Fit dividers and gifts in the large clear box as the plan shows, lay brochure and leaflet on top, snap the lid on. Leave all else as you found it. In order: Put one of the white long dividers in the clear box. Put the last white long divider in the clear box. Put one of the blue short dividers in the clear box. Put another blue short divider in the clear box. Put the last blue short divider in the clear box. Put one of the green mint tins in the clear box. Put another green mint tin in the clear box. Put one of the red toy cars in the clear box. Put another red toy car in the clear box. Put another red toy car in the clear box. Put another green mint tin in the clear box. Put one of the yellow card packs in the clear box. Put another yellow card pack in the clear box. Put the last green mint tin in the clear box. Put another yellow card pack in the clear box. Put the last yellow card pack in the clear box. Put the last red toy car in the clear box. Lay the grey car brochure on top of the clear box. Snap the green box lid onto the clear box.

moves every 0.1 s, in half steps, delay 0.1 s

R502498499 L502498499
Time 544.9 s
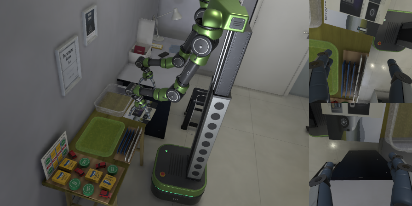C539 R515804685500600500401500517126t500425646i512574647m488574647e572717656 L504804587500600500599500483126t500575645i512426647m488426647e557718549

B503501494
B508503481
B514505469
B515505467
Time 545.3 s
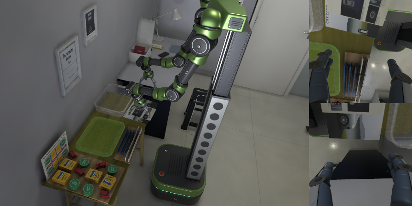C539 R517804688500600500402500520126t500425646i512574647m488574647e572717657 L502803590500600500598500479126t500575645i512426647m488426647e554718550

B511504478
hold
hold
hold
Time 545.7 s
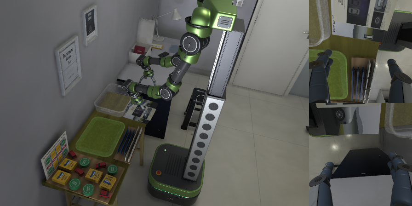C539 R517804692501600500403501526126t500425646i512574647m488574647e572717658 L497804595501600500597499474126t500575645i512426647m488426647e547718553

hold
hold
hold
hold
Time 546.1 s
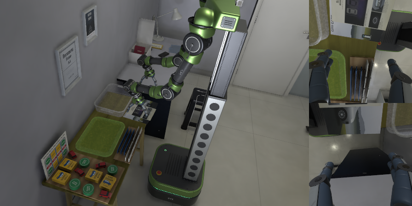C539 R519804692500600500403500526126t500425646i512574647m488574647e573717658 L499803595500600500597500474126t500575645i512426647m488426647e548718553

L499500498
hold
hold
R494494492499494503500t500505500i500495500m500495500 L488492499505502502500
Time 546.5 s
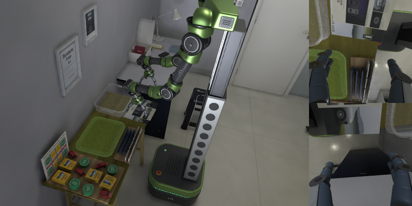C539 R518804692500600500403500526126t500425646i512574647m488574647e572717658 L498804595500600500597500474126t500575645i512426647m488426647e548718553

R479492483500486504500t500512500i500488500m500488500 L467486500511506506500
R459488473499476507500i500489500m500489500 L437474498520510510500
R445484462498466510500t500511499i500490499m500490499 L415466498527516516500
R433480452496458511500t500511499i500490499m500490499 L395454492532520521500
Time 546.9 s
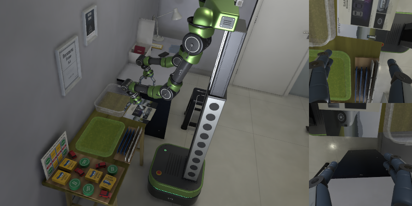C539 R515803690498600499402498518108t500436646i512562647m488562647e572717658 L492801595497600506596505471126t500575645i512426647m488426647e547718553

R427478443495452513500t500511500i500489500m500489500 L386448487533522524500
R427476437495450513500t500512500i500488500m500488500 L379440477532524527500
R429474434495450513500t500513500i500487500m500487500 L379436468531526528500
R432474430496450511500t500512500i500488500m500488500 L379430457528528531500
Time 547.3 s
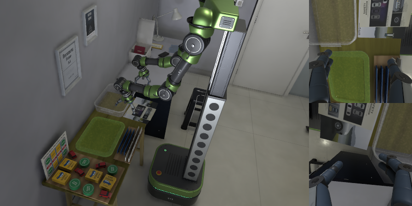C539 R503800681492600496401492493081t500450645i512549647m488549647e568716655 L474793593487596525590522463126t500575645i512426647m488426647e543717551

R435474427496450511500t500512500i500488500m500488500 L383426446526530532500
R438472423496448511500t500512500i500488500m500488500 L389424437521530532500
R441472421496448511500t500512500i500488500m500488500 L396424427518532534500
R446472417496448511500t500512500i500488500m500488500 L403422419512532534500
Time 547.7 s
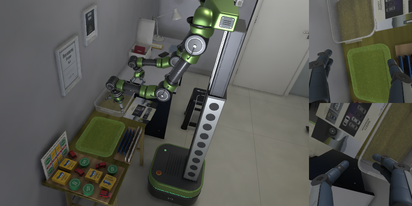C539 R493796669488599491407486466052t500465645i512534647m488534647e565716652 L455782585477588541578542454126t500575645i512426647m488426647e538716548

R450472415495448509500t500512500i500488500m500488500 L410422411507532534500
R453472414495448509500t500512500i500488500m500488500 L418422404504532533500
R457470412497448508500t500512500i500488500m500488500 L425422396502532532500
R461470410497448508500t500505499i500496499m500496499 L433424390497532532500
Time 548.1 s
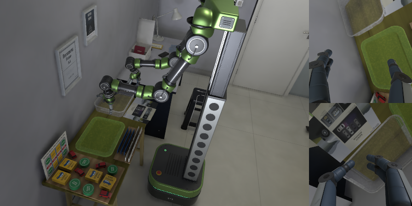C539 R484791656487598485421481442024t500480646i512520647m488520647e563715648 L441770572469581550559557444126t500575645i512426647m488426647e534715543

R463470407496448506500t500515494i500488496m500488496 L443426383495532531500
R468470407496448506500t500502499i500498499m500498499 L453426379489532529500
R471470405498448505500t500512495i500490497m500490497 L460426375487530528500
R477468403498448505500t500496503i500501502m500501502 L469430371483530525500
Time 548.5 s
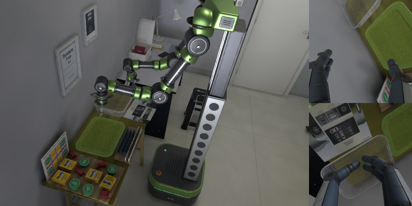C539 R479788643489597481438478424004t500490642i512512645m488512645e560714644 L432760556466577553541564435126t500575645i512426647m488426647e531713538

R479468402499448507500t500504499i500497499m500497499 L477432370480530524500
R485468401500448504500t500493503i500504502m500504502 L484434366479528521500
R488468402500448504500t500495502 L492436365476528520500
R492468402500448504500i500503502m500503502 L500438363474526516500
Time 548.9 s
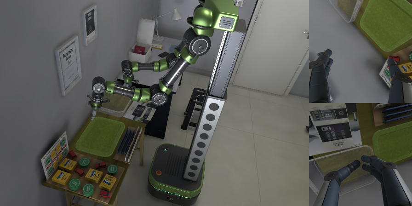C539 R475782625493597477466476409004t500489644i512511645m488511645e559713639 L427748532464578551519560422126t500575645i512426647m488426647e528712532

R494468401501448506500 L508440364472526515500
R500468401500448504500 L515440365470524512500
R503466402502448504500 L519442365469522510500
R507466402502448504500 L526444367468520508500
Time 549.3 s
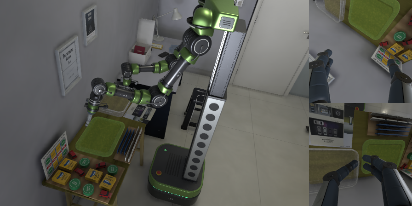C539 R475777610497597476494476403010t500486645i512513647m488513647e558712633 L428739511465582545503549413126t500575645i512426647m488426647e527711526

R509466401503448505500 L533446366468520506500
R514466401503448505500 L538446368469520504500
R516464402504448505500 L544446367467518500500
R521464402504448505500 L549446369466516498500
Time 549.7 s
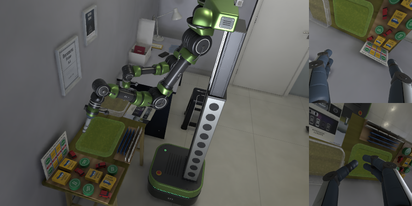C539 R476772594501597478522478405010t500486645i512513647m488513647e558711627 L433731489467588534491533406126t500575645i512426647m488426647e526709520

R523464403504448505500 L553446372466516498500
R526464404505448506500 L559446376465514496500
R530464402507450506500 L562446381466514494500
R533464405507450506500 L561450390468512493500
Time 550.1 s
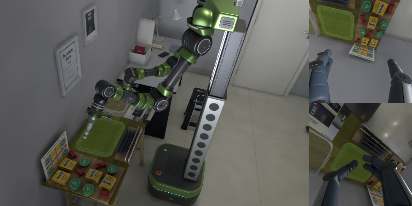C539 R480767579505598482548482414010t500486645i512513647m488513647e558710621 L441723468471593520483516403126t500575645i512426647m488426647e527708514

R536464406507450506500 L557456403472510491500
R540462406507448506500 L547466425479506492500
R543462407508448507500 L533474447484504494500
R546460408508448507500 L521484470
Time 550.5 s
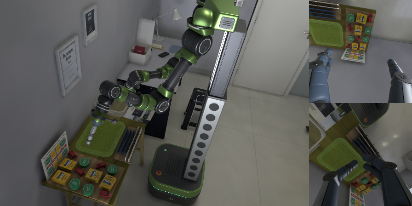C539 R485761564506599487570487430010t500486645i512513647m488513647e560709615 L450716453476597508479503402126t500575645i512426647m488426647e527707510

R548460409508450507500
R552460412510450507500
R553460414510450508500
R552462421510454508500
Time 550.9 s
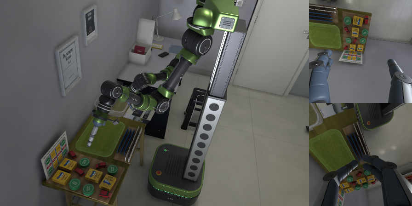C539 R492755549504600494587493452010t500486645i512513647m488513647e563707609 L452715450477597506478500402126t500575645i512426647m488426647e528707508

R547464430508458507500
R538472445505468506500
R529480462504476505500
R519488478
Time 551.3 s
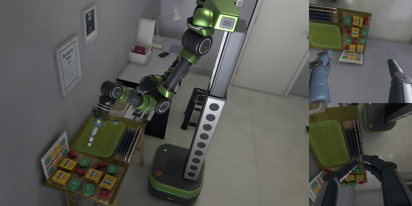C539 R499750539501600499596499472010t500486645i512513647m488513647e566706604 L452715450477597506478500402126t500575645i512426647m488426647e528707508

hold
hold
hold
hold
hold
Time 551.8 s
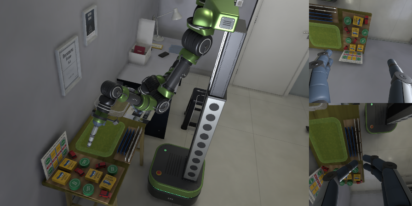C539 R501749537500600500597500476010t500486645i512513647m488513647e567706603 L452715450477597506478500402126t500575645i512426647m488426647e528707508

hold
R503496503 L505494502
R504496505
hold
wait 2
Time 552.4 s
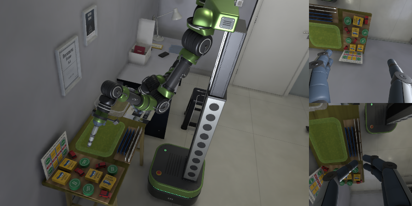C539 R501749537500600500597500476010t500486645i512513647m488513647e567706603 L452715450477597506478500402126t500575645i512426647m488426647e528707508

hold
R503500501 L503500503
R503506501e499506498 L503506503e500508500
R503516501e499516498 L503516503e500518500
R503528501e499528498 L503526503e499530498
R503540501e499540498 L503538501e499542498
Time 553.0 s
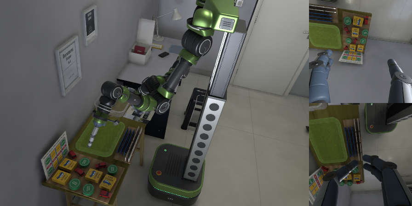C539 R501751537500600500597500475010t500486645i512513647m488513647e567707603 L452717451477597506478500402126t500575645i512426647m488426647e528708509

R503552501e499550498 L503550501e499550498
R503562501e499556498 L503562501e503558501
R503570501e500558500 L503568501e503560503
R503566503e499558498 L503564503e503560501
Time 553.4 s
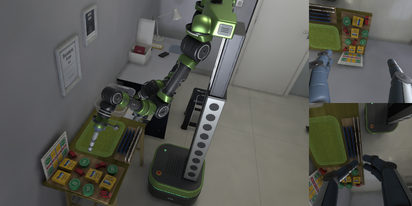C539 R501759537500600500597500475010t500486645i512513647m488513647e567714603 L452725451477597506478500402126t500575645i512426647m488426647e528715509

R503562503e499558498 L503560503e500558500
R503556503e499556498 L503556503e499558498
R503556501e499556498 L503556501e499558498
R503558501e499556498 L503556501e499558498
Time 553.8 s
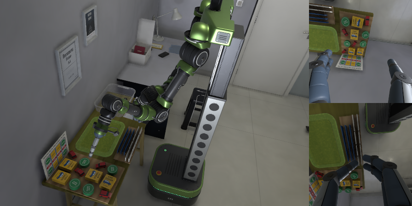C539 R501769537500600500597500476010t500486645i512513647m488513647e567723603 L452735451477597506478500402126t500575645i512426647m488426647e528724509

R503556501e498556496 L503554501e499558498
R503556501e499556498 L503556501e499558498
R503554501e497556499 L503554501e499556498
R503556501e499556498 L503556501e500556500
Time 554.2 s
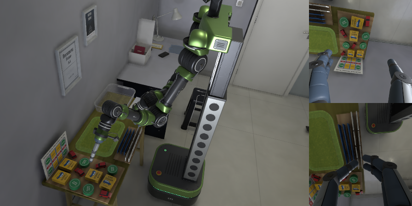C539 R501778537500600500597500475010t500486645i512513647m488513647e567732603 L452744451477597506478500402126t500575645i512426647m488426647e528733509

R503554501e497556499 L503554501e499556498
R503556501e497556499 L503554503e499558498
R503558501e497558499 L503556503e499558498
R501558502e497558499 L501556502e499558498
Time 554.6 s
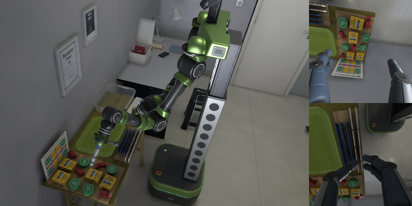C539 R501787537500600500597500476010t500486645i512513647m488513647e567741603 L452753451477597506478500402126t500575645i512426647m488426647e528743509

R501556502e497558499 L501556502e499558498
R501558502e497558499 L501556502e499558498
R503558501e499558498 L503556501e500558500
R503556503e499558498 L503556501e500558500
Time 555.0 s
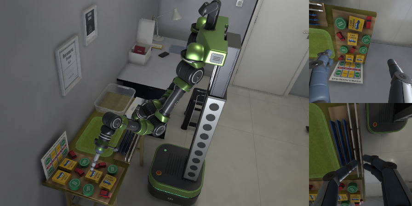C539 R501797537500600500597500476010t500486645i512513647m488513647e567751603 L452763451477597506478500402126t500575645i512426647m488426647e528752509

R503556503e499556498 L503554501e500558500
R503554501e499556498 L503554501e500556500
R503554501e499556498 L503552501e499556498
R503548501e497556497 L503548501e497556497
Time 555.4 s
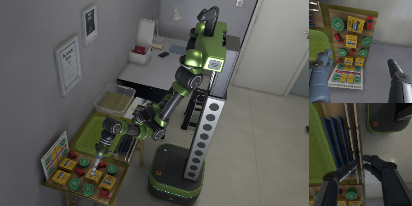C539 R501806537500600500597500475010t500486645i512513647m488513647e567760603 L452772451477597506478500402126t500575645i512426647m488426647e528761509

R503540501e497552497 L503538501e496550495
R503528501e497538497 L503526503e497536497
hold
hold
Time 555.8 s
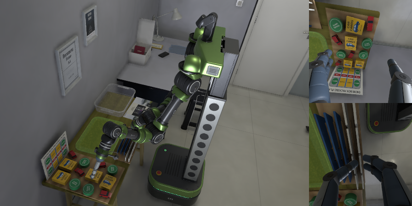C539 R501812537500600500597500475010t500486645i512513647m488513647e567768603 L452778451477597506478500402126t500575645i512426647m488426647e528769508

hold
L503500501
R501500502
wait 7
R503516501
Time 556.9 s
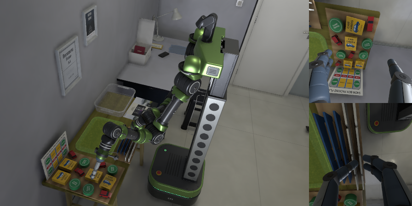C539 R501813537500600500597500475010t500486645i512513647m488513647e567769603 L452778451477597506478500402126t500575645i512426647m488426647e528770508

R501534502500498500500
R501548502
R501550502
R501542502
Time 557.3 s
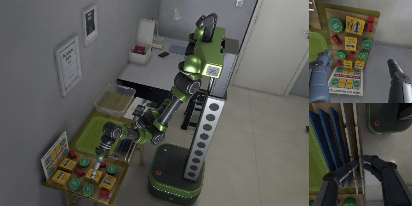C539 R501818537500600500597500476010t500486645i512513647m488513647e567769603 L452778451477597506478500402126t500575645i512426647m488426647e528770508

R503534501t500504500i500496500m500496500
R501522502i500495500m500495500
Rt500505500i500495500m500495500
Rt500505500i500494500m500494500
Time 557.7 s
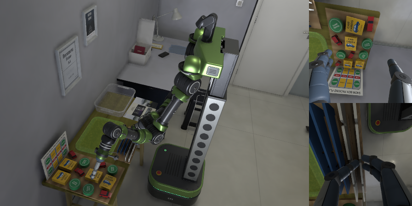C539 R501823537500600500597500476004t500489645i512510647m488510647e567770603 L452778451477597506478500402126t500575645i512426647m488426647e528770508

Rt500501500i500499500m500499500
R501500502t500507496i500494497m500494497
Rt500514492i500489494m500489494
Rt500518490i500485493m500485493
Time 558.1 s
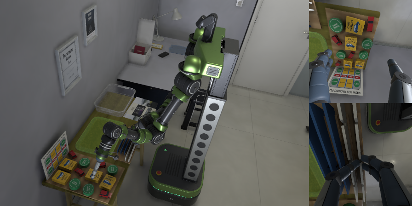C539 R500823537500600500597500476001t500490645i512508647m488508647e567770604 L452778451477597506478500402126t500575645i512426647m488426647e528770508

Ri500486493m500486493
hold
Rt500516492
R503496501
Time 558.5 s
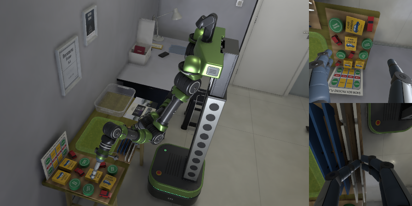C539 R500823537500600500597500476000t500491644i512508646m488508646e567770604 L452778451477597506478500402126t500575645i512426647m488426647e528770508

R503482501
R503464501
R503434501
R500410504
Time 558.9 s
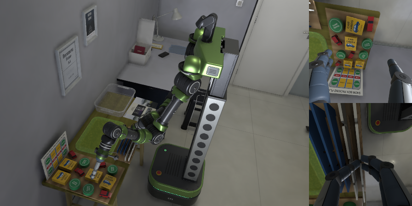C539 R500821537500600500597500476000t500491644i512508646m488508646e567770604 L452778451477597506478500402126t500575645i512426647m488426647e528770508

R492390521
R481386544
R466410580
R454444610499500498500
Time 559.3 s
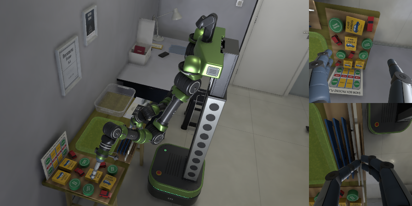C539 R499804540500600500597500476000t500491644i512508646m488508646e566769603 L452778451477597506478500402126t500575645i512426647m488426647e528770508

R446476631
R441490640
R439496643499502498500
R439498643501502497500
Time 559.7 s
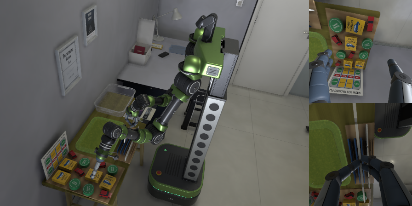C539 R491800557501600499597499476000t500491644i512508646m488508646e564772612 L452778451477597506478500402126t500575645i512426647m488426647e528770508

R439498643
R439498643
R439500645499502498500
R439498643
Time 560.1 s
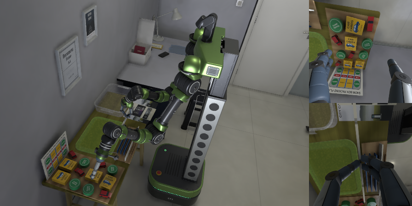C539 R479799582503600499597497476000t500491644i512508646m488508646e562775621 L452778451477597506478500402126t500575645i512426647m488426647e528770508

R441500644
R440498642
R439498643502502499500
R439498643501502497500
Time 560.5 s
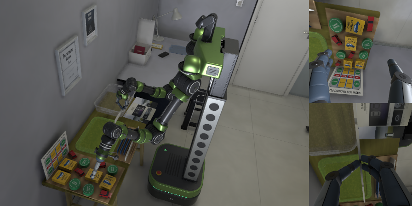C539 R469800604504600499597496475000t500491644i512508646m488508646e559775629 L452778451477597506478500402126t500575645i512426647m488426647e528770508

R439498643
R439498643
R439498643
R439500645500502500500
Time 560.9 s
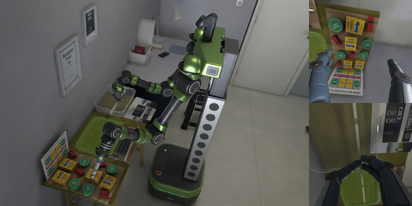C539 R459800626505600499596495474000t500491644i512508646m488508646e553774636 L452778451477597506478500402126t500575645i512426647m488426647e528770508

R440506642499502498500
R443520634
R458548603
R474572567
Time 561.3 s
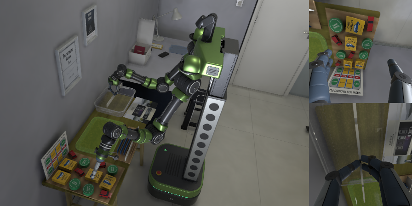C539 R450801645507600498596493473000t500491644i512508646m488508646e546770644 L452778451477597506478500402126t500575645i512426647m488426647e528770508

R489574534
R498560514
R501536506
hold
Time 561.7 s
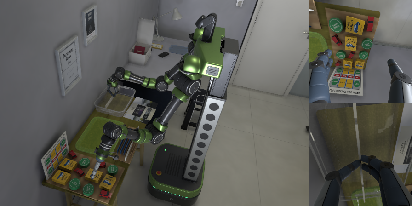C539 R446811654507600498596493473000t500491644i512508646m488508646e545769647 L452778451477597506478500402126t500575645i512426647m488426647e528770508

hold
hold
hold
hold
R503516501
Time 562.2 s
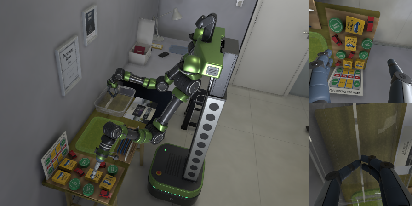C539 R446814654506600498596494473000t500491644i512508646m488508646e545769647 L452778451477597506478500402126t500575645i512426647m488426647e528770508

R503536501
R503552501
R503556501
R501546502
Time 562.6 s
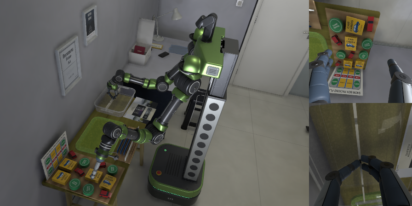C539 R446819654506600498596493473000t500491644i512508646m488508646e545770647 L452778451477597506478500402126t500575645i512426647m488426647e528770508

R503534501
hold
R503508501500500500500t500512495i500489495m500489495
Rt500504499i500496499m500496499
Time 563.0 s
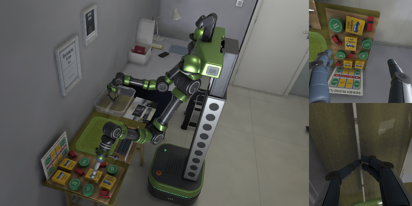C539 R446824654506600498596494473000t500491644i512508646m488508646e546770647 L452778451477597506478500402126t500575645i512426647m488426647e528770508

Rt500499500i500501500m500501500
Rt500498500i500502500m500502500
Rt500497500i500503500m500503500
Ri500503500m500503500
Rt500498500
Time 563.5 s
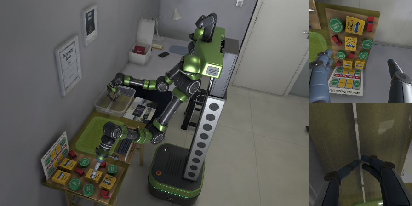C539 R446825654507600498596493473005t500488645i512511647m488511647e546770647 L452778451477597506478500402126t500575645i512426647m488426647e528770508

Ri500502500m500502500
Rt500499500i500502500m500502500
Rt500498501
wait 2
R503482501
R503464501i500499500m500499500
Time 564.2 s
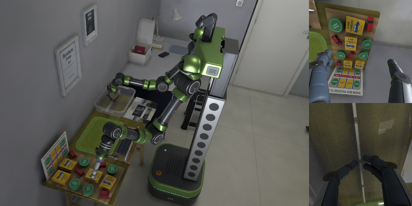C539 R446825654507600498596493473011t500486646i512514647m488514647e546770647 L452778451477597506478500402126t500575645i512426647m488426647e528770508

R503438501
R503418497
R511408475
R522408448
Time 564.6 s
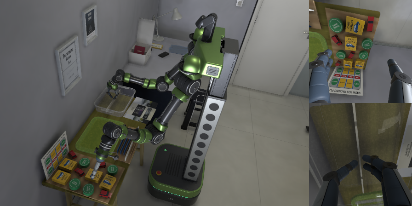C539 R446816654506600498596493473010t500485646i512513647m488513647e545770647 L452778451477597506478500402126t500575645i512426647m488426647e528770508

R537432414500498500500
R550460389
R556484373501498502500
R558494367
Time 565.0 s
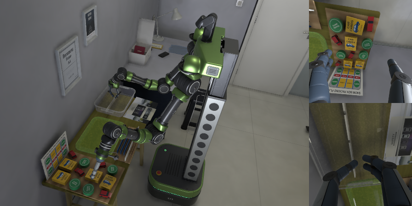C539 R451805641506600499596494474010t500485646i512513647m488513647e548771643 L452778451477597506478500402126t500575645i512426647m488426647e528770508

R557498366
R559500365499500503500
R559500365
R559500365
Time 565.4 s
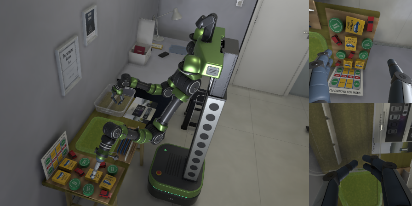C539 R460805619504600499597495474010t500485646i512513647m488513647e554774636 L452778451477597506478500402126t500575645i512426647m488426647e528770508

R559498365501498502500
R557498366
R559498365
R559500365499500503500
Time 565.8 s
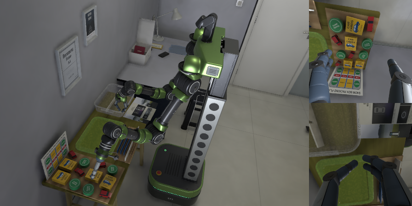C539 R469805598503600500597497475010t500485646i512513647m488513647e559775629 L452778451477597506478500402126t500575645i512426647m488426647e528770508

R559498365
R559498365499498503500
R559498365
R559498365
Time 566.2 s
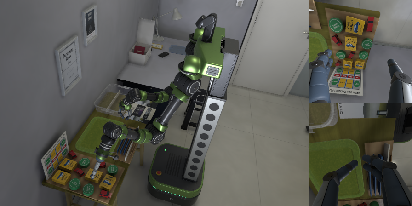C539 R477805579502600500597498475010t500485646i512513647m488513647e562775622 L452778451477597506478500402126t500575645i512426647m488426647e528770508

R559498365499498503500
R559498365
R557502366
R555508371499500503500
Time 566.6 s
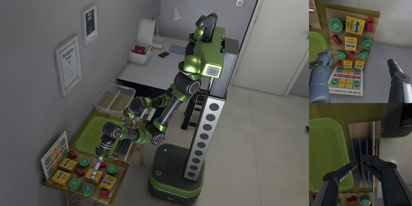C539 R487805555501600500597499476010t500485646i512513647m488513647e563772612 L452778451477597506478500402126t500575645i512426647m488426647e528770508

R545532398
R533554429
R518560463
R510552484
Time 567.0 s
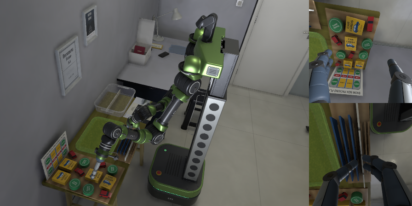C539 R494811540500600500597500476010t500485646i512513647m488513647e564768603 L452778450477597506478500402126t500575645i512426647m488426647e528770508

R505532496
hold
hold
hold
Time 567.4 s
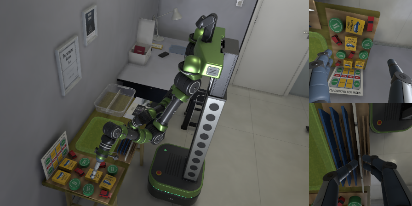C539 R495816538500600500597500476010t500485646i512513647m488513647e564768603 L452778451477597506478500402126t500575645i512426647m488426647e528770508

hold
R501510502
R501522502
R501530502
R501530502
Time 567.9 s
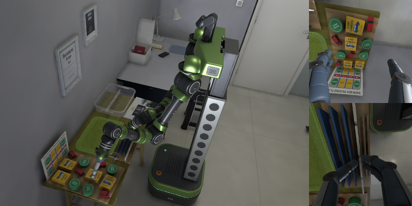C539 R495818538500600500597500476010t500485646i512513647m488513647e564768603 L452778451477597506478500402126t500575645i512426647m488426647e528770508

R501526502
R501522502t500504500i500496500m500496500
R501514502t500505500i500495500m500495500
Rt500505500i500495500m500495500
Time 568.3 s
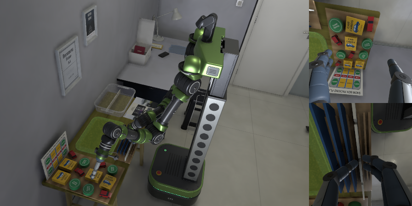C539 R495822538500600500597500476009t500486646i512512647m488512647e564768603 L452778451477597506478500402126t500575645i512426647m488426647e528770508

Rt500505500i500495500m500495500
R501500502t500503499i500498499m500498499
Rt500510494i500493496m500493496
Rt500517491i500488494m500487494
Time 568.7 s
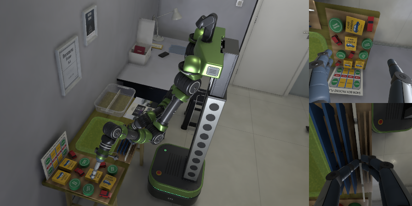C539 R494823538500600500597500476002t500490646i512508647m488508647e564768603 L452778451477597506478500402126t500575645i512426647m488426647e528770508

Rt500518490i500486493m500486493
hold
hold
hold
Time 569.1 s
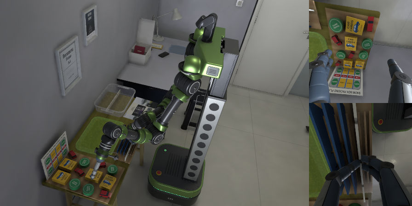C539 R494823538500600500597500476000t500491644i512508646m488508646e564768603 L452778451477597506478500402126t500575645i512426647m488426647e528770508

R503482501t500516492
R503464501
R503438501
R501418502
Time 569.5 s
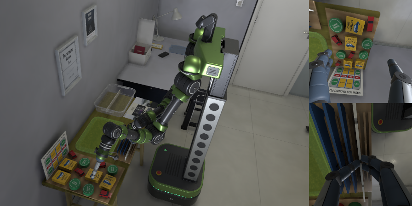C539 R494822538500600500597500476000t500491644i512508646m488508646e564768603 L452778451477597506478500402126t500575645i512426647m488426647e528770508

R496396515
R492388535
R479408569502500499500
R472438601501500497500
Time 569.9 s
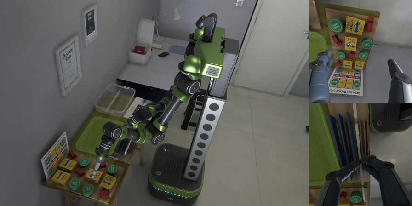C539 R494807540500600499597500476000t500491644i512508646m488508646e563768603 L452778451477597506478500402126t500575645i512426647m488426647e528770508

R463470625
R459486636
R459496640499500498500
R457498641499502498500
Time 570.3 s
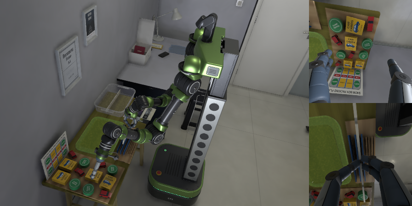C539 R488800557501600499597499476000t500491644i512508646m488508646e563771611 L452778451477597506478500402126t500575645i512426647m488426647e528770508

R457498641
R457498641501502497500
R457498641
R457498641
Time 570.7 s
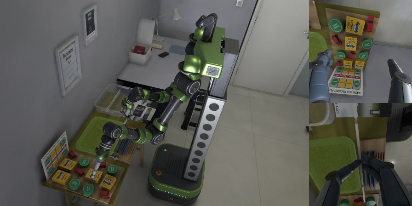C539 R481800576502600499597498475000t500491644i512508646m488508646e562775621 L452778451477597506478500402126t500575645i512426647m488426647e528770508

R457498641499502498500
R457498641
R457498641
R457498641
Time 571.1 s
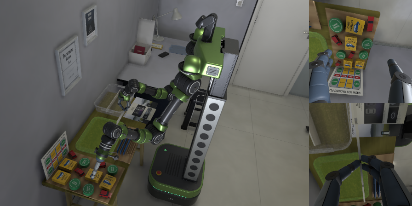C539 R473800601504600499597496475000t500492644i512508646m488508646e561776629 L452778451477597506478500402126t500575645i512426647m488426647e528770508

R459498640501502497500
R459498640
R457498641
R457500641499502498500
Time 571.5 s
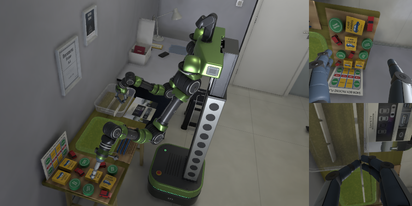C539 R467800620505600498596495474000t500492644i512508646m488508646e558776637 L452778451477597506478500402126t500575645i512426647m488426647e528770508

R458512638
R464528627
R474552596
R486572560
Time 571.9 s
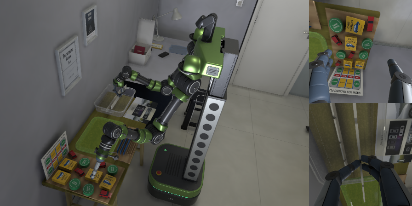C539 R459801641506600498596493473000t500492644i512508646m488508646e553774644 L452778451477597506478500402126t500575645i512426647m488426647e528770508

R494570529
R499556512
R502534504
hold
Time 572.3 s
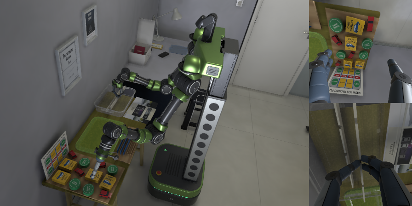C539 R456812651506600498596493473000t500492644i512508646m488508646e554775646 L452778451477597506478500402126t500575645i512426647m488426647e528770508

hold
hold
hold
R501516502i500485493m500485493
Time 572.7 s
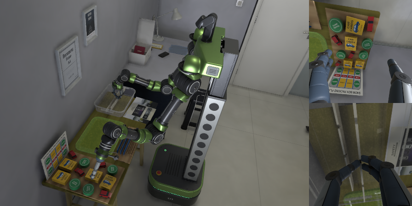C539 R456814651506600498596494473000t500492644i512508646m488508646e555775646 L452778451477597506478500402126t500575645i512426647m488426647e528770508

R501534502
R502550504
R502552504500498500500
R501544502
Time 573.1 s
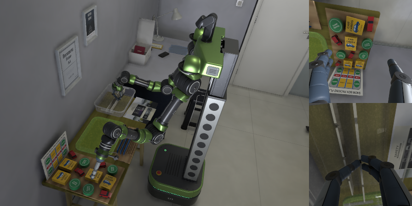C539 R456819651506600498596494473000t500491644i512508646m488508646e555775646 L452778451477597506478500402126t500575645i512426647m488426647e528770508

R503532501
R503520501
Rt500512495i500489495m500489495
Rt500504499i500496499m500496499
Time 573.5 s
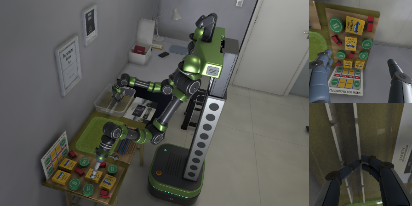C539 R456824651506600498596494474000t500492644i512508646m488508646e556775646 L452778451477597506478500402126t500575645i512426647m488426647e528770508

Rt500499500i500501500m500501500
Rt500498500i500502500m500502500
Rt500497500i500503500m500503500 L501498502
Rt500497500i500503500m500503500
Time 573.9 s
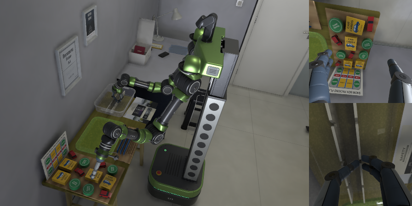C539 R456824651506600498596494474003t500489645i512510646m488510646e556775646 L452778451477597506478500402126t500575645i512426647m488426647e528770508

hold
Ri500502500m500502500
Rt500499500m500502500
Rt500498500i500501500
Ri500501500
hold
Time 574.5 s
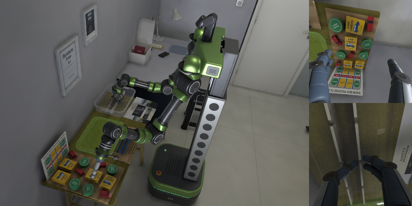C539 R456825651506600498596494474010t500486645i512513646m488513646e556776646 L452778451477597506478500402126t500575645i512426647m488426647e528770508

hold
R503482501t500499500
R503464501t500503499i500497499m500497499
R501438502t500501500i500499500m500499500
R503418497t500504499i500496499m500496499
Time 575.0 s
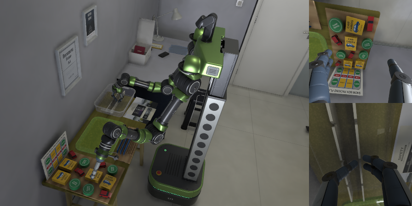C539 R456822651506600498596494474009t500486644i512513646m488513646e556775646 L452778451477597506478500402126t500575645i512426647m488426647e528770508

R508406474t500509496i500492497m500492497
R518408443t500498501i500501501m500501501
R528432408t500496502
R537460384t500495503i500505502m500505502
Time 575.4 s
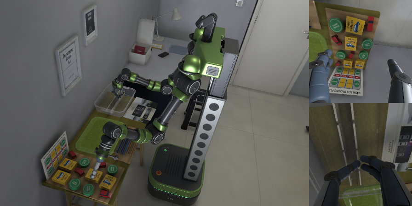C539 R457808647506600498596494474003t500489644i512509645m488509645e555775645 L452778451477597506478500402126t500575645i512426647m488426647e528770508

R541482369501500502500
R542494362
R543498359499498503500
R543498359499498503500
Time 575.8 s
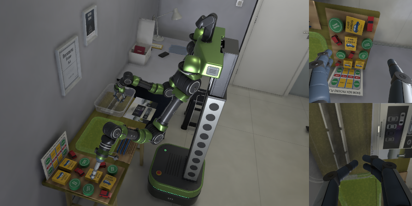C539 R464805626505600499596495474010t500486646i512513647m488513647e558776639 L452778451477597506478500402126t500575645i512426647m488426647e528770508

R544498358
R544500358
R544500358501500502500
R543500359
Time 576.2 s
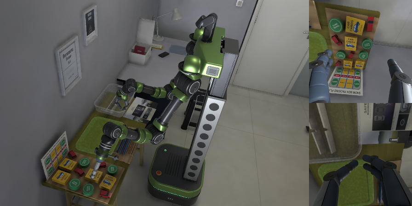C539 R470805604504600499597496475010t500486646i512513647m488513647e561777632 L452778451477597506478500402126t500575645i512426647m488426647e528770508

R544498358499498503500
R543498359499498503500
R544498358499498503500
R544498358
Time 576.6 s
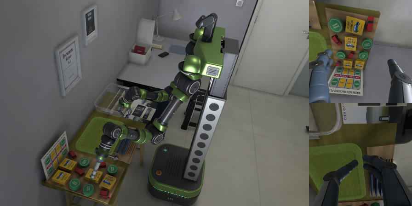C539 R477805582503600499597497475010t500486646i512513647m488513647e562775624 L452778451477597506478500402126t500575645i512426647m488426647e528770508

R543498359501498502500
R543498359501498502500
R543500359500498504500
R542508363
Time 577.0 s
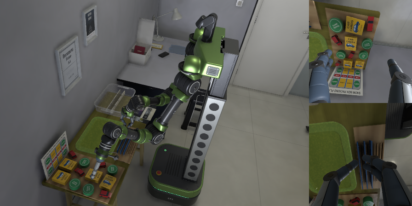C539 R483805562502600500597498476010t500486646i512513647m488513647e561772614 L452778451477597506478500402126t500575645i512426647m488426647e528770508

R535532391
R525554426
R515560460
R508552483
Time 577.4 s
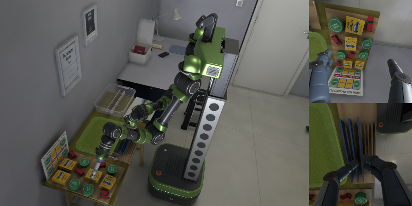C539 R489811543500600500597500476010t500486646i512513647m488513647e561767604 L452778450477597506478500402126t500575645i512426647m488426647e528770508

R504532494
hold
hold
hold
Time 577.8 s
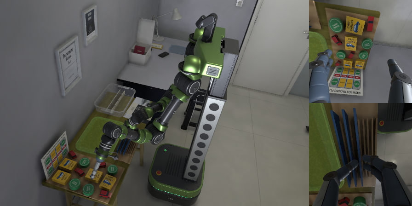C539 R489816541500600500597500476010t500486646i512513647m488513647e562767603 L452778451477597506478500402126t500575645i512426647m488426647e528770508

hold
R502510504
R502522504
R502530504
R501530502
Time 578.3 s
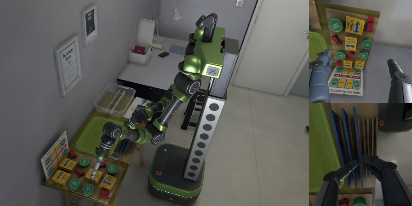C539 R489817541500600500597500476010t500486646i512513647m488513647e562767604 L452778451477597506478500402126t500575645i512426647m488426647e528770508

R500526500
R501522502t500505500i500495500m500496500
R501514502m500495500
R499506503t500505500i500495500m500495500
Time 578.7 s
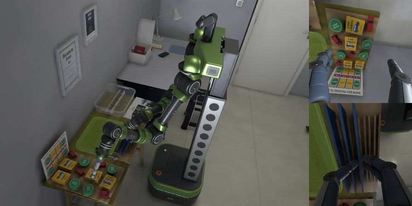C539 R489822541500600500597500476008t500487646i512512647m488512647e562767604 L452778451477597506478500402126t500575645i512426647m488426647e528770508

Rt500501500m500495500
Rt500504498i500497499m500497499
Rt500512494i500492496m500492496
Rt500518490i500487493m500488493
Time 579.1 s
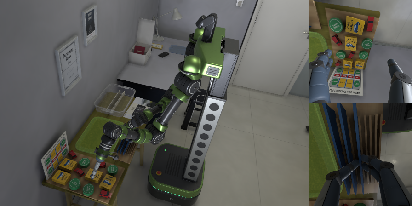C539 R489823541500600500597500476002t500490646i512509647m488509647e562767604 L452778451477597506478500402126t500575645i512426647m488426647e528770508

R503500501t500519490i500485493m500486493
hold
Rt500517492
hold
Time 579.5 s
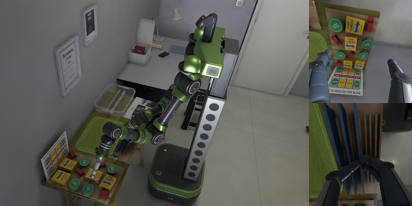C539 R489823541500600500597500476000t500492644i512508646m488508646e562767604 L452778451477597506478500402126t500575645i512426647m488426647e528770508

R503496501
R503482501
R503466501
R501440502
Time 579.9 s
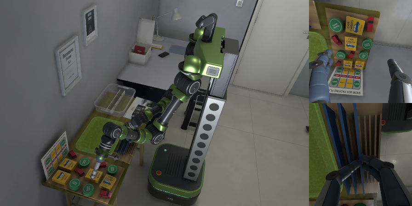C539 R489823541500600500597500476000t500492645i512508646m488508646e562767604 L452778451477597506478500402126t500575645i512426647m488426647e528770508

R498416501
R490394502499502503500
R478386506497506503500
R456404509492514510500
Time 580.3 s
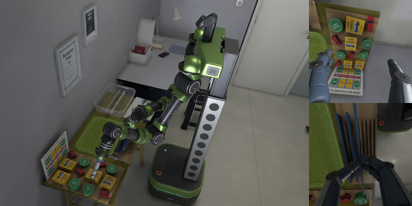C539 R488812541500600499597500476000t500492645i512508646m488508646e561767603 L452778451477597506478500402126t500575645i512426647m488426647e528770508

R434432515483524517500
R414460524479530521500
R403476534478534524500
R398484545478538524500
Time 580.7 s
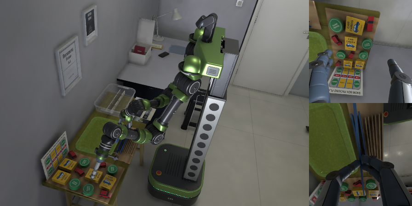C539 R477799543491599492593505464000t500492645i512508646m488508646e557765603 L452778451477597506478500402126t500575645i512426647m488426647e528770508

R396488557477540522500
R396490570478542519500
R397492583480542518500
R403492596481542516500
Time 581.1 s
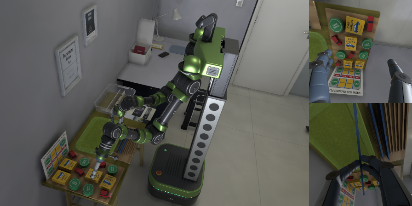C539 R462797550479596484584509447000t500492645i512508646m488508646e552764606 L452778451477597506478500402126t500575645i512426647m488426647e528770508

R407492605483544515500
R414494615485544511500
R422494622486544509500
R434496630487544506500
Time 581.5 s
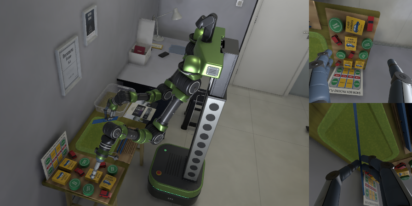C539 R445796568467592481566509426000t500492645i512508646m488508646e547763611 L452778451477597506478500402126t500575645i512426647m488426647e528770508

R443498634488544503500
R455498640490544498500
R465498642491542495500
R477500645494542492500
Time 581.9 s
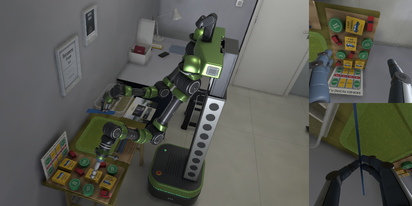C539 R435796588462591483547504412000t500492645i512508646m488508646e542762618 L452778451477597506478500402126t500575645i512426647m488426647e528770508

R489500646492542488500
R500500648495544485500
R510500645493544481500
R522502642494544478500
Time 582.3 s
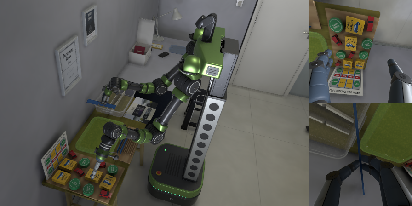C539 R432796611464593489525498403000t500492645i512508646m488508646e538762626 L452778451477597506478500402126t500575645i512426647m488426647e528770508

R532504640495542476500
R542506633495542474500i500488494m500483492
R550506627495542471500
R559506614496540469500
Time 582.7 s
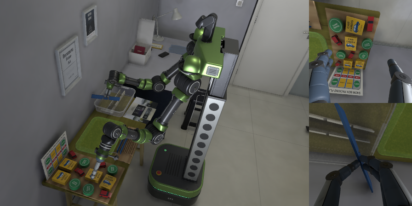C539 R437797633475596493502493400000t500491645i512506645m488511647e535761633 L452778451477597506478500402126t500575645i512426647m488426647e528770508

R565508602496538467500
R567520588496534467500
R562534573496530467500
R548558551497520475500
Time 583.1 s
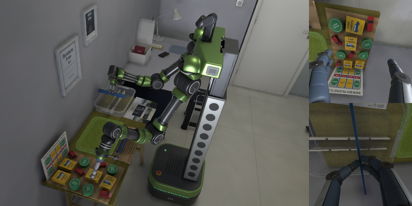C539 R445799648488599494483492402000t500492645i512508646m488509646e533760640 L452778451477597506478500402126t500575645i512426647m488426647e528770508

R532574531
R518574516
R510558508
R506534504
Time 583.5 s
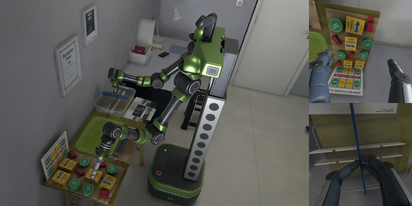C539 R451810654499600493474493404000t500492645i512508646m488509646e534761643 L452778451477597506478500402126t500575645i512426647m488426647e528770508

hold
R503506501
hold
hold
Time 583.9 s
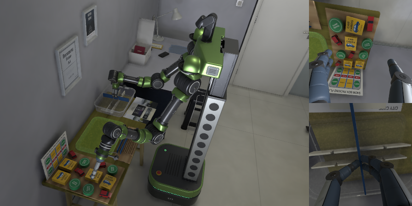C539 R452814654499600494474493404000t500492645i512508646m488509646e534761644 L452778451477597506478500402126t500575645i512426647m488426647e528770508

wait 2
R501498502502502499500
R501500502502504499500
R500502500504506498500
R500502500504508498500
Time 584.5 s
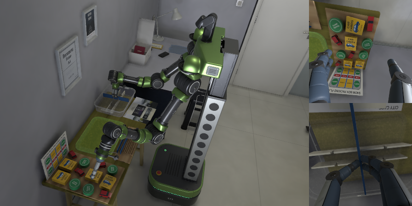C539 R452814654499600494473494404000t500492645i512508646m488509646e534761643 L452778451477597506478500402126t500575645i512426647m488426647e528770508

R500504500504506498500
R501506502504506498500
R501510502
R501516502
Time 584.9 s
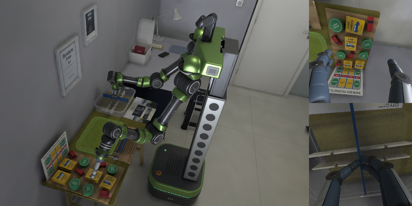C539 R451815654500600496470496405000t500492645i512508646m488509646e533760643 L452778451477597506478500402126t500575645i512426647m488426647e528770508

R501522502
R503528501
R503530501
R503530501
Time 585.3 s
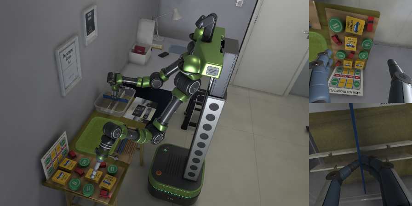C539 R451818654500600497469497405000t500492645i512508646m488509646e532759643 L452778451477597506478500402126t500575645i512426647m488426647e528770508

hold
R503512501t500512494i500490496m500488494
Rt500504498i500497499m500496498
Rt500499500i500501500m500501500
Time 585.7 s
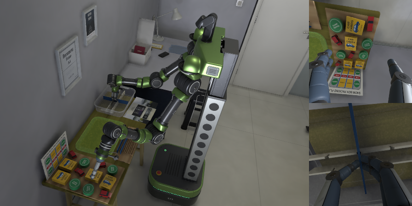C539 R451822654500600497469497405000t500492645i512507646m488509646e532759643 L452778451477597506478500402126t500575645i512426647m488426647e528770508

Rt500498500i500502500m500502500
Rt500497500i500503500m500503500
Rt500497500i500503500m500503500
hold
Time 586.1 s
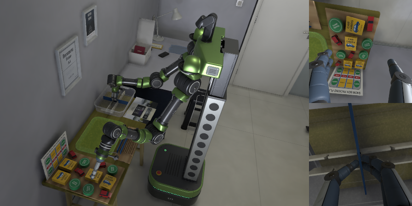C539 R451822654500600497469497405005t500488645i512510646m488511646e532759643 L452778451477597506478500402126t500575645i512426647m488426647e528770508

Rt500498500i500502500
Ri500502500m500501500
Rt500499500
Rt500499500
Ri500501500
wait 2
R503486501502498499500
R503474501504494500500
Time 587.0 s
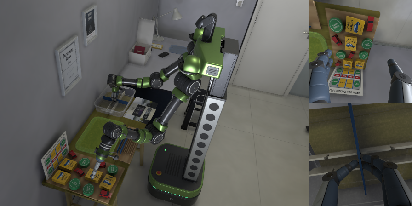C539 R451822654500600497469497405011t500485645i512514646m488514647e532759643 L452778451477597506478500402126t500575645i512426647m488426647e528770508

R504468498504492500500
R504470498504492500500
hold
R503488501503498501500
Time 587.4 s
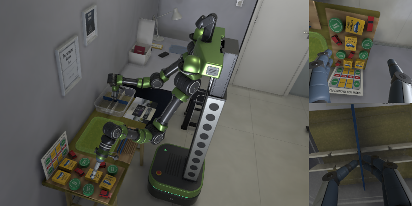C539 R451818654500600499472499404011t500485645i512514646m488514647e533760642 L452778451477597506478500402126t500575645i512426647m488426647e528770508

hold
Rt500503500i500496500m500496500
Rt500504500m500495500
Rt500504500i500496500m500495500
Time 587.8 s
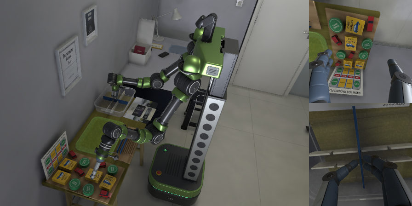C539 R451817654500600500473500404010t500486645i512513646m488513647e533760642 L452778451477597506478500402126t500575645i512426647m488426647e528770508

Rt500504500i500495500m500495500
Rt500504500m500495500
Rt500504500i500495500
R503500501t500502500i500499500m500499500
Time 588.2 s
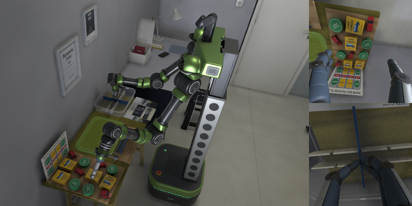C539 R451817654500600500473500404000t500491645i512508647m488507647e533760642 L452778451477597506478500402126t500575645i512426647m488426647e528770508

R503506501t500507496i500494497m500493497
R503514501t500518490i500485493m500485492
R503522501t500527482i500478488m500477487
R503524501t500521487i500483491m500482490
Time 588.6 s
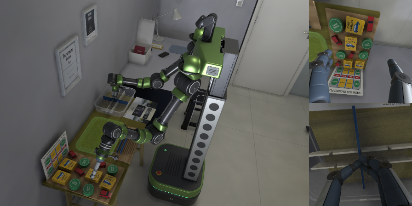C539 R451818654500600500473500404000t500496643i512503645m488503645e533760642 L452778451477597506478500402126t500575645i512426647m488426647e528770508

R503524501t500513493i500489495m500488494
R503522501t500504498i500496498m500495498
Rt500498501i500501500m500500501
R503510501t500495502i500504501m500504501
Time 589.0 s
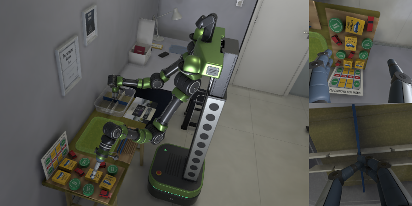C539 R451821654500600500473500404000t500499642i512501645m488500644e533760642 L452778451477597506478500402126t500575645i512426647m488426647e528770508

Rt500496502
Rt500496501m500504502
hold
Ri500504502m500504502
hold
Rt500497501
R503506501m500505502
R503500501t500494502i500507503m500508503
R503494501t500489502i500512503m500513503
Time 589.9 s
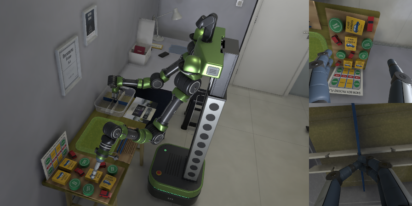C539 R451822654500600500473500404000t500495642i512502644m488501644e533760642 L452778451477597506478500402126t500575645i512426647m488426647e528770508

R503492501t500487502i500514503m500516503
R503492501t500491501i500512502m500514502
R503488501t500496501i500505501m500506501
R503486501t500500501i500501500m500501500
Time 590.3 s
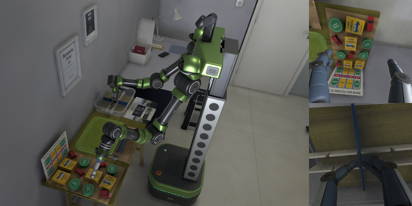C539 R451821654500600500473500404016t500483644i512515647m488516647e533760642 L452778451477597506478500402126t500575645i512426647m488426647e528770508

R503476501i500499500m500498500
R503462501t500502501i500498500
R504438498t500504498i500494498m500494498
R506420493500498500500t500502500i500499500m500499500
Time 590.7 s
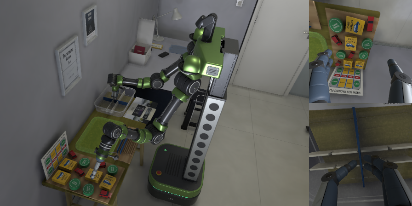C539 R451817654500600500473500404014t500484645i512515647m488515647e533760642 L452778451477597506478500402126t500575645i512426647m488426647e528770508

R510424473500488500500t500506498i500495498m500495498
R517440450500478500500t500500501i500501500m500501500
R525466420500466500500t500503499i500496499m500496499
R531482400500458500500t500498501i500502501m500502501
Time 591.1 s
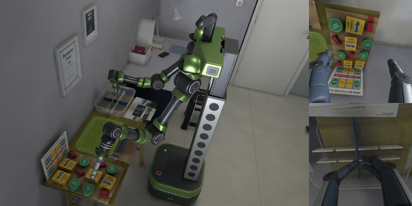C539 R453806650500600500479500402007t500487645i512511646m488512646e534761640 L452778451477597506478500402126t500575645i512426647m488426647e528770508

R533494386500452500500
R536498382500450500500
R537498379500450500500
R537498379500450500500
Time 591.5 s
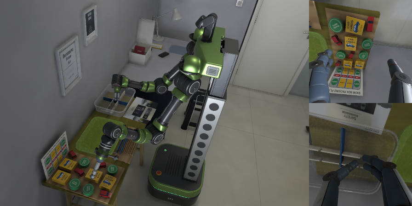C539 R457805634500600500501500400009t500486645i512512647m488513646e541766634 L452778451477597506478500402126t500575645i512426647m488426647e528770508

R537500379499450498500
R534500378497450499500
R534500378497450499500
R537498379498450501500
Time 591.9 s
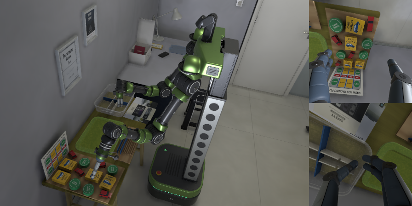C539 R463805613500600500531500405010t500486645i512513647m488513647e547768627 L452778451477597506478500402126t500575645i512426647m488426647e528770508

R537498379498450501500
R537498379500450500500
R536498378500448500500
R536498378500448500500
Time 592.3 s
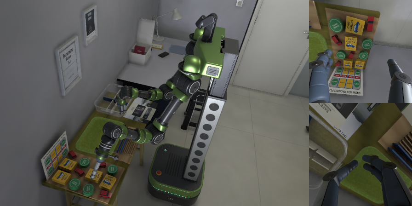C539 R468805596500600500553500415010t500486645i512513647m488513647e552770621 L452778451477597506478500402126t500575645i512426647m488426647e528770508

R536498378498450501500
R535498380498450501500
R535500380498450501500
R537500379498450501500
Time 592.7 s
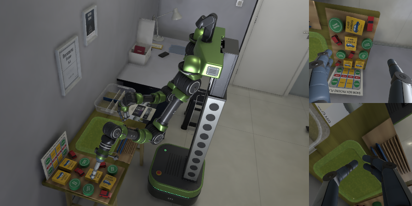C539 R474805574500600501577500436010t500486645i512513647m488513647e555769615 L452778451477597506478500402126t500575645i512426647m488426647e528770508

R536498378498450501500
R535498380500450500500
R532500393499450498500
R528508408500454500500
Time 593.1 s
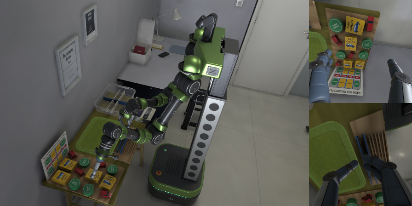C539 R480805555500600501591500459010t500486645i512513647m488513647e557767608 L452778451477597506478500402126t500575645i512426647m488426647e528770508

R523532430498466501500
R518556450
R513560470
R507552486
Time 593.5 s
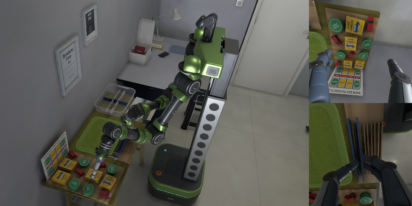C539 R483811544500600501597500476010t500486645i512513647m488513647e558765603 L452778451477597506478500402126t500575645i512426647m488426647e528770508

R504532494
hold
R503504501
hold
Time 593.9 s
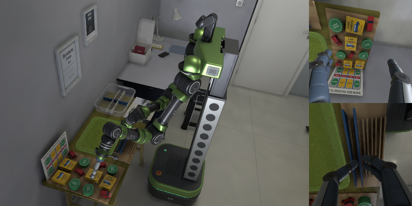C539 R483816543500600500597500476010t500486645i512513647m488513647e558765603 L452778451477597506478500402126t500575645i512426647m488426647e528770508

hold
R501510502
R499522503
R499530503
R499530503
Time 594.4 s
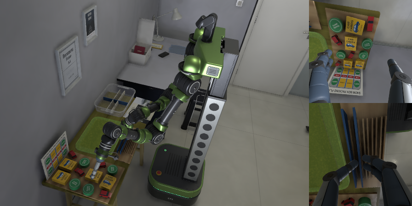C539 R483817543500600500597500476010t500486645i512513647m488513647e559766603 L452778451477597506478500402126t500575645i512426647m488426647e528770508

R501526502
R501522502t500503500i500496500m500496500
Rt500504500i500495500m500495500
R501506502t500504500i500495500m500495500
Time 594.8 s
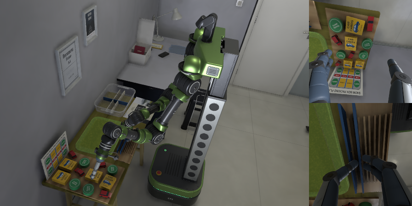C539 R483822543500600500597500476009t500486645i512512647m488513647e558765603 L452778451477597506478500402126t500575645i512426647m488426647e528770508

Rt500504500i500495500m500495500
R501500502t500499500i500499500m500497500
Rt500506497i500494497m500495497
Rt500514493i500489495m500490495
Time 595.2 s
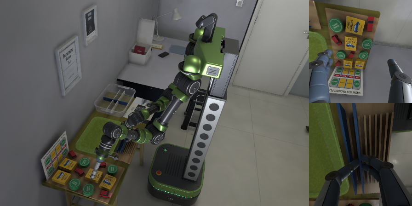C539 R483823543500600500597500476002t500489646i512508647m488509647e558765603 L452778451477597506478500402126t500575645i512426647m488426647e528770508

Rt500519490i500486493m500487493
hold
Rm500487494
Rt500516492
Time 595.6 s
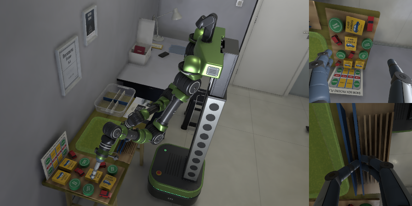C539 R483823543500600500597500476000t500491644i512507646m488507646e558765603 L452778451477597506478500402126t500575645i512426647m488426647e528770508

R503496501
R503482501
R503464501
R503438501
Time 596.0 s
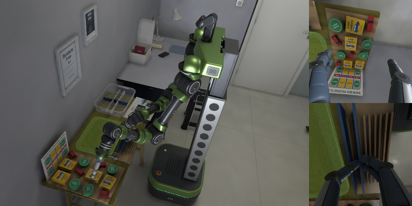C539 R483823543500600500597500476000t500491644i512507646m488507646e558765603 L452778451477597506478500402126t500575645i512426647m488426647e528770508

R501416502
R490396502500502500500
R472386502498506501500
R438404504495520504500
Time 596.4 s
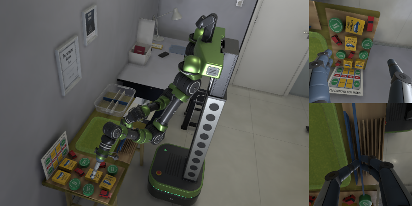C539 R482812543500600500597500476000t500491644i512507646m488507646e558765603 L452778451477597506478500402126t500575645i512426647m488426647e528770508

R406436511493532508500
R382466522491542509500
R374482532489546510500
R374490547489548510500
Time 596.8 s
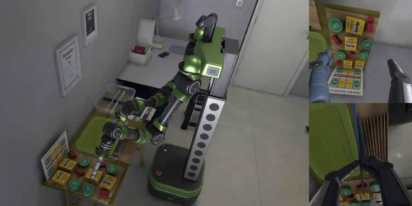C539 R470800544497600497593502463000t500491644i512507646m488507646e549758599 L452778451477597506478500402126t500575645i512426647m488426647e528770508

R380492560491548509500
R389494574490548507500
R397494581492548506500
R407496594491550504500
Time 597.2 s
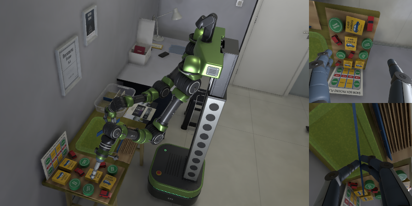C539 R452799550492599493582503443000t500491644i512507646m488507646e537747598 L452778451477597506478500402126t500575645i512426647m488426647e528770508

R415496601493550503500
R426496611495550503500
R438496617494550501500
R452496624496550500500
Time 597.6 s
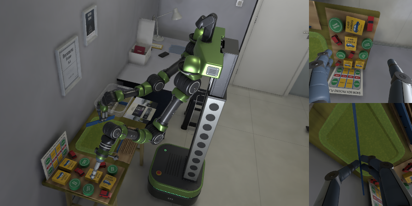C539 R435799566488599491561501421000t500491644i512507646m488507646e527737602 L452778451477597506478500402126t500575645i512426647m488426647e528770508

R464498631495548498500
R478498634496548495500
R491498637496548495500
R507498638497550493500
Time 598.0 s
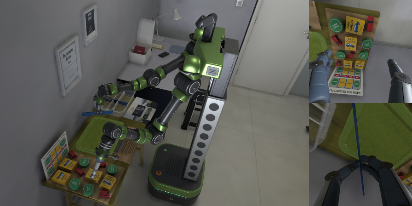C539 R427798585487599492538498407000t500491644i512507646m488507646e520733610 L452778451477597506478500402126t500575645i512426647m488426647e528770508

R517500637497550493500
R532500635498550490500
R544500634497550488500m500483492
R560500629498548486500
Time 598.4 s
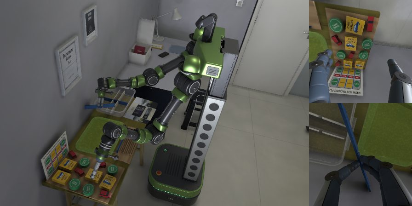C539 R428799607489599493512494401000t500491644i512505645m488510647e519738620 L452778451477597506478500402126t500575645i512426647m488426647e528770508

R571502624498548486500i500490495
R581514612498546486500
R582530596498542486500
R565554569499530489500
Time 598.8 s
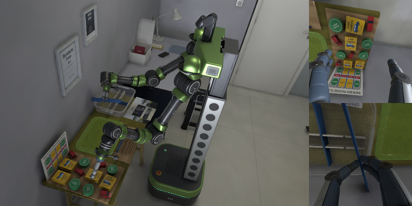C539 R438799626494600494486493401000t500491644i512507646m488508646e523748630 L452778451477597506478500402126t500575645i512426647m488426647e528770508

R544572542t500515493i500486494m500485493
R522572519
R510558508
R505534502
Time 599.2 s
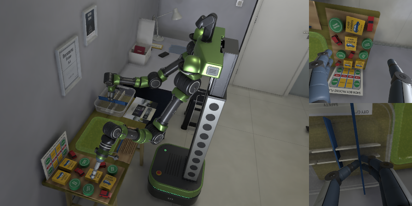C539 R446809635498600494473494404000t500491644i512507646m488508646e528754635 L452778451477597506478500402126t500575645i512426647m488426647e528770508

hold
R503504501500500500500
hold
hold
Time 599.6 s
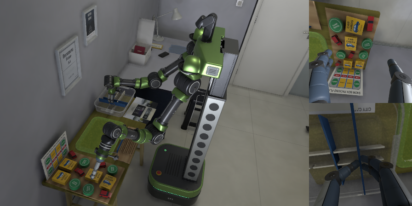C539 R446814635498600494472494404000t500491644i512507646m488508646e528754635 L452778451477597506478500402126t500575645i512426647m488426647e528770508

hold
R503502501498502501500
R503504501496502502500
R503506501495504503500
R503508501495504503500
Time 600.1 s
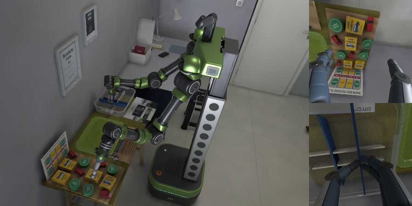C539 R446814635498600493472493404000t500491644i512507646m488508646e528754635 L452778451477597506478500402126t500575645i512426647m488426647e528770508

R503512501
R503518503
R503524503
R503528501
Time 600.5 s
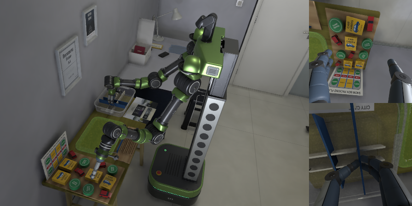C539 R446817635497600491470491405000t500491644i512507646m488508646e528755636 L452778451477597506478500402126t500575645i512426647m488426647e528770508

R503530501
R503530501
R503522501
Rt500511495i500490495m500488494
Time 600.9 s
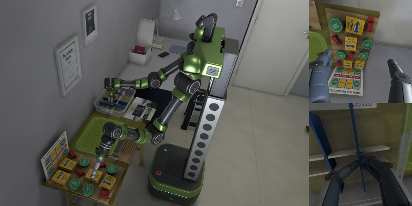C539 R446821635497600491470491405000t500491644i512507646m488508646e528754636 L452778451477597506478500402126t500575645i512426647m488426647e528770508

Rt500504498i500496498m500496498
Rt500499500i500501500m500501500
Rt500498500i500502500m500502500
Rt500497500i500503500m500503500
Rm500503500
Ri500502500
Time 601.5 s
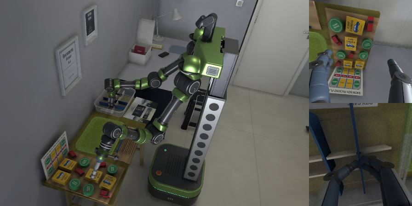C539 R446822635497600491470491405005t500488644i512509646m488510646e528754636 L452778451477597506478500402126t500575645i512426647m488426647e528770508

hold
Rt500501500
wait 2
R503490501502500499500
R503484501506498499500
R502474499510496498500i500501500m500501500
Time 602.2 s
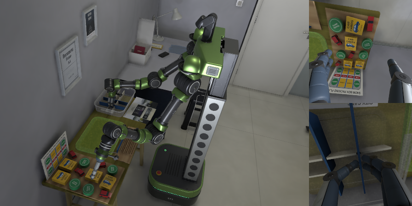C539 R446822635497600492470491405007t500488644i512511646m488512647e528754636 L452778451477597506478500402126t500575645i512426647m488426647e528770508

R502472499514496496500t500499500i500503500m500502500
R502474499511496495500t500498501
R502478499509496496500
Rt500498501
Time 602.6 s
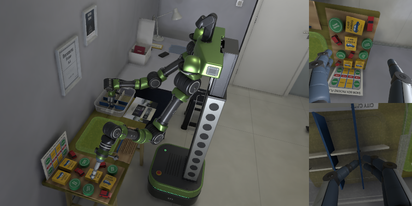C539 R446818635499600497472497404009t500487644i512513646m488513647e527753634 L452778451477597506478500402126t500575645i512426647m488426647e528770508

hold
hold
Rt500504500i500496500m500496500
Rm500495500
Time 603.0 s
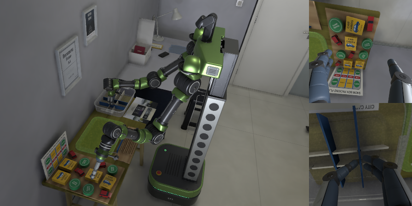C539 R446817635500600500473500404011t500485645i512514646m488514647e526752633 L452778451477597506478500402126t500575645i512426647m488426647e528770508

Rt500505500i500496500m500495500
Rt500505500i500495500m500495500
Rt500505500m500495500
Rt500504500i500495500m500495500
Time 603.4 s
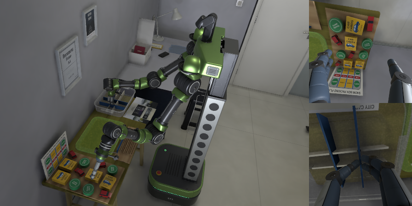C539 R446817635500600500473500404001t500491645i512509646m488509647e526752633 L452778451477597506478500402126t500575645i512426647m488426647e528770508

R503500501t500503499i500497499m500497499
R503506501t500513493i500489495m500489495
R503514501t500524485i500481490m500481489
R503520501t500526483i500480489m500479488
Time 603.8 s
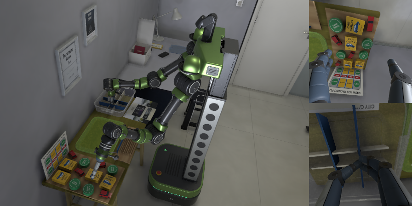C539 R446818635500600500473500404000t500497644i512504645m488503646e526752633 L452778451477597506478500402126t500575645i512426647m488426647e528770508

R503524503t500518489i500486493m500485492
R503524503t500510495i500492496m500491496
R503522501t500503499i500497499m500496499
R503516501t500497501i500502501m500501501
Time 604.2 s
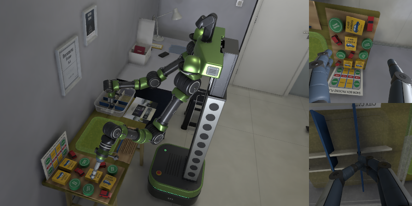C539 R446821635500600500473500404000t500500642i512502645m488502645e526752633 L452778451477597506478500402126t500575645i512426647m488426647e528770508

Rt500496501i500503501m500502501
Rm500503501
Rt500510495i500494497m500494497
Rt500521487i500485492m500485492
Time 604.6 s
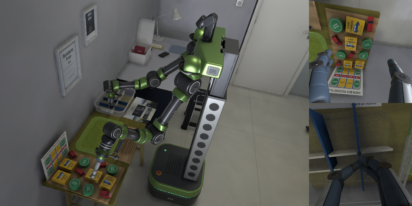C539 R446822635500600500473500404000t500497643i512503645m488502645e525751633 L452778451477597506478500402126t500575645i512426647m488426647e528770508

Rt500526481i500480488m500479488
Rt500524482i500480488m500480488
Rt500522484i500481489
Rt500521486
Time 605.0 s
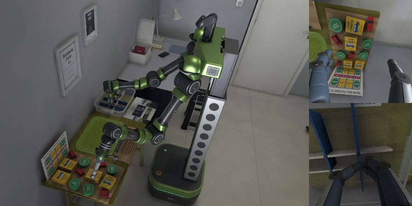C539 R446822635500600500473500404000t500502640i512500643m488499643e525751633 L452778451477597506478500402126t500575645i512426647m488426647e528770508

R504498505t500513492i500489494m500489494
R503492503t500497501i500503501m500504501
R503490503t500485505i500513504m500514504
R503488501t500484504i500513503m500514503
R504488500t500485504i500511503m500512503
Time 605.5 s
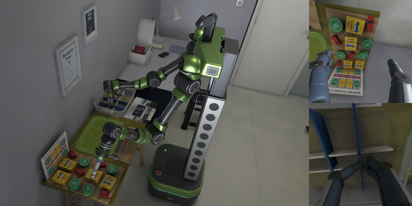C539 R446822635500600500473500404000t500496642i512506645m488505645e526751633 L452778451477597506478500402126t500575645i512426647m488426647e528770508

R504486500t500493502i500505501m500506501
R504476500
R503462501t500500501m500499500
R502438499t500501500m500499500
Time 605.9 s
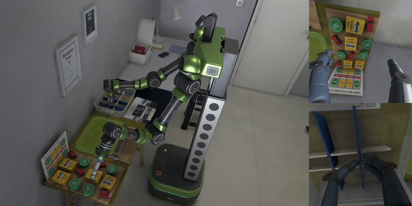C539 R446819635500600500473500404012t500485645i512513647m488514647e526752633 L452778451477597506478500402126t500575645i512426647m488426647e528770508

R506422495500498500500
R512424479500490500500
R518440458500478500500
R523464436500466500500
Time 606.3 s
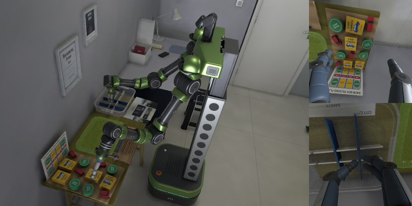C539 R446810634500600500474500403010t500486645i512513647m488513647e528753633 L452778451477597506478500402126t500575645i512426647m488426647e528770508

R528482419500458500500
R532494408500452500500
R535496404500450500500
R536498402500450500500
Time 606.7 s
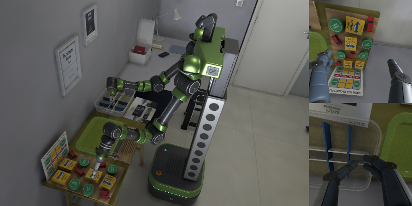C539 R450805623500600500495500400010t500486645i512514647m488513647e533758628 L452778451477597506478500402126t500575645i512426647m488426647e528770508

R536498402500450500500
R536498402500450500500
R536500402500450500500
R536500402500450500500
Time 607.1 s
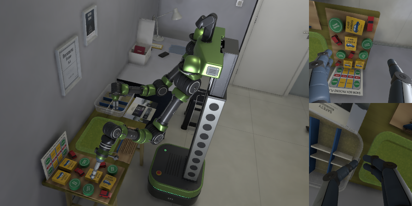C539 R456805605500600500525500403010t500486645i512514647m488513647e539761622 L452778451477597506478500402126t500575645i512426647m488426647e528770508

R535498400498450501500
R536500402498450501500
R536498402498450501500
R536498402500450500500
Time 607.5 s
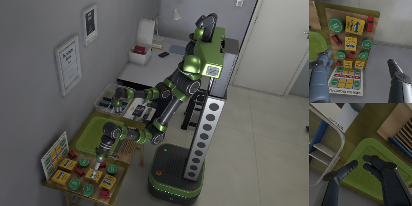C539 R462805590500600500550500414010t500486645i512514647m488513647e545764617 L452778451477597506478500402126t500575645i512426647m488426647e528770508

R536498402500450500500
R536498402500450500500
R536498402498450501500
R535498400498450501500
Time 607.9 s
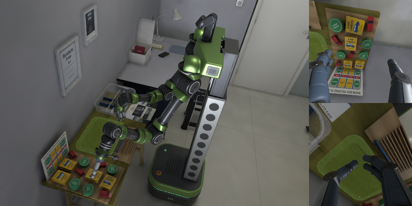C539 R467805574500600501572500430010t500486645i512514647m488513647e549765612 L452778451477597506478500402126t500575645i512426647m488426647e528770508

R535500400498450501500
R535498400500450500500
R535498404500450500500
R531500415500450500500
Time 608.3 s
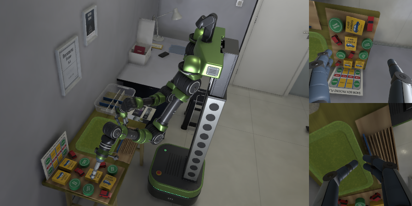C539 R473805558500600500588500452010t500486645i512514647m488513647e552764607 L452778451477597506478500402126t500575645i512426647m488426647e528770508

R526508428498454501500
R520532444497466499500
R517554457
R512562473
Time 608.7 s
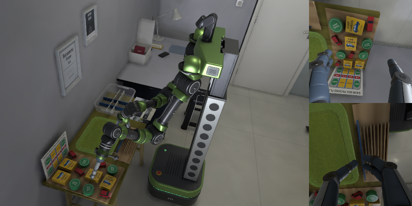C539 R477808547500600500597500474010t500486645i512514647m488513647e554763603 L452778451477597506478500402126t500575645i512426647m488426647e528770508

R507552486
R505532496
hold
hold
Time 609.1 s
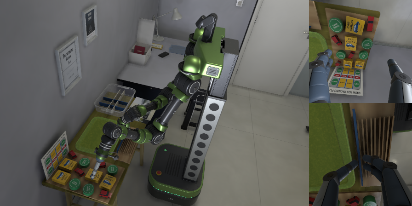C539 R478816544501600500597499476010t500486645i512514647m488513647e555763602 L452778451477597506478500402126t500575645i512426647m488426647e528770508

hold
hold
R501510502
R499522503501498502500
R497530503
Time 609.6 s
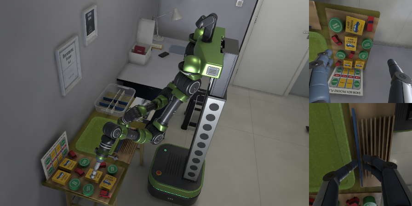C539 R478816544501600500597499476010t500486645i512514647m488513647e555763602 L452778451477597506478500402126t500575645i512426647m488426647e528770508

R499530503
R499526503
R501522502t500504500i500496500m500496500
R501514502t500505500i500495500m500495500
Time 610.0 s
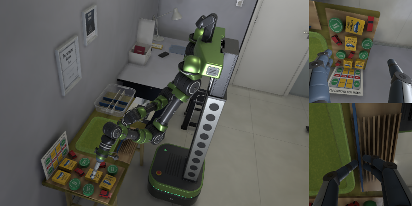C539 R477821544500600500597500477010t500486645i512514647m488513647e555763602 L452778451477597506478500402126t500575645i512426647m488426647e528770508

R501506502t500505500i500495500m500495500
Rt500505500i500495500m500495500
R501500502t500501500i500499500m500499500
Rt500507496i500494497m500494497
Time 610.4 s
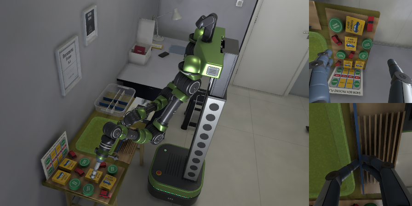C539 R477823544500600500597500477002t500490646i512509647m488509647e555763602 L452778451477597506478500402126t500575645i512426647m488426647e528770508

Rt500514492i500489494m500489494
Rt500519490i500485493m500485493
Ri500486494
hold
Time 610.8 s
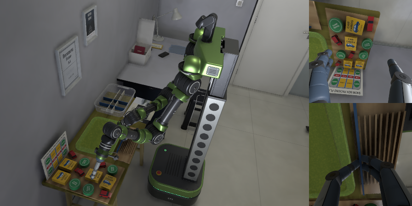C539 R477823544500600500597500477000t500491645i512508646m488508646e555763602 L452778451477597506478500402126t500575645i512426647m488426647e528770508

Rt500517491
R501496502
R501482502
R501464502
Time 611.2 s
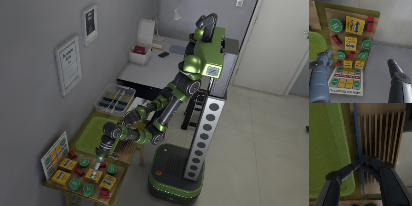C539 R477823544500600500597500477000t500492644i512508646m488508646e555763602 L452778451477597506478500402126t500575645i512426647m488426647e528770508

R503436501
R502414504
R499394518
R497388537500502500500
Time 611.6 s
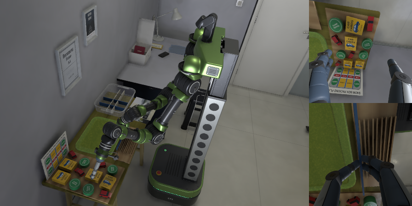C539 R477814545500600500597500477000t500492644i512508646m488508646e555763602 L452778451477597506478500402126t500575645i512426647m488426647e528770508

R495410555500514500500
R493440571499530498500
R491470595499542498500
R486486617499548498500
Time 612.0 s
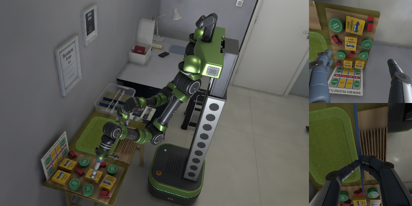C539 R475800553500600500595500468000t500492644i512508646m488508646e554764605 L452778451477597506478500402126t500575645i512426647m488426647e528770508

R484496633499550498500
R482498641499550498500
R482500643499550498500
R482498643499550498500
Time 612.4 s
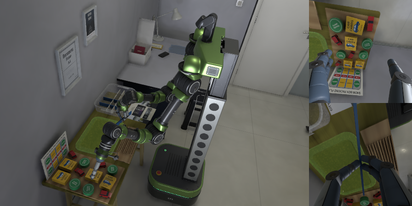C539 R472800573501600498583498444000t500492644i512508646m488508646e553767612 L452778451477597506478500402126t500575645i512426647m488426647e528770508

R483498644499550498500t500516492i500486493m500485493
R482498643500550500500
R482498643500550500500
R484500642500552500500
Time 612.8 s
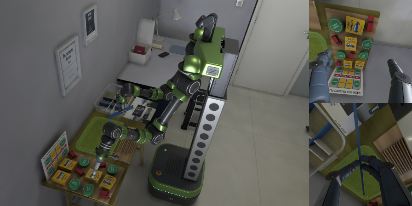C539 R469800595501600497565497424000t500492644i512508646m488508646e553770621 L452778451477597506478500402126t500575645i512426647m488426647e528770508

R482498643499552498500
R483498644499550498500
R482498643499550498500
R482498643499550498500
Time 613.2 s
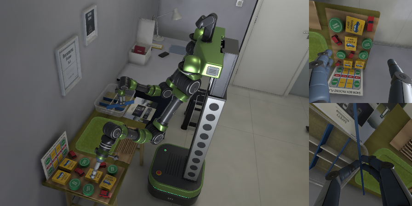C539 R465800618501600496541496409000t500492644i512508646m488508646e550771629 L452778451477597506478500402126t500575645i512426647m488426647e528770508

R482498643500550500500
R482498643498550501500
R483498644498550501500
R485498644499552498500
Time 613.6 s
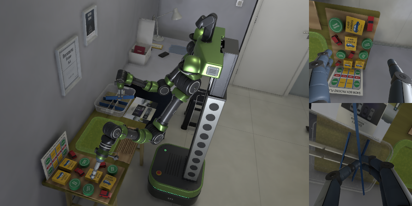C539 R462800640500600495515495401000t500492644i512508646m488508646e546770636 L452778451477597506478500402126t500575645i512426647m488426647e528770508

R484500642499552498500
R484500637499550498500
R486510621500544500500
R489524600500538500500
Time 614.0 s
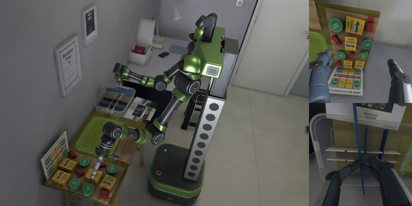C539 R458800662499600494487494401000t500492644i512508646m488508646e541766645 L452778451477597506478500402126t500575645i512426647m488426647e528770508

R493550570500526500500
R497572546
R499572522
R502558510
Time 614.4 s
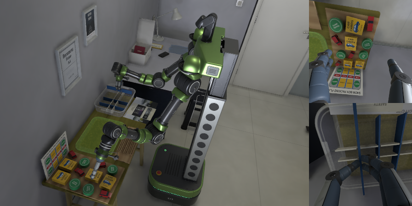C539 R457808673499600494474494404000t500492644i512508646m488508646e538764651 L452778451477597506478500402126t500575645i512426647m488426647e528770508

R503534503
hold
R503506501
hold
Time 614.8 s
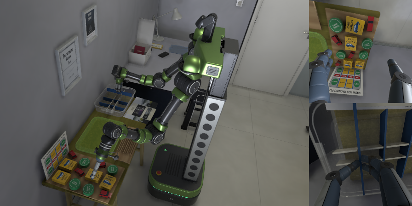C539 R457814673499600494473494404000t500492644i512508646m488508646e539764651 L452778451477597506478500402126t500575645i512426647m488426647e528770508

hold
hold
R501502502498500501500
R502504504497498503500
R502508504495498504500
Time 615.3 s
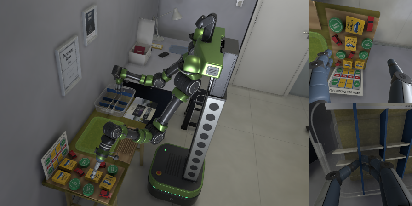C539 R457814673499600494473494404000t500492644i512508646m488508646e539764651 L452778451477597506478500402126t500575645i512426647m488426647e528770508

R502512504
R502516504
R501520502498500501500
R501524502
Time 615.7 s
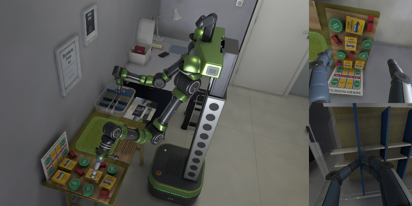C539 R456816674497600492474492404000t500492644i512508646m488508646e539765652 L452778451477597506478500402126t500575645i512426647m488426647e528770508

R503526501
R503528501
R503528501
R503520501
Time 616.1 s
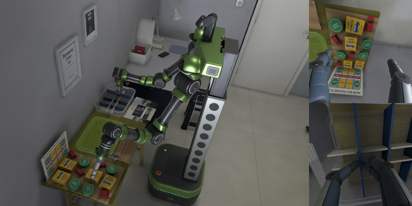C539 R456820674497600492474491404000t500492644i512508646m488508646e540765652 L452778451477597506478500402126t500575645i512426647m488426647e528770508

Rt500511495i500489495m500488495
Rt500504499i500496499m500496499
Rt500499500i500501500m500501500
Rt500498500i500502500m500502500
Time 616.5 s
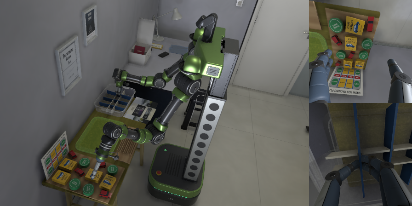C539 R457822673497600492474491404000t500491645i512508646m488508646e540765652 L452778451477597506478500402126t500575645i512426647m488426647e528770508

R501500502t500497500i500503500m500503500
Ri500503500m500503500
Rt500498500
hold
Rt500499500i500501500m500501500
Rt500498500i500501500m500501500
Ri500501500m500501500
Rm500501500
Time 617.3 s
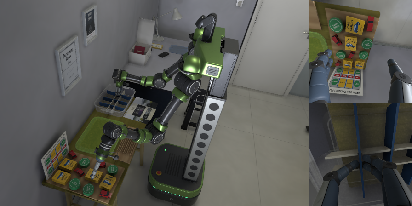C539 R456822674497600492474491404009t500486645i512513647m488513646e540765652 L452778451477597506478500402126t500575645i512426647m488426647e528770508

Rt500499501
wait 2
R502486499505500497500
R504474498510500498500
R503466497514500496500
R503468497514500496500
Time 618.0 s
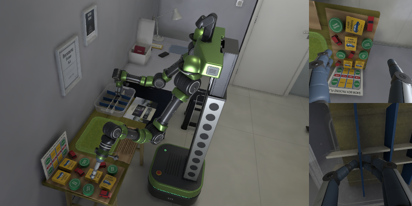C539 R456821674498600494474494404012t500485646i512514647m488514646e539765651 L452778451477597506478500402126t500575645i512426647m488426647e528770508

R502476499
R503486501505500497500
hold
Rt500505500i500496500m500496500
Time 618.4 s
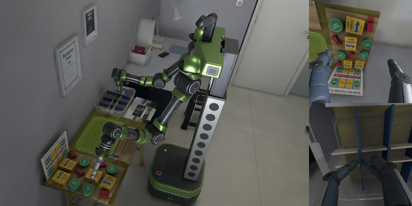C539 R456817673500600500474500403012t500485646i512514647m488514646e539765650 L452778451477597506478500402126t500575645i512426647m488426647e528770508

Rt500506500i500495500m500495500
Rt500506500i500495500
Rt500506500i500495500m500495500
R503500501i500495500m500495500
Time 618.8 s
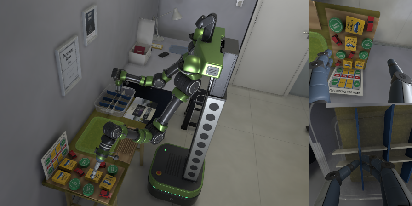C539 R457817673500600500474500403002t500490646i512510647m488510647e538764650 L452778451477597506478500402126t500575645i512426647m488426647e528770508

R503508501t500501500i500498500m500498500
R503516501t500509496i500493497m500494497
R503522501t500520489i500485493m500486493
R501524502t500529480i500477487m500478487
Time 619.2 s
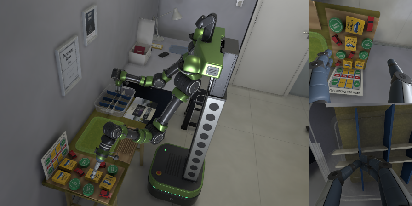C539 R457818673500600500474500403000t500495645i512505646m488506646e538764650 L452778451477597506478500402126t500575645i512426647m488426647e528770508

R501524502t500522486i500482490m500482491
R503524501t500514492i500488494m500488495
Rt500506497i500494497m500495498
Rt500500499i500499500m500499500
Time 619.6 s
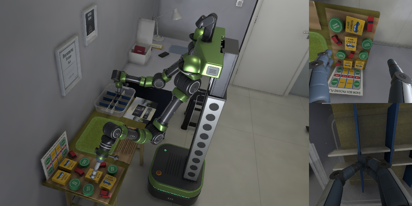C539 R456821673500600500474500403000t500501642i512501645m488502644e538764650 L452778451477597506478500402126t500575645i512426647m488426647e528770508

Rt500496501i500503501m500503501
Rt500503499i500499500m500499500
Rt500515491i500489494m500489494
Rt500526482i500481488m500480488
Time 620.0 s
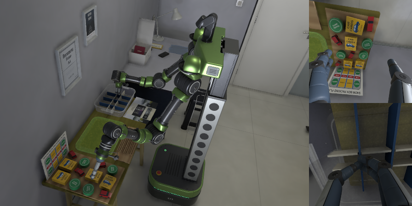C539 R456822673500600500474500403000t500498643i512502645m488503645e538764650 L452778451477597506478500402126t500575645i512426647m488426647e528770508

Rt500525481i500480488m500479488
Rt500524484i500480489
Rt500522485i500481490m500482490
R503498503t500513491i500489494m500489494
R503492503t500496500i500503500m500503500
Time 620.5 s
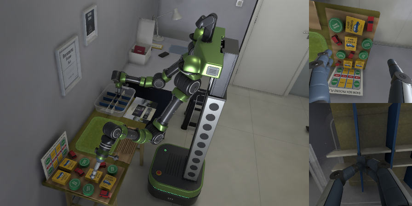C539 R456822673500600500474500403000t500503641i512499643m488500643e538764650 L452778451477597506478500402126t500575645i512426647m488426647e528770508

R503490503t500484504i500513503m500513503
R503488501t500483504i500514503m500514503
R503488501
R502488499i500507502
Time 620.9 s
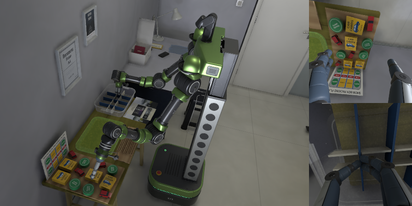C539 R457821673500600500474500403004t500489644i512510645m488511645e538765650 L452778451477597506478500402126t500575645i512426647m488426647e528770508

R504478500501500502500t500497501
R506464499502500504500t500500501m500500501
R518444496503500512500
R528430494505500520500
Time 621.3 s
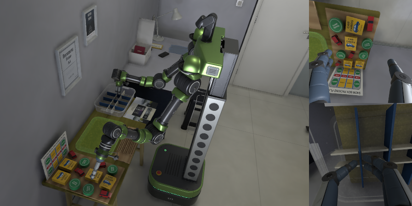C539 R457817673499600501474500403013t500485645i512514647m488515647e539765650 L452778451477597506478500402126t500575645i512426647m488426647e528770508

R532434494506500522500
R531446495504500518500
R521466497503500512500
hold
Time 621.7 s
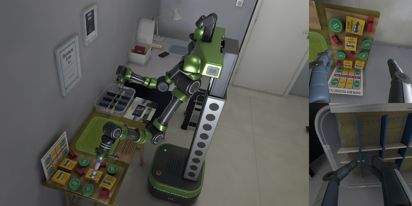C539 R461808672488599503474500403012t500485646i512514647m488514647e547770648 L452778451477597506478500402126t500575645i512426647m488426647e528770508

hold
hold
hold
hold
B500502495
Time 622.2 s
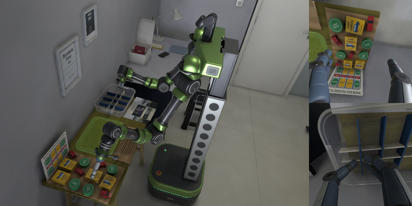C539 R462806672487599504474500403012t500485646i512514647m488514647e549771648 L452778451477597506478500402126t500575645i512426647m488426647e528770508

B502508482
B503517464
B505525448
B506529440
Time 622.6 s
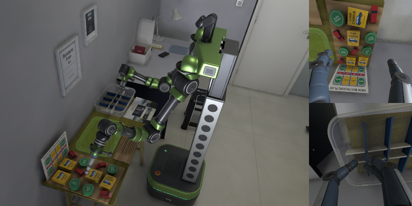C539 R466807678487599504468500405012t500485646i512514647m488514647e550771648 L441778458477597507471500404126t500575645i512426647m488426647e522770509

B506529440
B505525447
B504518461
B502509479
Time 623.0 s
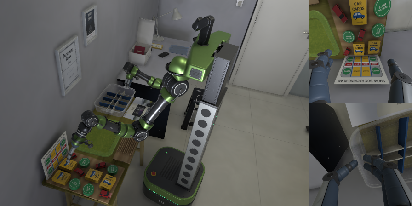C539 R477806688488599507452500412012t500485646i512514647m488514647e556771645 L416779475479597511456501410126t500575645i512426647m488426647e505770513

hold
hold
hold
hold
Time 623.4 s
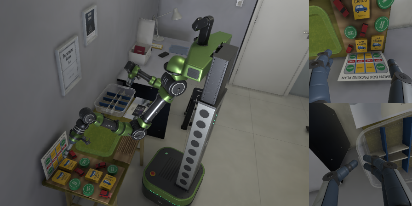C539 R479806690488599507451500413012t500485646i512514647m488514647e557772645 L413778479479597511454500411126t500575645i512426647m488426647e501770515

hold
R511498515500504500500 L503510503499496498500t500494500i500506500m500506500
R523496536501508502500 L509520509498490496500t500488500i500512500m500512500
R542494562501514502500 L512538516498482492500t500488500i500512500m500512500
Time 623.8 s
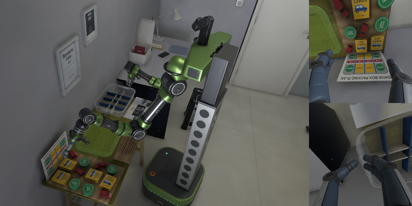C539 R479806691488599507450500413012t500485646i512514647m488514647e557771645 L413779478479597511455501411125t500572646i512430647m488430647e501770515

R557492584502520504500 L515554522498474490500t500489500i500511500m500511500
R571492601502526504500 L517572527496468486500t500489500i500511500m500511500
R583490612503528505500 L520584528495462485500t500489500i500511500m500511500
R591490615502530504500 L521588530497460484500t500489500i500511500m500511500
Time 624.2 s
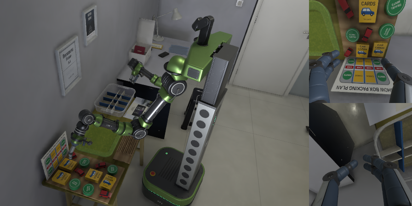C539 R488805704487599509441500419012t500485646i512514647m488514647e560772649 L415788482484598507467502405095t500557646i512445647m488445647e503772518

R598490611502530504500 L521590530496458482500t500497500i500502500m500502500
R602488607503532503500 L521590532496458482500t500485499i500511500m500511500
R608488604504532505500 L521588530496460482500t500499500i500501500m500501500
R613488600504532505500 L519580527495464485500t500485498i500512499m500512499
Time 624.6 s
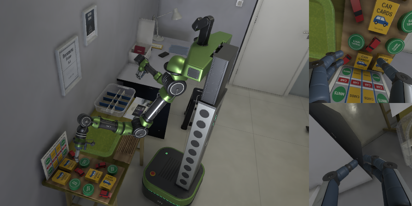C539 R502804722487598512428499430012t500485646i512514647m488514647e565773655 L418803486492600503490502401073t500545646i512454647m488454647e504773522

R616490594503532503500 L517568523496468486500t500503500i500499500m500499500
R621490589503532503500 L513552518496476491500i500499500m500499500
R623490584505532502500 L510534513499482494500
R627488578505530502500 L506520508
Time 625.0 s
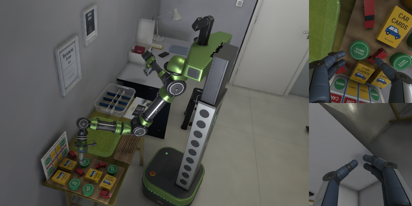C539 R520802737487598516417498444012t500485646i512514647m488514647e571774660 L421814490499600500507500400071t500545646i512456647m488456647e504773524

R630488572505530502500
R634488566503530503500
R636488560503532503500
R638488555505532502500
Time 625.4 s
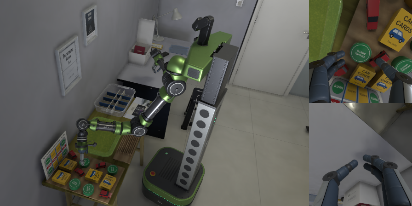C539 R540801749488597520409498458012t500485646i512514647m488514647e577775663 L421816491500600501510501400074t500546646i512455647m488455647e503773524

R640488550505532502500 L502498499
R643488542505532502500
R645488536504532500500
R646488529504532500500
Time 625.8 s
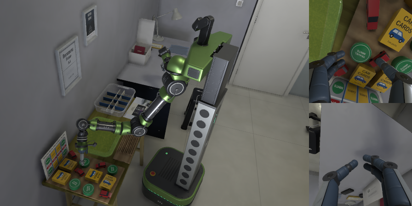C539 R562799757491597524403497474012t500485646i512514647m488514647e584775666 L421815491500600501510501400074t500546646i512455647m488455647e503773524

R645488523504532500500
R636490516504530500500
R620490511504526500500
R593492505504520500500
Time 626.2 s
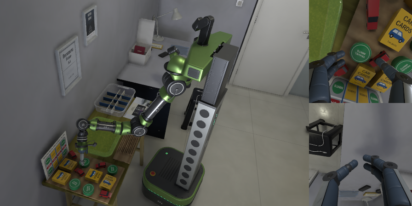C539 R584797761495596528400497491012t500485646i512514647m488514647e591776668 L421815491500600501510501400074t500546646i512455647m488455647e503773524

R567494502502514499500
R539496499502508499500
R520498500
hold
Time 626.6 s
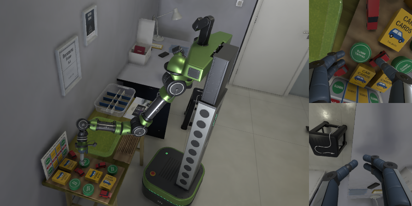C539 R594796762497596529400497498012t500485646i512514647m488514647e595776668 L421815491500600501510501400074t500546646i512455647m488455647e503773524

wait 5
R499500498 L499500498
hold
hold
L502500499
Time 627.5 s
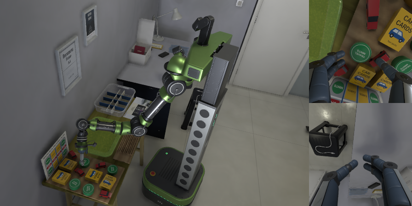C539 R594797762497595530400497499012t500485646i512514647m488514647e595776668 L421816490500600501510501400074t500546646i512455647m488455647e503773524

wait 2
L502514499
L502528499
L502542499
R502498499 L502544499498500501500
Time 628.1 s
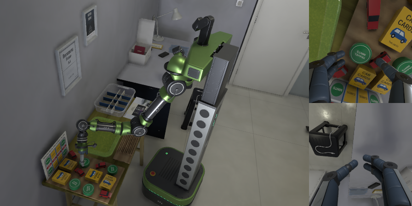C539 R594797762497595530400497499012t500485646i512514647m488514647e595776667 L421818490500600501510501400074t500546646i512455647m488455647e503773524

L502540499
L502534499
L502522499500500500500
hold
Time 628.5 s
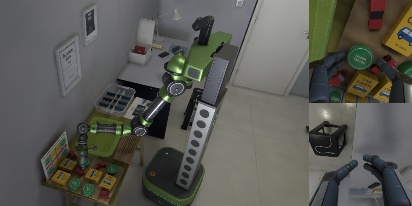C539 R594796762497595530400497499012t500485646i512514647m488514647e595776668 L421824490500600500510500400074t500546646i512455647m488455647e504773525

hold
Lt500496500i500504500m500504500
Lt500495500i500505500m500505500
hold
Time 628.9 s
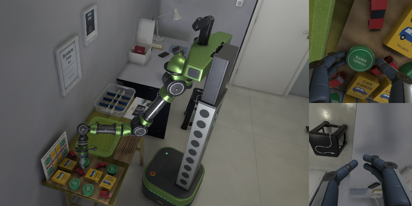C539 R594796762497595530400497499012t500485646i512514647m488514647e595776668 L421826490500600500510500400071t500545646i512457647m488457647e504773525

Lt500495500i500505500m500505500
Lt500495500i500505500m500505500
Lt500495500i500505500m500505500
Lt500500499i500500499m500501500
Lt500496499i500503499m500503499
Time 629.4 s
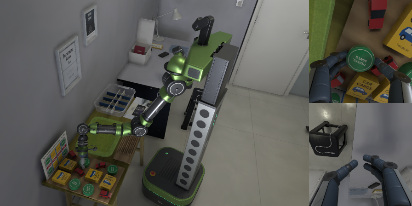C539 R594796762497595530400497499012t500485646i512514647m488514647e595776668 L421826490500600500510500400060t500540646i512462647m488462647e504773525

Lt500491499i500506499m500506499
Lt500487498i500509499m500508498
Lm500508499
Li500510499m500510499
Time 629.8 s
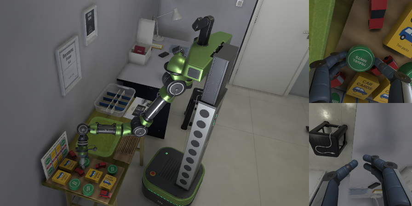C539 R594796762497595530400497499012t500485646i512514647m488514647e595776668 L421826490500600500510500400059t500538645i512462646m488463646e504773525

hold
hold
L499482498
L499462498
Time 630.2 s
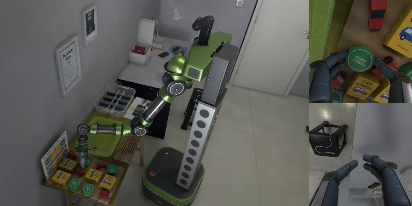C539 R594796762497595530400497499012t500485646i512514647m488514647e595776668 L421826490500600500510500400058t500538645i512462646m488463647e504773525

L499434498
L503412503
L509396520500502500500
L516394543500504500500
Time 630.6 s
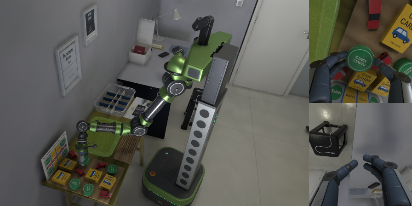C539 R594796762497595530400497499012t500485646i512514647m488514647e595776668 L421818490500600500510500400058t500538645i512462646m488463647e503773525

L524418570500516500500
L531448596500528500500
L537476617502538499500
L541490631502540499500
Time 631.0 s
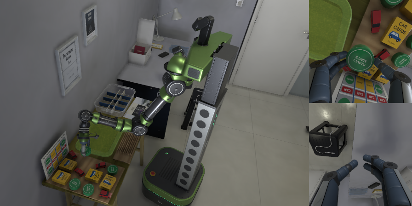C539 R594796762497595530400497499012t500485646i512514647m488514647e595776668 L423804499499600500503500400058t500538645i512462646m488463647e505774528

L542496639502542499500
L546500642500540500500
L547500644500540500500
L547500644500540500500
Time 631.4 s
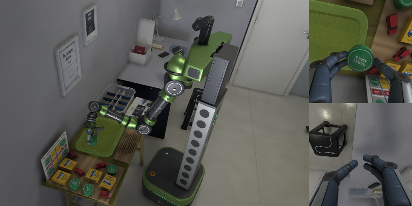C539 R594796762497595530400497499012t500485646i512514647m488514647e595776668 L429803521500600500481500402058t500538645i512462646m488463647e513778535

L545498644502540499500
L545498644502540499500
L545500644502540499500
L545500644502540499500
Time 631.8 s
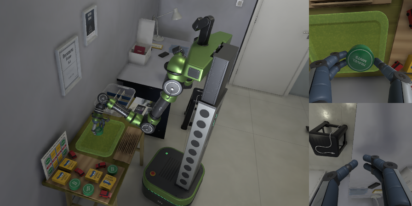C539 R594797762497595530400497499012t500485646i512514647m488514647e595776668 L436803544500600499460499408058t500538645i512462646m488463647e520780541

L547500644502540499500
L547498644502540499500
L547498644502540499500
L545498644502540499500
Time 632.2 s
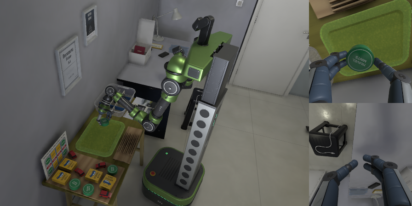C539 R594797762497595530400497499012t500485646i512514647m488514647e595776668 L442803564500600499443499418058t500538645i512462646m488463647e524781546

L545500644502540499500
L545500644502540499500
L545500644502540499500
L544498643502540499500
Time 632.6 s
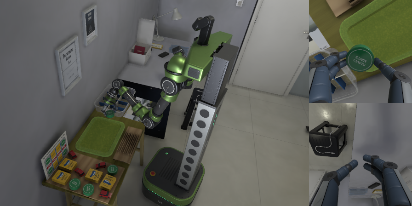C539 R594797762497595530400497499012t500485646i512514647m488514647e595776668 L449803590500600499425500434058t500538645i512462646m488463647e525780552

L543500635502542499500
L539504621502540499500
L531528596503530501500
L523552569
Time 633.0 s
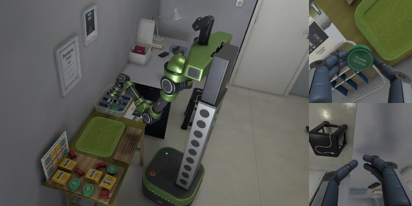C539 R594797762497596530400497499012t500485646i512514647m488514647e595776667 L455803610500600499414500450058t500538645i512462646m488463647e524778560

L514560540
L509552520
L503532505
L502516499
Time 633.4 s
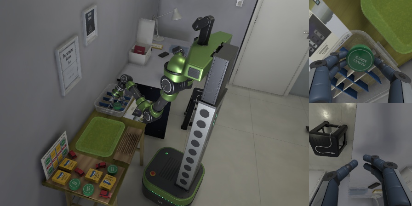C539 R594797762497596530400497499012t500485646i512514647m488514647e595776667 L458811621500600500409500459058t500538645i512462646m488463647e526777562

L501506497500500500500
hold
hold
hold
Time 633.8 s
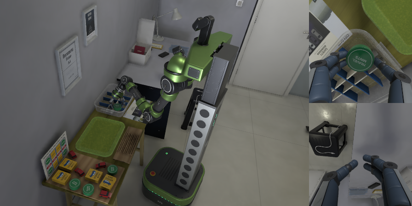C539 R594797762497596529400497499012t500485646i512514647m488514647e595776667 L458813622500600500409500459058t500538645i512462646m488463647e526777562

hold
hold
hold
L499496498
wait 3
L498512496
L495522498502500499500
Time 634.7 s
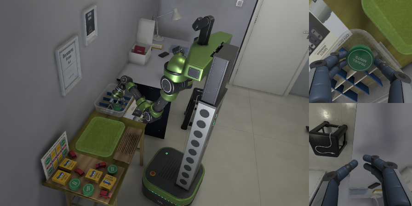C539 R594797762497596529400497499012t500485646i512514647m488514647e595776667 L458813622500600500409500459058t500538645i512462646m488463647e526777562

L497532497
L497532499
L499530498
L501526497
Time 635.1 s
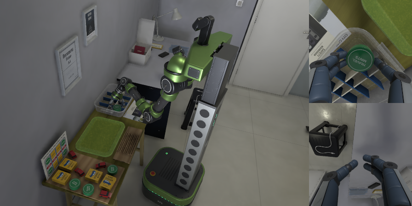C539 R594797762497596529400497499012t500485646i512514647m488514647e595776667 L457817622500600500409500459058t500538645i512462646m488463647e526778562

hold
L501510497t500492499i500508499m500507499
Lt500497500i500503500m500503500
Lt500501500i500499500m500499500
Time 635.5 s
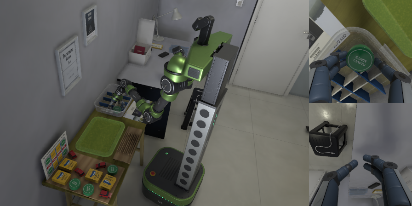C539 R594797762497596529400497499012t500485646i512514647m488514647e595776667 L457821622500600501409501459058t500538645i512462646m488463647e526778561

Lt500502500i500498500m500498500
Lt500503500i500497500m500497500
Lt500503500i500497500m500497500
Lt500503500m500497500
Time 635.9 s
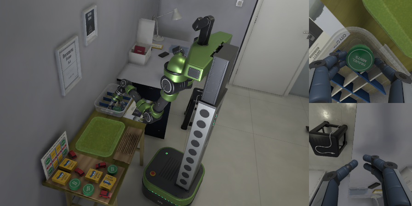C539 R594797762497596530400497499012t500485646i512514647m488514647e595776667 L457821622500600501409500459062t500540645i512461646m488461647e526778561

hold
Lt500502500
Lm500498500
hold
Lt500499500m500498500
Lt500499500
Lm500498500
hold
L499496498t500503500i500497500m500497500
L499482498
L501462497i500497500
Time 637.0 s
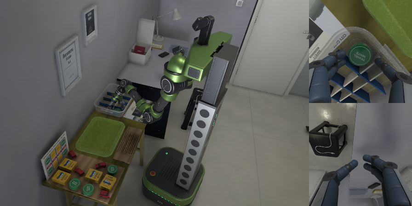C539 R594797762497596529400497499012t500485646i512514647m488514647e595776667 L457821622500600501409500459069t500543645i512458646m488457647e526778561

L499436494
L496420482
L487428444500498500500
L475450404500494500500
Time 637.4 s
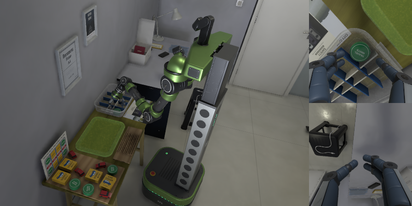C539 R594797762497596529400497499012t500485646i512514647m488514647e595776667 L457813621500600501409500459073t500546645i512455646m488455647e526777562

L469474371500492500500
L464488356500492500500
L464496351500492500500
L464498351500492500500
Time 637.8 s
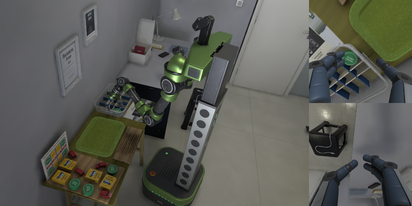C539 R594797762497596529400497499012t500485646i512514647m488514647e595776667 L453807604500600501410501455073t500546645i512455646m488455647e527780554

L463498349498490501500
L463498349498490501500
L463500349498490501500
L463500349500490500500
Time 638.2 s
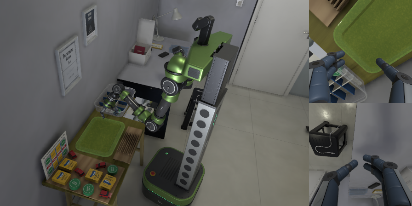C539 R594797762497596529400497499012t500485646i512514647m488514647e595776668 L447807581500600501413501451073t500546645i512455646m488455647e530782545

L461500350500490500500
L461500350498490501500
L463500349498492501500
L463498349498492501500
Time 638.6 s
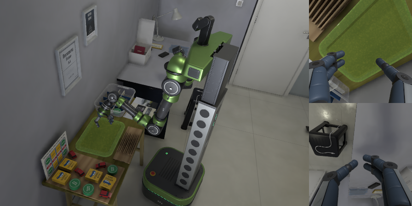C539 R594797762497596530400497499012t500485646i512514647m488514647e595776668 L441807558500600501415501447073t500546645i512455646m488455647e532783539

L463498349498490501500
L461498350498490501500
L463500349498490501500
L463500349498490501500
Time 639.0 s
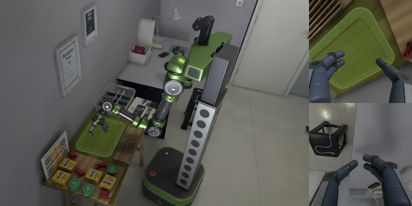C539 R594797762497595530400497499012t500485646i512514647m488514647e595776668 L436807534500600501418501443073t500546645i512455646m488455647e530783535

L463500349498490501500
L463498349498490501500
L463498349498492501500
L463498349498492501500
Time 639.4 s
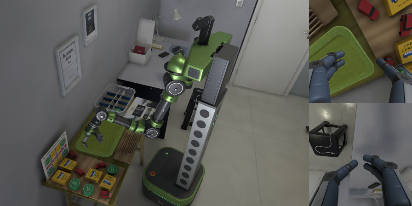C539 R594797762497595530400497499012t500485646i512514647m488514647e595776668 L430807511501600501421501438073t500546645i512455646m488455647e524781531

L461498350499490503500
L464498351498490501500
L464498351501490502500
L464498351498490501500
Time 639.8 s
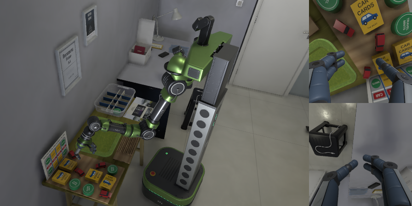C539 R594796762497595530400497499012t500485646i512514647m488514647e595776668 L425807491500600501424501435073t500546645i512455646m488455647e515778523

L463498349498490501500
L464502356498492501500
L471518375498492501500
L479536402
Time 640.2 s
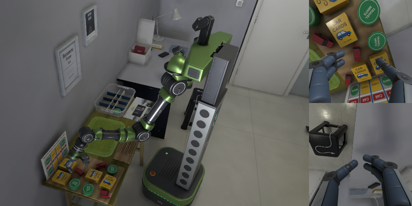C539 R594796762497595530400497499012t500485646i512514647m488514647e595776668 L418807464501600500428501431073t500546645i512455646m488455647e506772513

L487546440
L495544469
L499530489
hold
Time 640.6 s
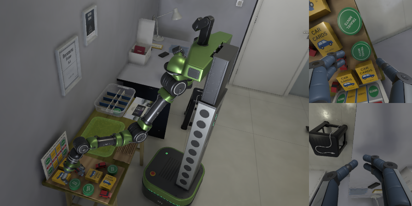C539 R594796762497595530400497499012t500485646i512514647m488514647e595776668 L415813452501600500429501429073t500546645i512455646m488455647e502768507

hold
hold
hold
hold
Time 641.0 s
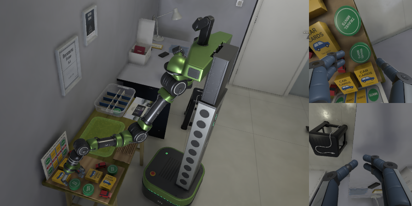C539 R594796762497595530400497499012t500485646i512514647m488514647e595776668 L416815451500600500430500429073t500546645i512455646m488455647e502768507

hold
hold
L501498502
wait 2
L502512499
L500528500
L502540499
L500544500
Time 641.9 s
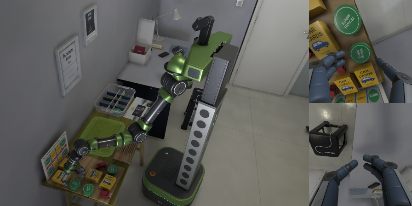C539 R594796762497595530400497499012t500485646i512514647m488514647e595776668 L415816452500600500430500429073t500546645i512455646m488455647e502768507

L503540501
L503534501501498502500
L503522501
hold
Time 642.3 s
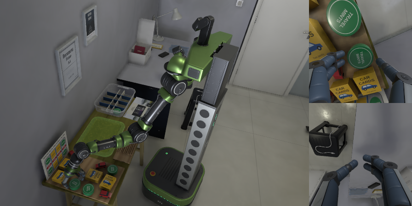C539 R594796762497595530400497499012t500485646i512514647m488514647e595776668 L415824452500600500430500429073t500546645i512455646m488455647e503769507

L502502499500500500500
Lt500495500i500504500m500504500
Li500505500m500505500
Lt500494500i500505500m500505500
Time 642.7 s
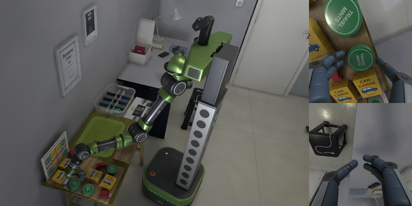C539 R594796762497595530400497499012t500485646i512514647m488514647e595776668 L415825452500600500430500429072t500545645i512456646m488456647e503769507

Lt500495500i500505500m500505500
Lt500495500i500505500m500505500
Lt500495500i500505500m500505500
Lt500499500i500501500m500501500
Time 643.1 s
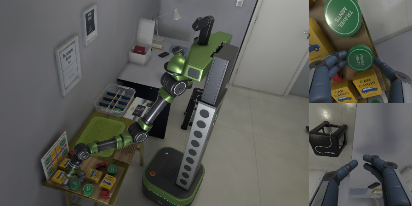C539 R594796762497595530400497499012t500485646i512514647m488514647e595776668 L415825452500600500430500429061t500539645i512461647m488461647e503769507

Lt500495500i500503500m500503500
Lt500490499i500507499m500506499
Lt500488498i500509499m500509499
hold
Lt500489498i500510499m500510499
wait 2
L500482500
L500464500
L500434500
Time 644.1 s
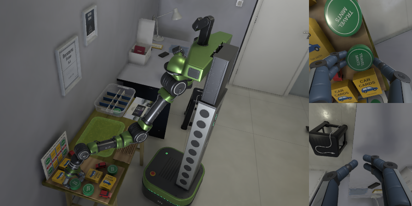C539 R594796762497595530400497499012t500485646i512514647m488514647e595776668 L415824452500600500430500429058t500537645i512461647m488462647e503769507

L502412504
L504394522
L508392549500504500500
L510416588500510500500
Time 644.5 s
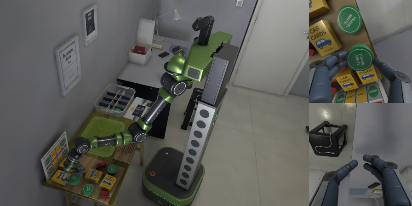C539 R594796762497595530400497499012t500485646i512514647m488514647e595776668 L415811453500600500430500429058t500537645i512462647m488462647e502768507

L514448619502516499500
L516478640502518499500
L516492649502518499500
L517498651500518500500
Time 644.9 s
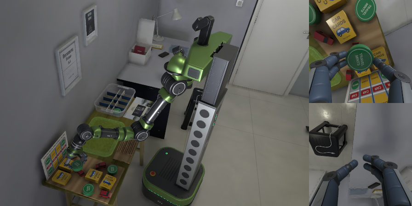C539 R594796762497595530400497499012t500485646i512514647m488514647e595776668 L417803471500600500425500434058t500537645i512462647m488462647e505772514

L517498651500518500500
L518498653502518499500
L518498653502518499500
L516500653502518499500
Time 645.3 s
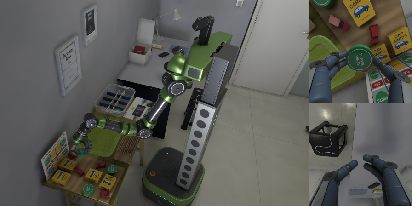C539 R594796762497595530400497499012t500485646i512514647m488514647e595776668 L419802495500600500419499442058t500537645i512462647m488462647e511777524

L515500652502518499500
L515500652502518499500
L515498652502518499500
L517498651502518499500
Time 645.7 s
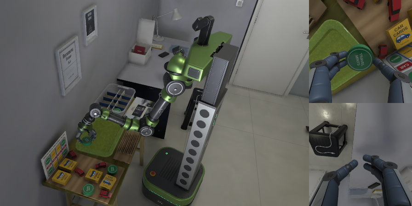C539 R594796762497595530400497499012t500485646i512514647m488514647e595776668 L420803520500600500413500450058t500537645i512462647m488462647e515779531

L517498651500518500500
L515498652500518500500
L515500652502518499500
L515500652502518499500
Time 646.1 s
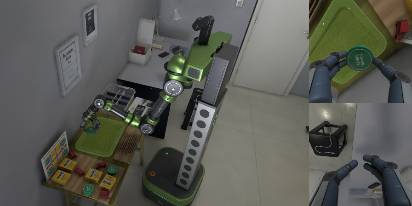C539 R594797762497595530400497499012t500485646i512514647m488514647e595776668 L422802544500600499409500459058t500537645i512462647m488462647e517779538

L515500652503518501500
L515498652503518501500
L517498651502518499500
L517498651502518499500
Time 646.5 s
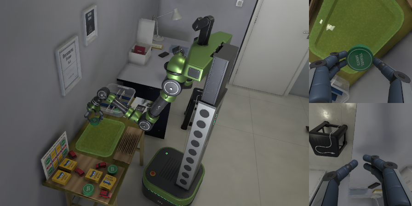C539 R594797762497595530400497499012t500485646i512514647m488514647e595776668 L424803568500600500405500468058t500537645i512462647m488462647e517779544

L516498649500518500500
L517500651500518500500
L515498652503518501500
L515498652503518501500
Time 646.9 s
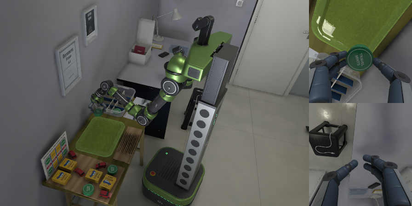C539 R594797762497595530400497499012t500485646i512514647m488514647e595776667 L426803592500600500403500477058t500537645i512462647m488462647e514776553

L515498652503518501500
L516500649502518499500
L516504643502520499500
L514528615
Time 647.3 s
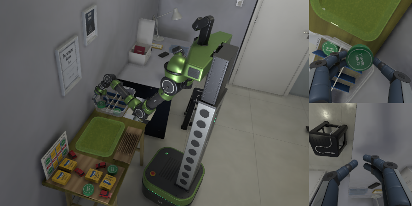C539 R594797762497595530400497499012t500485646i512514647m488514647e595776667 L428803616500600500401500487058t500537645i512462647m488462647e510771564

L510552584
L507560548
L503552521
L501532506
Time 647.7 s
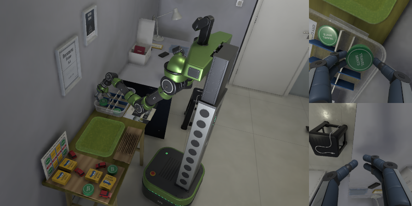C539 R594797762497596529400497499012t500485646i512514647m488514647e595776667 L429810629501600500400501492058t500537645i512462647m488462647e508767571

hold
hold
hold
L501500497
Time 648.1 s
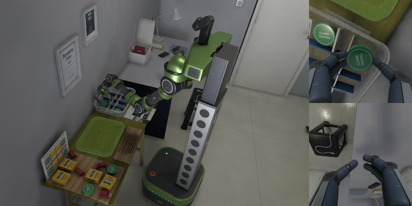C539 R594797762497596529400497499012t500485646i512514647m488514647e595776667 L429813630501600501400501492058t500537645i512462647m488462647e509767571

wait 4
L500498496
hold
hold
L498510496
L497522497
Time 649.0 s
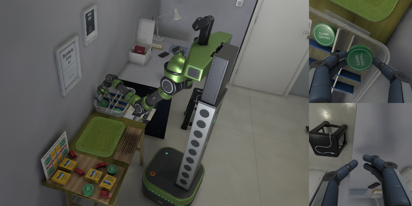C539 R594797762497596530400497499012t500485646i512514647m488514647e595776667 L429813630501600501400501492058t500537645i512462647m488462647e509767571

L497530497
L497532499
L499528498
L501526497
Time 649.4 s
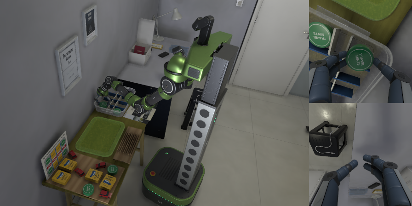C539 R594797762497596529400497499012t500485646i512514647m488514647e595776667 L429817630501600501400501492058t500537645i512462647m488462647e509767571

L501516497
Lt500492499i500508499m500507499
Lt500497500i500503500m500503500
Lt500501500i500499500m500499500
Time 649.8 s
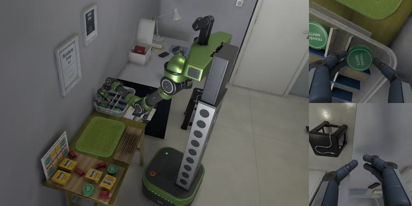C539 R594797762497596530400497499012t500485646i512514647m488514647e595776667 L429821630501600501400501492058t500537645i512461647m488462647e509767571

Lt500502500i500498500m500498500
Lt500503500i500496500m500496500
Lt500503500i500496500m500496500
Lt500504500i500498500m500498500
hold
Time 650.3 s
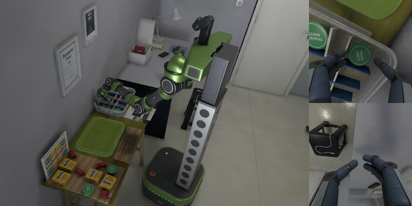C539 R594797762497596529400497499012t500485646i512514647m488514647e595776667 L429821630500600501400501492067t500541645i512457647m488458647e509767571

hold
L501500497
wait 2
L501484497t500491500i500508500m500508500
L501464497t500488500i500512500m500512500
L500438496t500488500i500512500m500512500
L500424487t500490500i500511500m500511500
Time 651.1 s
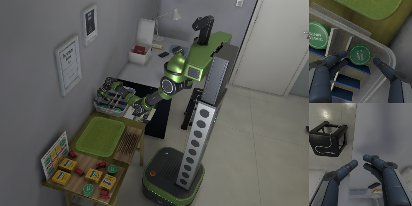C539 R594797762497596529400497499012t500485646i512514647m488514647e595776667 L429819630500600501400501492056t500537645i512463647m488464647e509767571

L501428451501496502500t500497500i500503500m500503500
L501446411501490502500t500498500i500503500m500503500
L500470377501484502500t500498500i500502500m500502500
L497486360503482501500t500493499i500506499m500506499
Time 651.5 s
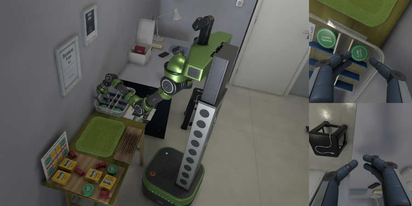C539 R594797762497596529400497499012t500485646i512514647m488514647e595776667 L429809624500600501400500491040t500529645i512471647m488472647e510769568

L496494354503482501500t500499500i500502500m500502500
L494498353503480503500t500495499i500505499m500505499
L491498352503480503500t500502500i500499500m500499500
L489500353503478503500i500499500
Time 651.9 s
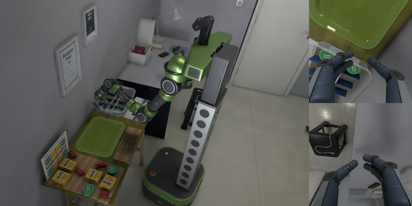C539 R594797762497596529400497499012t500485646i512514647m488514647e595776667 L428807603498600503402499481032t500525645i512475646m488476646e515775557

L485500353503480501500t500503501
L480500353503478501500t500501501
L475498355503478503500
L472500354503478503500
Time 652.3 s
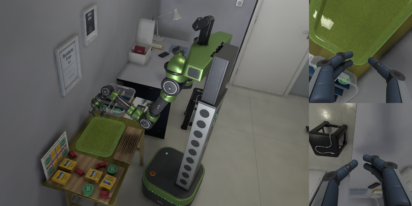C539 R594797762497596529400497499012t500485646i512514647m488514647e595776668 L426807580497600505405498470035t500527645i512475646m488475646e519779547

L467498357503478503500
L462500357503478503500
L457498359503478503500
L453500361503478503500
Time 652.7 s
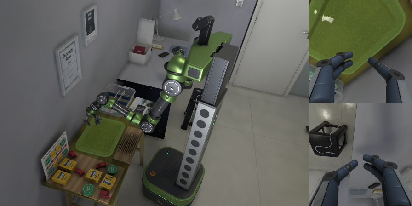C539 R594797762497596530400497499012t500485646i512514647m488514647e595776668 L421807557495600507409498458035t500527646i512475646m488475646e519780541

L449498363503480503500
L448500363504480500500
L443498363505480502500
L442500366505480502500
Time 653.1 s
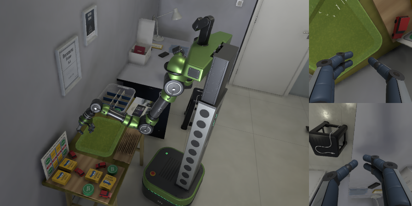C539 R594797762497595530400497499012t500485646i512514647m488514647e595776668 L414807536493599508414499448035t500527646i512475646m488475646e514778535

L440498367503480503500
L438502372503482501500
L449520394503484501500
L460540419
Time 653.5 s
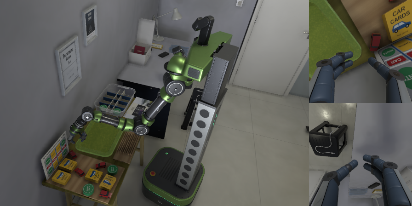C539 R594796762497595530400497499012t500485646i512514647m488514647e595776668 L404807515492599510420500439035t500527646i512475646m488475646e506775529

L478550453501494502500
L491544476
L498528492
hold
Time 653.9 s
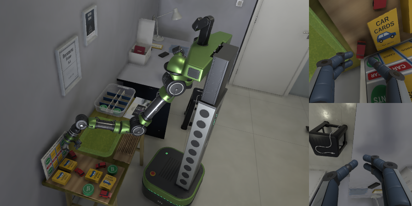C539 R594796762497595530400497499012t500485646i512514647m488514647e595776668 L399814505491599511423500436035t500527646i512475646m488475646e502772525

hold
hold
hold
hold
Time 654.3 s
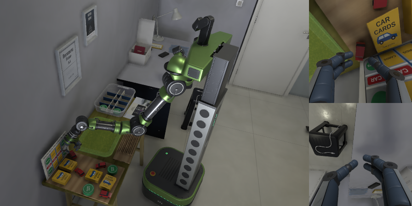C539 R594796762497595530400497499012t500485646i512514647m488514647e595776668 L399815505491599511423500436035t500527646i512475646m488475646e502772525

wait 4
L501514502
L501530502
L502542504
L501546502
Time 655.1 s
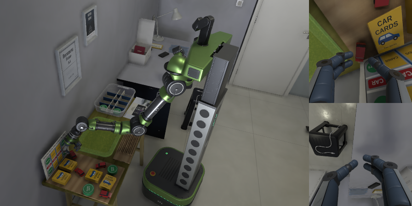C539 R594796762497595530400497499012t500485646i512514647m488514647e595776668 L399818505491599511423500436035t500527646i512475646m488475646e502772525

L503542501
L502534499
L502522499
hold
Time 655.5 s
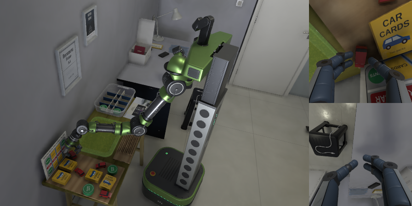C539 R594796762497595530400497499012t500485646i512514647m488514647e595776668 L399825505491599511423500436035t500527646i512475646m488475646e503773526

hold
Lt500495500i500504500m500504500
hold
Lt500494500i500504500m500504500
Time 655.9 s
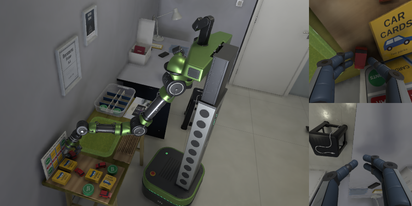C539 R594796762497595530400497499012t500485646i512514647m488514647e595776668 L399826505491599511423500436033t500526646i512475646m488475646e503773526

Lt500494500i500504500m500504500
Lt500495500i500504500m500504500
Lt500497500i500504500m500504500
Lt500497499i500501500m500501500
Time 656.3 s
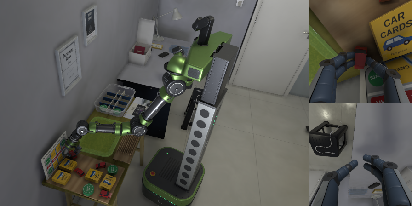C539 R594796762497595530400497499012t500485646i512514647m488514647e595776668 L399826505491599511423500436022t500519646i512479647m488480646e503773526

Lt500493498i500504499m500503499
Lt500489496i500507498m500506498
Lt500488495i500508497m500508497
Li500510497m500509497
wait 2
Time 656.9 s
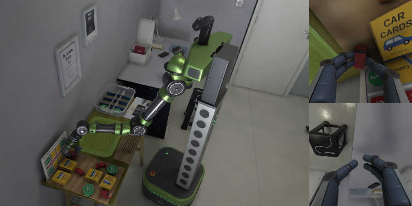C539 R594796762497595530400497499012t500485646i512514647m488514647e595776668 L399826505491599511423500436019t500517645i512480647m488480646e503773526

L502482499
L502464499
L502434499
L503412501
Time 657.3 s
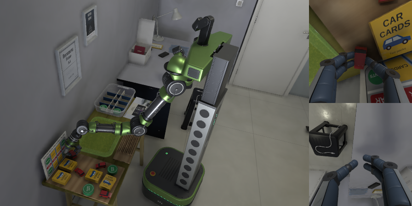C539 R594796762497595530400497499012t500485646i512514647m488514647e595776668 L399824505491599511423500436019t500517645i512480647m488480646e503773526

L508394518
L517390541500504500500
L529414572500514500500
L541446598500526500500
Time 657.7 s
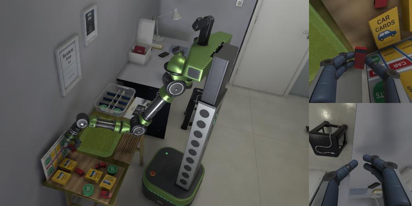C539 R594796762497595530400497499012t500485646i512514647m488514647e595776668 L400809508490599511423499436019t500517645i512480647m488480646e502772526

L548476619501534497500
L552488630502536499500
L554496636502534499500
L556498639500534500500
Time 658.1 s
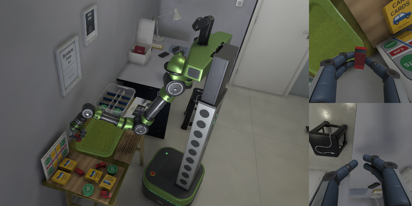C539 R594796762497595530400497499012t500485646i512514647m488514647e595776668 L406803524493599512414500448019t500517645i512480647m488480646e507775531

L559498640500534500500
L559498640500534500500
L559498640502534499500
L556498639502534499500
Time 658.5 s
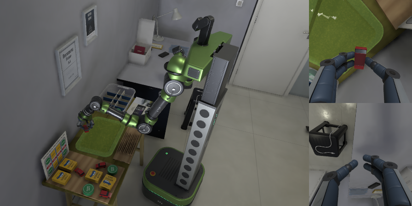C539 R594797762497595530400497499012t500485646i512514647m488514647e595776668 L415803547495599512406499465019t500517645i512480647m488480646e514778537

L556500639502534499500
L556500639502534499500
L556498639502534499500t500491497m500510497
L556498639502534499500
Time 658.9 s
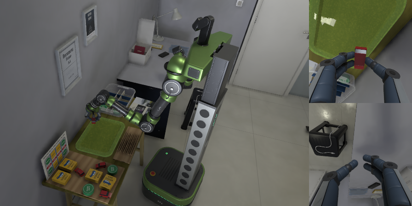C539 R594797762497595530400497499012t500485646i512514647m488514647e595776668 L423803569497599513402500483019t500517645i512480647m488480646e519780542

L556498639502534499500
L556498639502534499500
L557498641502534499500
L556498639502534499500
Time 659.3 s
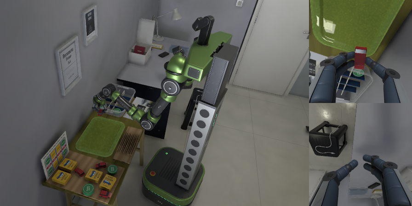C539 R594797762497595530400497499012t500485646i512514647m488514647e595776668 L431803592500599514400500501019t500517645i512480647m488481646e520779547

L554500636503536501500
L552506626500534500500
L543526601500526500500
L532548573502516499500
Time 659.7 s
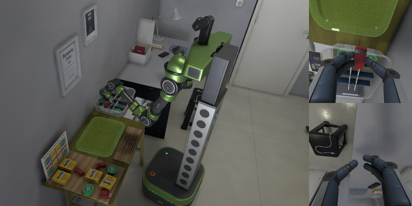C539 R594797762497596530400497499012t500485646i512514647m488514647e595776667 L438803611502599514402500518019t500517645i512480647m488481646e520778554

L519556542
L508550518
L504532505
hold
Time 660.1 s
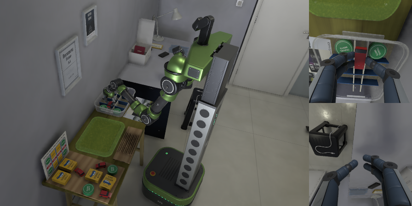C539 R594797762497596529400497499012t500485646i512514647m488514647e595776667 L443811623504599513404500527019t500517645i512480647m488481646e521778557

hold
hold
hold
hold
hold
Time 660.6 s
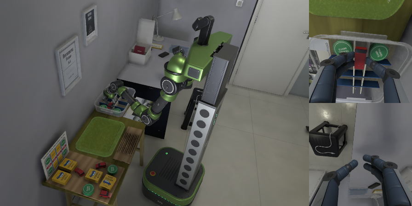C539 R594797762497596529400497499012t500485646i512514647m488514647e595776667 L443813624504599514404500527019t500517645i512480647m488481646e522778556

L498498496
hold
L498498496
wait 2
L499508498495500498500
L497518499492500497500
L498528501492500497500
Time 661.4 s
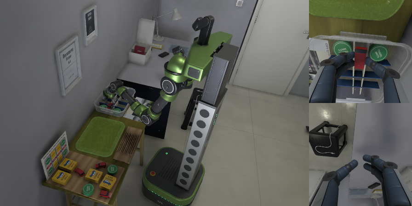C539 R594797762497595530400497499012t500485646i512514647m488514647e595776667 L443813623504599513404501527019t500517645i512480647m488481646e522778556

L497532499
L499532498
L499528498
L501518497
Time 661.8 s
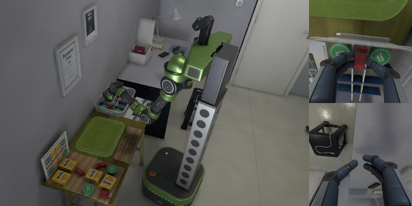C539 R594797762497596529400497499012t500485646i512514647m488514647e595776667 L442819624506599510404503527019t500517645i512480647m488481646e521777557

L501510497t500493498i500508497m500507497
Lt500498499i500503499m500503499
Lt500501500i500499500m500499500
Lt500502500i500497500m500498500
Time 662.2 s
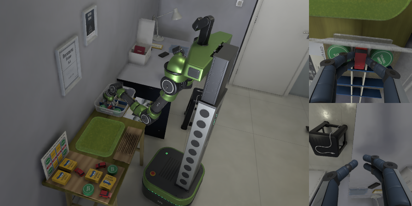C539 R594797762497596529400497499012t500485646i512514647m488514647e595776667 L443821624506599510404503527021t500519645i512480646m488481646e521778557

Lt500502500i500496500m500496500
Lt500502500
Lt500503500i500499500m500498500
Lt500503500
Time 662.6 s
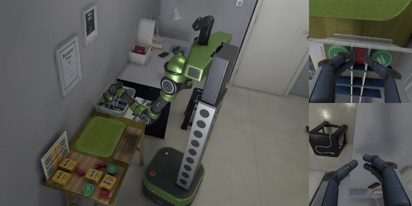C539 R594797762497596529400497499012t500485646i512514647m488514647e595776667 L443820624505599510404503527027t500521646i512477647m488477646e521778557

hold
hold
Lt500501500
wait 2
L501484497t500503500i500498500m500498500
L501466497
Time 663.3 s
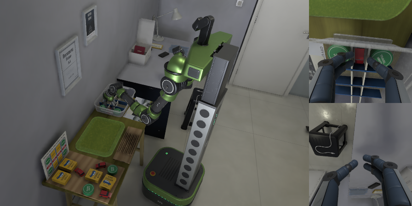C539 R594797762497596529400497499012t500485646i512514647m488514647e595776667 L443820624506599510404503527030t500524646i512477647m488477646e521778557

L499438494m500498500
L498422486499498498500
L492430455499490498500
L487448420497482499500
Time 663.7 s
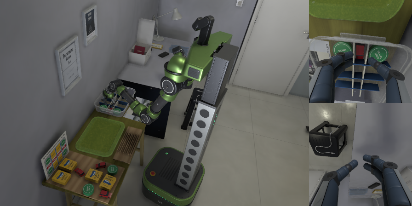C539 R594797762497596529400497499012t500485646i512514647m488514647e595776667 L442812623506599510404503526035t500527646i512475647m488475646e520777558

L482472385497474499500
L478486367497470499500
L477496356497468499500
L477498354496468500500
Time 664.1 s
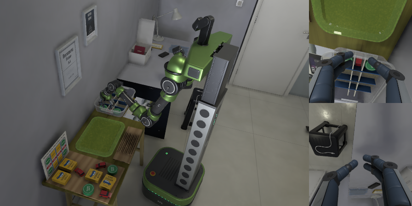C539 R594797762497596529400497499012t500485646i512514647m488514647e595776667 L440807606505599510401504513035t500527646i512475647m488475646e521779553

L477500354496468500500
L476500353496468500500
L476500353496468500500
L477500352496466500500
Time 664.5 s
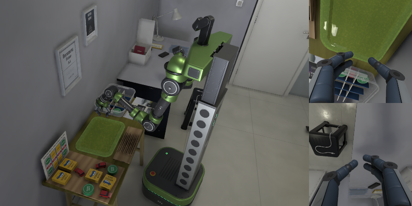C539 R594797762497596529400497499012t500485646i512514647m488514647e595776668 L436807583504600509400504495035t500527646i512475647m488475646e524781545

L476500353496466500500
L477500352496466500500
L476498353496468500500
L477498354496468500500
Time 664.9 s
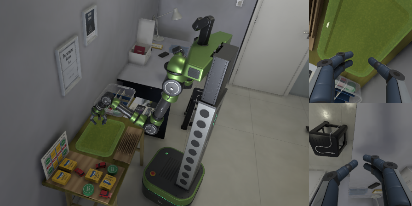C539 R594797762497596530400497499012t500485646i512514647m488514647e595776668 L432807560502600507403504477035t500527646i512475647m488475646e526782540

L477498354496468500500
L477500354494468501500
L476500353494468501500
L476500353494468501500
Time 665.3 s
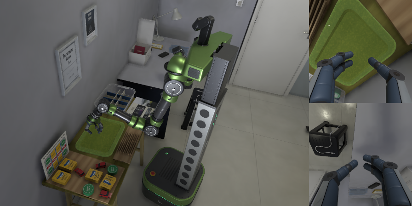C539 R594797762497595530400497499012t500485646i512514647m488514647e595776668 L429807540502600506407504462035t500527646i512475647m488475646e525782536

L476498353496466500500
L478498354496466500500
L477498354496466502500
L478500354496468500500
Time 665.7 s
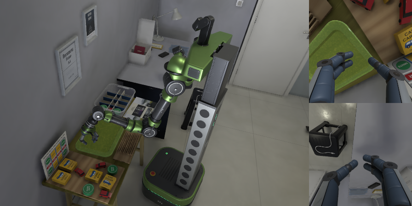C539 R594797762497595530400497499012t500485646i512514647m488514647e595776668 L425807514501600504417503444035t500527646i512475647m488475646e520780531

L476498353496468502500
L476498353496468500500
L477498354496466500500
L478502362494468501500
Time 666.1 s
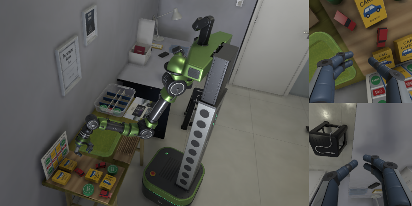C539 R594796762497595530400497499012t500485646i512514647m488514647e595776668 L421807491500600502428502431035t500527646i512475647m488475646e514778525

L483520387496474500500
L488538417496482502500
L493546452
L498542477
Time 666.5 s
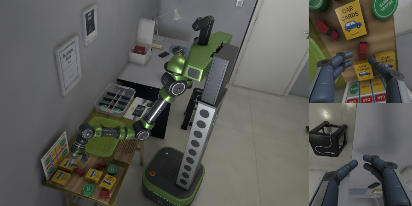C539 R594796762497595530400497499012t500485646i512514647m488514647e595776668 L418810474500600500438501421035t500527646i512475647m488475646e508774518

L501528493
hold
hold
hold
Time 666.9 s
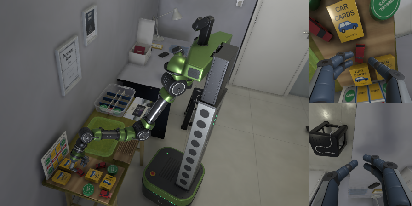C539 R594796762497595530400497499012t500485646i512514647m488514647e595776668 L418815472500600500439500421035t500527646i512475647m488475646e508774518

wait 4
L503500501
hold
hold
L503514501
L503528501500498500500
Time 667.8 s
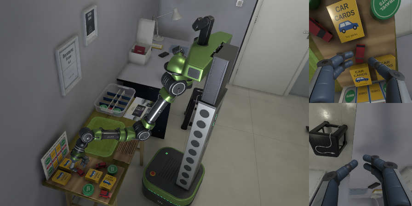C539 R594796762497595530400497499012t500485646i512514647m488514647e595776668 L418815472500600500439500421035t500527646i512475647m488475646e508774518

L503542501
L501544502
L500542500
L502534499
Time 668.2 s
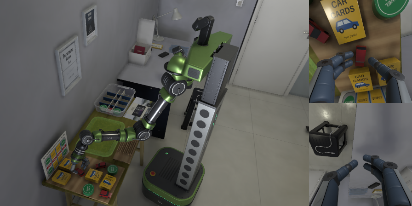C539 R594796762497595530400497499012t500485646i512514647m488514647e595776668 L418821473500600500440500420035t500527646i512475647m488475646e509775518

L502522499
hold
hold
Lt500495500i500504500m500504500
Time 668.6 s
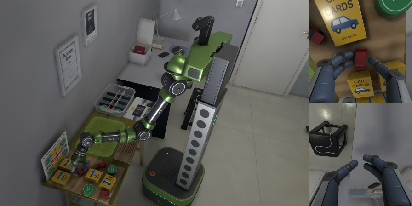C539 R594796762497595530400497499012t500485646i512514647m488514647e595776668 L418825473500600500440500420035t500527646i512475647m488475646e509775518

Li500505500m500505500
Lt500495500i500505500
Lt500494500i500505500m500505500
Lt500495500i500505500m500505500
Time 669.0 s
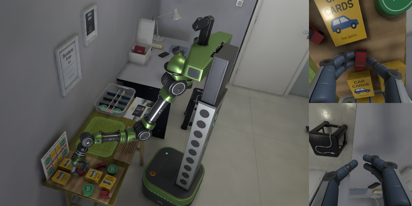C539 R594796762497595530400497499012t500485646i512514647m488514647e595776668 L418825473500600500440500420025t500522646i512479647m488479646e509775518

Lt500494500i500505500m500505500
Lt500498500i500501500m500501500
Lt500494498i500504499m500503499
Lt500490495i500507497m500506497
Lt500488495i500509497m500509497
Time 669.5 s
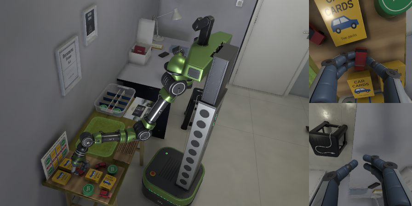C539 R594796762497595530400497499012t500485646i512514647m488514647e595776668 L418825473500600500440500420021t500519646i512481647m488481647e509775518

hold
Li500510497m500510497
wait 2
L502482499
L502464499
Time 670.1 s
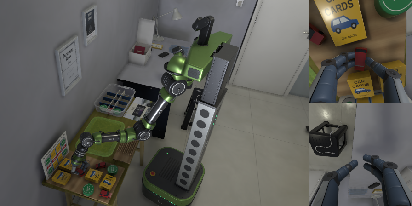C539 R594796762497595530400497499012t500485646i512514647m488514647e595776668 L419825473500600500440500420019t500518645i512482647m488482647e509775518

L502436499
L502414504
L506394522
L509390544500502500500
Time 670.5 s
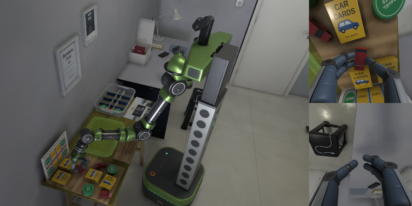C539 R594796762497595530400497499012t500485646i512514647m488514647e595776668 L419816473500600500440499420019t500518645i512482647m488482647e509775518

L516414577502512499500
L521448603502524499500
L528476626502530499500
L529492639499532498500
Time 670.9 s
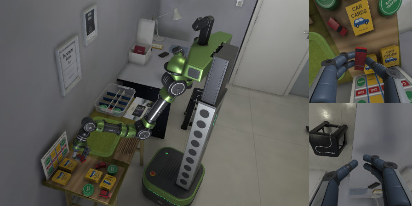C539 R594796762497595530400497499012t500485646i512514647m488514647e595776668 L420803485500600500434500425019t500518645i512482647m488482647e509775521

L530496645500532500500
L531498647500532500500
L531498647502530499500
L531500647502530499500
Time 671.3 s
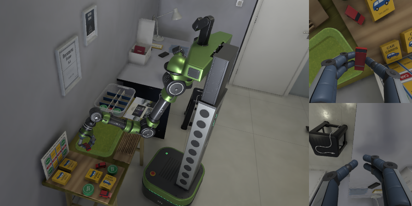C539 R594796762497595530400497499012t500485646i512514647m488514647e595776668 L425803508500600499422499437019t500518645i512482647m488482647e517779529

L531500647502530499500
L531500647502530499500
L531498647502530499500
L529498648502530499500
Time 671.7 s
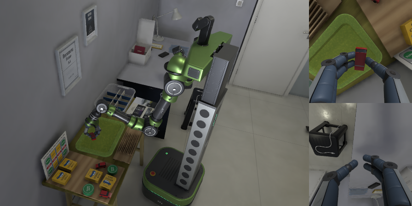C539 R594797762497595530400497499012t500485646i512514647m488514647e595776668 L429803531500600499413500451019t500518645i512482647m488482647e523781534

L531498647502530499500
L531500647502530499500
L531498647503530501500
L531498647501530502500
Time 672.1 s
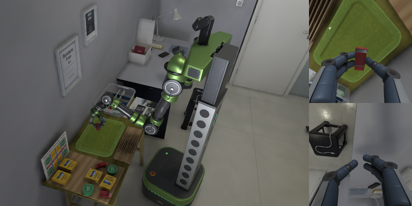C539 R594797762497595530400497499012t500485646i512514647m488514647e595776668 L433803554500600499406500466019t500518645i512482647m488482647e525782539

L529498648501530502500
L529498648502530499500
L529498648502532499500
L531498647502530499500
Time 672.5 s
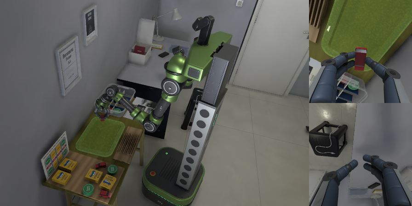C539 R594797762497595530400497499012t500485646i512514647m488514647e595776668 L437803578500600499402500481019t500518645i512482647m488482647e525781544

L531498647502530499500
L531498647502530499500
L531498647502530499500
L531498647502530499500
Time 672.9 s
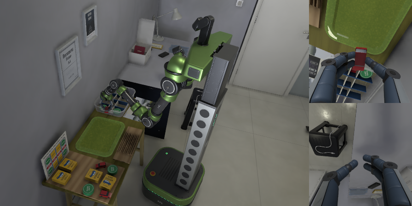C539 R594797762497595530400497499012t500485646i512514647m488514647e595776668 L441803601500600499400500498019t500518645i512482647m488482647e523779552

L531498647503530501500
L530498645503532501500
L527498639503532501500
L527504629500532500500
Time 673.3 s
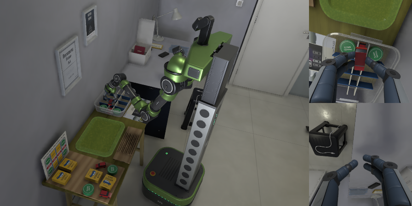C539 R594797762497596530400497499012t500485646i512514647m488514647e595776667 L445803625500600499401500515019t500518645i512482647m488482647e520776562

L522528604500524500500
L517552576t500491497i500511496
L510560541
L507550519
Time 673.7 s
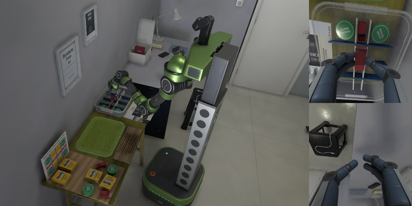C539 R594797762497596529400497499012t500485646i512514647m488514647e595776667 L448806640500600499404500526019t500518645i512482647m488482647e518772571

L502532504
hold
hold
hold
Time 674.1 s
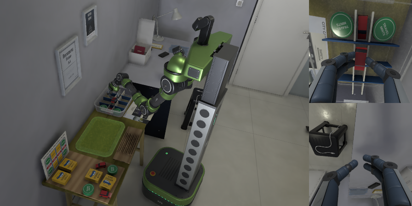C539 R594797762497595530400497499012t500485646i512514647m488514647e595776667 L449813643500600499404500527019t500518645i512482646m488482646e518771571

hold
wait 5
L499508498503500497500
L497520499502498495500
L497530497502498495500
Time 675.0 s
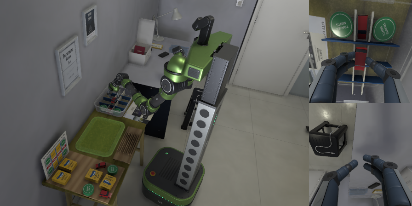C539 R594797762497596529400497499012t500485646i512514647m488514647e595776667 L449814643500600500404500527019t500518645i512482646m488482646e518772571

L499532498
L501528497
L501524497
L501516497
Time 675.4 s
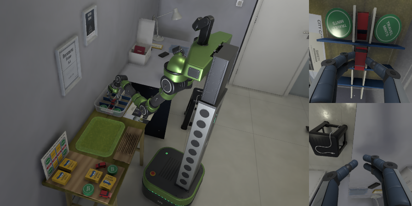C539 R594797762497596529400497499012t500485646i512514647m488514647e595776667 L448819643502600500404502526019t500518645i512482646m488482646e518771571

Lt500493498i500508498m500507498
Lt500497499i500503499m500502499
Lt500501500i500499500m500499500
Lt500502500i500498500m500498500
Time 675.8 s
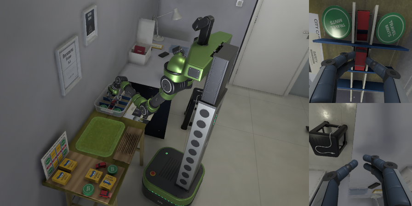C539 R594797762497596529400497499012t500485646i512514647m488514647e595776667 L448821643502600500404502526020t500519646i512482647m488482647e518772571

Lt500503500i500497500m500497500
Lt500503500i500497500m500497500
hold
Lt500502500
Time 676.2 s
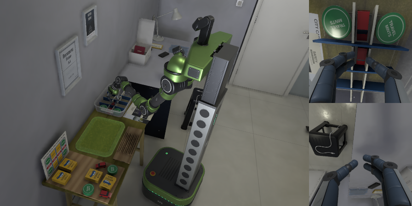C539 R594797762497596529400497499012t500485646i512514647m488514647e595776667 L448821643502600500404502526025t500521646i512479647m488479647e518772571

hold
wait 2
L501482497t500503500i500497500m500497500
L501464497
L501436493
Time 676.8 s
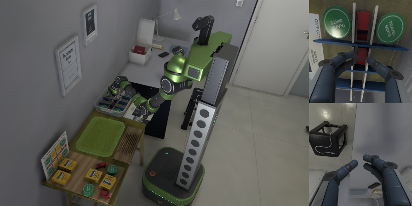C539 R594797762497596529400497499012t500485646i512514647m488514647e595776667 L448820643502600500404502526032t500525646i512476647m488476647e518772571

L500420485500498500500
L500428462500488500500
L499450436500476500500
L501474407500462500500
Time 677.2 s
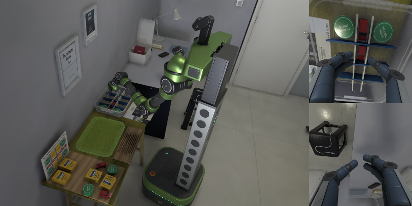C539 R594797762497596529400497499012t500485646i512514647m488514647e595776667 L448809640502600501403502524035t500527646i512475647m488475647e518771571

L500488385500454500500
L500496372499450498500
L500498368497450499500
L499498366497450499500
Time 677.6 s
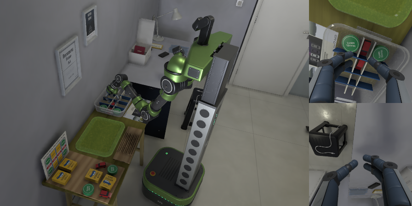C539 R594797762497596529400497499012t500485646i512514647m488514647e595776667 L448807623502600501400502500035t500527646i512475647m488475647e521776563

L499500366498450501500
L500500368498448501500
L500500368498448501500
L500498368498448501500
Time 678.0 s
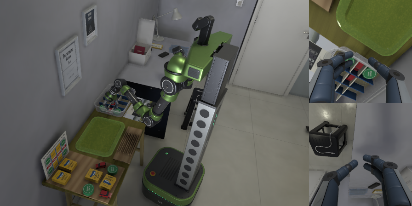C539 R594797762497596529400497499012t500485646i512514647m488514647e595776667 L448807605502600501403502476035t500527646i512475647m488475647e525780554

L499498366497450499500
L499500366497450499500
L499500366497450499500
L499500366498448501500
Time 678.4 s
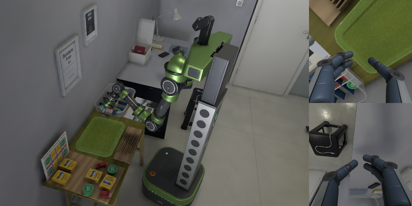C539 R594797762497596529400497499012t500485646i512514647m488514647e595776668 L448807582501600501415502447035t500527646i512475647m488475647e529782547

L499500366498448501500
L500498368498448501500
L500500368498450501500
L500498368498450501500
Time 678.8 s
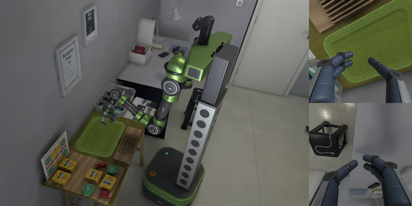C539 R594797762497596529400497499012t500485646i512514647m488514647e595776668 L448807564501600501431501428035t500527646i512475647m488475647e532783541

L499500366500450500500
L499500366497448499500
L499500366497448499500
L500500368497448499500
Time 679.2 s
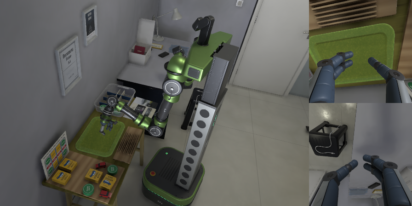C539 R594797762497596530400497499012t500485646i512514647m488514647e595776668 L448807543500600501453501412035t500527646i512475647m488475647e534783537

L500498368498450501500
L502498367498450501500
L502500367498450501500
L500500368498448501500
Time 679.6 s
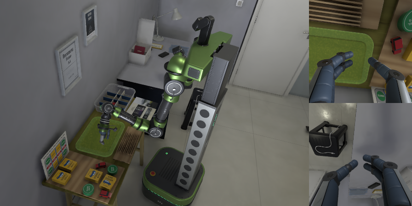C539 R594797762497595530400497499012t500485646i512514647m488514647e595776668 L449807520500600501482501402035t500527646i512475647m488475647e532783534

L500500368498448501500
L499500375498448501500
L501502383497452499500
L500518405497462499500
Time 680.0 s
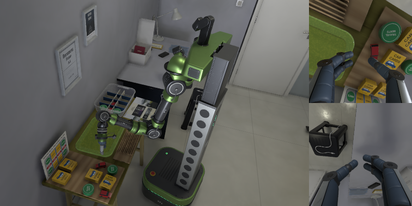C539 R594797762497595530400497499012t500485646i512514647m488514647e595776668 L449807500500600501511501401035t500527646i512475647m488475647e527782531

L502536428498476501500
L502546457500488500500
L501544478
L502530490
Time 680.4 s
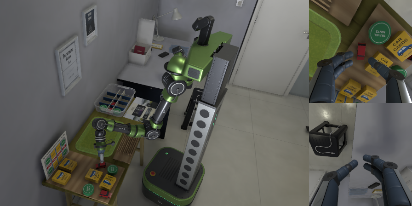C539 R594796762497595530400497499012t500485646i512514647m488514647e595776668 L449812489500600500524500403035t500527646i512475647m488475647e524781527

hold
hold
hold
hold
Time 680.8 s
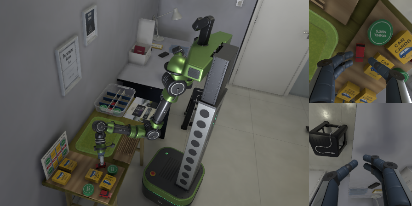C539 R594796762497595530400497499012t500485646i512514647m488514647e595776668 L449815488500600500524500403035t500527646i512475647m488475647e525781527

hold
hold
L500500500
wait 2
L501514502
L501530502
L503544501500498500500
L502546499
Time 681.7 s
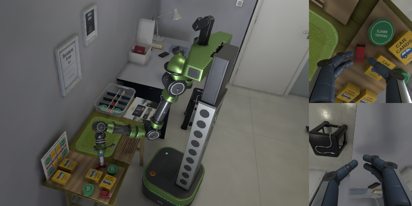C539 R594796762497595530400497499012t500485646i512514647m488514647e595776668 L449817488500600500524500403035t500527646i512475647m488475647e525782527

L502542499
L502534499
L502522499
L502512499
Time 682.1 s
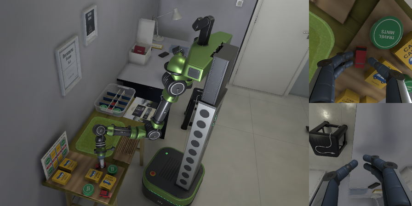C539 R594796762497595530400497499012t500485646i512514647m488514647e595776668 L449824488500600500525500403035t500527646i512475647m488475647e526782528

hold
Lt500495500i500505500m500505500
Li500506500
Lt500494500i500506500m500505500
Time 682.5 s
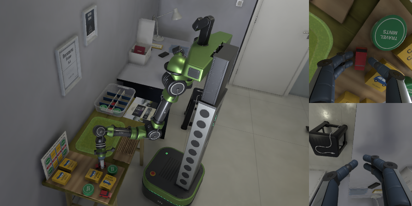C539 R594796762497595530400497499012t500485646i512514647m488514647e595776668 L449825488500600500525500403033t500526646i512476647m488475647e527782528

Lt500494500i500506500m500506500
Lt500494500i500506500m500505500
Lt500499500i500501500m500506500
Lt500496499i500503499m500502499
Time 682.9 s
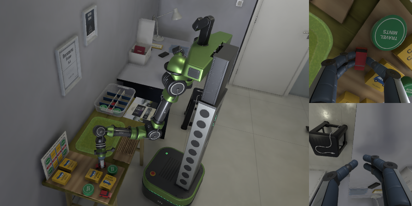C539 R594796762497595530400497499012t500485646i512514647m488514647e595776668 L449825488500600500525500403021t500520646i512482647m488481647e527782528

Lt500492497i500506498m500505498
Lt500487495i500509497m500507497
Lm500508497
Li500510497m500509497
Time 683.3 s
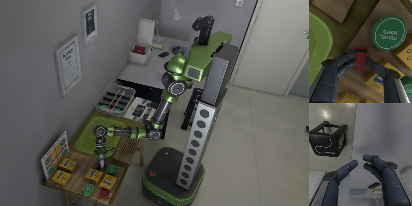C539 R594796762497595530400497499012t500485646i512514647m488514647e595776668 L449825488500600500525500403019t500519646i512482647m488482647e527782528

Li500511496
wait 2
L500484500
L500464500
L500436500
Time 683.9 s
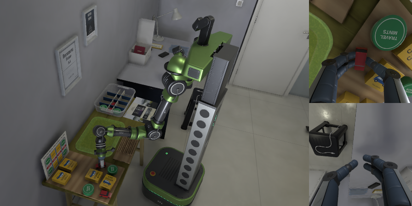C539 R594796762497595530400497499012t500485646i512514647m488514647e595776668 L449825488500600500525500403019t500518645i512482647m488482647e527782528

L501414502500502500500
L505398515500506500500
L511394537500512500500
L520418572500522500500
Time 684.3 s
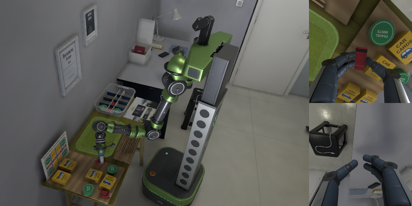C539 R594796762497595530400497499012t500485646i512514647m488514647e595776668 L449814489500600500524500403019t500518645i512482647m488482647e525782527

L528448604500534500500
L532476626500544500500
L533488637500548500500
L532496640502550499500
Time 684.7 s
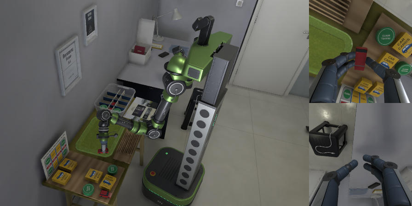C539 R594796762497595530400497499012t500485646i512514647m488514647e595776668 L452803503500600499509499400019t500518645i512482647m488482647e529783531

L532498640502550499500
L528500637502550499500
L526500636502552499500
L522500633502552499500
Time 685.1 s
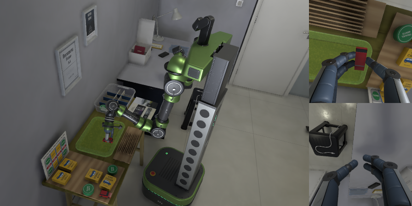C539 R594797762497595530400497499012t500485646i512514647m488514647e595776668 L456803525500600499482499402019t500518645i512482647m488482647e537784535

L519500632502552499500
L517500631502550499500
L514500630503550501500
L510500632503550501500
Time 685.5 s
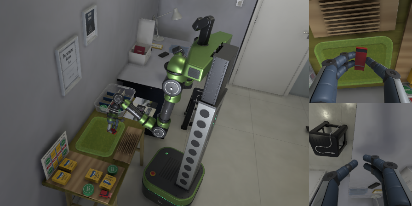C539 R594797762497595530400497499012t500485646i512514647m488514647e595776668 L459803546500600499456499410019t500518645i512482647m488482647e540784536

L508500631503550501500
L504500633502550499500
L502500633502552499500
L501498634502552499500
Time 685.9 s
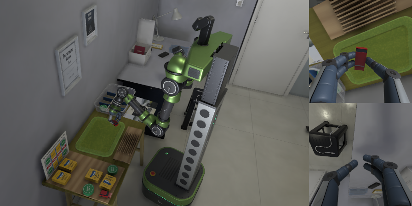C539 R594797762497595530400497499012t500485646i512514647m488514647e595776668 L460803564500600499436499423019t500518645i512482647m488482647e539784539

L500498637502552499500
L498498638502550499500
L497498640503550501500
L495498641503550501500
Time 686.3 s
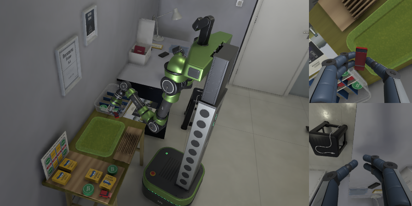C539 R594797762497595530400497499012t500485646i512514647m488514647e595776668 L460803589500600499415500447019t500518645i512482647m488482647e534783546

L492498645503550501500
L490498646502550499500
L491498647502550499500
L490498646502550499500
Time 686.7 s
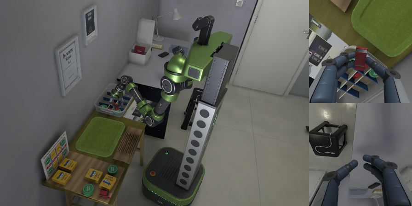C539 R594797762497595530400497499012t500485646i512514647m488514647e595776668 L458803609500600499405500469019t500518645i512482647m488482647e528780556

L490498646503548501500m500510496
L489498646503548501500
L489498646503546501500
L488500645503546501500
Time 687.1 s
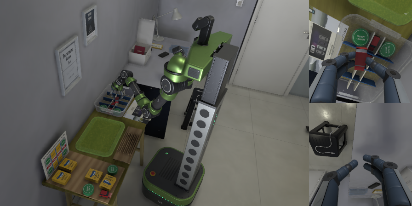C539 R594797762497596530400497499012t500485646i512514647m488514647e595776667 L456803635500600499400500498019t500518645i512482647m488482647e522774569

L488506636503544501500
L491528608503534501500
L494550573503522501500
L496558539
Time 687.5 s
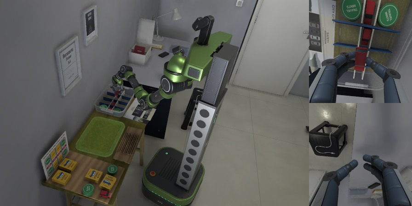C539 R594797762497596529400497499012t500485646i512514647m488514647e595776667 L454804657500600499402500522019t500518645i512482647m488482646e517765582

L498550514
L499532503
hold
hold
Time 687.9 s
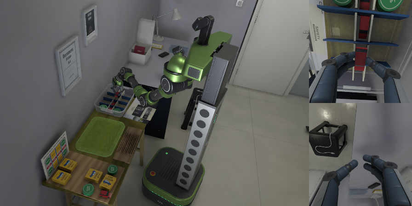C539 R594797762497595530400497499012t500485646i512514647m488514647e595776667 L454813662500600500404500527019t500518645i512482647m488482646e517764584

hold
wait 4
L500496496
hold
hold
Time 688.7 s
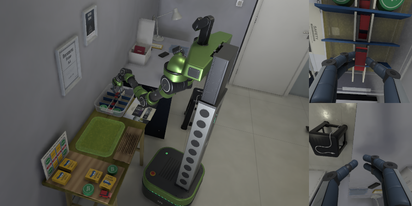C539 R594797762497596529400497499012t500485646i512514647m488514647e595776667 L453813662500600500404500526019t500518645i512482647m488482646e517764584

hold
L500510500498500496500
L501522502497500495500
L499530503
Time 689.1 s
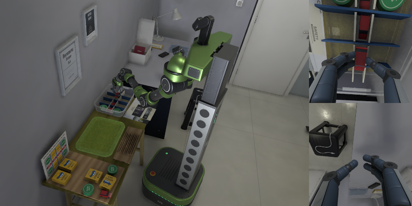C539 R594797762497596530400497499012t500485646i512514647m488514647e595776667 L453814662500600500404500526019t500518645i512482647m488482646e517764584

L500530500
L499528498
L501524497
L501516497
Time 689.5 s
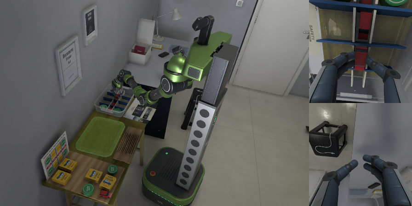C539 R594797762497596529400497499012t500485646i512514647m488514647e595776667 L453819662502600499404502526019t500518645i512482647m488482646e516763585

Lt500492498i500508497m500507498
L501502497t500497499i500503499m500502499
Lt500501500i500499500m500499500
Lt500502500i500498500m500498500
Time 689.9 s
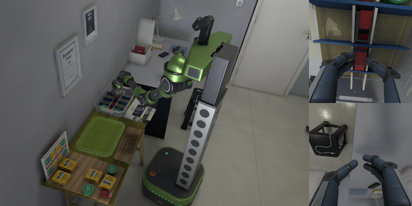C539 R594797762497596529400497499012t500485646i512514647m488514647e595776667 L453821662502600499404502526020t500519646i512482647m488481647e516763585

Lt500503500i500497500m500497500
Lt500503500i500496500m500496500
Lt500503500m500497500
hold
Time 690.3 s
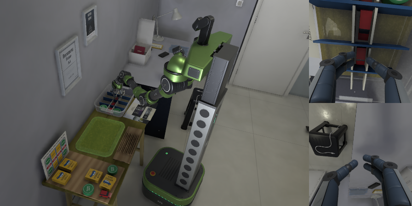C539 R594797762497596529400497499012t500485646i512514647m488514647e595776667 L453821662502600499404502526027t500522646i512478647m488478647e516763585

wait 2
L501482497t500504500i500497500m500497500
L501462497t500512500i500488500m500488500
L501436493t500520500i500480500m500481500
L500420480500498500500t500518500i500481500m500481500
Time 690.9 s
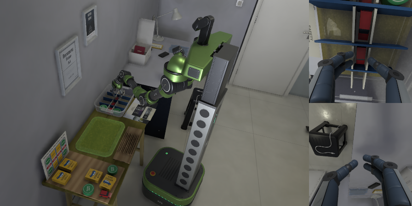C539 R594797762497596529400497499012t500485646i512514647m488514647e595776667 L453819662502600499404502526037t500528646i512474647m488473647e516763585

L495428447500492500500i500488499
L493448409498484501500
L489472377498480501500
L489488357500476500500i500499500
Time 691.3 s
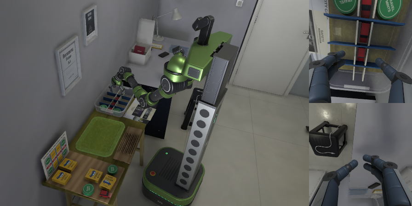C539 R594797762497596529400497499012t500485646i512514647m488514647e595776667 L453808656502600499403502523072t500545646i512456647m488456647e516765581

L487496349500476500500
L488498347500476500500
L488498347498476501500
L488498347498476501500
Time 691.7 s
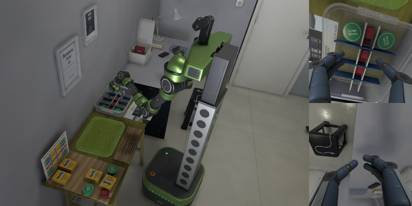C539 R594797762497596529400497499012t500485646i512514647m488514647e595776667 L451807634501600500401501511074t500546646i512455647m488455647e520774567

L487500347497476499500
L487500347499476498500
L487500347500474500500
L488500347500474500500
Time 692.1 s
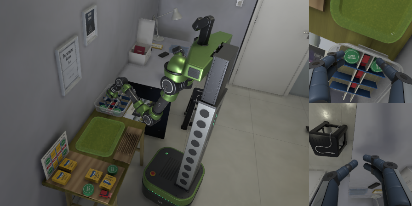C539 R594797762497596529400497499012t500485646i512514647m488514647e595776667 L449807610502600500400502498074t500546646i512455647m488455647e525779555

L488498347498474501500
L488498347498476501500
L488498347498476501500
L488500347498476501500
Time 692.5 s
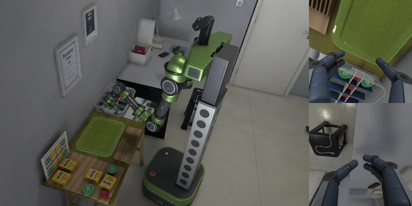C539 R594797762497596529400497499012t500485646i512514647m488514647e595776668 L448807589501600500401502485074t500546646i512455647m488455647e531782545

L488500347498476501500
L487500347498476501500
L487500347498476501500
L487500349500476500500
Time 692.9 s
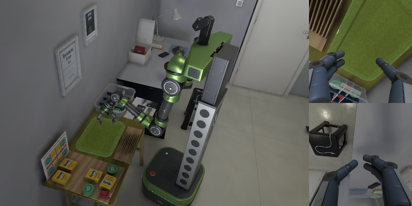C539 R594797762497596529400497499012t500485646i512514647m488514647e595776668 L446807566501600500404501473074t500546646i512455647m488455647e536784538

L488500347498474501500
L488500347498474501500
L488500347498474501500
L488498347498476501500
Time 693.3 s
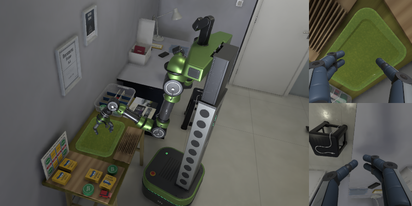C539 R594797762497596530400497499012t500485646i512514647m488514647e595776668 L444807542501600500408501460074t500546646i512455647m488455647e538784535

L487498349498476501500
L488498347498476501500
L487500349498476501500
L488500347498476501500
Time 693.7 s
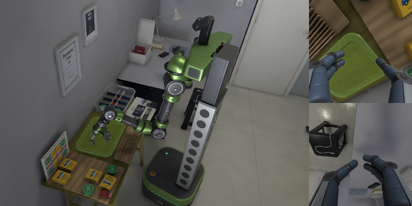C539 R594797762497595530400497499012t500485646i512514647m488514647e595776668 L442807515501600500415501447074t500546646i512455647m488455647e536784532

L488500347500476500500
L488498347500474500500
L488498347498474501500
L489498348498474501500
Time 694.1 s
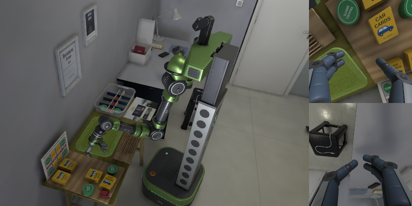C539 R594797762497595530400497499012t500485646i512514647m488514647e595776668 L440807494501600501422501437074t500546646i512455647m488455647e529783527

L489500348498476501500
L489498348498476501500
L487498347498476501500
L489502353498476501500
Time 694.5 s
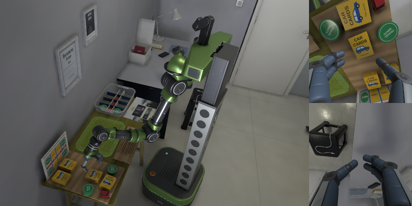C539 R594796762497595530400497499012t500485646i512514647m488514647e595776668 L438807468501600501433501426074t500546646i512455647m488455647e521780519

L491520376498480501500
L495538408498486501500
L497546446499492503500
L499542474
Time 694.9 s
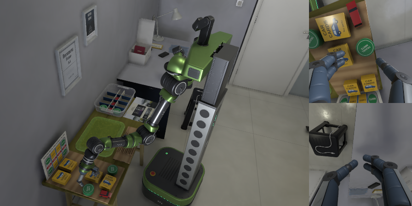C539 R594796762497595530400497499012t500485646i512514647m488514647e595776668 L437808449501600501441501419074t500546646i512455647m488455647e515775510

L500528491
hold
hold
L503502501
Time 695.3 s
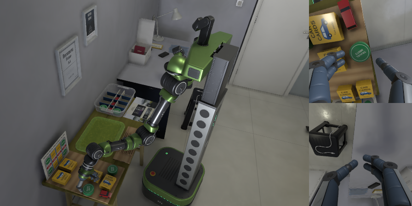C539 R594796762497595530400497499012t500485646i512514647m488514647e595776668 L436815444500600500443500418074t500546646i512455647m488455647e515775509

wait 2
L502498499
hold
L502500499
L502514499
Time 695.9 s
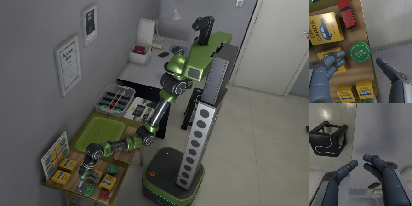C539 R594796762497595530400497499012t500485646i512514647m488514647e595776668 L437815444500600500443500418074t500546646i512455647m488455647e515775509

L502528499
L503542501
L503546501499498498500
L501542502
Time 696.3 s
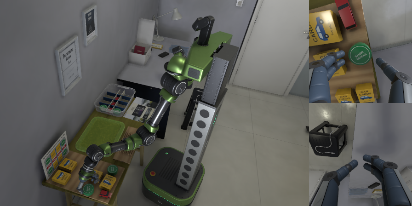C539 R594796762497595530400497499012t500485646i512514647m488514647e595776668 L437820444500600500443500418074t500546646i512455647m488455647e515775509

L501534502
L502522499500500500500
hold
hold
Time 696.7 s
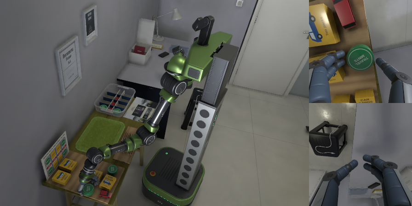C539 R594796762497595530400497499012t500485646i512514647m488514647e595776668 L437825444501600500444500417074t500546646i512455647m488455647e516776510

Lt500496500i500504500m500504500
Li500505500m500505500
Lt500496500i500505500
Lt500495500i500505500m500505500
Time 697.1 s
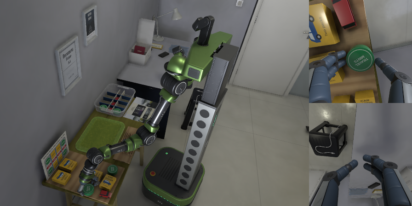C539 R594796762497595530400497499012t500485646i512514647m488514647e595776668 L437825444500600500443500418067t500543646i512458647m488458647e516776510

Lt500495500i500505500m500505500
Lt500495500i500505500m500505500
Lt500500499i500501500m500505500
Lt500497499i500502499m500502499
Lt500492499i500505499m500504499
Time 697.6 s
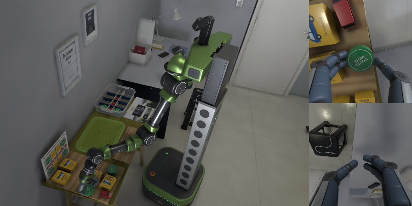C539 R594796762497595530400497499012t500485646i512514647m488514647e595776668 L437825444500600500443500417060t500540646i512462647m488462647e516776510

Lt500487498i500508499m500507499
Li500508499m500508499
Lt500488498i500510499m500510499
hold
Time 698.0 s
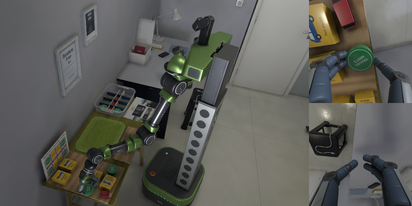C539 R594796762497595530400497499012t500485646i512514647m488514647e595776668 L437825444500600500443500417058t500538645i512462646m488462647e516776510

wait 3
L501498502
hold
hold
L503482501
L502462499
L502432499
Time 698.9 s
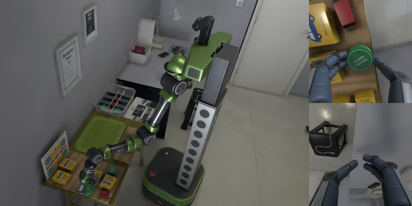C539 R594796762497595530400497499012t500485646i512514647m488514647e595776668 L437825444500600500443500417058t500537645i512462646m488463647e516776510

L503410503
L506394523
L509394549500504500500
L516418581500514500500
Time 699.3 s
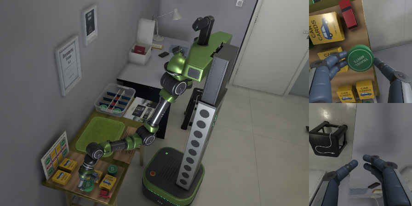C539 R594796762497595530400497499012t500485646i512514647m488514647e595776668 L437813445500600500444500417058t500537645i512462646m488463647e515775509

L520450605500526500500
L525478625502534499500
L525492640502536499500
L527498648502534499500
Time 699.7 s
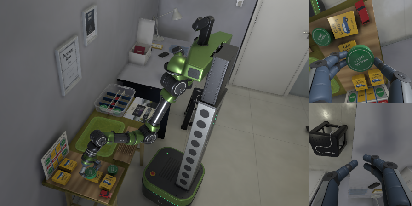C539 R594796762497595530400497499012t500485646i512514647m488514647e595776668 L439803457500600499437499422058t500537645i512462646m488463647e519778515

L528498650502534499500
L529500652502532499500
L529498652502534499500
L529500652502532499500
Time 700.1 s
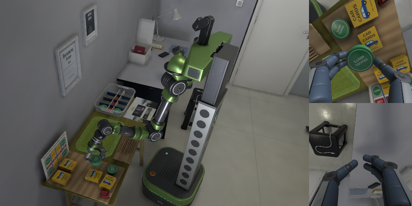C539 R594796762497595530400497499012t500485646i512514647m488514647e595776668 L442803480500600499424500436058t500537645i512462646m488463647e528782525

L528500650500534500500
L528500650500534500500
L528500650503534501500
L528498650503532501500
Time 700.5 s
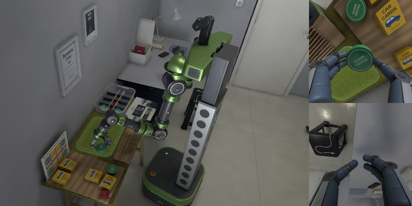C539 R594797762497595530400497499012t500485646i512514647m488514647e595776668 L446803507500600499412500452058t500537645i512462646m488463647e538784532

L528498650502532499500
L528500650502532499500
L528500650502534499500
L528500650502534499500
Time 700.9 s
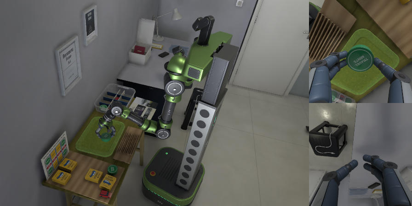C539 R594797762497595530400497499012t500485646i512514647m488514647e595776668 L450802531500600499405500469058t500537645i512462646m488463647e544785534

L527500653502534499500
L527498653502532499500
L527500653502532499500
L526498651503532501500
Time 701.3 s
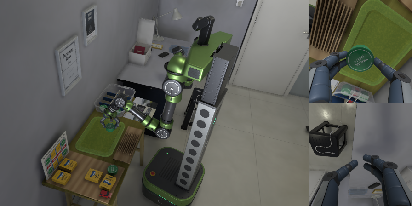C539 R594797762497595530400497499012t500485646i512514647m488514647e595776668 L454803555500600499401500487058t500537645i512462646m488463647e545785534

L526500651503534501500
L526500651502534499500
L526498651502534499500
L526498651502534499500
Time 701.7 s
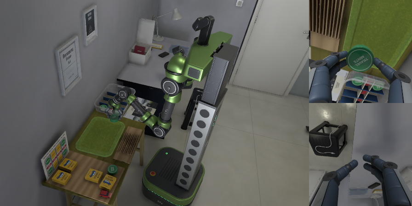C539 R594797762497595530400497499012t500485646i512514647m488514647e595776668 L458803579500600499400500505058t500537645i512462646m488463647e542784538

L527498653502532499500
L527498653502532499500
L529498652502532499500
L528498650502534499500
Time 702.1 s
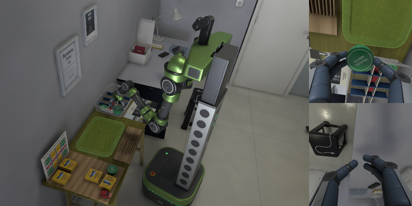C539 R594797762497595530400497499012t500485646i512514647m488514647e595776668 L462803603500600498403500522058t500537645i512462646m488463647e535783546

L528498650502534499500
L528498650502534499500
L528498650503534501500
L528498650503532501500
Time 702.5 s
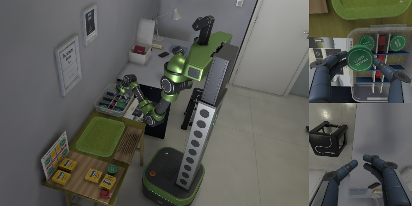C539 R594797762497595530400497499012t500485646i512514647m488514647e595776667 L465803624500600498407501538058t500537645i512462646m488463647e530780558

L528498650503532501500
L528498650502532499500
L527496648502534499500
L526498642502536499500
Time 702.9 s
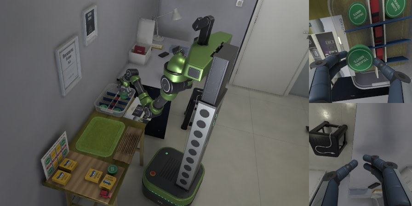C539 R594797762497595530400497499012t500485646i512514647m488514647e595776667 L469803652500600498417501555058t500537645i512462646m488463647e526774572

L523504630502534499500
L520528605503526501500
L513552576
L509560542
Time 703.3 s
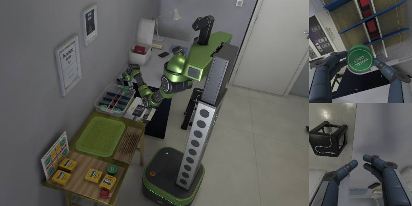C539 R594797762497596530400497499012t500485646i512514647m488514647e595776667 L473804673500600498428501569058t500537645i512463646m488463647e523765585

L504554518
L502534504
L502518499502500499500
hold
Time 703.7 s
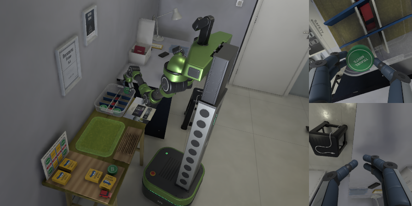C539 R594797762497596530400497499012t500485646i512514647m488514647e595776667 L474813679500600499430501571058t500537645i512463646m488463647e523763588

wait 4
L500498496
hold
hold
L500498496
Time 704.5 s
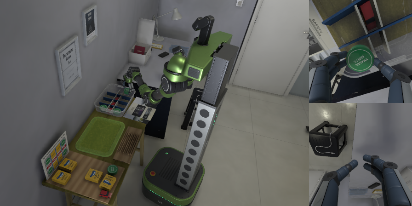C539 R594797762497596529400497499012t500485646i512514647m488514647e595776667 L474814679500600499430501571058t500537645i512463646m488463647e523763588

hold
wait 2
L499508498499500498500
L498520501
L498528501
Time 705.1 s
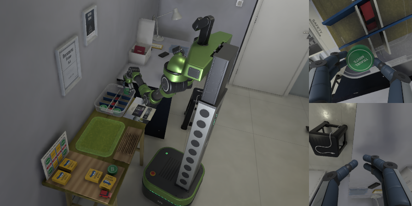C539 R594797762497596530400497499012t500485646i512514647m488514647e595776667 L474814679500600499430501571058t500537645i512463646m488463647e523763588

L499530498
L501526497
L501522497
L501516497
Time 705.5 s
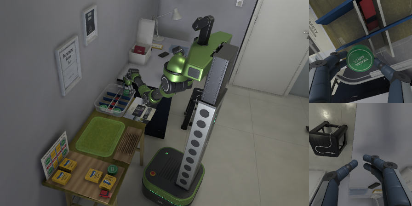C539 R594797762497596529400497499012t500485646i512514647m488514647e595776667 L473819679501600499430502571058t500537645i512463646m488463647e522762588

Lt500492499i500507499m500507499
Lt500497500i500503500m500503500
Lt500501500i500499500m500499500
Lt500502500i500498500m500498500
Lt500503500i500497500m500496500
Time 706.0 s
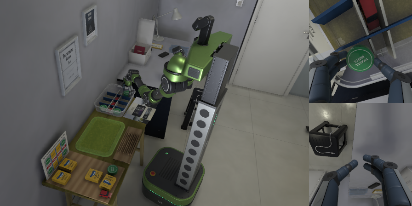C539 R594797762497596529400497499012t500485646i512514647m488514647e595776667 L473821679501600499430502571060t500539645i512462647m488462647e522762589

Lt500503500i500496500m500496500
Lt500503500i500497500m500497500
hold
hold
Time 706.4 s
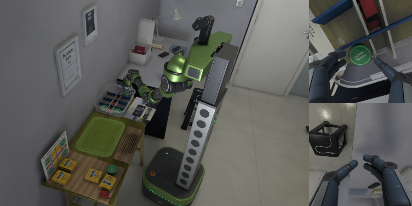C539 R594797762497596529400497499012t500485646i512514647m488514647e595776667 L473821679501600499430502571068t500543645i512458646m488458647e522762588

hold
L501482497t500502500i500498500m500498500
L501462497
L498434492
L494418483
L483428453500490500500
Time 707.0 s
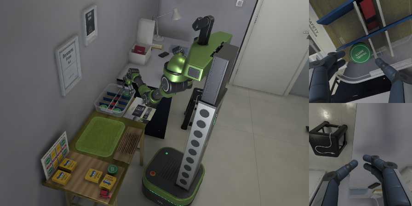C539 R594797762497596529400497499012t500485646i512514647m488514647e595776667 L473818679501600499430501571070t500544645i512457646m488457647e522763588

L471448423500478500500
L460472391500468500500
L453488370500464500500
L448496359500462500500
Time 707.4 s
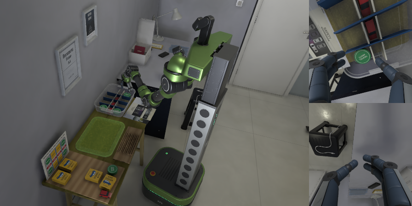C539 R594797762497596529400497499012t500485646i512514647m488514647e595776667 L471808672501600499426501567071t500544645i512456646m488456647e522767583

L446498355498462501500
L446498355497460499500
L446498355497460499500
L446498355498460501500
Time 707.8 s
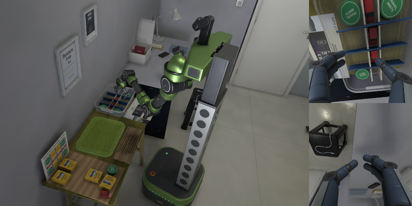C539 R594797762497596529400497499012t500485646i512514647m488514647e595776667 L462807647501600500412501548071t500544645i512456646m488456647e523774570

L446500355498460501500
L446500355498462501500
L446500355500462500500
L448500354500462500500
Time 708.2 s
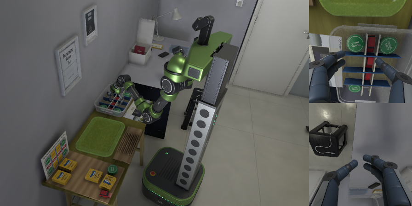C539 R594797762497596529400497499012t500485646i512514647m488514647e595776667 L453807625501600499404501528071t500544645i512456646m488456647e525778559

L446498355498460501500
L446498355498460501500
L446498355498460501500
L446498355498460501500
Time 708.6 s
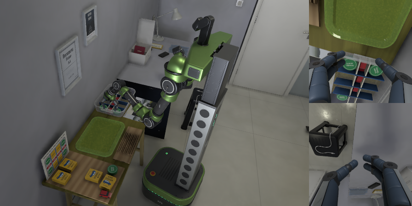C539 R594797762497596529400497499012t500485646i512514647m488514647e595776668 L445807602501600500400501507071t500544645i512456646m488456647e526780551

L448500354498460501500
L447500353498460501500
L446500355500462500500
L446498355500462500500
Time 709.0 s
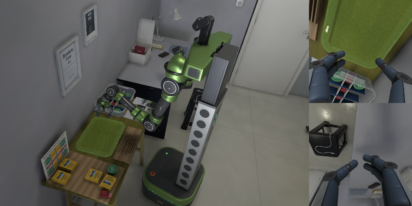C539 R594797762497596529400497499012t500485646i512514647m488514647e595776668 L437807580501600500401501485071t500544645i512456646m488456647e525781545

L446498355498462501500
L446498355499460503500
L445500353499460503500
L446500355498460501500
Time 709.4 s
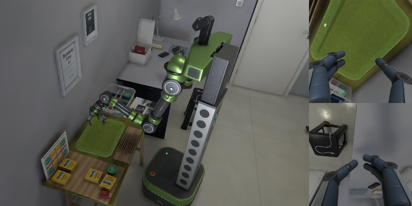C539 R594797762497596530400497499012t500485646i512514647m488514647e595776668 L428807557501600500406501465071t500544645i512456646m488456647e522781541

L448500354498460501500
L446498355498460501500
L448498354498460501500
L446498355498462501500
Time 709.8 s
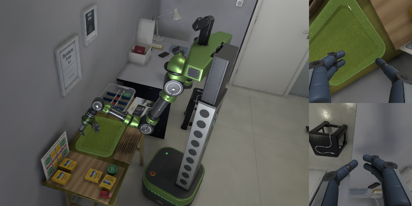C539 R594797762497595530400497499012t500485646i512514647m488514647e595776668 L420807535501600500416501445071t500544645i512456646m488456647e516779536

L446498355498462501500
L446498355499462503500
L446498355499460503500
L448498354499460503500
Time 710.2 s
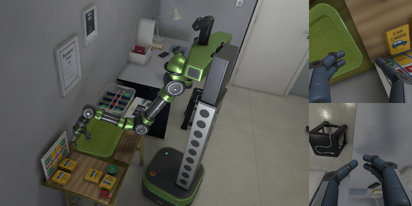C539 R594797762497595530400497499012t500485646i512514647m488514647e595776668 L411807512501600500429501429071t500544645i512456646m488456647e506775530

L448498354498460501500
L448498354500460500500
L447498357500462500500
L448498359498460501500
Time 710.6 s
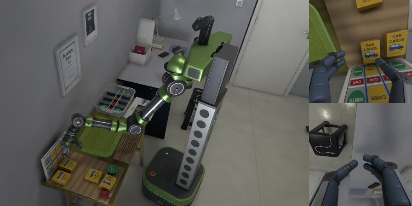C539 R594796762497595530400497499012t500485646i512514647m488514647e595776668 L403807489501600500447501415071t500544645i512456646m488456647e495767522

L451502366498462501500
L461518388499468503500
L473534418499478503500
L484544452
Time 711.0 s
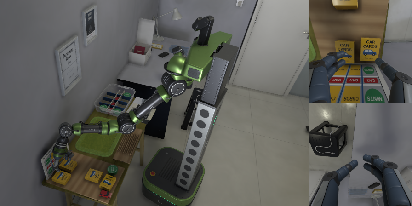C539 R594796762497595530400497499012t500485646i512514647m488514647e595776668 L395808468501600501465501406071t500544645i512456646m488456647e483755512

L494542478
L498528492
hold
hold
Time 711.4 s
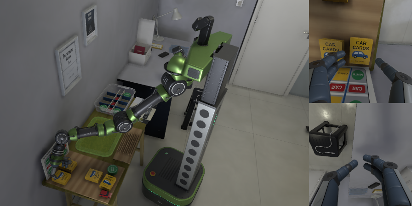C539 R594796762497595530400497499012t500485646i512514647m488514647e595776668 L393814462500600500470500405071t500544645i512456646m488456647e479749508

hold
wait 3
L503498503
hold
L503498503
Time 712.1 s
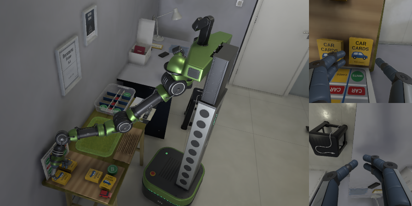C539 R594796762497595530400497499012t500485646i512514647m488514647e595776668 L393815462500600500470500405071t500544645i512456646m488456647e479749508

hold
hold
L503514501
L503528501
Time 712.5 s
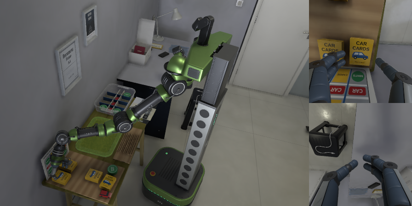C539 R594796762497595530400497499012t500485646i512514647m488514647e595776668 L393815462500600500470500405071t500544645i512456646m488456647e479750508

L503540501
L503544501
L501540502
L503532501
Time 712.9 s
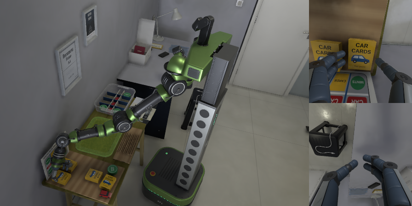C539 R594796762497595530400497499012t500485646i512514647m488514647e595776668 L393821462500600500470500405071t500544645i512456646m488456647e479749508

L502520499
hold
hold
Lt500495500i500504500m500504500
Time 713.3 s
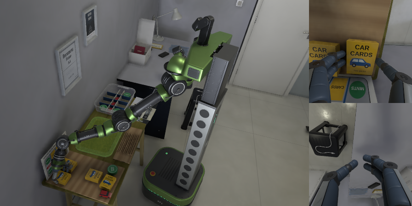C539 R594796762497595530400497499012t500485646i512514647m488514647e595776668 L393825462500600500470500405071t500544645i512456646m488456647e477747508

L503498501i500505500m500505500
Lt500495500i500505500m500505500
Lt500499500i500505500m500505500
Lt500497500i500502500m500502500
Lt500492499i500505499m500505499
Lt500487498i500507499m500507499
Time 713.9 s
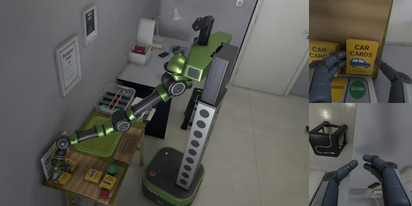C539 R594796762497595530400497499012t500485646i512514647m488514647e595776668 L393825462500600500470500405064t500541645i512460647m488460647e477747508

Li500508499m500508499
Lt500488498i500509499m500509499
Lt500488499
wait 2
L502480499
L502462499
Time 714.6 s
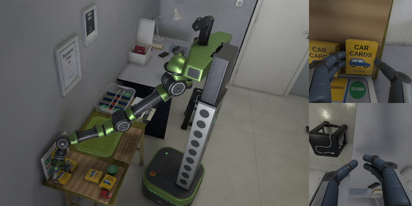C539 R594796762497595530400497499012t500485646i512514647m488514647e595776668 L393825462500600500470500405062t500539645i512460646m488460647e477747508

L502432499
L503410503
L508394512499496503500
L515394528500492509500
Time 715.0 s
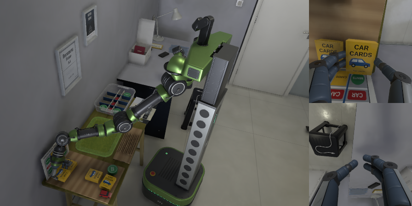C539 R594796762497595530400497499012t500485646i512514647m488514647e595776668 L393815462500600500470500405062t500539645i512460646m488460647e479750508

L522414543498484519500
L527438554495476527500
L531462563494470534500
L534476568494466536500
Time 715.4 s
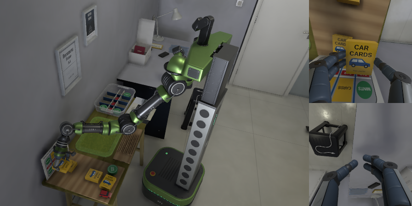C539 R594796762497595530400497499012t500485646i512514647m488514647e595776667 L396803469490599497479495402062t500539645i512460646m488460647e486758513

L535484572494466538500
L536488574495466537500
L539488579502466537500
L540488581508464536500
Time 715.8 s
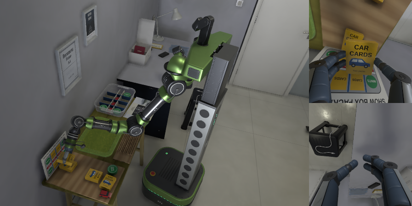C539 R594796762497595530400497499012t500485646i512514647m488514647e595776668 L400800478473596491496490401062t500539645i512460646m488460647e497769521

L539490583512464536500
L540490585516466534500
L540492585518466534500
L540492585520466533500
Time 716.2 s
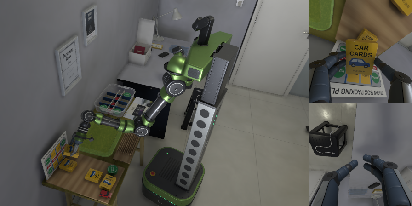C539 R594796762497595530400497499012t500485646i512514647m488514647e595776668 L406798493454588489519497402062t500539645i512460646m488460647e508775527

L540492587523468531500
L540492587527470529500
L540492587531470530500
L540492587534470526500
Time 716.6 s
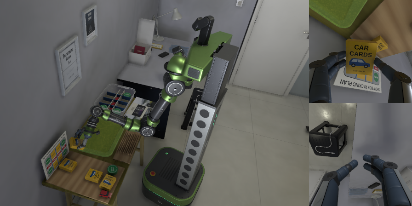C539 R594796762497595530400497499012t500485646i512514647m488514647e595776668 L411797507442580490535514407062t500539645i512460646m488460647e517779532

L540494587536472525500
L540494585537474523500
L540494585541474521500
L540494585543476517500
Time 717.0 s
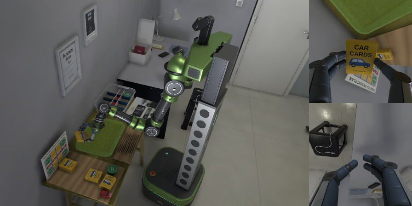C539 R594797762497595530400497499012t500485646i512514647m488514647e595776668 L417796521432573494545536418062t500539645i512460646m488460647e526782534

L540496585544478515500
L540496585545478512500
L540498585546478509500
L540496585547480507500
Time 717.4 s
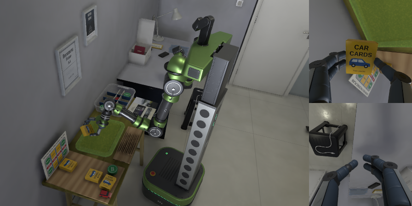C539 R594797762497595530400497499012t500485646i512514647m488514647e595776668 L422796534426568501550555433062t500539645i512460646m488460647e532783535

L540496585547480502500
L537496584548482500500
L537498584549482497500
L536498582549484497500
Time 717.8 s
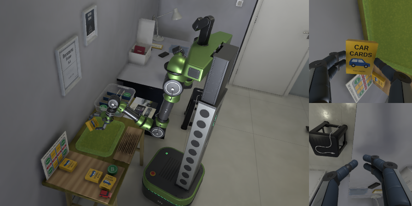C539 R594797762497595530400497499012t500485646i512514647m488514647e595776668 L427795548424564509555571456062t500539645i512460646m488460647e537784536

L537498584548484493500
L538500582548482489500
L537498584546482485500
L536498582547482483500
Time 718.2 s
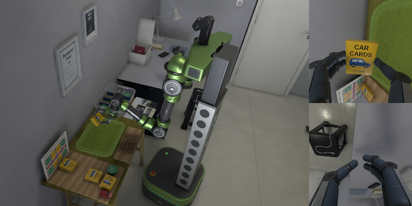C539 R594797762497595530400497499012t500485646i512514647m488514647e595776668 L433795563424563519561578484062t500539645i512460646m488460647e540784536

L536500582546484481500
L536500582545484479500
L536500582542484476500
L536500582540482473500
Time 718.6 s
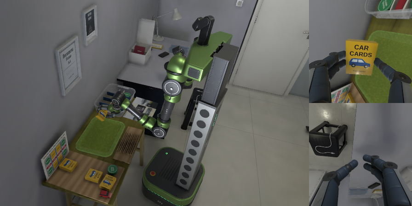C539 R594797762497595530400497499012t500485646i512514647m488514647e595776668 L439795577429564527569572509062t500539645i512460646m488460647e540784536

L536500582537480470500
L534502583536480468500
L534502583535480466500
L534502583535480466500
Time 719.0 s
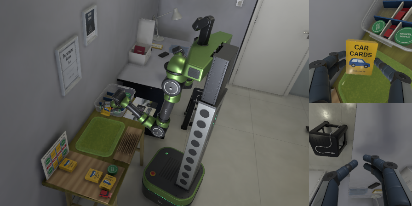C539 R594797762497595530400497499012t500485646i512514647m488514647e595776668 L444796590436569533577557530062t500539645i512460646m488460647e539784537

L537502584530478464500
L534502583524476462500
L535502585521474459500
L535502585519474460500
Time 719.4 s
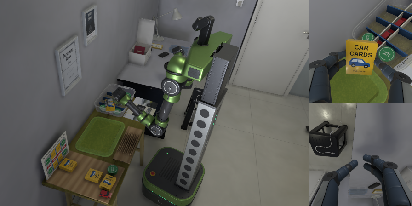C539 R594797762497595530400497499012t500485646i512514647m488514647e595776668 L449796604445575537581535548062t500539645i512460646m488460647e537784539

L535504585516474459500
L537504584515472460500
L536504582510470460500
L535504585506468460500
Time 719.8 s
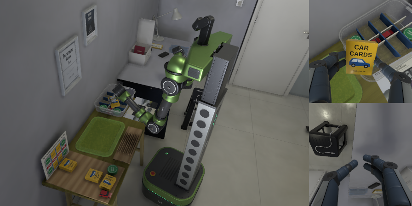C539 R594797762497596530400497499012t500485646i512514647m488514647e595776668 L455798618457583536577513562062t500539645i512460646m488460647e533783543

L534504583501468460500
L533504586498468461500
L534504583496466462500
L534506583494466463500
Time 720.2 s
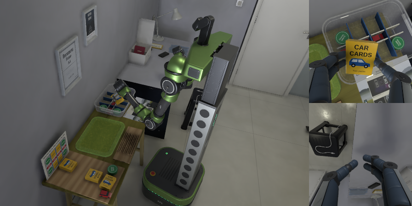C539 R594797762497596530400497499012t500485646i512514647m488514647e595776668 L460799632470590530566497575062t500539645i512460646m488460647e528781549

L533506580488466466500
L532506578483466468500
L529506577478466471500
L528508575476466472500
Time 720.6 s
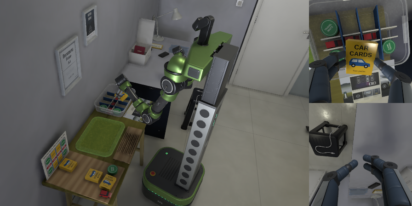C539 R594797762497595530400497499012t500485646i512514647m488514647e595776667 L465800643481596521552491585062t500539645i512460646m488460647e523778558

L528510569474466472500
L524516562475466474500
L521534550482474480500
L516554539488484488500
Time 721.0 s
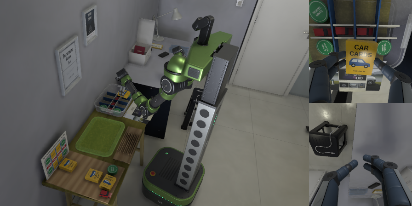C539 R594797762497596530400497499012t500485646i512514647m488514647e595776667 L469803655496600503532498595062t500539645i512460646m488460647e518772570

L510560522495492494500
L507552510
L503532503
L502516499
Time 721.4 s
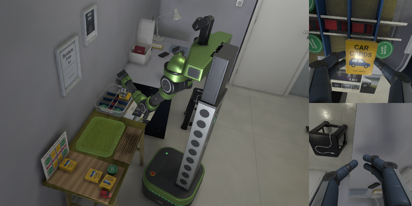C539 R594797762497596529400497499012t500485646i512514647m488514647e595776667 L471812659500600499527501596062t500539645i512460646m488460647e517770574

hold
L501500497
hold
hold
hold
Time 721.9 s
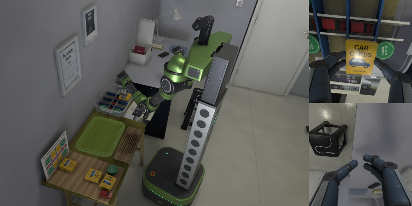C539 R594797762497596529400497499012t500485646i512514647m488514647e595776667 L471813659500600500527500596062t500539645i512460646m488460647e518770574

hold
hold
L500498496
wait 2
L499508498499500498500
L499520498
L499528498498500496500
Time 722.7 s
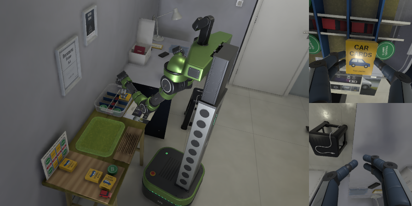C539 R594797762497596530400497499012t500485646i512514647m488514647e595776667 L471814659500600500527500596062t500539645i512460646m488460647e518770574

L499530498
L501528497
L501524497
L501516497
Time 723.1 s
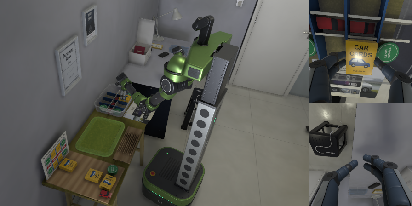C539 R594797762497596529400497499012t500485646i512514647m488514647e595776667 L471819659502600499527501596062t500539645i512460646m488460647e517770574

Lt500491499i500507499m500507499
Lt500497500i500502500m500502500
Lt500501500i500499500m500499500
Lt500502500i500498500m500498500
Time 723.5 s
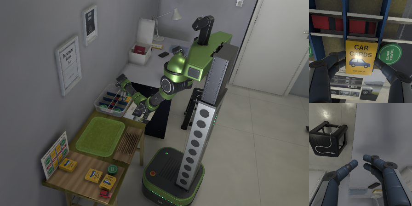C539 R594797762497596529400497499012t500485646i512514647m488514647e595776667 L471821659502600499527501596063t500540645i512459646m488459647e517770574

Lt500503500i500497500m500497500
Lt500503500i500497500m500497500
Lt500503500i500498500m500498500
hold
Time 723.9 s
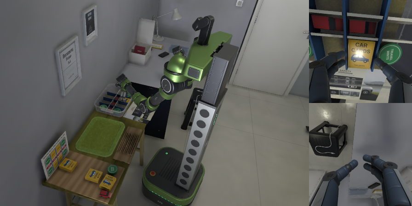C539 R594797762497596530400497499012t500485646i512514647m488514647e595776667 L471821659502600499527501596070t500544645i512456646m488456647e517770574

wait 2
L502484499
L501466497
L502438495
L500420485500498500500
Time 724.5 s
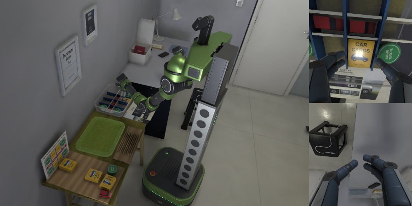C539 R594797762497596529400497499012t500485646i512514647m488514647e595776667 L471819659502600499527501596071t500544645i512456646m488456647e517770574

L498428453500490500500
L496448416500482500500
L494472382500474500500
L493486362500472500500
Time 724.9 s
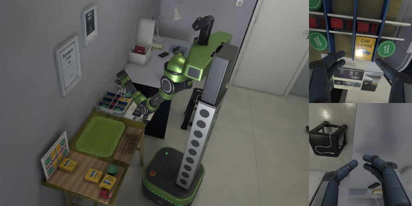C539 R594797762497596529400497499012t500485646i512514647m488514647e595776667 L471808654502600499523501597071t500544645i512456646m488456647e518771571

L494494353498470501500
L495498350498470501500
L495498350498468501500
L494500349498468501500
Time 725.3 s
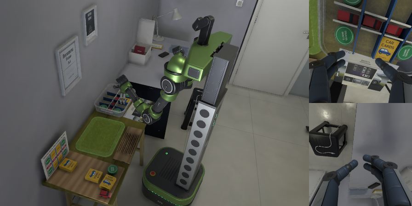C539 R594797762497596529400497499012t500485646i512514647m488514647e595776667 L470807632502600500507500600071t500544645i512456646m488456647e525779557

L494500349498468501500
L494500349498468501500
L494498349500468500500
L494498349500468500500
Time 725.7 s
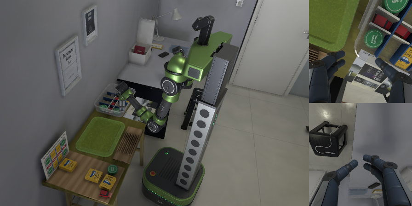C539 R594797762497596529400497499012t500485646i512514647m488514647e595776668 L469807612501600500492500600071t500544645i512456646m488456647e534783544

L495498350498470501500
L495500350498470501500
L492500349498470501500
L492500349498468501500
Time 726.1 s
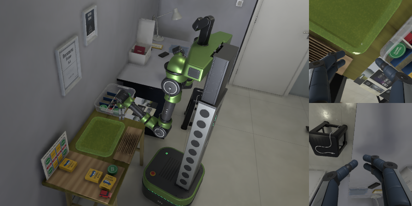C539 R594797762497596529400497499012t500485646i512514647m488514647e595776668 L468807585501600500473500596071t500544645i512456646m488456647e544785535

L492500349498468501500
L494500349498468501500
L494500349498470501500
L494500349498470501500
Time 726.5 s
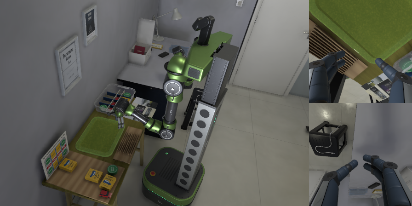C539 R594797762497596530400497499012t500485646i512514647m488514647e595776668 L467807562501600500457500590071t500544645i512456646m488456647e552785533

L494500349498470501500
L491500348497468499500
L491500348497468499500
L491500348498468501500
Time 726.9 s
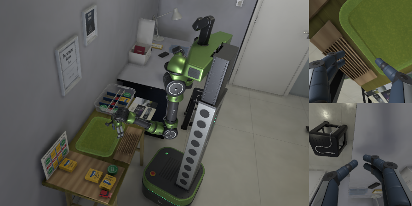C539 R594797762497596530400497499012t500485646i512514647m488514647e595776668 L466807539501600501443500582071t500544645i512456646m488456647e555784535

L491500348498468501500
L493500347498468501500
L493500347498468501500
L491500348498470501500
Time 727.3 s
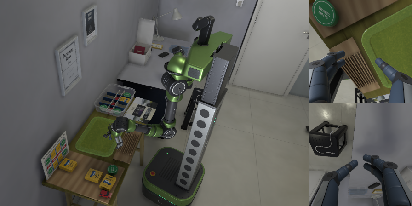C539 R594797762497596530400497499012t500485646i512514647m488514647e595776668 L465807515500600501429500570071t500544645i512456646m488456647e550785534

L491500348498470501500
L491500348497470499500
L493500347497468499500
L493500347498468501500
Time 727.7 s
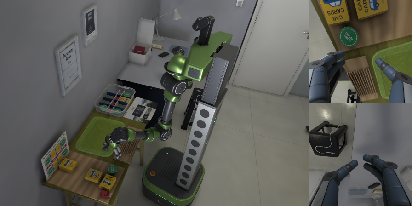C539 R594797762497595530400497499012t500485646i512514647m488514647e595776668 L464807492500600501418500558071t500544645i512456646m488456647e542784529

L495500350498468501500
L495502357498468501500
L496518383498474501500
L497536413498482501500
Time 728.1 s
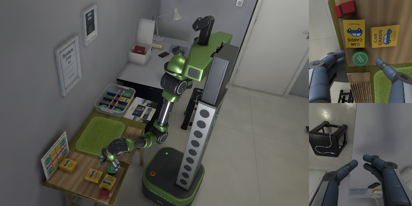C539 R594796762497595530400497499012t500485646i512514647m488514647e595776668 L463807468500600500410500543071t500544645i512456646m488456647e534782519

L499546450
L500544476
L500530491
L501516497500500500500
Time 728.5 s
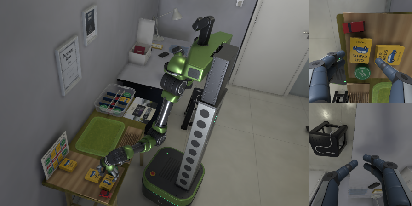C539 R594796762497595530400497499012t500485646i512514647m488514647e595776668 L463812458500600500407500536071t500544645i512456646m488456647e532781515

hold
hold
hold
hold
hold
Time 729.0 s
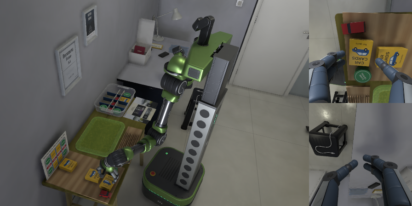C539 R594796762497595530400497499012t500485646i512514647m488514647e595776668 L463815457500600500407500536071t500544645i512456646m488456647e533781515

L503500501
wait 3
L503514501
L503530501
L503542501
L503546501
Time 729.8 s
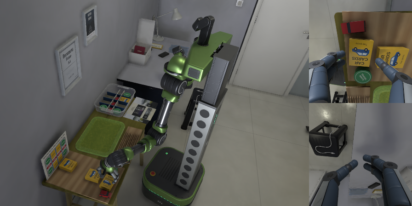C539 R594796762497595530400497499012t500485646i512514647m488514647e595776668 L463817457500600500407500536071t500544645i512456646m488456647e533782515

L502542499
L502536499
L502522499
hold
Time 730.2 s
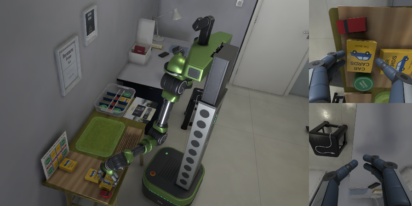C539 R594796762497595530400497499012t500485646i512514647m488514647e595776668 L463824458500600500407500536071t500544645i512456646m488456647e534782517

hold
Lt500495500i500504500m500504500
Li500505500m500505500
Lt500495500i500505500m500505500
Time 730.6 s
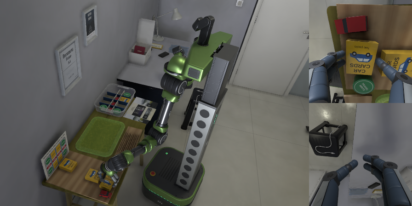C539 R594796762497595530400497499012t500485646i512514647m488514647e595776668 L463825458500600500407500536070t500544645i512457646m488457647e534782517

Lt500499500i500505500m500505500
Lt500497500i500502500m500502500
Lt500492500i500505500m500505500
Lt500487498i500507499m500507499
Li500508499m500508499
Lt500488498i500510499m500510499
hold
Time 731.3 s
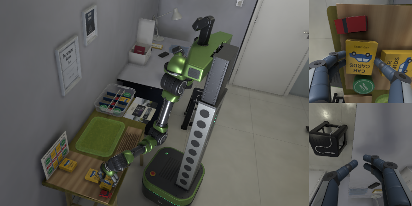C539 R594796762497595530400497499012t500485646i512514647m488514647e595776668 L463825458500600500407500536062t500539645i512460646m488460647e534782517

hold
L500484500
L500464500
L500436500
L501414502
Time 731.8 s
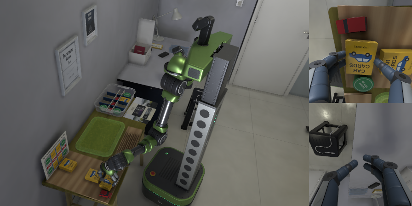C539 R594796762497595530400497499012t500485646i512514647m488514647e595776668 L463822458500600500407500536062t500539645i512460647m488460647e534782517

L503396521
L503392545500502500500
L504416575500514500500
L504448599502526499500
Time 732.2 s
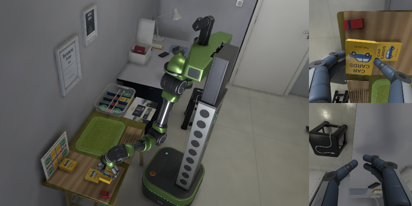C539 R594796762497595530400497499012t500485646i512514647m488514647e595776668 L463807461500600500407500536062t500539645i512460647m488460647e533782516

L505476621502534499500
L505490634502536499500
L507496642500536500500
L506498647500536500500
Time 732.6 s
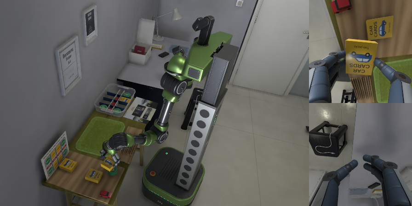C539 R594796762497595530400497499012t500485646i512514647m488514647e595776668 L463803480500600500414500552062t500539645i512460647m488460647e536783522

L507500649502536499500
L506500651502536499500
L506500651503536501500
L505500650503536501500
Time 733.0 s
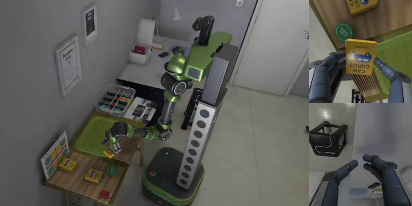C539 R594797762497595530400497499012t500485646i512514647m488514647e595776668 L464803504500600499426501567062t500539645i512460647m488460647e543784530

L507500649503534501500
L507498649502534499500
L505500650502534499500
L505498650503536501500
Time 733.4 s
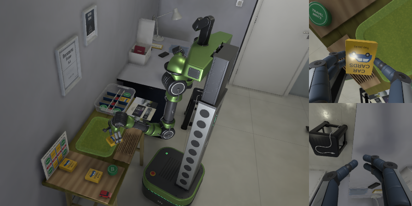C539 R594797762497595530400497499012t500485646i512514647m488514647e595776668 L464803528500600499440501580062t500539645i512460647m488460647e549785534

L505500650503536501500
L505500650503536501500
L504500650503536501500
L504500650502534499500
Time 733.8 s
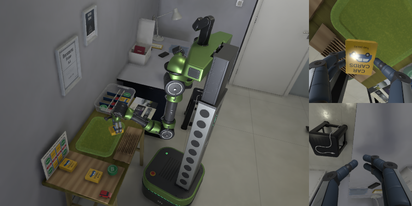C539 R594797762497595530400497499012t500485646i512514647m488514647e595776668 L464803551500600499457501590062t500539645i512460647m488460647e550785534

L504498652502534499500
L504498652503534501500
L506498651503536501500
L504498650503536501500
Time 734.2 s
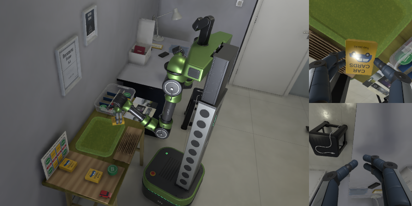C539 R594797762497595530400497499012t500485646i512514647m488514647e595776668 L465803575500600499474501597062t500539645i512460647m488460647e544785535

L504498650502536499500
L504498652502536499500
L504498652502534499500
L504498652503534501500
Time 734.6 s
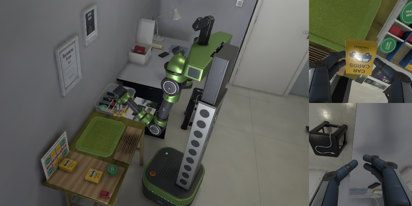C539 R594797762497595530400497499012t500485646i512514647m488514647e595776668 L465803596500600499492501600062t500539645i512460647m488460647e535783541

L504498650503534501500
L503498649503536501500
L504498641502538499500
L503504631502536499500
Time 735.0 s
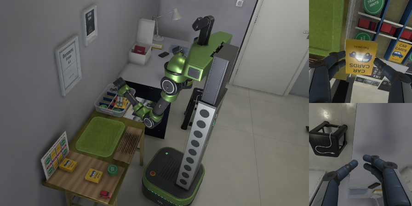C539 R594797762497596530400497499012t500485646i512514647m488514647e595776668 L465803620499600499510501599062t500539645i512460647m488460647e526780552

L504526604502526499500
L503552573
L501560541
L501552517503502501500
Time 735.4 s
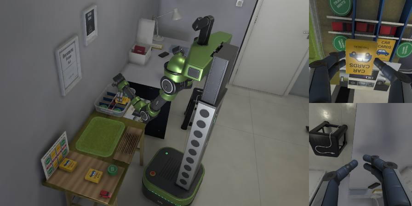C539 R594797762497596529400497499012t500485646i512514647m488514647e595776667 L466808639500600499527501596062t500539645i512460647m488460647e519775562

L500532504
hold
hold
hold
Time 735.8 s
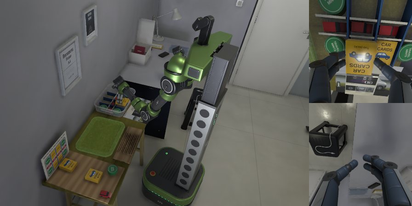C539 R594797762497596530400497499012t500485646i512514647m488514647e595776667 L466813640500600500527500596062t500539645i512460647m488460647e520776563

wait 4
L500496496
hold
hold
L501498497
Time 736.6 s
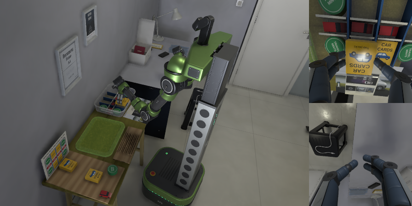C539 R594797762497596529400497499012t500485646i512514647m488514647e595776667 L466813640500600500527500596062t500539645i512460647m488460647e520776562

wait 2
L502508499497500497500
L501520502494498496500
L501528502494498496500
L501532502
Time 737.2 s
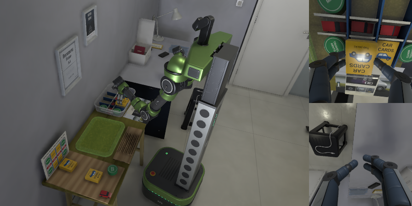C539 R594797762497596530400497499012t500485646i512514647m488514647e595776667 L466815641501600498527501596062t500539645i512460647m488460647e520775563

L502530499
L501526497
L501516497500500500500
Lt500492499i500508499m500508499
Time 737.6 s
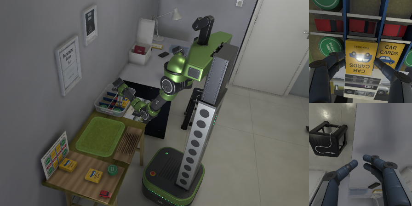C539 R594797762497596530400497499012t500485646i512514647m488514647e595776667 L466820641502600497526502596062t500539645i512460647m488460647e519775563

L501502497t500497500i500503500m500503500
Lt500501500i500499500m500499500
Lt500502500i500498500m500498500
Lt500503500i500496500m500496500
Lt500503500
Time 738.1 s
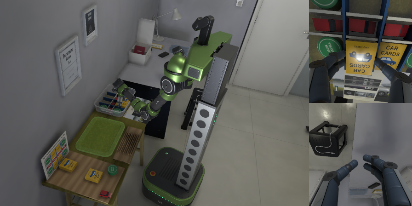C539 R594797762497596529400497499012t500485646i512514647m488514647e595776667 L466821641502600497526503596065t500541645i512459647m488459647e520775563

Lt500503500i500498500m500498500
hold
hold
hold
L501484497
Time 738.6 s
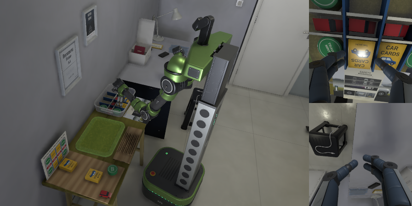C539 R594797762497596529400497499012t500485646i512514647m488514647e595776667 L466821641502600497526503596071t500544645i512456647m488456647e520775563

L501468497
L499446498
L499434498
L499434498
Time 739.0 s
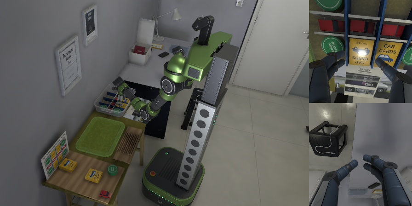C539 R594797762497596530400497499012t500485646i512514647m488514647e595776667 L466816641502600497526503596071t500544645i512456647m488456647e519775564

L501446497
L501466497
hold
hold
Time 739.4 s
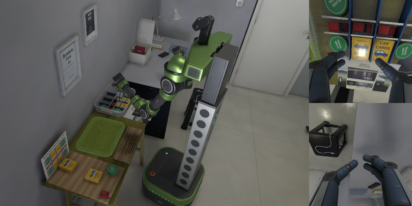C539 R594797762497596529400497499012t500485646i512514647m488514647e595776667 L466808641502600497526503596071t500544645i512456647m488456647e518774565

hold
hold
B500499500
B502491500
B506478500
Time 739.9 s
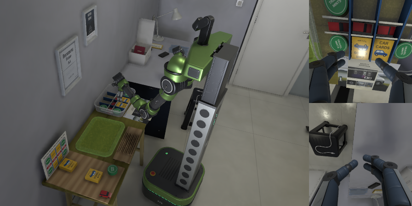C539 R594796762497595530400497499012t500485646i512514647m488514647e595776668 L466808641502600497526503596071t500544645i512456647m488456647e518774565

B510463500
B512453500
B513450501
B513454501
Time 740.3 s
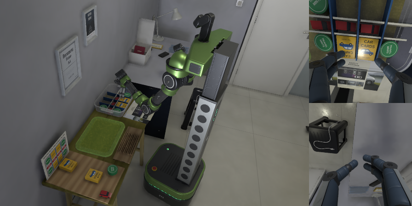C539 R598797778497595530400497499012t500485646i512514647m488514647e598776681 L470808657502600497526502596071t500544645i512456647m488456647e521774579

B510463500
B506478500
hold
hold
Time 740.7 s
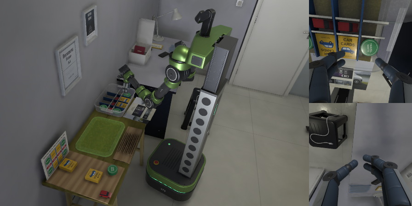C539 R602797793497596529400497499012t500485646i512514647m488514647e602776697 L474808671502600496526503596071t500544645i512456647m488456647e526774594

hold
hold
hold
hold
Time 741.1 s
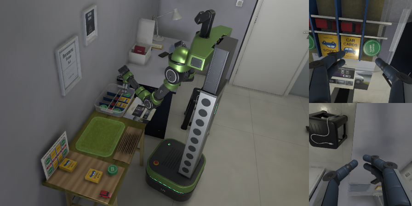C539 R601796791497595530400497498012t500485646i512514647m488514647e602776696 L473808669502600497526502597071t500544645i512456647m488456647e525774594

hold
hold
hold
hold
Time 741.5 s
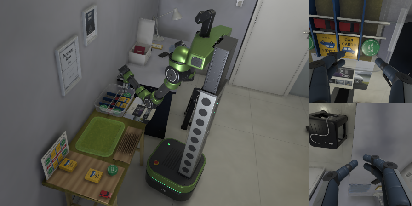C539 R602797791497596530400497498012t500485646i512514647m488514647e602776697 L473808670502600497526503597071t500544645i512456647m488456647e526774594

hold
hold
hold
L498496492504502505500t500502500i500499500m500499500
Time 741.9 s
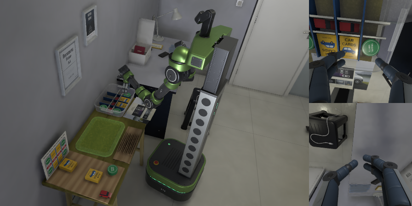C539 R602797792497596529400497498012t500485646i512514647m488514647e602776697 L473808670502600497526503597071t500544645i512456647m488456647e525774594

L495494485509506509500
L490492474515512517500
L484490466522516523500
L481488458526520528500
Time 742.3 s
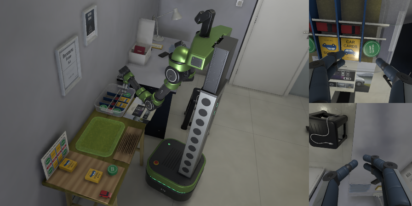C539 R601797791497596529400497498012t500485646i512514647m488514647e602776697 L472807668496600502530500596074t500546645i512455647m488455647e527775592

L479486455528522531500
L477486451529522533500
L476486449529524535500
L476488443526524537500
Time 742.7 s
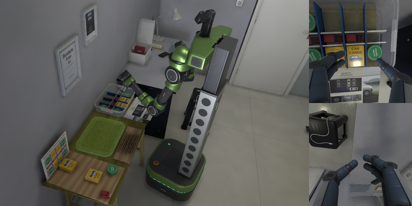C539 R602797791497596529400497498012t500485646i512514647m488514647e602776697 L469805662483597515540493591074t500546645i512455647m488455647e533780583

L474488439520524539500
L473488433515524542500
L473488429512524545500
L474488424510524546500
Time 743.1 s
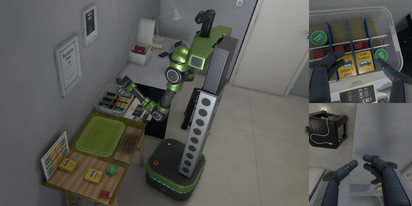C539 R602797791497596529400497498012t500485646i512514647m488514647e602776697 L464803652464588532555492583074t500546645i512455647m488455647e540783574

L473488422508524545500
L473490418501522546500
L472490416495518546500
L472492411489516547500
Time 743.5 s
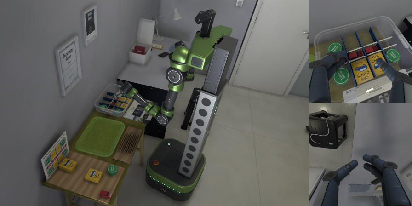C539 R602797791497596529400497498012t500485646i512514647m488514647e602776697 L459801640449576540565505575074t500546645i512455647m488455647e548784567

L473492409485516549500
L474492406482514546500
L475494404479512545500
L474494402473510541500
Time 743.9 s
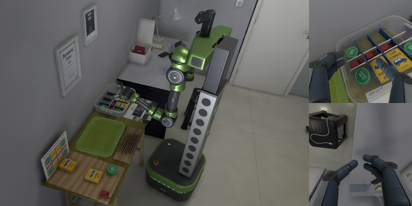C539 R602797791497596529400497498012t500485646i512514647m488514647e602776697 L455800626434564539567528568074t500546645i512455647m488455647e556785563

L475494399469508538500
L477494398467508538500
L480496395464506537500
L482496394461504534500
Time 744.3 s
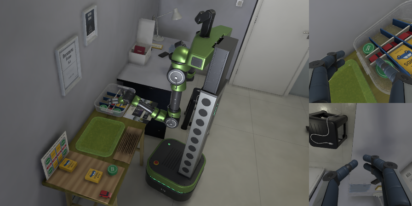C539 R601797791497596529400497498012t500485646i512514647m488514647e602776697 L451799610423554534562552558074t500546645i512455647m488455647e562784561

L482496394458502528500
L483496393454500524500
L485498392452500520500
L489498391451500518500
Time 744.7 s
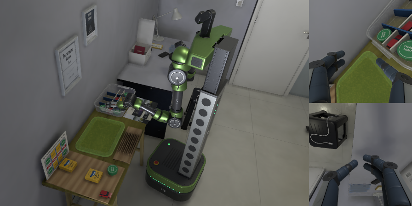C539 R602797791497595530400497498012t500485646i512514647m488514647e602776697 L448798594416548523554573543074t500546645i512455647m488455647e566784561

L491498390450498516500
L493498389450498510500
L495500390449498504500
L498500391449498499500
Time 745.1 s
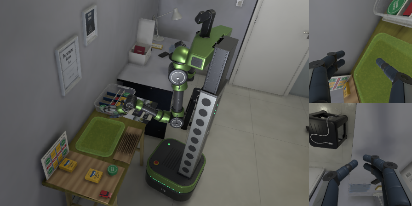C539 R602797791497595530400497498012t500485646i512514647m488514647e602776697 L446798576412546511547585521074t500546645i512455647m488455647e569784562

L498500391448498498500
L500500392449498495500
L502500391450498492500
L507500391452500487500
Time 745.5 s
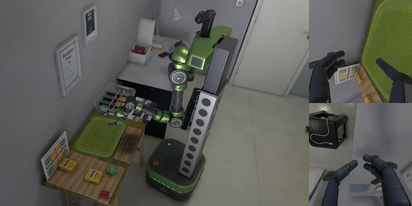C539 R601797791497596530400497498012t500485646i512514647m488514647e602776697 L446798559413549497549587497074t500546645i512455647m488455647e568784563

L509502392451502481500
L512502393454502477500
L513504395455502475500
L514504397458504471500
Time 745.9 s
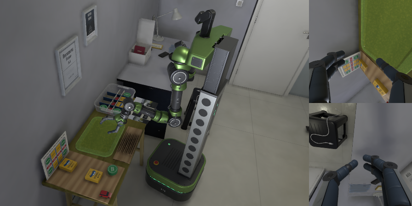C539 R601797791497595530400497498012t500485646i512514647m488514647e602776697 L448799542418555485557578475074t500546645i512455647m488455647e565784564

L516504396461506468500
L518504397464508466500
L520506400469510462500
L521506402471512461500
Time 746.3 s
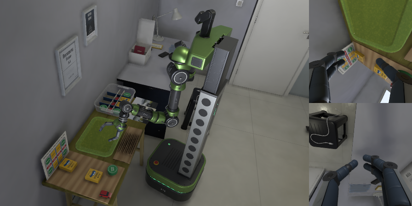C539 R601797791497595530400497498012t500485646i512514647m488514647e602776697 L451800526427564476568560458074t500546645i512455647m488455647e559785563

L522506406472512458500
L523506408478516457500
L522506410483518455500
L524508414490520454500
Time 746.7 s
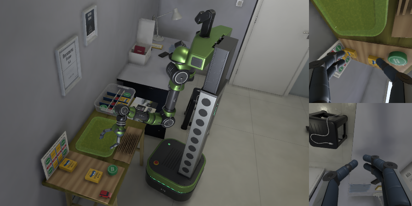C539 R601797791497595530400497498012t500485646i512514647m488514647e602776697 L454801511441576471575537445074t500546645i512455647m488455647e551785561

L523508417494520454500
L525508420496520453500
L525508425499522454500
L525510431506522455500
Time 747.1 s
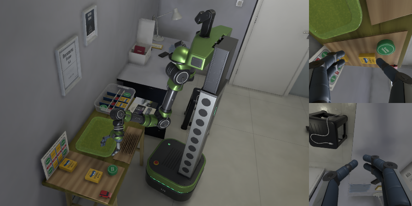C539 R601797791497595530400497498012t500485646i512514647m488514647e602776697 L458802500456586474575519437074t500546645i512455647m488455647e542784557

L523510436514522458500
L523510441518522458500
L523510445521524459500
L523512450521524459500
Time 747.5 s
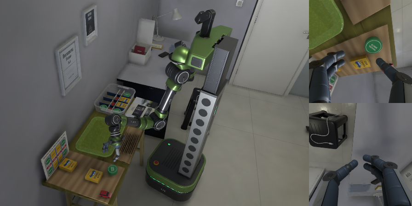C539 R601796791497595530400497498012t500485646i512514647m488514647e602776697 L462805489477596485569505427074t500546645i512455647m488455647e534781551

L521516455522522461500
L519530460518518467500
L514544469513514476500
L512548479
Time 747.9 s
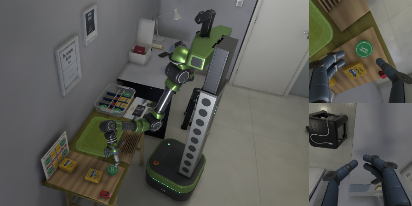C539 R601796791497595530400497498012t500485646i512514647m488514647e602776697 L466808482496600498560500420074t500546645i512455647m488455647e527778544

L507544490
L505530496
hold
L502506499
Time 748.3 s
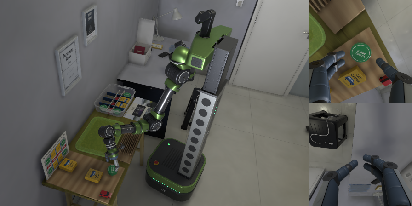C539 R601796791497595530400497498012t500485646i512514647m488514647e602776697 L467814480500600500558500418074t500546645i512455647m488455647e526777542

hold
hold
L501514497
L501530497
L501542497
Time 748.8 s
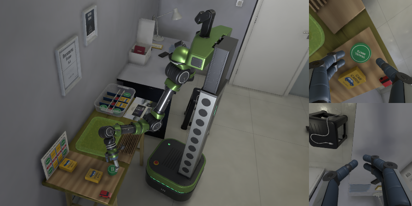C539 R601796791497595530400497498012t500485646i512514647m488514647e602776697 L467815480500600500558500419074t500546645i512455647m488455647e526778542

L499546498
L499542498
L500536500
L502522499
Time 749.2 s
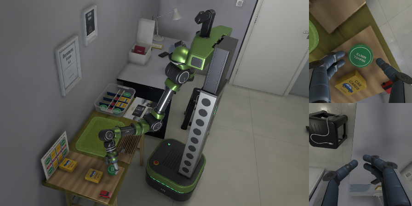C539 R601796791497595530400497498012t500485646i512514647m488514647e602776697 L467821480500600500558500419074t500546645i512455647m488455647e527778543

hold
hold
Lt500495500i500504500m500504500
L502500499t500494500i500505500m500505500
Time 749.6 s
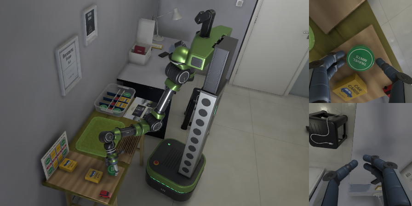C539 R601796791497595530400497498012t500485646i512514647m488514647e602776697 L467825480500600500558500419074t500546645i512455647m488455647e527778543

Li500505500
Lt500495500i500505500m500505500
Lt500495500i500505500m500505500
Lt500495500i500505500m500505500
Lt500499500i500501500m500501500
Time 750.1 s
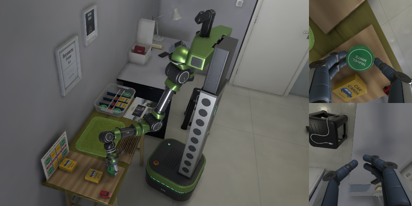C539 R601796791497595530400497498012t500485646i512514647m488514647e602776697 L467825480500600500558500419060t500539645i512461647m488462647e527778543

Lt500496500i500503500m500503500
Lt500491499i500506499m500506499
Lt500488498i500509499m500509499
hold
Lt500488499i500510499m500510499
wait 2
L502482499t500489498
L502464499
L500436500
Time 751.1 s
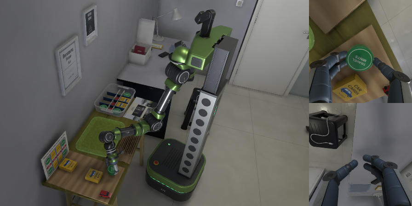C539 R601796791497595530400497498012t500485646i512514647m488514647e602776697 L467825480500600500558500419058t500537646i512462647m488462647e527778543

L499414503
L495396518500506500500
L488394541500512500500
L477418574500524500500
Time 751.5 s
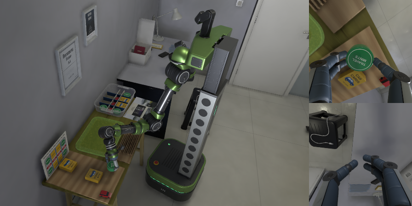C539 R601796791497595530400497498012t500485646i512514647m488514647e602776697 L467815480500600500558500418058t500537645i512462647m488462647e526777542

L467448606502536499500
L462476628502544499500
L461490639502546499500
L462496646500546500500
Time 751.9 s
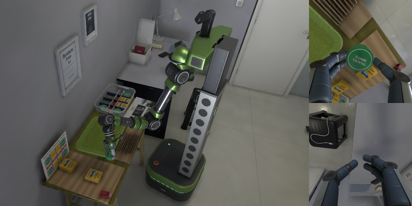C539 R601796791497595530400497498012t500485646i512514647m488514647e602776697 L462803494500600500544500410058t500537645i512462647m488462647e526778547

L464498647500544500500
L464500647500544500500
L467500648503542501500
L469500647503542501500
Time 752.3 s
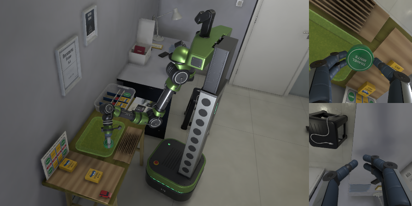C539 R601796791497595530400497498012t500485646i512514647m488514647e602776697 L456803514500600499523499403058t500537645i512462647m488462647e528780555

L472500648503542501500
L474500649502540499500
L476498648502540499500
L479498649502540499500
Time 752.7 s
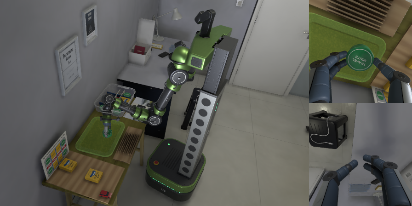C539 R601796791497595530400497498012t500485646i512514647m488514647e602776697 L450803541500600499498499400058t500537645i512462647m488462647e530781562

L479498649503540501500
L483500649503540501500
L486500650503540501500
L488500651500540500500
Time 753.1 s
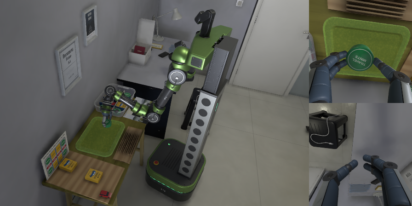C539 R601797791497595530400497498012t500485646i512514647m488514647e602776697 L446803564500600499476499403058t500537645i512462647m488462647e528780568

L488498651500540500500
L491498652503540501500
L495498650503540501500
L497498651503540501500
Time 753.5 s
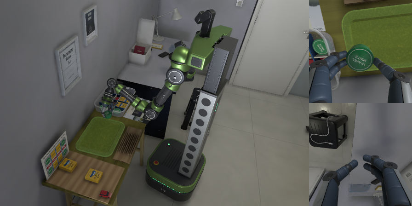C539 R601797791497595530400497498012t500485646i512514647m488514647e602776697 L443803588500600499456499410058t500537645i512462647m488462647e526779575

L499498650502542499500
L499498650502542499500
L501498649502544499500
L504500650503544501500
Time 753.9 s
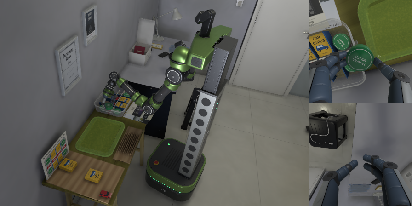C539 R601797791497595530400497498012t500485646i512514647m488514647e602776697 L442803612500600499437500422058t500537645i512462647m488462647e523776583

L504498650503544501500
L505498650501544502500
L505498650501544502500
L508498651500546500500
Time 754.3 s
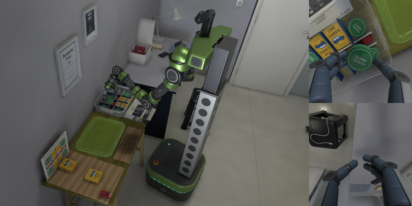C539 R602797791497595530400497498012t500485646i512514647m488514647e602776697 L442803636500600499420500440058t500537645i512462647m488462647e520772593

L508498651502548499500
L510498650502548499500
L511498647503550501500
L512500644503550501500
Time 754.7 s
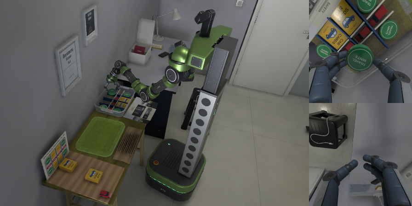C539 R601797791497596530400497498012t500485646i512514647m488514647e602776697 L443803660500600499408500462058t500537645i512462647m488462647e517765605

L511506634503550501500
L510528603503538501500
L509550571503526501500
L506558537
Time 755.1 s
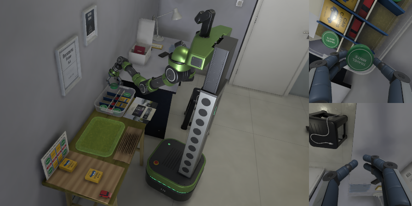C539 R602797792497596529400497498012t500485646i512514647m488514647e602776697 L444804682500600499401500487058t500537645i512462647m488462647e515756616

L502552514
L501534502
hold
hold
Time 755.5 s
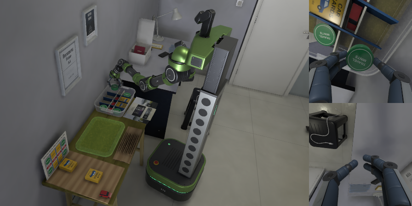C539 R601797791497596530400497498012t500485646i512514647m488514647e602776697 L445813687500600500400500493058t500537645i512462647m488462647e514754619

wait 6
L500498496
hold
hold
L499508498
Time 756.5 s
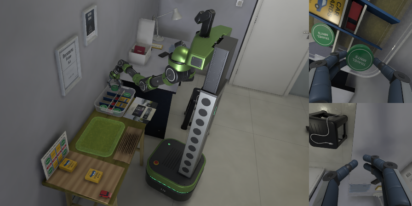C539 R602797791497596529400497498012t500485646i512514647m488514647e602776697 L445814687500600500400500493058t500537645i512462647m488462647e514754618

L497520499499500498500
L497528499
L497530499
L499528498
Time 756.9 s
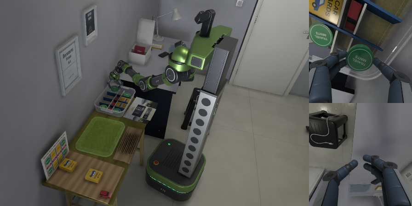C539 R602797791497595530400497498012t500485646i512514647m488514647e602776697 L445816687500600500400500493058t500537645i512462647m488462647e514753619

L501524497
L501516497
Lt500492499i500508499m500507499
Lt500497500i500503500m500502500
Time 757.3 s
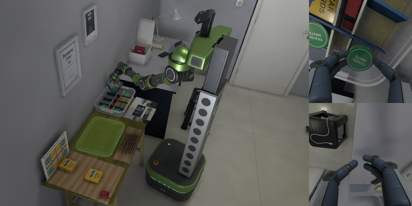C539 R601797791497596529400497498012t500485646i512514647m488514647e602776697 L444820687500600499400500492058t500537645i512462647m488462647e513752620

Lt500501500i500499500m500499500
Lt500502500i500498500m500498500
Lt500503500i500497500m500497500
Lt500503500i500496500m500496500
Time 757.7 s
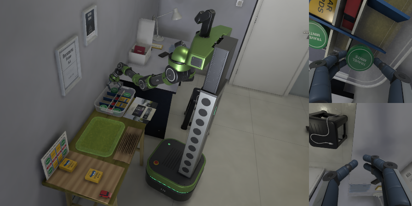C539 R602797791497596529400497498012t500485646i512514647m488514647e602776697 L444821687500600499400500492062t500539645i512460647m488461647e513752620

Lt500504500i500497500m500497500
Li500499500
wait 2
L501482497t500504500i500497500m500496500
L501462497
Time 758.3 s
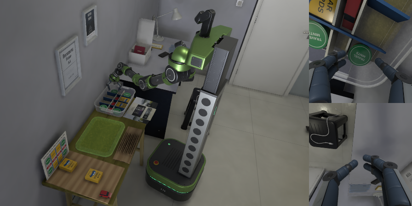C539 R602797791497596529400497498012t500485646i512514647m488514647e602776697 L444821687500600499400500492069t500543645i512457647m488458647e513752620

L501436493i500497500
L498418481
L489428448503492501500
L478448411503486501500
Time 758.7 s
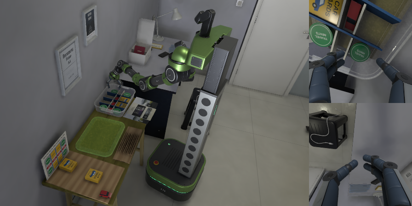C539 R602797791497596529400497498012t500485646i512514647m488514647e602776697 L444813686500600500400500492075t500547645i512455647m488454647e514754619

L471474377503480501500
L467488359503476501500
L467496352501476502500
L466498350501474502500
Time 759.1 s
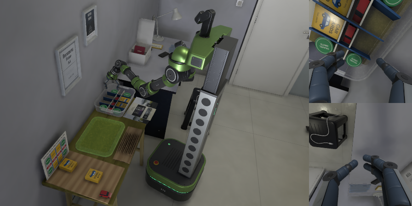C539 R601797791497596529400497498012t500485646i512514647m488514647e602776697 L440807671499600501401500484075t500547645i512454647m488454647e515762608

L466498350501476502500
L465498349501476502500
L465498349501476502500
L465500349501476502500
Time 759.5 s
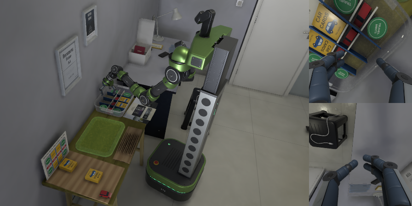C539 R602797791497596529400497498012t500485646i512514647m488514647e602776697 L435807648498600502404499471075t500547645i512454647m488454647e517770596

L464500351503474501500
L464500351503474501500
L466500350503476501500
L465498349501476502500
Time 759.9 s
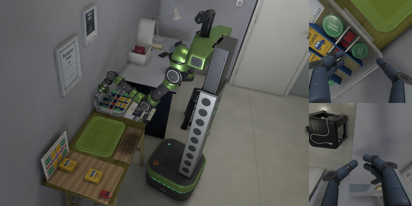C539 R602797791497596529400497498012t500485646i512514647m488514647e602776697 L429807624497600503409499458075t500547645i512454647m488454647e518774586

L465498349502476504500
L465498349502476504500
L466500350502476504500
L464500351501474502500
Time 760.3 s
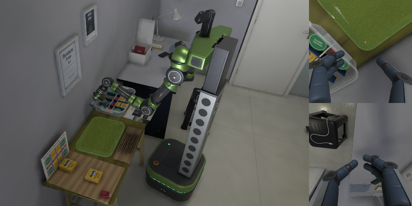C539 R602797791497596529400497498012t500485646i512514647m488514647e602776697 L424807601495600504416498446075t500547645i512454647m488454647e519776577

L464498351501474502500
L465498349501474502500
L466498350501476502500
L466498350502476504500
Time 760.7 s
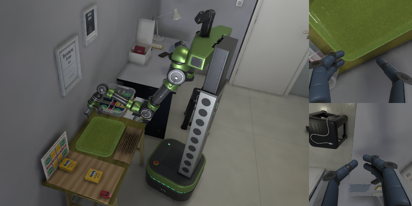C539 R601797791497595530400497498012t500485646i512514647m488514647e602776697 L419807578494600505424498435075t500547645i512454647m488454647e517776570

L466500350502476504500
L466500350502476504500
L464500351501476502500
L464498351503476501500
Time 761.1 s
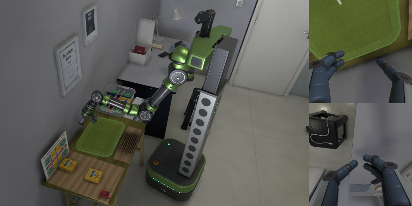C539 R601797791497595530400497498012t500485646i512514647m488514647e602776697 L413807554492600505433498426075t500547645i512454647m488454647e513774563

L466498350503474501500
L466498350502474504500
L466498350502474504500
L466498350502476504500
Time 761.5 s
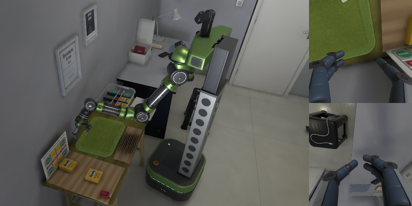C539 R601796791497595530400497498012t500485646i512514647m488514647e602776697 L408807531491599506444499417075t500547645i512454647m488454647e506770555

L466498350501476502500
L466498350501476502500
L467498352501476502500
L467502357502476504500
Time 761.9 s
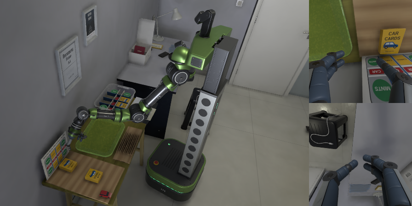C539 R601796791497595530400497498012t500485646i512514647m488514647e602776697 L402807507489599505455500411075t500547645i512454647m488454647e498763545

L474518382502480504500
L481538412501484502500
L492546449
L497544475
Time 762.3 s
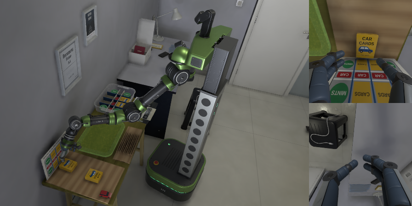C539 R601796791497595530400497498012t500485646i512514647m488514647e602776697 L397810488488599505466501406076t500547645i512454647m488454647e490752535

L500528491
hold
hold
hold
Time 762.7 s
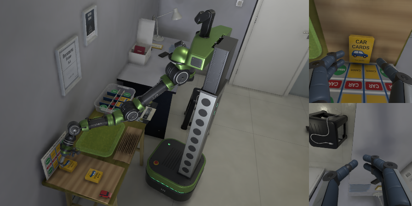C539 R601796791497595530400497498012t500485646i512514647m488514647e602776697 L397815484488599505468501405076t500547645i512454647m488454647e488749533

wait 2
L503498501
L503506501
L503520501
L503534501
L501542502499500503500
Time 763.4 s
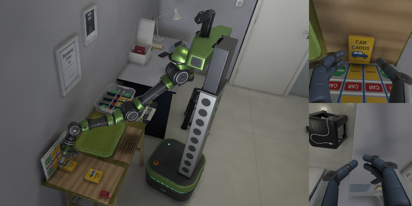C539 R601796791497595530400497498012t500485646i512514647m488514647e602776697 L397817484488599505468500405076t500547645i512454647m488454647e488749533

L503544501
L503538501
L503528501
hold
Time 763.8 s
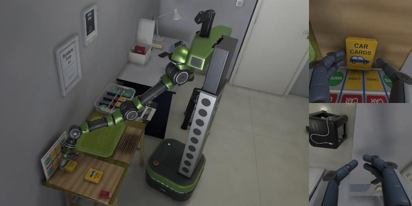C539 R601796791497595530400497498012t500485646i512514647m488514647e602776697 L397823484487599504468500405076t500547645i512454647m488454647e487747532

hold
L502500499500500500500
Lt500495500i500505500m500505500
hold
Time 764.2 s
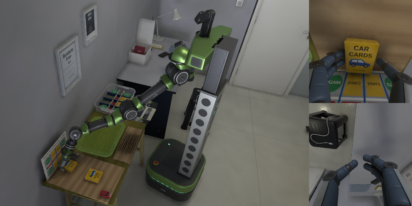C539 R601796791497595530400497498012t500485646i512514647m488514647e602776697 L397826485487599504468500405076t500547645i512454647m488454647e486746532

Lt500495500i500505500
L503496501t500495500i500505500m500505500
Lt500495500i500505500m500505500
Lt500499500i500500499m500505500
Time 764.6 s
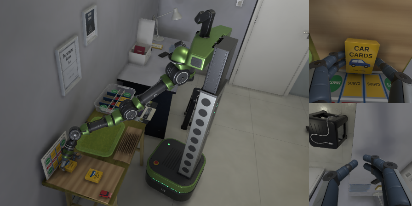C539 R601796791497595530400497498012t500485646i512514647m488514647e602776697 L397826484487599504468500405066t500542645i512459647m488458647e486746532

Lt500497500i500502500m500502500
Lt500492499i500505499m500504499
Lt500488498i500509499m500508499
Lt500488498
Lt500488499i500510499m500510499
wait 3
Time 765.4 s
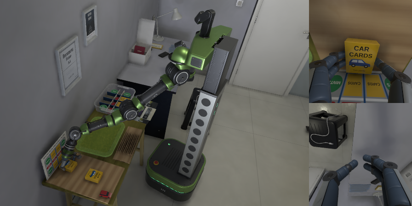C539 R601796791497595530400497498012t500485646i512514647m488514647e602776697 L397826485487599504468500405062t500539645i512460646m488460647e486746532

hold
L503496501
L503496503
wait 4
L502480499
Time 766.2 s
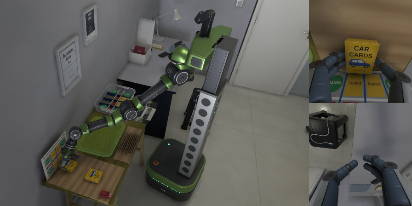C539 R601796791497595530400497498012t500485646i512514647m488514647e602776697 L397826485487599504468500405062t500539645i512460646m488460647e486746532

L502460499
L502432499
L504410505
L507392521
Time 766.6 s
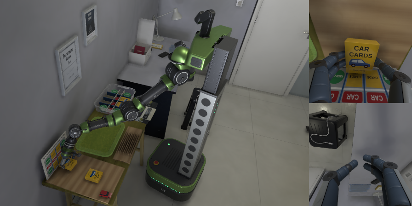C539 R601796791497595530400497498012t500485646i512514647m488514647e602776697 L397820485487599504468500405062t500539645i512460646m488460647e488748533

L515386546499500503500
L523412582498498505500
L532442615498498510500
L536472635498498510500
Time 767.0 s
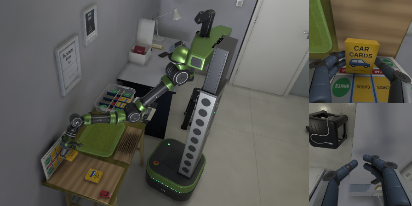C539 R601796791497595530400497498012t500485646i512514647m488514647e602776697 L399804492485599503468498405062t500539645i512460646m488460647e492755537

L539486645498498510500
L538492648500498509500
L538496648500500509500
L538496648502500508500
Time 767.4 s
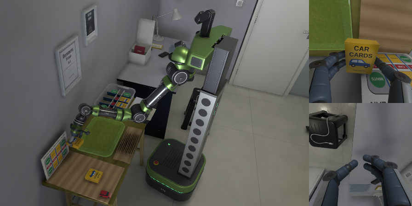C539 R601796791497595530400497498012t500485646i512514647m488514647e602776697 L403802512480598502469496405062t500539645i512460646m488460647e501766549

L540496647501500506500
L538496648503500505500
L538498648503498505500
L537498646504498505500
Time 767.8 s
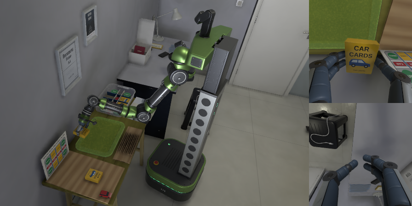C539 R601796791497595530400497498012t500485646i512514647m488514647e602776697 L409801538475597502470494405062t500539645i512460646m488460647e510773558

L537498646
L537498646505500502500
L537498646
L537498646504500500500
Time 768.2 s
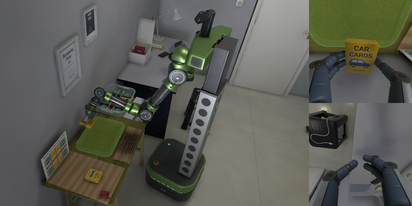C539 R601796791497595530400497498012t500485646i512514647m488514647e602776697 L414801562473596503471495405062t500539645i512460646m488460647e515775566

L537498646506500499500
L537496646
L537498646506500499500
L537498646505500497500
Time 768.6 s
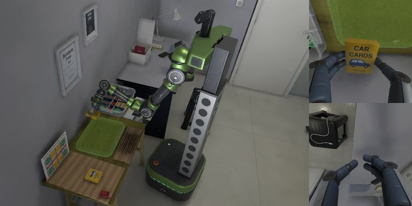C539 R601797791497595530400497498012t500485646i512514647m488514647e602776697 L419801585473596506471497404062t500539645i512460646m488460647e517776574

L536498644505500496500
L536498644504500494500
L534500645504500494500
L535500647502500495500
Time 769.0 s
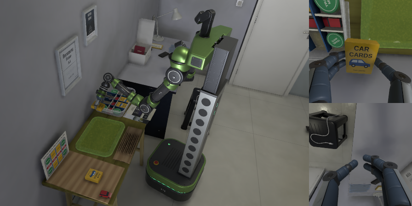C539 R601797791497595530400497498012t500485646i512514647m488514647e602776697 L424801608475597507471500404062t500539645i512460646m488460647e517774582

L537500646501500493500
L537498646501498493500
L537498646500498491500
L534498645498498492500
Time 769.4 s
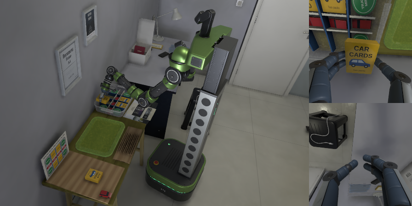C539 R601797791497595530400497498012t500485646i512514647m488514647e602776697 L429802632478597507472501404062t500539645i512460646m488460647e514770593

L536500644498500490500
L536502644496500491500
L536506640496500491500
L530528616497500493500
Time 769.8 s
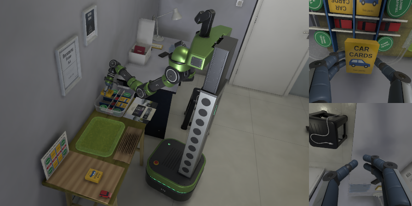C539 R601797791497596530400497498012t500485646i512514647m488514647e602776697 L434802652483598506472501404062t500539645i512460646m488460647e510760606

L521548583497500495500
L515558546
L507550519
L504532505
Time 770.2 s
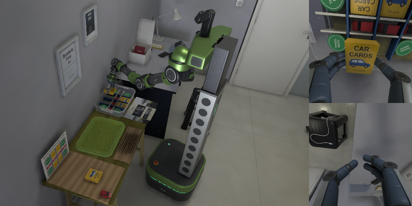C539 R601797792497596529400497498012t500485646i512514647m488514647e602776697 L438810668486599503472499404062t500539645i512460646m488460647e507749618

hold
hold
hold
hold
hold
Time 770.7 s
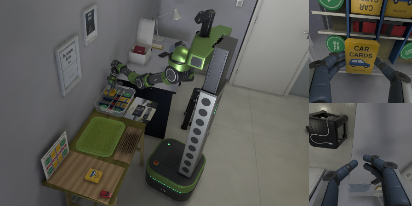C539 R601797791497596529400497498012t500485646i512514647m488514647e602776697 L438813669486599504472500404062t500539645i512460646m488460647e507748619

hold
L500498496
hold
L500498496
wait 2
L498508496499498503500
L497518495500496504500
L497528495
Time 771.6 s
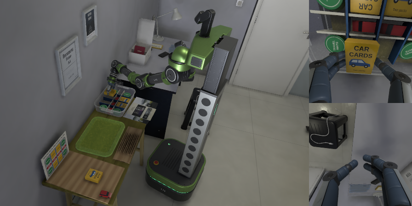C539 R602797791497596530400497498012t500485646i512514647m488514647e602776697 L437814669486599503473499404062t500539645i512460646m488460647e507748619

L500530496
L500528496
L501522497
L501514497
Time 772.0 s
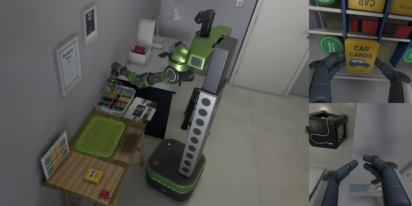C539 R601797791497596529400497498012t500485646i512514647m488514647e602776697 L437819668484599503474499403062t500539645i512460646m488460647e506747619

Lt500491499i500508500m500508499
L501502497t500497500i500503500m500503500
Lt500501500i500499500m500499500
Lt500502500i500498500m500498500
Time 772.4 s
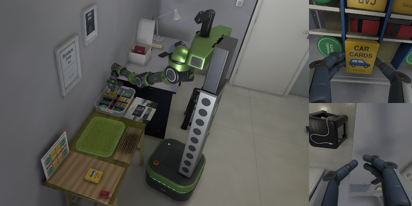C539 R601797791497596529400497498012t500485646i512514647m488514647e602776697 L437820668484599503474499403063t500540646i512460647m488460647e506746620

Lt500503500i500496500m500496500
Lt500503500
Lt500503500m500498500
Li500499500
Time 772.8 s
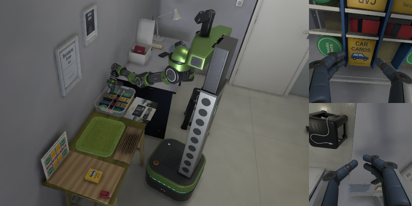C539 R602797791497596529400497498012t500485646i512514647m488514647e602776697 L437820669484599503474499403070t500544646i512456647m488456647e506746620

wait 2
L503480497t500503500i500498500m500498500
L502462495
L499434489t500502500
L497420475
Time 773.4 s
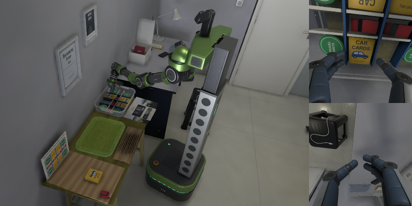C539 R601797791497596529400497498012t500485646i512514647m488514647e602776697 L437817668484599503474499403075t500547646i512455647m488455647e506747619

L488432437
L479454397499500498500
L473478365498500496500
L473490352
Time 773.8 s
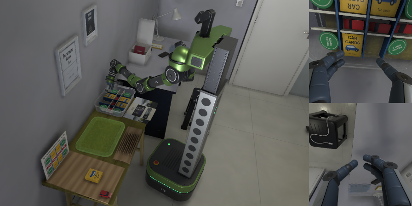C539 R602797792497596529400497498012t500485646i512514647m488514647e602776697 L435808661484599503474499403075t500547646i512454647m488454647e508754613

L475496346498500496500
L477500345498500496500
L479500345498500496500
L479500345498500496500
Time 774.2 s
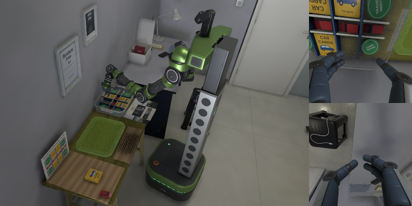C539 R601797791497596529400497498012t500485646i512514647m488514647e602776697 L431807635487599503474499404075t500547646i512454647m488454647e510764600

L480498344498500496500
L483498345498500496500
L485498344498500496500
L488500345498500496500
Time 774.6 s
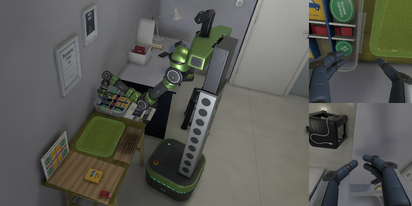C539 R602797791497596529400497498012t500485646i512514647m488514647e602776697 L428807611489599503474500404075t500547646i512454647m488454647e513770587

L489500344
L491500343498500496500
L494500344
L496500343498500496500
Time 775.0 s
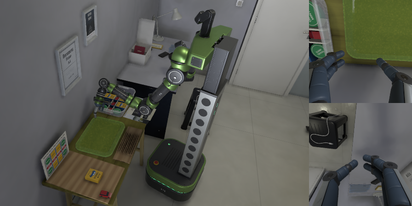C539 R601797791497596529400497498012t500485646i512514647m488514647e602776697 L427807587491600502473500404075t500547646i512454647m488454647e515774577

L498498344
L500498343
L505498344497500497500
L505498345
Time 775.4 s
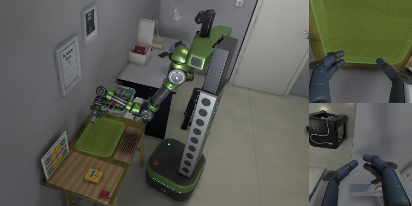C539 R601797791497595530400497498012t500485646i512514647m488514647e602776697 L426807562492600502473500404075t500547646i512454647m488454647e517776569

L510500345498500496500
L512500345
L514500344498500496500
L516498345
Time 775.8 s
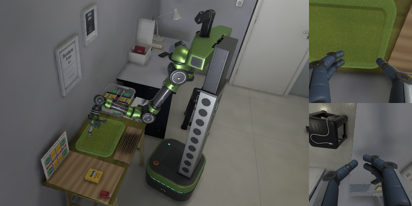C539 R601797791497595530400497498012t500485646i512514647m488514647e602776697 L428807541494600502473500404075t500547646i512454647m488454647e518777561

L517498347498500496500
L521498345
L521500347498500496500
L523498346
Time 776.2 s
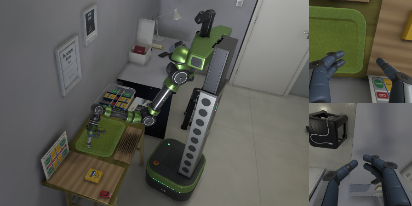C539 R601796791497595530400497498012t500485646i512514647m488514647e602776697 L431807514496600501473500404075t500547646i512454647m488454647e517776553

L526498347
L530500347498500496500
L532498346
L533502352498500496500
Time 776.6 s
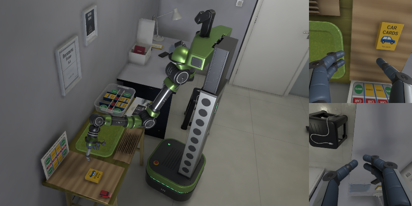C539 R601796791497595530400497498012t500485646i512514647m488514647e602776697 L435807490498600501473500404075t500547646i512454647m488454647e516774544

L529516372
L524536400
L517544437497500499500
L511544466
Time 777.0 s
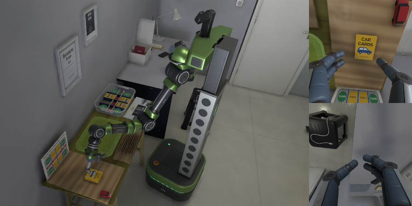C539 R601796791497595530400497498012t500485646i512514647m488514647e602776697 L439810471500600501473501404075t500547646i512454647m488454647e515771535

L505530487
L503516497
hold
hold
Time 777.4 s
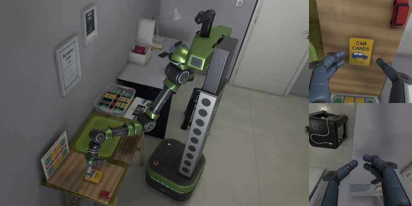C539 R601796791497595530400497498012t500485646i512514647m488514647e602776697 L440815468500600500473500404075t500547646i512454647m488454647e515770534

hold
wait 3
L503498503
hold
hold
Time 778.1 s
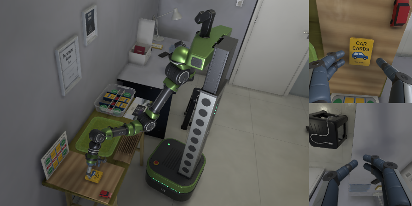C539 R601796791497595530400497498012t500485646i512514647m488514647e602776697 L440815468500600500473500404075t500547646i512454647m488454647e515771534

hold
hold
L502514499
L502530499
L502542499
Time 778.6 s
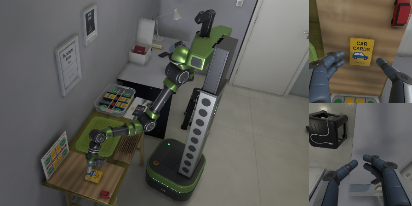C539 R601796791497595530400497498012t500485646i512514647m488514647e602776697 L440816469500600500473500404075t500547646i512454647m488454647e515771535

L502546499
L502542499
L502534499
L502522499
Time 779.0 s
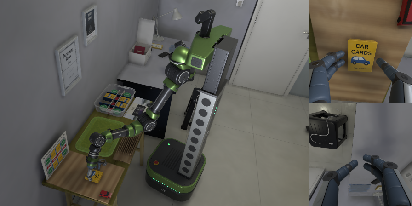C539 R601796791497595530400497498012t500485646i512514647m488514647e602776697 L440823468500600500473500404075t500547646i512454647m488454647e516771535

hold
hold
Lt500496500i500504500m500504500
Lt500495500i500505500m500505500
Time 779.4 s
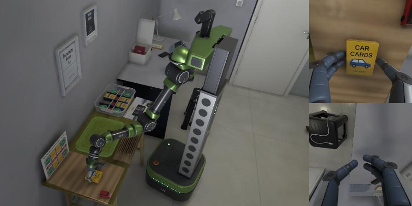C539 R601796791497595530400497498012t500485646i512514647m488514647e602776697 L440825468500600500473500404075t500547646i512454647m488455647e516771535

Lt500495500
Lt500495500i500505500m500505500
Lt500495500i500505500m500505500
Lt500500499i500505500m500505500
Lt500497500i500502500m500502500
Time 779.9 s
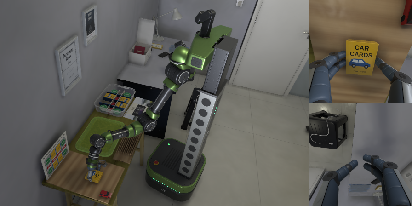C539 R601796791497595530400497498012t500485646i512514647m488514647e602776697 L440825468500600500473500404064t500541646i512460647m488460647e516771535

Lt500492499i500504499m500504499
Lt500487499i500507499m500507499
Lm500508499
Lt500488499i500510499m500510499
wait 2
L502482499
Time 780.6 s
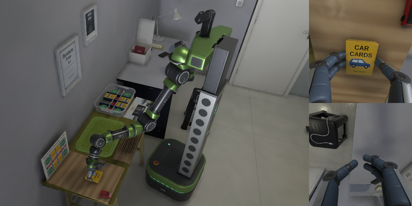C539 R601796791497595530400497498012t500485646i512514647m488514647e602776697 L440825468500600500473500404062t500540645i512461647m488460647e516771535

L502462499
L502432499
L499410503
L491390518498502505500
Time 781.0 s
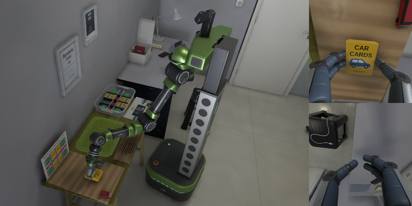C539 R601796791497595530400497498012t500485646i512514647m488514647e602776697 L440819468500600500473500404062t500540645i512461647m488460647e516771535

L476386540494502511500
L459410574488500521500
L444442603484500527500
L439470625485500529500
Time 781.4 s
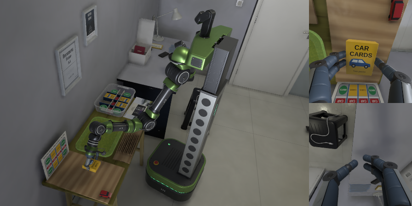C539 R601796791497595530400497498012t500485646i512514647m488514647e602776697 L436804475493600496473494404062t500540645i512461647m488461647e515771537

L437482635487500530500
L442488641493500528500
L447490643497500526500
L453492645500502524500
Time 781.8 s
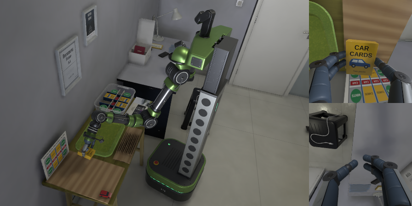C539 R601796791497595530400497498012t500485646i512514647m488514647e602776697 L426801493480597489474484405062t500540645i512461647m488460647e518776547

L457492645503502521500
L463494647506502517500
L467494648508502516500
L472496650509502514500
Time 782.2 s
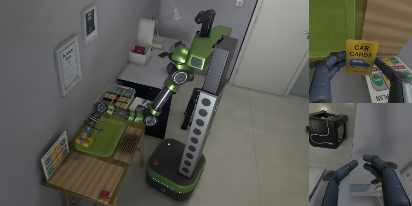C539 R601796791497595530400497498012t500485646i512514647m488514647e602776697 L418800519467594489476481405062t500540645i512461647m488460647e521778555

L477498650510502511500
L482496652510502508500
L487496652512502508500
L491498652513502505500
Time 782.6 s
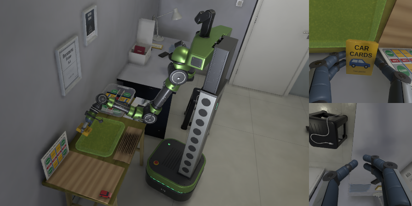C539 R601796791497595530400497498012t500485646i512514647m488514647e602776697 L413799543461592494476484404062t500540645i512461647m488460647e521778562

L494498653514504502500
L498498653513504499500
L504498652514504496500
L508498651513502494500
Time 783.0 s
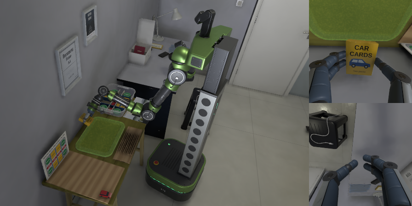C539 R601797791497595530400497498012t500485646i512514647m488514647e602776697 L412799564460592500475489404062t500540645i512461647m488460647e520777568

L513500651512502492500
L519502650510502489500
L523500650509502487500
L528502650508502485500
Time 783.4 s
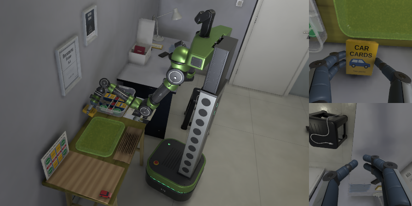C539 R601797791497595530400497498012t500485646i512514647m488514647e602776697 L413800591464593506474497404062t500540645i512461647m488460647e516775576

L531502649505502482500
L536502649503502479500
L541502646501502478500
L546504646500500476500
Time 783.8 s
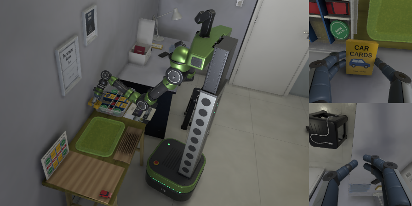C539 R601797791497595530400497498012t500485646i512514647m488514647e602776697 L418800615473596509473502404062t500540645i512461647m488461647e512770586

L551506644496500473500
L558508639489500467500
L562514630484500466500
L554536603486500469500
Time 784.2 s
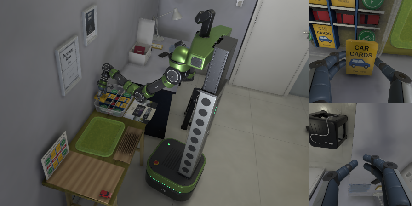C539 R601797791497595530400497498012t500485646i512514647m488514647e602776697 L426802638488599506474503404062t500540645i512461647m488461647e506762598

L541556569490500478500
L523562536
L513552514
L505532502
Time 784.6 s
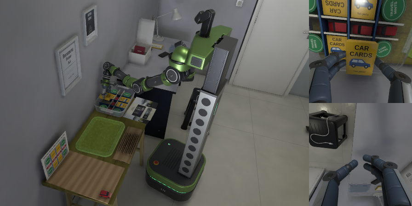C539 R601797792497596529400497498012t500485646i512514647m488514647e602776697 L432809649500600500474500404062t500540645i512461647m488461647e502753609

hold
L501504497500500500500
L501500497
hold
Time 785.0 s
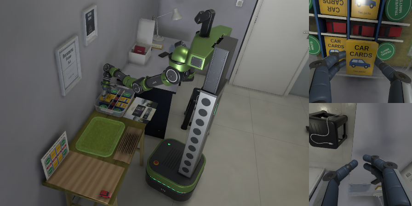C539 R602797791497596529400497498012t500485646i512514647m488514647e602776697 L432813650500600500474500403062t500540645i512461647m488461647e502752610

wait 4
L500498496
hold
hold
L501508497499500503500
L501518497496500506500
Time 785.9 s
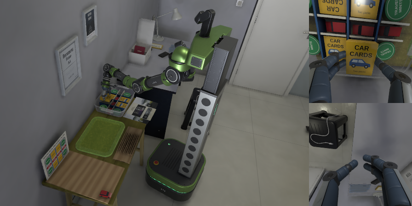C539 R601797791497596529400497498012t500485646i512514647m488514647e602776697 L432814649500600500474500403062t500540645i512461647m488461647e502752610

L501526497
L501528497
L501526497
L501524497
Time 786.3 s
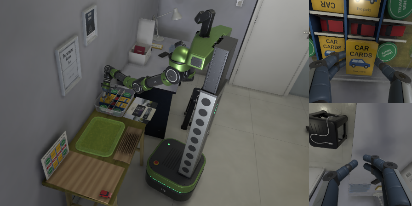C539 R602797791497596529400497498012t500485646i512514647m488514647e602776697 L432818649498600498474497404062t500540645i512461647m488461647e502752610

hold
L503508497t500491499i500507499m500507499
Lt500497500i500502500m500502500
Lt500501500i500499500m500499500
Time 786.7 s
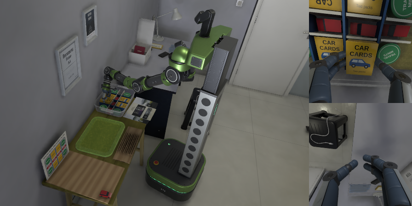C539 R601797791497596529400497498012t500485646i512514647m488514647e602776697 L432820649498600498474497404062t500540645i512460647m488460647e502751611

Lt500502500i500498500m500498500
Lt500503500i500497500m500497500
Lt500503500i500497500m500497500
Lt500503500
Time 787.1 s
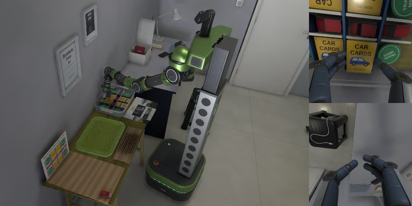C539 R602797791497596529400497498012t500485646i512514647m488514647e602776697 L432821649498600498474497404068t500543646i512458647m488458647e502751610

hold
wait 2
L501482497t500491500i500508500m500508500
L501464497t500488500i500512500m500512500
L499436494t500488500i500512500m500512500
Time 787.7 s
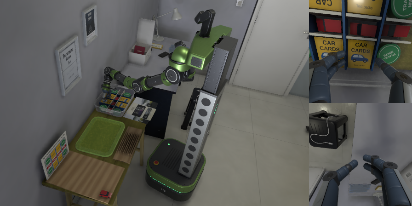C539 R601797791497596529400497498012t500485646i512514647m488514647e602776697 L432820649498600498474497404069t500543646i512458647m488457647e502752610

L496422482t500488500i500512500m500512500
L484430446t500497500i500502500m500502500
L470452406t500493499i500505499m500505499
L462474374500498500500t500499500i500501500m500501500
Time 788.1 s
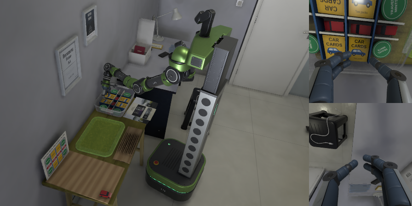C539 R602797791497596529400497498012t500485646i512514647m488514647e602776697 L432811648497600498474497404042t500530646i512470647m488470647e503754608

L460488357t500495499i500505499m500505499
L465496353502498499500t500499500i500503500m500503500
L469498351t500496500
L472498350500498500500t500501500
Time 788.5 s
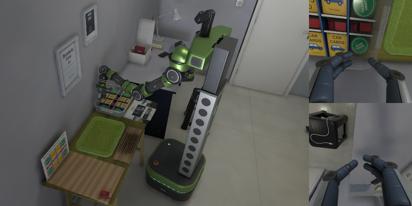C539 R601797791497596529400497498012t500485646i512514647m488514647e602776697 L426807630498600498474498403036t500526645i512473646m488473646e503761597

L476498348
L480500348500498500500t500502500
L484500347
L487500347500498500500
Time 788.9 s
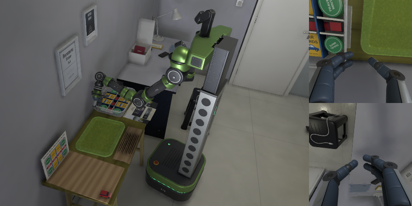C539 R602797791497596529400497498012t500485646i512514647m488514647e602776697 L421807604498600499475499403035t500527645i512475646m488475646e505766586

L491500348
L496500348
L497498347
L502498347499498498500
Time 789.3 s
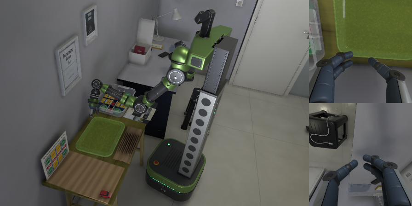C539 R601797791497595530400497498012t500485646i512514647m488514647e602776697 L420807583498600500476499403035t500527645i512475646m488475646e507770576

L504498348
L509500348
L513500348498498501500
L518500348
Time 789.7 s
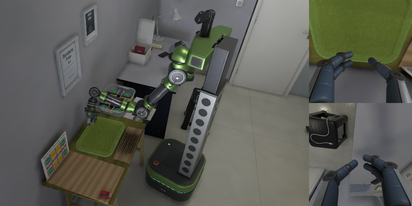C539 R601797791497595530400497498012t500485646i512514647m488514647e602776697 L420807556499600500477499403035t500527645i512475646m488475646e509772567

L521498349
L525500350500498500500
L527498349
L530498351
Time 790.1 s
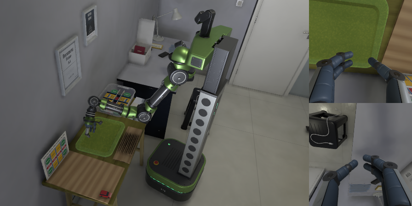C539 R601796791497595530400497498012t500485646i512514647m488514647e602776697 L423807533499600499478499403035t500527645i512475646m488475646e511773558

L535498352
L537498353500498500500
L542498353
L545498355
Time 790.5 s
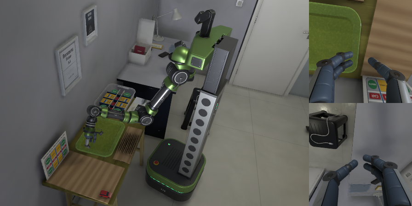C539 R601796791497595530400497498012t500485646i512514647m488514647e602776697 L428807509499600500478500402035t500527645i512475646m488475646e513773550

L548498356
L553500357
L555500358500498500500
L558500359
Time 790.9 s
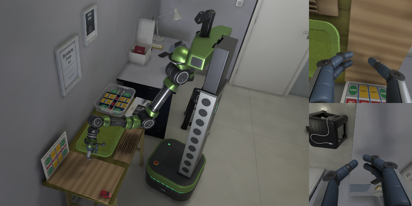C539 R601796791497595530400497498012t500485646i512514647m488514647e602776697 L435807490499600500479500402035t500527645i512475646m488475646e514772542

L560498359
L566498361497498499500
L569498364
L573498367
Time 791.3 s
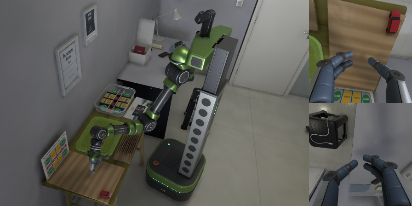C539 R601796791497595530400497498012t500485646i512514647m488514647e602776697 L445807465500600501480500402035t500527645i512475646m488475646e516770533

L575502372500498500500
L568518394
L556536417500498500500
L536546450
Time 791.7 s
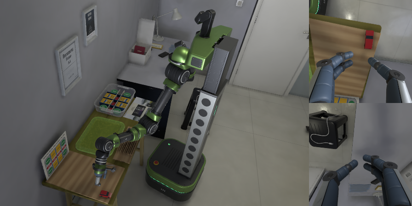C539 R601796791497595530400497498012t500485646i512514647m488514647e602776697 L456808445500600500481500402035t500527645i512475646m488475646e518767523

L520542476
L507528492
hold
hold
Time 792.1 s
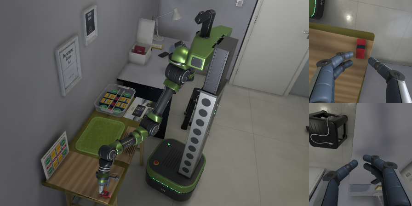C539 R601796791497595530400497498012t500485646i512514647m488514647e602776697 L461814439500600501481501402035t500527645i512475646m488475646e520767521

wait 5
L503498501
hold
hold
hold
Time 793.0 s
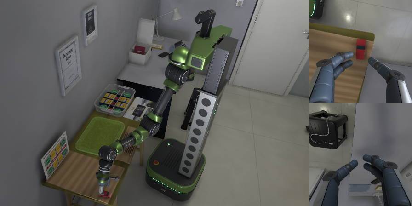C539 R601796791497595530400497498012t500485646i512514647m488514647e602776697 L461815439500600500481500402035t500527645i512475646m488475646e520767521

L503514501
L501530502
L501544502
L501546502
L503542501
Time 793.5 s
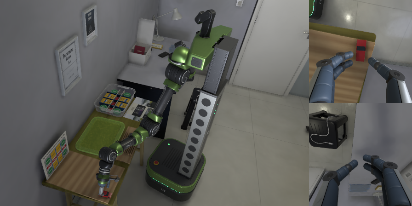C539 R601796791497595530400497498012t500485646i512514647m488514647e602776697 L461819439500600500481500402035t500527645i512475646m488475646e520767521

L503534501
hold
L502510499
hold
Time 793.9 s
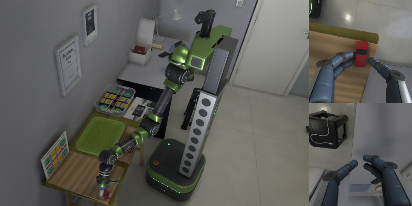C539 R601796791497595530400497498012t500485646i512514647m488514647e602776697 L461825439500600500481500402035t500527645i512475646m488475646e520767522

Lt500497500i500504500m500504500
Lt500496500
Lt500496500i500504500m500505500
Lt500496500i500504500m500505500
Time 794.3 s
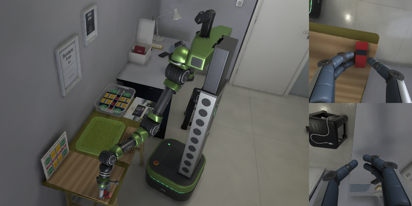C539 R601796791497595530400497498012t500485646i512514647m488514647e602776697 L461825439500600500481500402030t500525645i512477646m488477646e520767522

Lt500496500i500504500m500504500
Lt500496500i500504500m500505500
Lt500496500i500504500m500505500
Lt500499500i500501500m500501500
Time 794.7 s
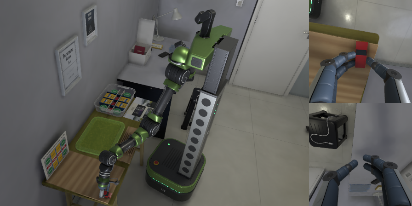C539 R601796791497595530400497498012t500485646i512514647m488514647e602776697 L461825439500600500481500402022t500520645i512481647m488482647e520767522

Lt500496499i500503499m500503499
Lt500491497i500506498m500506498
Lt500489496i500507497m500508497
hold
Lt500490496i500509497m500509497
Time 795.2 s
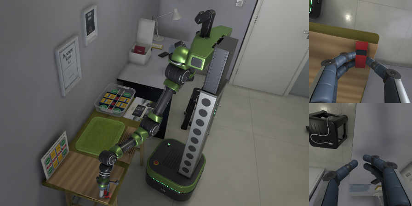C539 R601796791497595530400497498012t500485646i512514647m488514647e602776697 L461825439500600500481500402019t500519645i512482646m488483647e520767522

hold
hold
L503482501
L503462501
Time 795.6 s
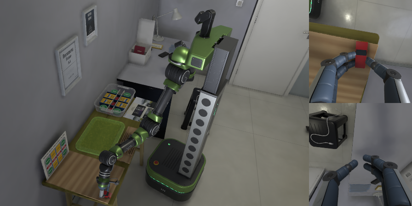C539 R601796791497595530400497498012t500485646i512514647m488514647e602776697 L461825439500600500481500402019t500519645i512482646m488483647e520767522

L502434499
L502412504500498500500
L502394523
L502392547500502500500
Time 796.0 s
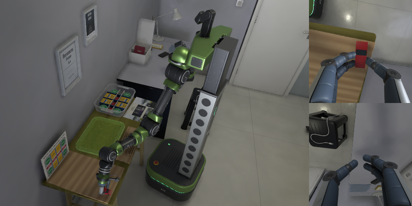C539 R601796791497595530400497498012t500485646i512514647m488514647e602776697 L461818439500600500481500402019t500519645i512482646m488483647e520767522

L502416581500512500500
L503450607500524500500
L502476629500530500500
L504490641502532499500
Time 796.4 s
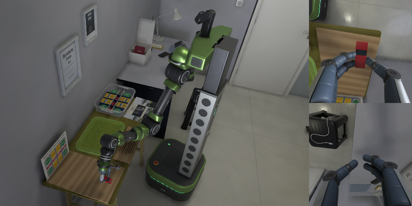C539 R601796791497595530400497498012t500485646i512514647m488514647e602776697 L461803451500600499475499403019t500519645i512482646m488483647e522771527

L505496648502530499500
L504498650502530499500
L504500652502530499500
L504500652502530499500
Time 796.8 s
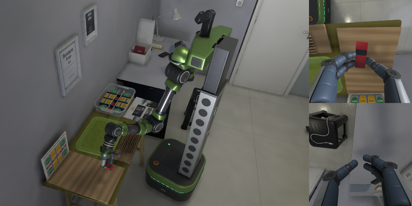C539 R601796791497595530400497498012t500485646i512514647m488514647e602776697 L461803475500600499459499409019t500519645i512482646m488483647e529778540

L504500652502530499500
L504498650502530499500
L504498650502530499500
L504498650503530501500
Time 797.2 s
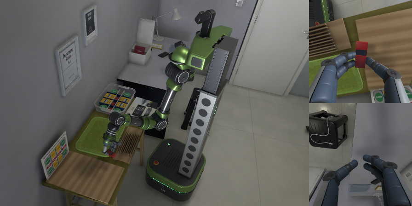C539 R601796791497595530400497498012t500485646i512514647m488514647e602776697 L460803499500600499445500417019t500519645i512482646m488483647e537782552

L504500650503530501500
L502500651503530501500
L502500651502530499500
L502500651502530499500
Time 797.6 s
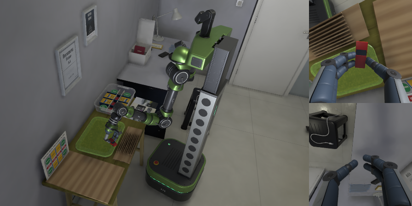C539 R601797791497595530400497498012t500485646i512514647m488514647e602776697 L460803523500600500432500427019t500519645i512482646m488483647e545784559

L504500650500530500500
L504500650501530502500
L504500652503530501500
L504500650502530499500
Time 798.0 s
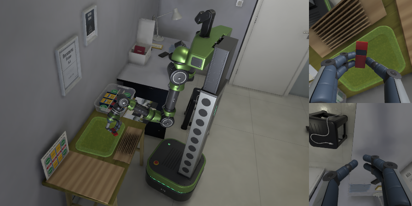C539 R601797791497595530400497498012t500485646i512514647m488514647e602776697 L460803544500600499422499437019t500519645i512482646m488483647e551785562

L502500651502528499500
L502498651502528499500
L502498651503530501500
L502498651502530499500
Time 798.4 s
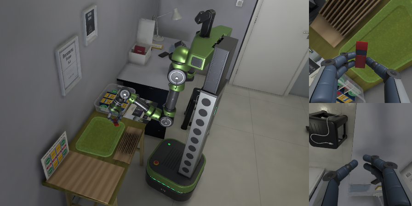C539 R601797791497595530400497498012t500485646i512514647m488514647e602776697 L460803571500600499412500452019t500519645i512482646m488483647e552785563

L502500651502530499500
L502498651502530499500
L504500652502530499500
L502498651503530501500
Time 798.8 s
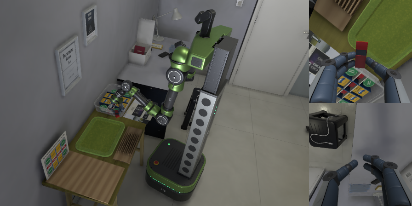C539 R601797791497595530400497498012t500485646i512514647m488514647e602776697 L460803595500600499406500467019t500519645i512482646m488483647e548784566

L502498651503530501500
L502498651503530501500
L502498651502530499500
L504498650502530499500
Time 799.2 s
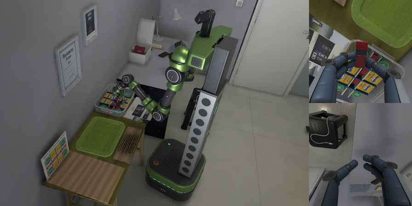C539 R601797791497595530400497498012t500485646i512514647m488514647e602776697 L460803619500600499401500483019t500519645i512482646m488483647e541783573

L504498650502530499500
L504498650502530499500t500491497m500510496
L504498650503530501500
L504498650503528501500
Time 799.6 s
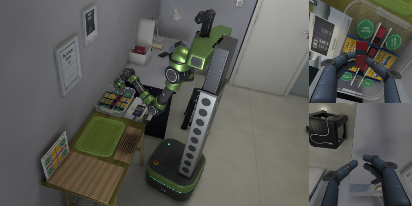C539 R601797791497596530400497498012t500485646i512514647m488514647e602776697 L460803643500600499400500499019t500519645i512482646m488483646e534780584

L504498650503528501500
L503498649502530499500
L502498642502532499500
L502504632502532499500
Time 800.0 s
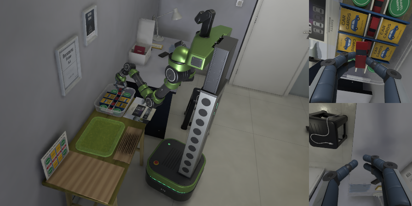C539 R602797791497596530400497498012t500485646i512514647m488514647e602776697 L460803667500600499401500515019t500519645i512482646m488483646e528774597

L503526607503524501500
L500550577
L501558544
L500552520
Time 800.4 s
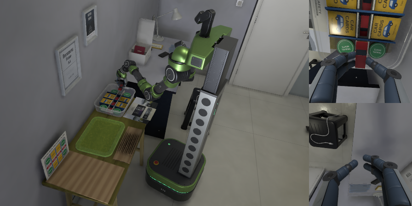C539 R602797792497596529400497498012t500485646i512514647m488514647e602776697 L460808684500600499404501527019t500519645i512482646m488483646e525767608

L500532504
L502516499
hold
L501500497
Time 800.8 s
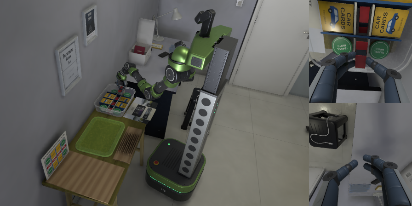C539 R601797791497595530400497498012t500485646i512514647m488514647e602776697 L460813685500600500404500528019t500519645i512482646m488483646e525766609

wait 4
L500498496
hold
hold
L498508496499502498500
L499520498
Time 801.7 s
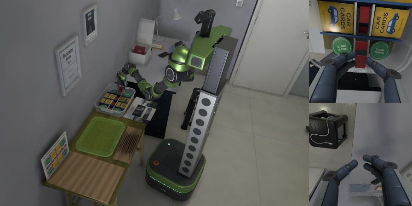C539 R602797791497596529400497498012t500485646i512514647m488514647e602776697 L460813685500600500404500527019t500519645i512482646m488483646e525767609

L499528498498502496500
L501530497
L501528497
L501526497
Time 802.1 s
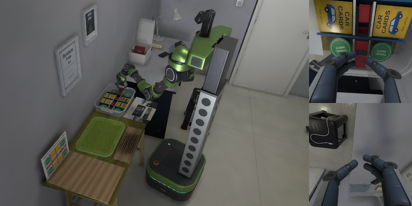C539 R601797791497596529400497498012t500485646i512514647m488514647e602776697 L460817685501600499404502528019t500519645i512482646m488483646e524766609

hold
L501508497t500493498i500506498m500507498
L501502497t500498499i500502499m500502499
Lt500501500i500499500m500499500
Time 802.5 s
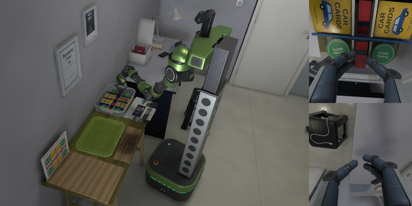C539 R602797791497596529400497498012t500485646i512514647m488514647e602776697 L460821685502600499404502529019t500519645i512482646m488483646e524766609

Lt500502500i500498500m500498500
Lt500503500i500497500m500497500
Lt500502500
Li500498500m500498500
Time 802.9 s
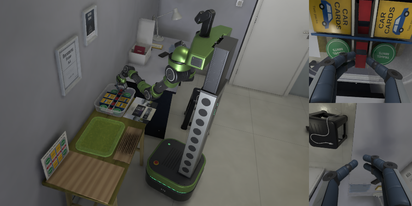C539 R602797791497596529400497498012t500485646i512514647m488514647e602776697 L460821685502600499404502529024t500522645i512480646m488481646e524766609

Li500498500m500498500
Lt500501500m500498500
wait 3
L501482497
L501464497
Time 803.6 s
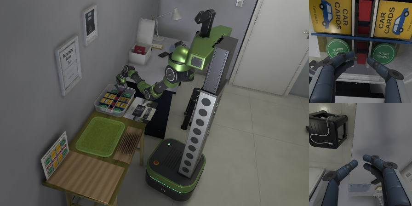C539 R602797791497596529400497498012t500485646i512514647m488514647e602776697 L460821685502600499404502528029t500524645i512478646m488478646e524766609

L501440497
L501428497
L501430497
L501442497
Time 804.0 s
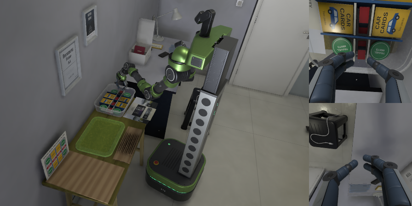C539 R602797791497596529400497498012t500485646i512514647m488514647e602776697 L460812685502600499404502528029t500524645i512478646m488478646e524766609

L501464497
hold
hold
hold
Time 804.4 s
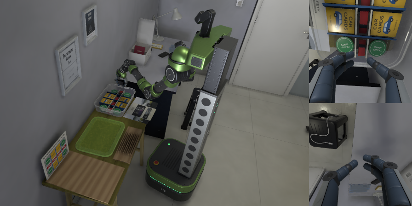C539 R602797791497596529400497498012t500485646i512514647m488514647e602776697 L460807685502600499404502528029t500524645i512478646m488478646e524766610

hold
B500501501
B498507506
B494520515
B490534526
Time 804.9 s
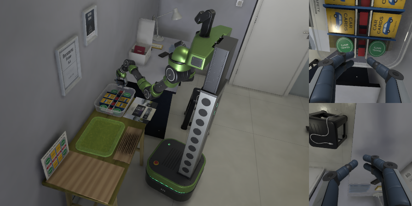C539 R600797791497596529400497498012t500485646i512514647m488514647e601776696 L459807684502600499404502528029t500524645i512478646m488478646e523765608

B486546535
B483554542
B482559545
B482559546
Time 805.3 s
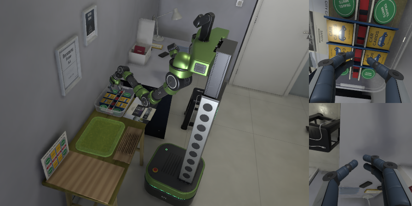C539 R578796771494595529401497488012t500485646i512514647m488514647e589777677 L448807651502600499402502519029t500524645i512478646m488478646e519766583

B483556543
B484548538
B488538530
B492525520
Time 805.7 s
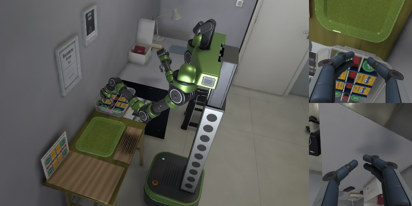C539 R552796743491595528403498476012t500485646i512514647m488514647e574776651 L438807607502600500400502506029t500524645i512478646m488478646e518765549

L503498505498500501500 B497512509
hold
hold
hold
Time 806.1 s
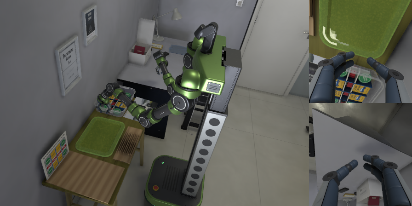C539 R546796734490595528404498472012t500485646i512514647m488514647e571776643 L437806594502600500400502502029t500524645i512478646m488478646e518765539

hold
hold
L501498493
hold
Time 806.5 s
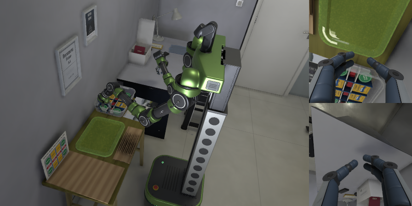C539 R546796735489595528404497472012t500485646i512514647m488514647e571776643 L437806595502600499400502503029t500524645i512478646m488478646e518765539

hold
hold
hold
hold
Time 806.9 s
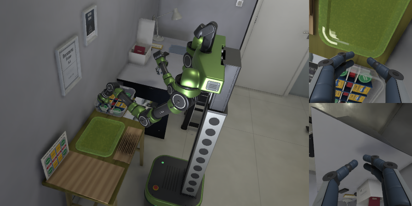C539 R546797735489596528404497472012t500485646i512514647m488514647e571776643 L437806595502600499400502503029t500524645i512478646m488478646e518765539

hold
hold
R500498504502504504500t500493500i500507500m500507500 L508494512504496500500m500501500
R496496511504508509500t500484500i500515500m500515500 L515488528512492501500t500496499i500503499m500503499
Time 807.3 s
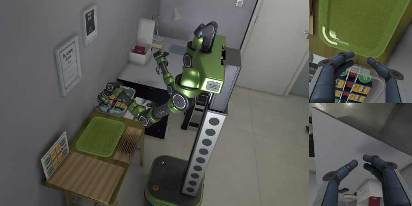C539 R546797735489595528404497472012t500485646i512514647m488514647e571776643 L437806595502600499400502503029t500524645i512478646m488478646e518765539

R492494521508516518500t500477500i500522500m500523500 L528480551521484501500t500499500i500501500m500501500
R490494531512522525500t500474500i500526500m500527500 L539472570527478501500t500496499i500503499m500503499
R487492539513528529500t500473500i500528500m500528500 L547466586533474500500t500499501i500501501m500501501
R487492543515530533500t500473499i500528499m500528499 L554462596538472500500t500498500i500501500m500502500
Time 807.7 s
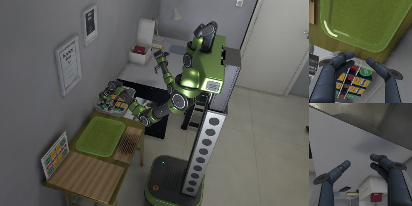C539 R544796738484594532403491479054t500463646i512535647m488535647e571776645 L440804602501600508400501496025t500522645i512479646m488479646e519766540

R487490543514532535500t500474499i500524500m500527499 L555458600541470499500t500501501i500500501m500500501
R489488543514534535500t500482499i500518499 L559458598541470499500
R492486544512536536500 L560456596542470496500
R494484545512536534500t500497500 L561454593542470496500
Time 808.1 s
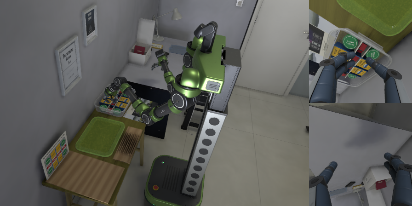C539 R542795745474587542404474494118t500432645i512566647m488568647e572775647 L448798618498596528402504481024t500521645i512480647m488480647e523766544

R496484544512536534500i500502500 L562454590541470494500
R500484542512536534500 L562454586541468494500
R501484541509536533500 L564454581540468492500
R503482540507538534500 L565454578542470491500
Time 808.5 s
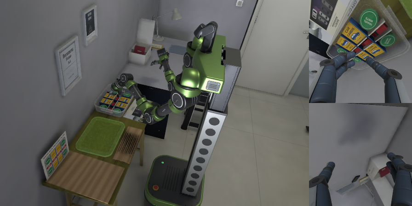C539 R541793752468579553411456511125t500428645i512571647m488570647e572773650 L457791633494587548407512466024t500521645i512480647m488480647e527766547

R507482539507538534500 L565456573541470490500
R509482538506538532500 L565458569541470488500
R512484536506538532500 L567458564540470486500
R512482536504538533500 L568460561540470486500
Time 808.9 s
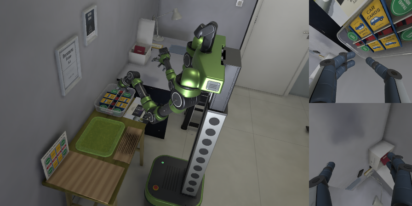C539 R541791758466571561422442524125t500428645i512571647m488570647e573772653 L465785645488577563413523456024t500521645i512480647m488480647e532767549

R516482534503540534500 L570462556539470484500
R517484532502540532500 L569464549539468484500
R519486531501540530500 L569470545536468483500
R521484530501540530500 L569474539535468481500
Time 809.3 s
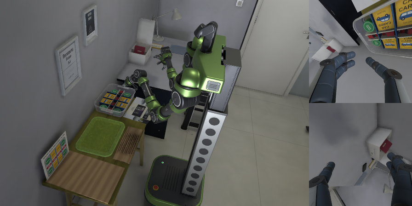C539 R543788765468564570440429538125t500428645i512571647m488570647e574771656 L475779655482563575423539449024t500521645i512480647m488480647e537768550

R522484529499540531500 L569478534535468480500
R523486527499540531500 L569482530535468480500
R527488525497540532500 L570486523534466478500
R526488523496540530500 L570492518532466479500
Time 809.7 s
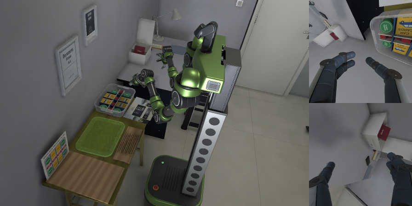C539 R546786771474559576465420550125t500428645i512571647m488570647e575769658 L487774663472548583440558446024t500521645i512480647m488480647e542769551

R528488522495540531500 L569498512531466477500
R527490520495540531500 L569506506529466478500
R528492518495540531500 L568512499528464476500
R529492515492540530500 L569516492527464477500
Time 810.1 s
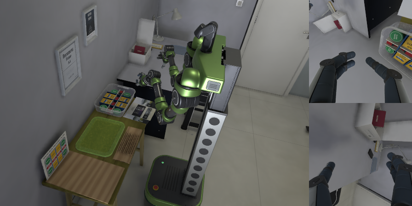C539 R550785775482557580491418557125t500428645i512571647m488570647e577768661 L498773666462538584458574448024t500521645i512480647m488480647e548770550

R529494515492538530500 L568522486527462477500
R531494514489538529500 L570528481525462477500
R530494513489540529500 L570536474522460476500
R528494509489540529500 L569542468522460476500
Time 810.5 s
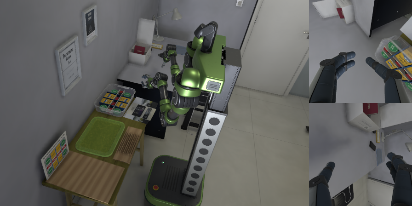C539 R555784778489559580517422560125t500428645i512571647m488570647e579767663 L508777664449531580478585453024t500521645i512480647m488480647e554773547

R529496506487540530500 L567548460520458477500
R529496504487538530500 L568552451519458478500
R526496503485538529500 L566558443517456479500
R526498503485538529500 L566560438517456479500
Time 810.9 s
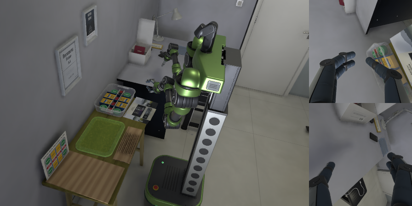C539 R559784779497563577542430558125t500428645i512571647m488570647e580765666 L518784659436530571499592460024t500521645i512480647m488480647e559775543

R527500501483538530500 L566564429516454482500
R526500499483538530500 L566566423516454482500
R522498496482538528500 L564570415515452484500
R522498494480536529500 L563570411514452487500
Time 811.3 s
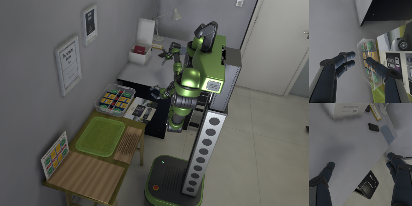C539 R563784780502570571563444553125t500428645i512571647m488570647e582763668 L528794649423531556517594470024t500521645i512480647m488480647e563777538

R519498493480536529500 L559574409512452488500
R518498492480536529500 L553576414511456490500
R518496492479536530500 L541582430512466497500
R517496490478534528500 L527586450511478506500
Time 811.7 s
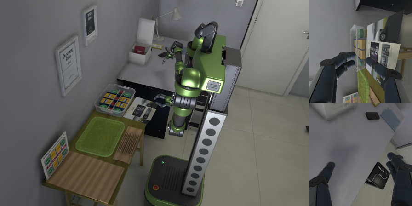C539 R566784779504577564579458545125t500428645i512571647m488570647e584762670 L537804636415533540528594482024t500521645i512480647m488480647e566780532

R515496491479532525500 L516590468509490514500
R513496490480528523500 L507590481508496516500
R509496491484522518500 L504592489508500516500
R506496493489514514500 L501590493507500515500
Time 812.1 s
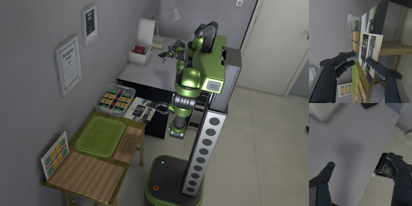C539 R569784778503585552592477532125t500428645i512571647m488570647e586760672 L541819629409527531526596491024t500521645i512480647m488480647e568780529

R504496494495508509500 L502576495506502513500
R503496497 L501558497502502510500
L501534497
L501518497502500504500
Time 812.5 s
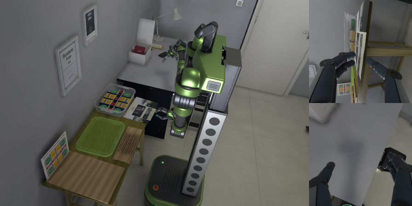C539 R569784777501588548595485527125t500428645i512571647m488570647e587759673 L541832628407519531518598494024t500521645i512480647m488480647e569780531

R501498497
hold
hold
L501498497
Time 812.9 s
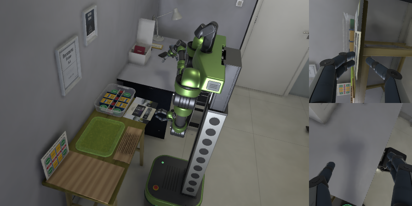C539 R569784777501588548595485526125t500428645i512571647m488570647e587760673 L541834628407517532516598494024t500521645i512480647m488480647e569779532

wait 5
R500496496
hold
hold
hold
hold
L488498503
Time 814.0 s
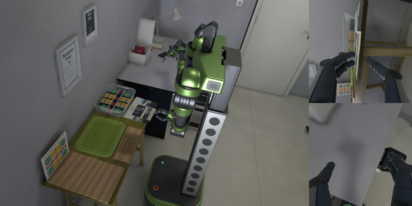C539 R569784777501588548595485527125t500428645i512571647m488570647e587760673 L541834628407517532516598494024t500521645i512480647m488480647e569779532

L475498507
L462498513
L458500513
L460500514
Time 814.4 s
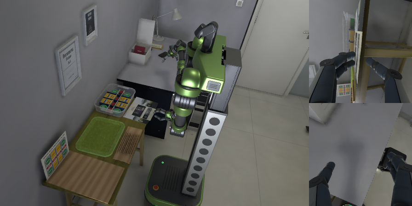C539 R569784777501588548595485527125t500428645i512571647m488570647e587760673 L537834629407517531516598494024t500521645i512480647m488480647e568779532

L465498510
L477498506
hold
hold
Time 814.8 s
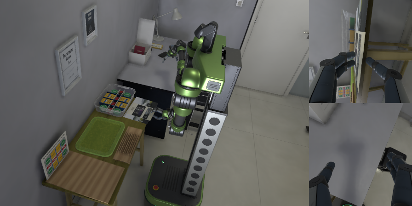C539 R569784777501588548595485527125t500428645i512571647m488570647e587760673 L532834631407517531516598494024t500521645i512480647m488480647e567779534

Lt500496500i500504500m500505500
Lt500495500i500505500m500506500
Lt500495500i500505500m500506500
Lt500495500i500505500m500506500
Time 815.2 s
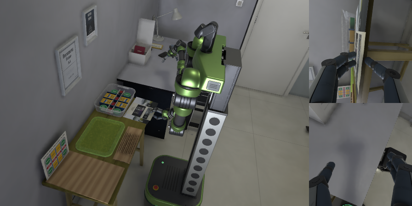C539 R569784777501588548595485527125t500428645i512571647m488570647e587760673 L531834631407517532516598494017t500518646i512483647m488484647e567779534

Lt500495500i500505500m500506500
Lt500495500i500505500m500506500
Lt500495500i500506500m500506500
Lt500495500i500506500m500506500
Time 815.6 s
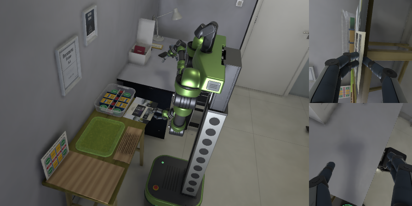C539 R569784777501588548595485527125t500428645i512571647m488570647e587760673 L531834631407517532516598494005t500512646i512489647m488491647e567779534

Lt500495500i500506500m500506500
Lt500495500i500506500m500507499
Lt500494499i500507499
Lt500497499i500503499m500505498
Lt500492496i500507496m500509496
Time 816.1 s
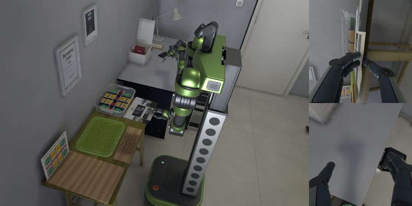C539 R569784777501588548595485527125t500428645i512571647m488570647e587760673 L532834631407517531516599494000t500509646i512492648m488493648e567779534

Lt500488494i500510495m500512495
Lt500485493i500513494m500514494
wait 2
L513494494
L523486492
L532476488
L532466488
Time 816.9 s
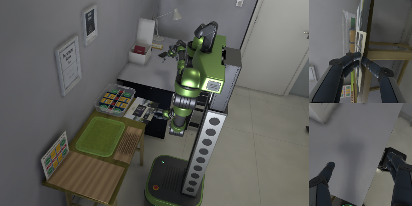C539 R569784777501588548595485527125t500428645i512571647m488570647e587760673 L533833631407517531516599494000t500508646i512493648m488494648e567779533

L524452489i500511495
L515436493
L504414498
L498394501500500500500
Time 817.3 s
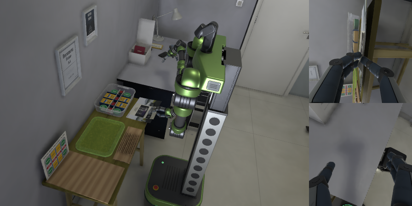C539 R569784777501588548595485527125t500428645i512571647m488570647e587760673 L537827629407518532517598494000t500508646i512494647m488494648e568780530

L494380501
L494374501
L494372501
L494372501
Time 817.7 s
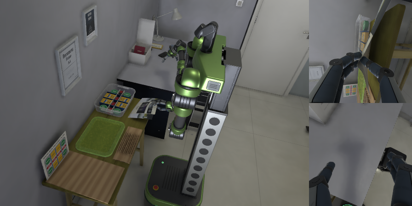C539 R569784777501588548595485527125t500428645i512571647m488570647e587760673 L536807630407518532517598494000t500508646i512495647m488494648e567781528

L492372502
L487374501
L472382506
L453394513
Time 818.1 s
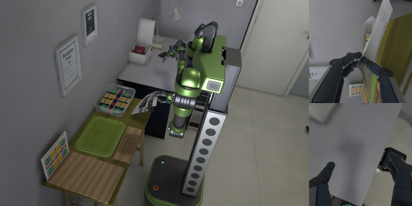C539 R569784777501588548595485527125t500428645i512571647m488570647e587760673 L535790630407518532517598494000t500508646i512495647m488495648e567780530

L426422521501498502500
L405450529501496502500
L389476532
L383492532
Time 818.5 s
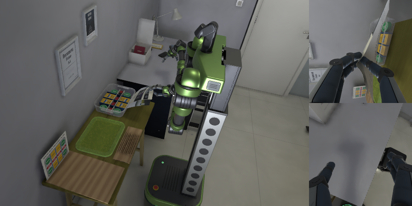C539 R569784777501588548595485527125t500428645i512571647m488570647e587760673 L523776634407518531517598494000t500508646i512495647m488495648e565778536

L381500533500498500500
L381504533500498500500
L381504533500496500500
L381504533
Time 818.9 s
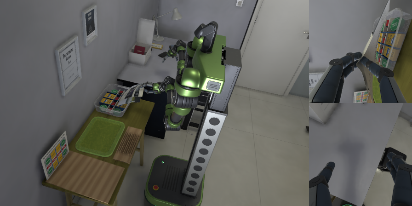C539 R569784777501588548595485527125t500428645i512571647m488570647e587760673 L504776639406518529517598494000t500508646i512495647m488495648e559776541

L381502533
L381504533500498500500
L385504532500498500500
L393502530
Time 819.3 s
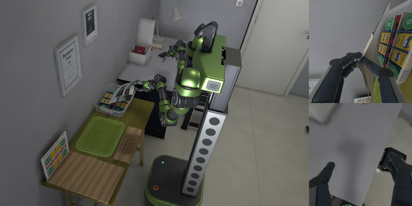C539 R569784777501588548595485527125t500428645i512571647m488570647e587760673 L485777645406518528517598495000t500508646i512495647m488495648e553773547

L414500524
L437500516
L464500508
L483498501500498500500
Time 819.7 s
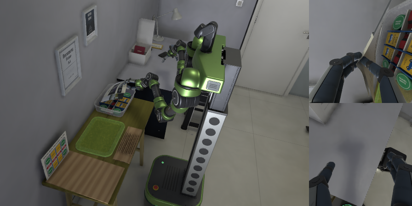C539 R569784777501588548595485527125t500428645i512571647m488570647e587760673 L471777649405518527517598495000t500508646i512495647m488495648e546768553

hold
L501498497
hold
hold
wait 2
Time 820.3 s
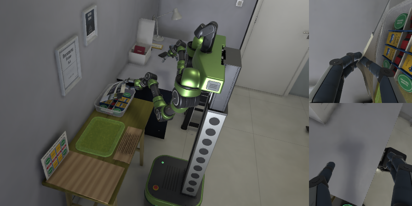C539 R569784777501588548595485527125t500428645i512571647m488570647e587760673 L470777649405518526517598495000t500508646i512495647m488495648e545767554

L501514497501500497500
L501532497499502494500
L501550497498502492500
L501560497497500488500
L503564497496500486500
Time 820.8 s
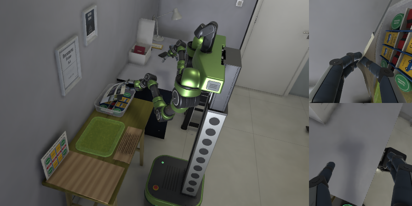C539 R569784777501588548595485527125t500428645i512571647m488570647e587760673 L470781649406520527519598494000t500508646i512495647m488495648e545768553

L503564497497500484500
L505558497496500482500
L505550497495500480500
L507542497494500478500
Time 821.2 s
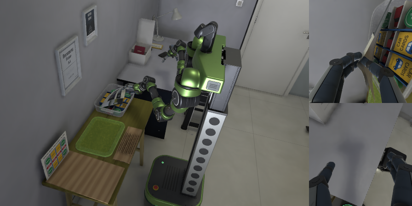C539 R569784777501588548595485527125t500428645i512571647m488570647e587760673 L470792649408528526527596492000t500508646i512495647m488495648e544767554

L507538497494500477500
L506534495494500477500t500487494
L506532495494500477500
L505530496494500478500
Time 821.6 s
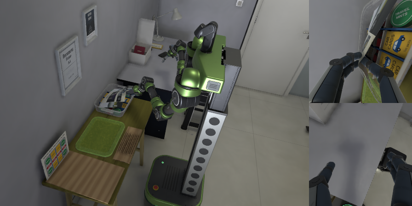C539 R569784777501588548595485527125t500428645i512571647m488570647e587760673 L471798649411538525537592490000t500508646i512495647m488495648e542766555

L505524497495500480500
L504522498494500483500
L504520498494502483500
L503518497494502483500
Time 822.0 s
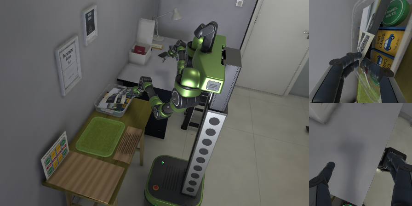C539 R569784777501588548595485527125t500428645i512571647m488570647e587760673 L472803648417550523548587487000t500508646i512495647m488495648e540764557

L502518495494500483500
L503516497497500484500
L503516497497500484500
L503516497496500486500
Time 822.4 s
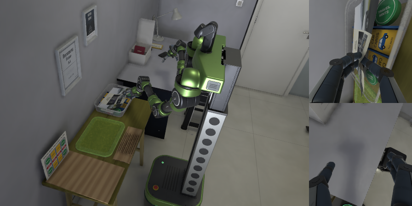C539 R569784777501588548595485527125t500428645i512571647m488570647e587760673 L472807648422558522556581484000t500508646i512495647m488495648e538763558

L503512497497500488500
Lt500492496i500505497m500507496
L502502499t500502498i500496499m500497498
L502500499499500498500t500509500i500490500m500490499
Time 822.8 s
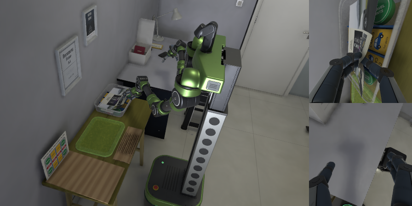C539 R569784777501588548595485527125t500428645i512571647m488570647e587760673 L472809648425563521561578483000t500508646i512495647m488495648e537761559

Lt500510500i500489500m500489499
L501498497
Lt500503500m500496500
hold
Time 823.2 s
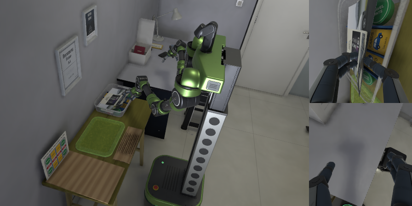C539 R569784777501588548595485527125t500428645i512571647m488570647e587760673 L473810648426564521562577483014t500517645i512485646m488485646e537761560

hold
hold
L513494494
L526488490
L540484486
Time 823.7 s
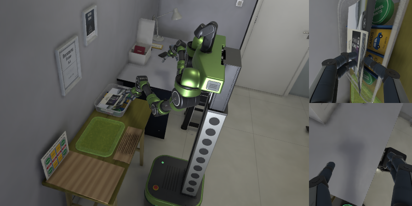C539 R569784777501588548595485527125t500428645i512571647m488570647e587760673 L473809648426564521562577482016t500517645i512484646m488484647e537761559

L546480485
L546482485
L538486487
L524490491
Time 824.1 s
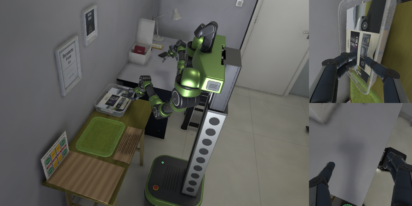C539 R569784777501588548595485527125t500428645i512571647m488570647e588760673 L480807646426564521562577483016t500517645i512484646m488484647e540764557

hold
hold
hold
hold
R483498492500498500500 L489496490503494497500t500509500i500491500m500491500
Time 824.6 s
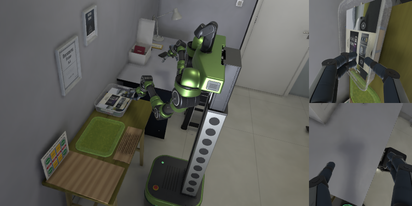C539 R569784777501588548595485527125t500428645i512571647m488570647e587760673 L482806645426564521562577482016t500517645i512484646m488484647e542765556

R463500486498496501500 L471492480504488494500t500517500i500483500m500483500
R429504480496492502500 L445486466508480490500t500524500i500476500m500476500
R401506473495488503500 L423482457509472487500t500526500i500473500m500473500
R380510465493486503500 L406480444512466483500t500527500i500472500m500472500
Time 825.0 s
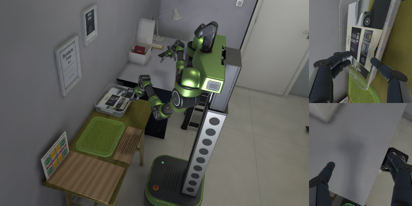C539 R563785775499588547595485529125t500428645i512571647m488570647e586760672 L477805642427566517565575489054t500537646i512465647m488465647e540765555

R368510458493484503500 L396478433513462481500t500527500i500473500m500473500
R362512449492484502500 L392476424515460480500t500521500i500477500m500479500
R360510446492482502500 L393476417515458480500t500514499m500486499
R361510439492482502500 L395476412517458479500
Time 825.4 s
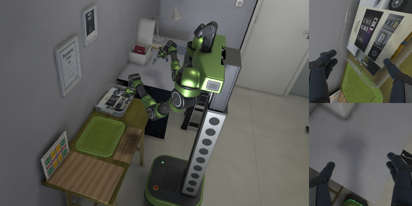C539 R542787769495590543592488537125t500428645i512571647m488570647e578761671 L461802632432573508573568508117t500568646i512433647m488434647e532764553

R364510435493482503500 L400478408517458479500
R366512430491482504500 L404482401517458479500
R369510426491482504500 L407486395514458478500m500499500
R373510420490482502500 L414490390514458478500
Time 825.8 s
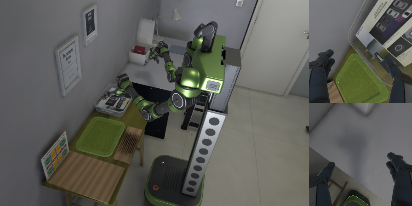C539 R523789760490592539588490545125t500428645i512571647m488570647e570762668 L447800620439579501576559528124t500571645i512429647m488430647e522763548

R375510417492482502500 L420492385514458478500
R377510411491482500500 L428496379514458478500
R382510407491482500500 L435498374514458478500
R384510402491482500500 L444504370515460475500
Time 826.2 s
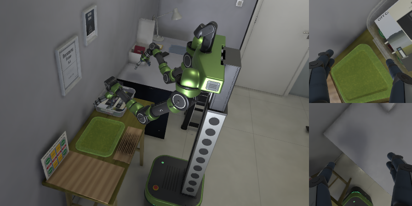C539 R500791745486594532583493555125t500428645i512571647m488570647e562762664 L433799599451587494573545552125t500571645i512429647m488429647e514762541

R388510397491482500500 L450508369515460475500
R393510393491482500500 L459512365515460475500
R396510390491482500500 L468514365515460475500
R400510385491482500500 L478518362515460475500
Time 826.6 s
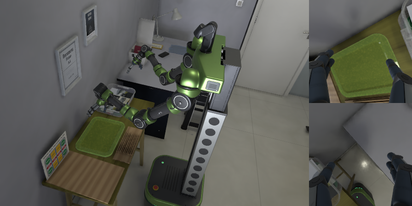C539 R483793729484595526577495563125t500428645i512571647m488570647e555763659 L426800579464593492564530570125t500571645i512429647m488429647e509763532

R403510382491482500500 L485520364514460474500
R409510379490482498500 L496522363514462474500
R413510375490482498500 L503524364516462473500
R419510372490482498500 L510524365516462473500
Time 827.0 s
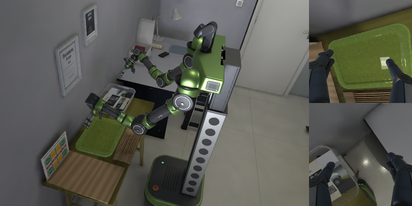C539 R468795711483596520571498571125t500428645i512571647m488570647e549764652 L424804558479598494551516585125t500571645i512429647m488429647e507765521

R423510368492480497500 L518526368518462472500
R429510365492480497500 L525528374519462474500
R432510364492480497500 L528532384517464475500
R438510361492482497500 L524548409513472481500
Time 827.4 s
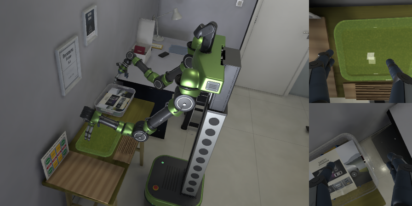C539 R456797690483598514563500578125t500428645i512571647m488570647e543764646 L427808537494600502533500594125t500571645i512429647m488429647e508768510

R443510359491482495500 L517562437509482487500
R450510358491482495500 L513564465
R455510356491482495500 L508552483
R461510355491482495500 L504530494
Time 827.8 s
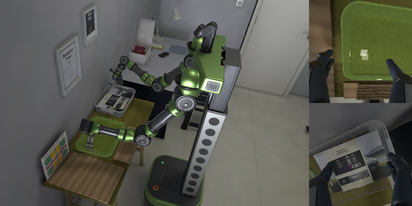C539 R448799670484598509556502583125t500428645i512571647m488570647e539765638 L430816528501600507523493597125t500571645i512429647m488429647e511770504

R467510352491482495500
R473510352493480494500 L502504499
R478510349492480493500
R485510348492480493500
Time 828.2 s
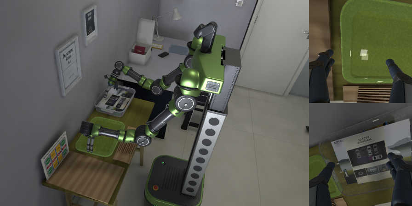C539 R441801644487599503546504588125t500428645i512571647m488570647e536766630 L430820527502600507523493597125t500571645i512429647m488429647e512771503

R491510348492482493500
R496510348492482493500
R503508349494482492500
R507508349494480492500
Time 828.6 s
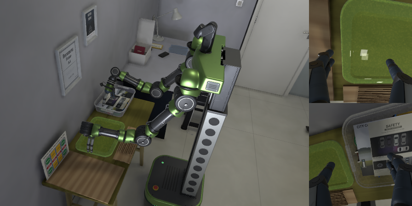C539 R440802623491600499539505592125t500428645i512571647m488570647e535767621 L430820527502600507523493597125t500571645i512429647m488429647e512771503

R514512350494480492500
R519522355494480492500
R521538365494482492500
R517562399496486495500
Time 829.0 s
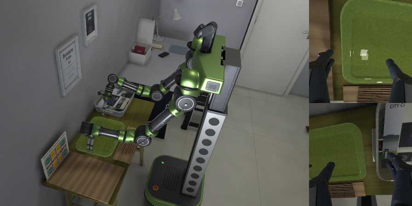C539 R442805597496600495528506596125t500428645i512571647m488570647e534767613 L430820527502600507523493597125t500571645i512429647m488429647e512771503

R514580436
R508578470
R506562489
R503538497
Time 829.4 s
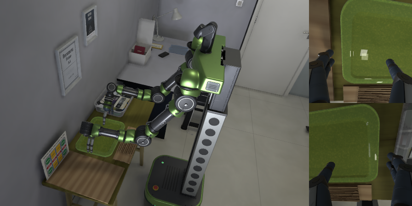C539 R444817586499600493523507597125t500428645i512571647m488570647e535768608 L430820527502600507523493597125t500571645i512429647m488429647e512771503

hold
hold
hold
hold
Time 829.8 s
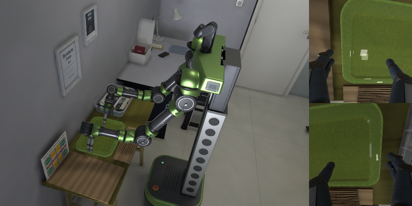C539 R444820586498600493523507597125t500428645i512571647m488570647e536768608 L430820527502600507523493597125t500571645i512429647m488429647e512771503

hold
hold
R502498504 L502498504
hold
R502498504
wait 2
R502514504 L502514504
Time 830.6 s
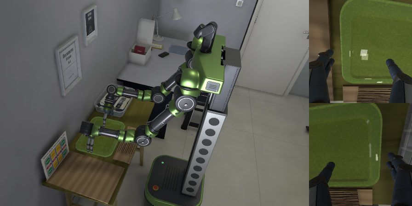C539 R444820586498600493523507597125t500428645i512571647m488570647e536768608 L430820528502600507523493597125t500571645i512429647m488429647e512771504

R502528504 L503528505
R502542504 L503540505
R503544501 L502542504
R501536497 L503536505
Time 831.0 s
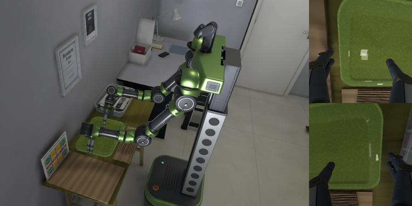C539 R444824587498600493523507597125t500428645i512571647m488570647e536768608 L430824528502600507523493597125t500571645i512429647m488429647e512771504

R500524491 L504526509
R498514486 L507514515
R499506483 L508506516
L507500515
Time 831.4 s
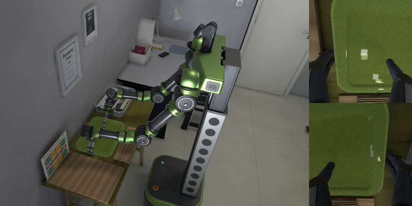C539 R444829586498600493523507597125t500428645i512571647m488570647e535768608 L430829529502600507523493597125t500571645i512429647m488429647e512771504

Li500501500
R500498496i500497501m500497501 Li500503500m500503501
Ri500496501 Li500504501m500504501
Ri500495501m500495501 Li500505501m500505502
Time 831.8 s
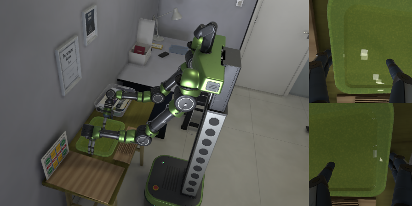C539 R443829584498600494523507597126t500428645i512574646m488574645e535768607 L431829531501600507523493597126t500571645i512426645m488426645e512771505

Ri500494502m500494502 Li500506502m500506502
Li500507502m500507502
Ri500493502m500493502
R503496497i500492503m500492503 Li500508502m500508502
R503486497 L503488505i500508503m500508503
R502474495i500491503m500491503 L503474505i500508503m500508503
R500458496500500500500 L503458505i500509503m500509503
R502442495i500490503m500490503 L504442505
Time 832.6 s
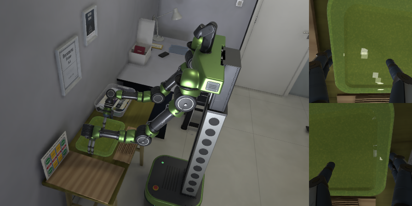C539 R443828584498600494523507597126t500428645i512573646m488573646e535768607 L430828531501600507523493597126t500571645i512427646m488427646e512771505

R502420495 L504420505i500510503m500510503
R501402497i500489503m500489503 L506402508
R503396512 L506396522i500511503m500511503
R507402534i500489503 L509402542m500511504
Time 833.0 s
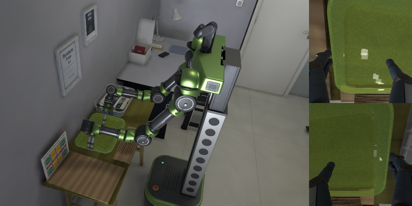C539 R443818585499600494523506597126t500428645i512573646m488573646e535768607 L431818530501600506523493597126t500571645i512427646m488427646e512771505

R514428568m500489503 L514430577m500512504
R519458597498502501500i500489503 L519458608500502500500i500512504
R524480619i500489504m500489504 L524480632
R527492629i500488504m500488504 L524492643m500512504
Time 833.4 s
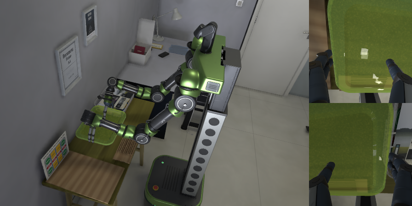C539 R444806591498600494523506597126t500428645i512572646m488572646e535768611 L431806537501600506523493597126t500571645i512428646m488428646e511770508

R526496631 L525496645502502499500m500512503
R526498631 L525496645i500512503
R526496631500502500500 L525496645502504499500
R527496633i500488503m500488503 L525496645m500512503
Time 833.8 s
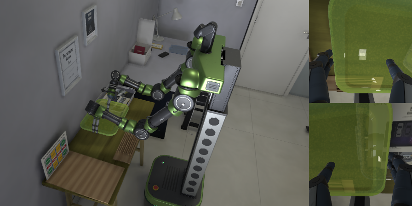C539 R448805614498600494524507597126t500428645i512571646m488572646e537769619 L434805560502600506524494597125t500571645i512429646m488429646e511769516

R527496633 L525496645m500512503
R524498632m500487503 L527498644503502501500
R524498632i500488503 L525496645
R526498631500502500500 L527496644503502501500
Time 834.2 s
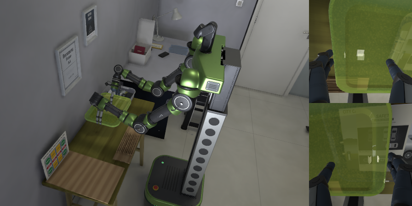C539 R452805636498600494526507596125t500428645i512571647m488571647e537767627 L437805581502600505525494597125t500571645i512430647m488430647e509765526

R526496631 L526494647
R525496630 L526496647
R525496630m500489503 L527496644503502501500
R522498624500500500500 L527496639
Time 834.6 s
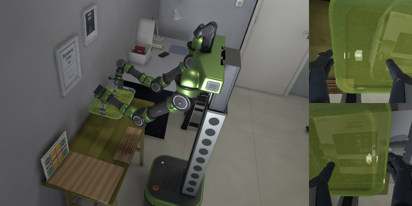C539 R455805657498600494527507596124t500428645i512570647m488570647e536763637 L440805603502600505526494597125t500571645i512430647m488430647e507760536

R522498609 L525496625
R518500591i500489503 L522498604504502500500
R513508560500500500500 L517506574
R508516532 L512514545
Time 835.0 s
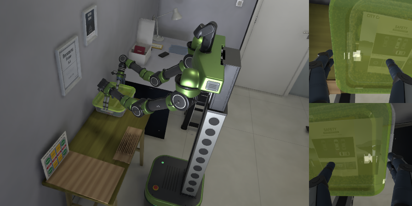C539 R458805677498600494527507596125t500428645i512570647m488570647e535758647 L443806622502600505526495596125t500571645i512430647m488429647e505751547

R504516509 L509514524
Rm500489503
hold
Ri500489503
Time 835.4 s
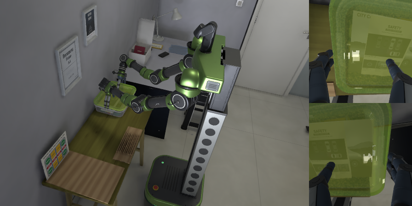C539 R459808682499600494527506596125t500428645i512570647m488570647e534756650 L444808627502600506527494596125t500571645i512430647m488430647e504747550

hold
hold
R498506490 L503504503
R495514489 L503512503
R495518489i500490503 L503516503
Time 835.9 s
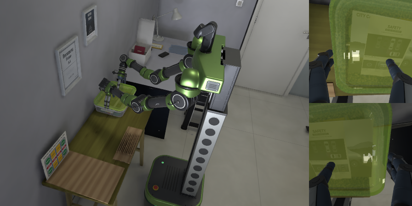C539 R459808682499600494527506596125t500428645i512570647m488570647e534756650 L444809627502600506527493596125t500571645i512430647m488430647e504747551

R498520490 L503516503
R498518490m500489503 L503514503
R499516489 L503512503
Ri500489503 Li500510503
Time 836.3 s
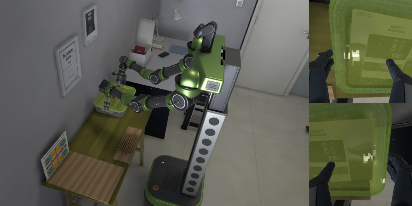C539 R459811682499600494527506596125t500428645i512571647m488571647e534755650 L443812627502600506527493596125t500571645i512430647m488430647e504747551

L504502505
hold
Lm500511504
hold
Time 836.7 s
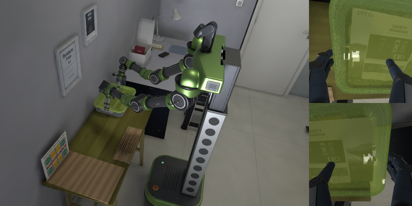C539 R459813681499600494527506596125t500428645i512571647m488571647e534755650 L443813627502600506527494596125t500571645i512429647m488429646e503746551

hold
R501500497502500499500 L504498500498500501500i500511503
R503502503504500498500 L503500497496500502500m500512503
R504504505506500499500 L504502494495500503500m500512503
R506504504508500498500i500491502m500491503 L504502494493500503500
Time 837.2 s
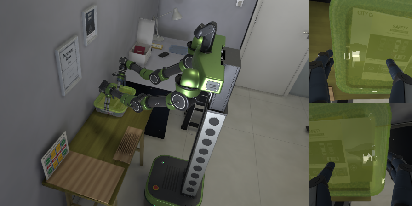C539 R459813682499600495528505596123t500428645i512569647m488569647e534755650 L443813627501600505527495596124t500571645i512430647m488430647e503746551

R504504500508500498500 L504502498492502502500
R504504498508500498500i500495501m500495502 L504504500492502502500i500506502m500507502
R503504497507498497500i500497501m500497501 L503504501494500501500m500506501
R502504495507498497500i500499500m500499500 L504504500495500503500i500504501m500505501
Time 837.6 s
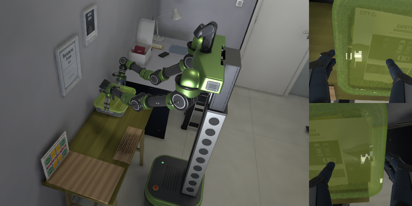C539 R459814683500600499528501596119t500428645i512565648m488565649e534756649 L443814626500600500527500596120t500572645i512434648m488434648e503744553

R502506495507500497500i500500501m500500499 L504504500493500503500i500503501m500504501
R502506495508500498500i500501500m500501500 L504506500493500503500i500502500m500503500
R502508495508500498500i500502499m500502499 L504508500490500502500i500501500m500502500
R500508496510500498500i500503499m500502500 L505508502490500502500t500499501i500500499m500501500
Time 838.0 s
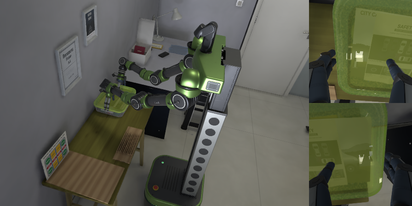C539 R459814683501600503527497596120t500428645i512566648m488566648e534757648 L443814626499600498527502596121t500572645i512434648m488434648e503743554

R501512497511500495500i500504499m500504499 L505510502486500504500i500499500m500501500
R501514497511500495500 L505512502485500505500i500499500m500499500
R501516497511500495500 L504514500484500503500i500499500
R501518497511500495500i500501499 L505518497484500503500i500498499
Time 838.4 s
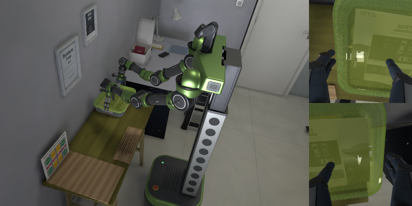C539 R459814683501600506527494596124t500428645i512569647m488569648e534757647 L443814626498600496527504596122t500571646i512432647m488432647e502741555

Rt500502501m500501499 L505520497m500498500
Lm500498499
Ri500501500 Lm500498499
Rt500503502 Lt500501500
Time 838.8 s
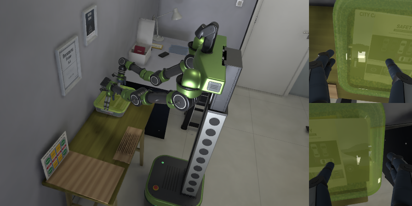C539 R459813683501600507527493596126t500427645i512570647m488570647e534757647 L443813627498600494528506596123t500571646i512430647m488431647e501738557

R503518497504500498500 L506520495494498501500
R504516498499500498500 L506518493497496499500t500502499
R504514498496500500500 L506516493502496499500
R504510498492500502500t500503501 L506510493505498497500
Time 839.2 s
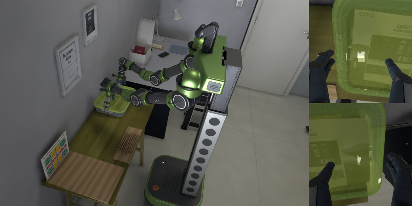C539 R459813683501600506527494596126t500428646i512571647m488570646e534757647 L443813627498600495528505596123t500570646i512430647m488430647e501739556

R504506500490500502500 L504506494509498496500t500502499
R504502500488500503500 L505502496512498497500
R504498498488500503500 L505498497512498497500
R502494495490500502500 L506494499510500498500t500502500
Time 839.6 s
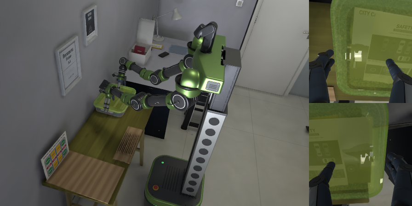C539 R459815683499600498527502596125t500429646i512571647m488570646e534756649 L443815626501600502527498596124t500571645i512430647m488430647e503745552

R500494491 L506494504t500502500
R499494487t500499499 L505494506t500500501
R499496487 L505496506
Rt500498499 Lt500499500m500502501
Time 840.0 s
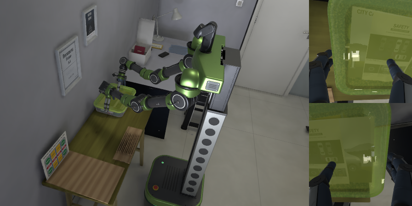C539 R459814682498600494527506596123t500430646i512571647m488570646e534755650 L443814627502600506527494596126t500573645i512428646m488428646e503746551

R502496495 L503494503t500499500
Li500504502m500504502
R503494497i500497501m500498501 L504492500i500505502m500505502
Rm500497501 Li500506503m500506503
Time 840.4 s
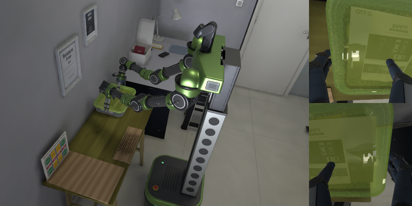C539 R459814681499600494527507596126t500428645i512572646m488572646e534756650 L444814628502600506527494596126t500572646i512426645m488426645e503746551

Li500507503m500507503
Ri500496501 Lm500508502
Rm500496502 Li500508502m500508502
Ri500496501 Li500508502m500508502
R502496499t500496500i500499501m500500502 L503494501t500503500i500504503m500504503
R503496507i500500501 L500494491
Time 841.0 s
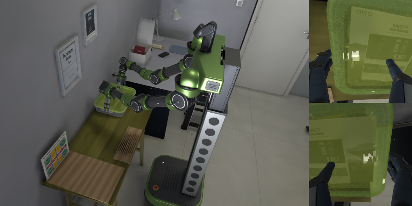C539 R459814681499600493527507596126t500428645i512572646m488572647e534756650 L444814627502600506527494596126t500572646i512427646m488427646e503746551

R508494516m500500501 L499492483
R509478520i500500501m500501500 L496476478
R510458517i500501500m500501499 L499456478i500502501
R514434511502500508500i500502500m500501499 L505434478503500505500i500498499m500498499
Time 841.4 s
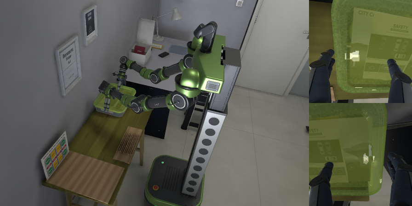C539 R460812684499600494527507596126t500424645i512573647m488573648e534755651 L443812626502600506527493596126t500575646i512430649m488430649e504748550

R526418508503500516500 L517420475505500515500i500496498m500496498
R544418504506500528500 L533418467508500527500i500496498m500496498
R559422504511500537500 L549424462511500537500
R564436501510500541500 L555434461510500541500
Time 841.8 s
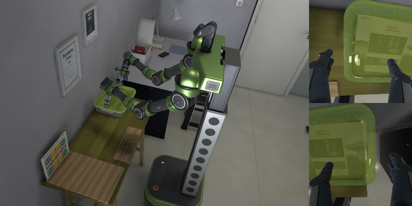C539 R463801686489599496526507596126t500424645i512575647m488574647e538758650 L445801622493599509528493596126t500575646i512427647m488427647e509756546

R562444500512500541500 L552444465510500541500
R548458500508500532500 L542456472508500532500
R535470499506500523500 L529470478506498523500
R520482500 L517482485
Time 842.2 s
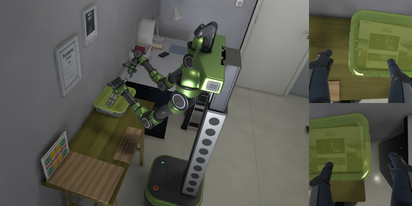C539 R472792686469595501525507597126t500424645i512574647m488574647e551768646 L453792617473595514529494595126t500575646i512426647m488426647e522768538

hold
hold
hold
R503498497
hold
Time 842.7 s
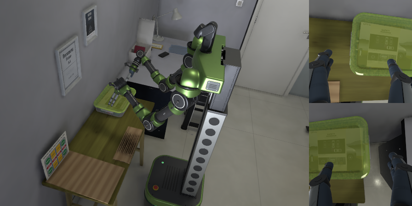C539 R473791687465594502525507597126t500424645i512574647m488574647e554770645 L454791616469594515529494596126t500575646i512426647m488426647e525771536

hold
hold
hold
R502498495 L500500496
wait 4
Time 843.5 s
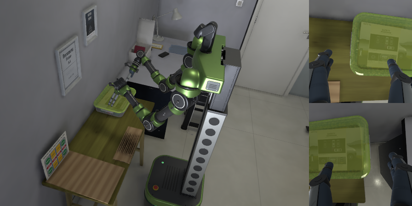C539 R474791686465594502525507597126t500424645i512574647m488574647e554771644 L454791616469594515529494596126t500575646i512426647m488426647e525771535

hold
hold
hold
hold
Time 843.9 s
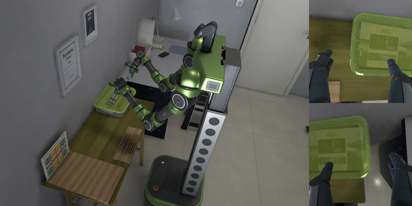C539 R474791686465594502525507597126t500424645i512574647m488574647e554771644 L454791616469594515529494596126t500575646i512426647m488426647e525771535

hold
hold
hold
hold
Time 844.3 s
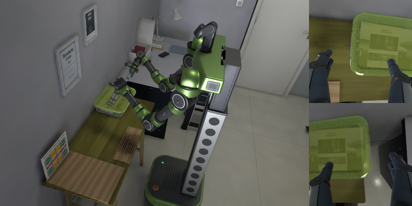C539 R474791686465594502525507597126t500424645i512574647m488574647e554771644 L454791616469594515529494596126t500575646i512426647m488426647e525771535

done
